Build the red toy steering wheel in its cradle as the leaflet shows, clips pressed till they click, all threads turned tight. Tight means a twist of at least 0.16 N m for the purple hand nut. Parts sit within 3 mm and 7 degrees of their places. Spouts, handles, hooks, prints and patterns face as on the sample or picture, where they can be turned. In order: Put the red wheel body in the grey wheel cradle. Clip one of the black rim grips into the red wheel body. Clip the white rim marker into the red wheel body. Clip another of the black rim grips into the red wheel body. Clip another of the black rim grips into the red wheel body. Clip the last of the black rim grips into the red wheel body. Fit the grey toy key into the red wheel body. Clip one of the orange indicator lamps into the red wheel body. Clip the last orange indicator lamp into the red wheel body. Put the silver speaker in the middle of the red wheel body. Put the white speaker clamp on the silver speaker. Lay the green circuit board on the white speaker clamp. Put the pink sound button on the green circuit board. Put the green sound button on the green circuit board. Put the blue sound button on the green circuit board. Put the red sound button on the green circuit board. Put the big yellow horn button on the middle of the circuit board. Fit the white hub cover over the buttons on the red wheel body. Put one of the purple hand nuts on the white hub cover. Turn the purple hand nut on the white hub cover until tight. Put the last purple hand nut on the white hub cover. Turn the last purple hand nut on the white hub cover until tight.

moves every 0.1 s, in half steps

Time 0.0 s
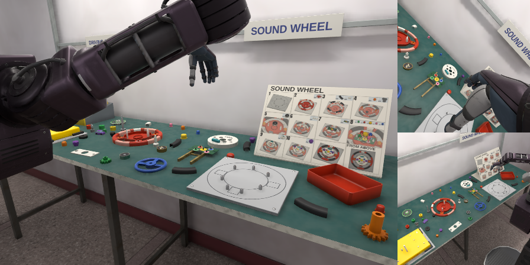C517 R500519444500600500545500589081t513490603i518589604m503590605r489590602l476588586e505483357

R498500499
hold
Re503498499
hold
R496500501e503488499
Re504484499
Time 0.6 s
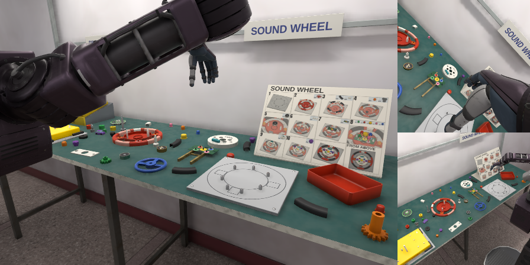C517 R499519444500600500545500589081t513490603i518589604m503590605r489590602l476588586e506482357

Re507480498
R498502499e507480498
Re507478498
Re506476500
Re506474500
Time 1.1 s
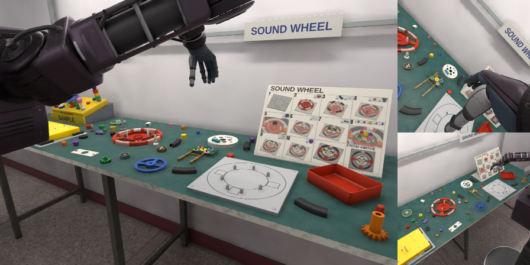C517 R499519443500600500545500589081t513490603i518589604m503590605r489590602l476588586e507476357

Re506474500
Re506472502
Re506472502
Re506472502
Re506474502
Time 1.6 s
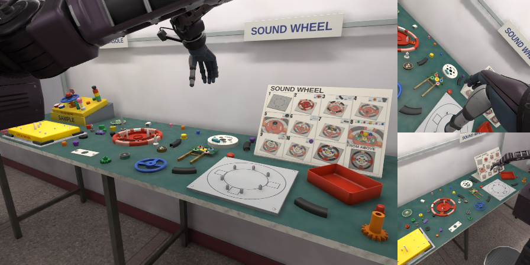C517 R499519443500600500545500589081t513490603i518589604m503590605r489590602l476588586e509469358

R497498501e505476504
Re503478503
Re504482501
Re504486501
R498496499
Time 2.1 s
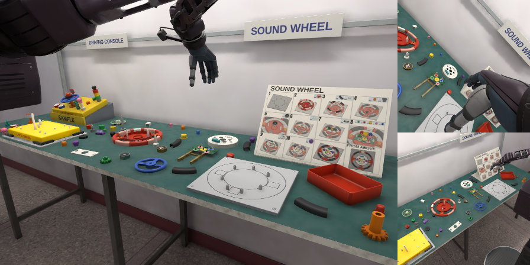C517 R499519444500600500545500589081t513490603i518589604m503590605r489590602l476588586e510463359

hold
hold
hold
hold
B500501501
B503508508
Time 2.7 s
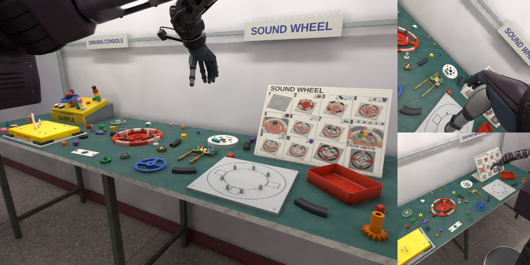C517 R499519444500600500544500590081t513490603i518589604m503590605r489590602l476588586e510463359

B507520520
B512533533
B515544545
B518553553
B519557557
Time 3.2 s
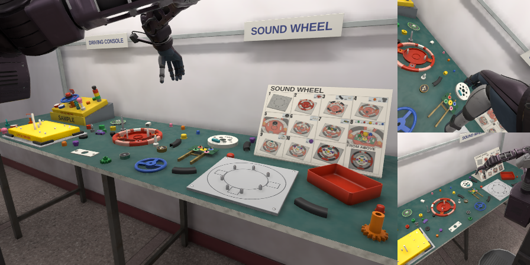C517 R468519476500600500530500595081t513490603i518589604m503590605r489590602l476588586e494463389

B519558559
B518556557
B516550550
B514542542
B510531532
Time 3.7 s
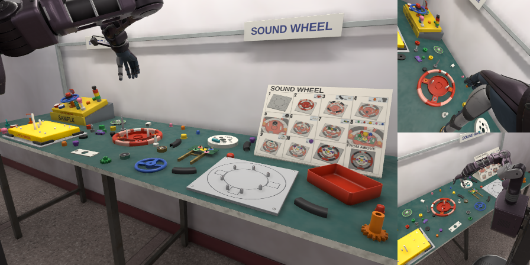C517 R424519507500600500512500599081t513490603i518589604m503590605r489590602l476588586e465463428

B506518519
hold
hold
hold
hold
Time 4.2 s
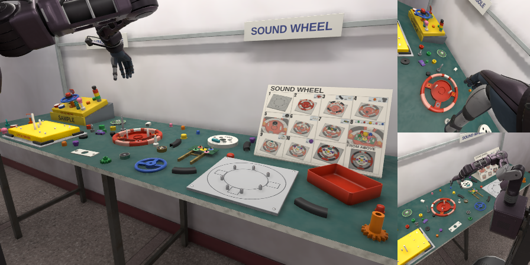C517 R420519509500600500510500600081t513490603i518589604m503590605r489590602l476588586e459463433

hold
hold
hold
hold
hold
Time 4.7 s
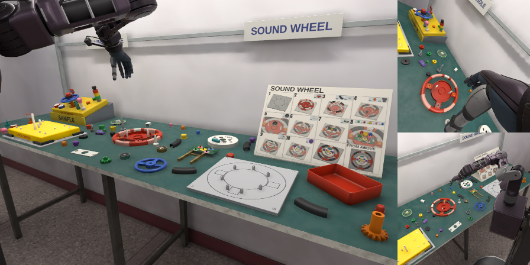C517 R419519509500600500510500600081t513490603i518589604m503590605r489590602l476588586e459463434

hold
hold
R494500500499500502500
R484502499498504512500
R469506498496510524500
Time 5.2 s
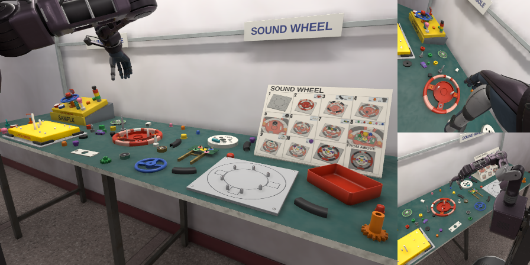C517 R417519509494600499512502599081t513490603i518589604m503590605r489590602l476588586e459463434

R453510496491516539500
R436510497485520554500
R418504499482528570500
R408496502476538583500
R403484506467548596500
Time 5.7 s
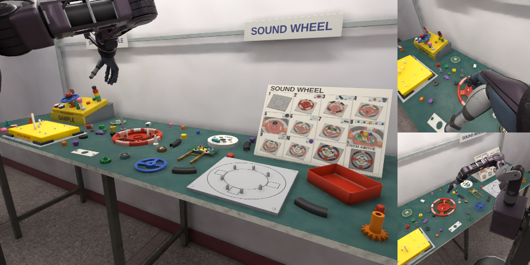C517 R397520509440579493528529592081t513490603i518589604m503590605r489590602l476588586e459467438

R404468515459556606500
R412454527449564616500
R431444542438570623500
R455440556428576629500
R483446573417582634500
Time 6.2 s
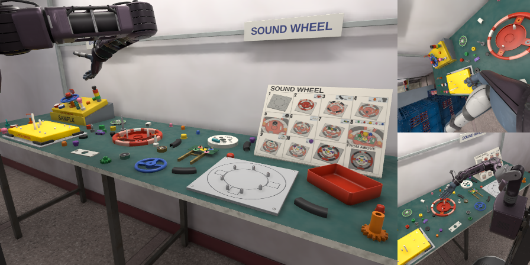C517 R378504521405489530504590544081t513490603i518589604m503590605r489590602l476588586e457476443

R517462584410586638500
R548488588407586639500
R575520583405586641500
R592556572403586640500
R600590554403588640500
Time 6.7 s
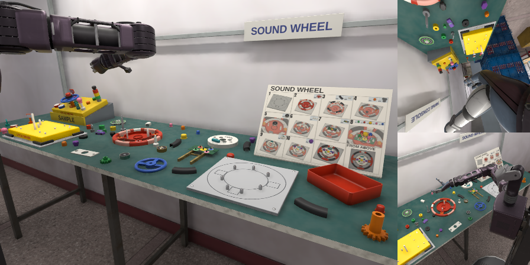C517 R399508544498479598414551509081t513490603i518589604m503590605r489590602l476588586e456489446

R598616530407590633500
R585634504414588625500
R572642481419588618500
R560638461424588609500
R546622452432586599500
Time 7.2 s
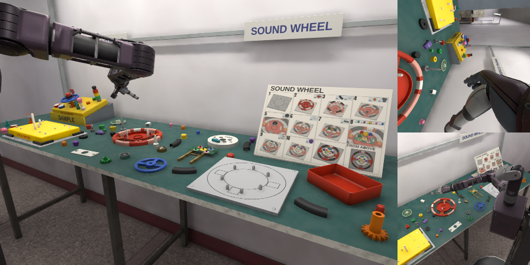C517 R420545540539571558431481570081t513490603i518589604m503590605r489590602l476588586e455503444

R531604447441582585500e496536488
R517588445447574573500e493538489
R508572448454564560500
R503554454462552548500
R500538464471540534500
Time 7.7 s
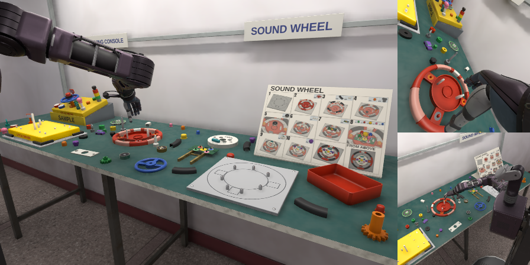C517 R423566526507600506492494600081t513490603i518589604m503590605r489590602l476588586e453511442

R498524474482526521500
R498512487490512509500
hold
R498500499500500500500
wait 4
R496496499
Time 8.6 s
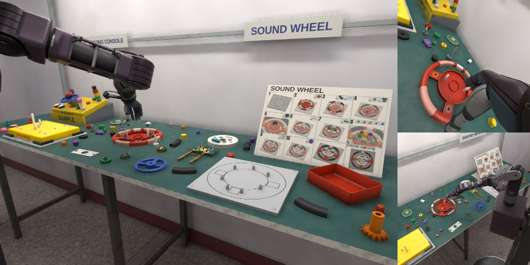C517 R423569524500600500501500600081t513490603i518589604m503590605r489590602l476588586e453512441

hold
hold
R497498497
hold
hold
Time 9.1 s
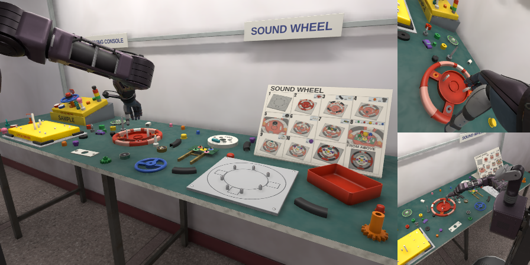C517 R422568523500600500501500600081t513490603i518589604m503590605r489590602l476588586e453512441

hold
Rr500499500
Ri501500500r500485501l500495502
Ri502500500m501500500r500459492l503472506
Rm502500500r502448467l506450491
Rr502463457l506453467
Rr502486464l502474462
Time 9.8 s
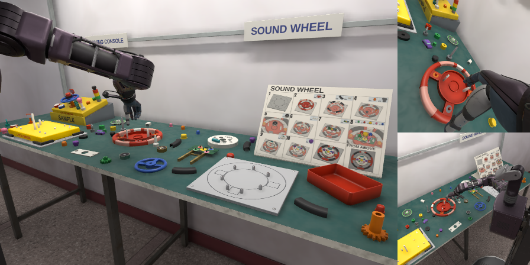C517 R422568523500600500501500600081t513490603i520589604m505590605r491539582l481546586e453512441

Rl501496474
Rl501501492
R498500499t500504501i500495501m500495500r500500498l501501496
R498510499i500492501l500500498
R498524499t500505501m500495500
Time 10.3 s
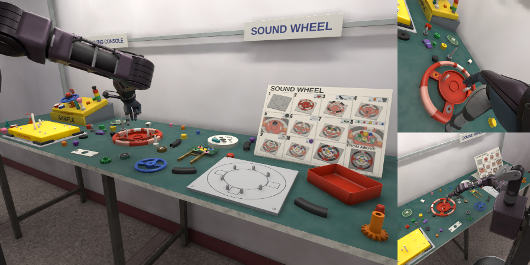C517 R422569524500600500501500600080t513492604i520584605m505586605r492534556l482533551e453512441

R498536499t500507500i500496500m500495500
R498542499t500505500m500495500
R498540499t500510501i500495500m500495500r500500499l500500499
R498532499t500501500i500499500m500498500r500499500
R498520499i500501500r500499500l501500500
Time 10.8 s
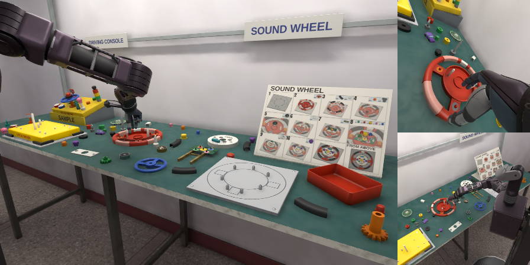C517 R422578524500600500501500600064t513502605i520578605m505579605r492534555l482533550e451516442

Rr500500501
Rr500501500
hold
hold
R497510497
R497524497
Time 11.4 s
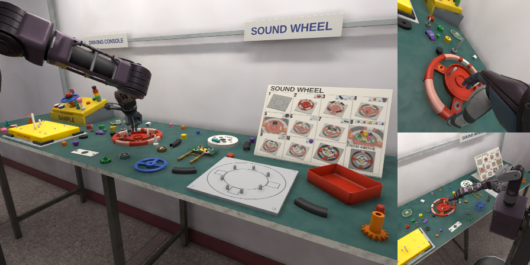C517 R422581523500600500501500600067t513500604i520580605m505579605r492534555l483533550e450517442

R497536497
R497540497
R496536499
R496528499
R498520499
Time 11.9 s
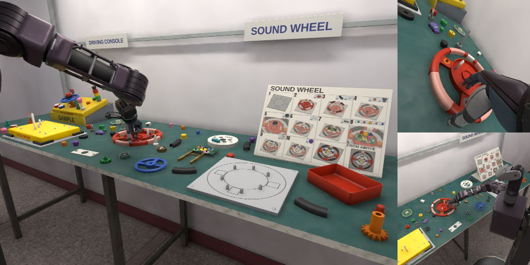C517 R422590523500600500501500600067t513500604i520580605m505579605r492534556l483533550e447522442

R498516499
R498510499
hold
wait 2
Rt500505500i500495500m500495500
hold
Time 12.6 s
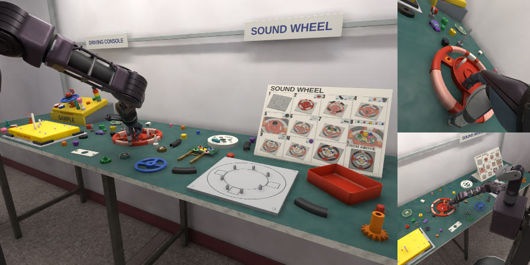C517 R422592523500600500501500600065t513500604i520579605m505578605r492534556l483533550e446523442

Rt500505500i500495500m500495500
Rt500505500i500495500m500495500
Rt499505500i500495500m500495500
Rt499505500i500495500m500495500
Rt500501500i501500500m500499500
Rt501514499i500494500m500494499r500500499l500500499
Rt502528495i499487499m500487497r500500497l500500498
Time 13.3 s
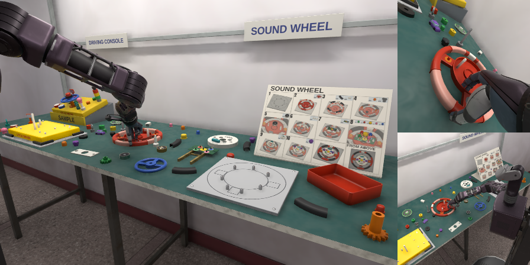C517 R422592523500600500501500600052t513507604i520571605m505571605r492534555l482533550e446523442

Rt503537491i498482498m500482496
Rl501500498
Rt503537490i499480497m499481495r500500498l501500498
Rm499481495r500500498
Rr500500498l500500498
hold
R498496499r500500498l500500498
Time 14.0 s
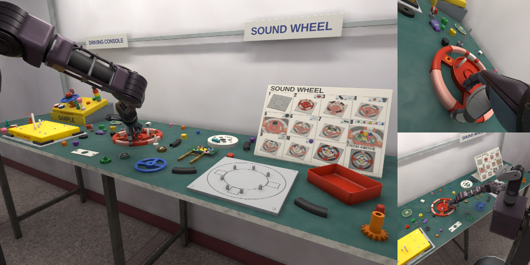C517 R422592523500600500501500600049t513509605i520570605m505570605r492534551l483533546e446523442

R501484498
R503468499
R504448501r500501498l500501499
R506434502
R508428501
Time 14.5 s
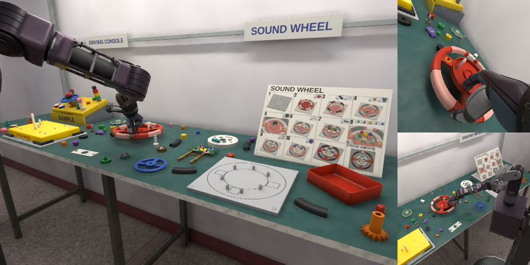C517 R423581524500600499501501600049t513509605i520570605m505570605r492534548l482534544e449519442

R506430500
R504442501
R504454501r499501499l500501499
R500474500
hold
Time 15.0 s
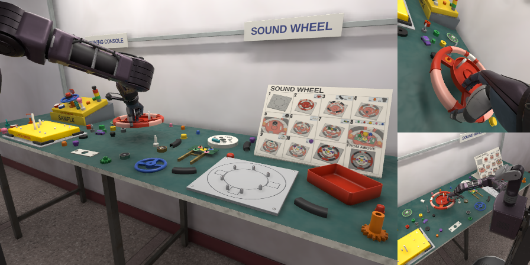C517 R425570524500600499501501600049t513509605i520570605m505570605r491535547l482535543e453513441

hold
R499498497503500499500
hold
hold
B500500497
B500499490
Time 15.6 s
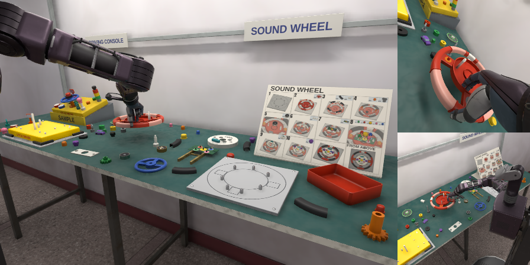C517 R425571524500600500501500600049t513509605i520570605m505570605r491535547l482535543e453513440

B500497479
B500495468
B501494457
B501494448
B500493439
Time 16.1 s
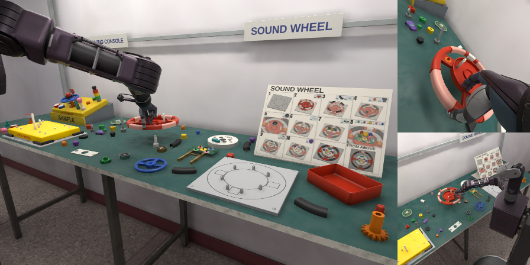C517 R444571512500600499514501599049t513509605i520570605m505570605r491535547l482535543e461513426

B500491433
B500490428
B500490424
R498496499503500499500 B500491422
R496496501 B501490420
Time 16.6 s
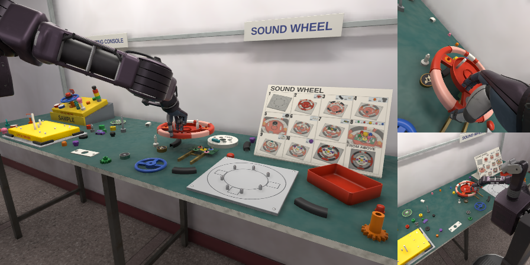C517 R479571481500600500541500591049t513509605i520570605m505570605r491535547l482535543e471513393

B501490422
B500490424
B500491428
B500492436
B500493442
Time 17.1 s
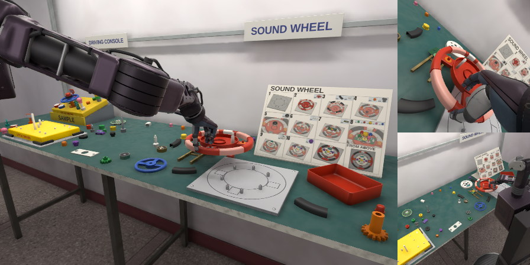C517 R503571441500600500564500577049t513509605i520570605m505570605r491535547l482535543e471513359

B500494450
B501495460
B501496470
B500497482
hold
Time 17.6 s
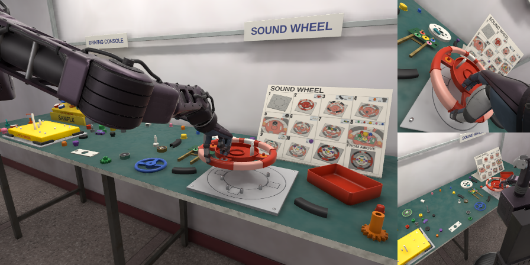C517 R510571420500600500574500568049t513509605i520570605m505570605r491535547l482535543e468513342

hold
hold
hold
hold
hold
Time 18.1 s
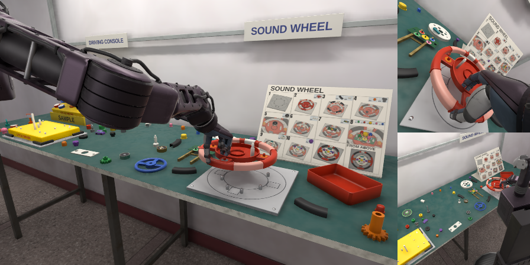C517 R510571419500600500574500567049t513509605i520570605m505570605r491535547l482535543e468513342

R507508492
R516520484501498498500
R525536477503496499500
R529542476503496499500
R521544482
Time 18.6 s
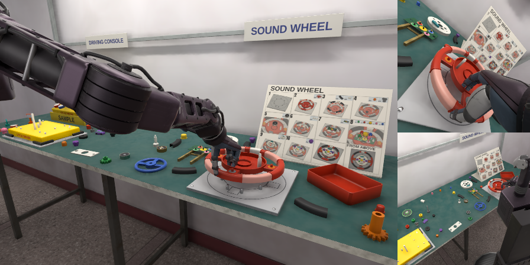C517 R516579415500600500572500569049t513509605i520570605m505570605r491535547l482535543e468515342

R510536491
R503520497
R501506498501500498500
hold
hold
hold
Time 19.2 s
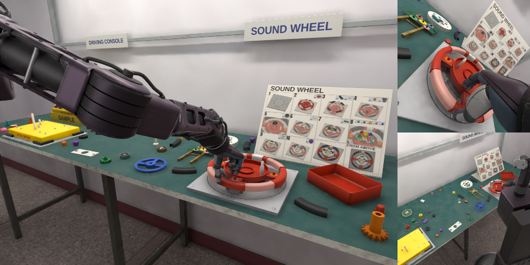C517 R517583414500600500572500569049t513509605i520570605m505570605r491535547l482535543e467517344

hold
hold
R496504499501500496500
R496512499504498495500
R496514499
R498510499
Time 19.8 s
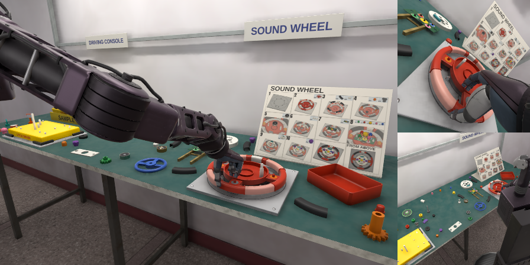C517 R517586414502600501572498570049t513509605i520570605m505570605r491535547l482535543e466518344

R497510501
R497510501
R498510499
R498510499
hold
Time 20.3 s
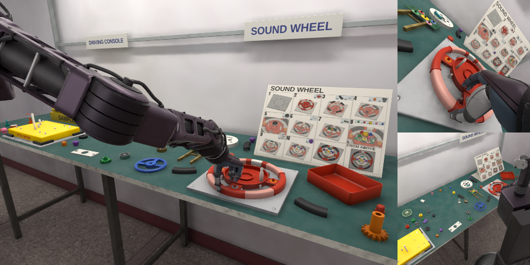C517 R517589414501600501572498570049t513509605i520570605m505570605r491535547l482535543e466520345

hold
hold
R498500499498500499500t502520497i499490499m500490498
Rt500501500i500500501m500499500
Rt500498500i500502500m500502500
Rt500496500i500504500m500504500
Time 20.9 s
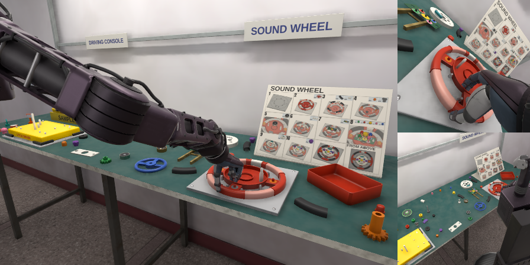C517 R517589414501600500572499570053t513507605i520572606m506572605r491535547l482535543e466520345

Rt500489499i500510499m500510500r500500501l500500501
Rt500491500r500498503l501498502
Rt500496500i500502500m500503500r500499505l500498504
Rt500501500i500498500l500499503
Rt500503500r500500502
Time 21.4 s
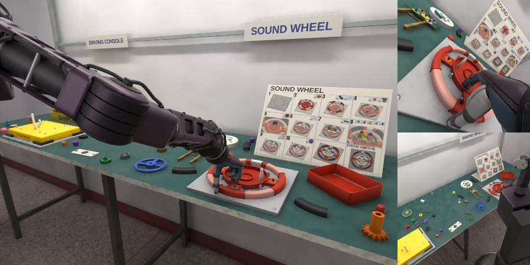C517 R517590413502600500572498570068t513499604i520579605m506579605r491534551l482533546e466520345

Rr500500502l501500501
R497492501l500500501
R497480501r500500502l500500501
R497466501r500500502l500500501
R497458501l501500501
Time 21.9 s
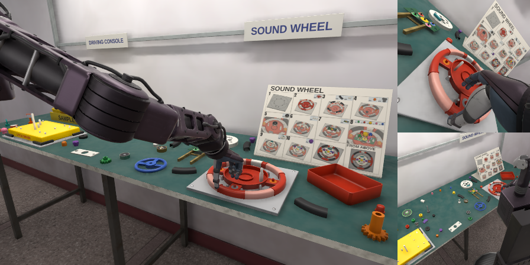C517 R517586414502600500572498570065t513500604i520578605m506579606r492534554l482533548e466518344

R498456499r500500502l501500501
R498460499r500500501l500500501
R497472501l500500501
Rl500500501
R497496501
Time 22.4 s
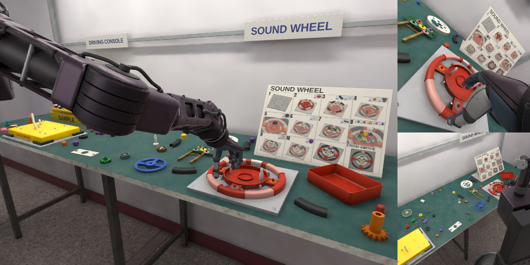C517 R517578414502600500572498570065t513500604i520578605m506579606r492534555l482533550e467515341

hold
hold
R491500507500496500500t499513500i500488500m500488500
R483500518500490500500
R476500528500484500500t500512500i500489500m500488500
R469500536500478500500t500504500i500498500m500497499
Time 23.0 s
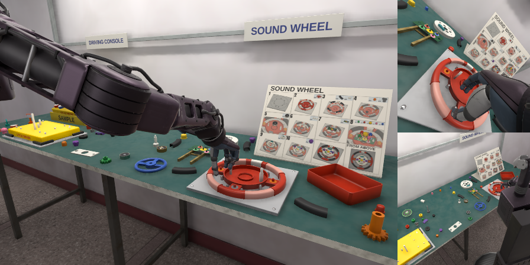C517 R514578417501600501566499575040t513513605i520566605m506566606r492534555l482533550e467515342

R462502544500472500500t501515498i500493499m500493498r500500498l501500499
R455502550500468500500t500503499i500497499m500497499r500500499l501500500
R452502553499466502500t501515496i499490498m500490498r500500498l500500499e507498528
R449502554499464502500t500494501i500502501m500501501r500500501l500500501e510498533
R451500557500464500500m500503501e507502536
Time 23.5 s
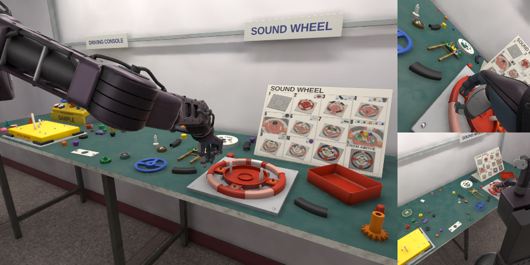C517 R504579429501600501544499590022t513524603i519559604m506559604r492534554l482533549e469516349

R451502557500464500500e504504537
R449502556499464502500
R452502553499466502500
R458502547500470500500
R464508538500476500500
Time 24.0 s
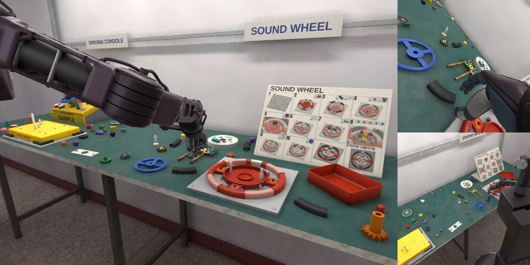C517 R491580444500600500512500599036t513515605i520564606m506563605r492534555l482533550e470517360

R474518525500484500500
R485522514500490500500
R492516506
R495506502
hold
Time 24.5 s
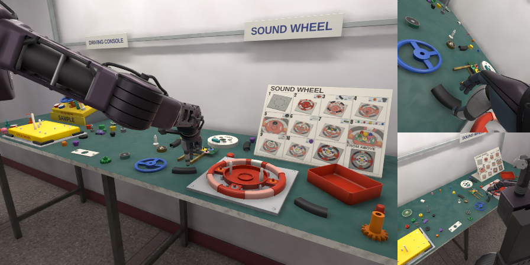C517 R489584447500600500506500600036t513515605i520564606m506563605r492534555l482533550e469520364

hold
hold
R487510500
R478522501
R476532502500498500500
R482534502
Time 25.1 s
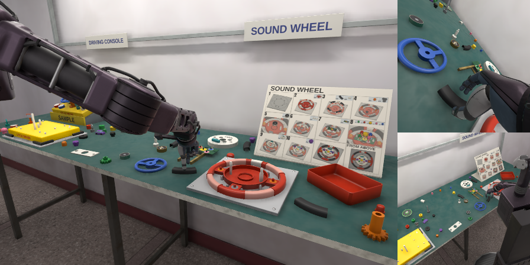C517 R485589447500600500505500600036t513515605i520564606m506563605r492534555l482533550e468522364

R489530501
R496522501
R498512499
hold
hold
Rt500506500i500494500m500495500
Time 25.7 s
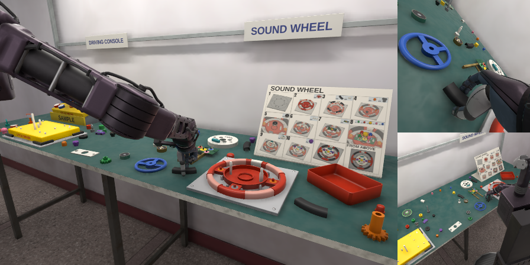C517 R485593447500600500505500600036t513515605i520564606m506563605r492534555l482533550e466524365

hold
Rt500506500i500494500m500495500
Rt500505500i500494500m500495500
Rt500505500i500494500
Rt500500499i500498499m500498500
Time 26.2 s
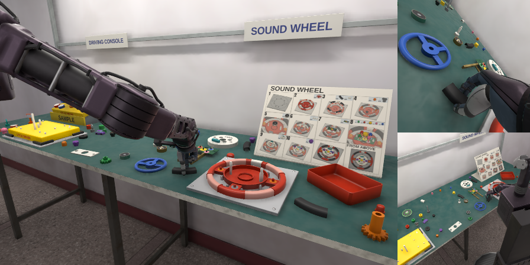C517 R485593447500600500505500600023t513521605i520556606m506557605r492534555l482533550e466524365

Rt500506498i500497498
Rt501512497i499495498m500497498r500500498l500500498
Rt501516496i499493498m499495498
Rt502514497m499494498r500500497l501500498
Ri499492498l501500498
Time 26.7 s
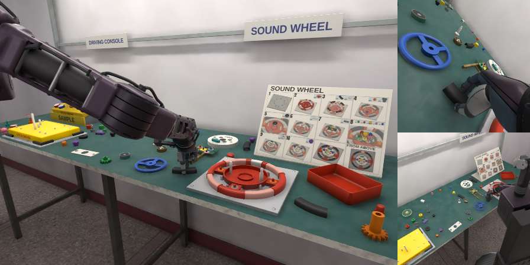C517 R485593447500600500505500600021t513523604i520556605m505557605r492534553l482533548e466524365

Rr500500498
Rr500500498l500500498
hold
R497490501t501513496r500500498l500500498
R497476501
R499458497500502500500r500500498l500501498
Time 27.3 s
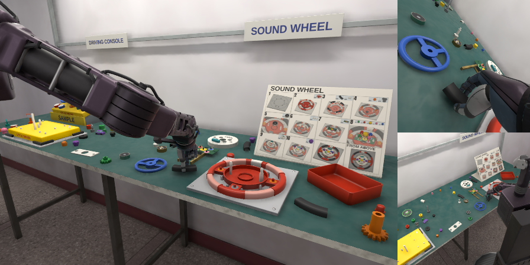C517 R485590447500600500505500600021t513522604i520556605m505556605r492534550l482533545e467524365

R502442494500508500500
R508444488500516500500
R515460480500526500500r500501499l500501499
R519478475500532500500e504486470
R522490474500536500500
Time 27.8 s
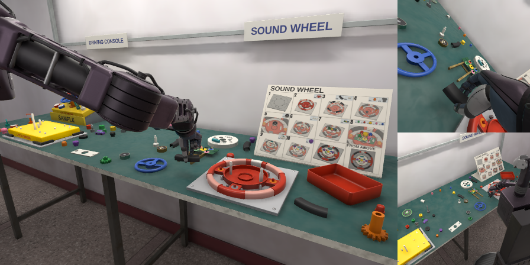C517 R489580443500600501525500597021t513522604i520556605m505556605r492534548l482535543e469519358

R522498472500536500500
R522500472500536500500r500501499
R522500472500536500500
R522500474498536499500
R522498474498536499500
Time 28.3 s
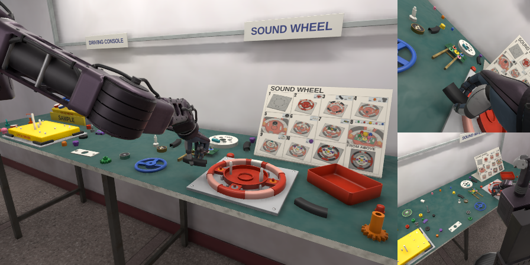C517 R495580435500600500555500584021t513522604i520556605m505556605r492535547l482535543e467520352

R522498472500536500500
R522498472500538500500
R522500472500538500500
R522500474500536500500
R522500472501536498500
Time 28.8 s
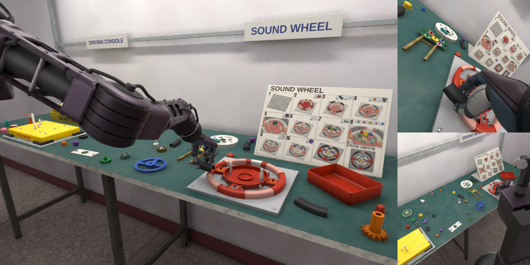C517 R501580428499600501579500562021t513522604i520556605m505556605r492535547l482535543e466522349

R522500474499536497500
R522500474498536499500
R519500477500532500500
R516504478500528500500e501500498
R512512483500522500500
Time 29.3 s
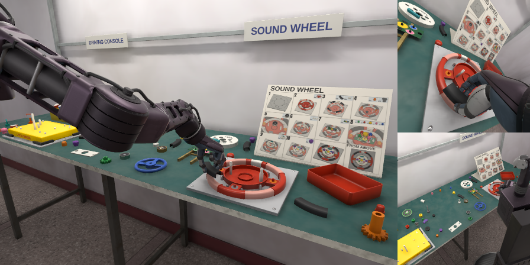C517 R507581421500600501593500537021t513522604i520556605m505556605r492535547l482535543e465524348

R508522490498514499500
R501524496
hold
hold
hold
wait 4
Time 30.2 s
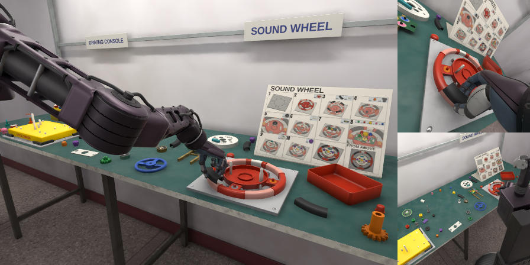C517 R507584420500600500594500533021t513522604i520556605m505556605r492535547l482535543e464525349

R499504502499504497500
R499508502499506496500
R497512501499506496500
R497510501
R497512501
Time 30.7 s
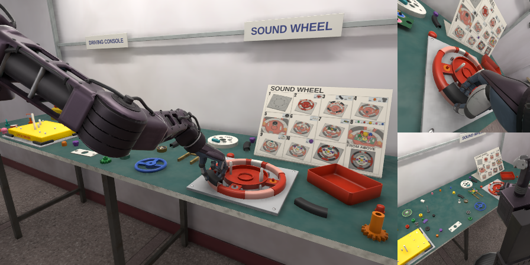C517 R508587420502600499596498530021t513522604i520556605m505556605r492535547l482535543e463527351

R497512501
R497514501
R498512499
hold
hold
Rt501517496i499491498m500492497r499501500
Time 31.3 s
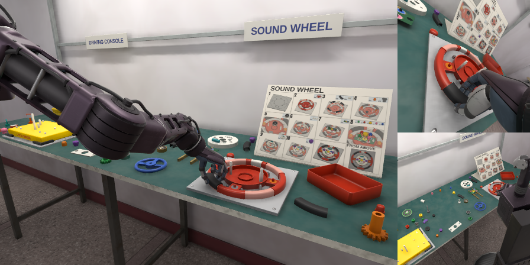C517 R508589420502600499596498530021t513522604i520556605m505556605r492535547l482535543e463528351

Rt503528489i498485495m500487494
Rt504535483i497481493m499483491
R497502501
R499508502t504535483i498480493m499482492
R500512500
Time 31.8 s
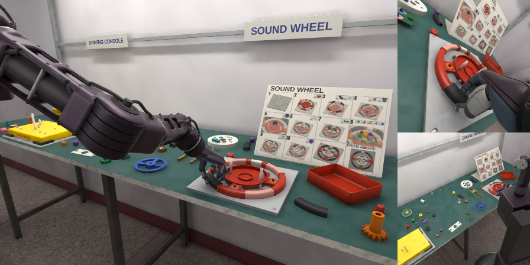C517 R507589421502600499595498530019t512524604i518555605m504556604r491536547l482535543e462528352

R498518499
R498524499
R498528499
R498532499t505536482i498480492m501483493
R498534499
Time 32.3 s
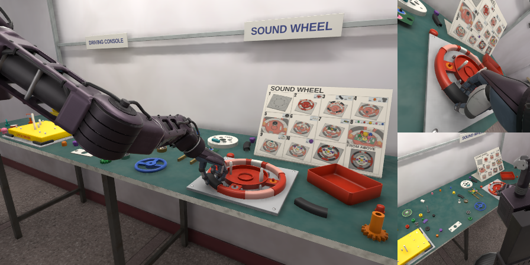C517 R508590421503600500595497529019t512523604i519555605m504555604r491536547l482535543e462529352

R498536499
hold
R498532499
R498524499
R498514499
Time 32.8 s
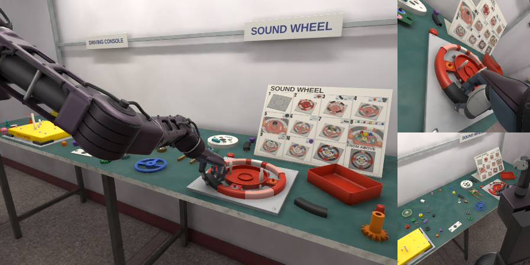C517 R508590420503600500596497529019t512523604i519554605m506555604r491536547l482535543e462529352

R498506499
R497502501
R497502501
R497502501
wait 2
Rt502520494i499490497m499491497
Rt500501500i500499500m500499500
Rt500498500i500502500m500502500
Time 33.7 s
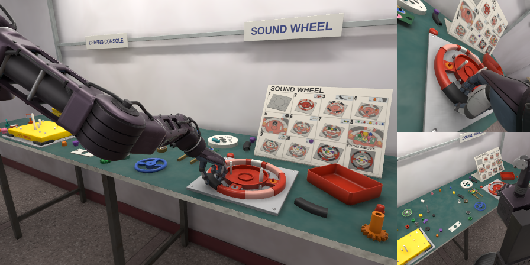C517 R508590420502600499596498529021t513522604i520555605m506556605r491536547l482535543e462528351

Rt500496500i500504500m500504500
Rt500490500i500510500m500510500r500500501l500500501
Rt500487500i500514500m500514500r500500503l500499503
Rt500492500i500509500m499509500r500499503
Rm499503500r500498505l501499504
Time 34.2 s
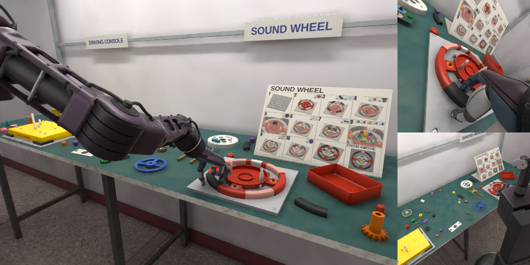C517 R508590420502600499596498530046t513510604i520569606m506568605r491536550l481534545e462529352

Rl500500503
Rr500500503
R500490500r500500502l500500501
R500474500
R496458501500496500500r500500501l501500501
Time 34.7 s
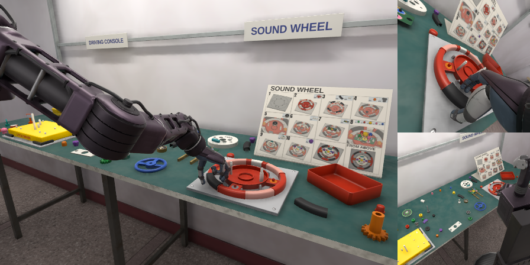C517 R508588420502600499596498530047t513509604i520569606m505568605r491534554l481534548e463528351

R487448502500488500500r500500501
R481452500500478500500l500500501e514468473
R477466500500470500500l500499501
R474480502499464502500
R472486501499462502500
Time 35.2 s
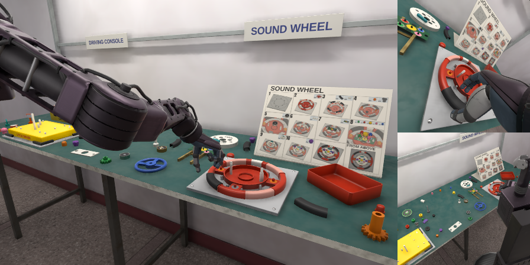C517 R503578421502600500587498549047t513509604i520569606m505568605r491534555l482533550e465521345

R472486501499460502500
R472486501499460502500
R472486501501462503500
R472488501501462503500
R472488501500462500500
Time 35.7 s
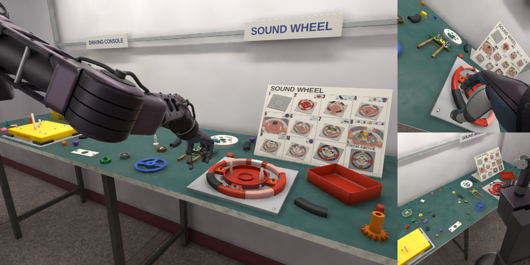C517 R497575421501600500566499575047t513509604i520569606m505568605r491534555l482533550e466516339

R472488501500462500500
R475488500499464502500
R477490500499468502500
R482492502500474500500
R485494501500482500500
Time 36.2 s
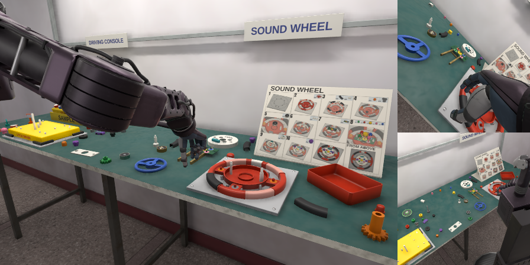C517 R491572421501600500541499591047t513509604i520569606m505568605r491534555l482533550e466512336

R489494501500488500500
hold
hold
hold
B500501500
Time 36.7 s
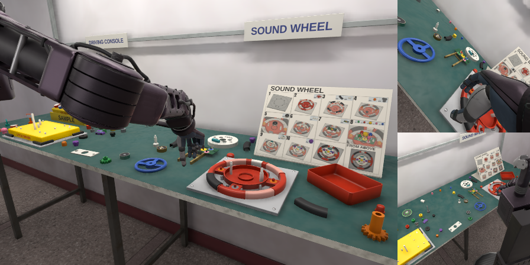C517 R490572421500600500536499593047t513509604i520569606m505568605r491534555l482533550e467511336

B501508503
B504520508
B507535513
B508547518
B509556521
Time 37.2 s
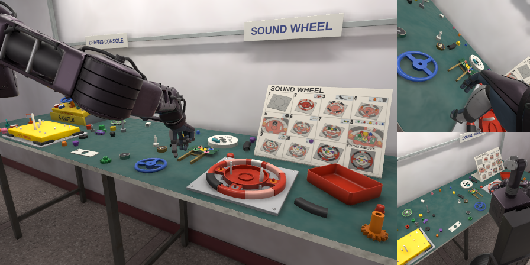C517 R480572441500600501531499595047t513509604i520569606m505568605r491534555l482533550e462512352

B510559522
B510558522
B509552520
B508544517
B506533513
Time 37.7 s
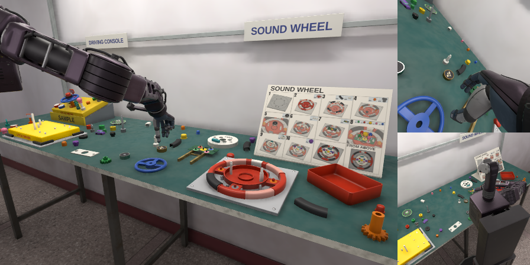C517 R462572475500600500525500597047t513509604i520569606m505568605r491534555l482533550e450511386

B503519507
B502508503
B504511505
B508524511
B513540516
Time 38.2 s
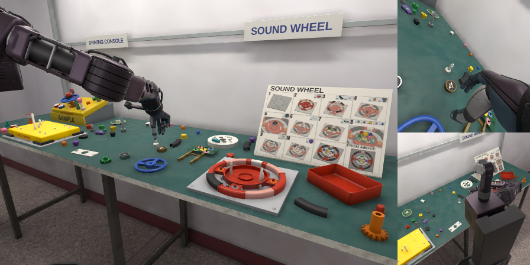C517 R457572486500600501522499598047t513509604i520569606m505568605r491534555l482533550e446511397

B516550520
B518557523
B518557524
B517554522
B515546519
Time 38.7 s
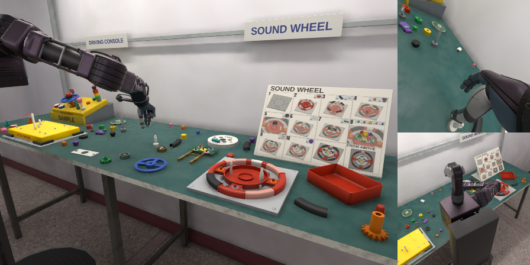C517 R436572525500600500514500599047t513509604i520569606m505568605r491534555l482533550e434511433

B512535515
B508523510
B504509504
B508505504
B519509508
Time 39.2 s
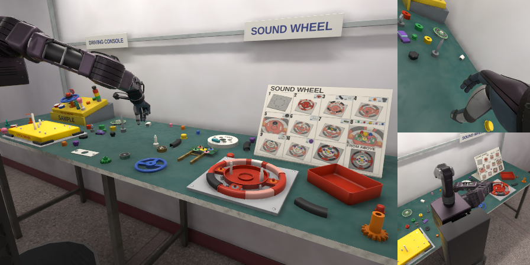C517 R431571536500600501510499599047t513509604i520569606m505568605r491534555l482533550e430511448

B532516514
B543522519
B550527522
B553528523
B551527522
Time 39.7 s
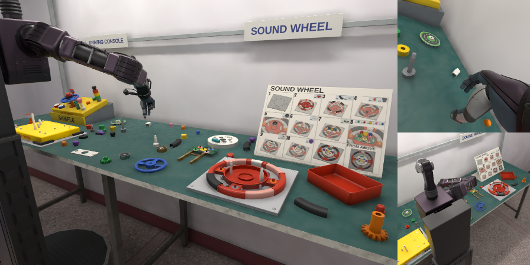C517 R430572574500600500503500600047t513509604i520569606m505568605r491534555l482533550e435511481

B547525520
B538521517
R497498497500500500500 B528515513
B515508507
hold
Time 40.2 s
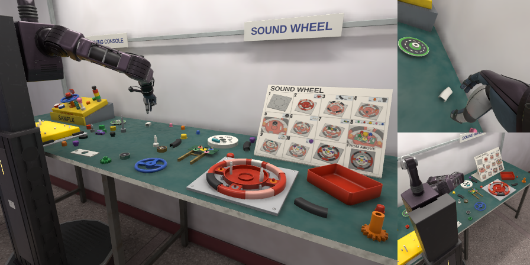C517 R428572597500600500498500600047t513509604i520569606m505568605r491534555l482533550e438511509

hold
hold
hold
hold
hold
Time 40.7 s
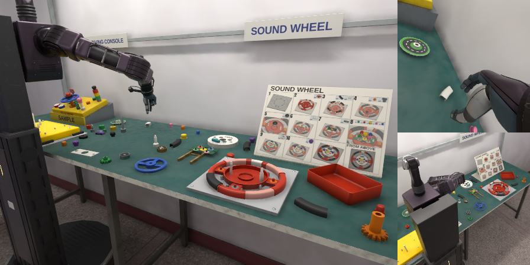C517 R428572596500600500498500600047t513509604i520569606m505568605r491534555l482533550e438511508

hold
hold
R497500501500494500500
R497502508500488500500
R496504511500482500500
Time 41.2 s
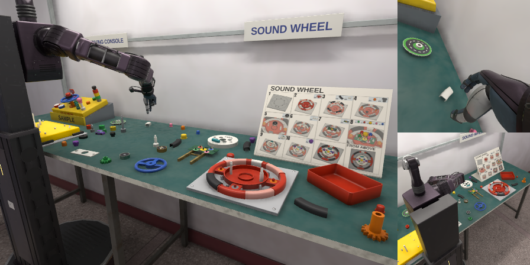C517 R428572597500600500493500600047t513509604i520569606m505568605r491534555l482533550e438511509

R496506511500478500500
R495508513500472500500
R495510515500466500500
R496510518500464500500
R496510518501462498500
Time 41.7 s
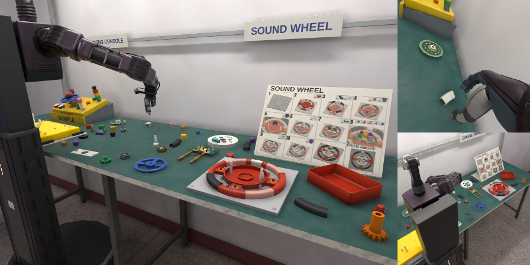C517 R427575600499600500466500594047t513509604i520569606m505568605r491534555l482533550e437512515

R495512520501462498500
R495510520500462500500
R496510518500462500500
R494510517501462498500
R496510518501464498500
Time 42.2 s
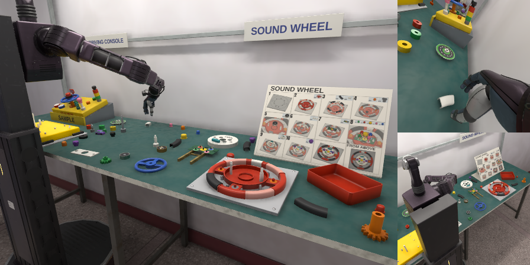C517 R426578605500600500437500577047t513509604i520569606m505568605r491534555l482533550e434516525

R496510518500464500500
R495510515500468500500
R494512513500472500500
R495520507501482498500
R499526504501490498500
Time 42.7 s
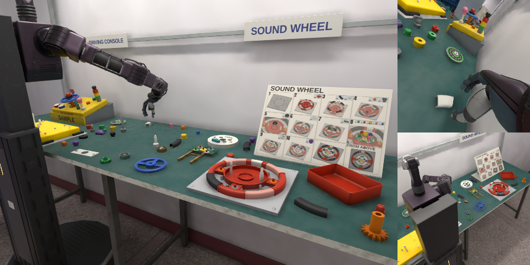C517 R426582609500600500421499561047t513509604i520569606m505568605r491534555l482533550e430518535

R497520501
hold
hold
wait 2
R493510489498498499500
R488522481
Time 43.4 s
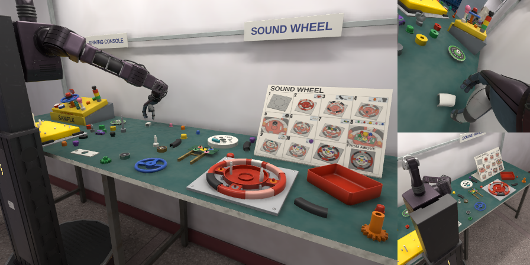C517 R425585608500600500420500559047t513509604i520569606m505568605r491534555l482533550e429520537

R488530479
R491534484
R494530492e494508500
R494524498
hold
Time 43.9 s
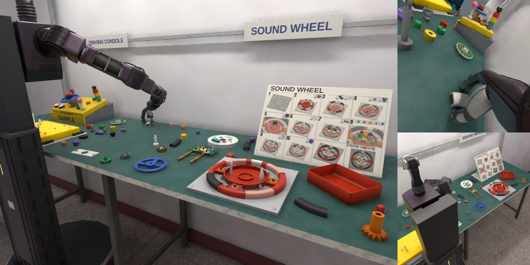C517 R424592605500600500419500559047t513509604i520569606m505568605r491534555l482533550e427523535

hold
hold
Rt500505500i500495500m500495500
R498500499
Rt500505500i500495500m500495500
Rt500504500i500494500m500495500
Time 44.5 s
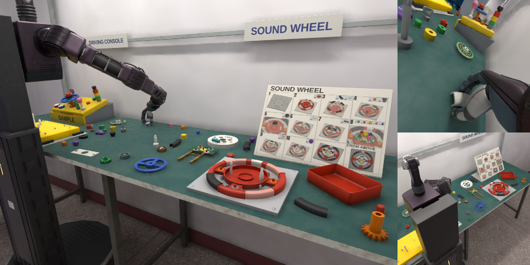C517 R424593605500600500419500559037t513514604i520564606m505564605r491534555l482533550e427523536

Rt500504500i500494500m500495500
Rt500504500i500494500m500495500
Rt500504500i500494500m500495500
Rt500504500i500494500m500495500
Rt500504500i500494500m500495500
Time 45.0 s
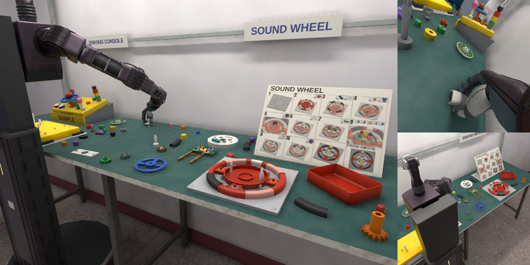C517 R424593605500600500419500559025t513519605i520556606m505557605r491534555l482533550e427523536

R498498499t499500500i500494500m499500500
Rt500504499i500498499m500499499
Rt501510498i499497498m500497498r500500499l501500499
Rt502516497i499495498m500494498r500500497l501500498
Rt501515497i499493498m500494498
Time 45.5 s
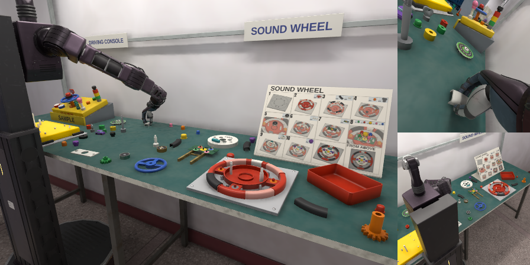C517 R424593605500600500419500559021t513521604i520553605m505555605r491534554l482533549e427523536

Ri499492498m500493498l501500498
Rr500500498l501500498
Rr500500498
Rr500500498l500500498
hold
Rt501514496r500500498l500500498
R498490499
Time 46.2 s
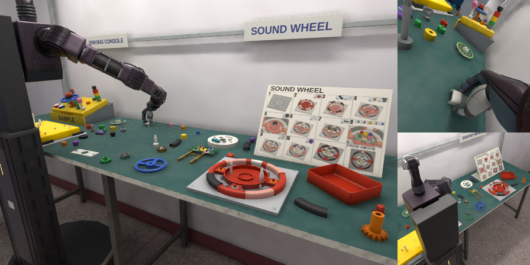C517 R424593605500600500419500559020t513521605i520553606m506555605r492534550l482533545e427523536

R498476499
R496458501501502498500r500501498l500501499
R493442502500506500500
R485438506500514500500
R476444509500526500500
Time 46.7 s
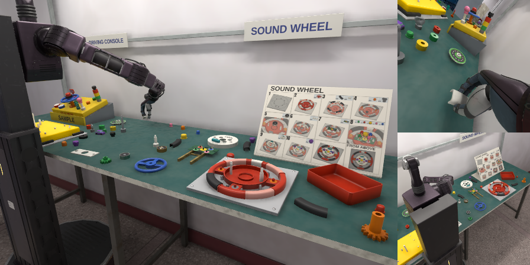C517 R422581606500600500424501565020t513521604i520553606m506555605r492535548l482534544e431518532

R467458510500532500500
R464470511500534500500
R462478512500536500500e512480489
R464482513500536500500e509484493
R466482512501532503500e506490496
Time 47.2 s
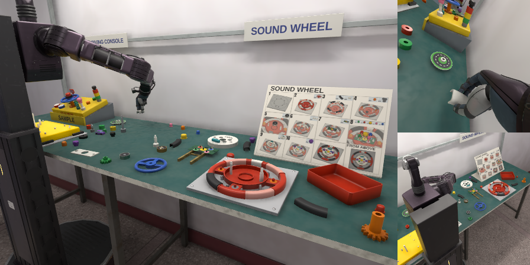C517 R414574609501600500447501585020t513521604i520553606m506555605r492535548l482534544e435514527

R471484509501528503500
R476486509500524500500
R481488506500518500500
R486492504500512500500
hold
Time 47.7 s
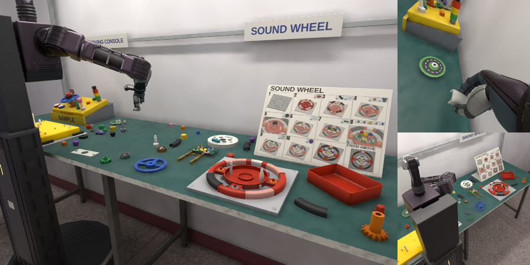C517 R409571611500600500462500592020t513521604i520553606m506555605r492535548l482534544e435513527

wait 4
R496500499
hold
R498500499
R498500499
hold
hold
B497498499
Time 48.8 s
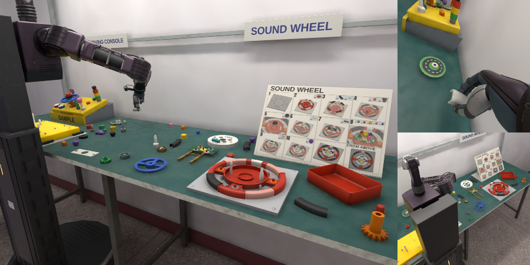C517 R409572611500600500462500592020t513521604i520553606m506555605r492535548l482534544e435513527

B488494496
B474488492
B462482489
B452477486
B448474484
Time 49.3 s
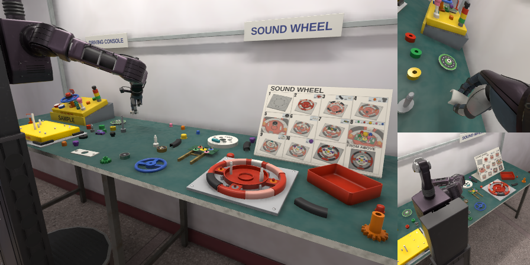C517 R411572587500600500465500594020t513521604i520553606m506555605r492535548l482534544e434513506

B446474484
B449475485
B455478486
B464482489
B475488492
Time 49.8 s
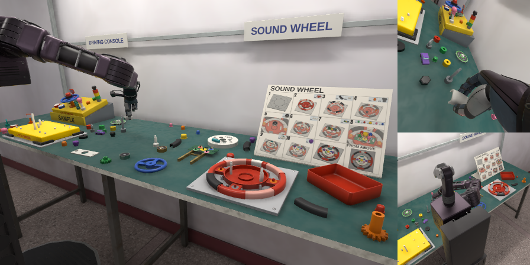C517 R411571555500600500470500595020t513521604i520553606m506555605r492535548l482534544e430513472

Rt502514497r500501499l500501499 B488494496
B496496498
B498490498
B495479495
B492469492
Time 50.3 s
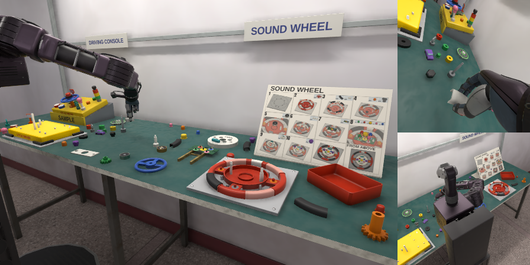C517 R414572551500600499471501596020t514521605i520553606m506554605r492535547l482535543e432513464

B489461489
B486454487
B484449486
B484445485
B484443484
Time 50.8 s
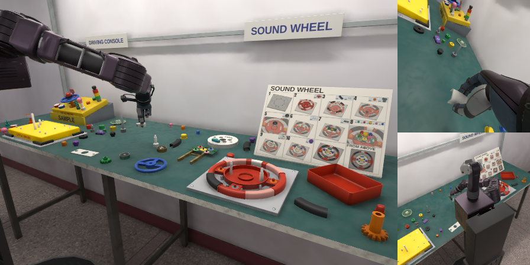C517 R434572524500600500476500597020t514521605i520553606m506554605r492535547l482535543e448513437

B483441484
B483442484
B483445485
B485449486
B486454487
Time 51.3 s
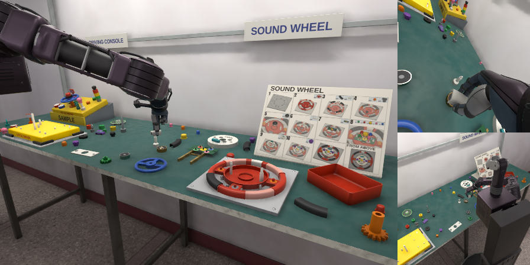C517 R458572488500600500482500598020t514521605i520553606m506554605r492535547l482535543e464513404

B489461489
Rt500514496m499494498r500501500 B491469492
B494478494
B496487496
B499494498
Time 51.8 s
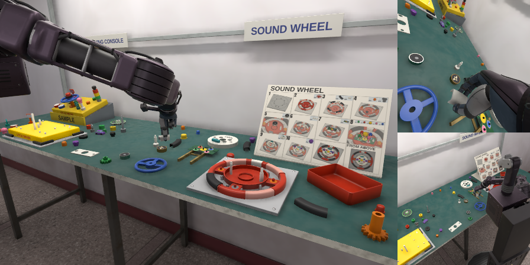C517 R467572475500600500484500599020t514521605i520553606m505555605r492536547l482535543e472513388

B503493498
B508484495
B512473492
B515464489
B518456487
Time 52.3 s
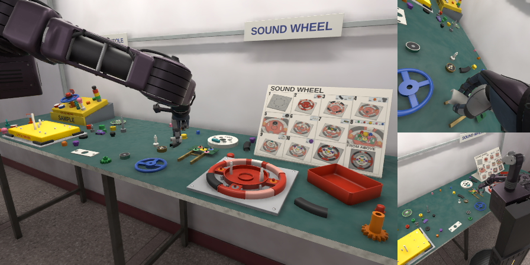C517 R478572468500600500487500599020t514521605i520553606m505555605r492536547l482535543e482513381

B521449485
B522445483
B523443482
B524442482
B523443483
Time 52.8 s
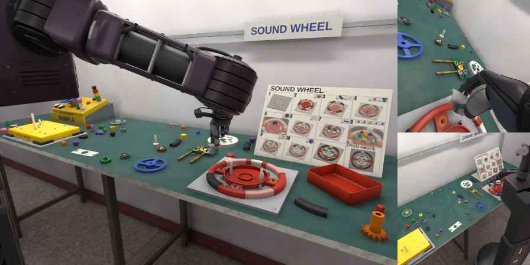C517 R516572446500600500493500600020t514521605i520553606m505555605r492536547l482535543e510513361

B522446484
Rt499514496 B520451485
B518457487
B515464489
B511473492
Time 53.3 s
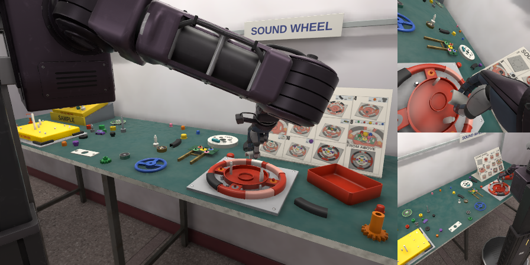C517 R540572429500600500498500600020t512521604i520553606m505555605r492536547l482535543e533513342

B507483494
B503493497
hold
hold
hold
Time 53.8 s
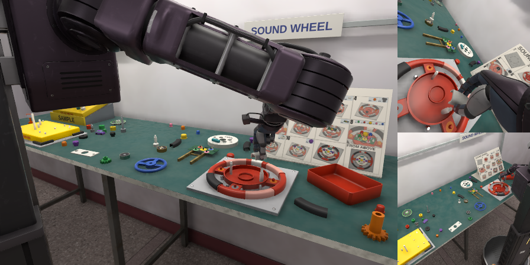C517 R544572426500600500499500600020t512521604i520553606m505555605r492536547l482535543e537513339

hold
R501502509500506500500
R500504523500512500500
R500508538500518500500
R503512546500524500500
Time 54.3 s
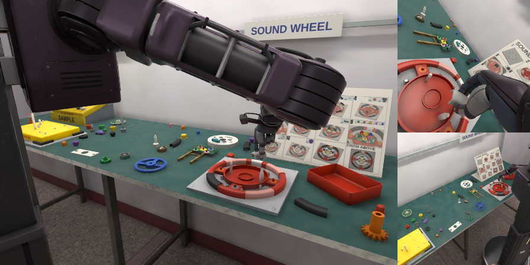C517 R545573431500600500509500600020t512521604i520553606m505555605r492536547l482535543e536515342

R506516557500532500500
R507518564501536498500
R506520568501538498500
R507520566500538500500
R505520559500534500500
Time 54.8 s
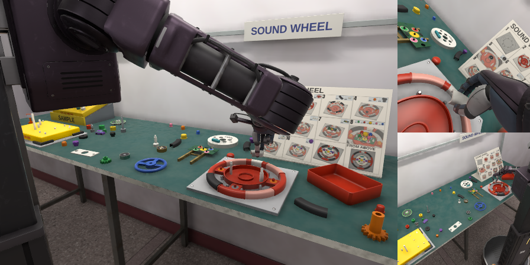C517 R547578447499600500539501592020t512521604i520553606m505555605r492536547l482535543e533522358

R504522550501528498500t502514497
R503528535501520498500
R502532520501512498500
R499522508
hold
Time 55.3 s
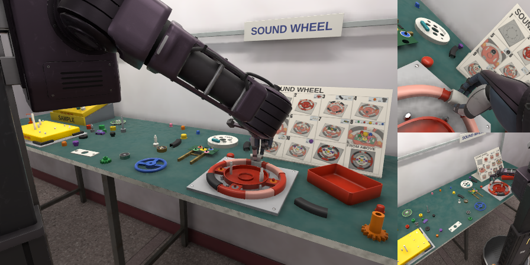C517 R548585453500600500550500586020t513521605i520553606m505555605r492536547l482535543e528526368

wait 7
R497498501
hold
hold
R497498501500506500500
R499500502500510500500t500514496
R501500503500516500500
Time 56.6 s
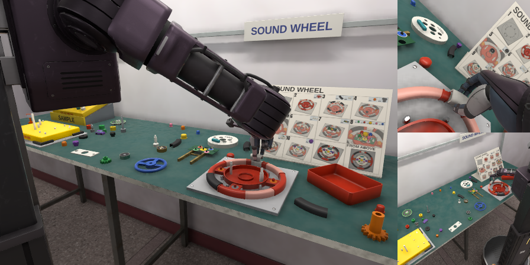C517 R549585454500600500554500584020t513521605i520553606m505555605r492536547l482535543e527527368

R502502501500518500500
R502502501500518500500
R502502501500514500500
R500504500500508500500
R498508499500504500500
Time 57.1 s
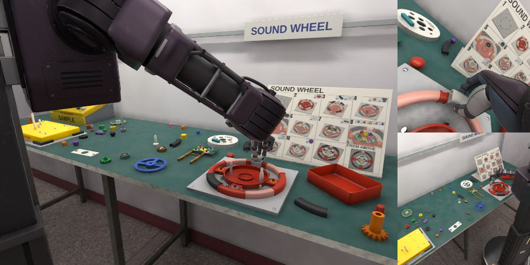C517 R549586454499600501564500577020t513521604i520553606m505555605r492536547l482535543e526528369

R497510501
R497512501
R497512501
R497512501
hold
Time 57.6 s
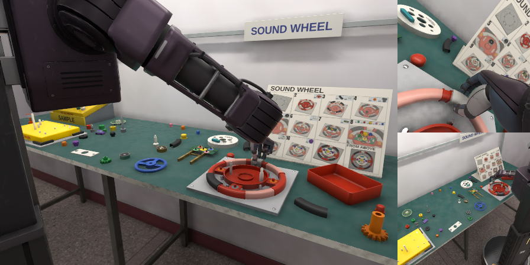C517 R549589454499600500564500576020t513521604i520553606m505555605r492536547l482535543e525529370

R498502499
hold
hold
Rt501523492i498488495m500490496l500500501
Rt503534485i497482493m500484493r500500501
Rt504536483i497481492m500483492
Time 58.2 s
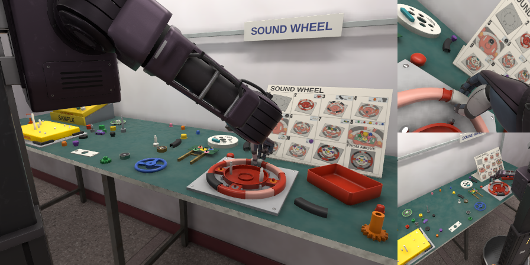C517 R549589454499600501564500576019t512522604i519553605m506554605r492536548l481535543e525530370

Rt504536483i497480492m499482492r499500500
R497506501t504533485i498481492m498484493l500500499
R497512501t503531487i500481493m498485494
R498518499t504534485i502480492m499485493r500500499
R496524501t504537482i500479491m499484492
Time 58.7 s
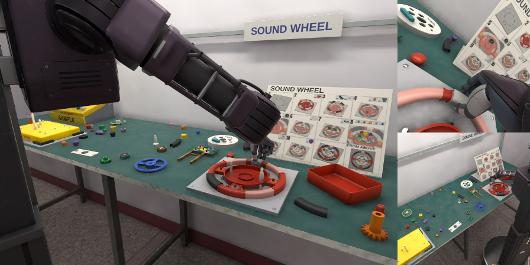C517 R549589454499600501564499577019t513522604i518552605m504553605r491536547l481535543e524530371

R496528501
R496532499i497480492m501483492
R496534499t505537482i494482492
R496534499
hold
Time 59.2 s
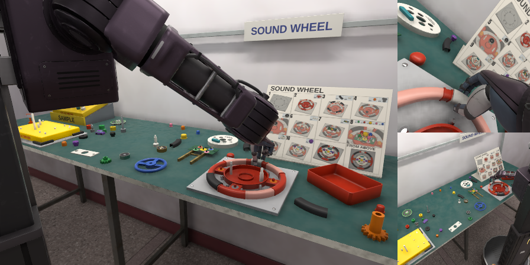C517 R550590454500600502565499576018t513521604i521551605m507552604r491536547l481535542e524530371

hold
R496524499e500502500
R494512498
R496504499
R496500501
R496500501
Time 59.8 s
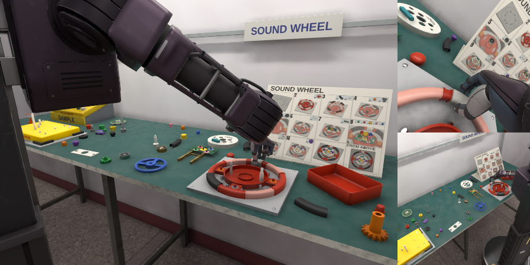C517 R550590454499600501565500576018t513521604i521551605m507553604r491536547l481535542e525529371

R496500501
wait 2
Rt504534486i496483493m498485493
Rt501518495i498491497m499492497
Rt499500500i500499500m500499500
Rt500498500i500502500m500502500
Rt500496500i500504500m500504500
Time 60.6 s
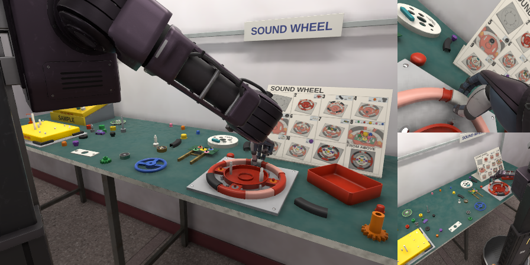C517 R549590454499600501564500576023t513519604i521554606m507555605r491536547l481535542e525529370

Rt500492500i500511500m500509500r500500501l500500501
Rt500493500i499511499m500509500r500497503l501498504
Rt500498500i499507499m499506500r500498505l501499503
Ri499502500m499502500r500499503l501499505
R498490499t500502500r500500502
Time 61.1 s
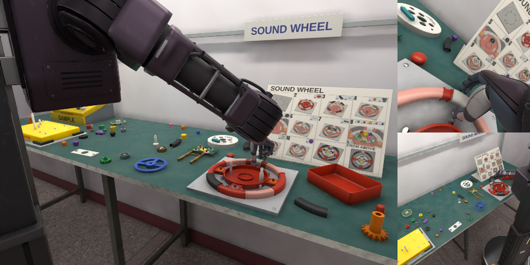C517 R549590454499600500564500576038t513514604i520564605m506564605r491534551l482533547e525529370

R498474499r500501503l500499503
R501462490t500501500l500500501
R506456470500502500500r500500502l500500501
R515464444500504500500
R524476419500506500500r500500501
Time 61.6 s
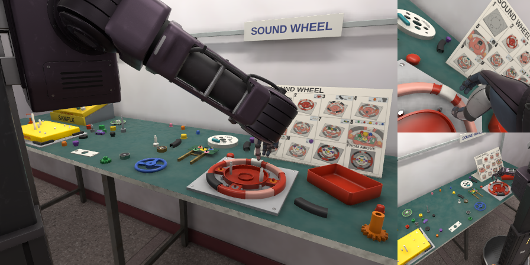C517 R552581445499600501566500575037t513515604i520564605m506564605r492534554l482533549e529527363

R529490404500506500500r500500501l501500501
R533496399500508500500e517484408
R533500397498508499500e513478407
R532500397498506499500
R532500397498506499500
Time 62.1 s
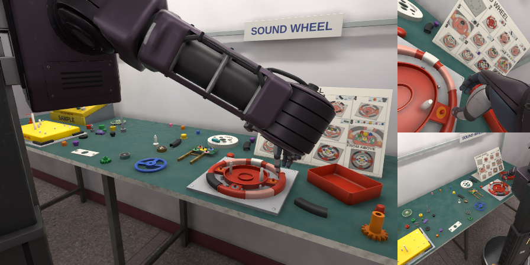C517 R560580419500600500570500571037t513515604i520564605m506564605r492534555l482533550e532523339

R532498397500506500500
R533498397500508500500
R533500399500508500500
R530502409498506499500
R526504420498504499500
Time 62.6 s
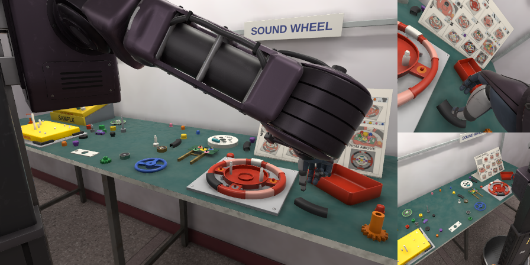C517 R568581394500600500574500567037t513515604i520564605m506564605r492534555l482533550e530516319

R518510441500504500500
R511520462
R504522482500502500500
hold
hold
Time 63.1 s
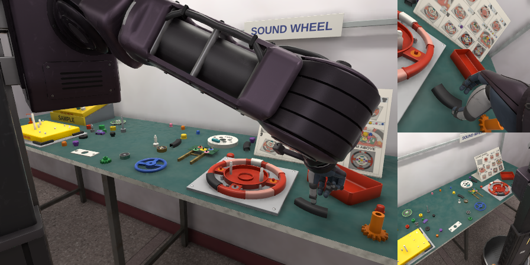C517 R571584386500600500576500565037t513515604i520564605m506564605r492534555l482533550e528515314

hold
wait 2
R490510509
R486522516
R484532516498502499500e500518517
R489534513
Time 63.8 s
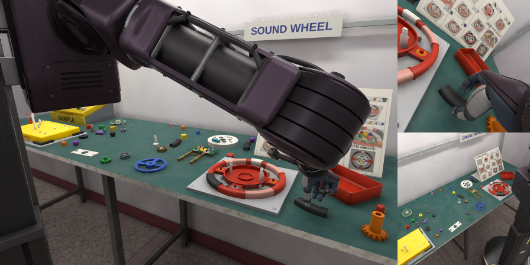C517 R569589389500600500576500565037t513515604i520564605m506564605r492534555l482533550e528517316

R494530506
R495522502
R498512499
hold
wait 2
Rt500505500i500494500m500496500
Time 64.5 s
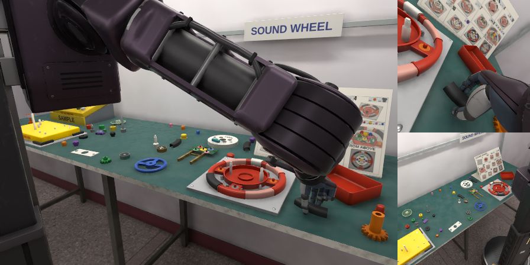C517 R568593389500600500576500565037t513515604i520564605m506564605r492534555l482533550e527520318

hold
Ri500494500m500496500
Rt500504500i500494500m500496500
Ri500494500m500496500
Rt500503500i500494499m500496500
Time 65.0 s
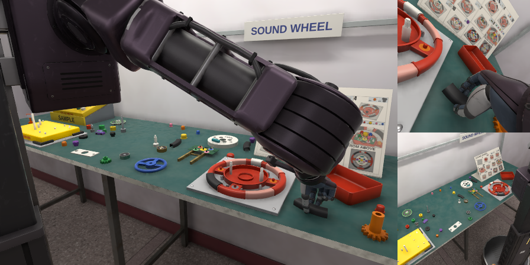C517 R568593389500600500576500565024t513520604i520556606m506558605r492534555l482533550e527520318

Rt500499500i500499499m500496500
Rm500495500
Rt500506499i499496499m500499499
Rt501513498i499493499m499498499r500500498l500500498
Rt501517496i499492498m499497498
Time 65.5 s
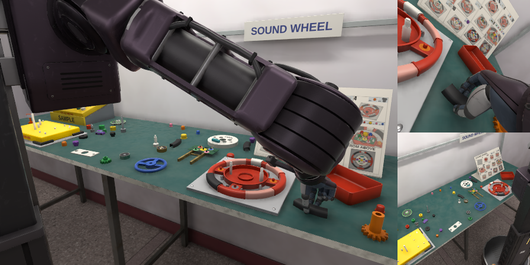C517 R568593389500600500576500565022t513520605i520554605m505556605r492534555l482533550e527520318

Rt501515496m500495498r500500498
Ri499491498m500494498r500500498l501500498
Rr500500498
Rr500500498l501500498
hold
Rr500500498l500500498
R499496502
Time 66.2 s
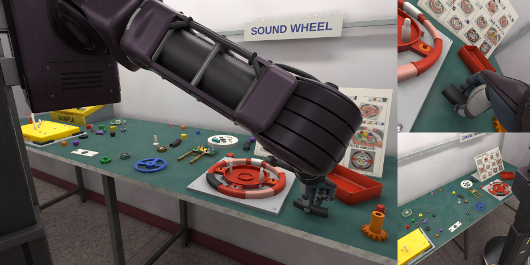C517 R568593389500600500576500565021t512521604i521553606m505555605r492534551l483533546e527520318

R499482502
R497464501500498500500t502514497i498491497r500501498l500501498
R490446503500492500500
R485438506500486500500
R473452510500476500500
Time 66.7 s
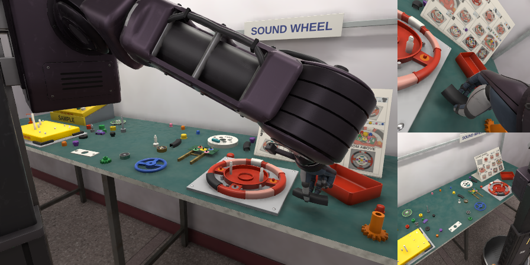C517 R567585390500600500574500567021t512520605i520553606m505555605r492535548l482534544e528515315

R465474515500468500500t503515496r500501499l500501499
R460490518500462500500
R458496517500460500500
R458498517500460500500
R459498515500460500500
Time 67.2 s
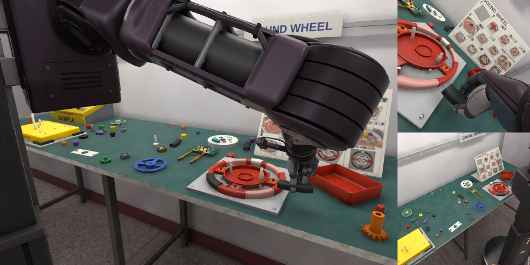C517 R557580394501600500547500588021t513520605i520553606m505555605r492536547l482535543e529511314

R459500515499460502500
R460500518499460502500
R460500518500462500500
R458500517500462500500
R458498517500460500500
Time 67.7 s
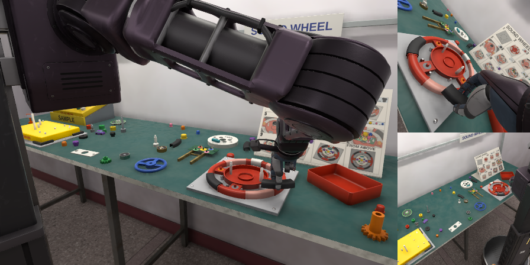C517 R548580398500600500514500599021t513520605i520553606m505555605r492536547l482535543e531510316

R458500517500460500500e509492516
R463502515500466500500
R471508511500472500500
R478518507500480500500
R485526506500488500500
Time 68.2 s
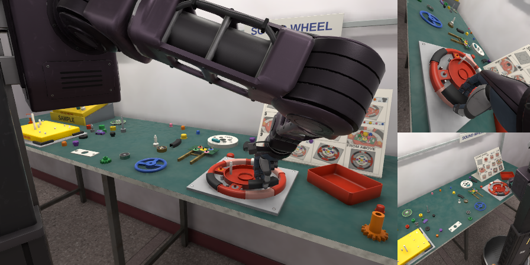C517 R539582402501600500486500599021t513520605i520553606m505555605r492536547l482535543e533510320

R492520504
hold
hold
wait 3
Rt501514497m500496499
hold
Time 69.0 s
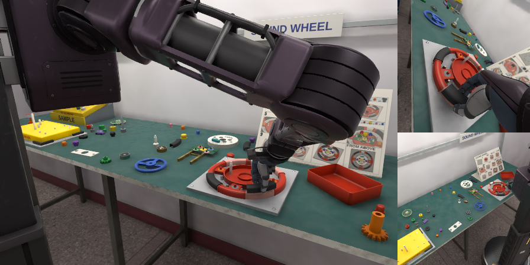C517 R539584402500600500484500599021t513520605i520553606m505555605r492536547l482535543e533511321

hold
R497502501501504503500
R497504503503508503500
R497504503503510503500
R497504503501508503500
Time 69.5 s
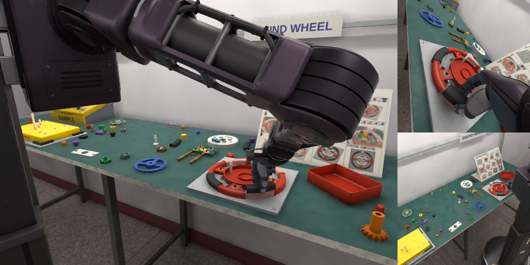C517 R539585402499600502489498599021t512521605i520553606m506555605r492536547l482535543e532512321

R497506503501506503500
R497510503
R499512502
R500512500
R497512501
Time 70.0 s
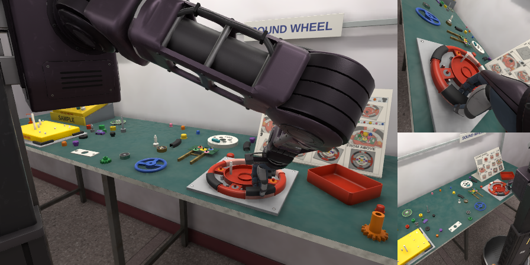C517 R539588403497600502492497600021t512521605i520553606m506555605r492536547l482535543e532514321

R496512501
hold
hold
Rt503518495i498489496m499493498
Rt504529489i497483493m499488495l500500501
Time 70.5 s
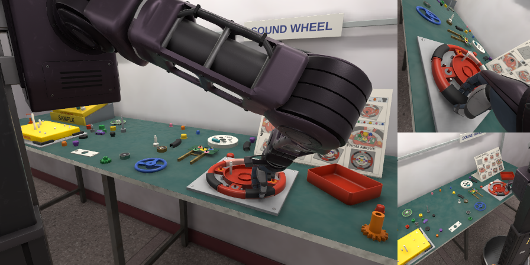C517 R538589403497600502492497600020t512521605i520553606m505555605r492536547l482535543e532514322

Rt506537483i497479491m499484493
hold
R499508502t506537482i496478490m499483492
R497512501l500500499
R498516499
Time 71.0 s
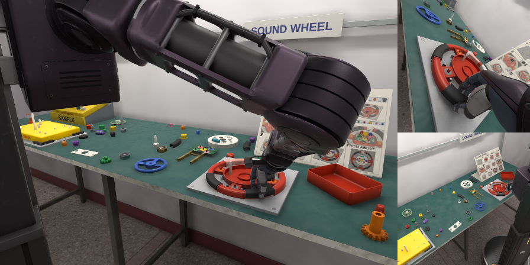C517 R538589403498600503492497600019t513521604i523552605m505554605r492536547l481535543e532514322

R498522499
R498526499
R498528499t504538482i494481492
R499530497
R499530497
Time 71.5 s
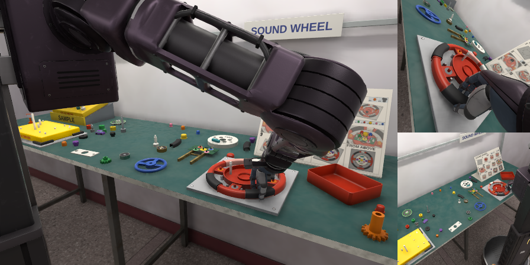C517 R538590403498600503492496600019t513520604i523551605m505553604r492536547l481535542e532515323

hold
hold
R499520497
R499512497
R499506497
R499500497
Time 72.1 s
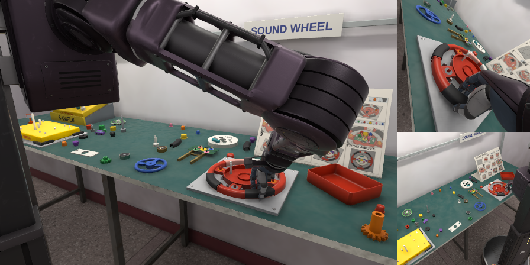C517 R538590403498600503492497600019t513521604i523551605m505554604r492536547l481535542e532515322

R498500499
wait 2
Rt503530488i495485494m500487494
Rt501511498i498495499m500495499
Rt500499500i501501500m500501500
Rt500497500i502503500m499503500
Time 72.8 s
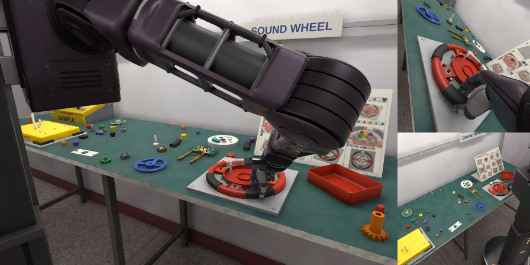C517 R538589403497600502492497600022t513519604i522553606m505555605r492536547l481535542e532515322

Rt500495500i501505500m499505500
Rt500493500i500512500m500510500r500500503l500499503
Rt500496500i498510500r500499503
Rt500499500i497505500m501504500r500498506l501498505
R497496501t500501500m501500500l501500502
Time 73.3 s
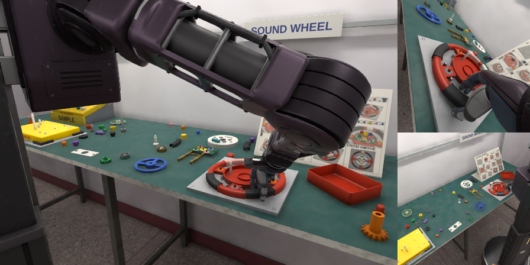C517 R538590403497600502492497600038t513514604i521564606m505565605r492534552l482533547e531515322

R497484501r500500503l500500501
R499472504t500501500m500499500r500500502l500500501
R496460518500496500500
R490456535498490499500r500500502
R485464561499482497500l500500502
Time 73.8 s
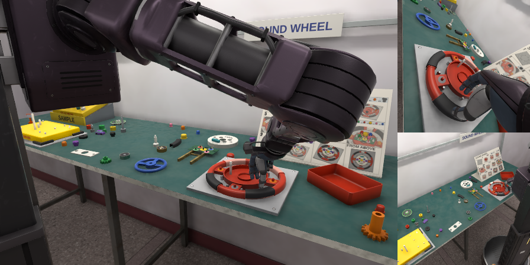C517 R538581407498600502487498599036t513515604i520564606m505564605r492534555l482533548e533512323

R483476581499478497500e520504570
R481486591499476497500
R479492590499476497500
R480494582499476497500
R485494569499480497500
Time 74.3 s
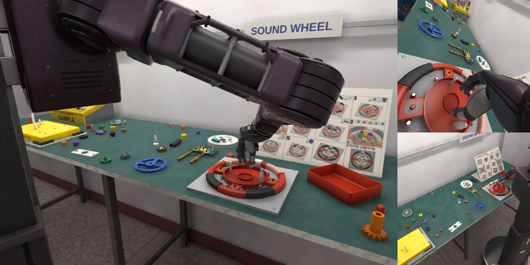C517 R534579429499600500466500594036t513515604i520564606m505564605r492534556l482533550e537515343

R488496553499486497500
R491496539501490498500
R493498521500494500500
R495498507
hold
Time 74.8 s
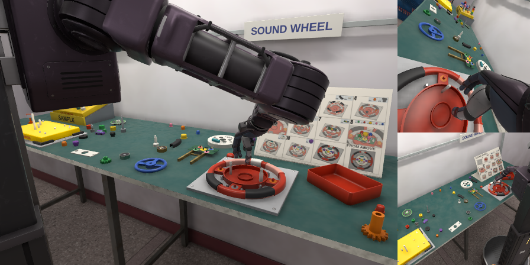C517 R532578436500600500460500592036t513515604i520564606m505564605r492534556l482533550e536516352

hold
hold
B500500503
B502499510
B505498521
B508497532
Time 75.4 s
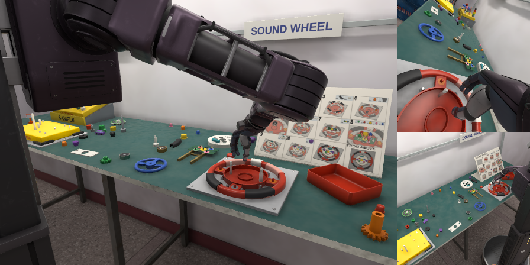C517 R531578439500600500458500591036t513515604i520564606m505564605r492534556l482533550e538516356

B510496543
B513495553
B515495561
B516495567
B518494573
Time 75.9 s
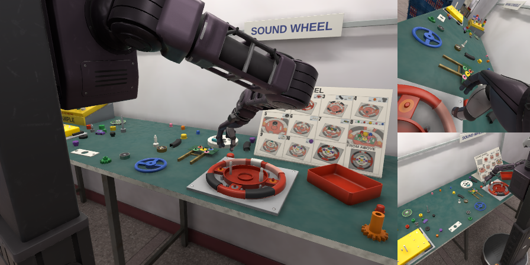C517 R521578464500600500438500579036t513515604i520564606m505564605r492534556l482533550e545516381

R497500501 B519493577
B519493579
B519494580
B519494579
B519494577
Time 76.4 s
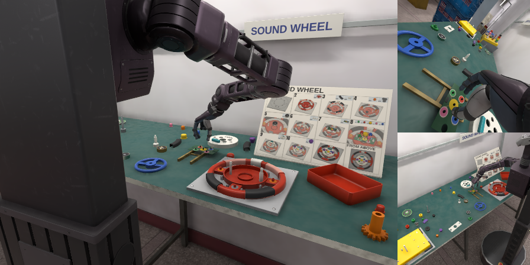C517 R499578492500600500418500557036t513515604i520564606m505564605r492534556l482533550e547516419

B517494572
B516494566
B514495559
B512495550
B509496540
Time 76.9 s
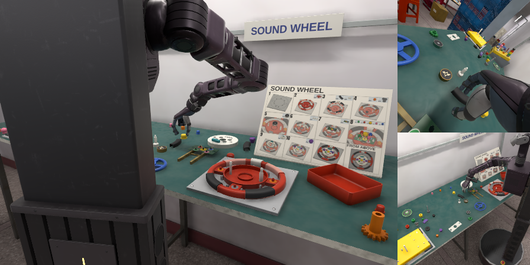C517 R478578508500600500407500537036t513515604i520564606m505564605r492534556l482533550e540516449

B507497531
B505499520
hold
hold
hold
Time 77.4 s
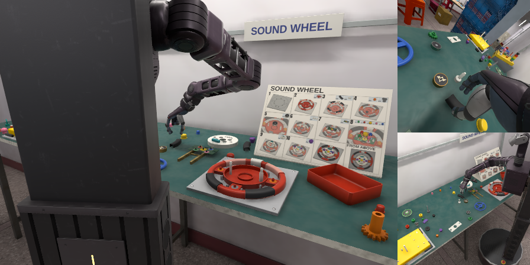C517 R473578510500600500405500533036t513515604i520564606m505564605r492534556l482533550e537516457

hold
hold
hold
hold
hold
R497502514
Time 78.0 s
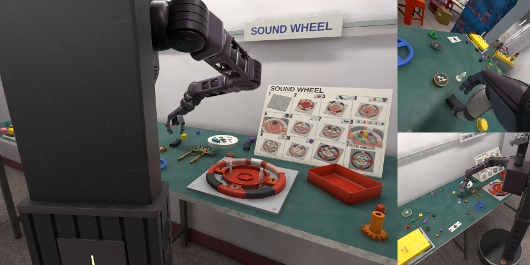C517 R473578510500600500406500533036t513515604i520564606m505564605r492534556l482533550e537516457

R500504532500502500500
R498510548
R498514554
R498522542503502499500
R500526525
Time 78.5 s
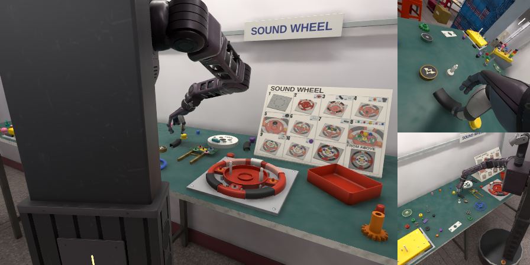C517 R473582521500600499406500534036t513515604i520564606m505564605r492534556l482533550e529518461

R499518510
R499506502
R499500497500500500500
hold
hold
hold
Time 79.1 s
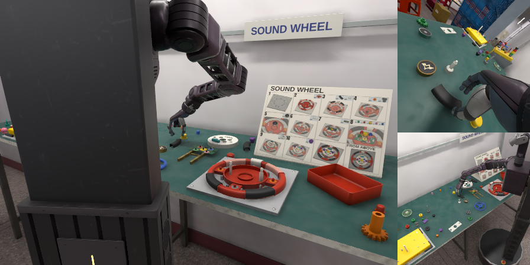C517 R474584522500600500406500534036t513515604i520564606m505564605r492534556l482533550e527520462

R495510490
R492522480
R491532478501502498500
R493534483
R495530490
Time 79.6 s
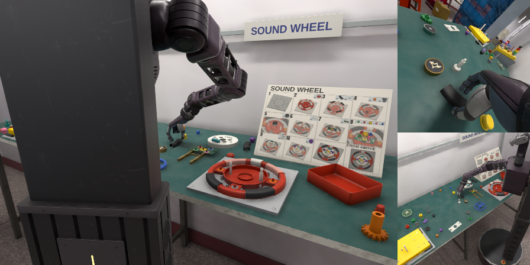C517 R472591519501600500406501535036t513515604i520564606m505564605r492534556l482533550e527523460

R497522497
R498512499
hold
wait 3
Rt500505500i500494500m500495500
hold
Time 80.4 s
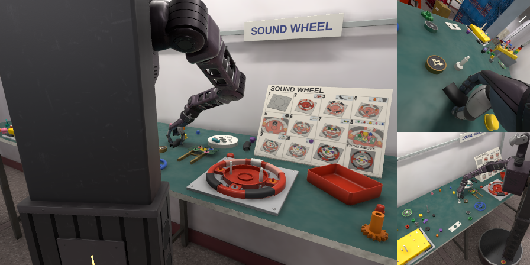C517 R472593519501600500406500535034t513516604i520563606m505563605r492534556l482533550e525524460

Ri500493500m500495500
Rt500504500i500493500m500495500
Rt500504500i500493500m500495500
Rt500501500m500495500
Rt500502500i499497499m500499500
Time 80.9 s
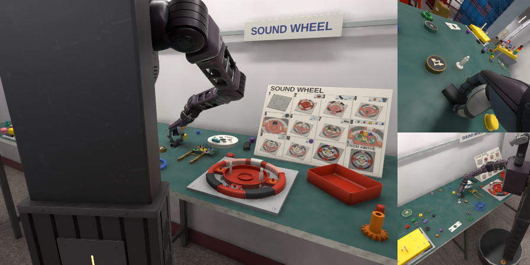C517 R472593519500600500406500535023t513519605i521554606m505555606r492534556l482533550e525524460

Rt501509498i499495498m500498499r500500499
Rt501515497i499494498m500496498r500500497l501500498
Rt501516496i499493498m500495498
Rt501516496i499491498m500494498
Rr500500498l500500498
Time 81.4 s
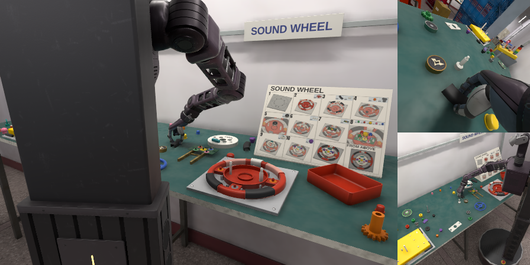C517 R472593519501600500406500535021t512521605i521553606m506555605r492534553l482533548e525524460

Rt502515496r500500498
Rm499493497r500500498l500500498
Rr500500498l500501498
R499498497
R499486497r499500498l500501498
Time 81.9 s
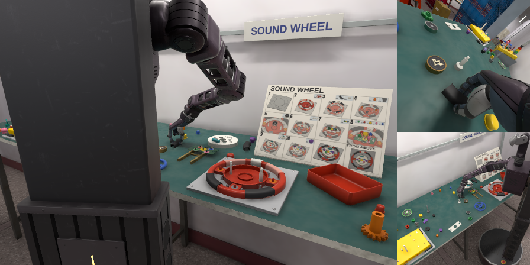C517 R472593519501600500406500535021t512521605i521553606m505555605r492534550l482534545e525524460

R499470497
R498454493500496500500e525472502
R500446481500494500500i498491497m500494498r500501499l500501499e534468499
R509448456500486500500e549470487
R515458433500476500500
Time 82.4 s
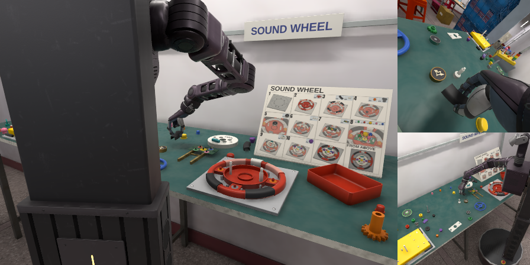C517 R474581513501600500404501528021t512521605i520553606m505555605r492535548l482535543e533518459

R518472417500470500500
R517484413500470500500r500501499
R517492419497472501500
R513496432497476501500
R510498446498480499500
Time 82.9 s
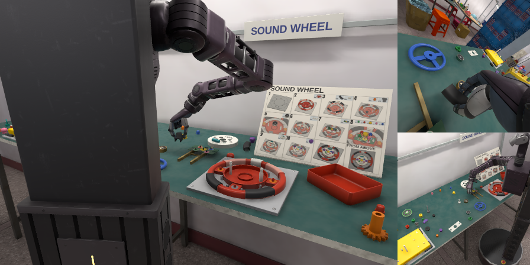C517 R478578494500600501400500505021t512521605i520553606m505555605r492536547l482535543e545516450

R507498462500486500500
R503498478
hold
R499500497498500499500
R498500499
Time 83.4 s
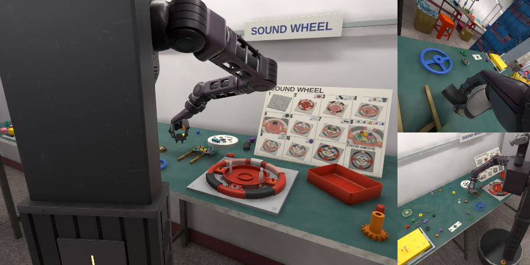C517 R479578490500600500400500501021t512521605i520553606m505555605r492536547l482535543e547516447

hold
B500498500
B498491500
B496482500
B495472499
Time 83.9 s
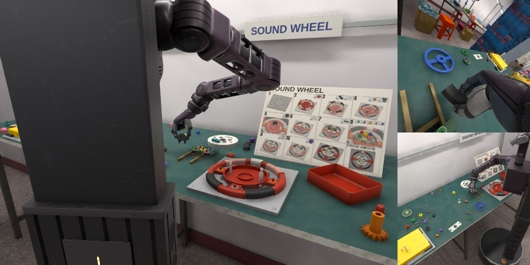C517 R483578488500600500400500501021t512521605i520553606m505555605r492536547l482535543e550516446

B494463499
B492455499
Rt503515496 B490449499
B490446499
B489442499
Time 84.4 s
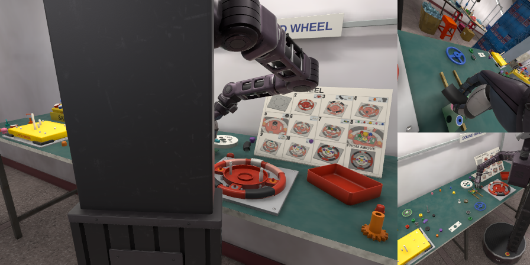C517 R510578481500600500400500501021t513521605i520553606m505555605r492536547l482535543e575516439

B489442499
B489442498
B490444498
B490448499
B491454499
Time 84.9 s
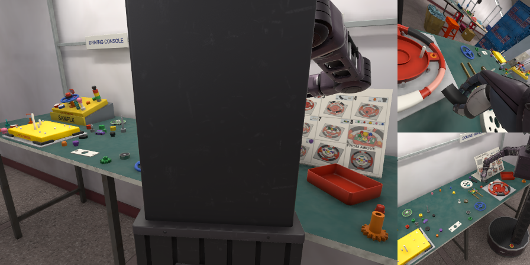C517 R540578472500600500400500502021t513521605i520553606m505555605r492536547l482535543e605516430

B493460499
B494467499
B496476500
B498486500
hold
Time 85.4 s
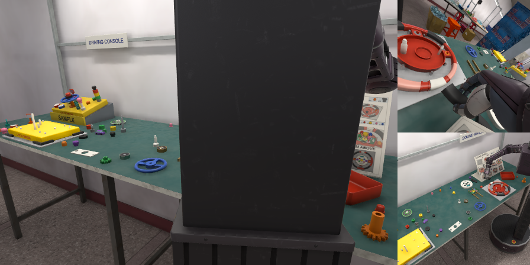C517 R553578468500600500400500502021t513521605i520553606m505555605r492536547l482535543e620516426

hold
hold
hold
hold
R503500484500494500500
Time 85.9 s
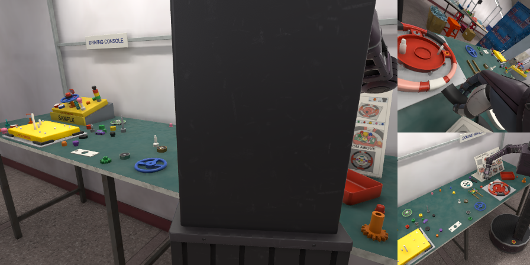C517 R553578468500600500400500502021t513521605i520553606m505555605r492536547l482535543e620516425

R505502468500488500500
R509502448500484500500
R515504431500478500500
R520504418500472500500
R523506409500470500500
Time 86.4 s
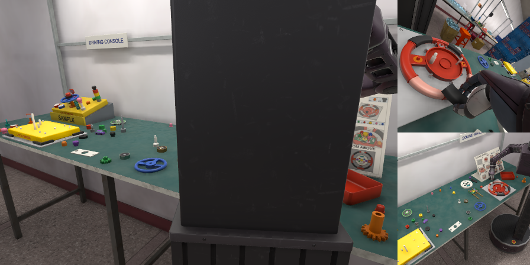C517 R557579452500600500402500483021t513521605i520553606m505555605r492536547l482535543e625515419

R521510414500472500500
R517514427500476500500
R510522453500482500500t501515496
R505528474
R501520490498496499500
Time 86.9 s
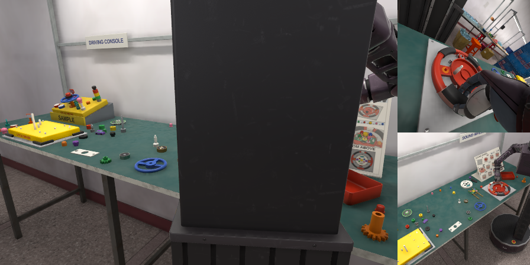C517 R560584439500600501405500468021t513521605i520553606m505555605r492536547l482535543e629515411

R499508497
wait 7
R497500501
hold
hold
hold
R496502499500506500500
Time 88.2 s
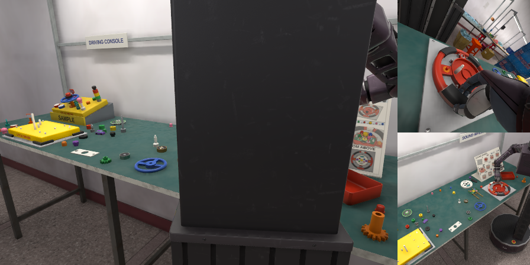C517 R560585439500600500406500467021t513521605i520553606m505555605r492536547l482535543e629516412

R496506499498510499500
R496508499498508499500
R496510499500506500500
R498512499e499500502
R498514499
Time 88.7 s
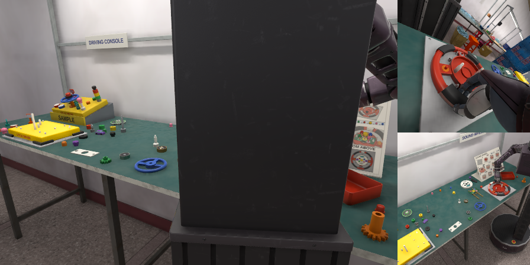C517 R560587439500600500404500473021t513521605i520553606m505555605r492536547l482535543e629517411

R498514499
R498512499
R498508499
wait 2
Rt502525492i498487496m499490497
Rt504536483i497481492m499485493
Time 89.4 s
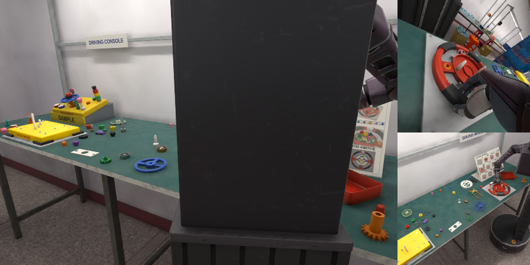C517 R560589439500600500404500473020t513521605i520553606m505554605r492536547l482535543e628517412

Rt505538482i497480492m499484493
Rt505538481i496480491m499483492
R498506499
R498512499
R498516499
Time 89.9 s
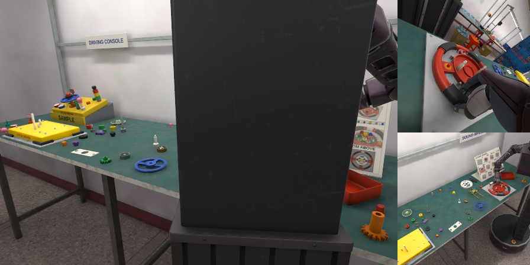C517 R559589439500600500404500473019t512521604i518553606m503554605r492536547l482535543e628518412

R498520499
R499524502t506538482i498479491m502483492
R499526502
R500528500
R503528497i491483493
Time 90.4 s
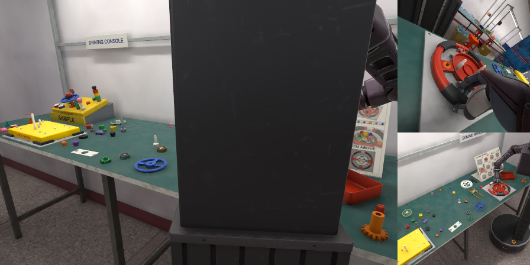C517 R559590439500600500404500474019t514519604i526550605m507552604r492536547l482535543e628518412

hold
hold
R502518501i498481492
R502508501
R502502501
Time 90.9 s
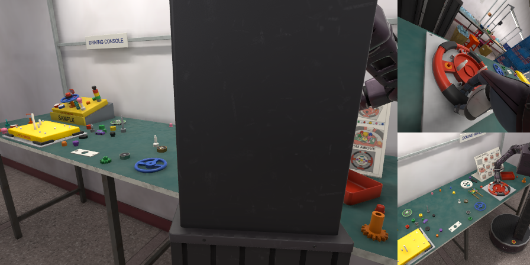C517 R559590439500600500404500473019t511520604i517551605m507552604r492536547l482535543e628518412

R502498501498500499500
hold
hold
R498500499
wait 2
Rt502521494i500489496m498491496
Rt500501500i500499500m500499500
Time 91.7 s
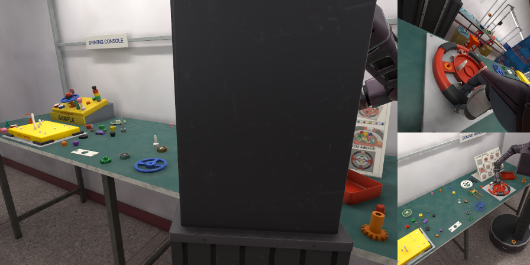C517 R560590439500600499404500473020t511520604i517552605m506553604r492536547l482535543e628518412

Rt500498500i500502500m501502500
Rt500497500i499504500m501504500
Rt501492500i499512500m500510500r500500501l500500501
Rt501488499i501515499m500513500r500499504l500498504
Rt501493500i502512500m499510501r500499503l500499503
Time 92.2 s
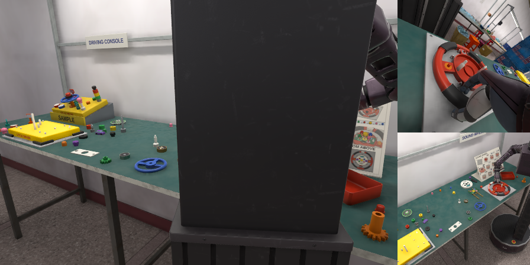C517 R560590439500600499404500473043t512510604i517565605m506565605r492535550l482534545e628518411

Rt501498500m499505500r500499505l501498504
Ri502502500m499504500r500499504l500500502
Rm499504500r500499504
R497492501r500500502l500500501
R497476501m499504501
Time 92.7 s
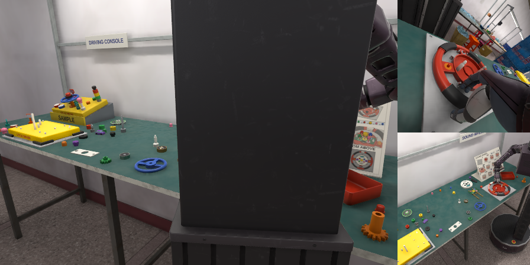C517 R560589439500600499404500473047t513510604i520569605m505569605r492534555l482534548e628518411

R498456499m500501500r500500501l501499502
R498438499m500499500
R498420499
R498404499
R495408515503508499500
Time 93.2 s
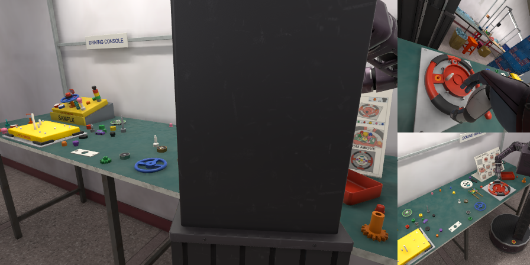C517 R560569439500600500404500473047t513510604i520569605m505569605r492534556l482533550e632510410

R488428540506518494500e502466520
R483456560510528491500
R480482569511532491500
R481496574513534492500
R481500574515534493500
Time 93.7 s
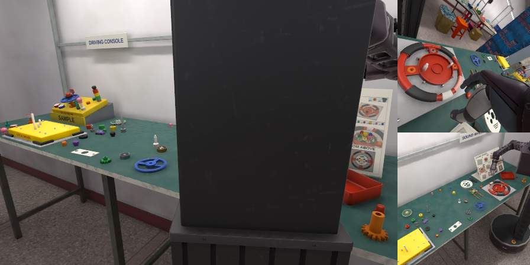C517 R556562456509599508400509499047t513510604i520569605m505569605r492534556l482533550e630506417

R481500574517534493500
R481500572517534493500
R481500572517534493500
R481500572519534494500
R481500572521534495500
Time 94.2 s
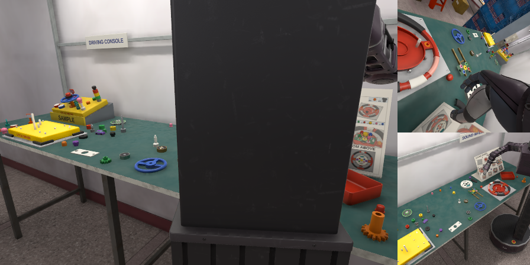C517 R553562475518597518406512531047t513510604i520569605m505569605r492534556l482533550e623510425

R482500570520532496500
R481500572520532496500
R481500572520532496500
R481502572522532497500
R481502572522532497500
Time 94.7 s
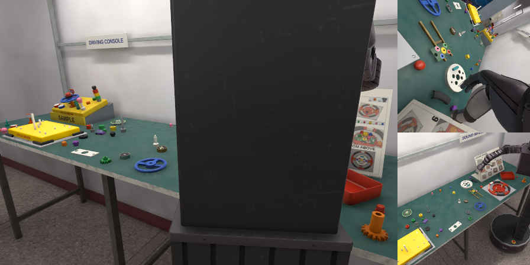C517 R549562492526592527417507555047t513510604i520569605m505569605r492534556l482533550e614515433

R484520564522528499500e455528520
R486554552517522500500e457538508
R491578533513514500500e463546498
R495584513507508498500
R498572499
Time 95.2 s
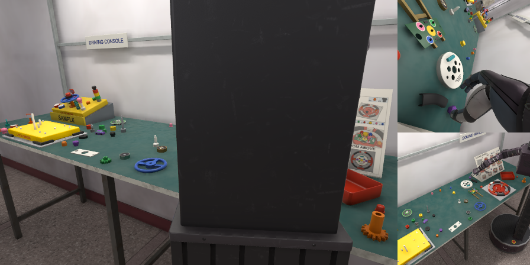C517 R547576504533588533428500570047t513510604i520569605m505569605r492534556l482533550e603524435

R499556496
R499536497
R499518497
hold
hold
hold
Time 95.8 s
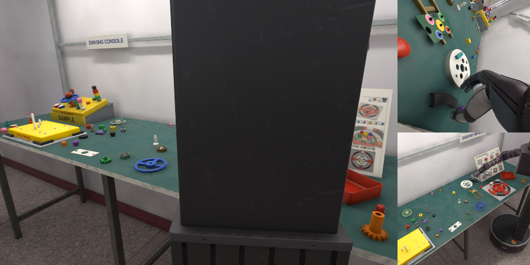C517 R547583504533588534428500570047t513510604i520569605m505569605r492534556l482533550e601529433

hold
R500512500
R502528501
R502536501
R500534500
R498528499
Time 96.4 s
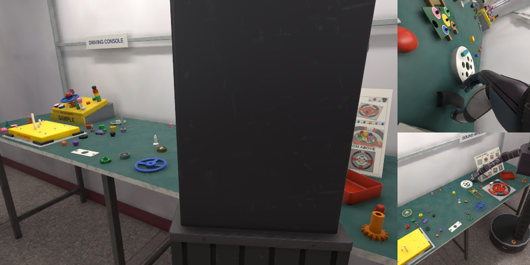C517 R548589505533588534428500570047t513510604i520569605m505569605r492534556l482533550e599531432

R499522497
R499512497
hold
hold
Rt500505500i500495500m500495500
hold
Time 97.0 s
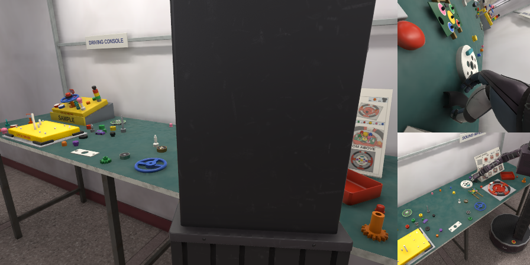C517 R548592504533588534428500570045t513510604i520568605m505568605r492534556l482533550e598533432

Rt500505500i500495500m500495500
Rt500504500i500495500m500495500
Rt500504500i500495500m500495500
Rt500504500i500495500m500495500
Rt500504500i500495500m500495500
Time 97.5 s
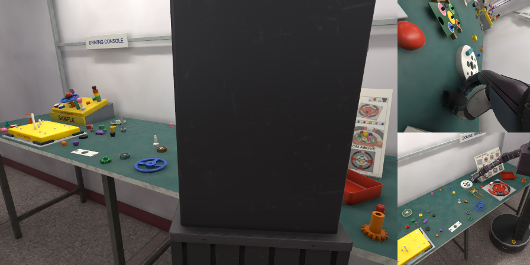C517 R548592504533588534428500570030t513517604i520560605m505560605r492534556l482533550e598533432

Rt500504500i500495500m501495500
Rt500499500i500495500m501500500
Ri500495500
Ri500495500
Ri500495500
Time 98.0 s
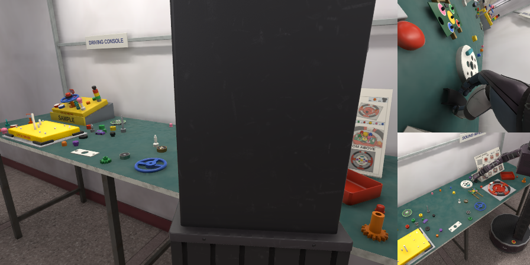C517 R548592504533588534428500570027t513516605i520553606m506559605r492534556l482533550e598533432

Rt500504499i500499499m500498499
Rt500510499i500498499m499496499r500500499l500500499
Rt501514497i499496498m499494498r500500497l500500498
Rt501508499i499496499m500497499
Rt501508498i499495498m500497499l501500498
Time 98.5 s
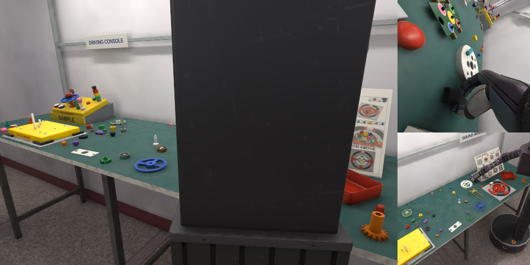C517 R548592504533588534428500570022t513520604i520553605m505556605r492534553l482533548e598533432

Ri499494498r500500498l501500498
Rr500500498
Rr500500498l500500498
hold
Rr500500498l500500498
R498492499
R498478499
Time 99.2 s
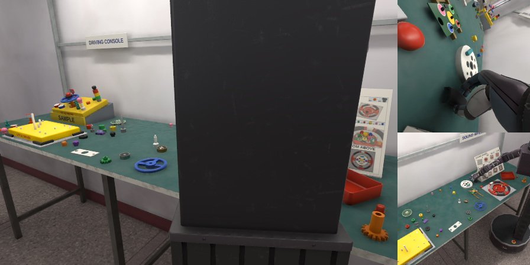C517 R548591504533588534428500570022t513520604i520553605m505556605r492533550l482533544e598532432

R500462500r500501498l500501499
R500448500
R498432499
R498418499e524460517
R498408499e523454519
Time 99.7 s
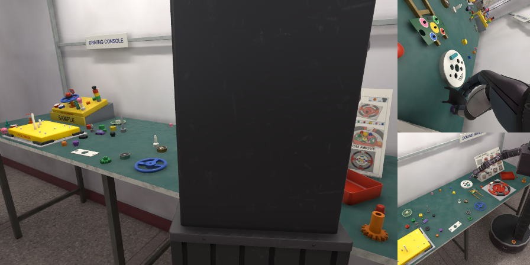C517 R548575505533588534428500570022t513520604i520553605m505556605r492534548l482534543e603526434

R498402499t501509499m500497499r499501499l500501499e521452518
R497402497t501510498i499493498m500496499e518454517
R496404499t501509499i500494499m500497499
R498414499t501510498i499493498m500496499r500501499
R498424499t500508498i499494498m500497499
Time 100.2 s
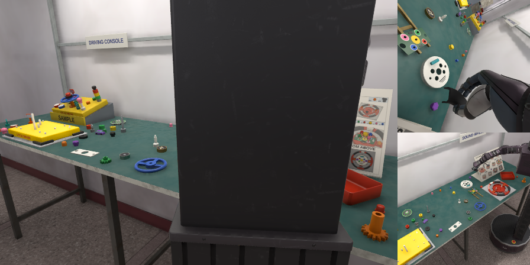C517 R548551505533588534428500570022t513520604i520553605m505556605r491535547l482535543e607515438

R498440499
R498454499
R498468499t501508499
hold
R499496497
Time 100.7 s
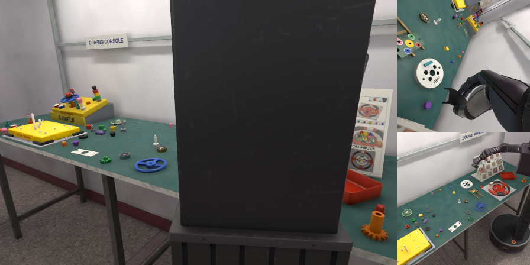C517 R548543505533588534428500570022t512519604i520552605m505555605r492536547l482535542e608510440

hold
hold
hold
B497505496
B491512490
R493498495 B485521482
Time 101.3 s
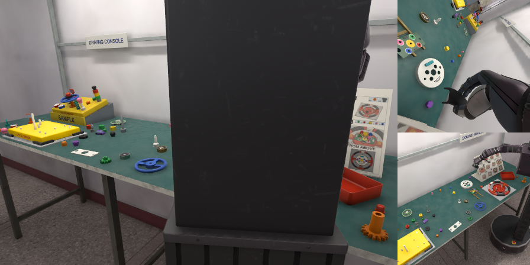C517 R548543503533588533430500571022t512519605i520552605m505555605r492536547l482535542e607510438

B479529475
B475537469
B470543464
B467548460
B464552456
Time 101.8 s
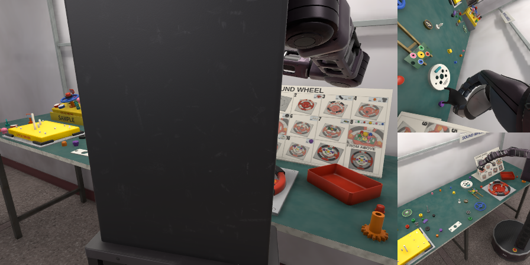C517 R540543486537588528439500580022t512519605i520552605m505555605r492536547l482535542e592510416

B463555454
B462557452
B463556453
B463554454
B465551456
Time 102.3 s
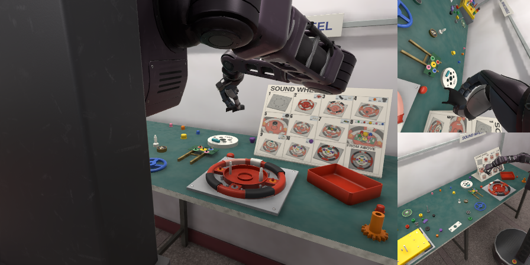C517 R529543467541588522453500588022t512519605i520552605m505555605r492536547l482535542e567510387

B468547460
B472541465
B476534471
B481526478
B487518485
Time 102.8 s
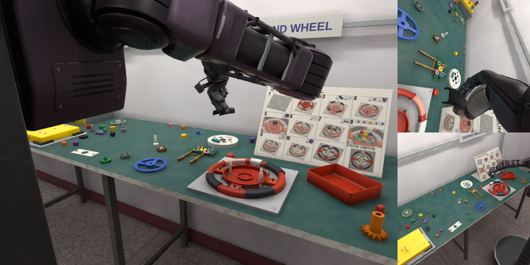C517 R518543453544588517464500593022t512519605i520552605m505555605r492536547l482535542e547510370

B493510491
hold
hold
hold
hold
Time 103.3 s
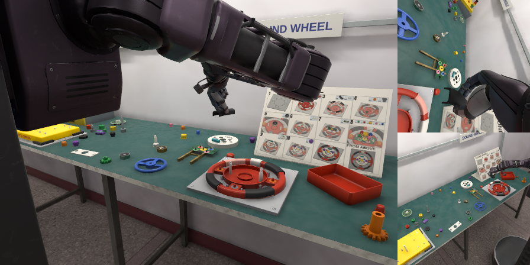C517 R518543453544588516465500594022t512519605i520552605m505555605r492536547l482535542e544510369

hold
R499512502500502500500
R507528505500504500500
R514548507500508500500t502509498i500495499
R518560510500510500500
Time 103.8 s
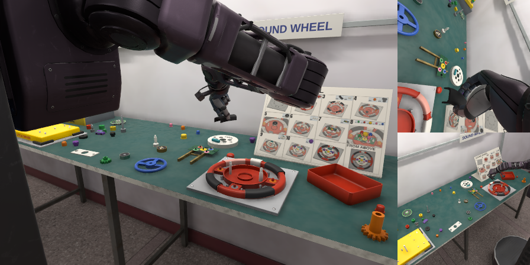C517 R520550454544588514469500595022t513519604i520553605m505556605r492536547l482535542e543512368

R521574512500512500500
R525584513500514500500
R527590514501516498500
R525592513501514498500t500510498i498492497
R518584510501510498500t500511498m500497499
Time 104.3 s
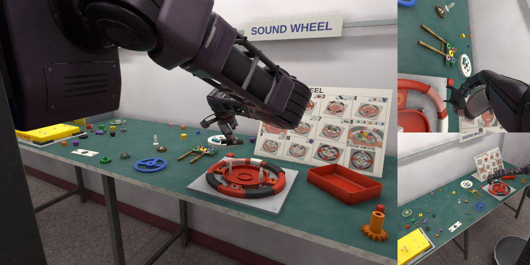C517 R527570457546588509480501598021t513520604i520553606m505555604r492536547l482535542e537523369

R511572506503506499500t501512497i498491497
R504554501t501513497i499490497m500495498e484518503
R500540500500502500500t501511498i499491498m500496499
R498522499t501509498i499492498m500497499
hold
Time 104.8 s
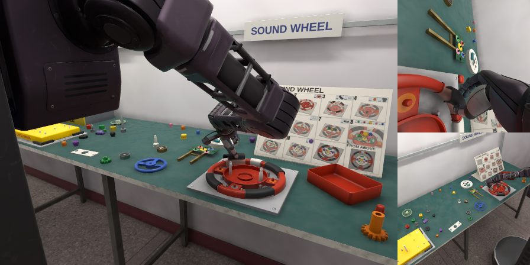C517 R529584457546588507484500599021t513520604i520553606m505554604r492536547l482535542e533528370

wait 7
R498498499
hold
hold
R498498499503504499500
R498500499504510495500
R497500501505516493500
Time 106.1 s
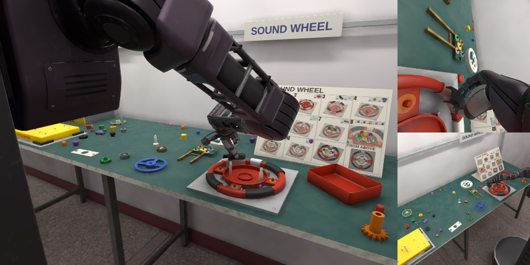C517 R529584457548588507487499599021t513520604i520553606m505554604r492536547l482535542e532528369

R497500503507522492500
R497502503508524490500
R497504501508524490500
R499502502508520490500
R498502499507516492500
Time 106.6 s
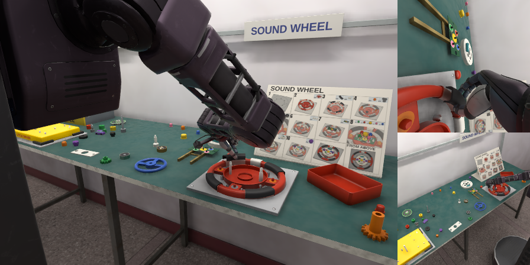C517 R529584458555583502506493600021t513520604i520553606m505554604r492536547l482535542e526533372

R496504501504510495500
R497506501501506496500
R498510499501502498500
R498512499t502509498i498491497m500498500
R498514499
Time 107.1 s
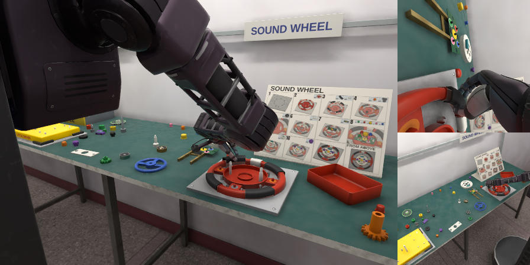C517 R529586458558582501510491599021t513520604i520553606m505554604r492536547l482535542e524535372

R498512499
R496508499
hold
Rt502511498
Rt502512497m500498499
Rt502513497i498490497m500497499
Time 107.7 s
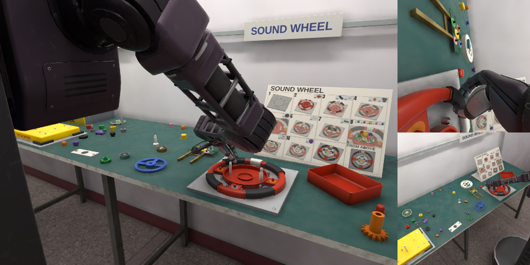C517 R529588458558582501510491599021t513520604i520553606m505554604r492536547l482535542e523535372

Rt502509498i499493498m500498499
Rt500502500i500498500m500499500
Rt500498500i500502500m500502500
Rt500496500i500504500m500504500
Rt500495500i500505500m500506501
Ri500504500
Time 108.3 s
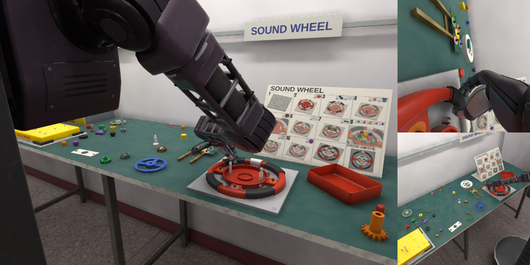C517 R529588458557582501510491599028t513516604i520556606m505557605r492536547l482535542e523535372

Rt500501500i500506499m500503500r500500502l500499503
Rt500502500m500502500r500499503
Ri500503500r500498506l500499505
Rr500500504l500499503
R497498501499500502500m500501500r500500503
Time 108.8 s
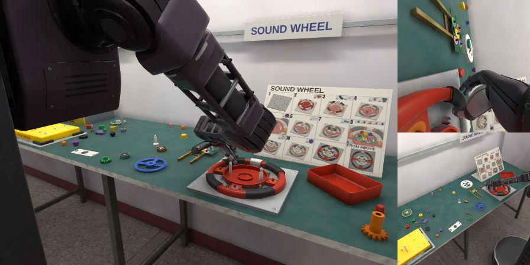C517 R529588458557582501510491599032t513517604i520562606m505561605r492534552l482533547e523535372

R499498502500500506500i500499500r500500502l500500501
R500498500501500511500l501500501
R501498498499500516500r500500502l501500501
R500498500498498523500l501500501
R500498500499498527500r500500501l500500501
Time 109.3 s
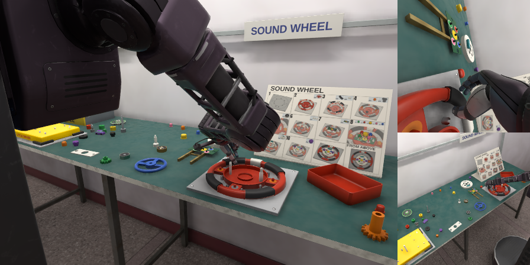C517 R529588458547588501511493599032t513517604i520562606m505562605r492534555l482533549e525534372

R503498499498498531500l500500501
R503498499499498534500r500499501
R502498501499500534500
R502500501499500534500
R502498501500498532500
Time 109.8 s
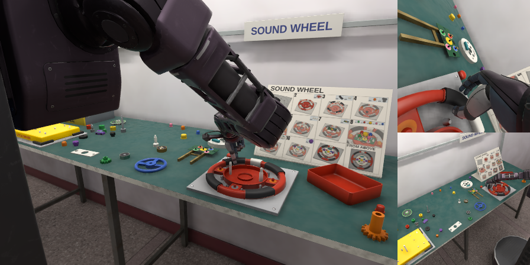C517 R529589458520598500511497599032t513517604i520561606m505562605r492534556l482533550e529532370

R502498501501498528500
R502498501500500523500
R500500500498500518500
R498500499498500512500
R498498499500500506500
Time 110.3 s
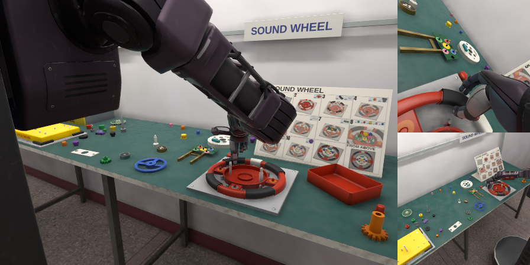C517 R530589458501600500511500599032t513517604i520561606m505562605r492533556l482533550e531530370

hold
hold
hold
Rt500505500i500494500m500495500
hold
Rt500505500i500494500
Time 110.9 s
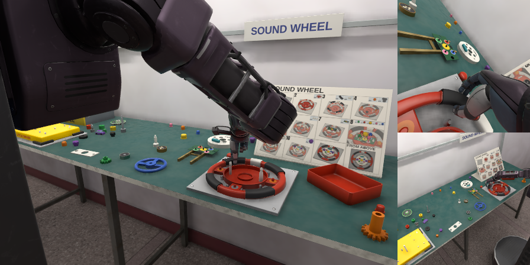C517 R530589458500600500511500599026t513519605i520557606m505558605r492533556l482533550e531530369

Rt500499500i500494500m500495500
Ri500494500m499500500
Rt500503499i500498499m500499499
Rt502520495i499493497m500494497r500500498l500500499
Rt504533487i498487494m500486494l500500498
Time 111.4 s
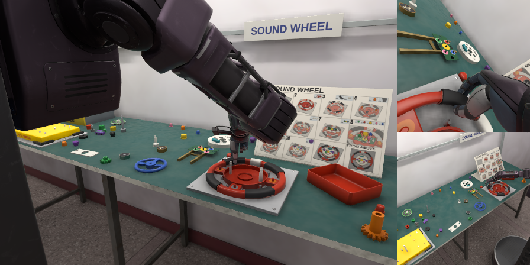C517 R530589458500600500511500599022t512520604i520553605m505556605r492533555l482533549e531530369

Rt505538483i497482493m499483493r500500497l501500498
Rt505536483l501501498
Ri497481492m499483492r500500498l501501498
Rt506535483r500500498l500500498
Rr500500498l500500498
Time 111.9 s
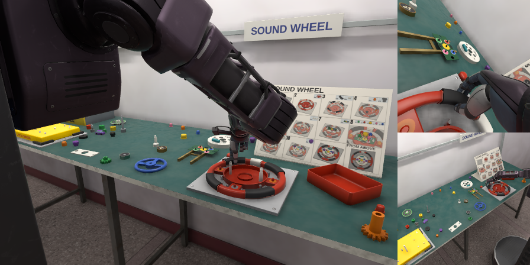C517 R530589458500600500511500599019t511522604i523551605m506556604r492533552l482534546e531530369

hold
Rt506536483i493483493r500500498l500500498
hold
R496502499
R496508499t507536482i495482492r500501498l500501499
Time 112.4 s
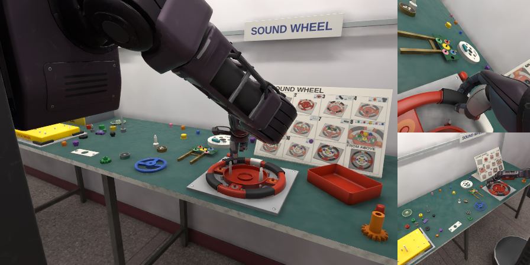C517 R529589458500600501511499599019t512522604i521552605m507555604r492533549l482534544e531530369

R498514499
R498518499e498500506
R498524499
R498530499
R498534499t506536483m498484494r499501499
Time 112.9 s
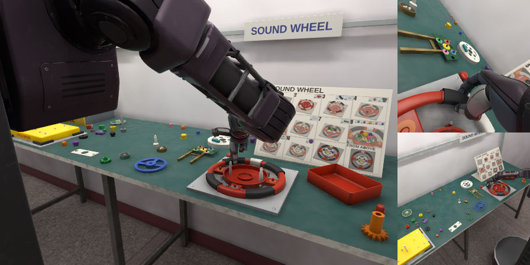C517 R529590458501600502511498599019t511522604i520551605m506555603r492534548l482535543e531529370

R499536497
R501538498
hold
R501532498
R501522498
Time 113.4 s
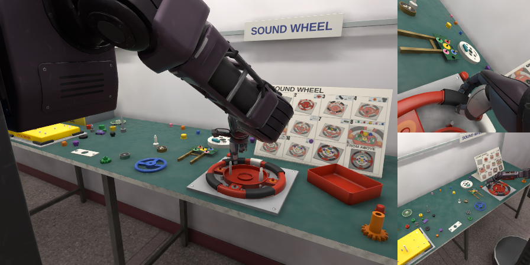C517 R529590458501600502511498599018t509521604i520550604m505554604r491535547l482535543e530530371

R501510498
R501504498
R499500497
R499500497
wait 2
Rt504525492i498489496m500489496r500501500
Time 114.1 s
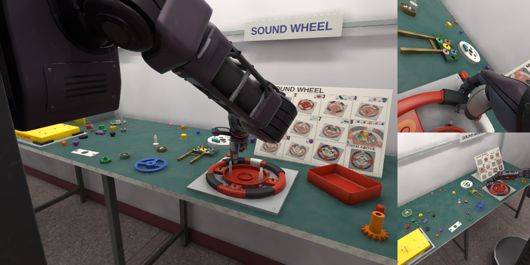C517 R529589458500600501511499599019t510521604i520552605m505555605r491535547l482535543e531529370

Rt501506499i499497499m500497499r500501500
Rt500498500i500501500m500501500r500499500
Rt500497500i500503500m499503500r500499500
Rt500494500i500507500m500506500r500499501l500500501
R498500499t502495500i500509500m500508500r500500503
Rt502498500m500506500r500499503l500499504
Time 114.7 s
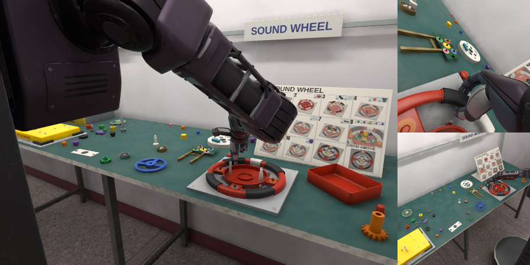C517 R530590458500600500511500599034t511515604i520560605m505563605r491534549l482535544e531529369

Rm500501500r500499505l500499503
R497492501t501501500i500501500
R498478499500498500500r500500503l501499503
R495464496500496500500r500501503
R493452485500488500500r500500502
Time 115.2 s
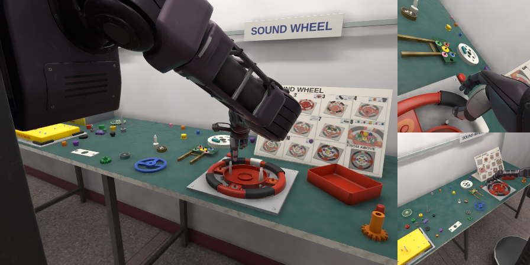C517 R529585457500600500509500600034t512516604i520562605m505562605r491534555l482533549e533528369

R490452473500480500500l500500501
R490462463500470500500l500500501
R488474456500464500500
R487482453498462499500
R487484451498460499500
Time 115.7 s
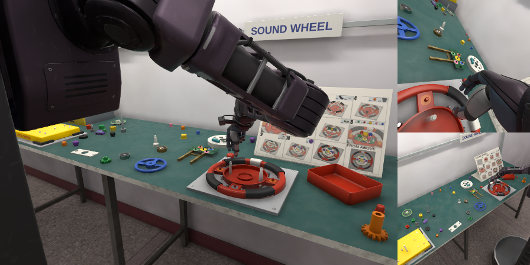C517 R527577447501600500481500598034t512516604i520562605m505562605r491533555l482533550e541524360

R487486453499460502500
R487486451499460502500
R487486453500462500500
R488486456498464499500
R488488460497468501500
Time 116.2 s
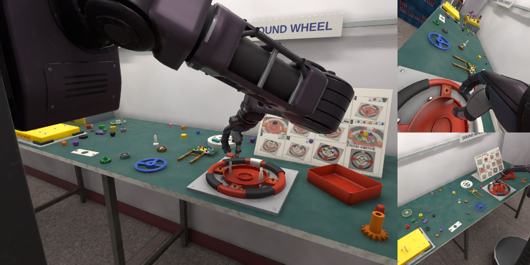C517 R524573435501600500449500586034t512516604i520562605m505562605r491533555l482533550e546520352

R490490467499472502500
R492492474500478500500
R493494483500486500500
R497496490
hold
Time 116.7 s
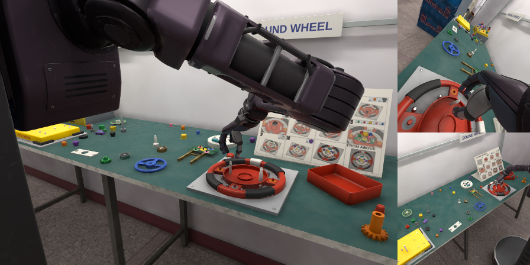C517 R523572430500600500438500578034t512516604i520562605m505562605r491533555l482533550e548519349

hold
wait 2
B501501501
B503508503
B506521508
B509534513
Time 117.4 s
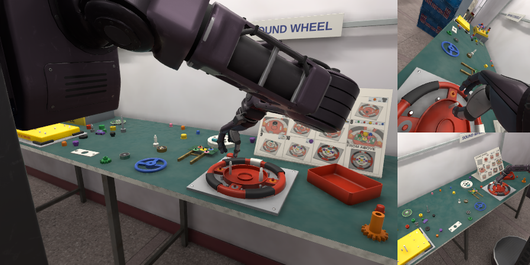C517 R520572433499600500437499578034t512516604i520562605m505562605r491533555l482533550e545519353

B513545517
B515552520
B516558522
B517561523
B517559522
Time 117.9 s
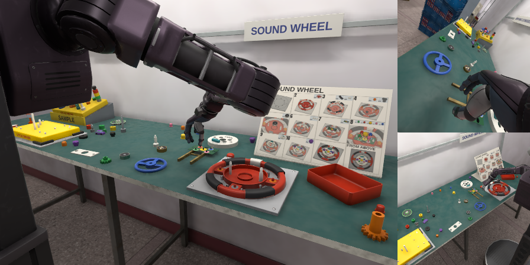C517 R491572462500600500431500573034t512516604i520562605m505562605r491533555l482533550e523519383

B516555521
B514548519
B511540516
B507527511
B504515506
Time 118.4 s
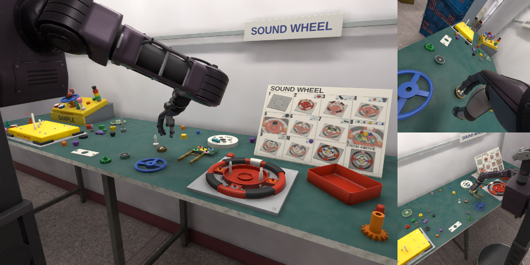C517 R466572484500600500427500568034t512516604i520562605m505562605r491533555l482533550e503518406

B503507503
B505511504
B510522508
B516535513
B521546518
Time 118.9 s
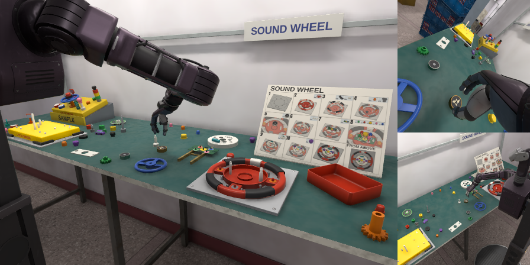C517 R457572492499600501425499566034t512516604i520562605m505562605r491533555l482533550e495519417

B524553521
B525557522
B525559522
B524556521
B523551520
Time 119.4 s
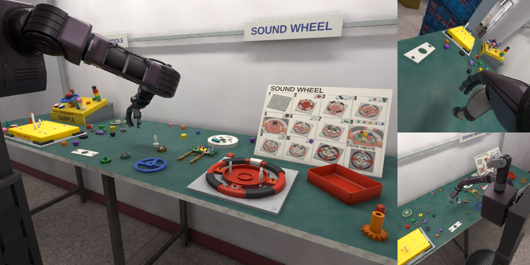C517 R424572521500600500420500560034t512516604i520562605m505562605r491533555l482533550e469519448

B520545518
B516536514
B511524509
B505511504
B503506503
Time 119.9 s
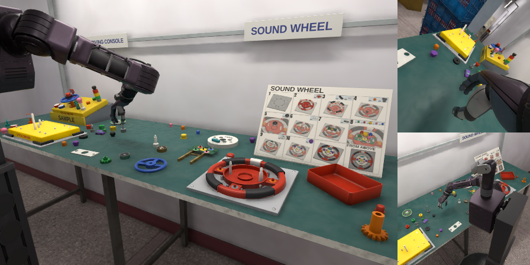C517 R404572536500600500417500556034t512516604i520562605m505562605r491533555l482533550e453518465

B508511505
B516523510
B522535515
R486502510 B527543519
B531549521
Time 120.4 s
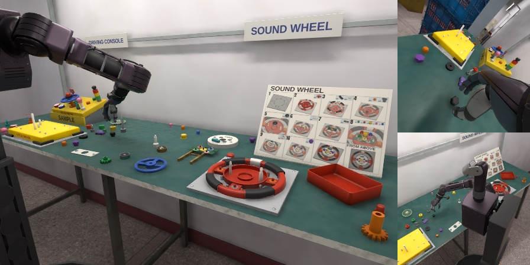C517 R389572550500600500415500552034t512516604i520562605m505562605r491533555l482533550e440519482

B534552522
B535554522
B533551522
B529546520
B524538517
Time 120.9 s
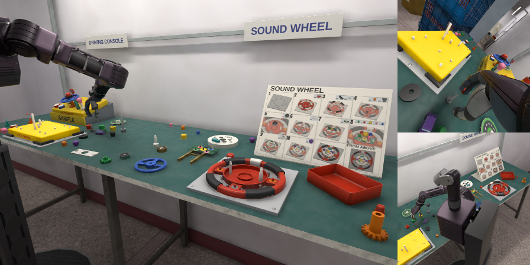C517 R355572577500600500411500545034t512516604i520562605m505562605r491533555l482533550e413519512

B519529512
B512518508
B505507503
hold
hold
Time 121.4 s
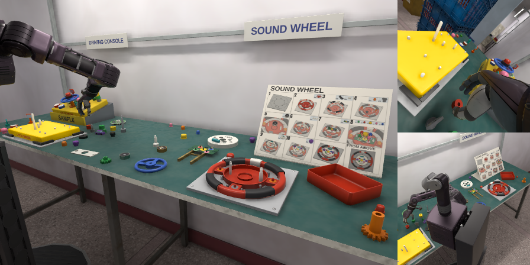C517 R345572584500600500410500543034t512516604i520562605m505562605r491533555l482533550e403518521

R501500498500494500500t500504500i500496500m500496500 B500501500
R497504501500488500500
R497506501500482500500t500504500i500496500m500496500
R505506498500478500500t501503500i499499500m500499500
R510506495500472500500t501514497i499494499m500494498r500501499l500500499
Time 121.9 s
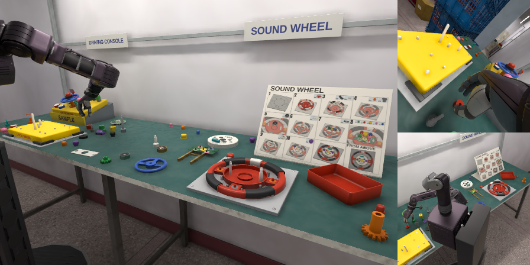C517 R346573584500600500405500532025t512520604i520558605m505558605r491533555l482533550e402519522

R508508496500468500500t501505499i499497500m500498500r500501500l501500500
R505510498500466500500t501516495i499491498m500492498r500500498l500500498
R508510496500464500500t499494502i500502501m500502502r500500501l500500501
R510510497500462500500i501504501m500503501l500500501
R510510497501464498500
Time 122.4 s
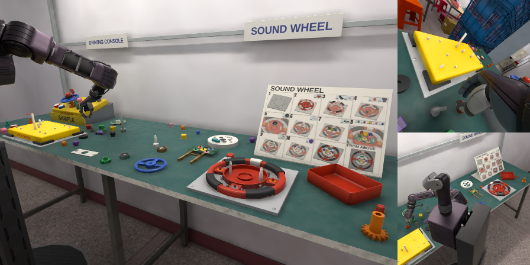C517 R348576583499600500400499502016t513526604i519555605m505555605r492534555l482533550e398520526

R508510496501464498500
R508510494500466500500e484490522
R506510496500470500500e486484523
R507508498501474498500e488482521
R505506498501478498500e490486518
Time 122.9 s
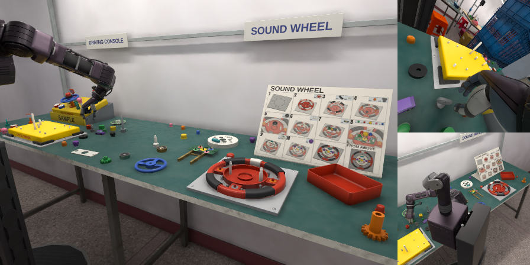C517 R351579582500600500403500474022t512522605i520557605m505557605r492534556l482533550e394518531

R503502497500486500500
R501500498500492500500
hold
hold
hold
hold
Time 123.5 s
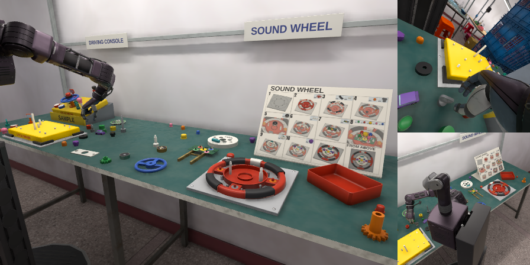C517 R351579582500600500406500467022t512522605i520557605m505557605r492534556l482533550e392517533

R502512488e508496494
R507526479e514496490
R510536478e508506488
R508538484e499516491
R503534491e493514495
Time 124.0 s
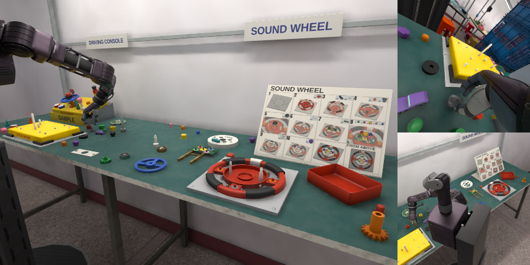C517 R353586579500600500406500467022t512522605i520557605m505557605r492534556l482533550e394518531

R499526496
R499514497
hold
hold
hold
Rt501506500i500495500m500496500
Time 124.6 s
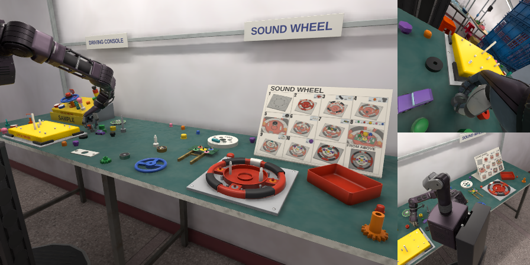C517 R353589578500600500406500467022t512522605i520557605m505557605r492534556l482533550e393519531

hold
Rt500506500i500494500m500496500
Rt500505500i500494500m500496500
Rt500505500i500494500m500496500
Rt500505500i500494500m500495500
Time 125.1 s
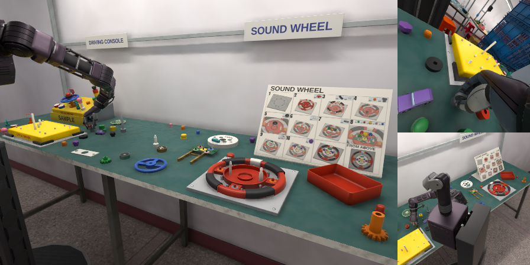C517 R353589578500600500406500467007t513530605i520549606m505551605r492534556l482533550e393519531

Rt500505500i500494500m500495500
Rt500501500i500496500m500495500
Rt500506498i499497499m500499499r500500499
Rt501512495i498496497m500498497r500500498l500500498
Rt502517493i498494497m500496497r500500497l501500498
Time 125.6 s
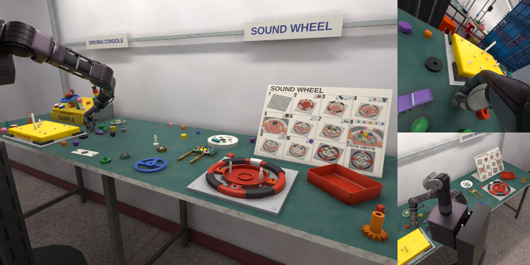C517 R353589578500600500406500467002t512532605i520546606m505549605r492534555l482533550e393519531

Rt502515494i498493497
Rt502513495i498492497m499494497r500500498l501500498
Rm499493497r500500498
Rr500500498l500500498
hold
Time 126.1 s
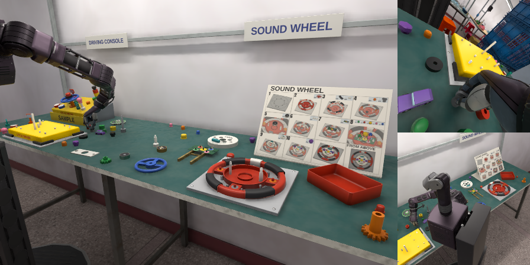C517 R353589578500600500406500467001t513534604i520546606m505549605r492534552l483533547e393519531

Rm500494498r500500498l500500498
R498496499
R498484499
R498468499501502498500r500501498l500501498
R501450498501506498500
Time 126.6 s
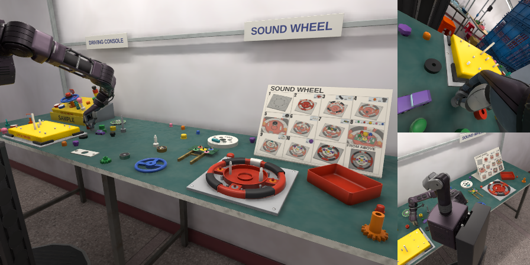C517 R353586578500600500405500468001t513533604i520546606m505549605r492534549l482533544e394518531

R505440498500510500500
R516448497500520500500
R522464497500528500500i498491497r500501499l500501500
R527480497500534500500
R528492497499536502500
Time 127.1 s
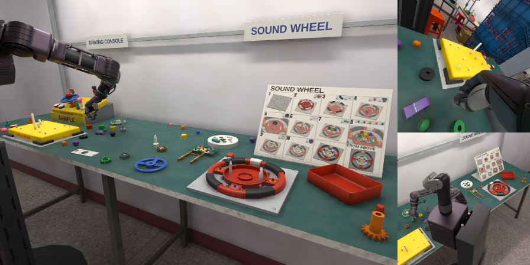C517 R358576578501600500401501486001t513533604i520546606m505549605r492535548l482535543e403513525

R528496497500536500500
R528496497500536500500e529488470
R528496497500536500500e529484470
R528496497500536500500
R527496497500534500500
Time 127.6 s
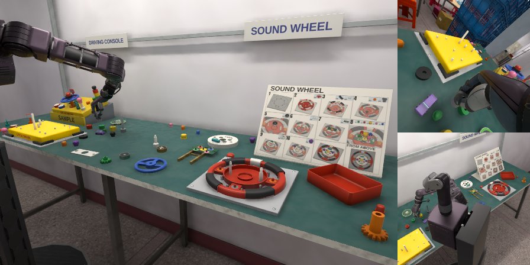C517 R366575577500600500402500519001t513533604i520546606m505548605r492535547l482535543e410510517

R525496496500534500500
R522496497500530500500
R520498498502526501500
R515498499502520501500
R509498499500514500500
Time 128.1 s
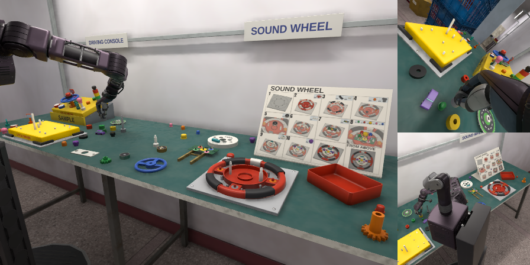C517 R372574577500600500409499543001t513533604i520546606m505548605r492535547l482535543e415508511

R504498499
hold
hold
hold
B498497497
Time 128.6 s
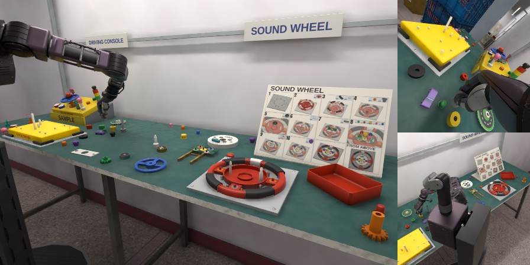C517 R372574577500600500411500545001t513533604i520546606m505548605r492535547l482535543e415508510

B492490485
R499498496 B484481469
B476472453
B469464441
B464459433
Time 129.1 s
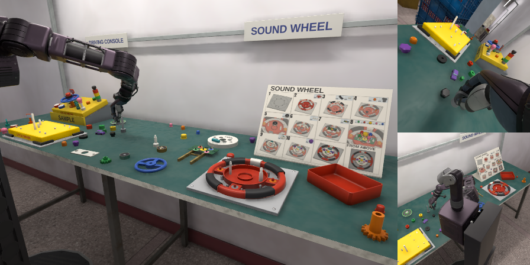C517 R401574552500600500419500558001t513533604i520546606m505548605r492535547l482535543e431508484

B462458431
B463459432
B466463437
Rt502512496m499494497r499501499 B472469447
B480477461
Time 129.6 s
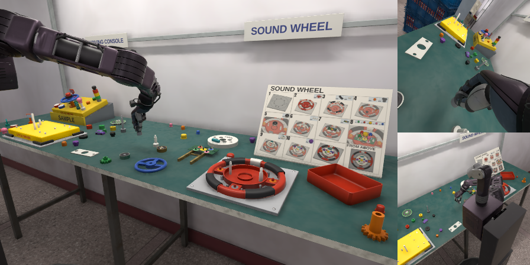C517 R435574507500600500434499575002t513533604i520546606m505548605r491536547l482535543e449508433

B488486477
B496494490
B498491489
B496481476
R506500496500502500500 B491468459
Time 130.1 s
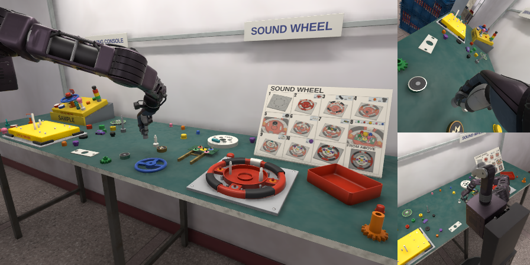C517 R445574495500600499440501580002t512533605i520546606m505548605r491536547l482535543e453508418

B488458446
B485451438
B484448433
B484448432
B485452437
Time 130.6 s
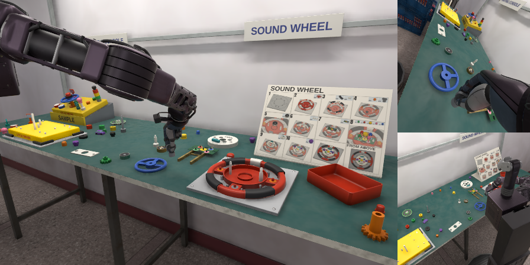C517 R477574443500600500461500592002t512533605i520546606m505548605r491536547l482535543e466508370

B487458444
B489465453
B493475467
B496486482
hold
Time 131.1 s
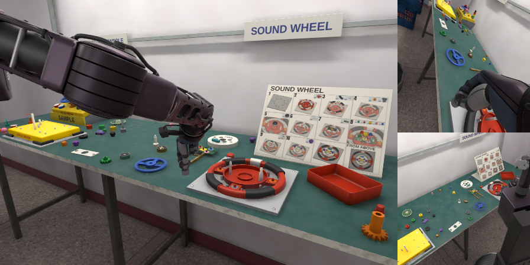C517 R488574414500600500473500596002t512533605i520546606m505548605r491536547l482535543e467508338

hold
hold
hold
hold
R499500497
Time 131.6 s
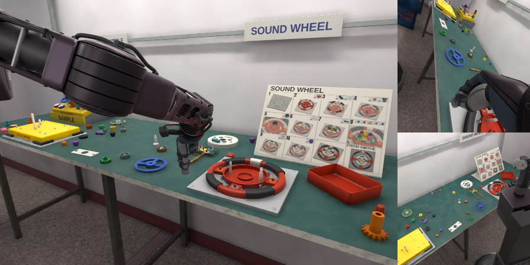C517 R488574414500600500473500596002t512533605i520546606m505548605r491536547l482535543e467508338

hold
hold
R506498500500506500500
R517500500500512500500
R527500497500518500500
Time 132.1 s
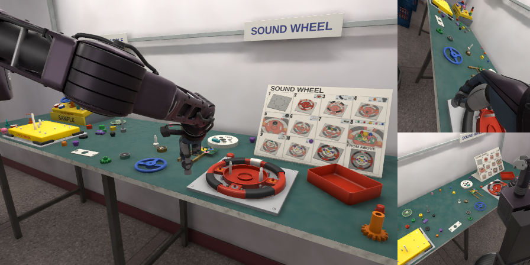C517 R490574414500600500479500598002t512533605i520546606m505548605r491536547l482535543e467508338

R532502498500522500500
R544502496501530498500
R549502498501534498500
R554502496500536500500
R554502496500538500500
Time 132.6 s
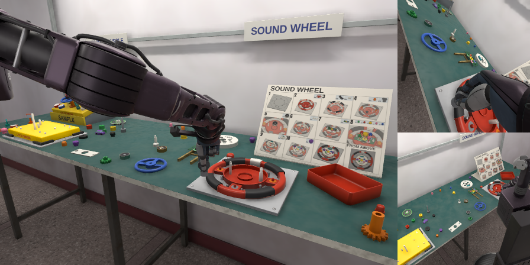C517 R503575413500600500507500600002t512533605i520546606m505548605r491536547l482535543e468508339

R556502496500538500500
R556502496499538497500
R554502497499538497500
R552502497501536498500
R548502496500532500500
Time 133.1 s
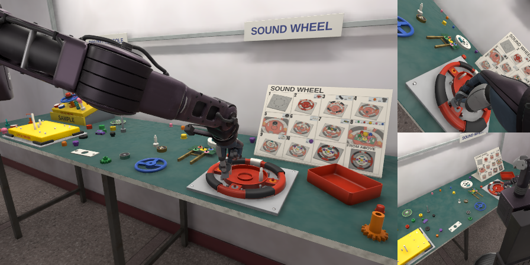C517 R517576412500600500539500592002t512533605i520546606m505548605r491536547l482535543e469508342

R539506497500526500500
R526514498501520498500
R515520499501512498500
R506514500
R500504500498502499500
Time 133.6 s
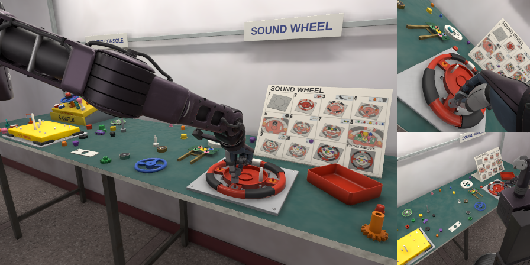C517 R523580411500600500550500587002t512533605i520546606m505548605r491536547l482535543e469510346

R497498501
hold
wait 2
Ri498491496m500496498
hold
hold
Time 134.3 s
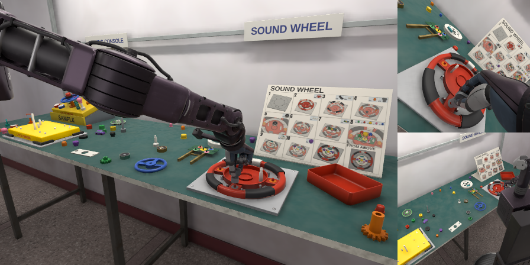C517 R523579411500600500550500586002t512532605i520545605m505548605r491536547l482535543e469510347

R497500501504504499500e503496499
R497502501506510500500
R498504499508514501500
R498504499508514501500
R498506499506510500500
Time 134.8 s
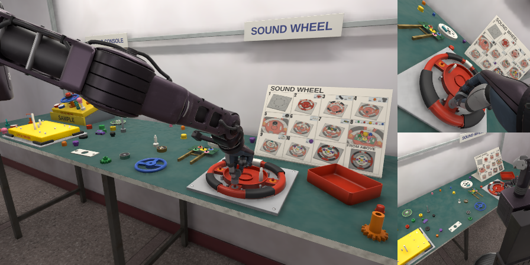C517 R523580411500600505557496582002t512532605i520545605m505548605r491536547l482535543e469510345

R497506501503506499500
R497508501
R497510501
R498512499500500500500
R497512501
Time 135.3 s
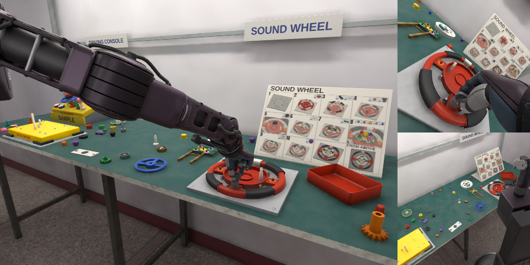C517 R523583411500600506559495580001t512532605i520545605m505548605r491536547l482535543e469511346

R497510501
hold
hold
hold
Rt501507498i499496498m500498499
Rt500499500i500499500m500499500
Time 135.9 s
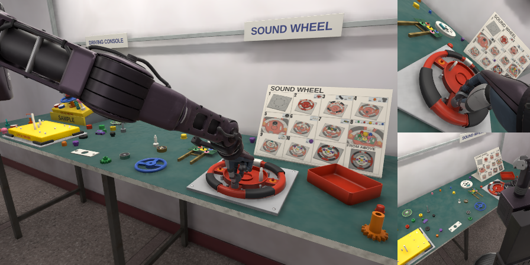C517 R523584411500600506560495580002t512532605i520545605m505548605r491536547l482535543e469512346

Rt500498500i500502500m500502500
Rt500496500i500504500m500504500
Rt500490500i501512500m500511500r500500501l500500501
Rt501484499i500515499m500512500r501497503l500499503
Rt501485499i500511500m500508500r500499504
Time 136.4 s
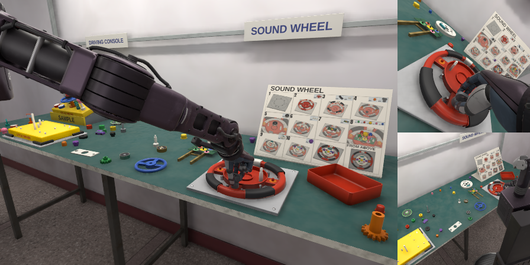C517 R523584411500600506559495580022t512522605i521556605m505558605r491535548l481535544e469512347

Rt500494499i499505500r500498504l501499504
Rt500500501r500500505l500500503
hold
R497490501t500502500l500500501
R497476501r500500502
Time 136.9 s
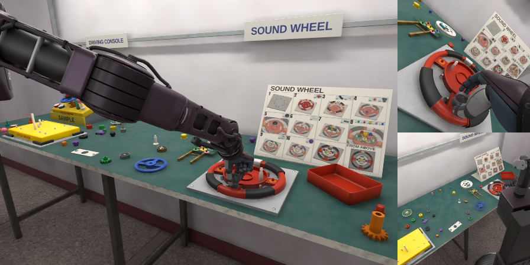C517 R523584411500600506559495580032t513517605i520561605m505561605r492534554l481534548e469512346

R496458501l501500501
R489444501500502500500
R468452506497506501500l500500501
R440476513496510501500l500499501
R424500518494512500500
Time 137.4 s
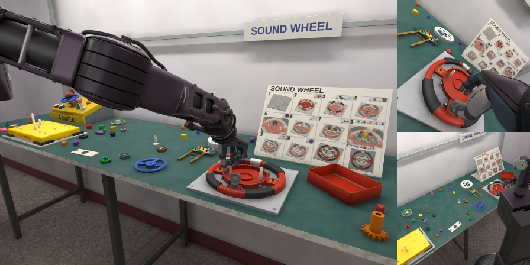C517 R517574412500600505562496578031t513518604i520561605m505561605r492534556l482533550e469506340

R426514517494512500500
R440520513496510501500
R454518511497508501500
R470510508497506501500
R483504505
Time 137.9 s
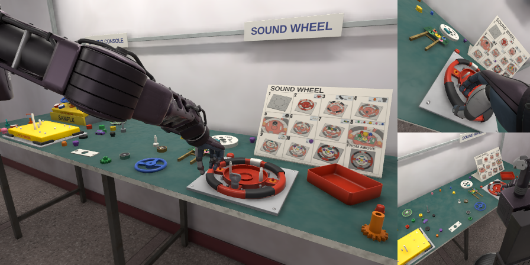C517 R503578416500600501569499573031t513518604i520561605m505561605r492534556l482533550e467510339

hold
hold
hold
B500501502
B499501507
B498502515
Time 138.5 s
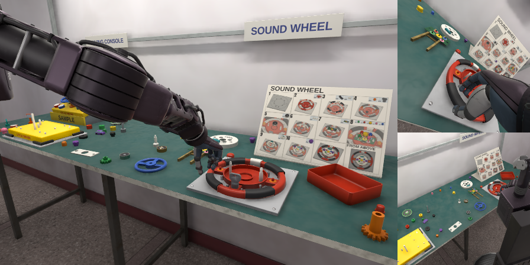C517 R503578417500600500568500573031t513518604i520561605m505561605r492534556l482533550e467510340

B498504524
B497506532
B496506540
B495507547
B494508554
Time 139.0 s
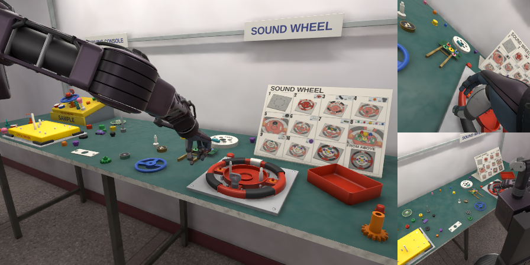C517 R496578434500600500560500580031t513518604i520561605m505561605r492534556l482533550e469510355

B493509559
B493510565
B492511570
B492512574
B491513579
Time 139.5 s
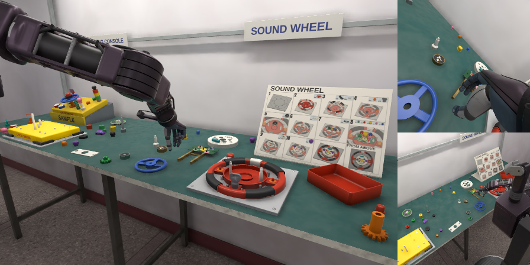C517 R471578469500600500536500593031t513518604i520561605m505561605r492534556l482533550e467510385

B491513581
B491512582
B491512583
B490513585
B490513583
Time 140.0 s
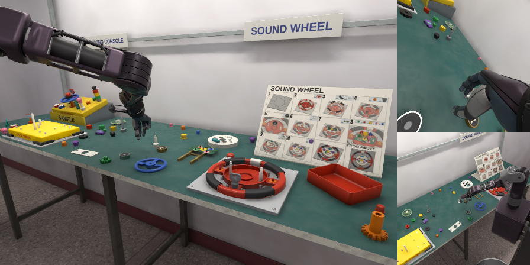C517 R432578501499600500506500600031t513518604i520561605m505561605r492534556l482533550e454510419

B491513581
B491512580
B492512577
B492511574
B493511568
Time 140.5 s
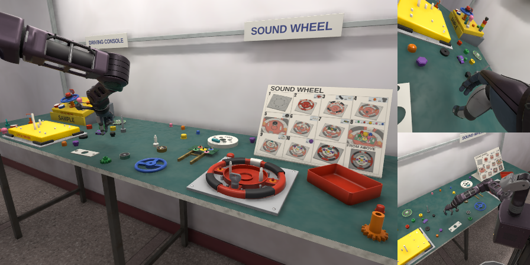C517 R388578519500600500477500597031t513518604i520561605m505561605r492534556l482533550e433510447

B493510564
B494509558
B494508552
B495507545
B496506538
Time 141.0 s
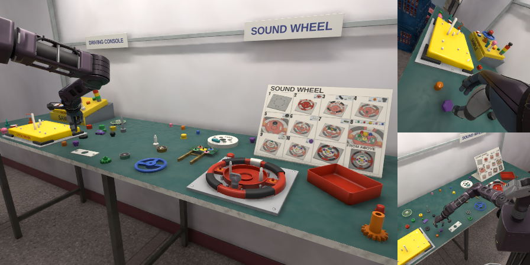C517 R354578524500600500457500590031t513518604i520561605m505561605r492534556l482533550e413510462

B497505529
B498504521
B499502513
hold
hold
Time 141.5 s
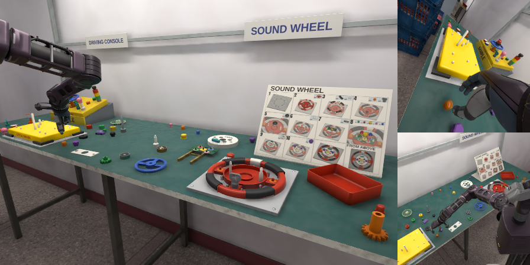C517 R342578523500600500451500587031t513518604i520561605m505561605r492534556l482533550e406510467

hold
hold
hold
R500508500
R503520503
R505526504501502498500
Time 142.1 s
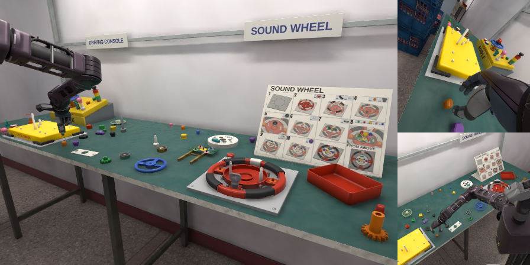C517 R343580524499600500451500587031t513518604i520561605m505561605r492534556l482533550e405511466

R505524504
R503514503
hold
hold
hold
hold
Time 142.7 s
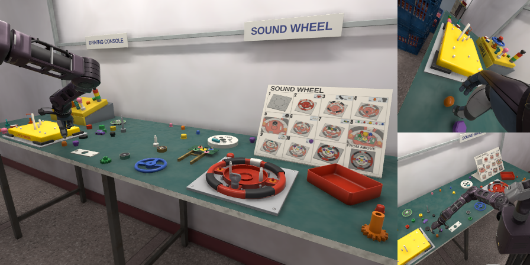C517 R344583525500600500452500588031t513518604i520561605m505561605r492534556l482533550e404512466

R493512495
R490524492
R490530492500502500500
R493528495
R494526498
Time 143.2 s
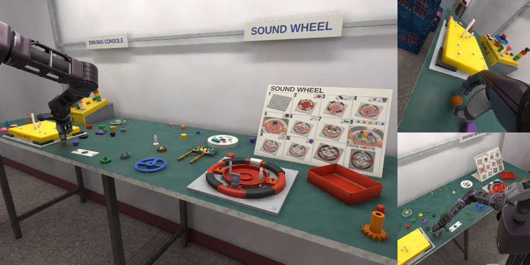C517 R342590524500600500452500588031t513518604i520561605m505561605r492534556l482533550e402516466

R498520499
R501510498
hold
hold
Rt500504500i500495500m500496500
hold
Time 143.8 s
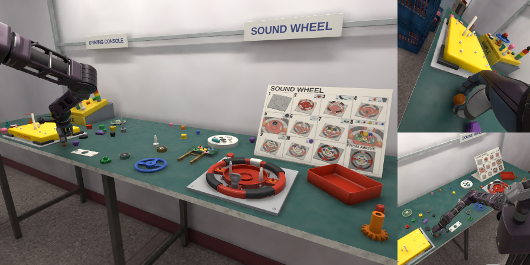C517 R343592524500600500452500588027t513519604i520558605m505559605r492534556l482533550e401517466

Ri500495500m500496500
Rt500503500i500495500m500496500
Rt500503500i500495500m500496500
Rt500503500i500495500m500496500
Rt500499500i500498500m501496500
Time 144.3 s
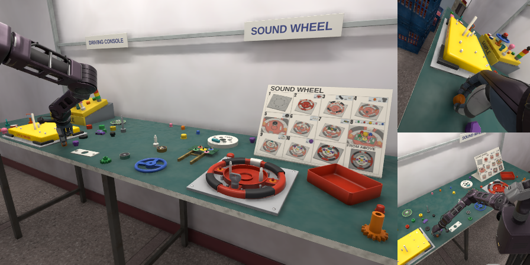C517 R343592524500600500452500588018t513522604i520552606m505553605r492534556l482533550e401517466

Ri500500499m501496500
Rt500503500i500498500m501500500
Rt501510498i499495499m500499499r500500498l500500499
Rt501512497i499494498m499498498l501500498
Rr500500497
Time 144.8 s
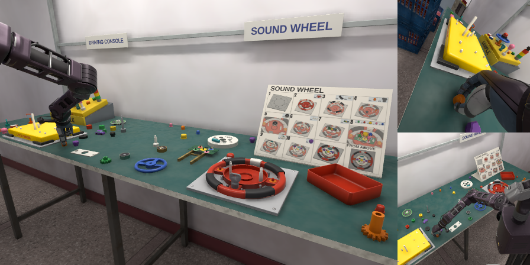C517 R343592524500600500452500588016t513524604i520551605m505553605r492534554l482533549e401517466

Ri499493498m499495498l501500498
Rm500495499r500500498l501500498
Rt501510498r500500498
Rr500500498l500500498
Rt501511497r500500498l500500498
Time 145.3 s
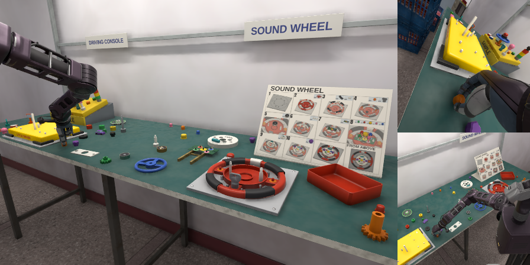C517 R343592524500600500452500588016t513523604i520551605m505552605r492534551l483533546e401517466

Rt501512497r500500498
R498490499r500500498l500500498
R498476499t501512497i499493498r500501498
R501456498m500495498l500501499
R506438496500502500500t501513497r500501499
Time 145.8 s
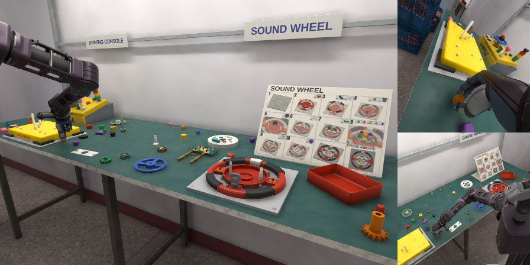C517 R343586524500600500453500588015t513524604i521551606m505552605r492534548l482533544e402515466

R515430494500506500500r500501499
R527432495500510500500
R534442495500512500500
R532456494500512500500
R521472495498510499500t502512496r499501499l500501499
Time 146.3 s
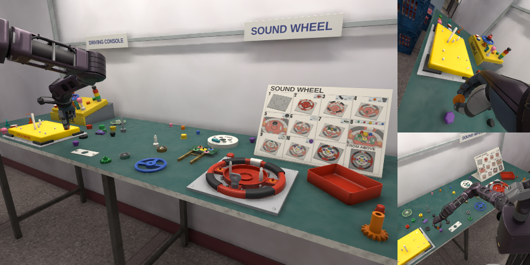C517 R350571523500600500461500592015t513524605i521551606m505552605r492535548l482534544e411507463

hold
R501498498500500500500
R498500499
hold
hold
B499496496
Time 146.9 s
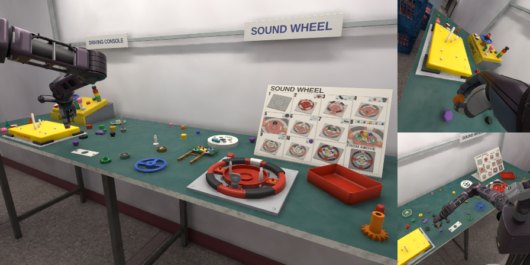C517 R351571523500600500462500592015t513524604i521551606m505552605r491536547l482535543e412506463

B498490488
B496482478
B494475469
B492468461
B490462454
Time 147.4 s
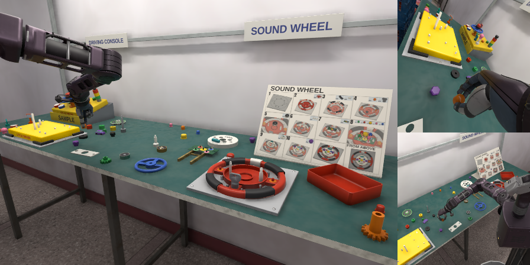C517 R374571521500600500470500595015t513524604i521551606m505552605r491536547l482535543e430506456

B489457448
B487453442
B486449437
B485445432
B484443430
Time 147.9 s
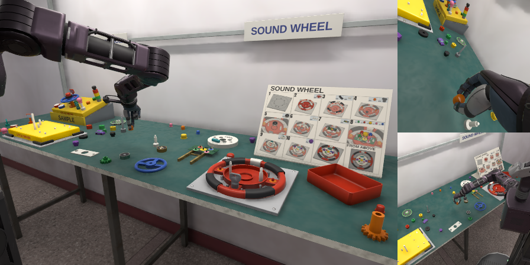C517 R431571508500600500492500600015t513524604i521551606m505552605r491536547l482535543e471506432

B483441427
Rt501512497i498492497 B483440426
B483442428
B484443430
B485445432
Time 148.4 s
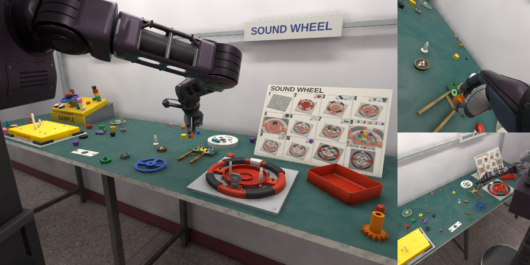C517 R496571475500600500519500598015t513523604i520551605m505552605r491536547l482535543e513506392

Rt502513497 B486449436
B486452440
Rt502514496 B488457447
B490461453
B492467460
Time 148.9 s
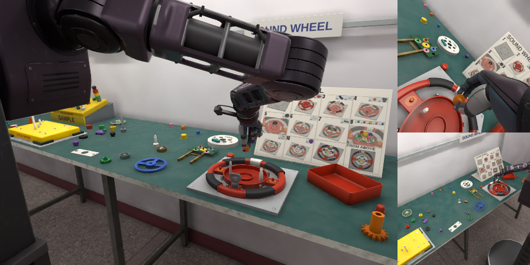C517 R536571441500600500538500592015t513523604i520551605m505552605r491536547l482535543e538506353

B494474468
B496481476
B497488485
hold
hold
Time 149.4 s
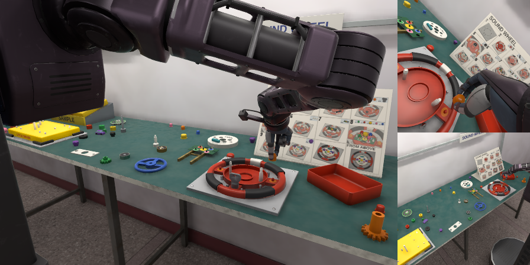C517 R552571422500600500547500588015t513524604i520551605m505552605r491536547l482535543e545506337

hold
hold
hold
hold
hold
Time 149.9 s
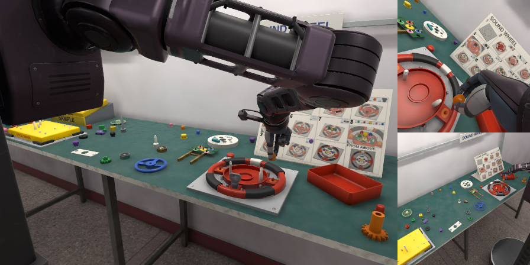C517 R552571423500600500546500589015t513524604i520551605m505552605r491536547l482535543e544506337

hold
R498510495500502500500
R500524487500504500500
R500538481500506500500
R500542481501506498500
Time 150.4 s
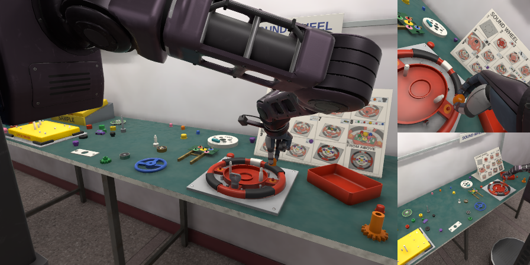C517 R552575421500600500549500587015t513524604i520551605m505552605r491536547l482535543e544508336

R500542487
R500534494498502499500
R497518497
R496506499
R498500499
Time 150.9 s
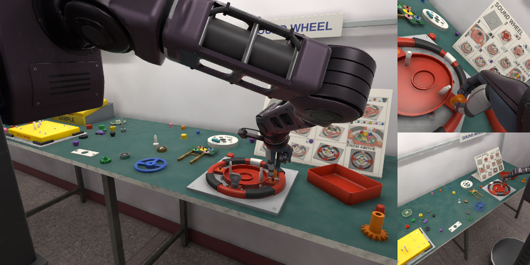C517 R552582419500600499550500586015t513524604i520551605m505552605r491536547l482535543e543511336

hold
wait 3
R499504504503500499500
R498510506
R499512504
R499512502
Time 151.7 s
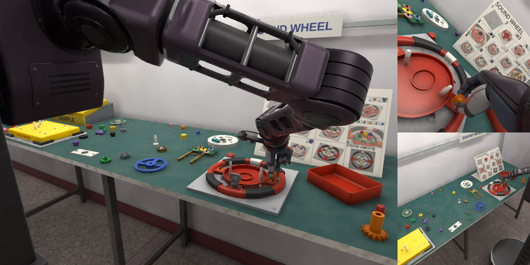C517 R552584419501600500550499586015t513524604i520551605m505552605r491536547l482535543e542512337

R497512501
R497512501
R498506499
R498502499
hold
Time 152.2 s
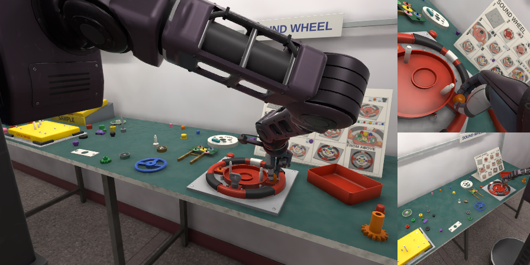C517 R552586419501600501550499586015t513524604i520551605m505552605r491536547l482535543e542514338

hold
Rt502522492i498487495m499490496r500500501l500500501
Rt504533484i497482492m499485492
Rt504535482i496481491m499484491
Rt504535482i494481491m499483491r500500499
R497506501t505535482i493484492l500500499
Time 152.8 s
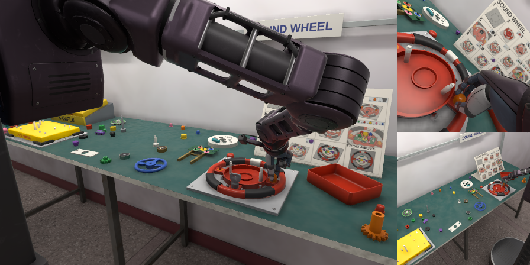C517 R552586419501600500550499586011t512526604i525546604m505552605r491536548l481535544e542514338

R499512502i492487494m499481490
R497516501t508535482
R500520500
R502524501i495484493m501482491
R503528499t507535482m502483492
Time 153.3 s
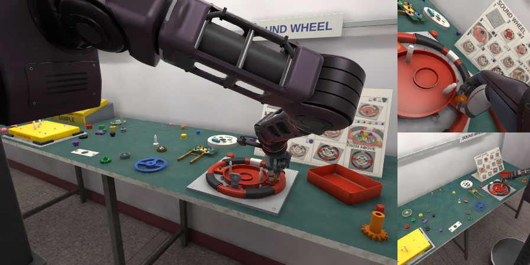C517 R552587420501600502550498587012t510525604i519549605m503552604r491536547l481535543e542514338

R503530499
R506528496
hold
R506526496
R506518496
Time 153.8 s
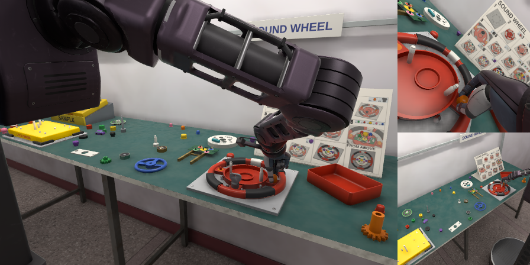C517 R551588420501600502550498587012t508525604i515548604m505552604r491536547l481535543e541515339

R506508496
R506502496
R506496496498502499500
hold
R504496499
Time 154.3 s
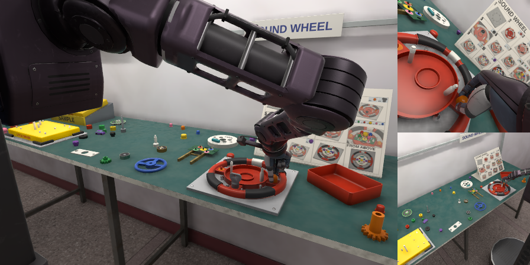C517 R552587420500600500550499586013t510524604i515548605m505552605r491536547l481535543e542515338

hold
hold
R498500499500500500500
hold
hold
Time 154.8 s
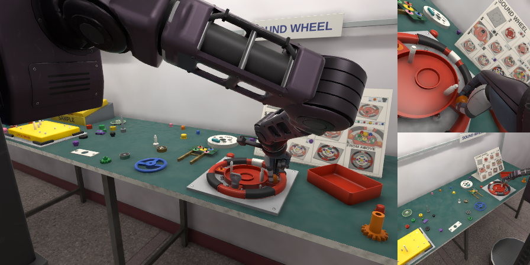C517 R552587419500600500550500586013t510525604i515548605m505552605r491536547l481535543e542514338

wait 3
Rt505536482i502482492
hold
Rt503526489i502486494m500487494
R497498501t501508498i499497499m500496499
Rt500499500i498502500m500501500
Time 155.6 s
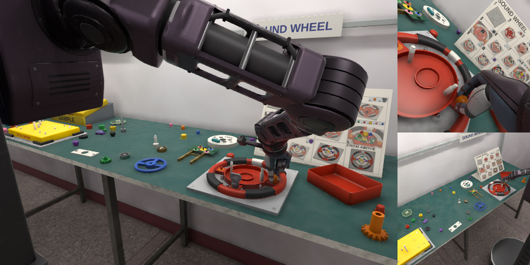C517 R552587419500600500551500586014t510524604i517548605m505553606r491536547l481535543e542514338

Rt500497500i497504500m499503500
Rt500495500i499505500m500505500
Rt502493500i500512500m500509499r500498502l500500501
R498500499t502495500i502511500m501506499r500498505l501498505
Rt502498500i503507500m501503500r500499504l501499503
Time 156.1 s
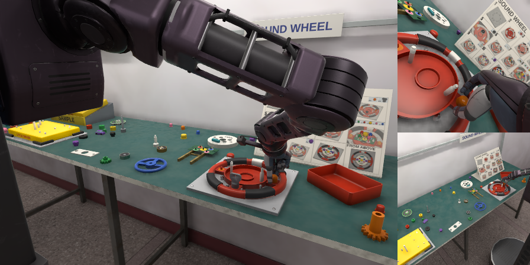C517 R551587419500600500550500586032t512516604i517561605m505561605r491534550l482533545e542515338

R498496499i503502500r500500503l501499505
R500482500t501501500r500500502
R502466501501502498500i501499500l500499503
R502454501501510498500r500500502l500500501
R499454502500518500500i501500500l500500501
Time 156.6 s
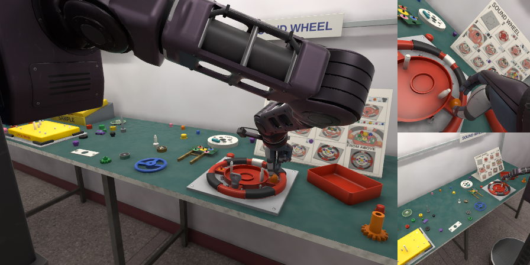C517 R552580420501600501554499584031t513517604i519561605m506561605r491534553l482533549e542512337

R500460500499524502500r500500502
R502464501499528502500
R502472501500526500500
R502476501500524500500
R502482501500518500500
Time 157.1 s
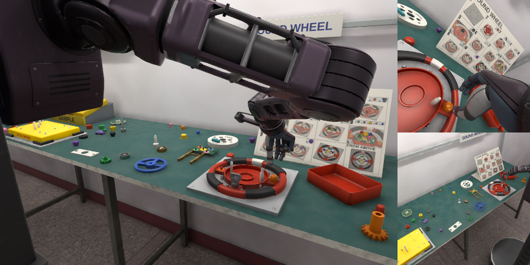C517 R553573420500600500570500571031t513517604i520561605m506561605r491534555l482533550e543511337

R502488501500514500500
R500494500
hold
hold
hold
B502500503
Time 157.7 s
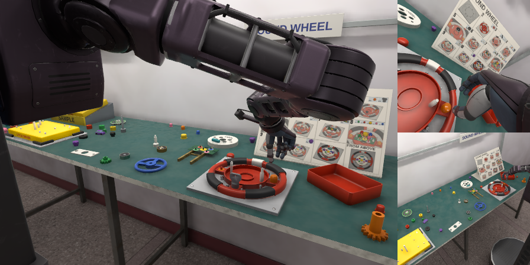C517 R553572420500600500574500567031t513517604i520561605m506561605r491534555l482533550e543511338

B506499510
B511497521
B517496532
B523495543
B528495551
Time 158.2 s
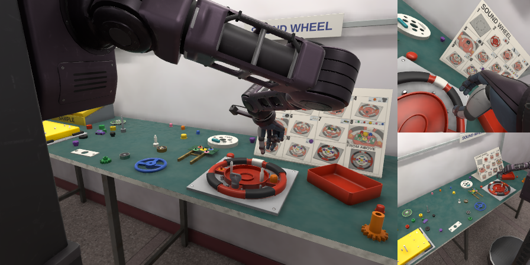C517 R550571439500600501566499575031t513517604i520561605m506561605r491534555l482533550e548511354

B532494559
B537494566
B540493572
B541493576
B542493579
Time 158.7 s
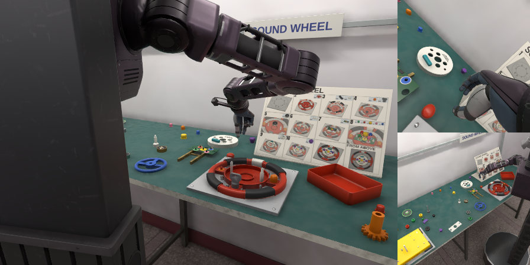C517 R535572485500600500545500589031t513517604i520561605m506561605r491534555l482533550e555511400

B544493581
B543493578
B542493577
B541494574
B538494569
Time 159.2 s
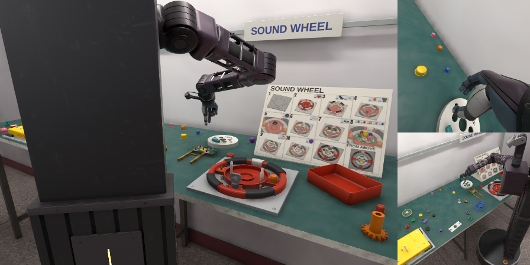C517 R504572530500600500517500599031t513517604i520561605m506561605r491534555l482533550e547511454

B535494564
B530494556
B526495547
B521496539
B515497528
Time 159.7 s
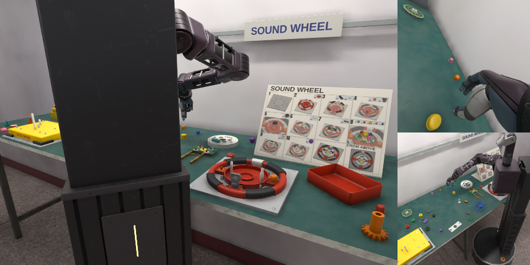C517 R478572552500600500499500600031t513517604i520561605m506561605r491534555l482533550e534511488

B509498517
B504499507
hold
hold
hold
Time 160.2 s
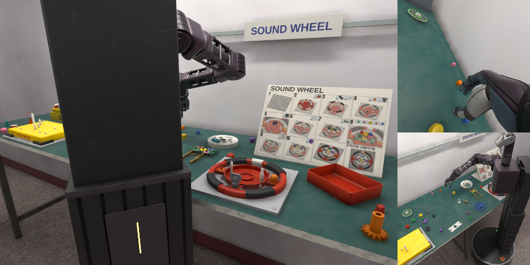C517 R475572554500600500497500600031t513517604i520561605m506561605r491534555l482533550e531511494

hold
R500504513500504500500
R501508528500510500500
R502514543500516500500
R504518556500520500500
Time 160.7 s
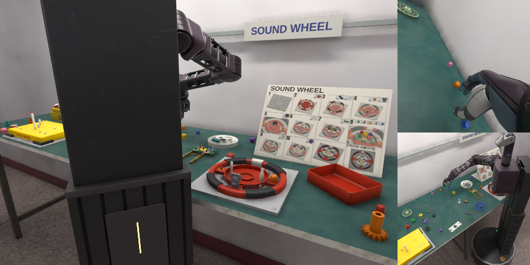C517 R476574561500600500505500600031t513517604i520561605m506561605r491534555l482533550e528513496

R504522569501524498500
R505522576501528498500
R505524572500526500500
R504526561502522501500
R503526541503516499500
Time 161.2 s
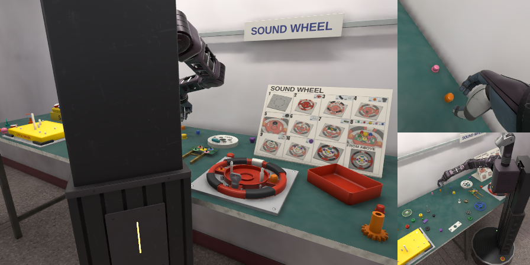C517 R477581578500600499525501597031t513517604i520561605m506561605r491534555l482533550e513518503

R500524523503510499500
R499514508
R500506500
hold
hold
hold
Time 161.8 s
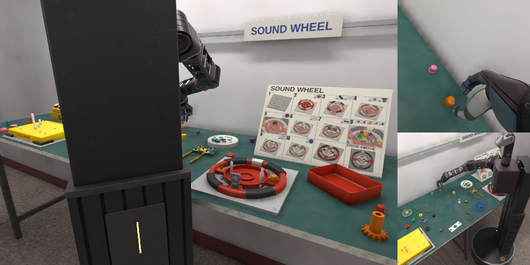C517 R478584580500600500528500596031t513517604i520561605m506561605r491534555l482533550e508520504

R494510500
R489522501
R489530501
R494528500
R496524499500500500500
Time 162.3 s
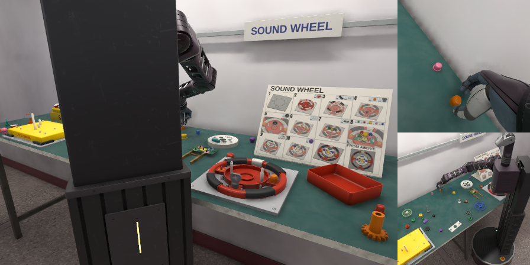C517 R476589581500600500528500596031t513517604i520561605m506561605r491534555l482533550e504522504

R499518497
R499510497
hold
hold
hold
Rt500504500i500496500m500495500
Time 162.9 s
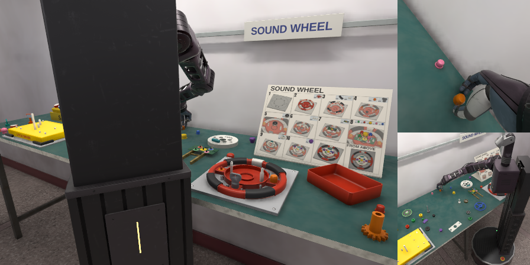C517 R476592581500600500528500596031t513517604i520561605m506561605r491534555l482533550e503524504

hold
Rt500504500i500496500m500495500
Rt500503500i500496500m500495500
Rt500503500i500496500m500495500
Rt500503500i500496500m500495500
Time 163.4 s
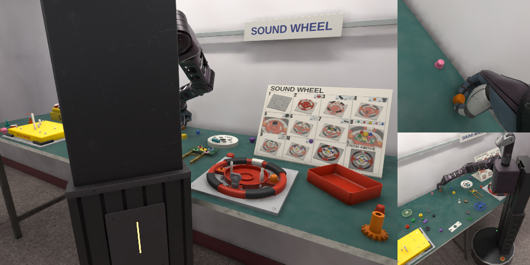C517 R476592581500600500528500596019t513522604i520554605m506553606r491534555l482533550e503523504

Rt500499500i500496500m500499499
Ri500496500m500500499
Ri500495500
Rt500503500i499500500m500499500
Rt501509498i499499499m499496499r500500499l501500499
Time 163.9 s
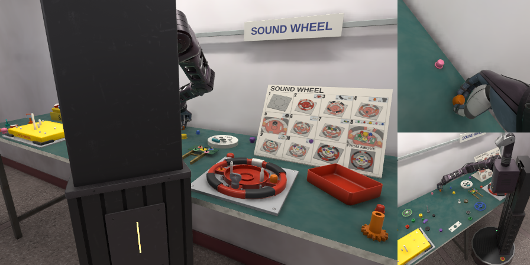C517 R476592581500600500528500596018t513521604i520552606m506552605r491534555l482533550e503523504

Rm499497499r500500497l501500498
Rt501507499i500497499
Rt500507499i500496499m500496499l500500498
Rt500508498i499495498r500500498l500500498
Rr500500498
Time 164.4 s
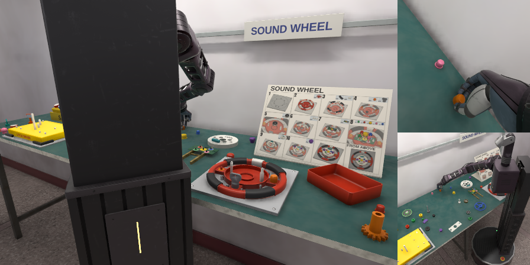C517 R476592581500600500528500596016t513523604i520552605m505552605r492534552l482533547e503523504

Rt500509498i499495499m500495498r500500498l501501498
R499496497r500500498
R499484497
R499470497r500501498l500500498e515482505
R496452492500498500500
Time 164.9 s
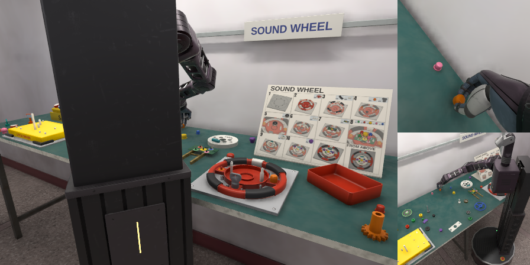C517 R476588581500600500528500596016t512523604i520551605m505552605r492534549l482534544e504522504

R491442484500494500500
R481440464500486500500
R469444443500478500500t501511497i499494498m500494498r500501499l500501499
R462454427500472500500t501513497
R459464422498470499500
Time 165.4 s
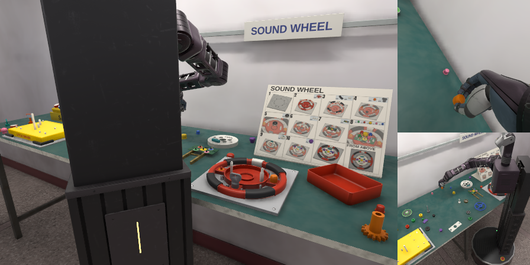C517 R470575571500600501515499599016t512523604i520551605m505551605r492535547l482535543e516517502

R462476427498472499500t501513496m500493497r500501499
R466482440498476499500i499494498
R474486453500480500500
R480488466500486500500
R488494479
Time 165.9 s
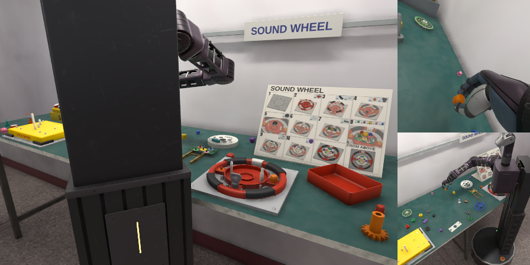C517 R462570557500600500494500600015t512523604i520551605m506551605r492536547l482535543e522515499

R494498492498496499500
hold
hold
hold
B499501498
B496503490
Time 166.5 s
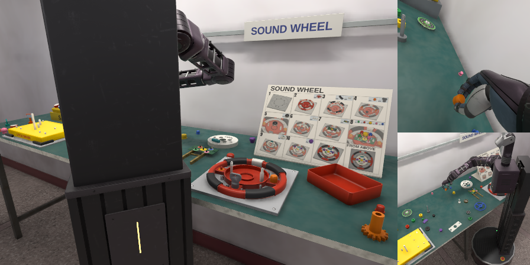C517 R462571556501600500493500600015t512523604i520551605m506551605r492536547l482535543e522515499

B491507480
B486511469
B482514459
B477518449
B474521442
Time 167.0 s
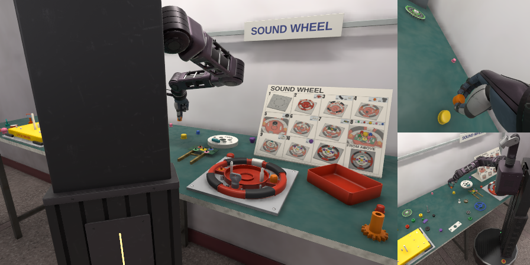C517 R477571544501600500506500600015t512523604i520551605m506551605r492536547l482535543e529515479

B472523435
B470525428
B468527423
B467528422
B466529420
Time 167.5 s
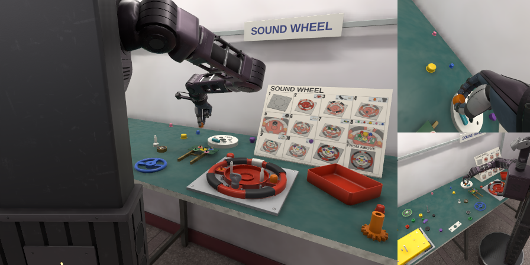C517 R503571512500600499532500595015t512523604i520551605m506551605r492536547l482535543e535515436

B465530420
B466529422
B468527425
B470525430
B472523435
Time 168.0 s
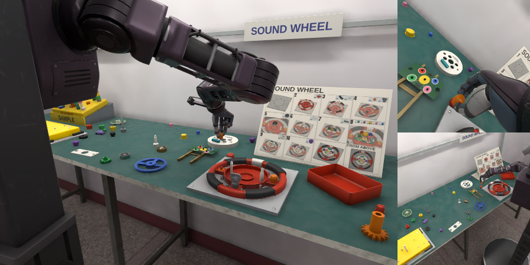C517 R519570471500600500558500582015t512523604i520551605m506551605r492536547l482535543e529515389

B475520442
B479517451
B483514460
B487511469
R499500502 B491506481
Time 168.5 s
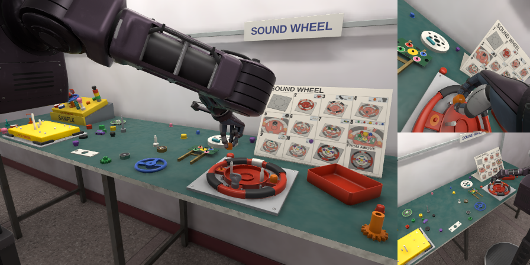C517 R523570445500600500571500570015t512523604i520551605m506551605r492536547l482535543e519515363

B496503491
hold
hold
hold
hold
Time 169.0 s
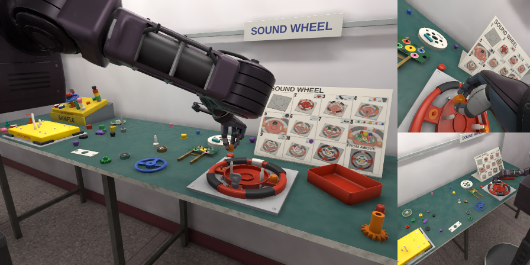C517 R524571443500600499572501569015t512523604i520551605m506551605r492536547l482535543e518515360

hold
hold
hold
R486510497500496500500
R475522493500492500500
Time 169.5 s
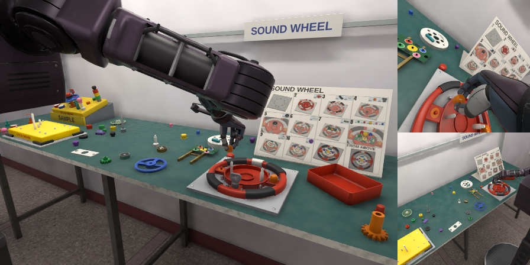C517 R522572443500600499571501570015t512523604i520551605m506551605r492536547l482535543e517515360

R463536489500488500500
R462542487500486500500
R468544489500488500500
R480536495500492500500
R490522499
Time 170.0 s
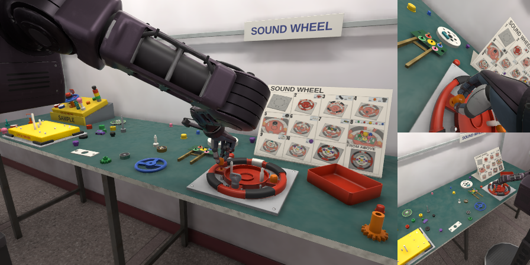C517 R515582440500600499564501577015t512523604i520551605m506551605r492536547l482535543e515520359

hold
hold
hold
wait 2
Rt502513497m499492496
hold
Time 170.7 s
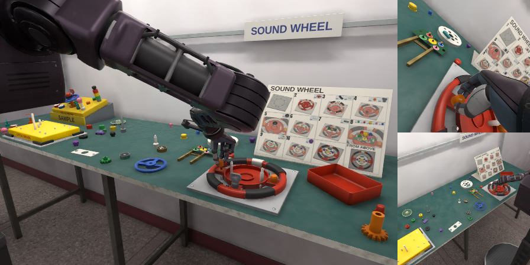C517 R515582440500600499564501577015t513523604i520551605m505551605r492536547l482535543e515520358

hold
R503504503501500498500
R504510506499500496500
R502514505
R499514502499500497500
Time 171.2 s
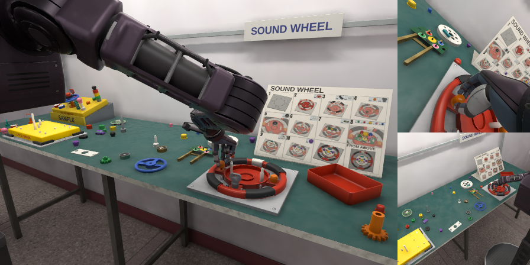C517 R516584441502600499564500577015t513523605i520551605m505551604r492536547l482535543e514521360

R500512500
R498512499
Rt500513496m500494497
hold
hold
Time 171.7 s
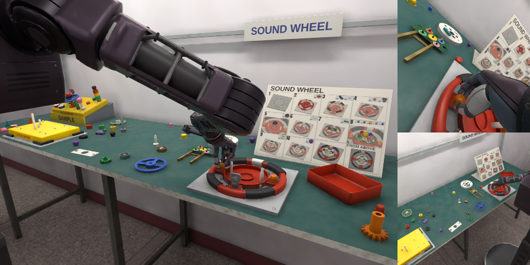C517 R516586441502600499564499577015t513523604i520551605m505551604r492536547l482535543e514522360

Rt500517495i499493498m499492497
R498502499t502528489i498487495m499487494r500500501l500500501
Rt504535483i498483493m499483491
Rt504535483
R498508499m499482491r499500499
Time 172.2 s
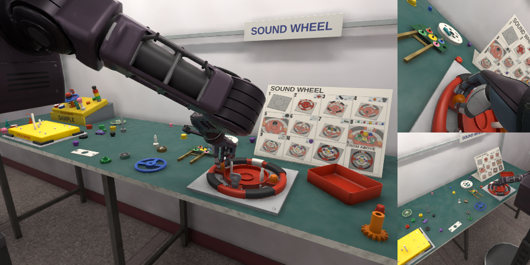C517 R516586441502600499564499577013t512524604i523548605m507551605r492536548l482535544e514522360

R498514499i495486494m498481490l500500499
R498518499t506535482
R500522500
R502524501
R503528499i495485493m501483491
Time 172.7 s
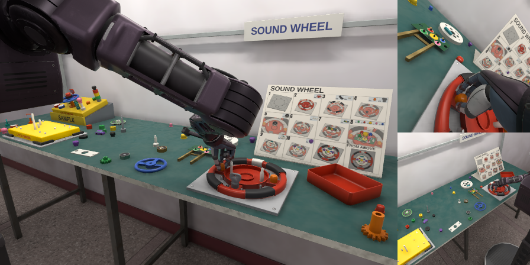C517 R516588441502600500564499577010t510526603i522547604m503550604r491536547l481535543e513523360

R502526501
R500528500
hold
R497526503
R497518503
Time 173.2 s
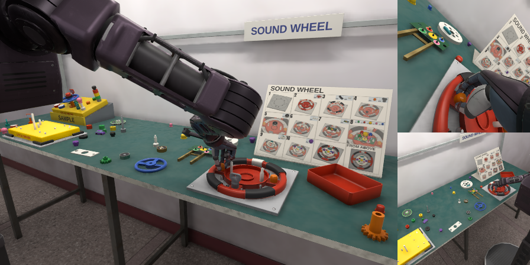C517 R516588441503600500565498576011t512525603i523548604m506550604r491536547l481535543e513524360

R497508501
R497502501
R497496503
R497496503
hold
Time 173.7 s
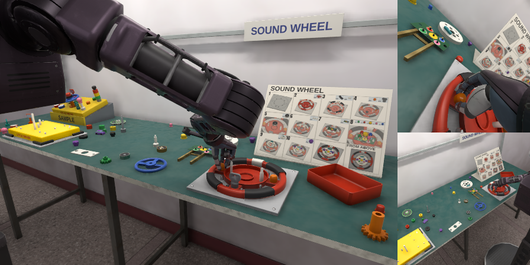C517 R516587441503600499564499577012t511525603i523549605m507551605r491536547l481535543e513523360

R497496501
hold
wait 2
Rt503519494i497492497m498490496
Rt501500500i500499500m500499500
Rt500498500i500502500m500502500
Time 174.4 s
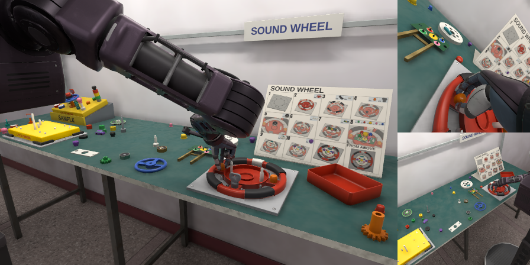C517 R516587441502600499564499577014t511524604i523549605m506552606r491536547l481535543e513523360

Rt501496500i500504500m501504500
Rt501491500i501512500m501511500r500500501l500500501
Rt501481500i500523500m500521499r500498505l501498502
Rt501487500i498518500m499516499r500499504l501498504
Rt501493500i497509500m498508500r501498504l500499503
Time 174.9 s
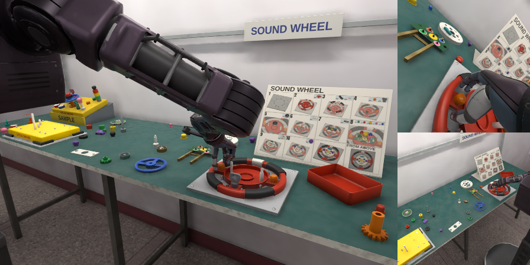C517 R516587441502600499564499577049t512508604i523570605m507570605r491534550l482533545e514523360

Ri497501500r500500504l500500502
Rt500501500m499499500r500500504l500501503
R496490501m500499500
R495476502l500500501e509484499
R480466508501492498500l500500501
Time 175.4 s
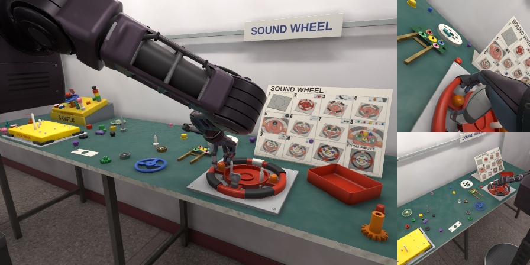C517 R516584442502600499564499577050t513508604i520571605m505571605r491534555l481533549e514522360

R456468518500484500500
R430476531500474500500l501500501
R412486541500466500500
R401494546499462502500
R396500549499462502500e481512555
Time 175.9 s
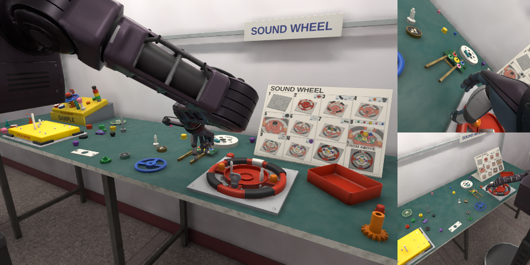C517 R496580451502600499541500591050t513508604i520571605m505571605r491534555l482533550e513523367

R396500549499462502500
R396498549500460500500l500499500
R397500547499460502500
R394500548499460502500
R394500548499462502500e464502566
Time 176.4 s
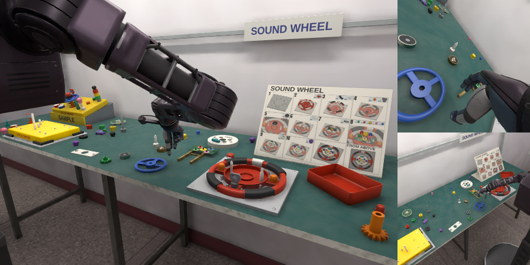C517 R470580464501600499508501600050t513508604i520571605m505571605r491534555l482533550e505526383

R394498548502462501500e461498569
R397498547502460501500
R397498547501460503500
R399498548499462502500
R397500547499462502500
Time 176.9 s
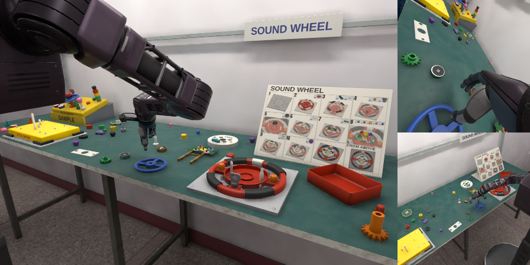C517 R447580475500600500476500597050t513508604i520571605m505571605r491534555l482533550e494525401

R404500545502464501500
R415502536502468501500
R435508528502476501500
R458518517500486500500
R478520509500492500500e474500514
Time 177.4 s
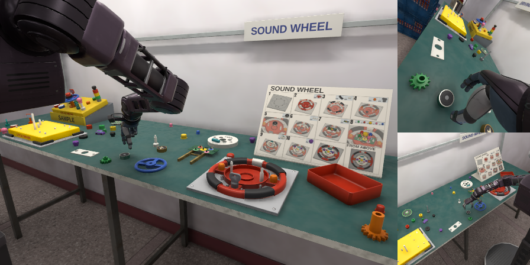C517 R427583485500600500453500588050t513508604i520571605m505571605r491534555l482533550e479524412

R490512503e490498505
hold
hold
hold
hold
R490508492
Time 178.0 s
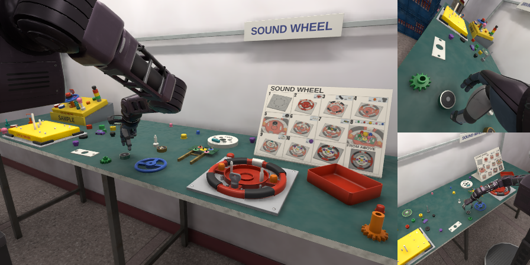C517 R427584485500600500452500588050t513508604i520571605m505571605r491534555l482533550e478524413

R483520488
R483528488
R487530494
R493528495
R496520499
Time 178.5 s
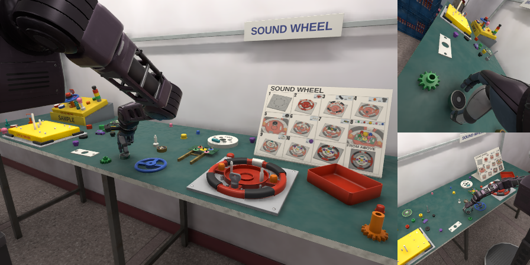C517 R424591483500600500452500588050t513508604i520571605m505571605r491534555l482533550e475528412

R498512499
hold
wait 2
Rt500506500i500495500m500495500
hold
Ri500495500m500495500
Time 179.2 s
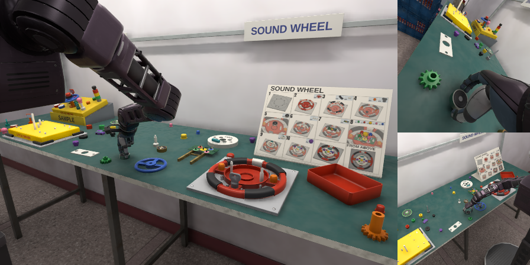C517 R424592483500600500452500588043t513512604i520567605m505567605r491534555l482533550e474528412

Rt500504500i500495500m500495500
Rt500504500i500495500m500495500
Ri500495500m500495500
Rt500501500i500499500m500499500
Rt501506499i499498499m500498499r500500499
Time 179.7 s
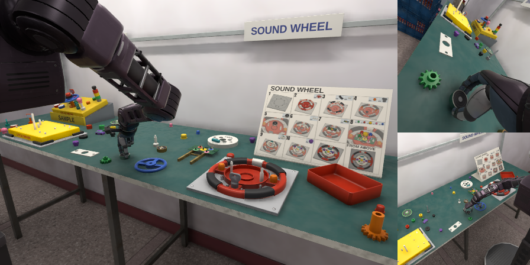C517 R424592483500600500452500588036t513514604i520563605m505563606r491534555l482533550e474528412

Rt501511498i499496499m500496498r500500497l501500498
Rt501513498i499495499m500495498
Ri500494499m500494498
Rm500494499r500500498l501500498
Rr500500498
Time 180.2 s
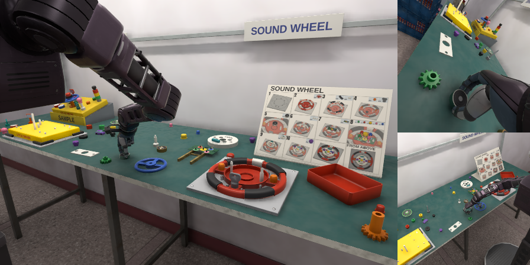C517 R424592483500600500452500588034t513516604i520562605m506562605r492534552l483533547e474528412

Rr500500498l500500498
hold
R499496497r500500498l500500498
R499482497
R500464500
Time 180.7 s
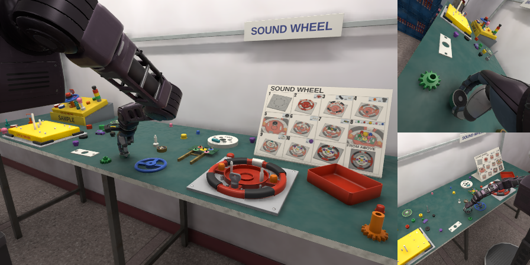C517 R424589483500600500452500588034t513516604i521562605m506562605r492534549l482533544e475528412

R500442500r500501498l500501499
R506430496500502500500
R536432483500506500500e556468492
R567446466498512499500e576472471
R590470455498516499500e581486450
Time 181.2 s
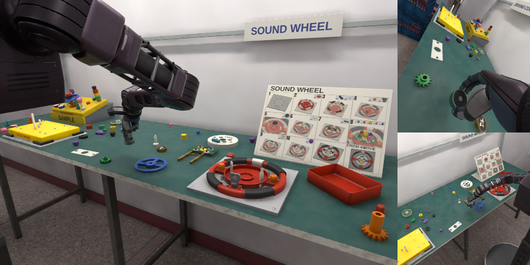C517 R433574479500600500457500590034t513516604i521562605m506562605r492535548l482534543e486521410

R599490452500518500500e579494436
R604500449500518500500
R604500451500518500500
R604500451498520499500
R602500451498520499500
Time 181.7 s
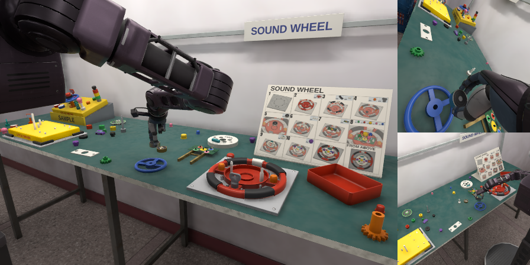C517 R460574466500600500473500596034t513516604i521562605m506562605r492535548l482534543e505520391

R602500451500518500500
R600500450500518500500
R602500451498518499500e542470428
R601500452498518499500
R603498453500520500500
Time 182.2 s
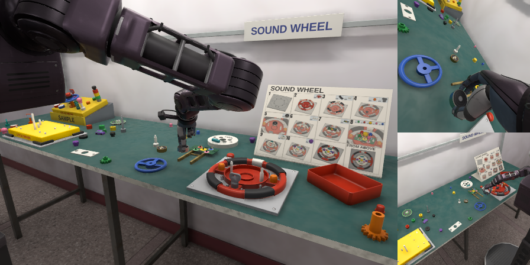C517 R487574453500600500489500599034t513516604i521562605m506562605r492535548l482534543e516514372

R602500451500520500500
R604500449500520500500
R602500451499518497500
R604498451499518497500
R604498451500518500500
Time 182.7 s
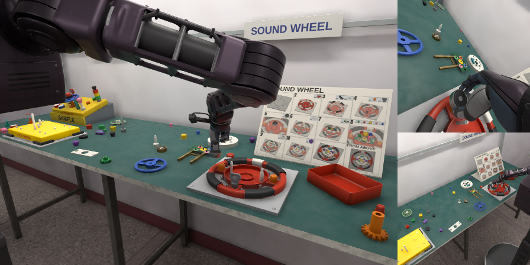C517 R514574439500600500506500600034t513516604i521562605m506562605r492535548l482534543e520508355

R602500451500520500500
R599504454500520500500
R578520464501514498500e502488482
R556536473501510498500
R528544486
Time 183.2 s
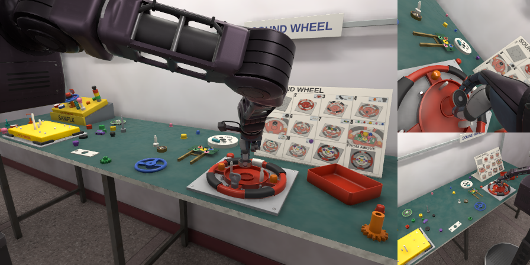C517 R534579429500600500519500598034t513516604i521562605m506562605r492535548l482534543e521505348

R508542494498502499500
R497524501
hold
hold
R498498499
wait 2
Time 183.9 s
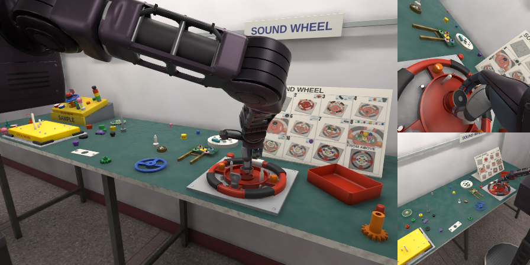C517 R535584429500600500519500598034t513516604i521562605m506562605r492535548l482534543e520507350

hold
R495508502
R495516502501500498500
R495518502
R497514501
R497512501
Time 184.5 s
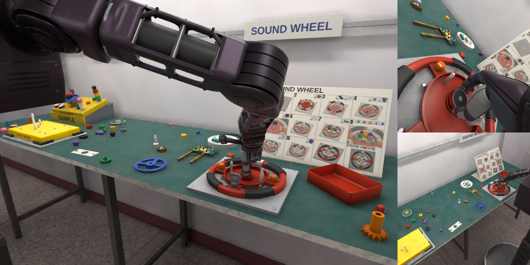C517 R535587430501600500519500598034t513516604i521562605m506562605r492535548l482534543e520509351

R498510499
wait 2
Rt500509499i499496500m500496499r500501499l500501500
Rt500503500i500499500m500498500r500501500
Rt500499500i500501500m500501500r500499500l500499500
Rt500497500i500503500m500503500r500499500l500499500
Rt500496500i500505500m500505500
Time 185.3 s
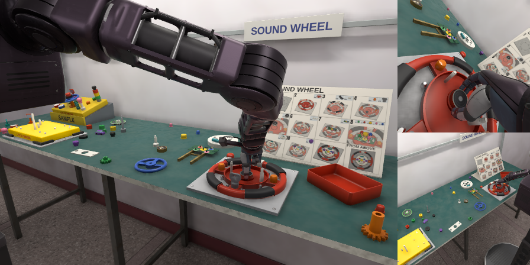C517 R535589430501600500519500598038t513513604i520564605m506564605r492534548l482533543e520510351

hold
hold
R497500501m500503500r500500502l501500501
R497498501r500501504l501500504
R497488501m500501500r500499504
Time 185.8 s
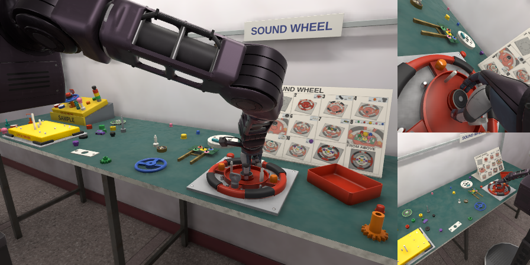C517 R535589430501600500519500598045t513510604i521568605m506569605r492535550l482533546e520510351

R497478501r500500502
R498468499i499501500r500500502
R498464499r500500502l500500501
R498466499l500500501
R496472501r500500502l500500501
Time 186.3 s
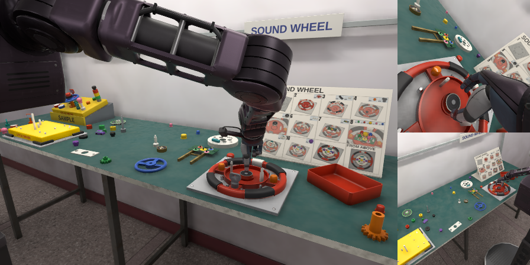C517 R535581430501600500519500598046t513510604i520569605m506569605r492534553l482533548e521507349

Rl500500501
R497494501502500501500r500500502l500500501
Rl500500501
Rl500500501
hold
Rt500499500i500501500m500499500
Rt500495501i499506501m499492498
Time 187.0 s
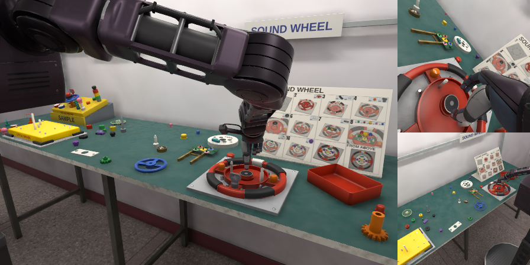C517 R535580430501600501520499598046t513510604i520569605m506569605r492534556l482533550e521506348

Rt500488501i496513501m498475483
Rt500483499i495517499m499471467
Rt500485498i494513498m501480463
Rm501492476
hold
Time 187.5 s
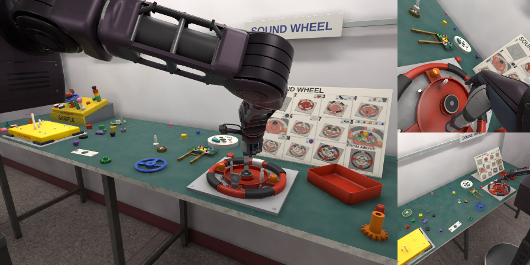C517 R535580430501600501519499598059t513491604i513587604m505537566r492534556l482533550e521506348

Rm500499496
hold
hold
R494486500500498500500t500505501i500496501
R487474500500492500500t500510499i500490496
R477474500500484500500t500514493i500488491
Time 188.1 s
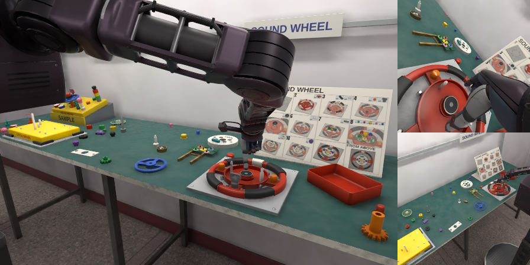C517 R534577430500600501517499598051t513495604i512581606m505536562r492534556l482533550e521505347

R464484500498478499500t500512489i500491488
R453494501498470499500t500503495i500498494
R446498503500464500500t500502497
R444500504500462500500t500504499i501496499m500500499r500500499
R442500503500462500500t500502497i500499498m501500500r499500500
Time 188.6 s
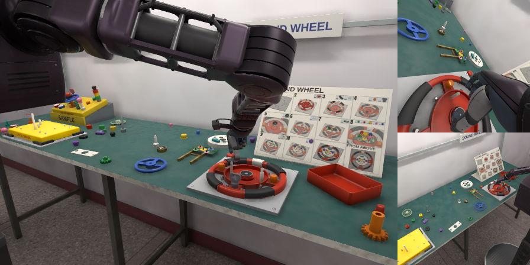C517 R524576430501600500494500600036t513506596i512573596m505536562r492534556l482533550e521504348

R442502503500462500500t500502500i500498500
R442502503500460500500t500499498i500501499m500500501
R444500504500460500500i500501499e500502517
R442500503499462502500
R442500503498462499500
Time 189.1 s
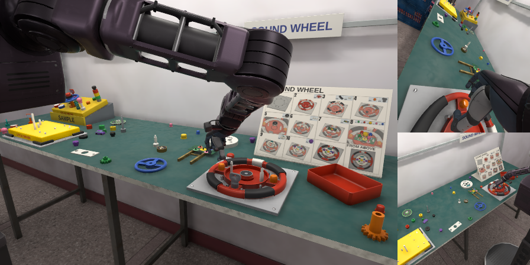C517 R508576432501600501457500590034t513507593i513571594m505536563r491534555l482533550e521505351

R442502501498462499500
R444500502500460500500
R444500504499462502500
R442502503500462500500
R442502503500462500500
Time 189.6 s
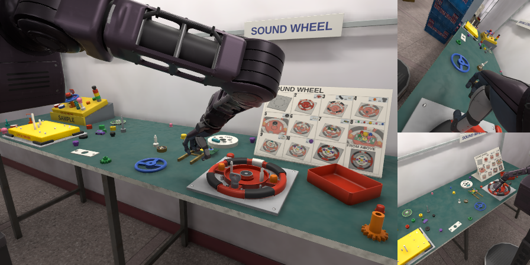C517 R494577432501600500429500570034t513507593i513572594m505536563r491534555l482533550e520508357

R442500501500460500500
R444500504498460499500
R444500504498462499500
R444502502500464500500e493504538
R451502502500468500500e492504535
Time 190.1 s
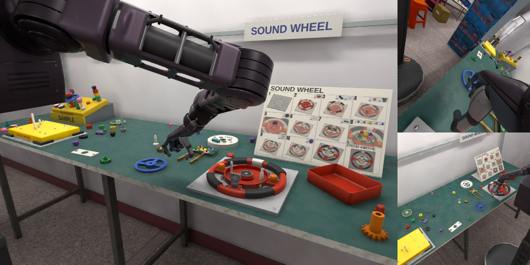C517 R480577433501600500409501542034t513507593i513572594m505536563r491534555l482533550e519510366

R457500502500472500500
R466500501499478502500
R475500500499484502500
R487500500500490500500
hold
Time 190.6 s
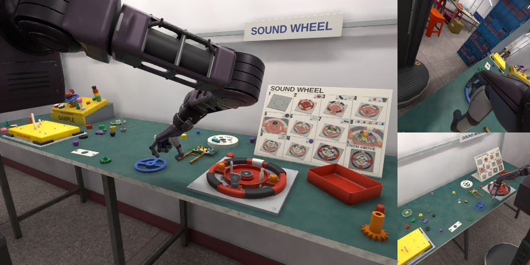C517 R473577434500600500403500525034t513507593i513572594m505536563r491534555l482533550e517512372

hold
hold
B502500505
B505499515
R497500501 B508499526
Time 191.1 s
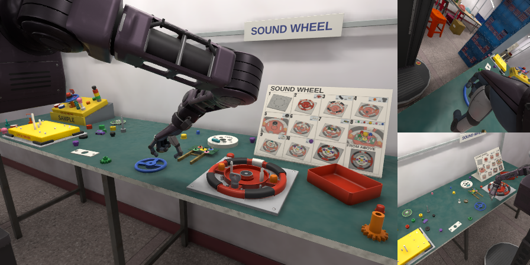C517 R471577436500600501402500522034t513507593i513572594m505536563r491534555l482533550e517512375

B511499536
B514499545
B517499554
B520499561
B522498567
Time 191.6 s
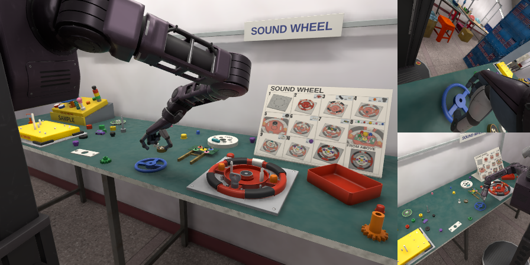C517 R460577456500600501400500503034t513507593i513572594m505536563r491534555l482533550e517512402

B523498573
B524499577
B525499580
B525499581
B525499580
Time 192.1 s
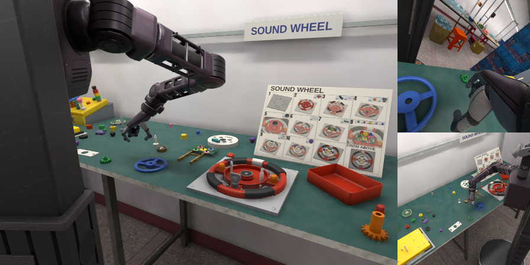C517 R437577480500600500403500474034t513507593i513572594m505536563r491534555l482533550e507512444

B525499579
B524498575
B522498569
B521499565
B518499558
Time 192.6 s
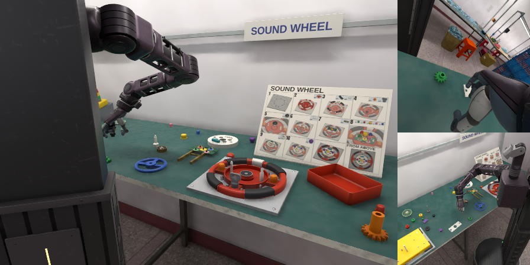C517 R410577495500600500414500449034t513507593i513572594m505536563r491534555l482533550e487512480

B515499549
B512499540
B509499529
B506499520
B503499509
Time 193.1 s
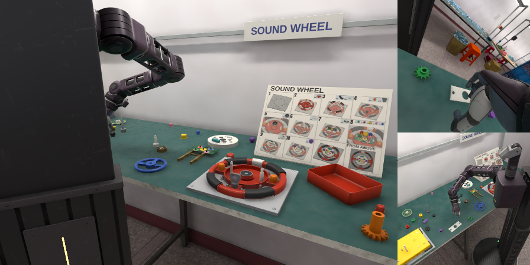C517 R397577499500600500420500439034t513507593i513572594m505536563r491534555l482533550e473512495

hold
hold
hold
hold
R490500499500494500500
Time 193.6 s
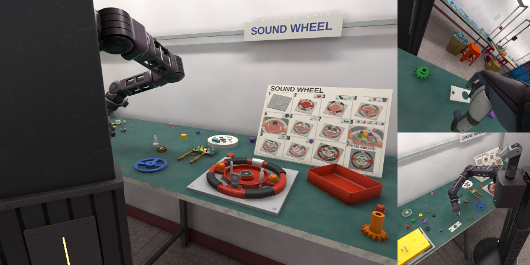C517 R397577499500600500421500439034t513507593i513572594m505536563r491534555l482533550e473512495

R482502496500488500500
R473502497500484500500
R465504496500478500500
R457506496500472500500
R449506493500468500500
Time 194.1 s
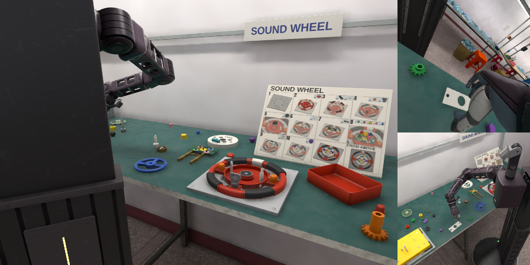C517 R389579499500600500434500425034t513507593i513572594m505536563r491534555l482533550e464514498

R447506494501466498500
R449508495501466498500
R455514495500470500500
R461522495500474500500
R476530496502484501500
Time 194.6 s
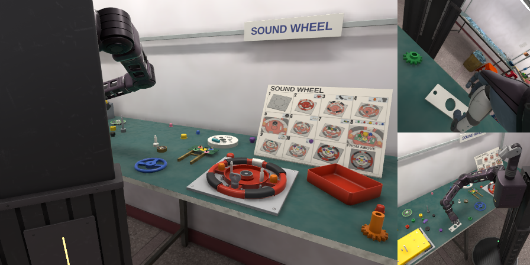C517 R378583498500600499456500410034t513507593i513572594m505536563r491534555l482533550e445518499

R491532497502494501500
R497522497
R499508497500500500500
hold
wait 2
R499512497
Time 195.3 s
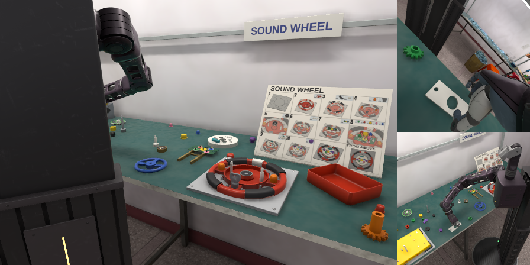C517 R377586498500600500457500410034t513507593i513572594m505536563r491534555l482533550e442520498

R501524498
R501534498e489510494
R501534498
R499528497
R499522497
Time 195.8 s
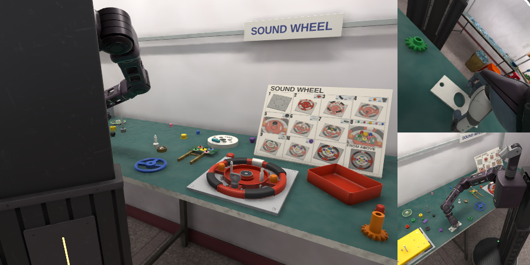C517 R377594498500600500457500410034t513507593i513572594m505536563r491534555l482533550e440523497

R499516497
R499514497
hold
hold
Rt500505498i500495498
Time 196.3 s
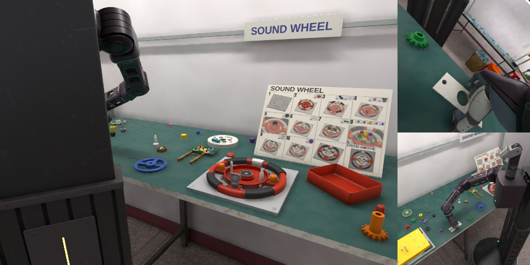C517 R377596498500600500457500410034t513507592i513572593m505536563r491534555l482533550e439524496

Rt500506498
Ri500495499
Rt501506500i501495500
Rt500501500i500499500
R499502497t500503499i500497499m500500499r500500499
Rt500504499i500496499m500500497r500500497l500500498
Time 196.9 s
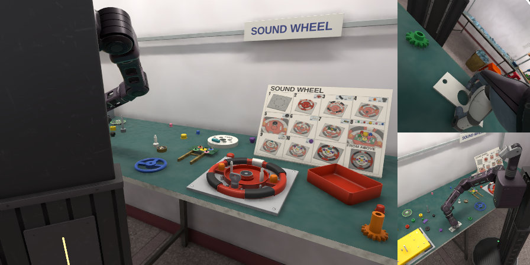C517 R377597498500600500457500410026t513513590i513567591m505536562r491534555l482533550e438524496

Rl501500498
Rm500500497
Rm500500497r500500498l501500498
R500502500r500500498
Rm500500497r500500498l500500498
hold
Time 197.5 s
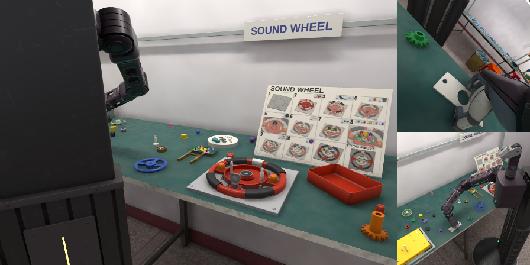C517 R377597498500600500457500410026t513513590i513567591m505536557r491534551l482533546e438525496

R499502497
Rm500501499r500501499l500501499
hold
R499492497
R499480497
R500464500
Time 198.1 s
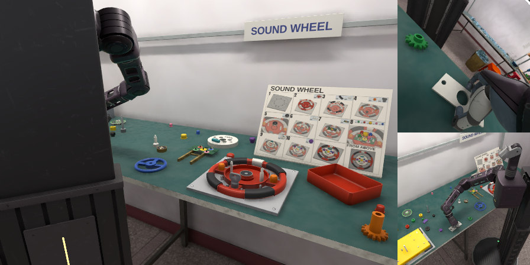C517 R377595498500600500457500410026t513513590i513566591m505537555r492534550l482534545e439524496

R501446498t501505499i501495499m500500499r500501499l500500499
R507436498500506500500
R520438496501516498500
R535450497501526498500t500505499m500500499r500501498l500501499
R541472497500532500500e573478502
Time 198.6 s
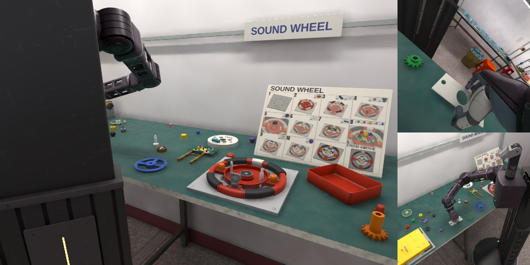C517 R383580498501600501445501416026t514514590i513566591m505537554r492536548l481535544e450517499

R544488496500534500500
R544494496500534500500
R544496494500534500500
R542496495500534500500
R539496497498530499500
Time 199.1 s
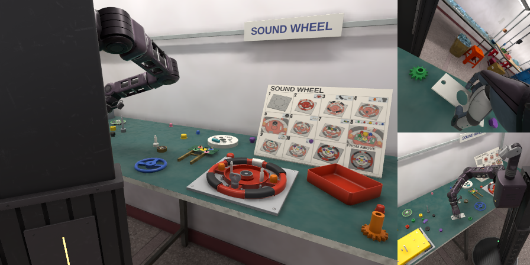C517 R393579497501600501424501435026t514514590i513566591m505537554r492536547l481535543e468514496

R533496497498524499500
R527496497500520500500
R520498498500516500500
R513498498500510500500
hold
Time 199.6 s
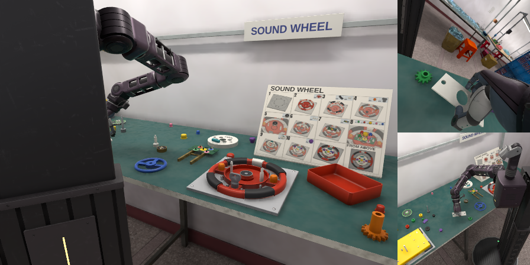C517 R400578497501600500414500448026t514514590i513566591m505537554r492536547l481535543e477512493

hold
hold
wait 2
B499500495
B497500486
B494500475
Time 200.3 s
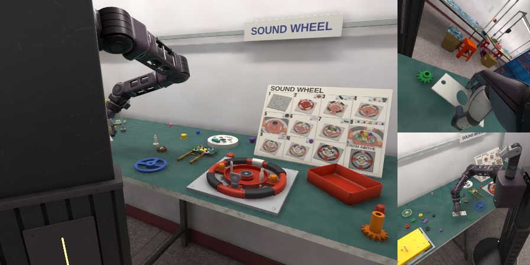C517 R402578497501600500414500450026t514514590i513566591m505537554r492536547l481535543e479512491

B491500464
B489500455
B487501447
B485501440
B484501432
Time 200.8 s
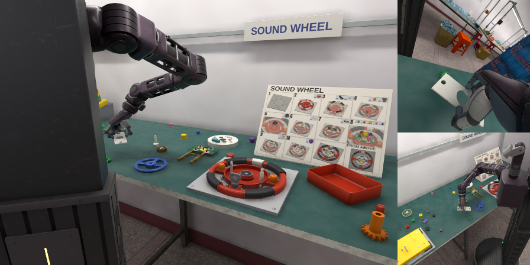C517 R421578491501600500406500466026t514514590i513566591m505537554r492536547l481535543e496512472

B483501428
B482501424
B481501422
B480501419
B480501419
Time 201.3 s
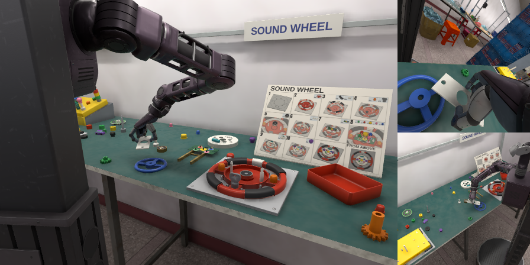C517 R449578475500600500400500494026t514514590i513566591m505537554r492536547l481535543e516512436

B481501420
B482501424
B483501427
B484501434
B485501441
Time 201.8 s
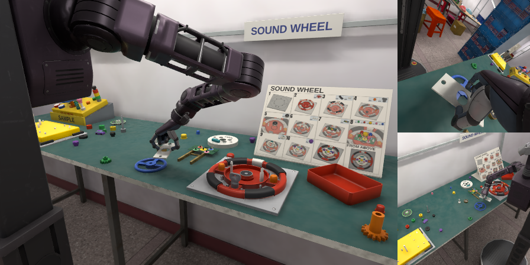C517 R471578452500600500402500522026t514514590i513566591m505537554r492536547l481535543e524512396

R497500501 B487501448
B490500456
B492500466
B494500476
B497500486
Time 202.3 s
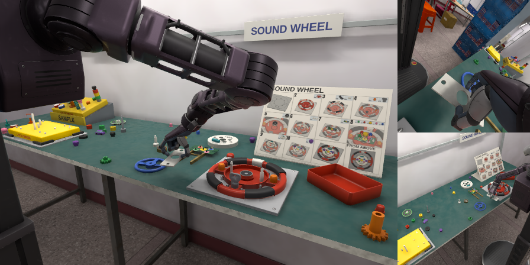C517 R479578437500600500407500536026t514514590i513566591m505537554r492536547l481535543e524512374

hold
hold
hold
hold
hold
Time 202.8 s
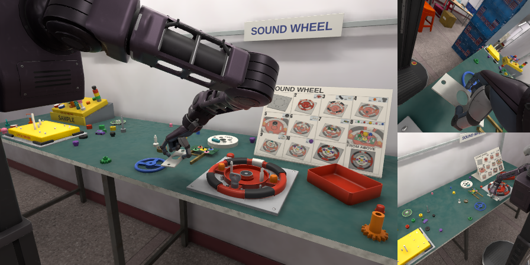C517 R480578437500600499407500537026t514514590i513566591m505537554r492536547l481535543e524512373

R503498499500506500500
R511498498500512500500
R520496498500520500500
R524494498500524500500
R531494496500530500500
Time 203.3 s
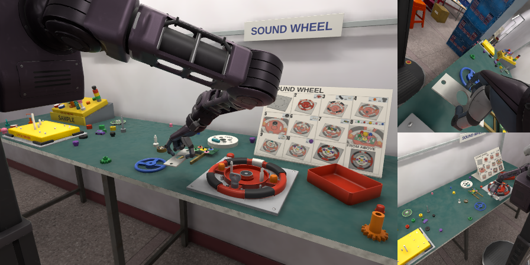C517 R484578436500600499412500548026t514514590i513566591m505537554r492536547l481535543e525511369

R535494495501536498500
R538494494501538498500
R540492495500538500500
R540492495500538500500
R540492495500540500500
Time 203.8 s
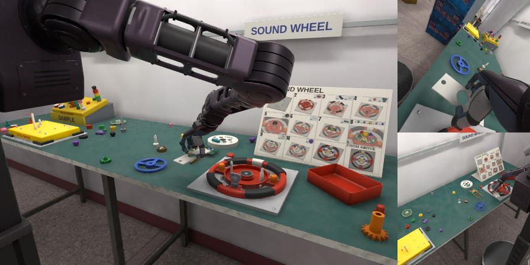C517 R494576435500600499433500574026t514514590i513566591m505537554r492536547l481535543e526508360

R540494495501540498500
R540494495501538498500
R539492497500538500500
R539492497500538500500t499505499i501494498m500500499
R540494495501540498500
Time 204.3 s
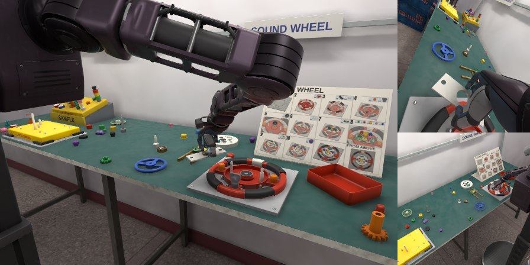C517 R505575434500600499462501592026t514514591i514566591m505537553r492536547l481535543e526505353

R540494495501540498500
R540492495500540500500
R539492497500538500500
R539494497500538500500
R539494497501538498500
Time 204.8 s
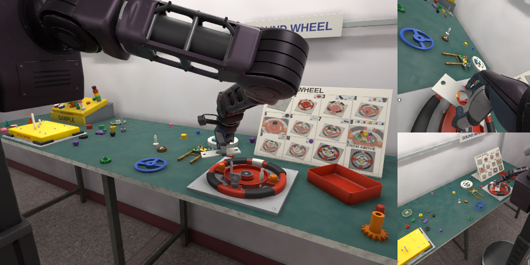C517 R516573432500600500496500600026t513513591i514566591m505537553r492536547l481535543e526505348

R540492495501540498500
R540492495500540500500
R540492495500540500500
R539494497501538498500e501494496
R539494497501538498500
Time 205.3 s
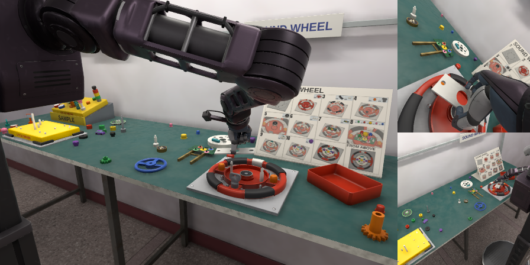C517 R526571431500600500531500595026t513513591i514566591m505537553r492536547l481535543e525504346

R537496496500536500500
R531512496500532500500
R524530498500524500500
R513540500500514500500
R504538499
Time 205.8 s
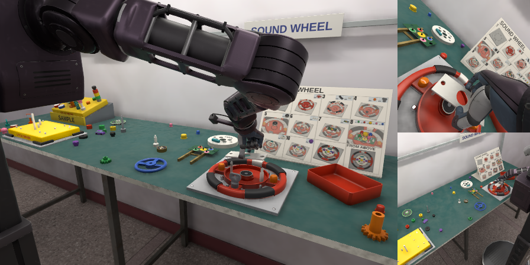C517 R534576430500600500553500585026t513513591i514566591m505537553r492536547l481535543e525507347

R497524501
hold
hold
R498498499
hold
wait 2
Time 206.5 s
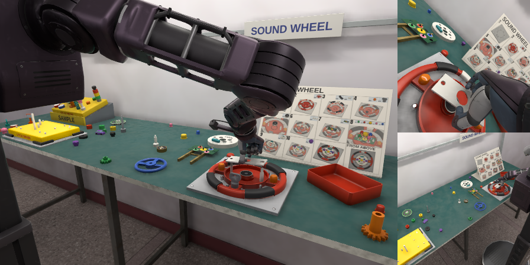C517 R534579430500600500553500585026t513513591i514566591m505537553r492536547l481535543e525509348

R498504499503502503500
R501508498506504506500
R501512498507504509500t501505499
R501512498507502509500
R500514500
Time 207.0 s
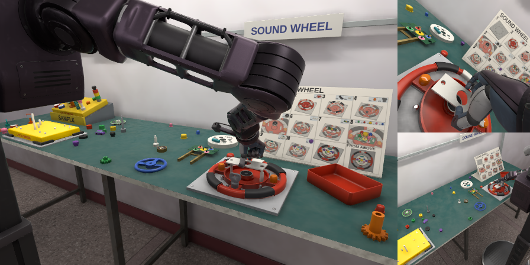C517 R534582429494600505555499584026t514513591i514566591m505537553r492536547l481535543e524509347

R500516500
R497518501
R497518501
R497518501
R498518499
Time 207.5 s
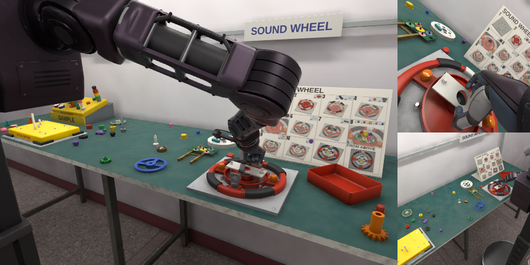C517 R534587430494600505555499584026t514513591i514566591m505537553r492536547l481535543e523512348

R498518499
R498516499
R497510501
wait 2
Rt500504499i500496499
Rt500501500i500499500
Rt499499500i500501500
Rt500497500i500503500
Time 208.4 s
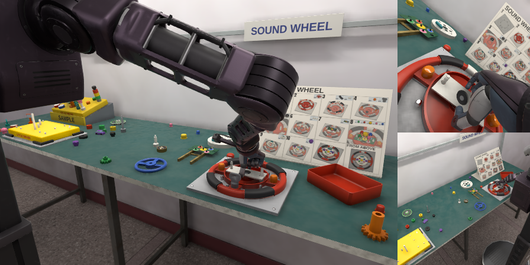C517 R534589430494600505555499584026t514513590i514567591m505537553r492536547l481535543e523514348

Rt500494503i500505503
Rt500492506i500508507m500499504r500500501l501499503
Rt499494505i499505505m500498506r500498505l500499503
Rm500499507r500499504l501498504
Rm500500505l500500502
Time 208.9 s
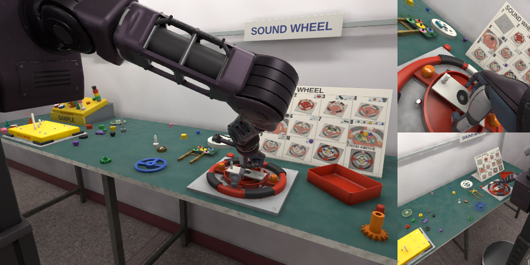C517 R534590429494600505555499584038t513505596i513574597m505536558r492535551l482534546e523514348

R497488501m500501504r500500502l500500501
R497478501l500500501
R497468501r500500502
R497466501r500500502l500500501
R498468499l500500501
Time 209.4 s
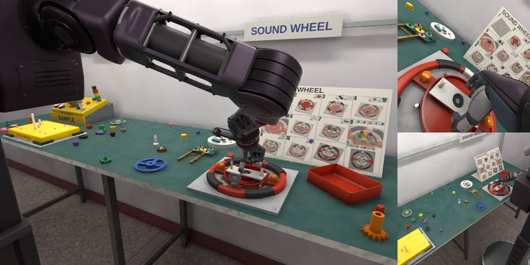C517 R534584430494600505555499584038t513505596i513574597m505537562r492535554l482534548e524511347

R498472499
Rr500499501
R498494499l501500501
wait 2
Ri500500501m500500501
Rt500497504i501504505m500501510
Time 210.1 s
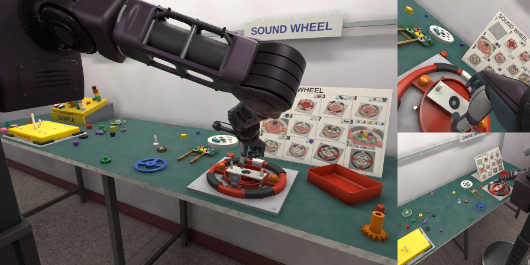C517 R534581429494600505555499584038t513505596i513574597m505537562r492534555l482534550e524509346

Rt501491507i504510507m499512529l500499500
Rt503487507i506510507m499531539
Rt501489503i505507503m500548531
Rt499494500i504504500m501541513
Rm501525501
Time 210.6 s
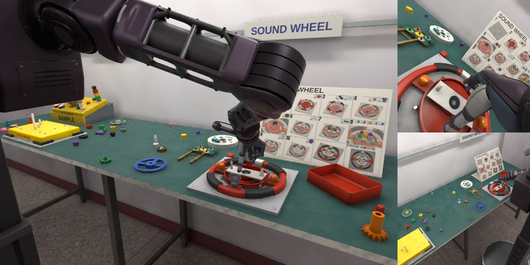C517 R534581429494600505555499584080t514491603i519586605m504580606r492534555l482533550e524509346

Rm501509499
hold
Rm500501500
R497494503t500510501i500495500m500494500
R495480507i500495500m500489500
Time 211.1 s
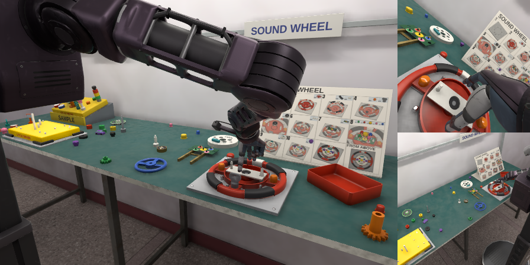C517 R534580430494600505555499584077t513495604i520583606m505586605r492534555l482533550e524509346

R490472518i500497500m500494500
R478474539i500501499m500495500
R466482562499500497500i500503498
R455490582i500503498e497528571
R450496590499500496500t500505501i500506499e492532584
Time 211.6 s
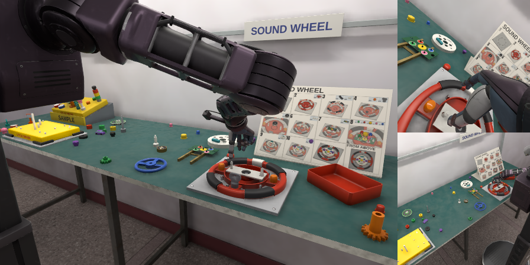C517 R527575444495600505555499584067t513500604i519579607m505579605r492534555l482533550e524512355

R448500596498500495500t500500501
R447500598t500499500i501502498
R447498598499500497500
R445498597499500497500i500497499
R445498597499500496500t500501500i499500500m500499500
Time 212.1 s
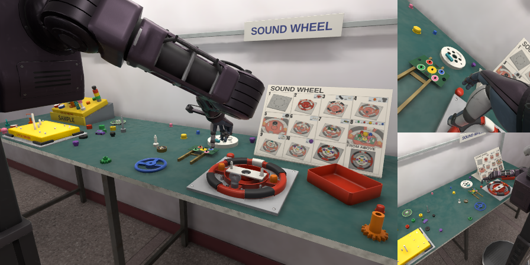C517 R514575469498600503555499584067t513500604i520581605m505579605r492534555l482533550e518520380

R446498596499498496500t500501500i500497500m500500501e456506597
R446498594499498496500t500499500m500500501
R451502587499500497500t500499500m500501500
R457514574499500497500m500500499
R470524551
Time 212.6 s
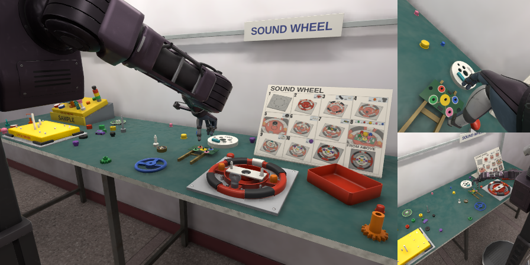C517 R504577490500600501554499584066t513500604i520578605m505579605r492534555l482533550e505522403

R483534526
R493532508
hold
R498504499
hold
hold
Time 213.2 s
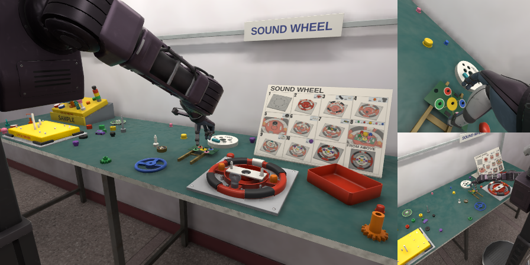C517 R502583493500600501554499584066t513500604i520578605m505579605r492534555l482533550e500524407

hold
R498512499498500499500
R498526499
R496534499
R496532499
R496526499501500498500
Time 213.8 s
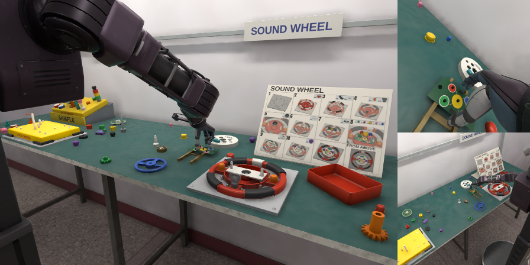C517 R502589493500600500554500584066t513500604i520578605m505579605r492534555l482533550e497526408

R498518499
R498510499
R498504499
hold
hold
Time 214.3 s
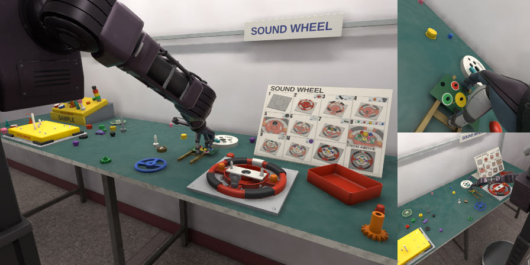C517 R502592493501600501554499584066t513500604i520578605m505579605r492534555l482533550e496527409

hold
Rt500505500i500494500m500495500
hold
Rt500505500i500494500m500495500
Rt500505500i500494500m500495500
Rt500505500i500494500m500495500
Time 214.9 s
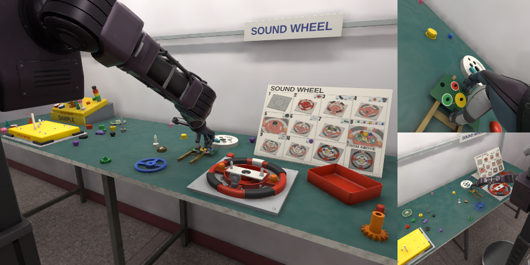C517 R502592493501600501554499584055t513505604i520571605m505572605r492534555l482533550e496527409

Rt500499500i500499500m500495500
Rt500504500i500499500m500499500
Rt500507500i500498500r500501498l500500499
Rr500500498l500500498
Ri499497500m500498500r500500497
Rl501500498
Rl501501498
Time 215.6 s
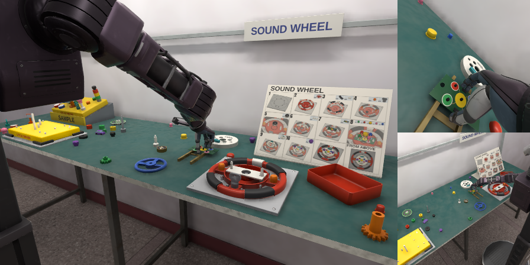C517 R502592493501600501554499584054t512505604i520571605m505572605r492534552l482533547e496527409

hold
R496496499r500501499l500501499
R496484499
R498468499
R499450497e527478495
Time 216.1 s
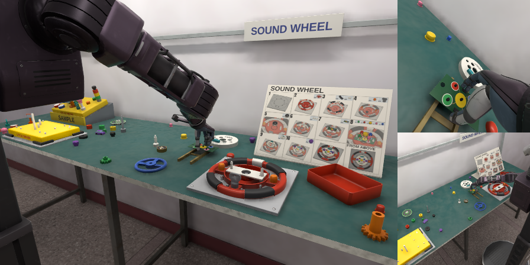C517 R502588493501600501554499584054t512505604i520571605m505572605r492535551l482534546e497526408

R503436492
R514436471
R527446446
R538468422
R544488409
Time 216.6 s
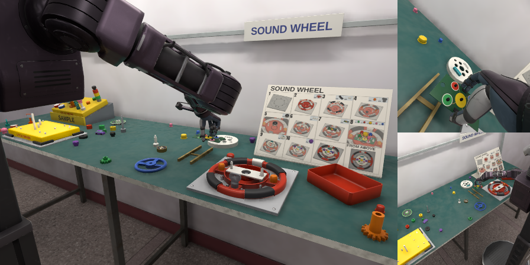C517 R508575481501600501554498584054t512505604i520571605m505572605r492535551l482534546e510522397

R547498406e553490408
R547500406e549484409
R547500406e542480409
R545500406
R545498408
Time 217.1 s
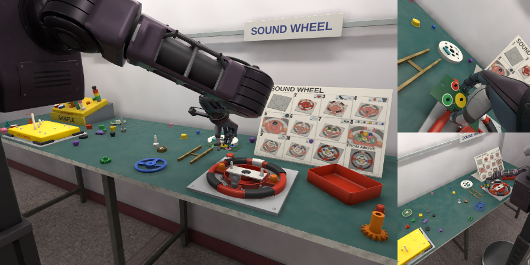C517 R520575457501600501554499584054t512505604i520571605m505572605r492535551l482534546e521518374

R547498408
R547498408498498499500
R543500413
R539502425
R532504437
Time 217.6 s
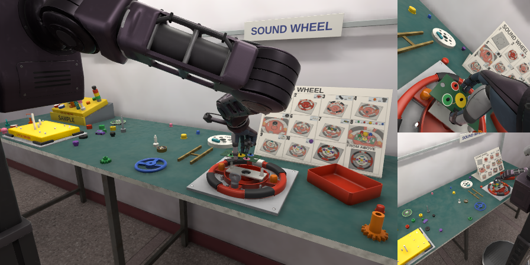C517 R532576435501600500553499585054t512505604i520571605m505572605r492535551l482534546e525510352

R521510457
R511516474
R504514489
hold
hold
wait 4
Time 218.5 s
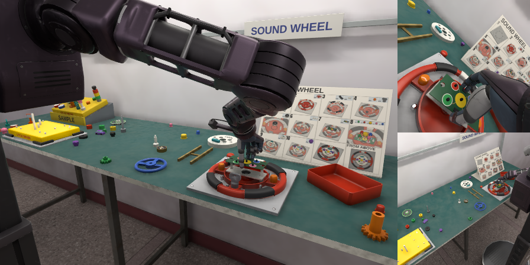C517 R534578430501600500553499585054t512505604i520571605m505572605r492535551l482534546e524509347

R499506504501500498500
R498514506503502497500
R499518504
R497516501501500498500
R498514499
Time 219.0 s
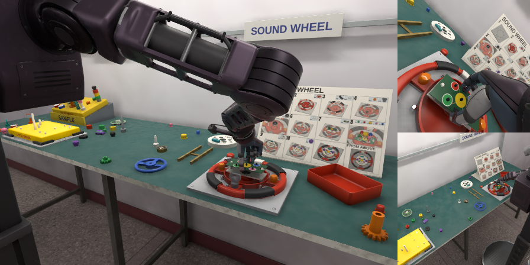C517 R534582430503600501554497584054t512505604i520571605m505572605r492535551l482534546e524511348

R498516499
R497516501
R497514501
R497514501
R498514499
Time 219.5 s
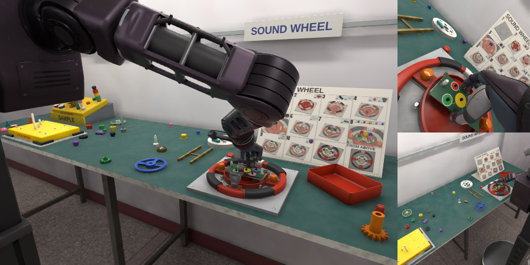C517 R534586430503600501554497584054t512505604i520571605m505572605r492535551l482534546e523513349

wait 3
Rt500503500i500498500m500499500
Rt499500500i500499500m500499500
Rt500498500i500502500m500502500
Rt500496500i500505500m500505500
Rt501494500i500508500m500508500r500500501l500500501
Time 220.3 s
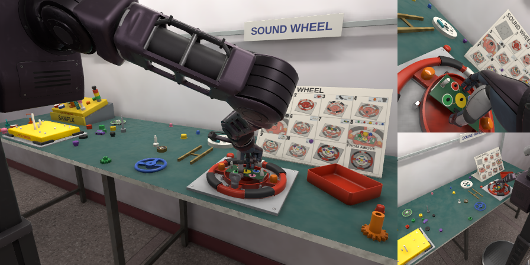C517 R534587430503600501554497584060t512502604i520575605m505575605r492535551l482534546e523514349

Rt501496500i500506500m500506500r500500502l500499502
Rm500503500r500499503l500499502
Rl500499502
R499492502t500501500r500500502
R501474503500502500500l500500501e507482498
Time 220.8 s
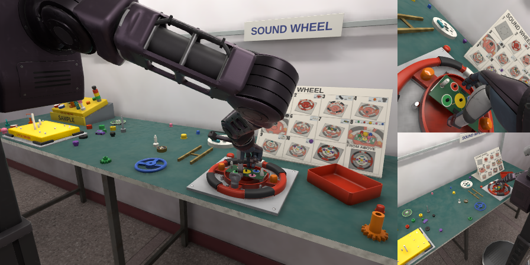C517 R534586430503600501554497584067t513499604i520579605m505579605r492534555l482533549e523514349

R508460507500508500500l500500501e508478501
R519456513499518502500e507482509
R531460521499526502500
R541464529499534502500
R543470530499534502500
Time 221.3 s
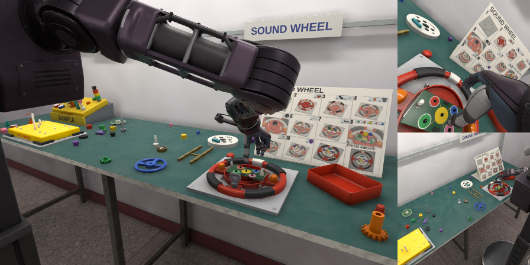C517 R542576435502600501570499571067t513500604i520579605m505579605r492534555l482533550e525510352

R538474526499532502500
R531480521499526502500
R522484516499520502500
R514490509500512500500
R505494504
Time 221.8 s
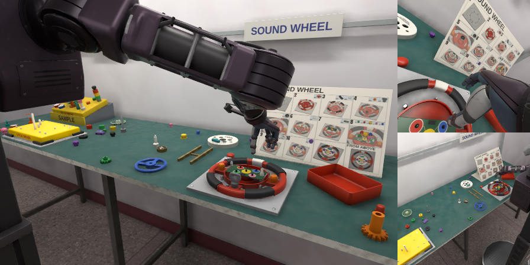C517 R549572439500600500582500557067t513500604i520579605m505579605r492534555l482533550e525511359

hold
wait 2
B500502500
B501509500
B502518500
B503528501
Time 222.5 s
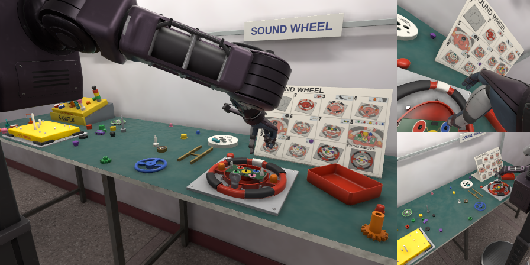C517 R546572441500600500582500557067t513500604i520579605m505579605r492534555l482533550e522511361

B504538501
B505546501
B506552500
B506558501
B506562501
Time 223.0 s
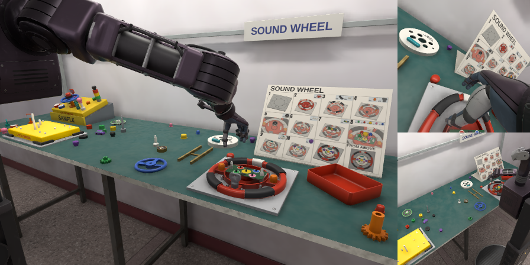C517 R526572457500600500582500558067t513500604i520579605m505579605r492534555l482533550e502511378

B507567501
B507568501
B507569501
B507567501
B507565501
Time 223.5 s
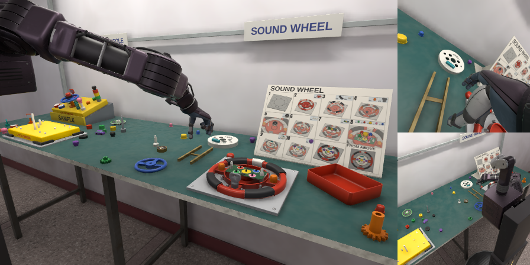C517 R496572481500600500581500558067t513500604i520579605m505579605r492534555l482533550e473511401

B506563501
B506558501
B506552501
B505544501
B503535501
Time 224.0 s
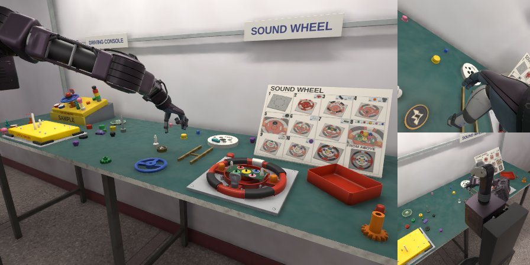C517 R472572500500600500581500558067t513500604i520579605m505579605r492534555l482533550e450511419

B503527500
B502518500
B501509500
B503505500
B509509500
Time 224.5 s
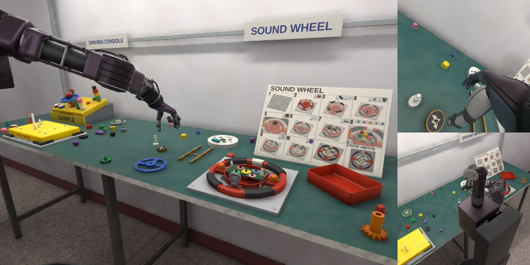C517 R465572505500600500581500558067t513500604i520579605m505579605r492534555l482533550e443511425

B516518500
B524527501
B530534501
B536540501
B540545500
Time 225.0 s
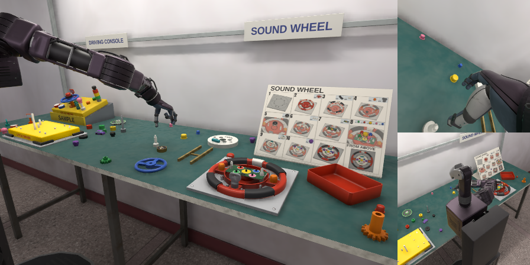C517 R460572522500600500581500559067t513500604i520579605m505579605r492534555l482533550e437511445

B543547501
B545549501
B545550501
B544549501
B542547501
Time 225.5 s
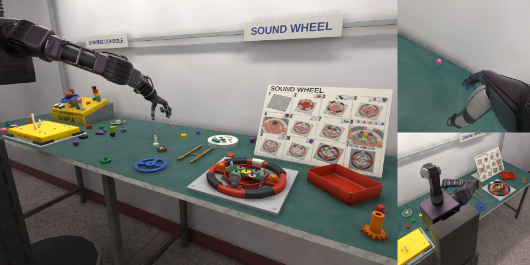C517 R450572559500600500581500559067t513500604i520579605m505579605r492534555l482533550e427511479

B538543501
B534538500
B528532500
B522524500
B514516501
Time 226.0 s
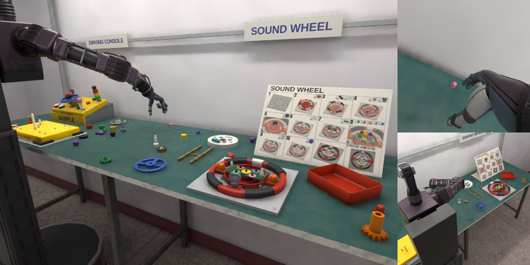C517 R442572584500600500581500559067t513500604i520579605m505579605r492534555l482533550e420511503

B507508501
hold
hold
hold
hold
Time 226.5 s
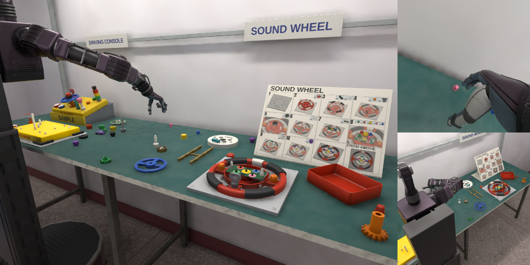C517 R441572586500600500581500559067t513500604i520579605m505579605r492534555l482533550e419511506

R504502508500506500500t500503500i500497500m500498500
R516508510500512500500t500513500i500488500m500488500
R527512514500518500500i500488500
R534516518498524499500t500512500i500488500m500488500
R543520523498530499500t500511500i500489500m500488500
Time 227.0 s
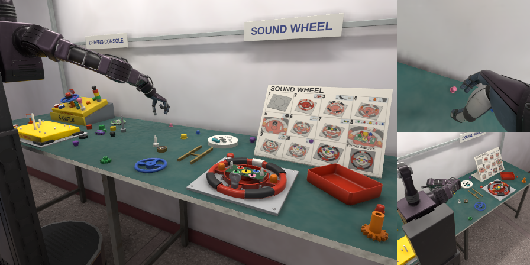C517 R446574589499600500587501549042t513512604i520567605m505567605r492534555l482533550e418513512

R547524529501534498500t500502500i500499500m500498500
R546526526501532498500t500504499i500498499m500498499r500500498l501500499
R537526521501528498500t500503500i500497500m500497500r500500501l501500500
R525530513501520498500m500495500
R514530509501512498500t500499500i500501500m500500501r500500501l500500501
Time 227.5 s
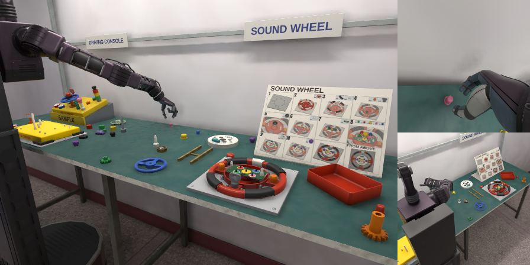C517 R457582595500600500597500526028t513519604i520560605m505560605r492534555l482533549e413518526

R503520503t500505499i500498499m500498499r500500499l500500499
Rt500499500i501500500m500499500r499500500l500500501
Rt500504500i500497500m500497499r500500499l500500499
Rr500500498l500501498
Rm500498500l500500498
Rt500499500i500500501m500501500r500500501l500500501
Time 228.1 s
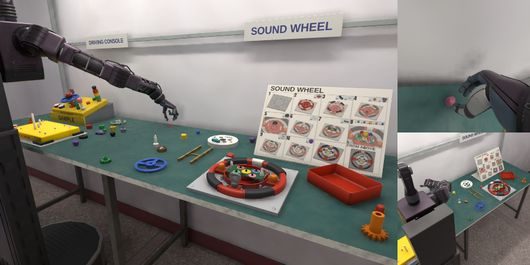C517 R458584595500600500597500524023t513522604i520558605m505557605r492534554l482533549e412520529

Ri500501500
Rm500501500
hold
R498502499
R499506502
R499508504
R496508505
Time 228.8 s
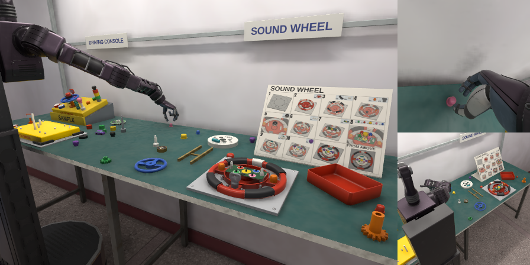C517 R458585595500600500597500524024t513521604i520558605m505558605r492534555l482533550e411520529

R497510503
R497510503
R497510501
R497510501
R497510501
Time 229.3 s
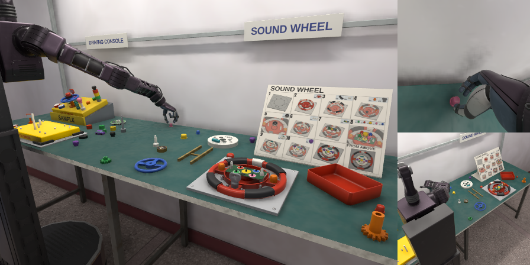C517 R458588596500600500597500524024t513521604i520558605m505558605r492534555l482533550e410521531

R498510499
R498510499
R498510499
R497510501
R497508501
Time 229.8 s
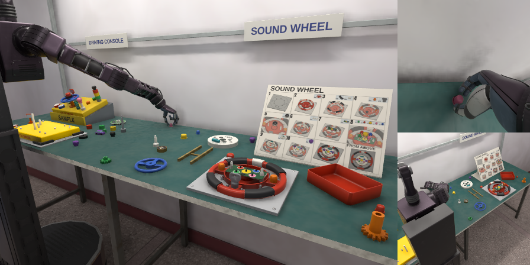C517 R458592597500600500597500524024t513521604i520558605m505558605r492534555l482533550e408523533

R498504499
hold
R497498497500500500500
hold
R498498499
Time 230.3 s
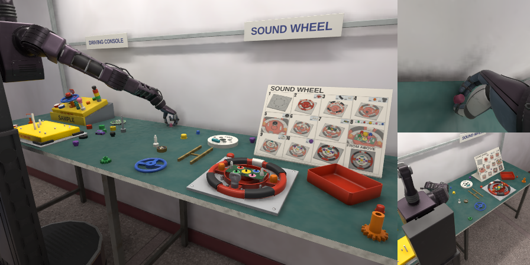C517 R458592596500600500597500524024t513521604i520558605m505558605r492534555l482533550e408523533

hold
hold
Rt500504500i500497500m500496500
Ri500496500
Rt500504500m500496500
Rt500503500i500496500m500496500
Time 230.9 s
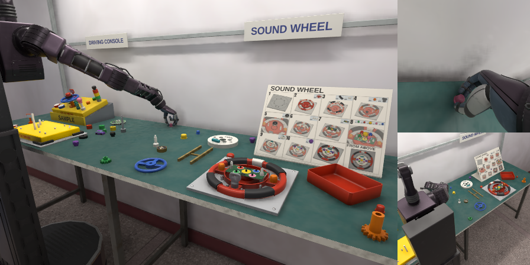C517 R458592597500600500597500524017t513525604i520555605m505554605r492534555l482533550e408523534

Rt500503500i500496500m500496500
Rt500503500i500496500m500496500
Rt499503500i500496500m500495500
Rt500501500i500501500m500499500
Rt500505498i499499499m500499499
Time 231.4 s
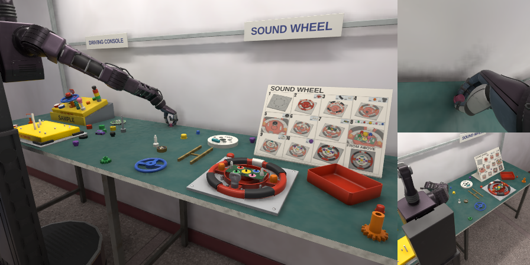C517 R458592597500600500597500524012t513526605i520551605m505550606r492534555l482533550e408523534

Rt501510497i499497499m500497498r500500497l500500498
Rt501508498m500497498l501500498
Rm500496498
Rr500500498l501501498
Rt500507498i500496499r500500498l500500498
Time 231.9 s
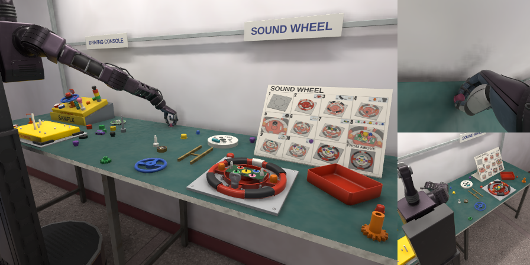C517 R458592597500600500597500524010t513528604i520551605m505550605r492534552l483533547e408523534

Rr500500498l500500498
Rt500508498r500500498l500500498
R498490499t500509497i499495498m499495498r500500498
R498476499t501509497r500500498l500501498
R494456500500498500500r500501498
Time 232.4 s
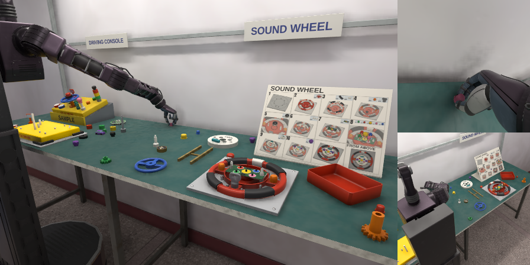C517 R458590597500600500597500524010t513528604i520551605m505550605r492534549l482534544e409522533

R486440497500494500500e528472467
R476434496500484500500i499495499l500501499
R460446493500474500500t501511497i499494499r499501499
R448460492500466500500i499494498
R444472491499464502500
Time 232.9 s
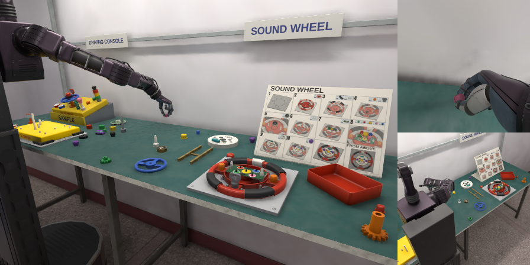C517 R451577596500600500592500540009t513528604i520551605m505549605r491535547l482535543e415516521

R441478492499462502500r500501500
R441480492500462500500
R446482492500466500500
R452484492500470500500
R460488493499474502500
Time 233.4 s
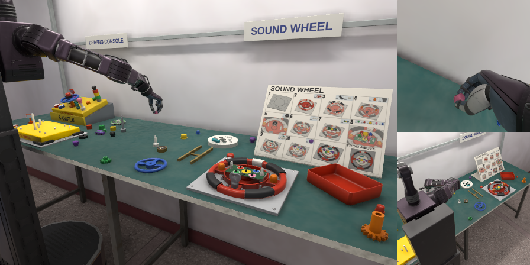C517 R438573594500600500577500564009t513528604i520551605m505549605r491536547l482535543e418513512

R470490496499480502500
R480492497500488500500
R489496501500494500500
hold
hold
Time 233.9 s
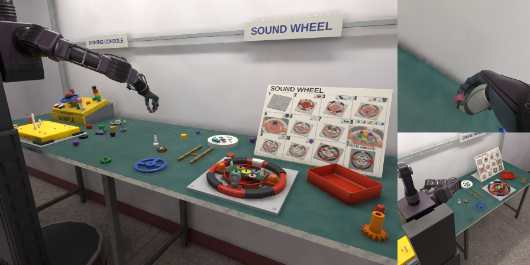C517 R433571593500600500568500573009t513528604i520551605m505549605r491536547l482535543e418512510

hold
B499498499
B495493497
B489484493
B482475490
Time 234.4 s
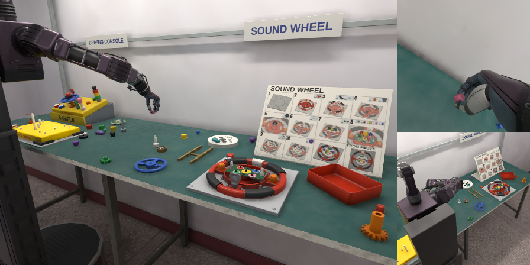C517 R436571587500600499569501572009t513528604i520551605m505549605r491536547l482535543e420512505

B477467486
R500498494 B472460483
B468454480
B465450479
B463447477
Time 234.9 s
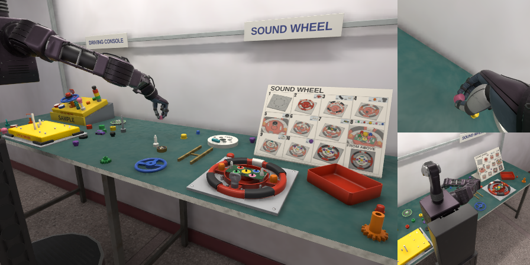C517 R453571550500600500574500567009t513528604i520551605m505549605r491536547l482535543e430512472

B460445476
R496498499 B460445476
B462446477
B464448478
B467453480
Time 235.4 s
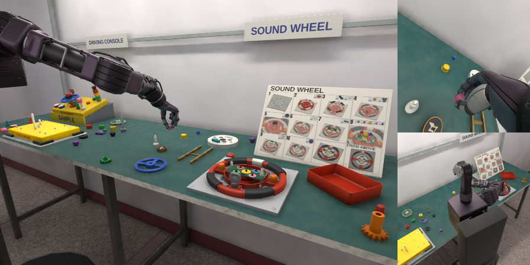C517 R468571504500600500580500561009t513528604i520551605m505549605r491536547l482535543e439512428

B472460483
B476466485
B481474489
B487482492
B494491496
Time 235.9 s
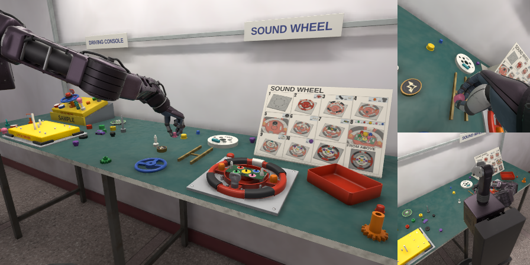C517 R475571480500600500582500557009t513528604i520551605m505549605r491536547l482535543e443512403

B499495498
B502491497
B503482494
B503472491
B504464488
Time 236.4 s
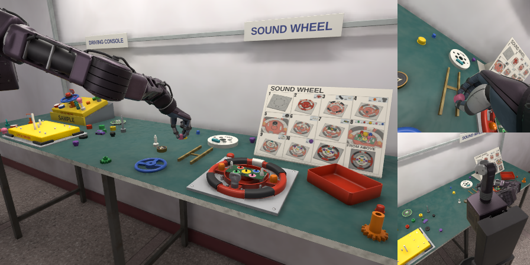C517 R483571472500600499583500555009t513528604i520551605m505549605r491536547l482535543e448512396

B505457486
B506452484
B506448482
B506444481
Rt500511497i499493498m501496499 B506442480
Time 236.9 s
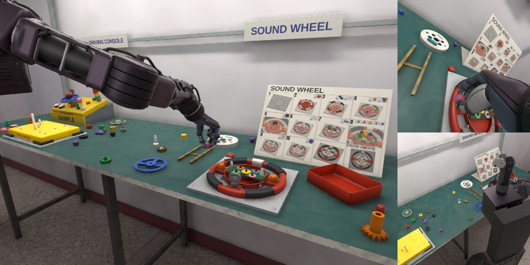C517 R508571445500600500587500550009t513528604i520551605m505549605r491536547l482535543e467512372

B506443481
B507444481
B507446482
B506451483
B505456485
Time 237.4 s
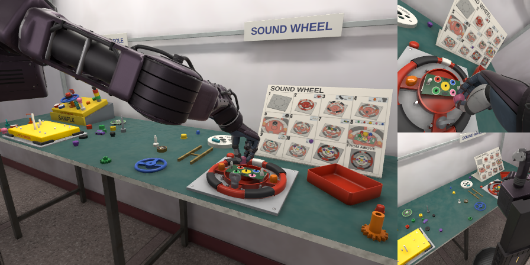C517 R531571415500600500590501544009t512528604i520551605m506550605r491536547l482535543e486512345

B504463487
B503470490
B502479493
B502488496
Rt502511496
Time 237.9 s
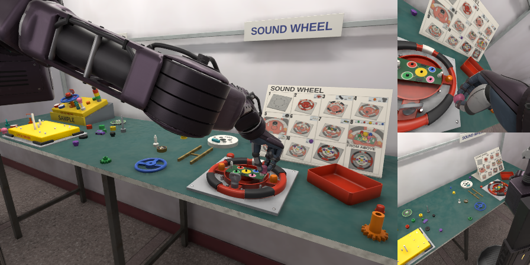C517 R540571402500600500591500541009t512528604i520551605m506550605r491536547l482535543e494512331

hold
hold
hold
hold
hold
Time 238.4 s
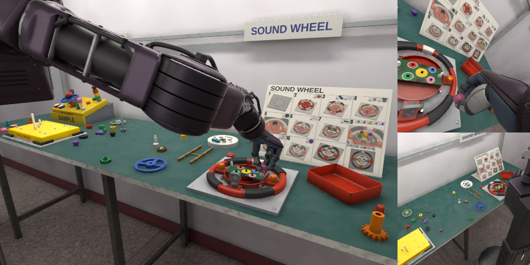C517 R540571402500600500591500541009t513529604i520551605m506550605r491536547l482535543e494512331

hold
hold
R497500508500496500500
R496502511500490500500
R495506520500484500500
R495508526500480500500t503511497i498493498m499495498
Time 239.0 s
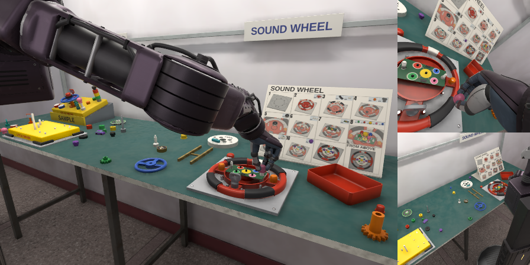C517 R540572405499600500588501548009t513529604i520551605m506550605r491536547l482535543e495513332

R495508532501474498500
R494510536501470498500
R493512540500468500500
R492512542500468500500
R492512542501468498500
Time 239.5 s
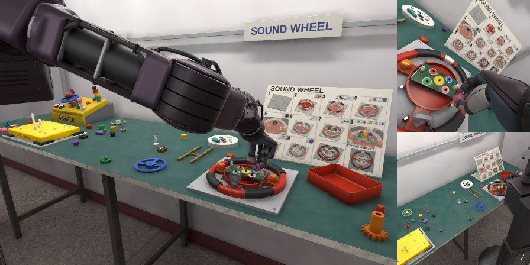C517 R539575415500600500572500570009t514529604i520551606m505549605r491536547l482535543e496514338

R493512538501468498500
R493510533500472500500
R495508528500476500500t500511496
R495506521500482500500
R497504516500488500500
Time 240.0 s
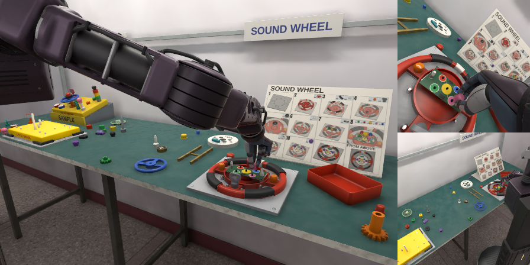C517 R538578422500600500555500584009t514529604i520551606m505549605r491536547l482535543e497515344

R497500509500494500500
hold
hold
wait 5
R496512499503500499500
R497524497505500498500
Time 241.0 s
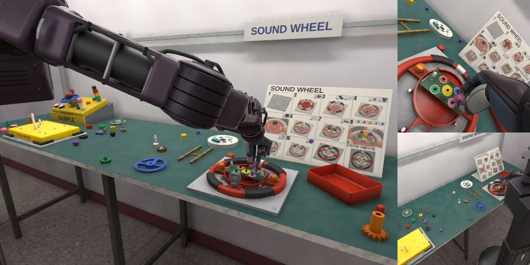C517 R538579423500600500554500584009t514529604i520551605m505549605r491536547l482535543e497515345

R497524497
R496516499503500499500
R496514501
R497512501t500510496
R497508501
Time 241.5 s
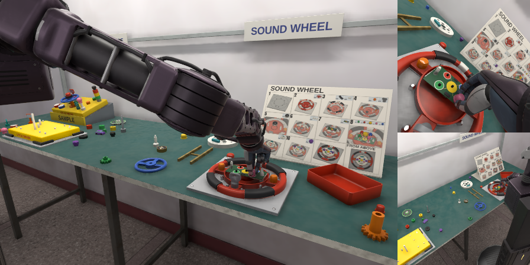C517 R538584422501600503554497584009t513528604i520551605m505549605r491536547l482535543e496518346

hold
hold
R498500499
hold
hold
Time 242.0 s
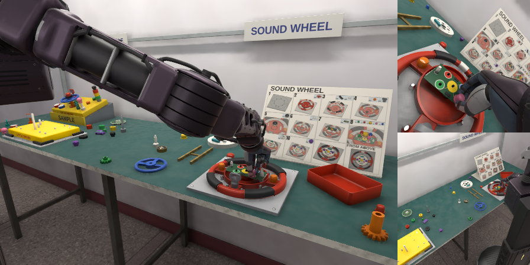C517 R538584422501600503554497584009t513528604i520551605m505549605r491536547l482535543e496518346

Rt500509498i499494498m500497499
Rt500504499i500498499m500499499
Rt500499500i500501500m500501500
Rt500498500i500503500m500503500
Rt500496500i500505500m500505500
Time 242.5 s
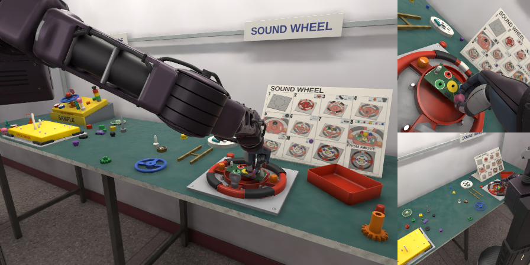C517 R538584422501600503554497584013t513526604i520552605m505550605r491536547l482535543e496518346

Rt500494500i500507500m500509500r500498502l500499503
Rt500496500i500505500m500507500r500498503
Ri500502500m500503500r500499506l500498505
Rt500499500r500499505l500500503
R495486502500498500500l500500502
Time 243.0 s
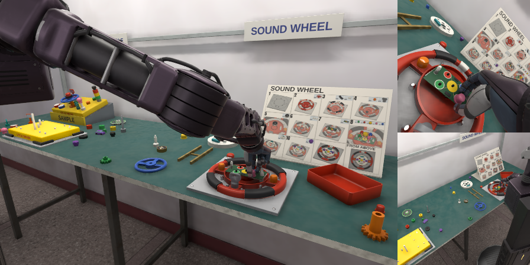C517 R538584422501600503554497584024t513521604i520558605m505558605r492534553l481533548e496518346

R492470504500494500500r500500502l501500501
R487456506498488499500r500500502
R480452510498480499500l500500501e512466489
R476448513498472499500l500500501e513466494
R474446514497468501500
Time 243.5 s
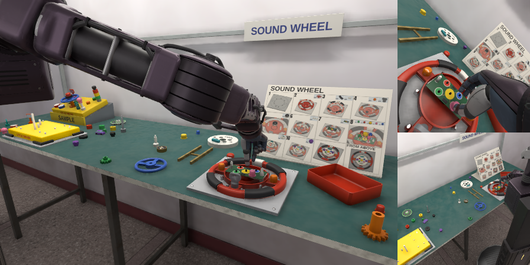C517 R535574424502600502542498591024t513521604i520558605m505558605r492534556l482533549e498512344

R474448514497468501500
R475454512497472501500
R480464510497478501500
R485472507499482502500
R490484505
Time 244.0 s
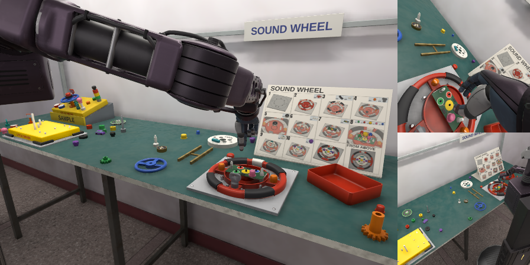C517 R530564427500600500521500598024t513521604i520558605m505558605r492534556l482533549e500507344

R495492502500496500500
hold
hold
hold
B500506508
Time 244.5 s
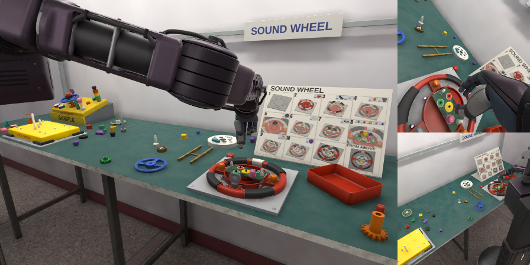C517 R529563427500600500518500598024t513521604i520558605m505558605r492534556l482533549e500507344

B499518523
B498532541
B497543555
B496548561
B496547559
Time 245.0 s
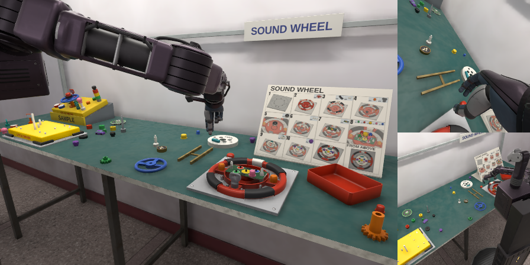C517 R504563467500600500500500600024t513521604i520558605m505558605r492534556l482533549e492507376

B497540552
B498530540
B499516521
B500508511
B503513518
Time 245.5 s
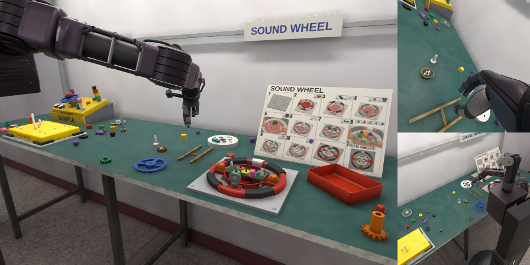C517 R487563487500600500489500599024t513521604i520558605m505558605r492534556l482533549e483507398

B507527536
B509539552
B510547562
B509548562
R500498494 B509543556
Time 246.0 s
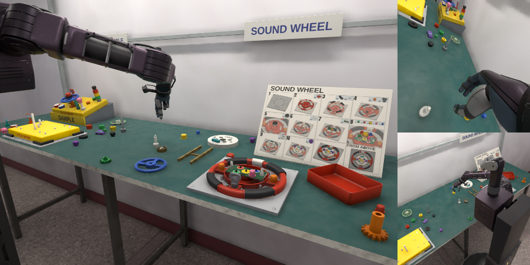C517 R451563527500600500469500595025t513521604i520558605m505558605r492534556l482533549e467507436

B507533544
B504519526
B502509512
B506510515
B512520531
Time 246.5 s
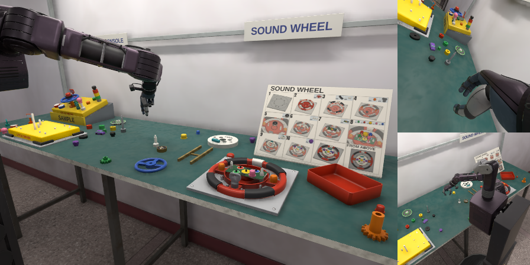C517 R436563539500600500462500592025t513521604i520558605m505558605r492534556l482533549e456507454

B519533548
B523541558
B524544562
B521540557
B517531545
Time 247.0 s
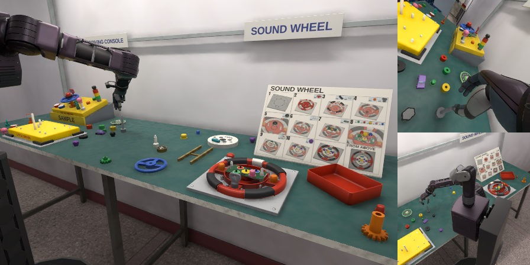C517 R390563576500600500442500582025t513521604i520558605m505558605r492534556l482533549e431507494

B511520529
hold
hold
hold
hold
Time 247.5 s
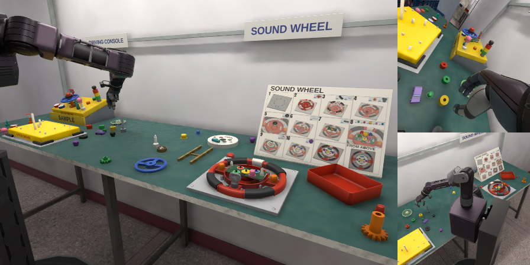C517 R384563579500600500440500580025t513521604i520558605m505558605r492534556l482533549e425507502

hold
hold
hold
hold
hold
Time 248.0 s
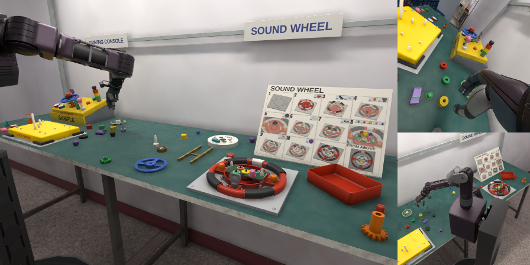C517 R383563579500600500440500580025t513521604i520558605m505558605r492534556l482533549e424507502

hold
R492508497500494500500
R485516495500488500500
R477528492500482500500
R474536491500476500500
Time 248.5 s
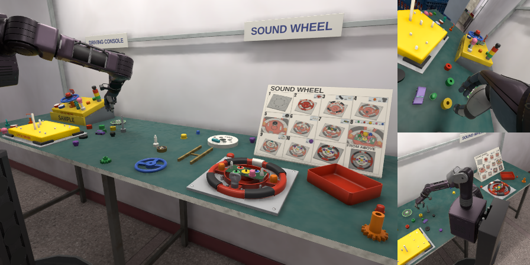C517 R380567579500600500432500574025t513521604i520558605m505558605r492534556l482533549e423509503

R468544489500470500500
R466548488500468500500
R466550488500470500500
R470548490500474500500
R479546493501482498500
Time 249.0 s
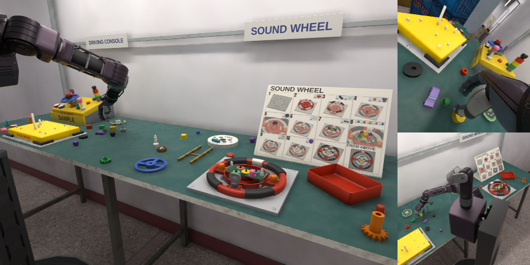C517 R373580576500600500416500554025t513521604i520558605m505558605r492534556l482533549e416516506

R489540496501490498500
R494522498
hold
R499498497500500500500
hold
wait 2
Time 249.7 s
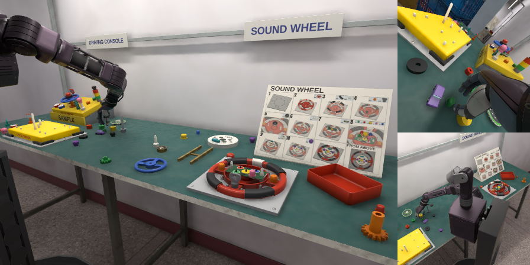C517 R372584576500600500414500552025t513521604i520558605m505558605r492534556l482533549e413519507

R497512497
R494524492
R494530492
R496526494
R497524497
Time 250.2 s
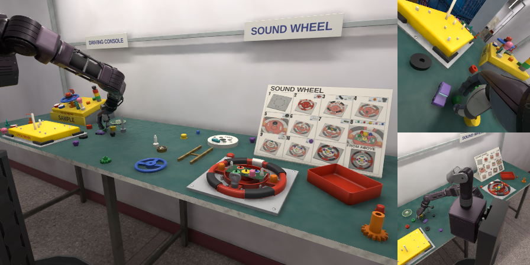C517 R371590575500600500414500552025t513521604i520558605m505558605r492534556l482533549e411522506

R496518499
R498510499
hold
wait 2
Rt500504500i500495500m500496500l500499501
hold
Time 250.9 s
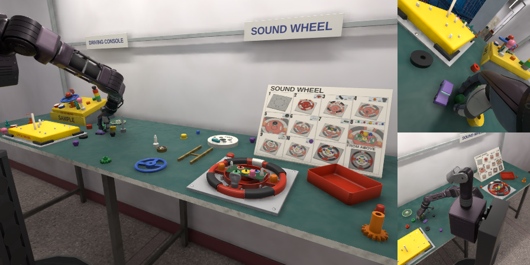C517 R371592575500600500414500552023t513521604i520557605m505557605r492534556l482533550e410524507

Rt500504500i500495500m500496500
Rt500503500i500495500m500496500
Rt500503500i500495500m500496500
Rt500503500i500495500m500496500
Rt500499500i500499500m500496500
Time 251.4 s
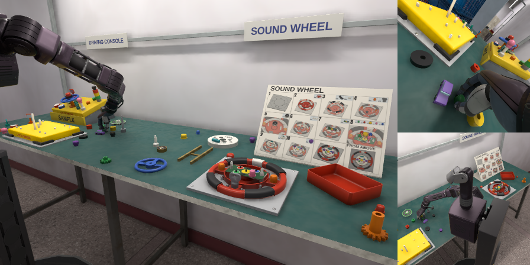C517 R371592575500600500414500552012t513526604i520550606m505551605r492534556l482532550e410524507

Rm500495500
Rt500504499i499497499m500500499
Rt501510498i499495499m500499499r500500498l501501498
Rt501509498m500500499
Rt501508498m500498499r500500497
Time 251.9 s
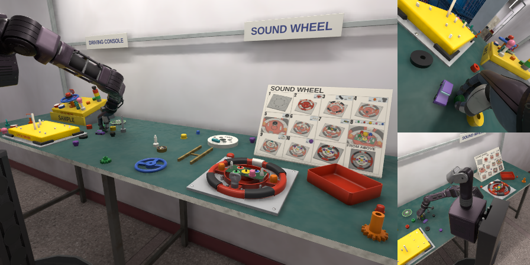C517 R371592575500600500414500552010t513527604i520549606m505550605r492534554l482533549e410523507

Rt501508498i499495498m500497499l500500498
Rt501509498i499494498m500496499r500500498
Rr500500498l500500498
Rm500496498r500500498l501501498
Rt501510497i499494498r500500498
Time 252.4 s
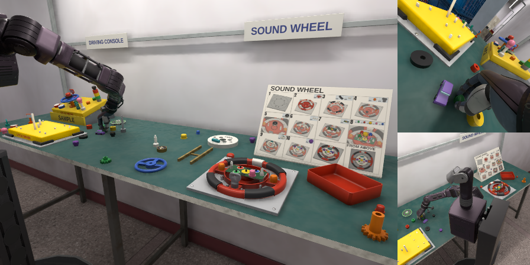C517 R371592575500600500414500552010t513527605i520548606m505549605r492534551l482534546e410523507

R499498497r500500498l500500498
R499486497r500500498l500500498
R498470499r500501498
R498450499500502500500t501511497i499493498e525470500
R499436497500506500500l500501499e533462497
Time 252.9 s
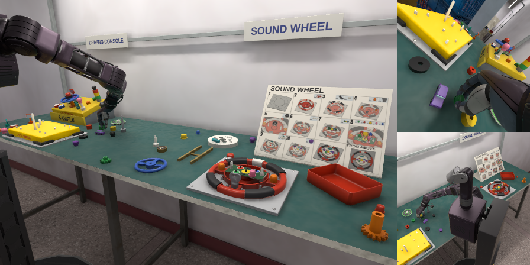C517 R371585575500600500415500553009t512527604i521548606m505549605r492534548l482534544e413520506

R499426497500516500500r500501499e537460492
R499422497500526500500t502512496i498493497m500495498e538458488
R501428498502532501500e536460487
R501442496500532500500r499501499
R501452496499530502500
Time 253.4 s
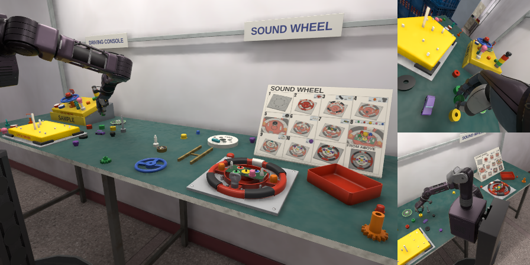C517 R372568575500600500430500571009t512527604i521548605m506549605r492536547l482535543e422510504

R499462497499524502500
R499470497500520500500
R499478497500514500500
R499488497500508500500
R498494499
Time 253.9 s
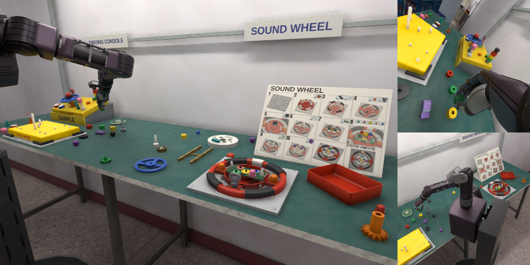C517 R372562574500600500440500580009t512527604i521548605m506549605r491536547l482535543e424508502

R498498499
hold
hold
B498496496
B493487483
B486474465
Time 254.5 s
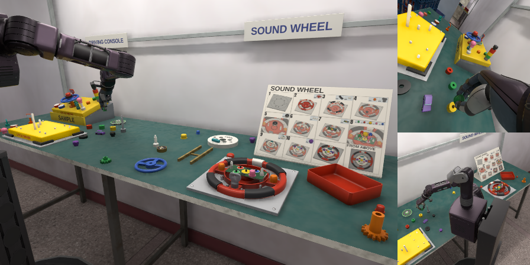C517 R376562573500600500441500581009t512527604i521548605m506549605r491536547l482535543e427508499

Rt503512497 B479462450
B474455442
B473455440
B475458444
B482468456
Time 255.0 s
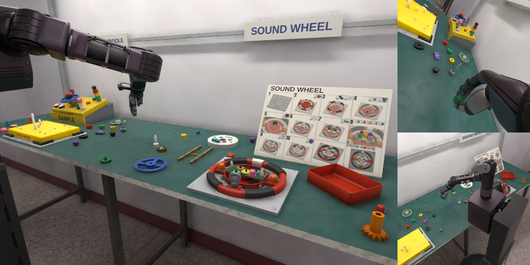C517 R426562539499600501461499592009t513527605i521548606m506549605r491536547l482535543e456508460

B488479471
B495491487
B498490489
B496480477
B492466461
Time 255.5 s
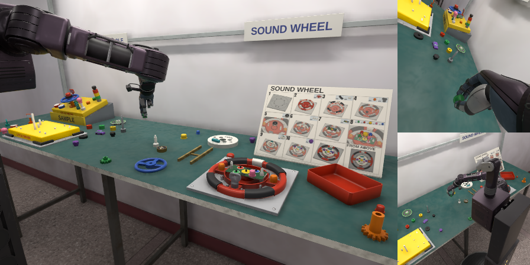C517 R440562528501600500468501595009t513527605i521548606m506549605r491536547l482535543e466508444

B489456450
B487451445
B487452446
B489458452
B492467462
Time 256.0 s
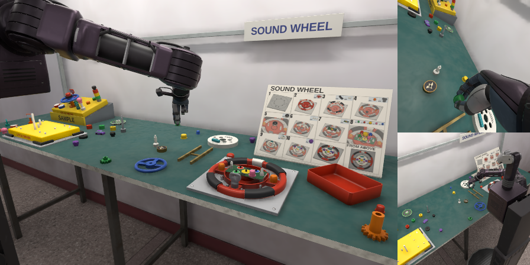C517 R479562490500600501487499599009t513527605i521548606m506549605r491536547l482535543e487508405

B495480476
B498491489
B500491489
B501480477
B501466461
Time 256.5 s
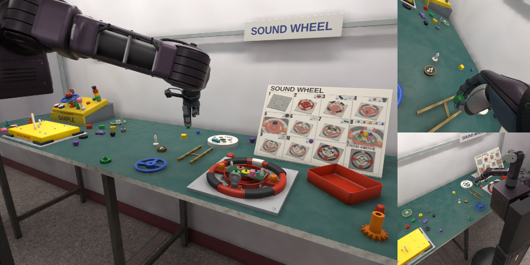C517 R491562478501600500494500600009t513527605i521548606m506549605r491536547l482535543e494508391

B501456450
B501451446
B500451446
B500456451
B500465460
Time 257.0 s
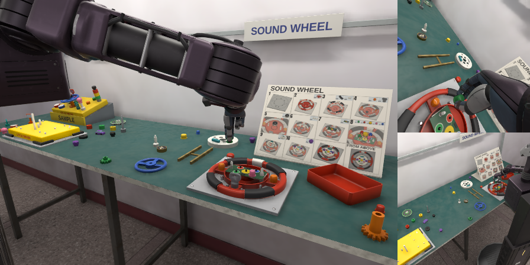C517 R524562436500600501514499599009t513527605i521548606m506549605r491536547l482535543e509508352

B500477473
B500491489
hold
hold
hold
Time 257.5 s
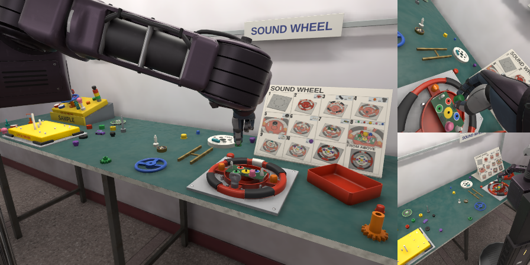C517 R528562431500600500517500599009t513527605i521548606m506549605r491536547l482535543e511508343

hold
hold
hold
hold
hold
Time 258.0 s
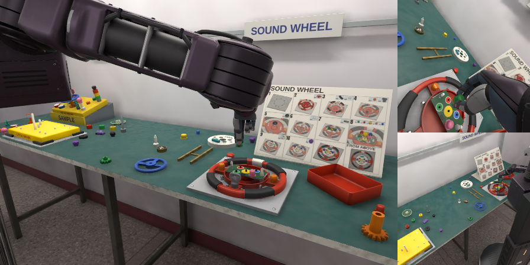C517 R528562430500600500517500599009t513527605i521548606m506549605r491536547l482535543e511508342

hold
hold
R497506501500506500500
R496514501500510500500
R494524500500516500500
R494530500500522500500
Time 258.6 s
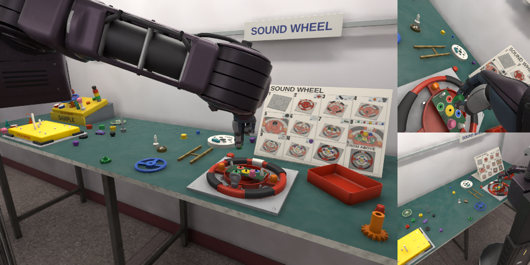C517 R528565429500600500523500597009t513527605i521548606m506549605r491536547l482535543e511509342

R494538500500528500500
R491542501498530499500
R491540501498528499500
R494534500501526498500
R496526501501520498500
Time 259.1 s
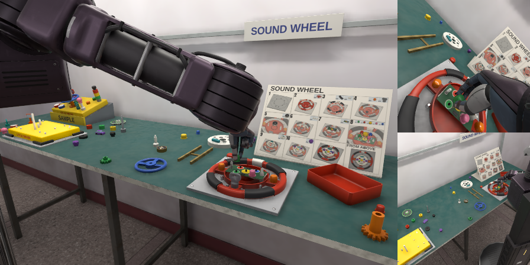C517 R527575429500600500546500589009t513527605i521548606m506549605r491536547l482535543e508517343

R496520501500514500500
R496510499500508500500
hold
hold
R497500501t501512496m499496499
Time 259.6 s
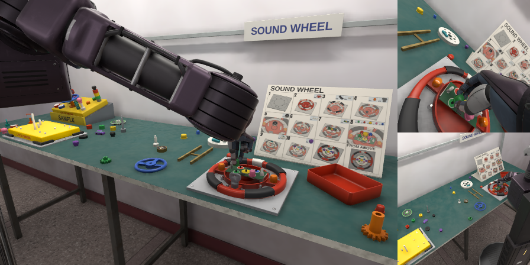C517 R527578429500600500552500585009t513527605i521548606m506549605r491536547l482535543e507519344

hold
hold
hold
R498510499497500501500
R498522499
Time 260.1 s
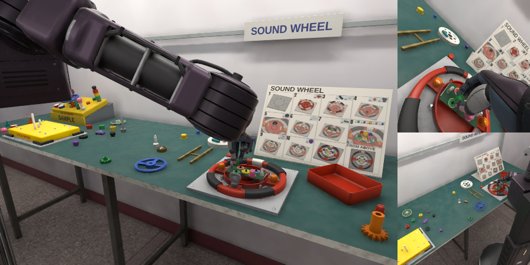C517 R527578429500600500552501585009t513527604i520548606m505549606r491536547l482535543e507519344

R497524501499500502500
R499518502
R500514500
R498512499
hold
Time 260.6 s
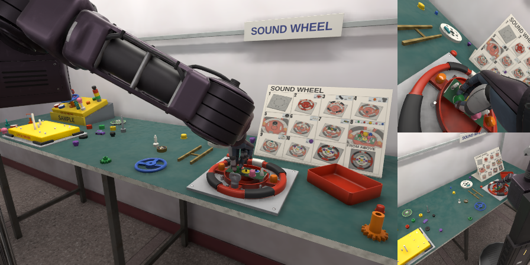C517 R527584429499600499552501585009t513527604i520548606m505549606r491536547l482535543e506521345

hold
hold
hold
hold
R497502501
hold
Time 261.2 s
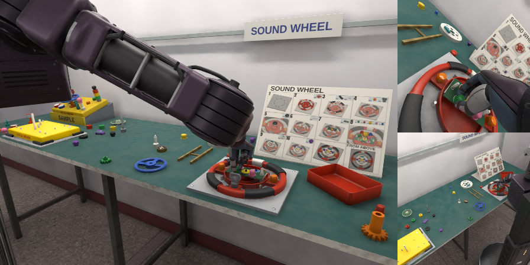C517 R527584429499600499552501585009t513527604i520548605m505549605r491536547l482535543e506522345

hold
hold
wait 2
Rt502510497i498494498m500497498
Rt501504499i499498499m500499499
Rt500499500i500501500m500501500
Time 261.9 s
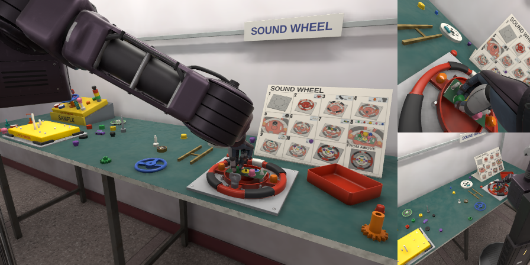C517 R527584429499600499552501585009t513527605i520548606m505549605r491536547l482535543e506522345

Rt500497500i501503500m500503501
Rt500495500i500505500m500505501
Rt500493500i500510500m500509500r500498502l500499501
Rt500496500i500507500m500507500r500498505l500498504
Ri500504500m500504500r500499504l500499503
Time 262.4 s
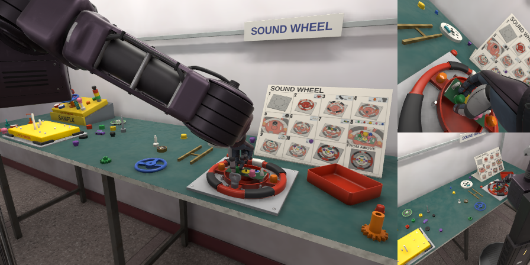C517 R527584429499600499552501585025t513520605i520558606m505558605r491534549l482534544e506522345

Rr500500503
Rt500501500l501499503
Rr500500502
R499488502500502500500
R500476506r500500502l500500502
R506466519498506499500r500500502
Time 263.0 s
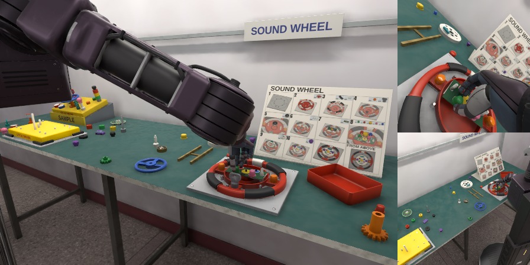C517 R527582430498600499553501585025t513521605i520558606m505559606r491534553l482532549e506521345

R510464531499512497500
R514464539501516498500r500500501
R518466540501516498500
R515470537501512498500e507488536
R512478527501510498500
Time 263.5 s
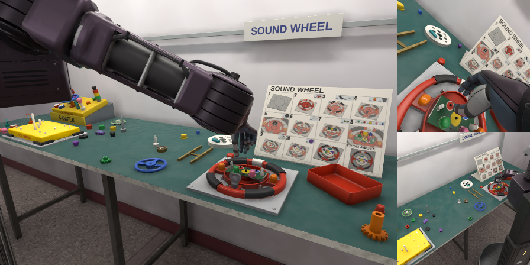C517 R531573439499600499562501578025t513521605i520558606m505559606r491534555l482533550e507519354

R506488515
hold
R497498501
hold
hold
B501499502
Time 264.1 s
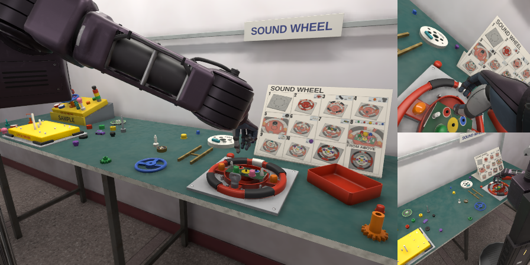C517 R532572441500600500564500577025t513521605i520558606m505559606r491534555l482533550e508518356

B504497509
B510494520
B516491532
B522487542
B526485551
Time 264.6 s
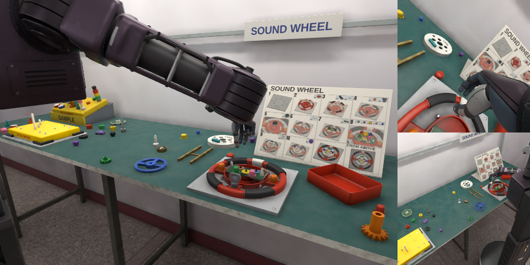C517 R533572455500600500555500583025t513521605i520558606m505559606r491534555l482533550e516518366

B531482560
B534481567
B537479573
B539479576
B540478578
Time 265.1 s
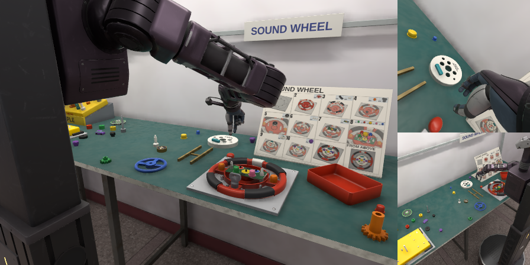C517 R529572492500600500532500595025t513521605i520558606m505559606r491534555l482533550e536518400

B541478580
B540478578
B540479577
B537480572
B533481566
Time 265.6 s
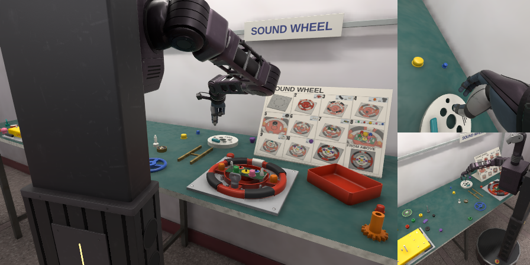C517 R514572529500600500504500600025t513521605i520558606m505559606r491534555l482533550e546518444

B529483558
B525485550
B521488541
B515491530
B510494520
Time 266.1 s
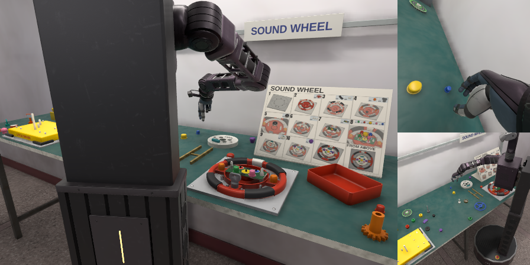C517 R502572547500600500488500599025t513521605i520558606m505559606r491534555l482533550e547518470

hold
hold
hold
hold
hold
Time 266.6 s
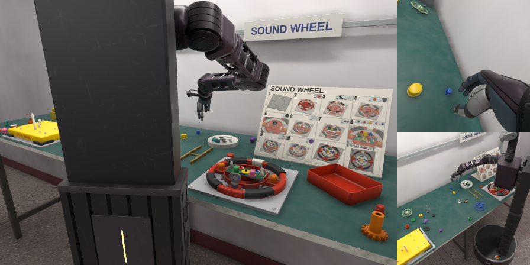C517 R501572547500600500487500599025t513521605i520558606m505559606r491534555l482533550e547518472

R497508509500504500500
R492514518500508500500
R488522528500512500500
R486528535500514500500
R485534537500516500500
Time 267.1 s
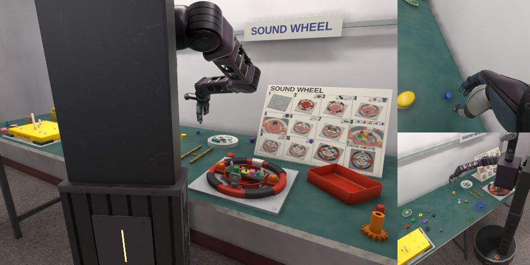C517 R499577554500600499496501600025t513521605i520558606m505559606r491534555l482533550e540521476

R486536533503514499500
R491534520503510499500
R495528509
R497516501
hold
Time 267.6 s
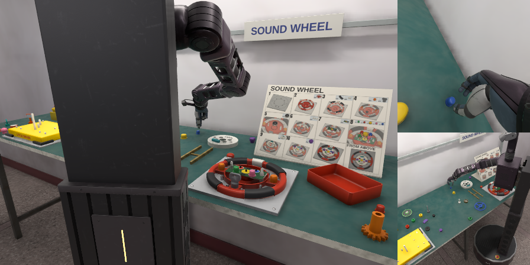C517 R498584558500600500502500600025t513521605i520558606m505559606r491534555l482533550e532524479

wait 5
R498496499
hold
hold
hold
R494512498
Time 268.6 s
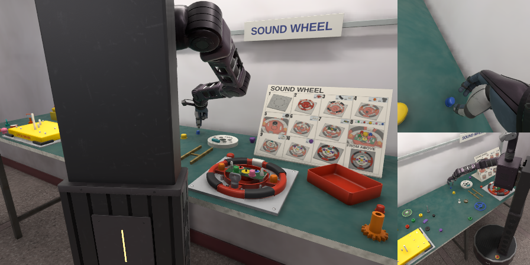C517 R498584558500600500502500600025t513521605i520558606m505559606r491534555l482533550e532524479

R492524499
R492530499
R494526500
R496524499
R499518497
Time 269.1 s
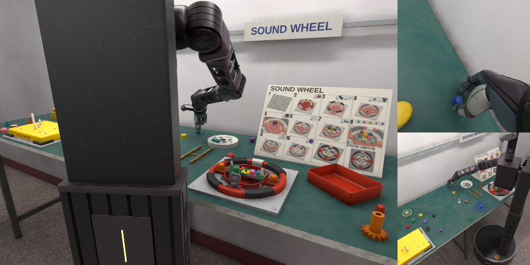C517 R497591559500600500502500600025t513521605i520558606m505559606r491534555l482533550e528527479

R499510497
hold
hold
hold
Rt500505500i500494500m500494500
hold
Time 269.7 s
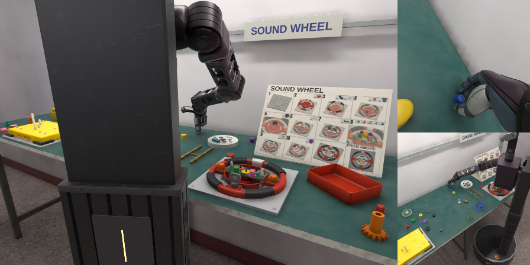C517 R497592558500600500502500600020t513523605i520556606m505556606r491534555l482533550e527527478

Rt500505500i499494500m500494500
Rt500505500i499494500m500494500
Rt500505500i500494500m501494500
Rt500500499i500498500m501494500
Rt500505499i500497499m500498499
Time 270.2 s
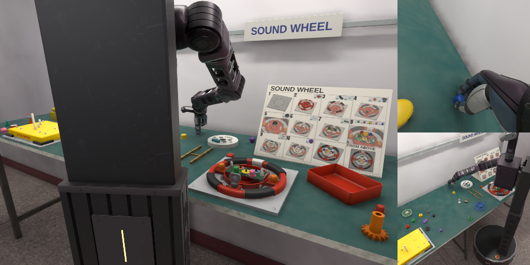C517 R497592558500600500502500600011t513526605i520550606m506549607r491534555l482533550e527527478

Rt501510497i499496498m499497497r500500499l501500499
Rt501514496i499495498m499496497r500500497l501500498
hold
Ri499493498m500495498l501500498
Rm500494498r500500498l501500498
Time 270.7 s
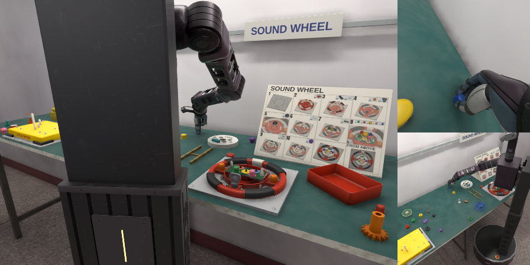C517 R497592558500600500502500600009t512528604i521550606m505549605r491534552l483533548e527527478

Rr500500498
Rt502512496m500494497r500500498l500500498
Rt502513496r500500498l500500498
R496496499r500500498
R496484499r500501498l500501498
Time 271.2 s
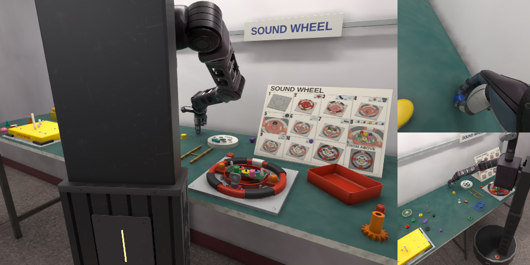C517 R497592558500600500502500600009t513528604i521549606m505549605r492534549l482533545e527527478

R499466497
R503448492
R507438481500498500500e546474495
R511446462500496500500t502513496i498493497r500501499l500501499
R518460449500496500500
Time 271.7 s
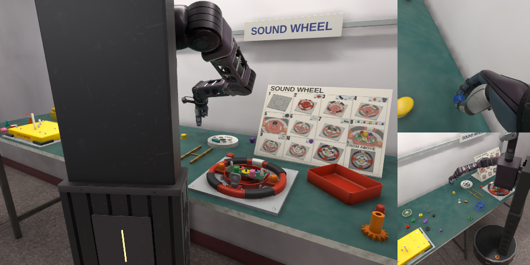C517 R499580553500600501500499600009t513527604i521549606m505549605r492535548l482534543e537523477

R518476449497496501500
R512486460497496501500
R506496477
R499500489500498500500
R499500497
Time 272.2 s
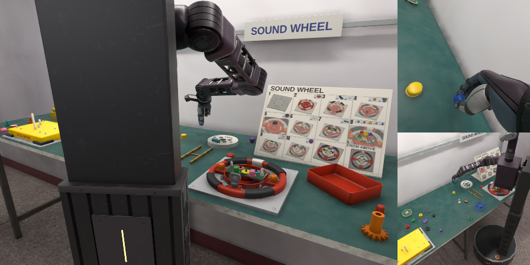C517 R501577546500600500498500600009t513527604i520549605m505549605r492535547l482534543e545522471

hold
hold
B497500498
B489499491
B478497481
B466495471
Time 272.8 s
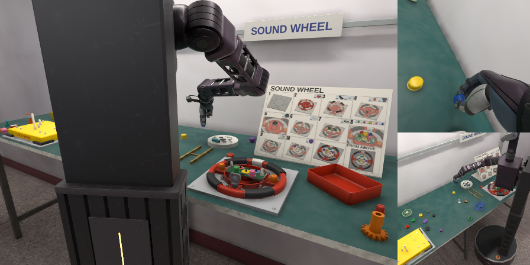C517 R505578542500600499501501600009t513527604i520549605m505549605r492535547l482534543e547522464

B456494463
B447494456
B441494451
Rt503513496r500501499l500501500 B437493448
B434493445
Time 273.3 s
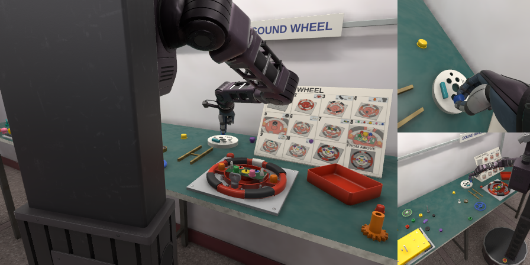C517 R526577502500600500517500598009t513527604i520549605m505549605r492536547l482535543e554522420

B436494446
B438494447
B443494452
B448494457
B458495465
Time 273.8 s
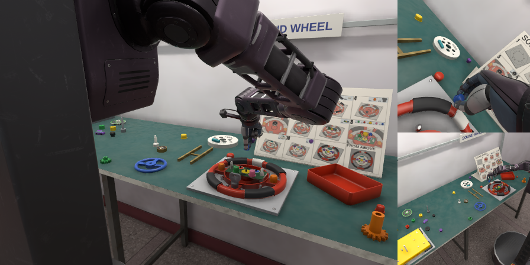C517 R541577455500600500535500594009t514527605i520549605m505549605r492536547l482535543e553522370

B468496473
B480498482
B491499492
hold
hold
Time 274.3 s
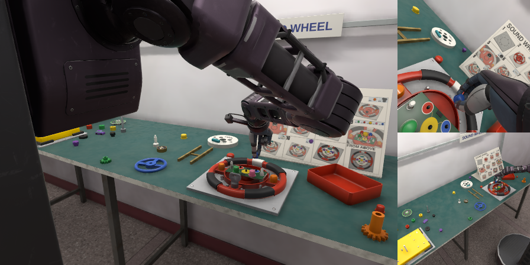C517 R544577441500600500541500591009t514527605i520549605m505549605r492536547l482535543e551522355

hold
hold
hold
hold
hold
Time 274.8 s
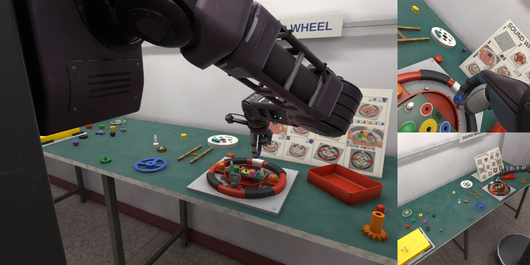C517 R544577441500600500541500591009t514527605i520549605m505549605r492536547l482535543e551522355

R496500488
R495500473500498500500
R491500459500496500500
R491502452501494498500
R492502457t501514496m500495498
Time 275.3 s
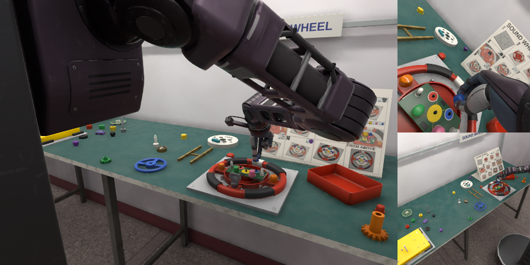C517 R543578434500600500538500592009t514527605i520549605m505549605r492536547l482535543e554523348

R493502466498496499500
R494500481
hold
hold
hold
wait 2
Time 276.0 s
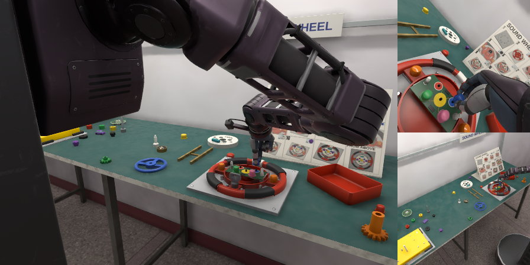C517 R542578430500600499537501593009t513528605i520550605m506549605r492536547l482535543e555522345

hold
R499512502
R499524502
R500524500
R498518499
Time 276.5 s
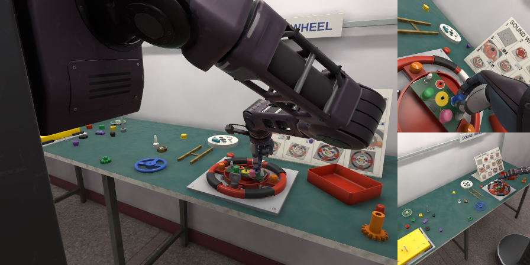C517 R543582430500600499537501593009t513528605i520550605m506549605r492536547l482535543e554524345

R498514499
R498512499
R498506499
hold
hold
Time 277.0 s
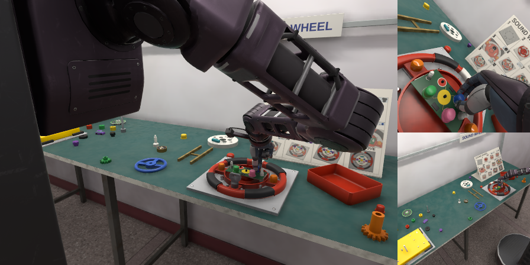C517 R542584430500600499537501593009t513528605i520550605m506549605r492536547l482535543e553525345

Rt502512496i499494498m499495498
Rt501505498i499497499m500498499
Rt500499500i500501500m500501500
Rt500497500i500503500m500503500
Rt500496500i500505500m500505500
Rt500493500i500508500m500509500r500499503l500499503
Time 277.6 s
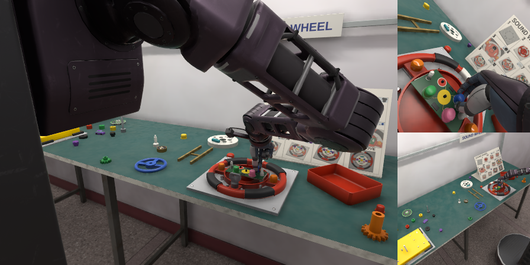C517 R542584430500600499537501593015t513525605i521553605m506552606r492536547l482535543e553525345

Rt500495500i499506500m500507500l500499502
Rm500503500r500498506l501498504
Rl500499502
R498486499r500500503l501498503
R501470498500502500500i500499500r500500502l501499502
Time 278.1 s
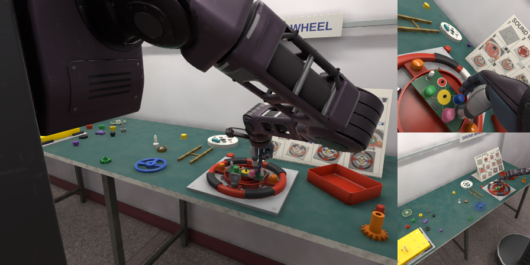C517 R542583430500600499537501593026t513520605i520559605m506558606r492534553l482533547e554525345

R517460489500508500500t500501500l501499502
R536462474500516500500r500500502
R559472459500524500500l500500501e525474460
R577486448500532500500e523476451
R588494442501536498500e520478448
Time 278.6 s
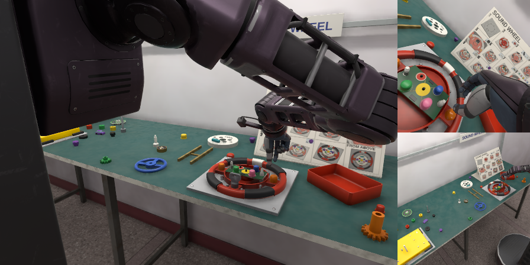C517 R554576422500600500551500586025t513521605i520558605m506558606r492534555l482532549e558519337

R593498439501538498500l500501501
R593500439500538500500
R593500439500538500500
R591500438498538499500
R592498441499538497500
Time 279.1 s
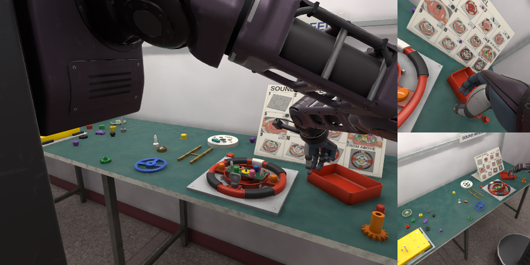C517 R578576406500600500577500564025t513521605i520558605m506558606r492534555l482533550e561515325

R592498441501538498500
R591498440500538500500
R591498440500538500500e506482483
R591502440500536500500e506484489
R574514452501530498500
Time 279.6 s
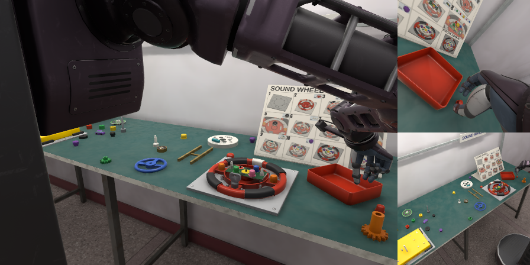C517 R602576390499600500594500535025t513521605i520558605m506558606r492534555l482533550e563511319

R555528462499524497500
R531538479498514499500
R511540491500506500500
R498528499
hold
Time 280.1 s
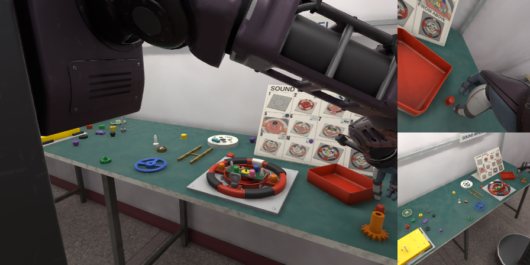C517 R610584385500600500597500523025t513521605i520558605m506558606r492534555l482533550e561515321

hold
R497498501
hold
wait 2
R498510506
R497522509
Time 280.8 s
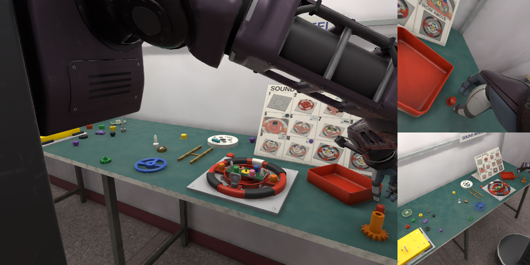C517 R610586386500600500597500524025t513521605i520558605m506558606r492534555l482533550e561515322

R497528508
R499526504
R497522501
R498518499
R498510499
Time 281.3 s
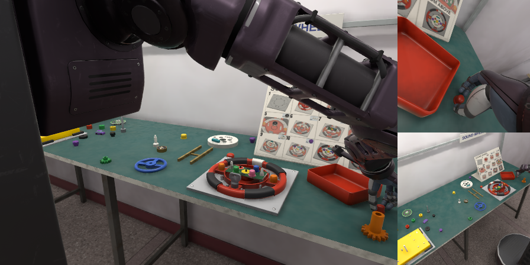C517 R610592386500600500597500524025t513521605i520558605m506558606r492534555l482533550e559519326

R498502499
hold
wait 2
Rt500505500i500495500m500494500
hold
Rt499505500i500494500m500494500
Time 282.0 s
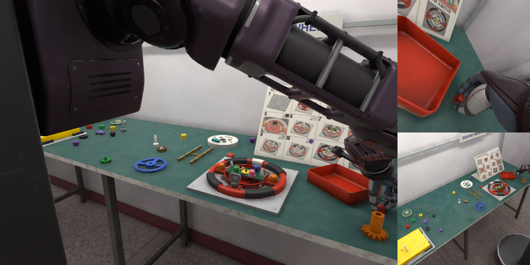C517 R610592387500600500597500524017t513524605i520554606m506554606r492534555l482533550e559519326

Rt499505500i500494500m500494500
Rt500505500i500494500m500494500
Rt500500499i500494500m500499500
Rt500504498i500498499m499497498
Rt501510497i499497498m499496497r500500499l500500499
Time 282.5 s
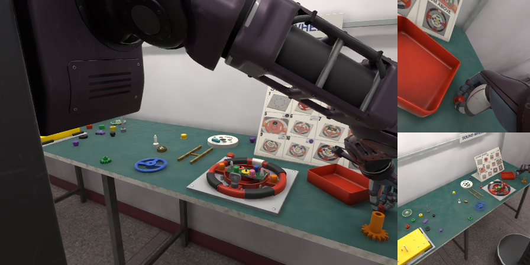C517 R610592387500600500597500524011t512525605i520548606m505550606r492534555l482533550e559519326

Rt501514496i499497498m500494497r500500497l500500498
Rt501511498m500496499
Rl501500498
Rm500495498r500500498l501500498
Ri499495498r500500498
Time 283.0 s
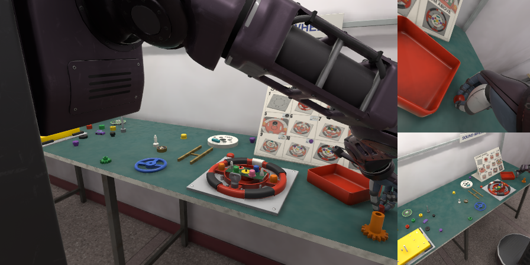C517 R610592387500600500597500524010t513527605i520549605m506550606r492534552l483533547e559519326

hold
Rt501510497r500500498l500500498
R498496499r500500498
R498484499t501511497r499500498l500500498
R497468501t501511496m499494497r499501498
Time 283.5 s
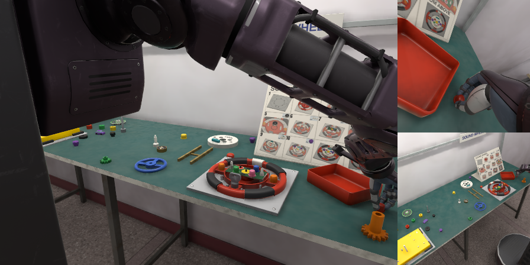C517 R610590387500600500597500524009t513527605i520549605m506550606r492534549l482533545e560519325

R498448499l500501499
R493436502500498500500l500501499
R474432514500492500500t501512497r500501499
R449440531500482500500
R425462546500474500500t501513496i499494498r500501499l500501499e506484496
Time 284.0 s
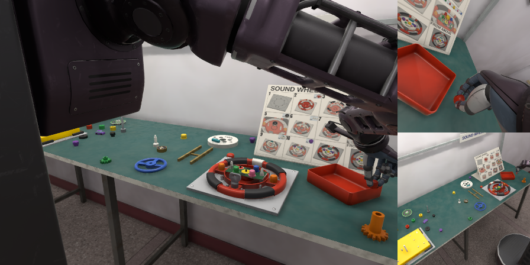C517 R605577390500600500596500529009t513527605i520549605m505549605r491535548l482534544e562513320

R412484552500470500500
R406496556500470500500
R406500556500468500500
R408500557500468500500
R406500556500468500500
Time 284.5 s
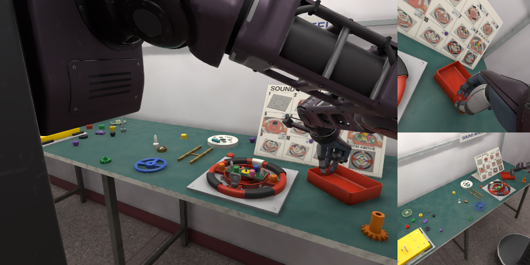C517 R580575406501600500583499556009t513528605i520549605m505550605r491536547l482535543e561515325

R406498556500468500500e494514536
R407498555499468502500e493512540
R409498555499470502500e489514543
R408500557500470500500
R409500555500468500500
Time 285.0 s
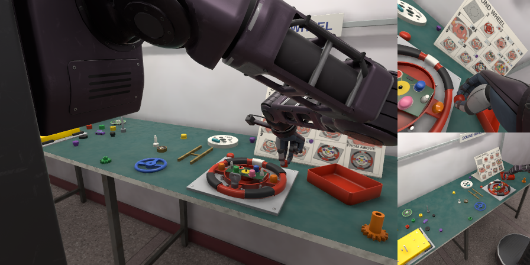C517 R557575420501600500564500577009t513528605i520549605m505550605r491536547l482535543e559519336

R406498556502468501500
R407498555502468501500
R412500552500470500500
R422502547500474500500e479506550
R436504539500478500500
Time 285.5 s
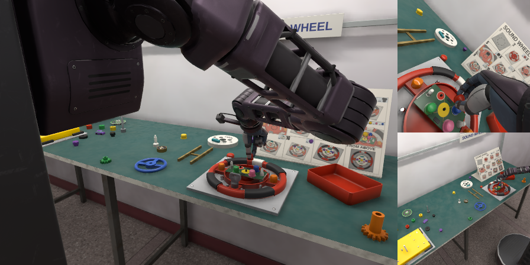C517 R536575434500600500542500591009t513528605i520549605m505550605r491536547l482535543e553523349

R455512525500484500500
R471518515500490500500
R487514506
hold
R498500499
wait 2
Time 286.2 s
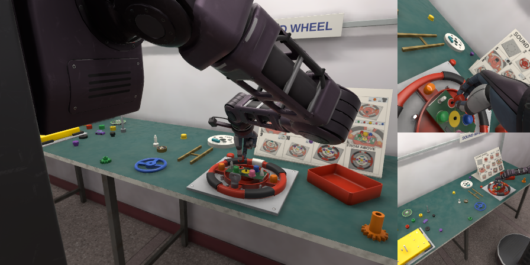C517 R531578437500600500536500593009t513528605i520549605m505550605r491536547l482535543e550525353

hold
hold
R496512499502500501500
R496522499
R496524499503500499500
R496518499
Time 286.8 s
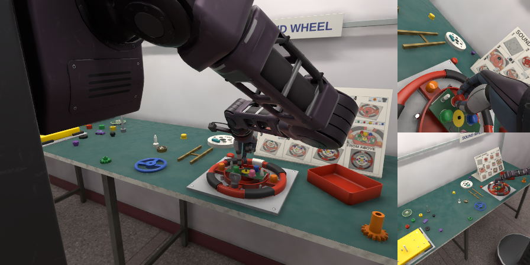C517 R531582437500600501536499593009t513528605i520549605m505550605r491536547l482535543e549527353

R496514499
R498512499
R498508499
hold
R498500499
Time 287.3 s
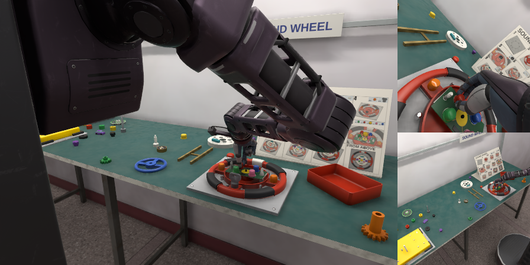C517 R531584437501600502536498593009t513528604i520549605m505550605r491536547l482535543e548528352

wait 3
Rt500510497m500495498
Rt500504499i499498499m500498499
Rt500499500i500501500m500501500
Rt500497500i500503500m500503500
Rt500495500i500505500m500505500
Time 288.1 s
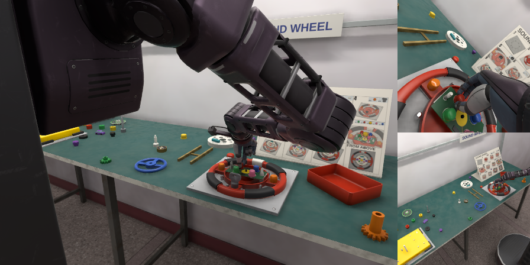C517 R531584437501600502536498593012t512526605i520551605m505551606r491536547l482535543e548528352

Rt500492500i500509500m500509500r500498502l500500502
Rt500495500i500507500m500506500r500498505l501498504
Ri500504500r500499504l500499503
Rl500499504
Rr500500502l500499503
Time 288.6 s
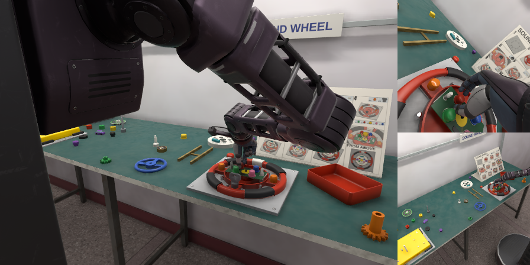C517 R531584437500600502536498593026t512520605i520559605m505559605r492534551l482534547e548528352

R498498499
R498486499r500500502l501499502
R500474500t501500500r500500502l501500501
R511466510500502500500
R525468519499504502500r500500502
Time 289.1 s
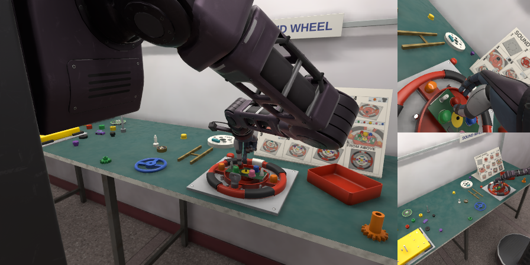C517 R532580437500600502537498593026t513520605i520559605m505559605r492534554l482533550e550526353

R539478528497506501500
R544492532498508499500
R538502530498508499500
R528504522
R515502512500502500500
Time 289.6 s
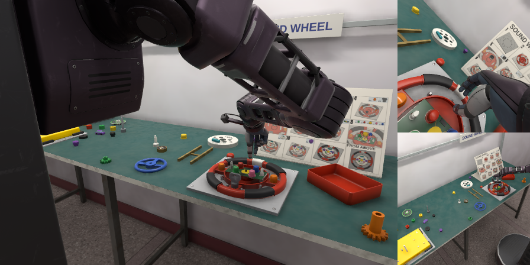C517 R542578444500600500542500591026t513520605i520559605m505559605r492534556l482533550e549523358

R505500504
hold
hold
B502501502
B510505511
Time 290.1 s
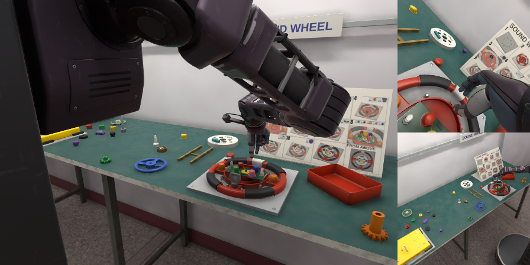C517 R542578446500600500542500591026t513520605i520559605m505559605r492534556l482533550e549523359

B521510523
B532516535
B542522546
B549526554
B553528560
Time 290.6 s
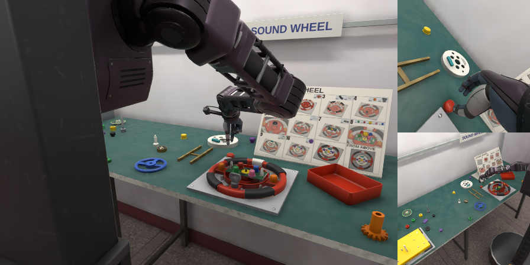C517 R524578483499600500527500596026t513520605i520559605m505559605r492534556l482533550e545523393

B555530563
B556531564
B554529560
B548526554
B541522547
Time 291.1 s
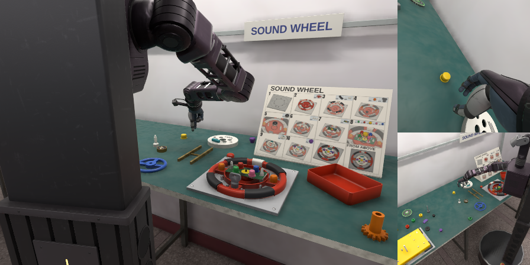C517 R488578529500600500505500600026t513520605i520559605m505559605r492534556l482533550e529523446

B531517536
B521510523
B510505511
hold
hold
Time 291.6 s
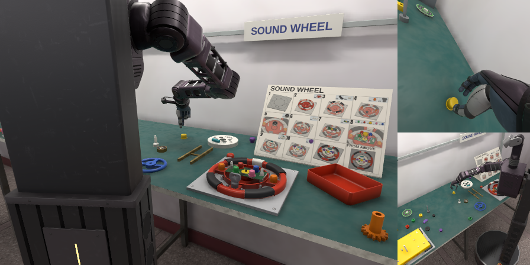C517 R477578539500600500499500600026t513520605i520559605m505559605r492534556l482533550e520523463

hold
hold
hold
hold
hold
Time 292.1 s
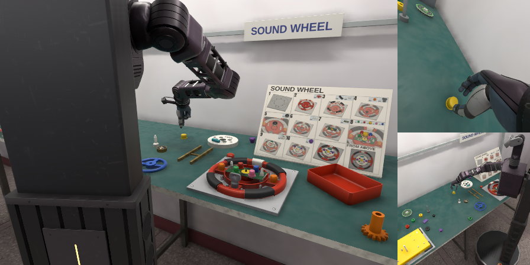C517 R477578539500600500499500600026t513520605i520559605m505559605r492534556l482533550e520523463

R510506508500502500500t500496500i500503500m500503500
R519514517501506498500t500494500i500505500m500505500
R518526517
R511530510500504500500
R505522504
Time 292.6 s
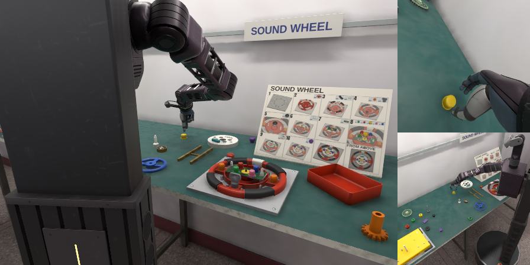C517 R481583542500600499502501600037t513515605i520564605m505564606r492534556l482533550e518525464

hold
hold
hold
hold
R492510497503500499500
R489522496
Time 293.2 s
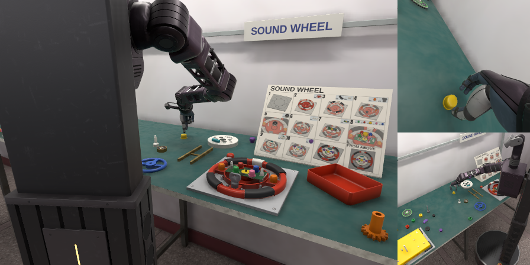C517 R480585542500600500502500600037t513514605i520564605m505564606r492534556l482533550e517525464

R489530496
R492528497
R494524498
R497520497
hold
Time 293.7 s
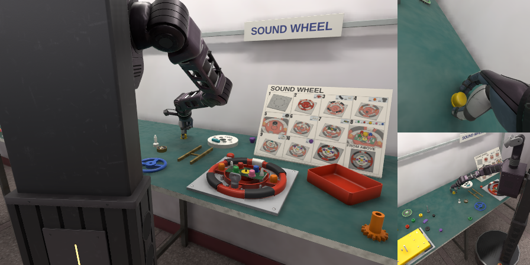C517 R479591542500600501502499600037t513514605i520564605m505564606r492534556l482533550e514529463

hold
R498498499
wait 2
Rt500506500i500495500m500494500
hold
Rt500506500i500495500m500494500
Rt500505500i500495500m500494500
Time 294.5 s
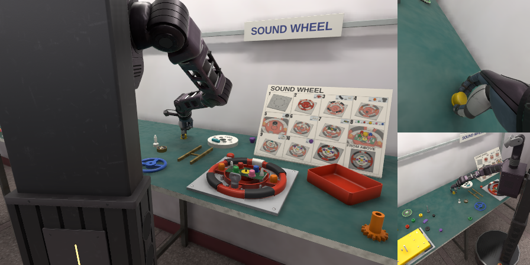C517 R479592542500600501502499600025t513520605i520559605m505558606r492534556l482533550e514529463

Rt500504500i500495500m500494500
Rt499499500i500495500m500499500
Ri499495500m500500499
Rt500505499i499499500m500496499
Rt501512498i499498499m500494498r500500498l500500499
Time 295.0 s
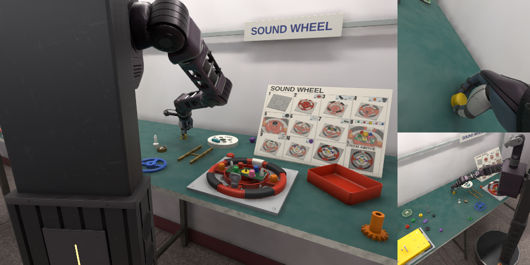C517 R479592542500600501502499600023t512520605i520554606m505555606r492534555l482533550e514529463

Rt501511498i500499499l500500498
Ri500497499r500500497
Rt501510498m500494498l501500498
Ri499496499r500500498l501500498
Rr500500498
R498500499t501511497r500500498l500500498
Rr500500498l500500498
R498496499m499493498r500500498
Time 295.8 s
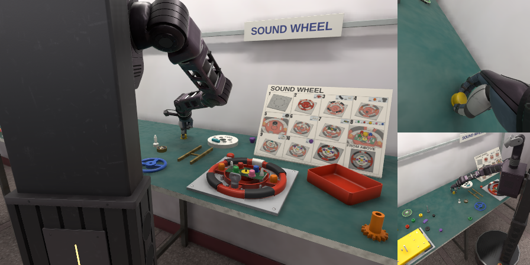C517 R479592542500600501502499600021t513521605i520555605m506555606r492534550l482533545e514529463

R498484499r500500498l500501498
R499466497t501511497m499493497r500501498
R506450489t501512497i500495499m500493497
R517442476t500512497l500501499
R535448453500502500500r500501499e565476472
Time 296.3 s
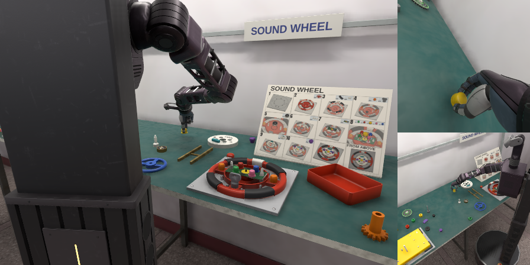C517 R481583540500600501502499600021t513521604i520555605m505555606r492534548l482534543e519526462

R551464431498504499500t500513497m500493497
R562478418498504499500
R565488417500504500500r499501499
R558494425i499495498
R547496438500502500500
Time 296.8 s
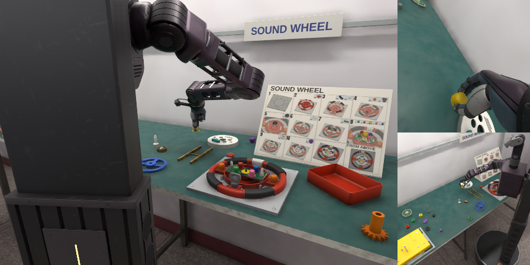C517 R496577521500600501506499600021t513521605i521554605m505555605r491536547l482535543e538521446

R536496451
R525498464498502499500
R514500479
hold
hold
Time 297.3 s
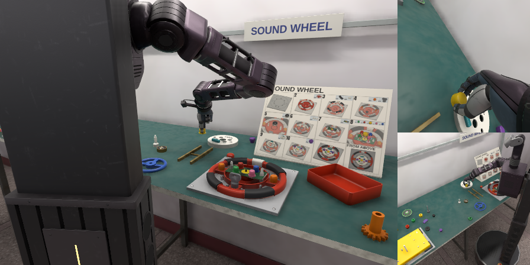C517 R502577513500600501507499600021t513521605i520554605m505555605r491536547l482535543e543519439

hold
hold
B500500499
B498502492
B494506478
B490511461
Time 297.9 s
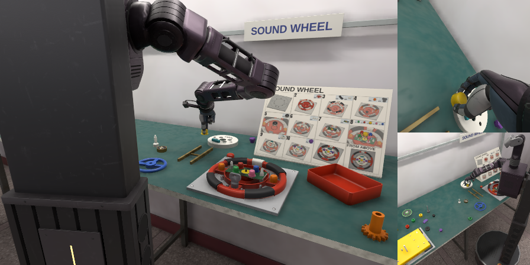C517 R504577511500600500510500600021t513521605i520554605m505555605r491536547l482535543e543519435

B487515447
B485517438
B484519433
R500500500 B483520430
B484519432
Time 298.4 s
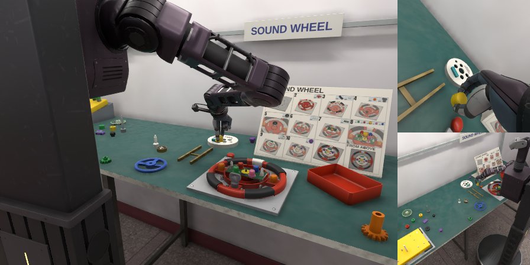C517 R519577483501600500535499594021t513521605i520554605m505555605r491536547l482535543e539519404

B486517438
B488514449
B491510462
B495506478
hold
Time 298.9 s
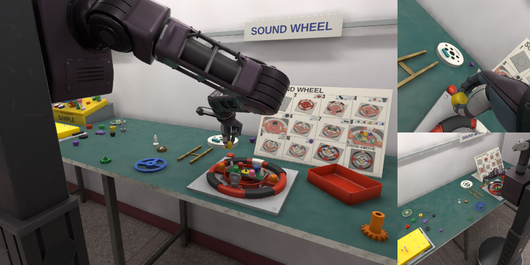C517 R525577466501600500548499588021t513521605i520554605m505555605r491536547l482535543e532519382

hold
hold
hold
hold
R501498485
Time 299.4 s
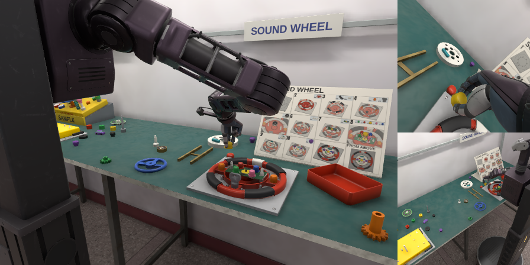C517 R525577466501600500548499588021t513521605i520554605m505555605r491536547l482535543e532519382

R506496470
R512496453500502500500
R514496441500504500500
R517494427
R521492416500504500500
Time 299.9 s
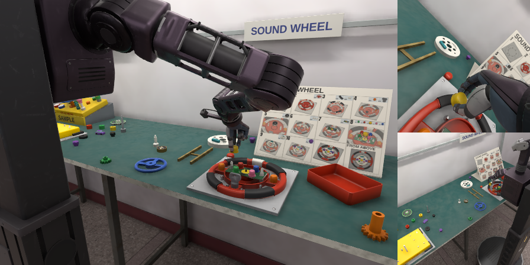C517 R529576452501600500550499587021t513521605i520554605m505555605r491536547l482535543e533513370

R523492410500504500500
R523492410500504500500
R519496420
R517500434500502500500
R511510455
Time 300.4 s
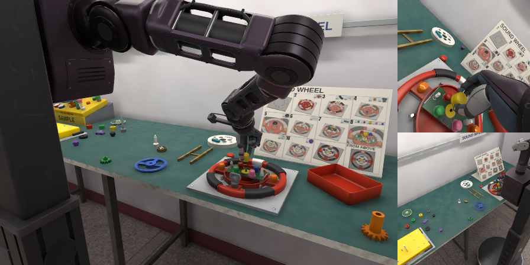C517 R534575432501600501552499585021t513521605i520554605m505555605r491536547l482535543e533500354

R505518474
R501514490
hold
R499500502t501513497i499496499m499492497
hold
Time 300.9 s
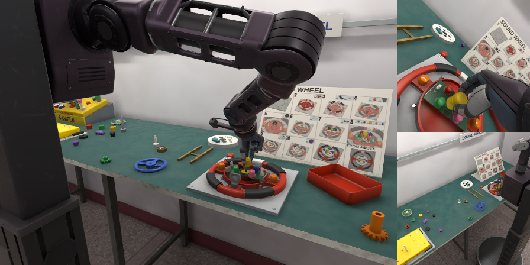C517 R534577429501600501552499585021t513521605i520554605m505555605r491536547l482535543e533499352

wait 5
R499500502
hold
R497500501
R497500501
hold
hold
R497512501497502501500
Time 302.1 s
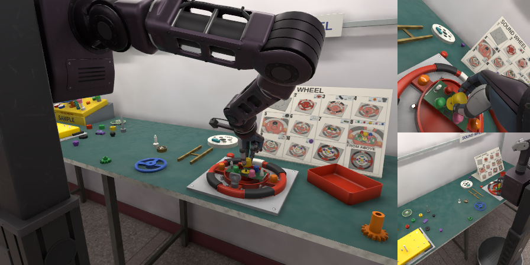C517 R534578430501600501552499585021t513521605i520555605m504555605r491536547l482535543e533499352

R497522503495502502500
R497524503t499513497
R497516501
R498514499
R498512499
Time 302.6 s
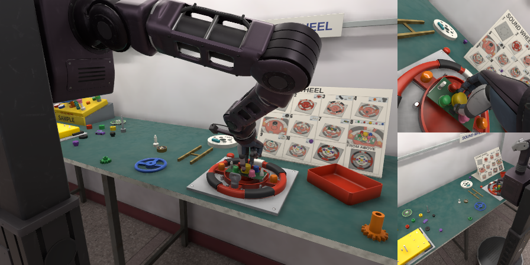C517 R534583430500600499553501585021t512521605i520554605m504555605r491536547l482535543e533503354

R497508501
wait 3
Rt501510498i499497500m500494498
Rt500503500i500499500m500498500
Rt500499500i500501500m500501500
Rt500497500i500503500m500503500
Rt500495500i500505500m500505500
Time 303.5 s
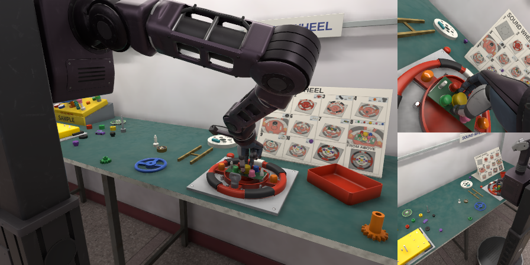C517 R534583430500600499553501585024t512519605i520556605m504556606r491536547l482535543e533503354

Rt500495500i500506500m500508500r500499503l500500502
Rt500497500i500505500m500505500l500499503
Rt500500499m501502500r500499506l501498505
Rr500499503l500499503
Rr500500502l500500503
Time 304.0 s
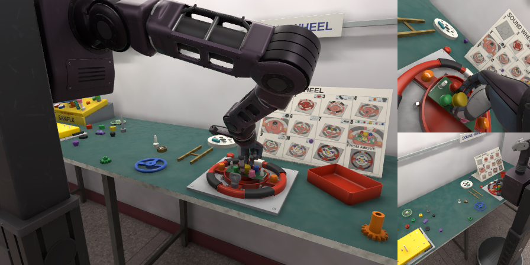C517 R534584430500600499553501585034t512516604i520562605m505563606r491534552l482533547e533503354

R500496500r500500502l500500501
R499484502l500500501
R497470508l501500501
R493462527499502502500r500500502
R487464550499504502500
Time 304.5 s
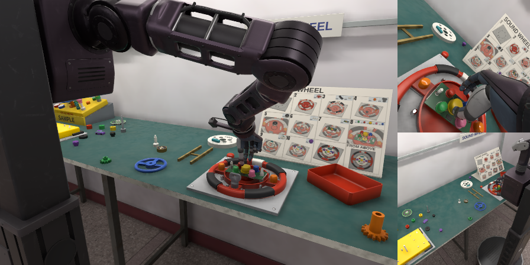C517 R533578433499600499554502584034t512516604i520562605m505562606r491534555l482533549e533502354

R479476579500506500500l500500501
R477490598501508498500e503556577
R475498608501510498500
R473498609500510500500
R470498610500510500500
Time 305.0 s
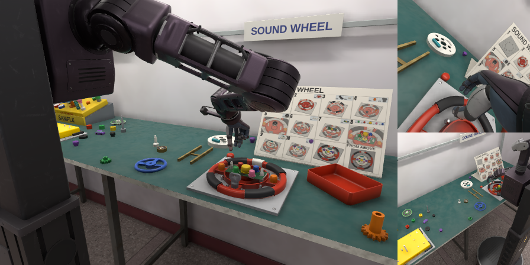C517 R528576459499600499560502580034t512516604i520562605m505562606r491534555l482533550e533515374

R472498611501510498500
R473500609501510498500
R473500609503510499500
R473498609503510499500
R473498609503510499500e455508605
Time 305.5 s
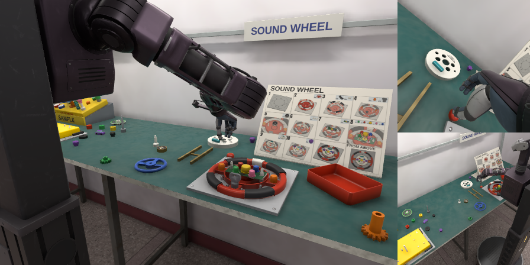C517 R522576487499600499567501574034t512516604i520562605m505562606r491534555l482533550e525525401

R473498607501510498500
R473498603501508498500
R475502591503508499500
R480506576503506499500
R487516550
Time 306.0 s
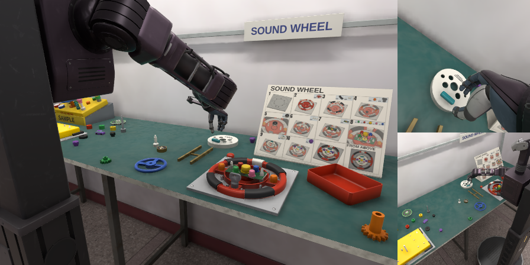C517 R516577511499600499572501570034t512516604i520562605m505562606r491534555l482533550e511524426

R493522527500502500500
R497516509
hold
R498500499
hold
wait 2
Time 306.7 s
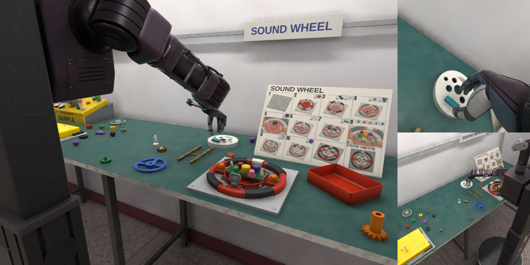C517 R516580513499600499572501569034t512516604i520562605m505562606r491534555l482533550e507524430

hold
hold
R499498497
hold
hold
R496498499
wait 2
R496512499503502499500t500504501i500495500m500494500
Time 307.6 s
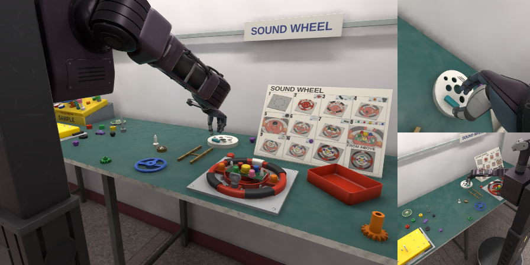C517 R516580513499600499572501569034t512516604i520562605m505562606r491534555l482533550e507524429

R496526499
R496534499t500504500i500495500
R498532499501500498500t500503499m500498499
R496526499t501508498i500496499m500496498r500500499l501500499
R496520499t500501500i500499500m500500499r500499500l501500500
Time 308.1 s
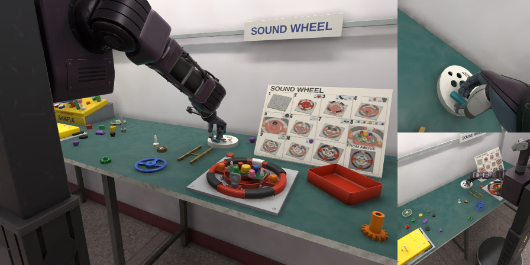C517 R516588512500600500573500569018t513524604i520555605m505555604r491534555l482533550e504527430

Ri500501500m500501500
R498504499m500502501
Ri500501500
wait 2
Rt500505500i500495500m500495500
hold
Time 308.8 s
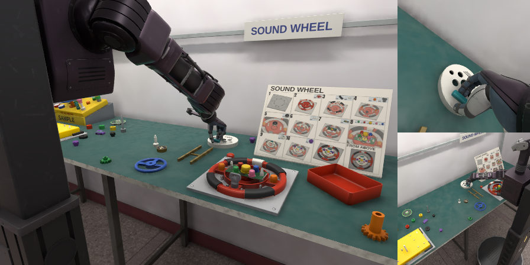C517 R516589513500600500573500569020t513523604i520556605m505556605r491533556l482533550e503528430

Ri500495500m500495500
Rt500504500i500495500m500495500
Rt500504500i500495500m500495500
Rt500502500m500499500
Rt501508497i499497498m499497498r500500499
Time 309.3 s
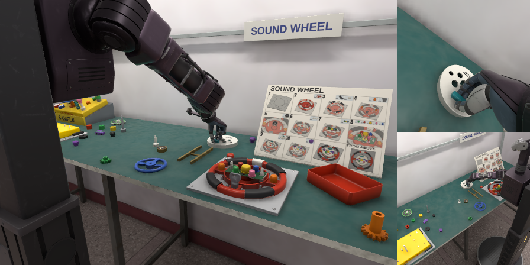C517 R516589513500600500573500569010t513527605i520550606m506550606r491533556l482533550e503528430

Rt502517493i498493497m499493496r500500498l500500498
Rt503524490i498490496m499489495r500500497
Rt502522491i498489496l500500498
Rm500489495r500500498l501500498
Rr500500498
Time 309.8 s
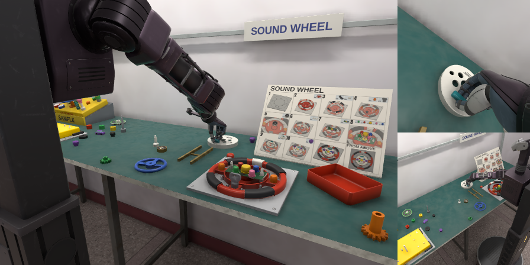C517 R516589512500600500573500569008t513529604i520549605m505549605r492533552l482533547e503528430

Rr500500498l500500498
hold
Rr500500498l500500498
R498494499
R498480499
R496464499r500501498l500501499
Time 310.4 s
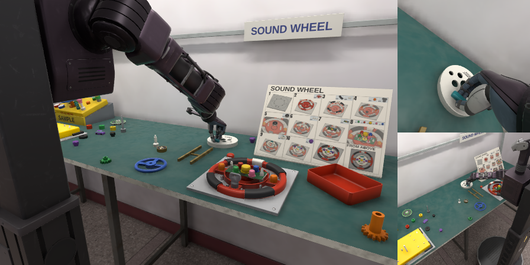C517 R516587513500600500573500569008t513529604i520549605m506549605r492533549l482533544e504527430

R491446495500496500500e529482489
R486436491500488500500
R474446485500476500500
R464468477500468500500
R459484473500462500500r500501499l500501499
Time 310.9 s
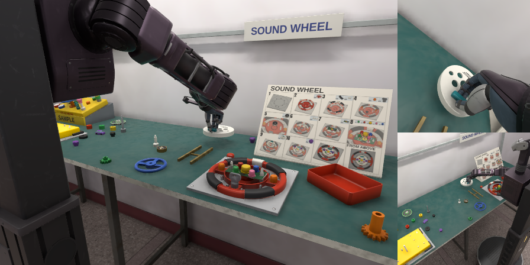C517 R511575510500600501562499578008t513529604i520549605m506549605r492534548l482534544e512524424

R457492472500460500500
R457494472500460500500
R455496472498460499500
R457494472500462500500r499501500
R457494472500462500500e522490480
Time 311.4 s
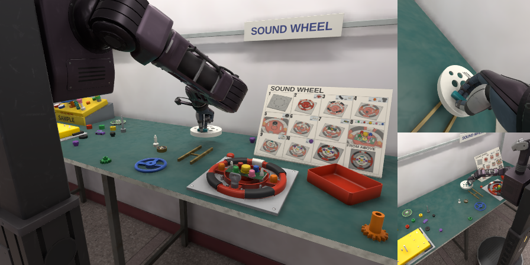C517 R502574504500600500534499594008t513529604i520549605m506549605r492535547l482535543e518525417

R459494473500462500500
R458494475500462500500
R456494474500460500500
R457494472500460500500
R459494473499462502500
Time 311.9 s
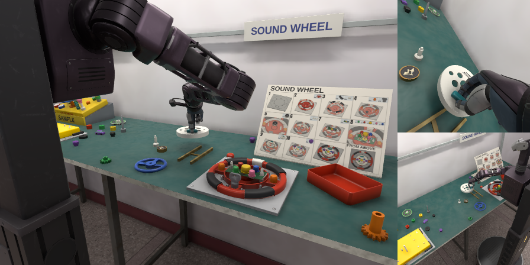C517 R490572496501600501497499600008t513529604i520549605m506549605r491536547l481535543e522522413

R457496472497462501500
R457494472500460500500
R459494473500460500500
R459494473500462500500
R456496474500462500500
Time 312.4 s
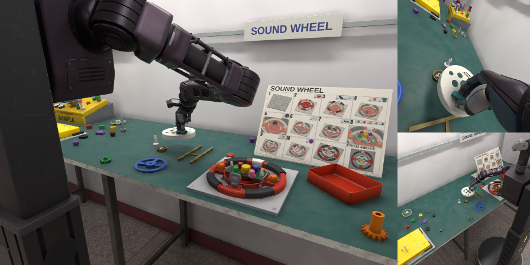C517 R480571489500600501463499593008t513529604i520549605m506549605r491536547l481535543e524520411

R456494474500462500500
R457494472498460499500
R457494472499460502500
R458496475499462502500e502484513
R458494475500462500500
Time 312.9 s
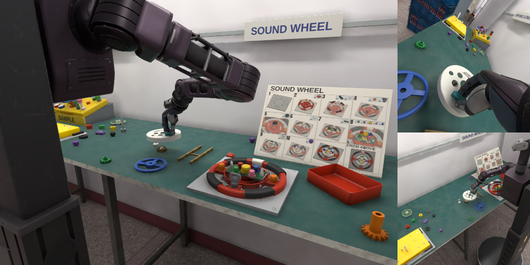C517 R469570483500600501433499575008t513529604i520549605m506549605r491536547l481535543e525517413

R457494472500462500500
R457494472500462500500
R459496473498462499500
R457496472498460499500
R457496472500460500500
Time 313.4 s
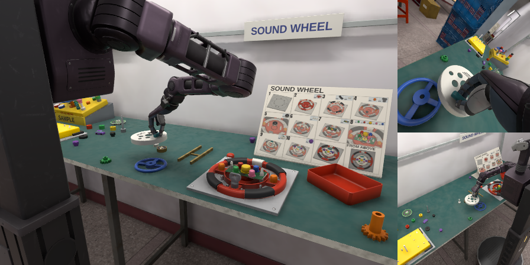C517 R458569476500600500412500547008t513529604i520549605m506549605r491536547l481535543e523515418

R458494475499462502500
R457494472499462502500
R457494472500460500500
R457494472500460500500
R458496475498462499500
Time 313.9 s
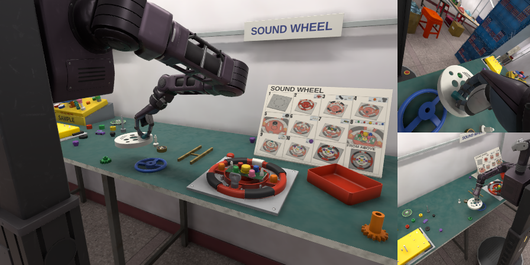C517 R448568469499600500401499514008t513529604i520549605m506549605r491536547l481535543e519515424

R460496475498464499500
R463496479500466500500
R467496480500472500500
R474496483500478500500
R481498487500484500500
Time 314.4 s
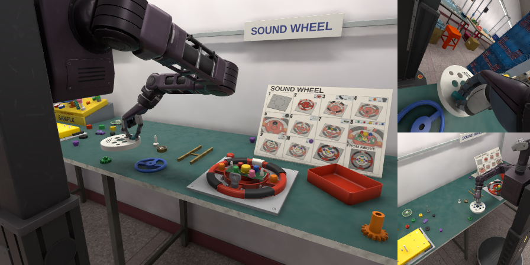C517 R439567464500600500401500487008t513529604i520549605m506549605r491536547l481535543e514516429

R489498494
hold
hold
hold
R498500499 B501498500
B504493500
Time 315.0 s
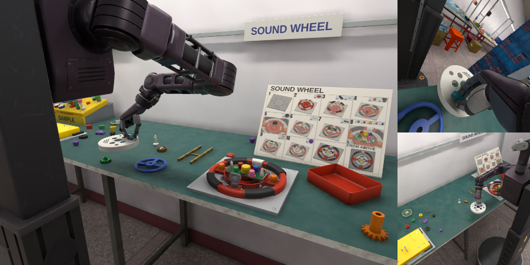C517 R438567463500600500401500483008t513529604i520549605m506549605r491536547l481535543e513516430

B507486500
B511478500
B515471499
B519464499
B522458499
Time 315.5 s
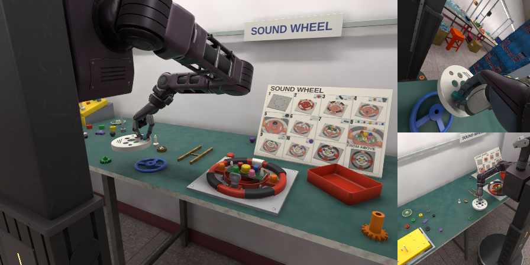C517 R452567462500600500401500483008t513529604i520549605m506549605r491536547l481535543e528516429

B524453499
B526448499
B529443499
Rm498488494 B531441499
B532439498
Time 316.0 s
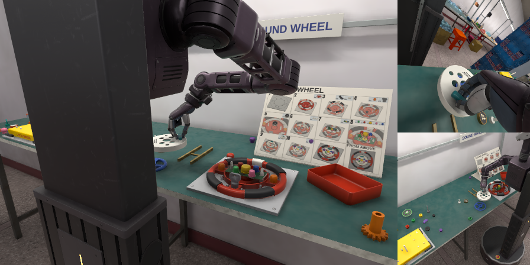C517 R485567460500600500401500484008t513529604i520549605m505549605r491536547l481535543e560516427

B532437498
Rm500490495 B532436499
B532438499
R498500499500498500500 B531439499
B531440499
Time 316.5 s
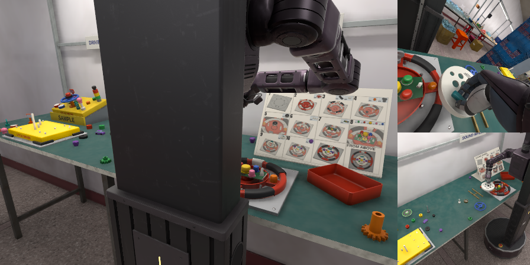C517 R524567458500600500401500484008t513529604i519549605m504549605r491536547l481535543e598516424

B529444499
B527447498
B525451499
Rt501521491 B521458499
B518464499
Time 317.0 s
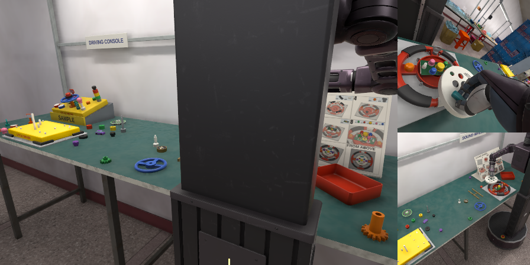C517 R553567456499600500401499484008t513529604i519549605m504549605r491536547l481535543e629516422

B515471499
B512478500
B508485500
B504492500
R494498498
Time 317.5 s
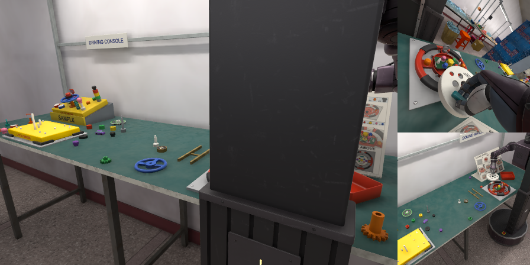C517 R567567455499600500401499484008t512529604i519549605m504549605r491536547l481535543e641516421

hold
hold
hold
hold
hold
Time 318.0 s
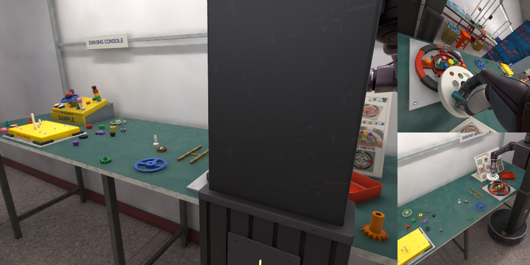C517 R567567455499600500401499484008t512529604i519549605m504549605r491536547l481535543e641516421

hold
hold
R491500497500494500500t500521492
R486502493500488500500
R477504488500480500500
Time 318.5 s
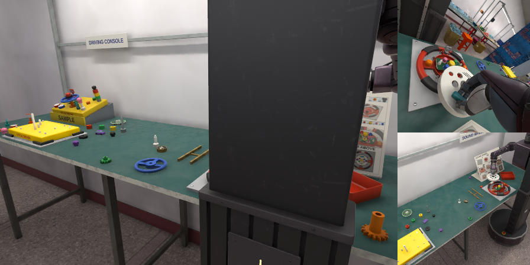C517 R565567454499600500402499479008t511529604i519549605m504549605r491536547l481535543e640516422

R470506483500474500500
R463506479500468500500
R459508477500466500500
R455508476500462500500
R456508474500462500500
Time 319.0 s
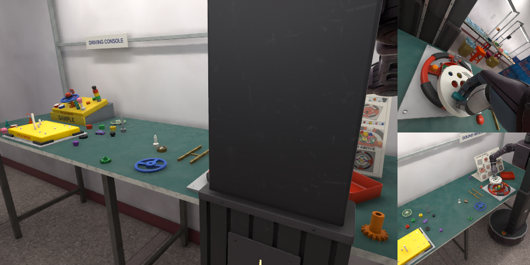C517 R557569449500600500411499454008t511529604i519549605m504549605r491536547l481535543e632518428

R456508474500460500500e453496532
R456510474500460500500e451484538
R457508477500462500500e450488534
R457508477500462500500e448506522
R463508479500468500500
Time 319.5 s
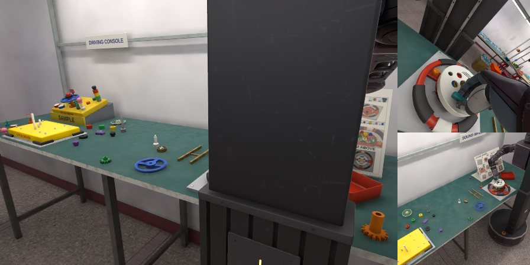C517 R545572442500600499435499424008t511529604i519549605m504549605r491536547l481535543e619517436

R467506480500472500500
R476504485500478500500t503521491m501489494
R481504487500484500500
R489502494500490500500
hold
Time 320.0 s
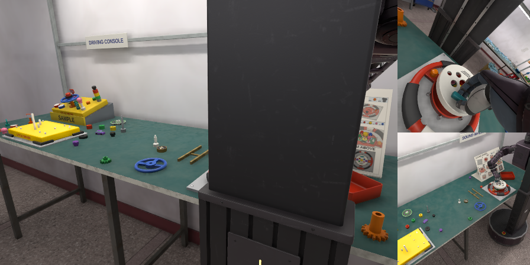C517 R540573440500600499447499415007t511529604i520549605m506550605r491536547l481535543e611519438

R498498499
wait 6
R500502500
hold
Rt504521492m498487494
hold
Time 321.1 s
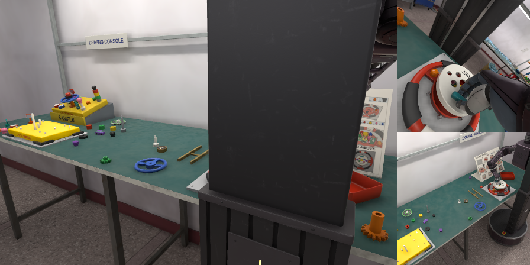C517 R540573440500600499447499415007t511529604i520549605m506550605r491536547l481535543e611519438

hold
R499502497500504500500
R499502497498510499500
R501504496497512501500
R501504496497510501500
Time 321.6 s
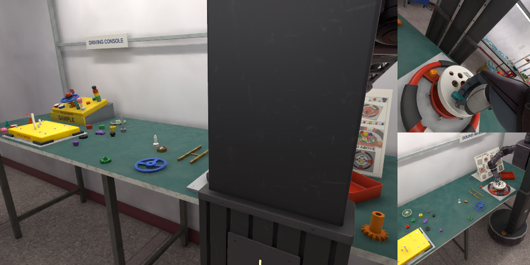C517 R540573439500600498443498418008t512529604i519549605m505549605r491536547l481535543e612520437

R501508498t502522491m500489495
R498512499500502500500
R498516499500502500500
R498518499e498518489
R500518500e496524486
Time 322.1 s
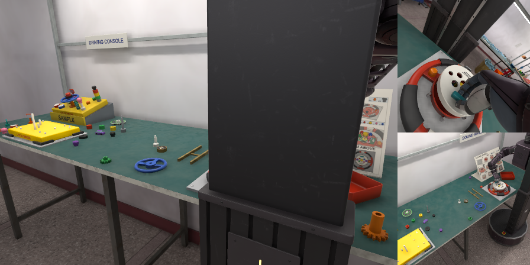C517 R540577439499600498440498420008t512529604i519549605m505549605r491536547l481535543e612523435

R500516500e496522488
R500516500e496516492
R499516497
R499518497
R498518499
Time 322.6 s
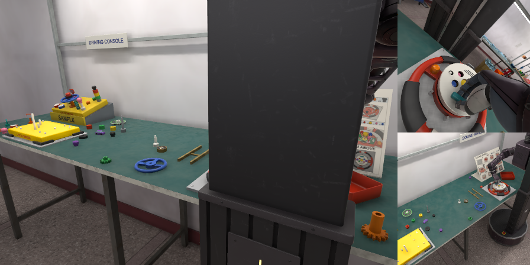C517 R541581439499600498440497420008t512528605i519548605m505548605r491536547l481535543e611526433

hold
hold
hold
Rt502512496i499495498m500494497
Rt501500500i500499500m500499500
Rt500498500i500502500m500502500
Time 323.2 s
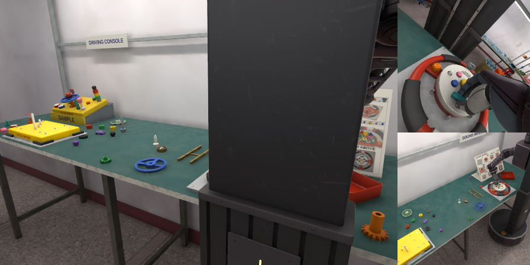C517 R541582439499600498440498420009t512528604i520549605m506550606r491536547l481535543e611527433

R500502500t500496500i500504500m500504500
Rt500490500i500511500m500511500r500500501l500500501
Rt501486500i500512500m500512500r501498503l500500503
Rt501486500r500499505l500499503
Rt501488500r500499503l501498505
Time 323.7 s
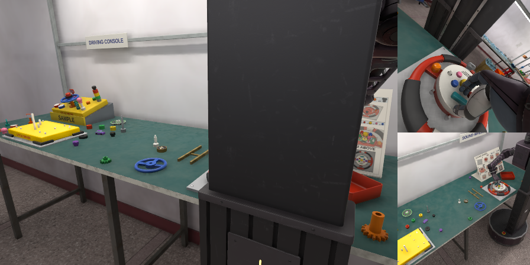C517 R541582439499600498440498420033t512516604i520561605m505562605r492534550l481535545e611527433

Rt500496500m500501500r500500502l501499503
Rt500502500r500500502
R500496500500502500500t500505500l500500501
R501484503500506500500m500501500r500500502l500500501
R506476508501512498500r500500502
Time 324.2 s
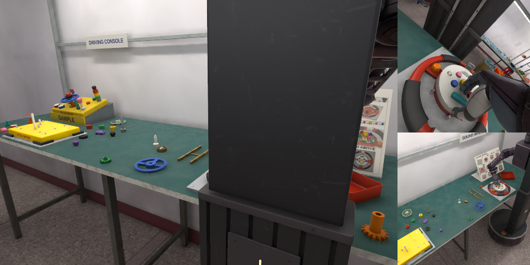C517 R541581439499600498439498421035t513515604i520562605m505563605r491534553l482534549e612527433

R511476517501520498500
R516476522500526500500l500499501e530482500
R519474526500532500500r500500501e537470504
R520472528501534498500e539466503
R521472531501536498500e539474499
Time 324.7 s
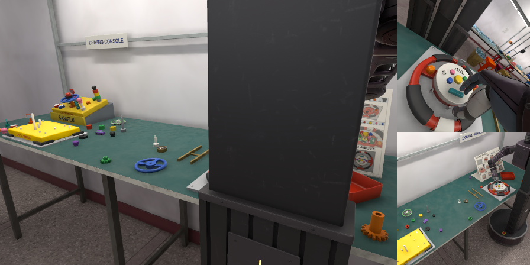C517 R545574445500600498422499438034t513516604i520562605m505563605r492534555l482533550e620521433

R521472531500538500500e537482492
R521472531500538500500e534490486
R521470531500538500500e533494484
R521472531501536498500e530492487
R521472531501536498500
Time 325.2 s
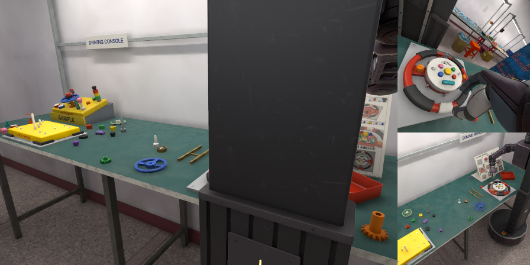C517 R551568452500600498407499464034t513516604i520562605m505563605r492534555l482533550e629518430

R519472532500538500500
R519472530500538500500
R521470531503538499500
R521472531501536498500
R521472531500536500500
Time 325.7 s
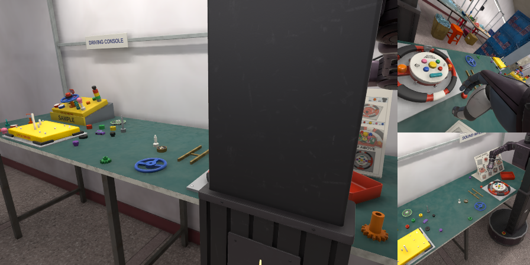C517 R557560461500600499400500500034t513516604i520562605m505563605r492534555l482533550e635514428

R520472532500538500500
R520470532501538498500
R519472530501536498500
R518474527502536501500
R518474527502534501500
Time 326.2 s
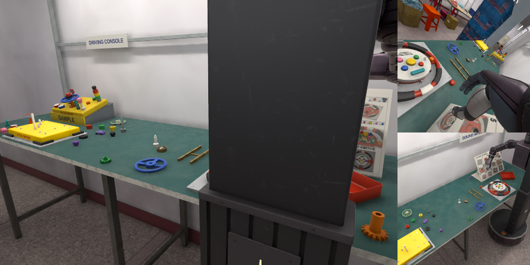C517 R563552469500600499405500533034t513516604i520562605m505563605r492534555l482533550e640510426

R515476524500528500500
R512482521501524498500
R509488516501518498500
R506490508500512500500
R501494503500506500500
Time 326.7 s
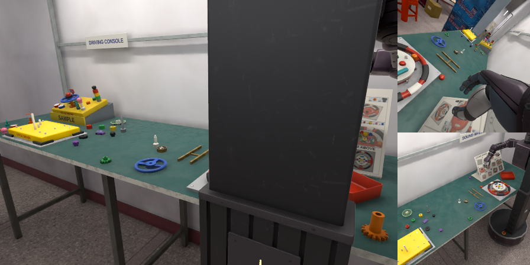C517 R566548474500600500414500550034t513516604i520562605m505563605r492534555l482533550e641508425

hold
hold
hold
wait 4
B499502498
B497510494
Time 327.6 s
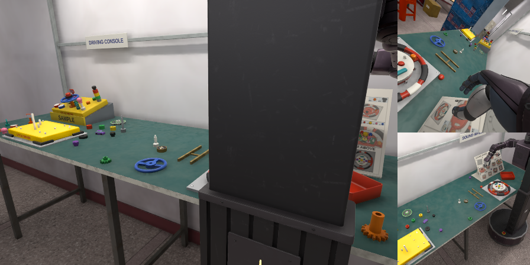C517 R567548474500600500414500551034t513516604i520562605m505563605r492534555l482533550e641507425

R496500501 B494520487
B491531480
B489539474
B487548468
R496500499 B485555464
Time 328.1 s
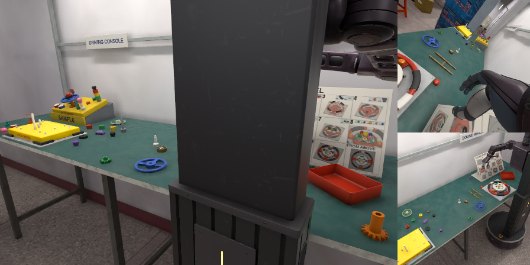C517 R557548477500600500418500558034t513516604i520562605m505563605r492534555l482533550e627507423

B484561460
B483563459
R500500500 B482566457
B483565457
B484563458
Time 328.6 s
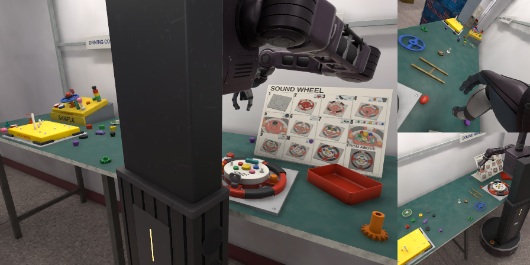C517 R538548486500600500428500570034t513516604i520562605m505563605r492534555l482533550e599508421

B484559461
B485554464
B487547469
B490538475
B492529481
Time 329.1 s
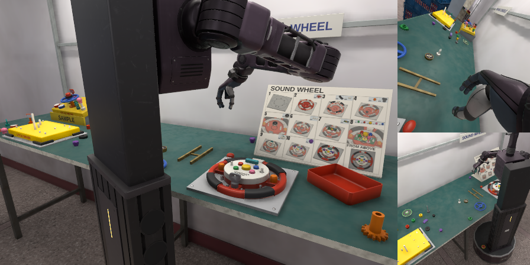C517 R524548495500600500438501578034t513516604i520562605m505563605r492534555l482533550e577508423

B494520487
B497509494
hold
hold
hold
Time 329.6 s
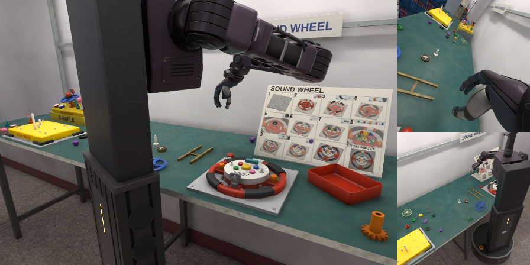C517 R523548496500600500440500580034t513516604i520562605m505563605r492534555l482533550e573508423

hold
hold
R500504506500506500500
R505508510500512500500
R509514516500518500500
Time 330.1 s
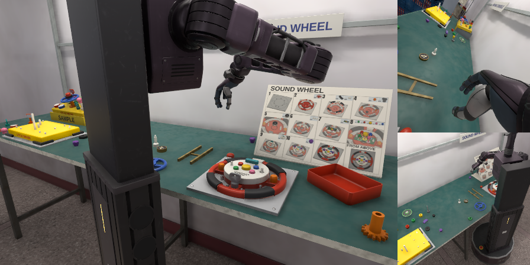C517 R523549498500600500443500582034t513516604i520562605m505563605r492534555l482533550e573508423

R512520521500522500500
R516524527500528500500
R519526532501534498500
R520528534501536498500
R522530535501538498500
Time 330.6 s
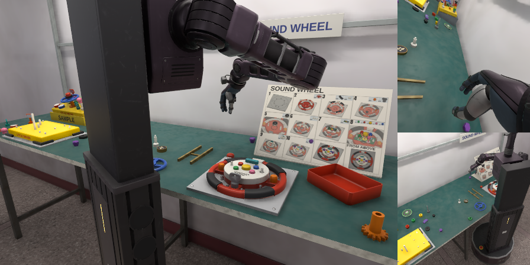C517 R528555504500600499466501594034t513516604i520562605m505563605r492534555l482533550e570513425

R522530533500538500500
R522532533500538500500
R522530533501538498500
R522530533501536498500
R524528527501536498500
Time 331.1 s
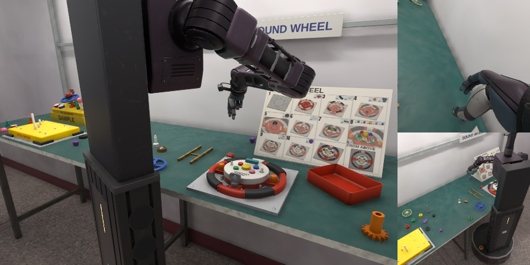C517 R535563513500600499498501600034t513516604i520562605m505563605r492534555l482533550e565519429

R530528523503538499500
R533526516502538501500
R537526511500538500500
R538526507501536498500
R540526507501538498500e487510506
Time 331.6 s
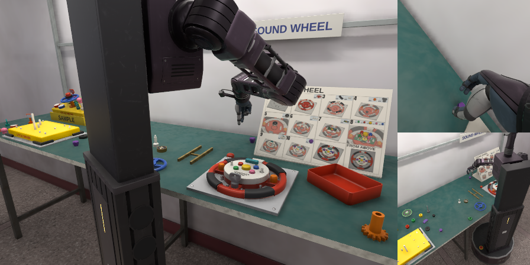C517 R544570517500600500531501595034t513516604i520562605m505563605r492534555l482533550e560524431

R540526507500538500500
R537524509500536500500
R537524509501536498500
R535524508501536498500
R532524505500532500500
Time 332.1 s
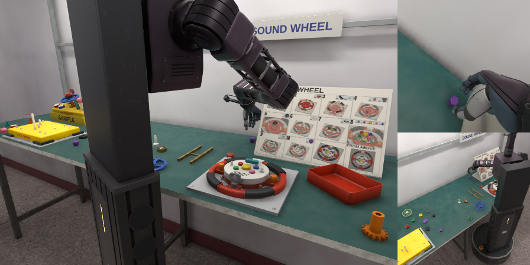C517 R554577519500600500561500580034t513516604i520562605m505563605r492534555l482533550e556527434

R528520505500526500500
R520522503501518498500
R510524501501512498500
R504516501
R500506500
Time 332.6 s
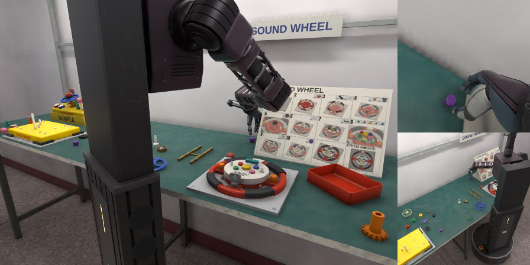C517 R559582519500600500572500569034t513516604i520562605m505563605r492534555l482533550e552528436

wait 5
R500498500
hold
R500498500
hold
hold
R496510505500502500500
R493522508
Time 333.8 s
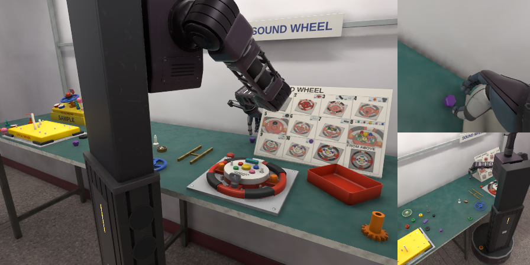C517 R559583520500600500572500569034t513516604i520562605m505563605r492534555l482533550e552529436

R491530507e487502514
R492528504e492498510
R495524502e495496509
R498518499e495498507
R500510500e499498504
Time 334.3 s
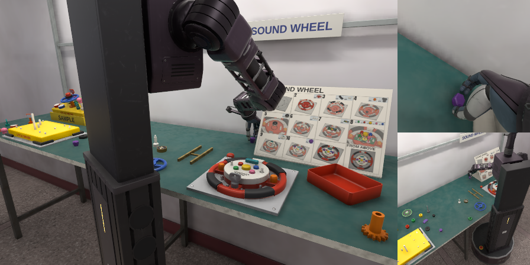C517 R558590521500600500572500569034t513516604i520562605m505563605r492534555l482533550e549528439

hold
hold
hold
Rt500504500i500496500m500495500
hold
Rt500504500i500496500m500495500
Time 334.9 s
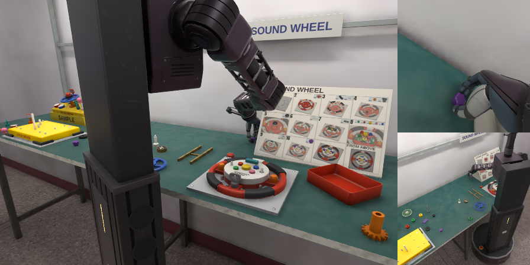C517 R558590521500600500572500569027t513519604i520559605m505559605r492534555l482533550e549528439

Rt500504500i500496500m500495500
Ri500496500m500495500
Rt500504500i500496500m500495500
R498500499t500499500i500496500m500499500
Rt500501500i500499500m500499500
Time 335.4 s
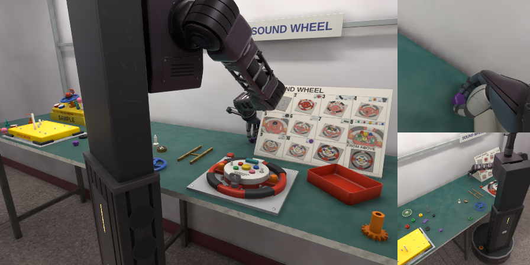C517 R558590521500600500572500569022t513520605i520554605m505555606r492534555l482533550e549528439

Rt500506499i500499500m500497499
Rt501512498i500498499m500495498r500500498l501501498
Rt501512497i500496499
Rt501512497i499494498m499493497r500500497
Rl500500498
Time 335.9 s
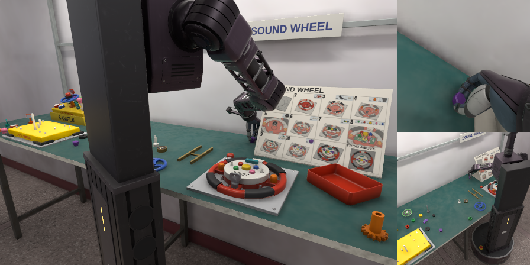C517 R558590521500600500572500569019t513523604i520555605m505554605r492534553l482534548e549528439

Rr500500498
Rt500511497m500493498r500500498l500500498
Rr500500498l500500498
Rt500512497r500500498
R498496499r500500498l500501498
R498484499r500501498
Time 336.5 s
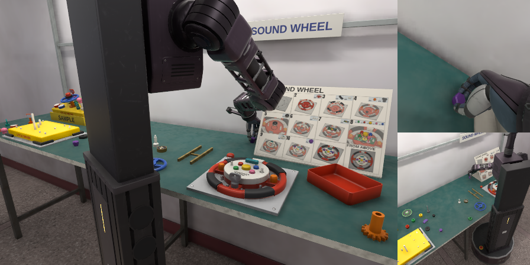C517 R558590521500600500572500569019t513522604i520554605m505554606r492534550l482534545e549528439

R498468499
R497450497
R488438492500496500500r500501499l500501499
R467442472500486500500
R443456451500474500500e541496455
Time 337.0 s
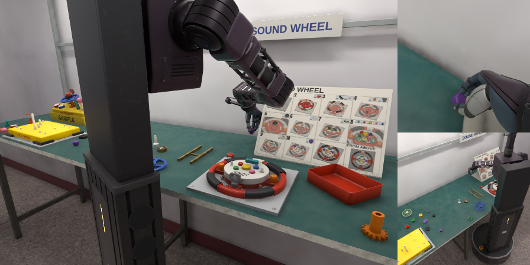C517 R556578519500600500570500572019t513522604i520554605m505554606r492535548l482535543e555526435

R426470434500468500500e539502448
R421478428498464499500e540492452
R430482421498464499500e542482453
R450482419497466501500e544480445
R495488416499470502500e549478426
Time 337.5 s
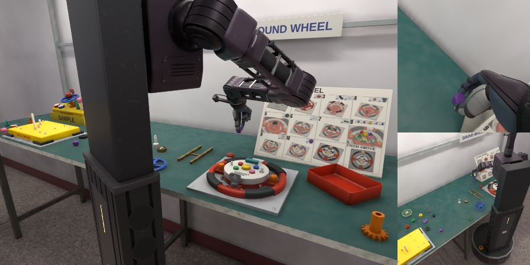C517 R539572500501600500545500589019t513522604i520554605m505554606r492535548l482536543e566523422

R541490417499478502500
R566492419497482501500
R568492426497484501500
R560494436500486500500
R551494446500488500500
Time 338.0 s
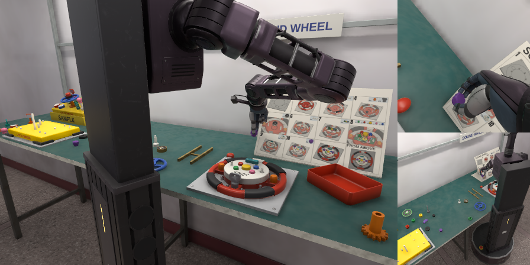C517 R553570480500600500530500595019t513522604i520554605m505554606r492535548l482536543e576516398

R538496456500490500500
R528496469
R514498484498498499500
hold
hold
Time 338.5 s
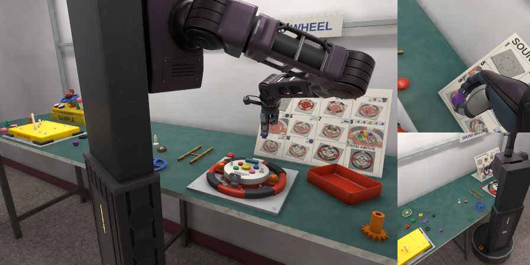C517 R559569473500600500525500597019t513522604i520554605m505554606r492535548l482536543e578512389

R499500502500500500500
hold
hold
B497499500
B488497500
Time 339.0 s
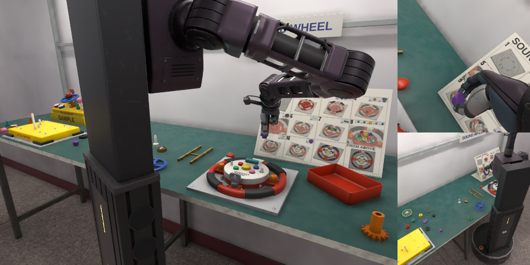C517 R559569473500600500525500597019t513522604i520554605m505554606r492535548l482536543e578512389

B475495501
B463493502
B452491502
B444489502
B440488502
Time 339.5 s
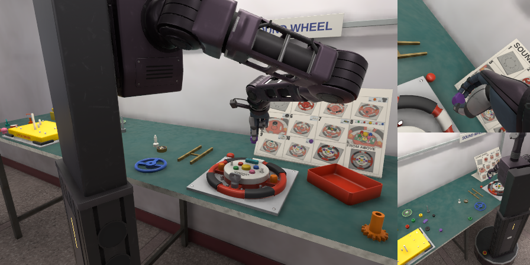C517 R544569458500600500525500597019t513522604i520554605m505554606r492535548l482536543e563512373

B438488502
B439488502
B444489502
B452491501
B462493501
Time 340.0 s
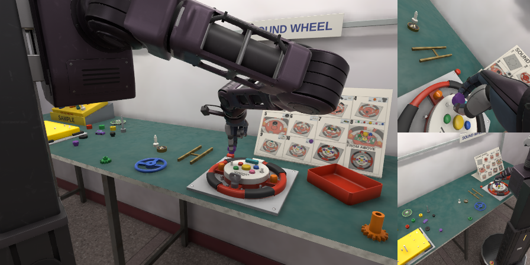C517 R524569436500600500524500597019t513522604i520554605m505554606r492535548l482536543e542512351

B473495501
B485497501
Rt499512497r500501499
hold
hold
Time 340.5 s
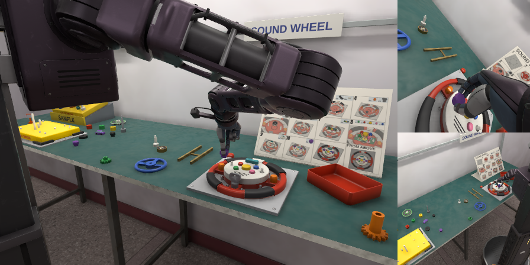C517 R517569429500600500524500597019t512522604i520554605m505554606r492536547l482536543e537512346

hold
hold
R505500498500494500500
R518504496500488500500
R532508494500482500500
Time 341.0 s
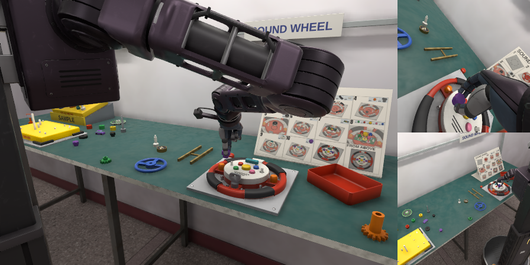C517 R519569429500600500520500598019t512522604i520554605m505554606r492536547l482536543e538511344

R541508491500476500500
R550510490500470500500
R557510488500466500500
R560510487500464500500
R564510486500464500500t501512497
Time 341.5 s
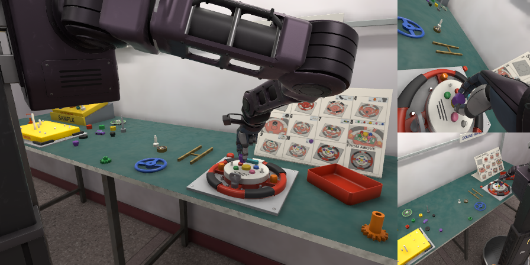C517 R533572426500600499493501600019t512522604i520554605m505554606r492536547l482536543e540502342

R557510488500468500500
R548508491500472500500
R534506493500476500500
R523504495501482498500
R510502497501490498500
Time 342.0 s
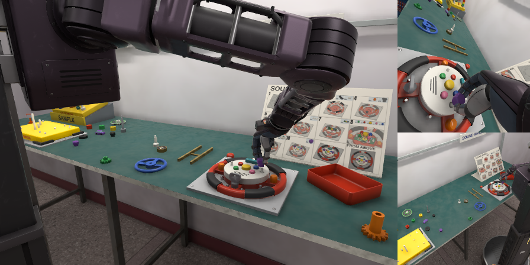C517 R545574423500600500471500596019t512522604i520554605m505554606r492536547l482536543e540502344

hold
R497498501
hold
hold
Rt502512497
hold
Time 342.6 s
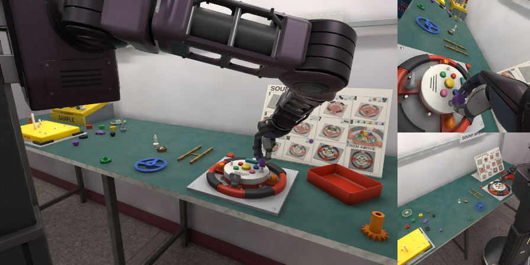C517 R545575423500600500470500595019t513522604i520554605m505554606r492536547l482536543e540503344

hold
hold
R496502499503500497500
R494504498506500494500
R494504498507500492500
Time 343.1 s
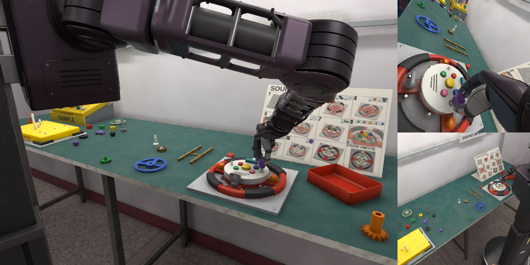C517 R545575423503600503470498595019t513522604i520554605m505554606r492536547l482536543e540503343

R494502500505500493500
R496506501504500495500
R498510499
R498512499
R498512499498502499500
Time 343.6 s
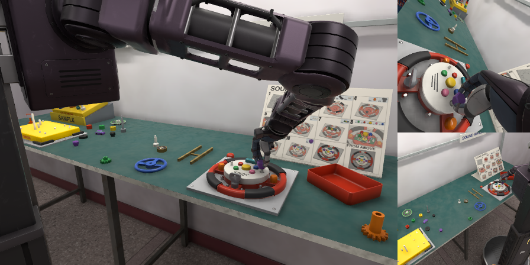C517 R544576423506600505470497595019t513522604i520554605m505554606r492536547l482536543e540504342

R498512499498516499500e503488503
R501510498498534499500e506480502
R496502501500546500500e499500489
R493500502500552500500e486538472
R496500501500558500500
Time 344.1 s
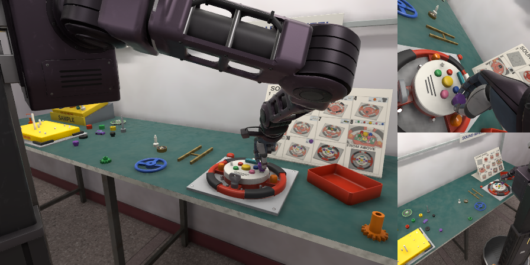C517 R544578423507600502503498600019t512522604i520553605m505554606r492536547l482536543e539505340

R496502501500568500500
R497500501500578500500
R497500501501576498500
R497500501501562498500
R497500501501536498500
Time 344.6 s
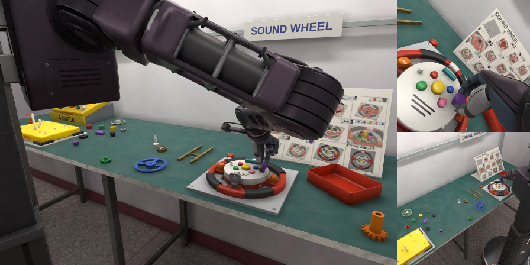C517 R545578423507600498557497582019t512522604i520554605m505554606r492536547l482536543e534517339

R497500501500514500500
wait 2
Rt501507499i499498500m500496499
Rt499500500i500499500m500499500
Rt500498500i500502500m500502500
Rt500496500i500504500m500504500
Rt501494500i500508500m500509500r500500501l500500501
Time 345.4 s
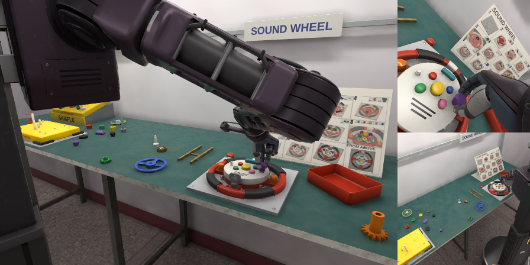C517 R545578423507600498560498580026t512519605i520557605m505557606r492536547l482536543e534519340

Rt501496500m500508499r500497503l500498504
Rm500505499r500499504l500499503
Rm500501500r500498504l501498504
Rr500500505l500500502
hold
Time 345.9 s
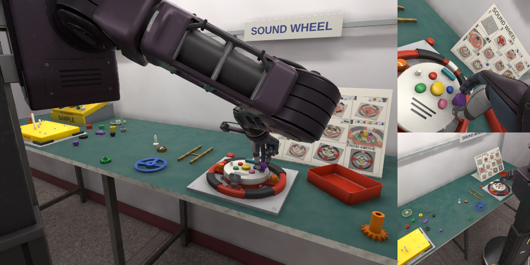C517 R545578423507600498560498580035t512516605i520562605m505563606r492534553l482534548e534519340

R502498505503500503500l500500501
R508500513507500509500r500500502l501499502
R508500520512498508500l501499502
R497498522512492502500t500501500
R490498522510490497500
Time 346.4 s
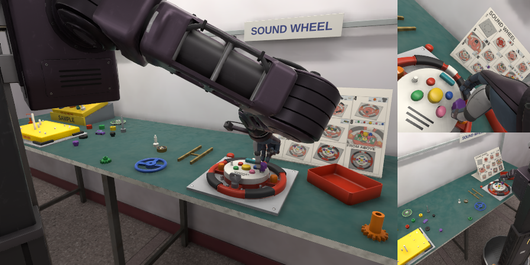C517 R546578426503600504558495581039t512511605i520563605m505563606r492534556l482533550e534519340

R491498525508488494500t501506499
R500498523506488496500t501507499
R510500520503488497500t500508499
R516500514503490499500t499508499
R519500507501490498500
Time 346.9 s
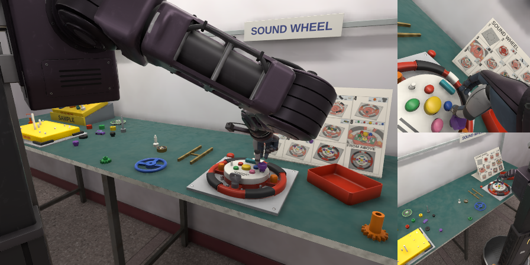C517 R547578432505599510549489587032t516519604i520563605m505563606r492534556l482533550e534519342

R520500496500488500500t496504500
R517502487500488500500t495500500
R513502481500488500500
R503502478498488499500t495494501
R493502477498490499500t496491501
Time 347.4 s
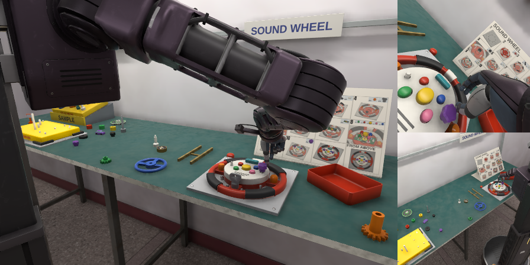C517 R550578429504599510540489591026t510525603i520563605m505563606r492534556l482533550e535515340

R482502479500490500500t498489502
R476502483500488500500t501489502
R471502492500488500500t504489501
R468502502500488500500t507491501
R469502510500488500500t509496501
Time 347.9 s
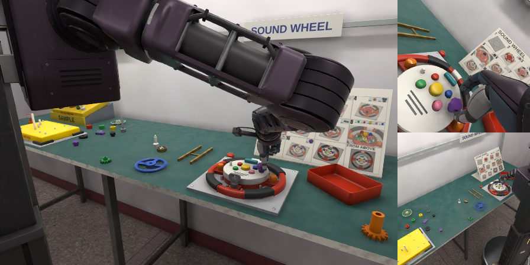C517 R545578426503599511530489595041t507509604i520562605m505563606r492534556l482533550e536514337

R475502517500488500500t510501501
R484500522500490500500t507504500
R492500523499490502500t505506500
R501500522500488500500t503508500
R509500518500488500500t500509499
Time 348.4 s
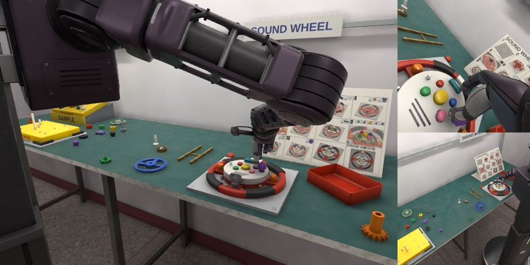C517 R543578431502599511521489597039t518511605i520563605m505563606r492534556l482533550e537513341

R515500512500488500500t498508499e513472524
R520500505500490500500t496507499e513470517
R523500495498490499500t493504500e510472508
R518502485498488499500t491500500e507476498
R512502479500488500500t492496500e506476494
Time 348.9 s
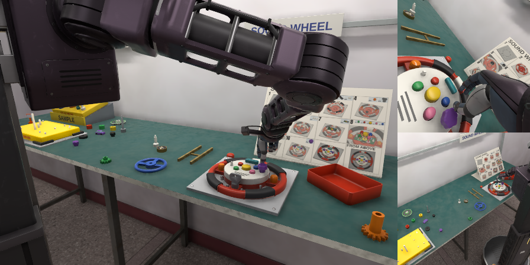C517 R548578431501599511511489599025t514525603i520563605m505563606r492534556l482533550e539507345

R502502475500490500500t493493501e505480491
R494502475498490499500t496490501e504484489
R483504477498488499500t499488502e503488486
R474504483500488500500t502488502e501494490
R470502490500488500500t505490502
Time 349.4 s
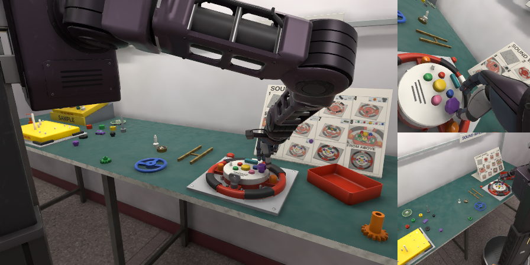C517 R546578427500599511501489599036t504514604i520563605m505563606r492534556l482533550e540503343

R466502499499490502500t508493501
R470502508499490502500t511498501
R475500517500488500500t511503501
R484500522500488500500t508506500
R495500521500490500500t504509500
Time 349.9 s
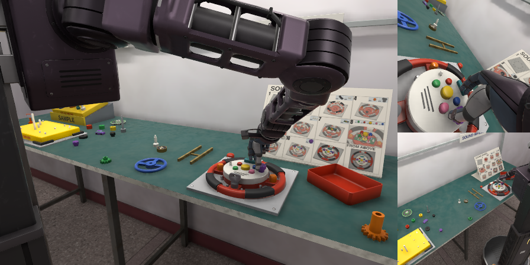C517 R541579429499599511492489599043t516507605i520563605m505563606r492534556l482533550e540502345

R504500520498490499500t501510499e499504521
R511500517500488500500t498510499e497508514
R516500510500488500500t495508499
R520500503500488500500
R520502492500488500500t492500500
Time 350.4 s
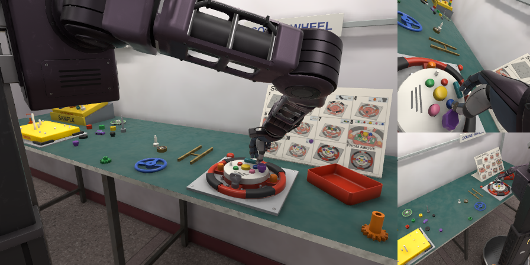C517 R544578433497599511482489598027t518523603i520563605m505563606r492534556l482533550e540505349

R517504482500490500500t491496501
R509504475498490499500t493493501
R500504475494488498500t495491501
R490506475491488497500t498489502
R480506478487488495500t502487502
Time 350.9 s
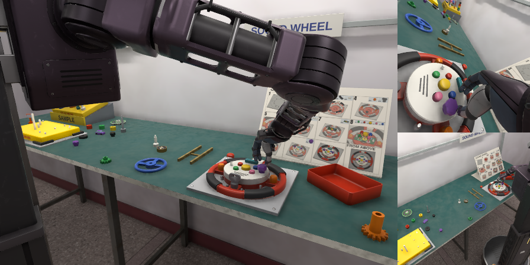C517 R546579428498600507472493596030t505520603i520563605m505563606r492534556l482533550e539507347

R481504476486492497500t504489502
R490504473488496498500t509492501
R498502476t510497501
R501500485t506502500
Rt502505500
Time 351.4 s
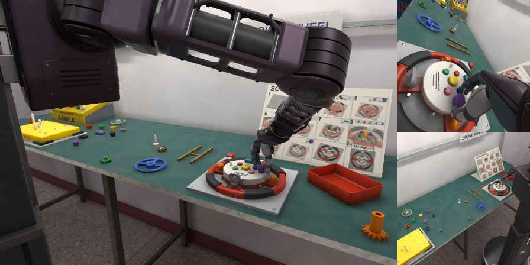C517 R544580423499600501469499595039t514511605i520563605m505563606r492534556l482533550e540505345

Rt500505499
hold
Rt499502500
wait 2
R498500499499500497500
R496500499499496497500
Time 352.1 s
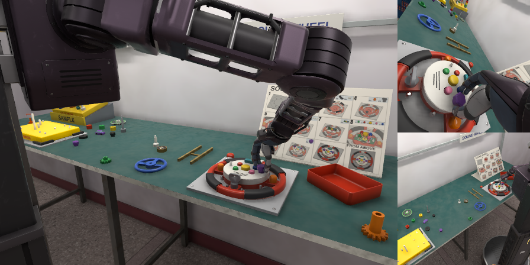C517 R544580423500600500469500595034t513516605i520563605m505563606r492534556l482533550e540505345

R496500499499478497500
R498500499500460500500
R497500501500468500500
hold
hold
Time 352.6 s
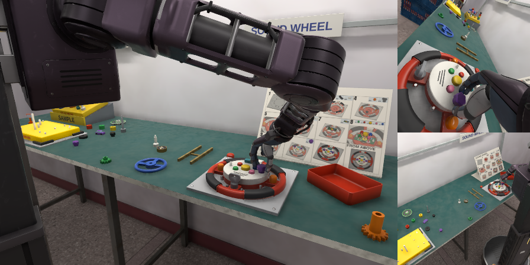C517 R544580423500600500451500587034t513516605i520563605m505563606r492534556l482533550e539507348

R498498499500500500500
hold
hold
Rt500505500i500496500m500494500
R496500499
Rt500505500i500496500m500494500
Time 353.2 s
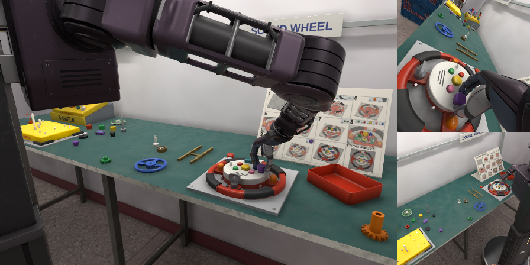C517 R544580423500600500451500587027t513519605i520560605m505559606r492534556l482533550e539507347

Rt500505500i500496500m500494500
Rt500505500i500496500m500494500
Rt500500499i500496500m500494499
Rt500499499i500495500m500499499
Rt501514497i499495499m500493497r500500499
Rt503527492i499491497m500488495r500500497l500500498
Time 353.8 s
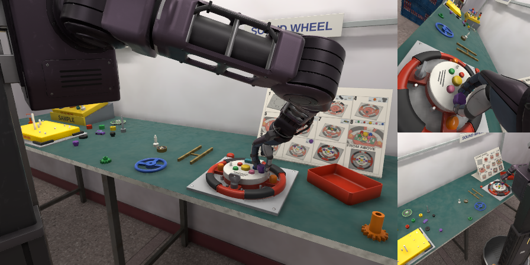C517 R544580423500600500451500587020t513521604i520554606m505554606r492534556l482533550e539507347

Rt503530489i498489496m500486494
Ri498488495m499486493
Rt504528488i498487495m499484493r500500498l501500498
R496498501t504529488i498486495r500500498
Rt504529487r500500498l501500498
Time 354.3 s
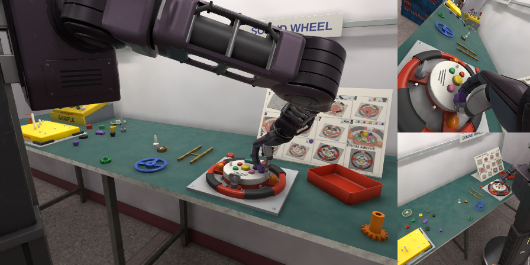C517 R545580423500600500451500587017t512524605i520554605m505553606r492534552l483533547e539507347

Rt504531486i498485495m499483492r500500498l500500498
Rt505532485r500500498
Rr500500498l500500498
Rr499500498
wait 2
R497500501500506500500
R497500501500516500500i498485494r500501499l500501500e504488495
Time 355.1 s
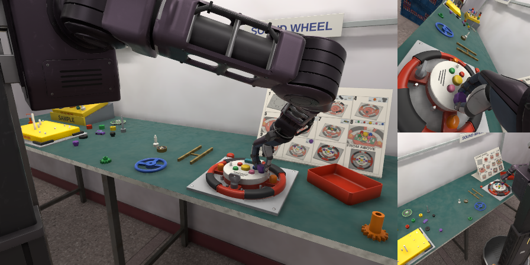C517 R545580422500600500452500588017t512525604i520554605m504553606r491534548l482533544e539507347

R496498501500524500500
R496498501500528500500
R496498501500530500500
R497498501500530500500r500501499l500501499
R497498501500528500500
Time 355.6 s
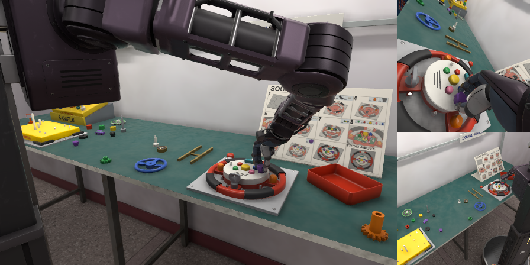C517 R544580423500600500474500597016t511525604i520554605m504553606r492535548l482534543e540503345

R497498501501528498500
R497500501501528498500
R498498499500530500500
R498498499499530502500t509532485r500501500
R497498501499528502500
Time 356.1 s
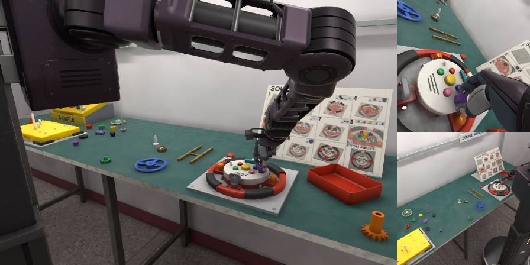C517 R544580422500600500498500600016t509525604i521553605m505554606r492535547l482535543e541499345

R497498501500528500500
R497498501500530500500
R497498501500526500500t511532485
R497498501500518500500
R497498501500514500500t514532485m499481491
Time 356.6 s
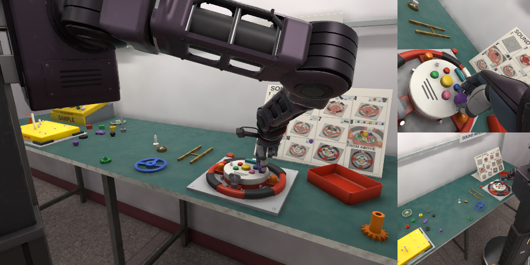C517 R544580422500600500519500598016t507525604i521553605m505554606r492536547l482535543e540504341

R497498501500512500500
R497498501500510500500
R496498501500510500500i496483494m504487494
R496498501500510500500
R496498501501510498500
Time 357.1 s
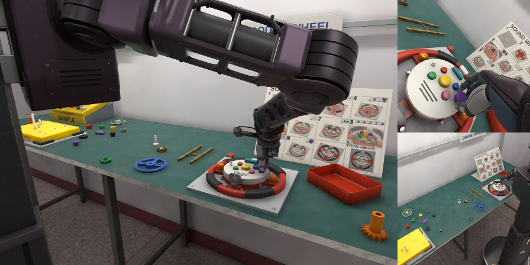C517 R545580422500600500528501596014t512526604i522555605m502551605r492536547l482535543e539506340

R495498502500510500500
R495498502500510500500i495481492m502485492
R495498502500510500500
R496498501500510500500
R496498501500512500500i497482493
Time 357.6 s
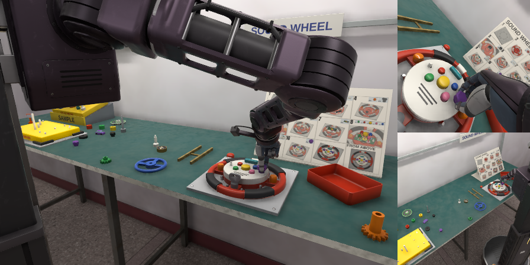C517 R545580422500600500535500593015t511526604i519555605m503552606r492536547l482535543e538508340

R496498501500512500500
R497498501500498500500
hold
hold
hold
hold
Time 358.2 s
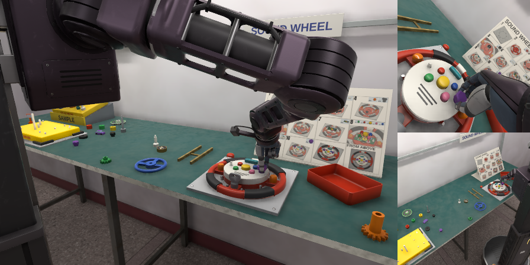C517 R545580422500600500536500593015t511526604i520555605m503552606r492536547l482535543e538508339

R496498501500506500500
R496498501500512500500
R497498501500516500500t511531485i497481492
R497498501500498500500
hold
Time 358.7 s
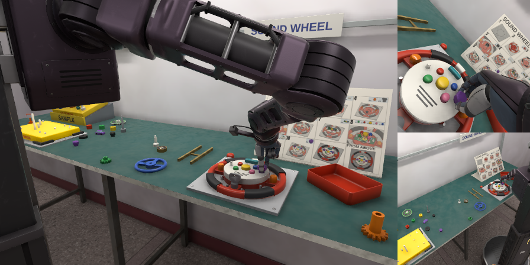C517 R545580422500600500540500592015t511526604i519555605m503552606r492536547l482535543e538510339

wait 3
Rt509525490i498485495m501487494
Rt504510497i499494498m501495498
Rt500499500i500501500m500501500
Rt500497500i499503500m500503500
Rt501496500i499505500m500505500
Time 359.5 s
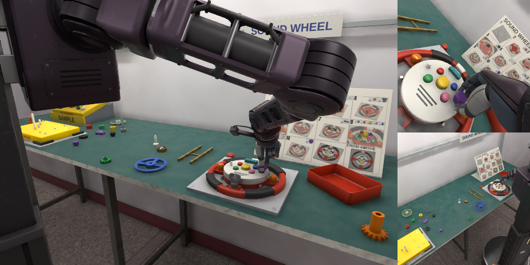C517 R545580423500600500538500592021t511523604i520558605m503554606r492536547l482535543e538509339

Rt501490500i499509500m501511500r500500502l500499501
Rt501492500i500508500m501510499r500499503l500498505
R498500499t501496500i501502500m502505499r500498506l500499503
R498498499i501498500l500500502
R498486499m501499500r500500503l501500501
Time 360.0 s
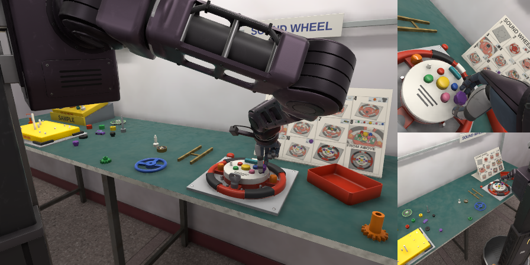C517 R544580422500600500538500592036t512516604i520564605m505564605r492534553l481533546e538509339

R496470499500496500500i500498500r500500502
R491460497500488500500r500500502l500500501
R486456493500482500500l500500501
R482456492500474500500l500500501
R480458491498470499500l500500501
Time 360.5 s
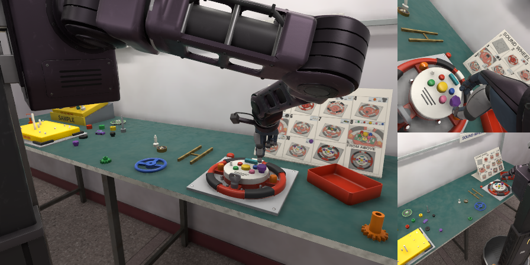C517 R542570421500600500524500597035t513516604i520562605m505563605r492534555l482533548e539502336

R480462491498470499500l500500501
R480468491500474500500l500500501
R486474493500480500500l500500501
R489480496500486500500e503476497
R492488499500492500500l501500501
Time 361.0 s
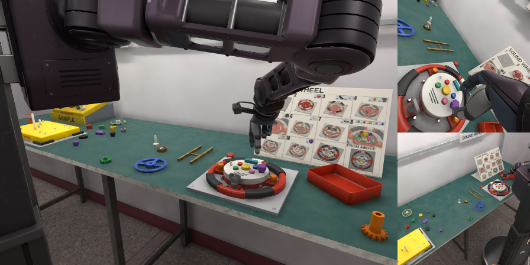C517 R538563419500600500506500600035t513516604i520562605m505563605r492534555l482533549e540495334

hold
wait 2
B500500501
B500502507
B500505515
B500507523
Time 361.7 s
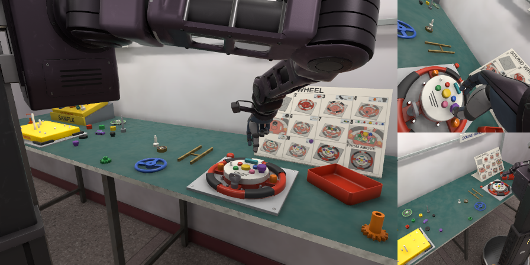C517 R537563422500600500503500600035t513516604i520562605m505563605r492534555l482533550e541494337

B500510531
B500512539
B499514547
B499516552
B499518559
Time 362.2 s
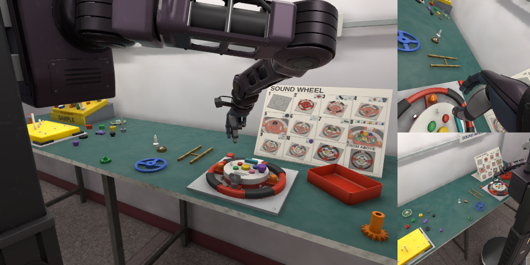C517 R523563443500600500488500599035t513516604i520562605m505563605r492534555l482533550e540494360

B499520564
B499521571
B499522574
B498523577
R499498497 B498525579
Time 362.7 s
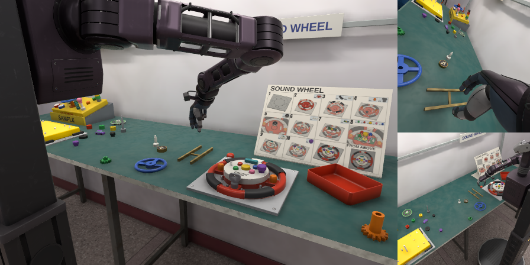C517 R492563474500600500462500592035t513516604i520562605m505563605r492534555l482533550e531494398

B498526583
B498525583
B498525583
B498525584
B498525582
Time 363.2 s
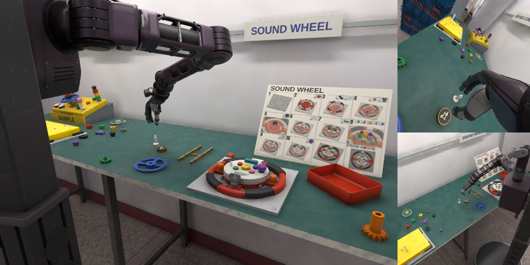C517 R447563499500600500435500576035t513516604i520562605m505563605r492534555l482533550e507494438

B498524580
B499523577
B499522573
B499521567
B499519562
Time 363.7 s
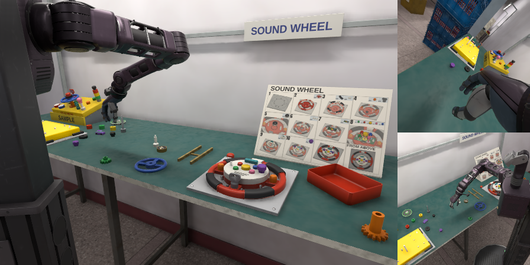C517 R402563508500600500417500555035t513516604i520562605m505563605r492534555l482533550e476494467

B499517557
B499515550
B499513543
B500511537
B500509529
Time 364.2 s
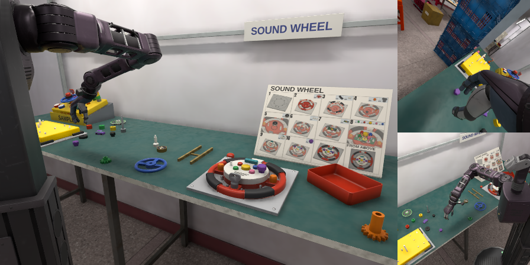C517 R372563507500600500408500539035t513516604i520562605m505563605r492534555l482533550e453494480

B500506520
B500504512
hold
hold
R494508506500496500500 B500500500
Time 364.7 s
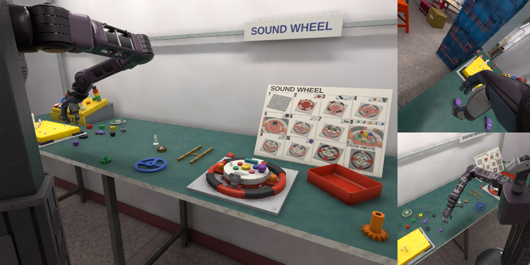C517 R365563506500600500407500535035t513516604i520562605m505563605r492534555l482533550e447494482

R488518517500490500500
R480528527500482500500
R475534536500478500500
R472544543501474498500
R470548549501472498500
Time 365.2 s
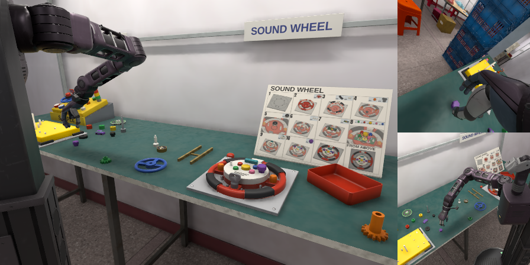C517 R361569513500600500403500523035t513516604i520562605m505563605r492534555l482533550e437497486

R472548545502474501500
R474544538501476503500
R483538526502482501500
R488532515502488501500
R494518506
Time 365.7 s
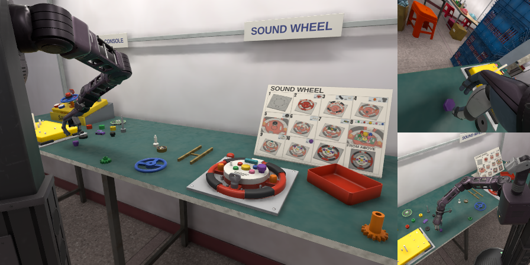C517 R355582523500600500400500502035t513516604i520562605m505563605r492534555l482533550e424509487

hold
hold
hold
hold
R504510495
R509522493501500498500
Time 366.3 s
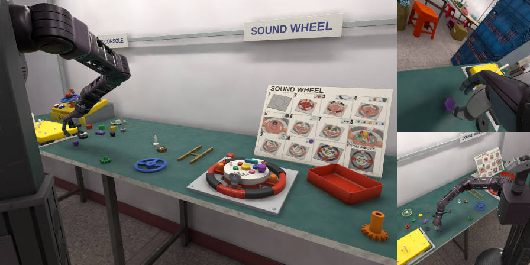C517 R355583523500600500400500502035t513516604i520562605m505563605r492534555l482533550e424511486

R509530493
R505528493
R501524496
R501518498
R499510497
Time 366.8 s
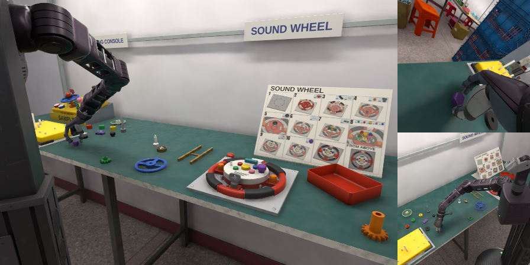C517 R357590523500600500400500502035t513516604i520562605m505563605r492534555l482533550e423515485

hold
hold
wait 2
Rt500505500i500495500m500495500
hold
Ri500495500m500495500
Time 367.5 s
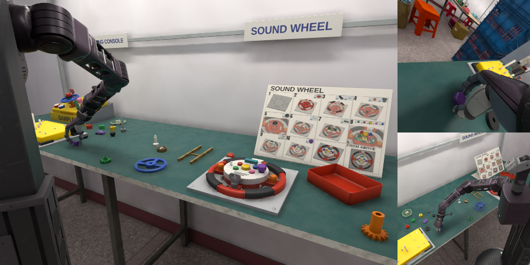C517 R357590523500600500400500502028t513519604i520559605m505560605r492534555l482533550e423515485

Rt500504500i500495500m500495500
Rt500504500i500495500m500495500
Rt500504500i500495500m500495500
Rt500502500i500499500m500499500
Rt501507498i499498499m500498499r500500499
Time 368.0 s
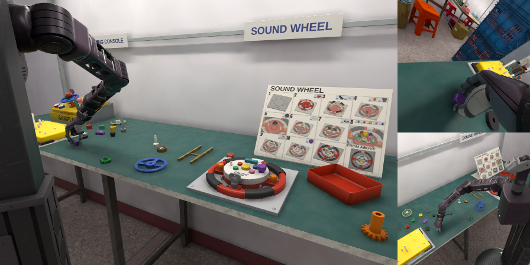C517 R357590523500600500400500502021t512521605i520554606m505555606r492534555l482533550e423515485

Rt501512497i499496498m500497498r500500497l500500498
Rt501513497i499494498m500495498
Rt501512497i499493498m500494498
Rr500500498l500500498
Rr500500498
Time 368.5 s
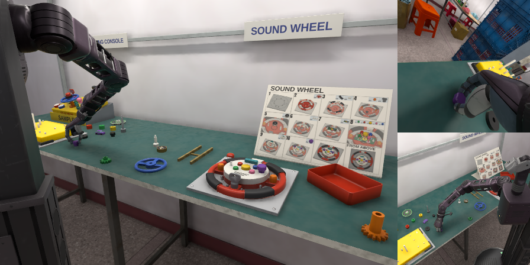C517 R357590523500600500400500502019t513523604i520555605m505555605r492534552l482533548e423515485

Rr500500498l501500498
hold
Rr500500498l500501498
R499492497
R499480497
R501464498r500501498l500501498
R503452497e519464511
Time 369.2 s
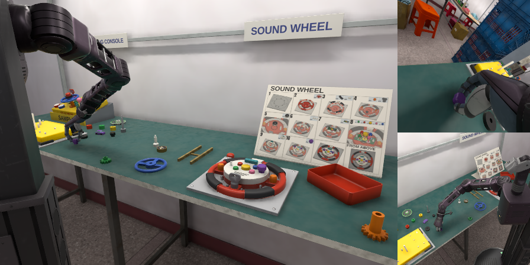C517 R357587522500600500400500502019t513523604i520555605m505555605r492534549l482534544e424513485

R510442495500496500500e528458510
R522436491500492500500e538458507
R532442486498488499500r499501499
R539452486500486500500
R537464485500486500500
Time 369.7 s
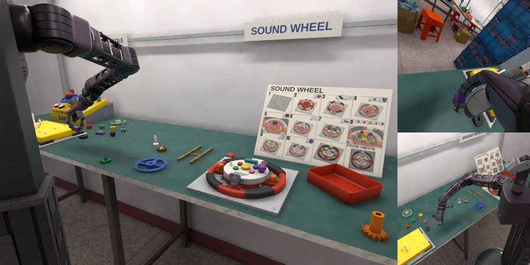C517 R363573520500600500400500494019t513523604i520555605m505555605r491536547l482535543e434503486

R530474487500488500500
R518482491498492499500
R508492496
hold
R499500497
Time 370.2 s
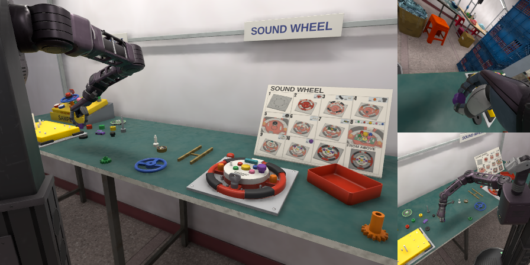C517 R368569519500600500401500488019t513523604i520555605m505555605r491536547l482535543e438502485

hold
hold
R499498497 B499498495
B496494485
B492490474
B489486464
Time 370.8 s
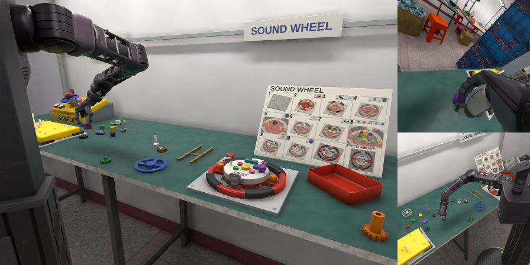C517 R376569519501600500400501492019t513523604i520555605m505555605r491536547l482535543e445502482

B487482455
B484478445
B481476437
B480474432
B478472427
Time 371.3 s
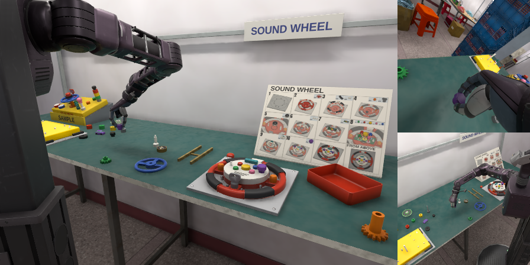C517 R418569510500600500401500514019t513523604i520555605m505555605r491536547l482535543e478502460

B477471423
B476470421
B476469418
B476469420
B476470421
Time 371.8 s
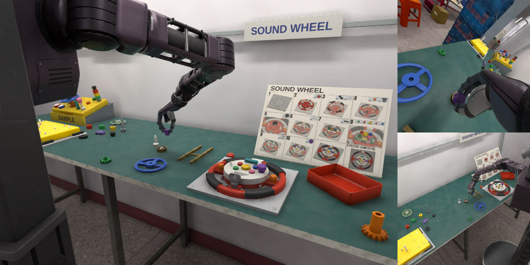C517 R472569485500600499409500542019t513523604i520555605m505555605r491536547l482535543e514502420

B477472426
B479474431
B482476438
B484479444
B486482453
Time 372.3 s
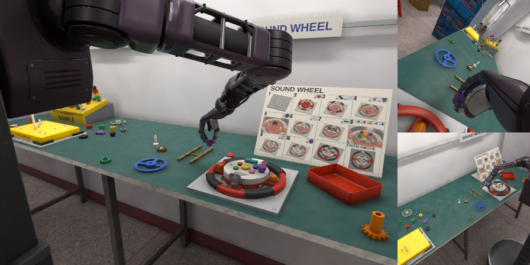C517 R510569452500600500422500563019t513523604i520555605m505555605r491536547l482535543e534502378

B489485462
B492489473
B495494483
hold
hold
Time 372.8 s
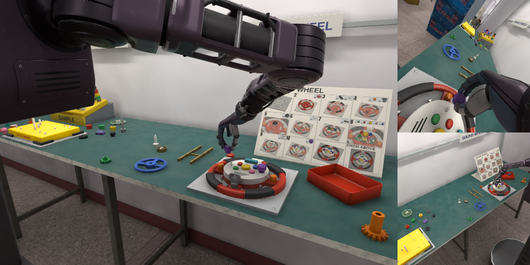C517 R521569437500600500429500570019t513523604i520555605m505555605r491536547l482535543e539502362

hold
hold
hold
hold
hold
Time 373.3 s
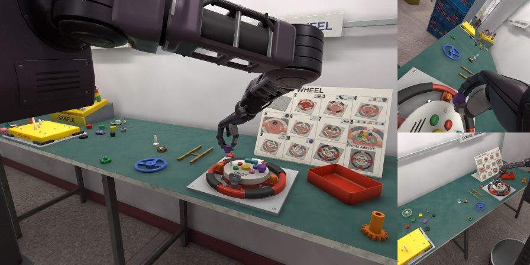C517 R521569438500600499428500570019t513523604i520555605m505555605r491536547l482535543e539502362

R498500499
R503510497500498500500
R507520492500494500500
R508526488501492498500
R510526489501492498500
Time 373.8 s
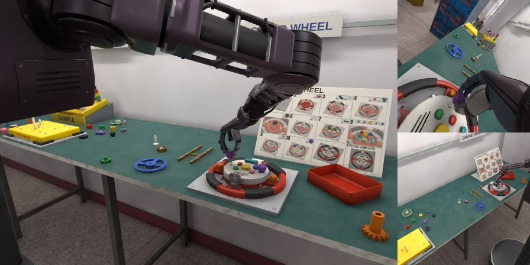C517 R523573436501600500426501567019t513523604i520555605m505555605r491536547l482535543e538504362

R505516493
hold
hold
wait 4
R498504499502500501500
R497508501504500499500
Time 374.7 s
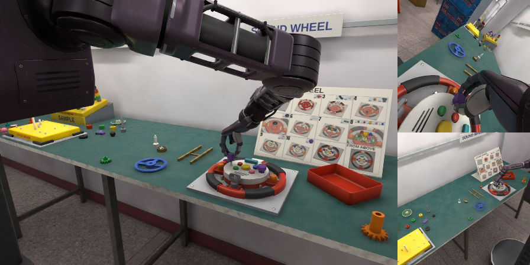C517 R523575436500600500425500566019t513523604i520555605m505555605r491536547l482535543e538505362

R497510501
R498508499
R498508499
R498508499500504500500
R496506499500516500500
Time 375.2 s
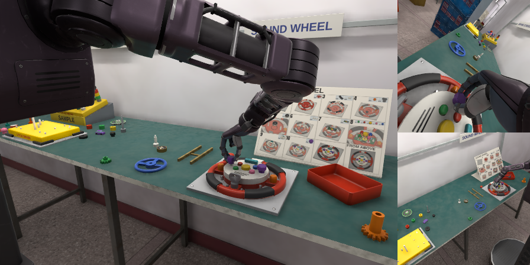C517 R523578436501600502426499567019t513523604i520555605m505555605r491536547l482535543e537507362

R496502499500534500500
R498500499500550500500
R500500500500560500500e514466484
R498500499500562500500t503512497m500493497
R496500499500558500500e508480490
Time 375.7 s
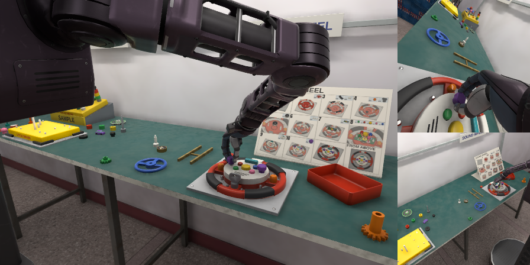C517 R523578436502600501459500591019t512523604i520554605m505555605r491536547l482535543e540501358

R494500498499556502500e502516477
R496500499500556500500
R498500499500556500500
R499500502500550500500
R499500502500530500500
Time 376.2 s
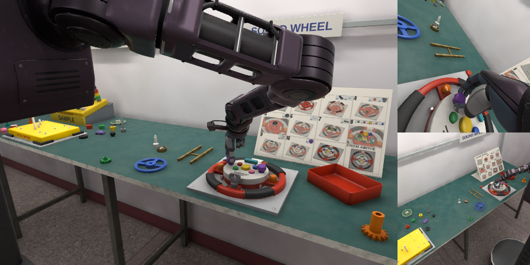C517 R523578436501600500505500600019t513522604i520554605m505554605r491536547l482535543e539507354

hold
R498500499501502498500
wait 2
Rt501511497i499495499m500495498
Rt500504499i500498499m500498499
Rt500499500i500501500m500501500
Rt500497500i500503500m500503500
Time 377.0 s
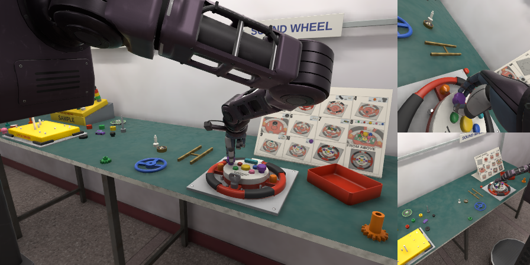C517 R523578436502600501510499599022t513521604i520555605m505555605r491536547l482535543e539509353

Rt500496500i500505500m500504500
Rt500494500i500507500m500507500r500500502l500499503
Rt500496500r500499503
Rt500498500r500498506l500498505
Rr500500504
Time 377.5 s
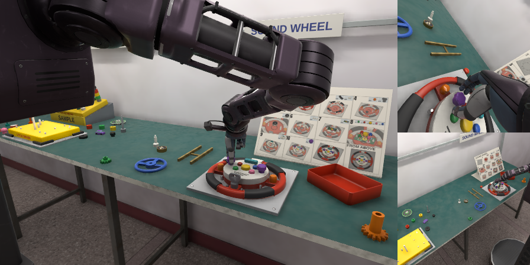C517 R523578436502600501510499599034t513516604i520563605m505563605r491534551l482533547e539509353

Rr500500503l500500502
R497498501r500500502l501500501
R499498510501500503500l501500501
R499498521505500504500r500500502
R492498523508496503500l500500501
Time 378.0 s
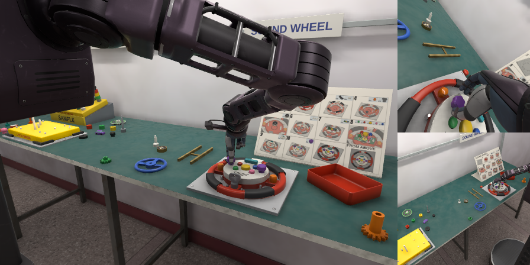C517 R523578439500600503510497599037t512513605i520563605m505563605r491534554l482533549e538509354

R482498515511492499500l500500501
R480498516511490499500t501505500
R483498519511488499500t501507500r500499501
R492498523509488499500t501509499
R500500523504488499500t499510499
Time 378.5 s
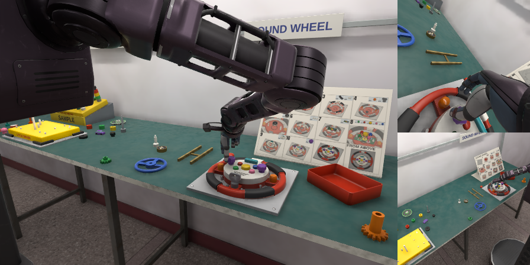C517 R520578443500599510501490599037t516513605i520563605m505563605r491534556l482533550e538510356

R510500520500488500500t498510499
R518500515500488500500t496507499
R521500505501490498500t495503499
R520500496501490498500t495499500
R517500487500488500500t496496501
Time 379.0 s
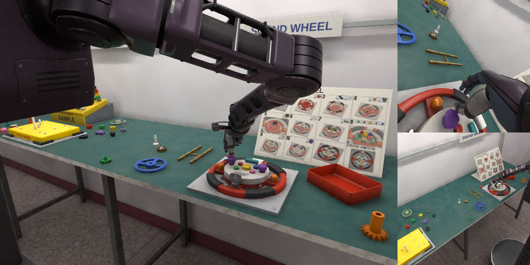C517 R524578445499599510491489599025t513525603i520563605m505563605r491533556l482533550e538506360

R514500479500488500500t496493501
R504502476500490500500t498491501
R497502473498490499500t499489501
R487500476500488500500t502489501
R479500482500488500500t503491501
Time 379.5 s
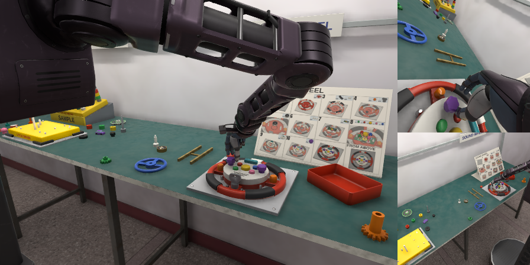C517 R525578440498599510481489598035t506515604i520563605m505563605r491533556l482533550e540502358

R472500490500488500500t506493501
R469500498500490500500t508497501
R468500506500490500500t508502501
R474500514500488500500t508506501
R485498520500488500500t505508500e495492528
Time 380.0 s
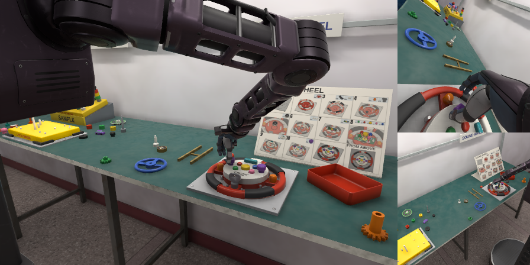C517 R519579441497599510471490595042t516508605i520563605m505563605r491533556l482533550e540501360

R492498523500490500500t502509500e493496525
R503498522500490500500t499510500e493502519
R511498518500488500500t496509499
R517500512501488498500
R520502503501488498500t492502500
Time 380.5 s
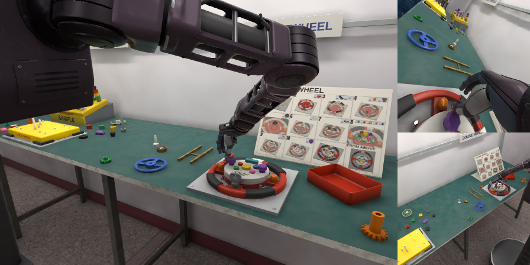C517 R520578445496599509462490592028t518522604i520563605m505563605r491533556l482533550e538503364

R519502494500488500500t492498500
R518500485500490500500t493495501
R512502479500490500500t495492501
R503502473500488500500t497490501
R493502472500488500500t500489501
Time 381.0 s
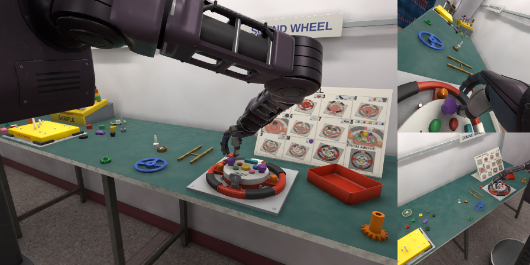C517 R523579441495599509454490588030t507520604i520563605m505563605r491533556l482533550e538506360

R485500476500488500500t502490501
R479500482500488500500t505493501
R472500488500490500500t508496501
R472500497500490500500t509501500
R471500505498490499500t509505500
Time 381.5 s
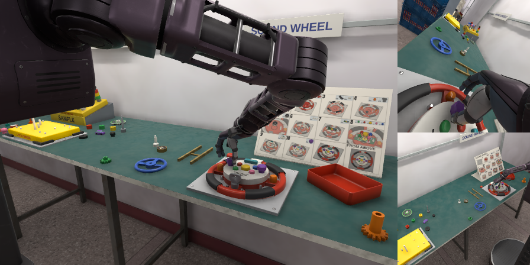C517 R519579438494599509445490583044t511506604i520563605m505563605r491533556l482533550e538507358

R476502515498488499500t507510500
R484500522500488500500t504511500
R494500523500490500500t501512500
R505498523502490501500t497511499
R513498517500488500500t495507499
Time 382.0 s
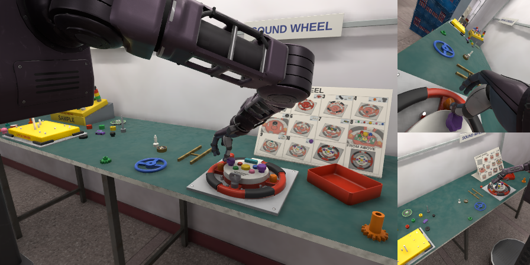C517 R517579443493599508437490577030t520521604i520563605m505563605r491533556l482533550e536509363

R519500511500488500500t493502500
R521502501500490500500t492498500
R520502492500490500500t493495501
R516502484499488497500t495492501
R510502478496488494500t497489502e504490499
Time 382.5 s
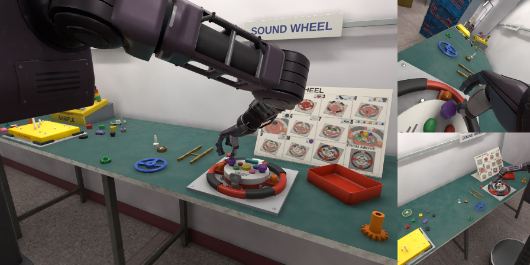C517 R521579443493600507430491571026t509525603i520563605m505563605r491533556l482533550e535511365

R502504475493490491500t500488502
R494504475491490490500t503488502
R498502476493492491500t505491501
R508500477494496494500t507495501
R510498484t507499500
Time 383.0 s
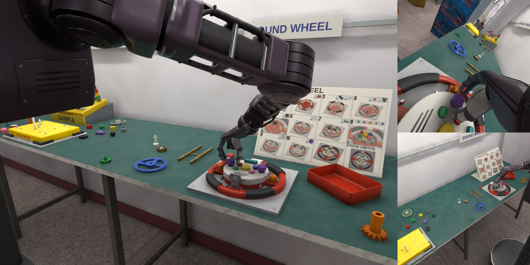C517 R522580437499600501425499566039t511511605i520563605m505563605r491533556l482533550e536508364

Rt502504500
Rt500505499
R498500499
hold
hold
R497500497
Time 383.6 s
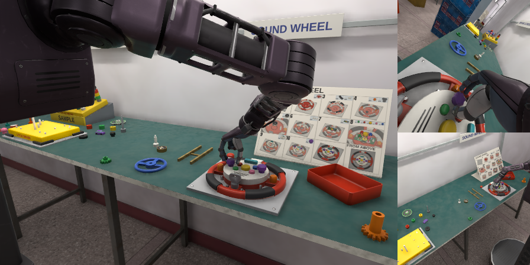C517 R523580436500600500425500566035t513516604i520563605m505563605r491533556l482533550e536508363

R496500494499496497500
R496500494499472497500
R496498499500446500500
R496500501500430500500
R497498501500432500500
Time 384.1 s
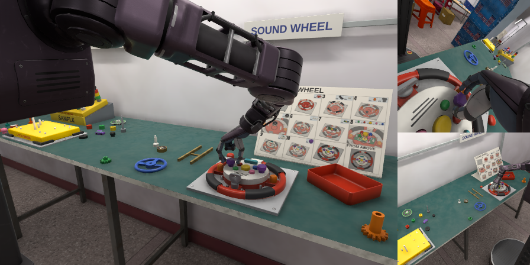C517 R523580435500600500406500534035t513516604i520563605m505563605r491533556l482533550e533510369

R498498499500456500500
R498498499500482500500
hold
R498498499
hold
Rt500504500i500495500m500496500
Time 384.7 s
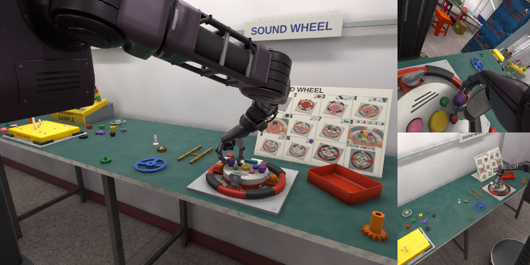C517 R523580435500600500402500521035t513516604i520563605m505563605r491533556l482533550e530511375

hold
Ri500495500m500496500
Rt500504500i500495500m500496500
Ri500495500m500496500
Rt500503500i500495500m500496500
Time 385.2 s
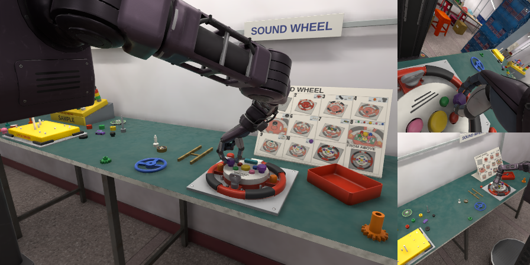C517 R523580435500600500402500521023t513520604i520555605m505556605r491533556l482533550e530511375

Rt500499500i499500500m500496500
Rt499500500i499499500m500500501
R498500499t501512497i499493498m500496498r500500499
Rt502524493i498487496m499490495r500500497l501500498
hold
Ri498487496m499489496
Rt503521493r500500498l500500498
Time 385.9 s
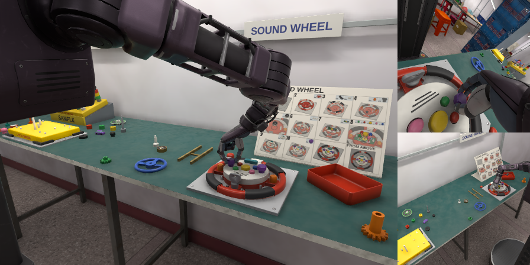C517 R523580435500600500402500521018t512523604i520553605m504554605r492533553l482533547e530511375

Rr500500498
Rr500500498l500500498
hold
Rt503522492r500500498l501501498
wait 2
Rr500501498l500500499
hold
R496500499
R496500499500506500500e506492496
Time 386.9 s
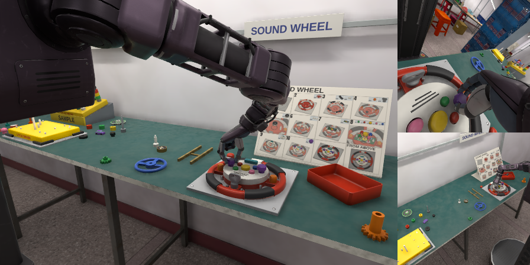C517 R523580435500600500402500521017t512523604i520552605m504553605r492534548l482534544e530511375

R496498499500518500500
R498498499500526500500
R498498499500528500500
R498498499500528500500
R496498499500528500500t506525491i497487495r500501499l500501499
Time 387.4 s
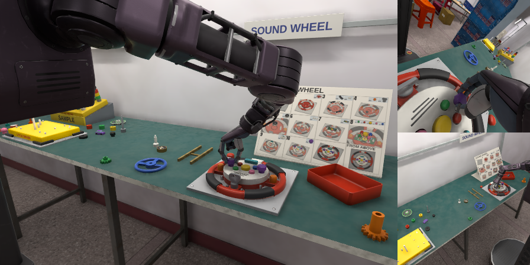C517 R523580435500600500409500542017t510523604i520552605m504554605r492534548l482534544e533509370

R496500499501528498500t507528489i497485494m500487494
R498498499501528498500t507531486i497484493m500486493
R498498499500528500500r499501499
R498498499500528500500t508531487m500486494
R498498499500524500500r500501500
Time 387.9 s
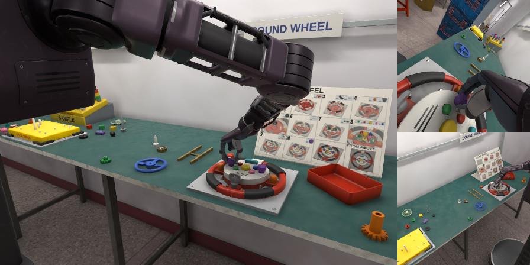C517 R523580435500600500421500561017t508523604i519551605m504554605r491535547l482535543e536509364

R498496499500518500500t511531486i498485494
R498498499500512500500
R496498499500510500500
R496496499500510500500
R496496499500510500500
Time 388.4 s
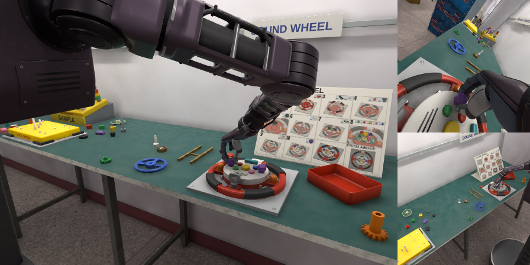C517 R523580435500600500429500570016t508524604i520551605m504554605r492536547l482535543e537508362

R498496499501510498500t513531486
R498496499501512498500
R498496499500512500500
R498496499500510500500e504488501
R498498499498510499500e503490499
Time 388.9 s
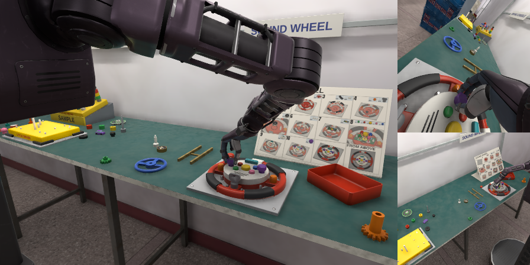C517 R523580435500600500435500576016t510524604i520551605m504554605r492536547l482535543e538507360

R496496499499510497500
R496496499501510498500
R498496499500510500500
R498496499500510500500
R498496499500510500500t512531486i497484493m500485493
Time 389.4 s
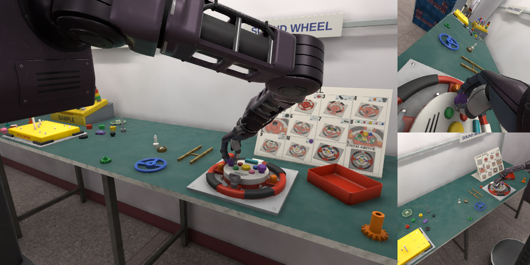C517 R523580435500600500441500581016t510524604i520551605m504554605r492536547l482535543e538506360

R498496499500512500500
R498496499500512500500
R496496499499510497500
R496496499499510497500
R496496499500510500500t514531485
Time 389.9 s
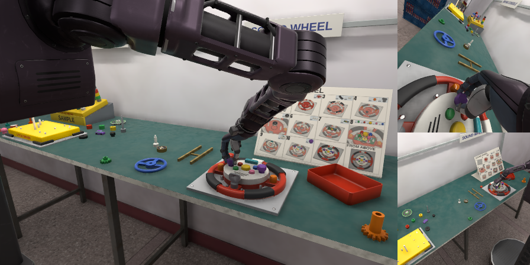C517 R523580435500600500448500586016t509524604i521550605m504554605r492536547l482535543e539505359

R496498499500498500500
hold
hold
Rt514531485i495484493
hold
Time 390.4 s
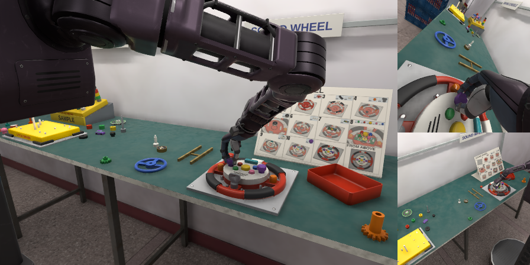C517 R523580435500600500446500584016t510524604i519551605m504554605r492536547l482535543e539505359

Rt511523491i497488495m500489495
Rt504507499i501495499m501497499
Rt500499500i502500500m501501500
Rt500497500i502503500m500503500
R498498499t501496500i501506500m500505500
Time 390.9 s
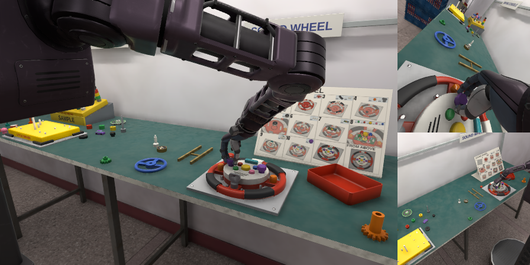C517 R523580435500600500447500585022t509521604i521553605m504557605r492536547l482535543e539505359

Rt502496500i500509500m500506500r500499504l501498502
Rt502497500i499507500m501504500r500499503l500498505
Rt502499500i499503500m501501500r500499506l500499503
Rm501499500r500499504l500500502
Rt501501500r500499504l500500501
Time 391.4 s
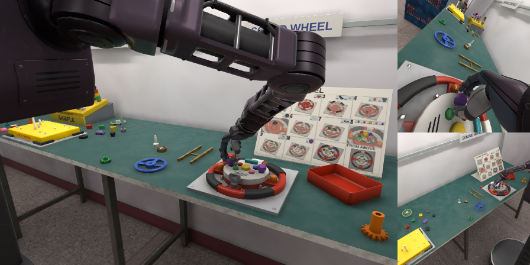C517 R523580435500600500447500585030t512518604i521560605m505561605r492534553l482533547e539505359

R498498499
Rl500500501
Rl500500501
Rl500500501
Rl500500501
Rm500499500l501500502
R498498499t500504500i499496500m500495500
R500496500
Rt500504500i500496500m500495500
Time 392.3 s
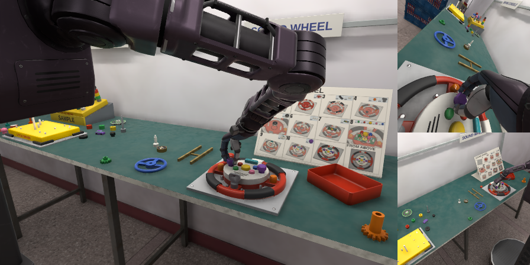C517 R523580436500600500447500585023t512521604i520557605m505557606r492534555l482533550e539505359

Rt500503500i500496500m500500499
Rt500499500i500496500m500500499
Rt501500500i499500500m500498500
Rt500505499i500499499m500496499
R498498499t501509498i499497499m500494499r500500498l500500498
Rt500505499i500498499m500497499
Rt500505499i500497500m500496499r500500497l500500498
Rt500506498i500496499l500500498
Rt500507498m500495498r500500498
Rt500508498i499496499r500500498l500500498
Rr500500498
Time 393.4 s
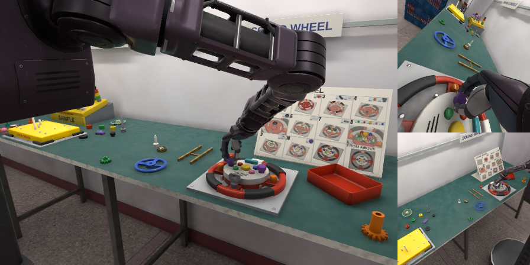C517 R523580436500600500447500585020t513523604i520555605m506555605r492533550l482533546e539505359

Rr500500498l501501498
Rt501508499r500501498
Rl500501498
R497498501
R499498504502496501500
Rr499501499l500501499
R497498503
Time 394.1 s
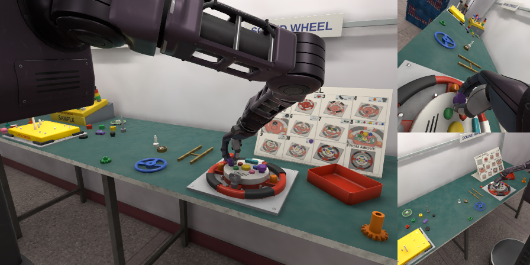C517 R523580436500600500445500584020t513522605i520555605m506555605r492535548l482534543e539505359

hold
hold
R496498501501498498500
R496498501501496498500
R496498501500496500500
hold
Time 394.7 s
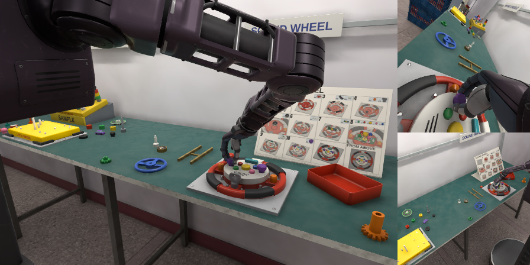C517 R523580436500600501444500583020t513522605i520554605m506555605r491535548l482535543e538505360

Rt500510497r500501499
hold
hold
R499498496
R498498493
Ri499496499m500495499
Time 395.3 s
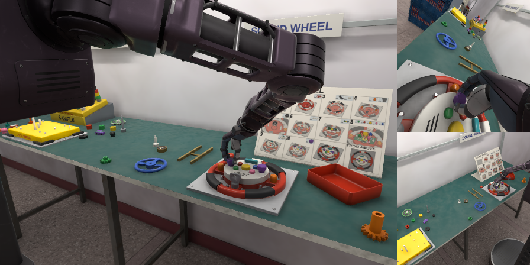C517 R523580436500600500444500583020t513523604i520555605m506555605r491536547l482535543e539506359

hold
R499498497
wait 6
Rt500505499i500497499m500497499
Rt500499500i500499500m500499500
Rt500498500i500502500m500502500
Rt500496500i500504500m500504500
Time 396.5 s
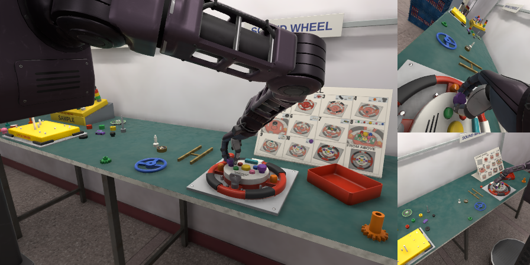C517 R523580435500600500444500583023t513521604i520557605m506557606r491536547l482535543e539506359

Rt500490500i500511500m500512499r500500501l500500501
Rt500486500i500516500m500517499r500497503l501497503
R496498499i500512500m500512500r500498505l500499503
Rr500499503l501498503
Rr500500502l500500504
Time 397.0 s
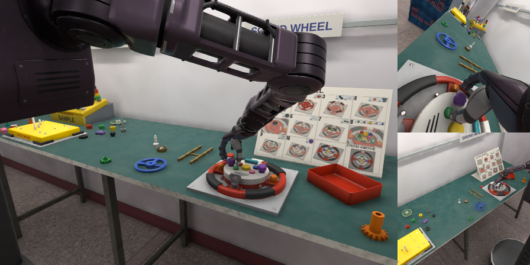C517 R523580435500600500444500583053t513507604i520572605m506573606r492534551l482533546e539505359

Rr500500502
Rm500499500
Rr500500502l500500502
R498492499r500500502
R498478499
R495464496r500500501
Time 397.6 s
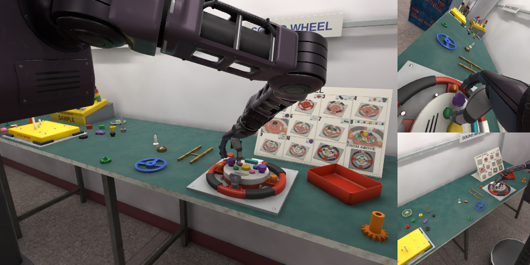C517 R523578435500600500444500583053t513506604i520572605m506572606r492534555l482533550e539504358

R493450491r500500501
R484446478
R476446460
R469454449e515460457
R467464448e511468455
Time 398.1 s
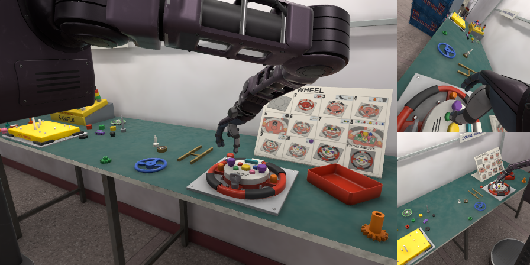C517 R519565428500600501444500583053t513506604i520572605m506572606r492534555l482533550e543496350

R470476453
R476484464
R484490478
R491494489
hold
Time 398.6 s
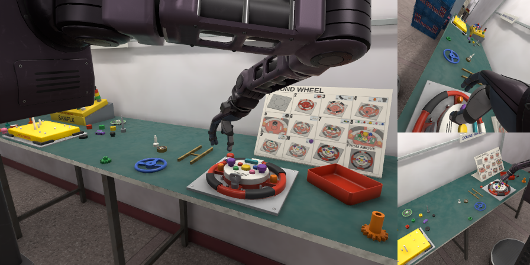C517 R514561420500600501444500583053t513506604i520572605m506572606r492534555l482533550e544493343

R497500501
hold
hold
hold
hold
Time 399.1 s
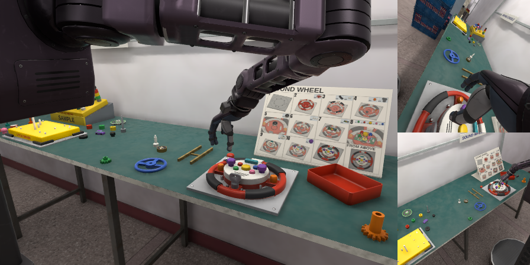C517 R514561420500600500444500583053t513506604i520572605m506572606r492534555l482533550e544493343

hold
R497500501
hold
hold
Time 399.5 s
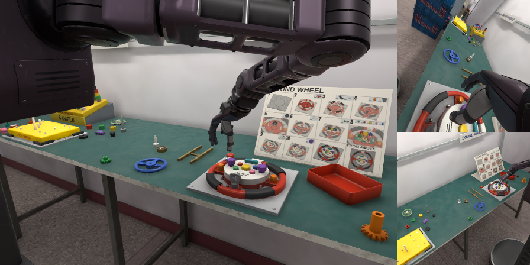C517 R514562420500600500444500583053t513506604i520572605m506572606r492534555l482533550e544493343

hold
hold
hold
hold
hold
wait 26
done
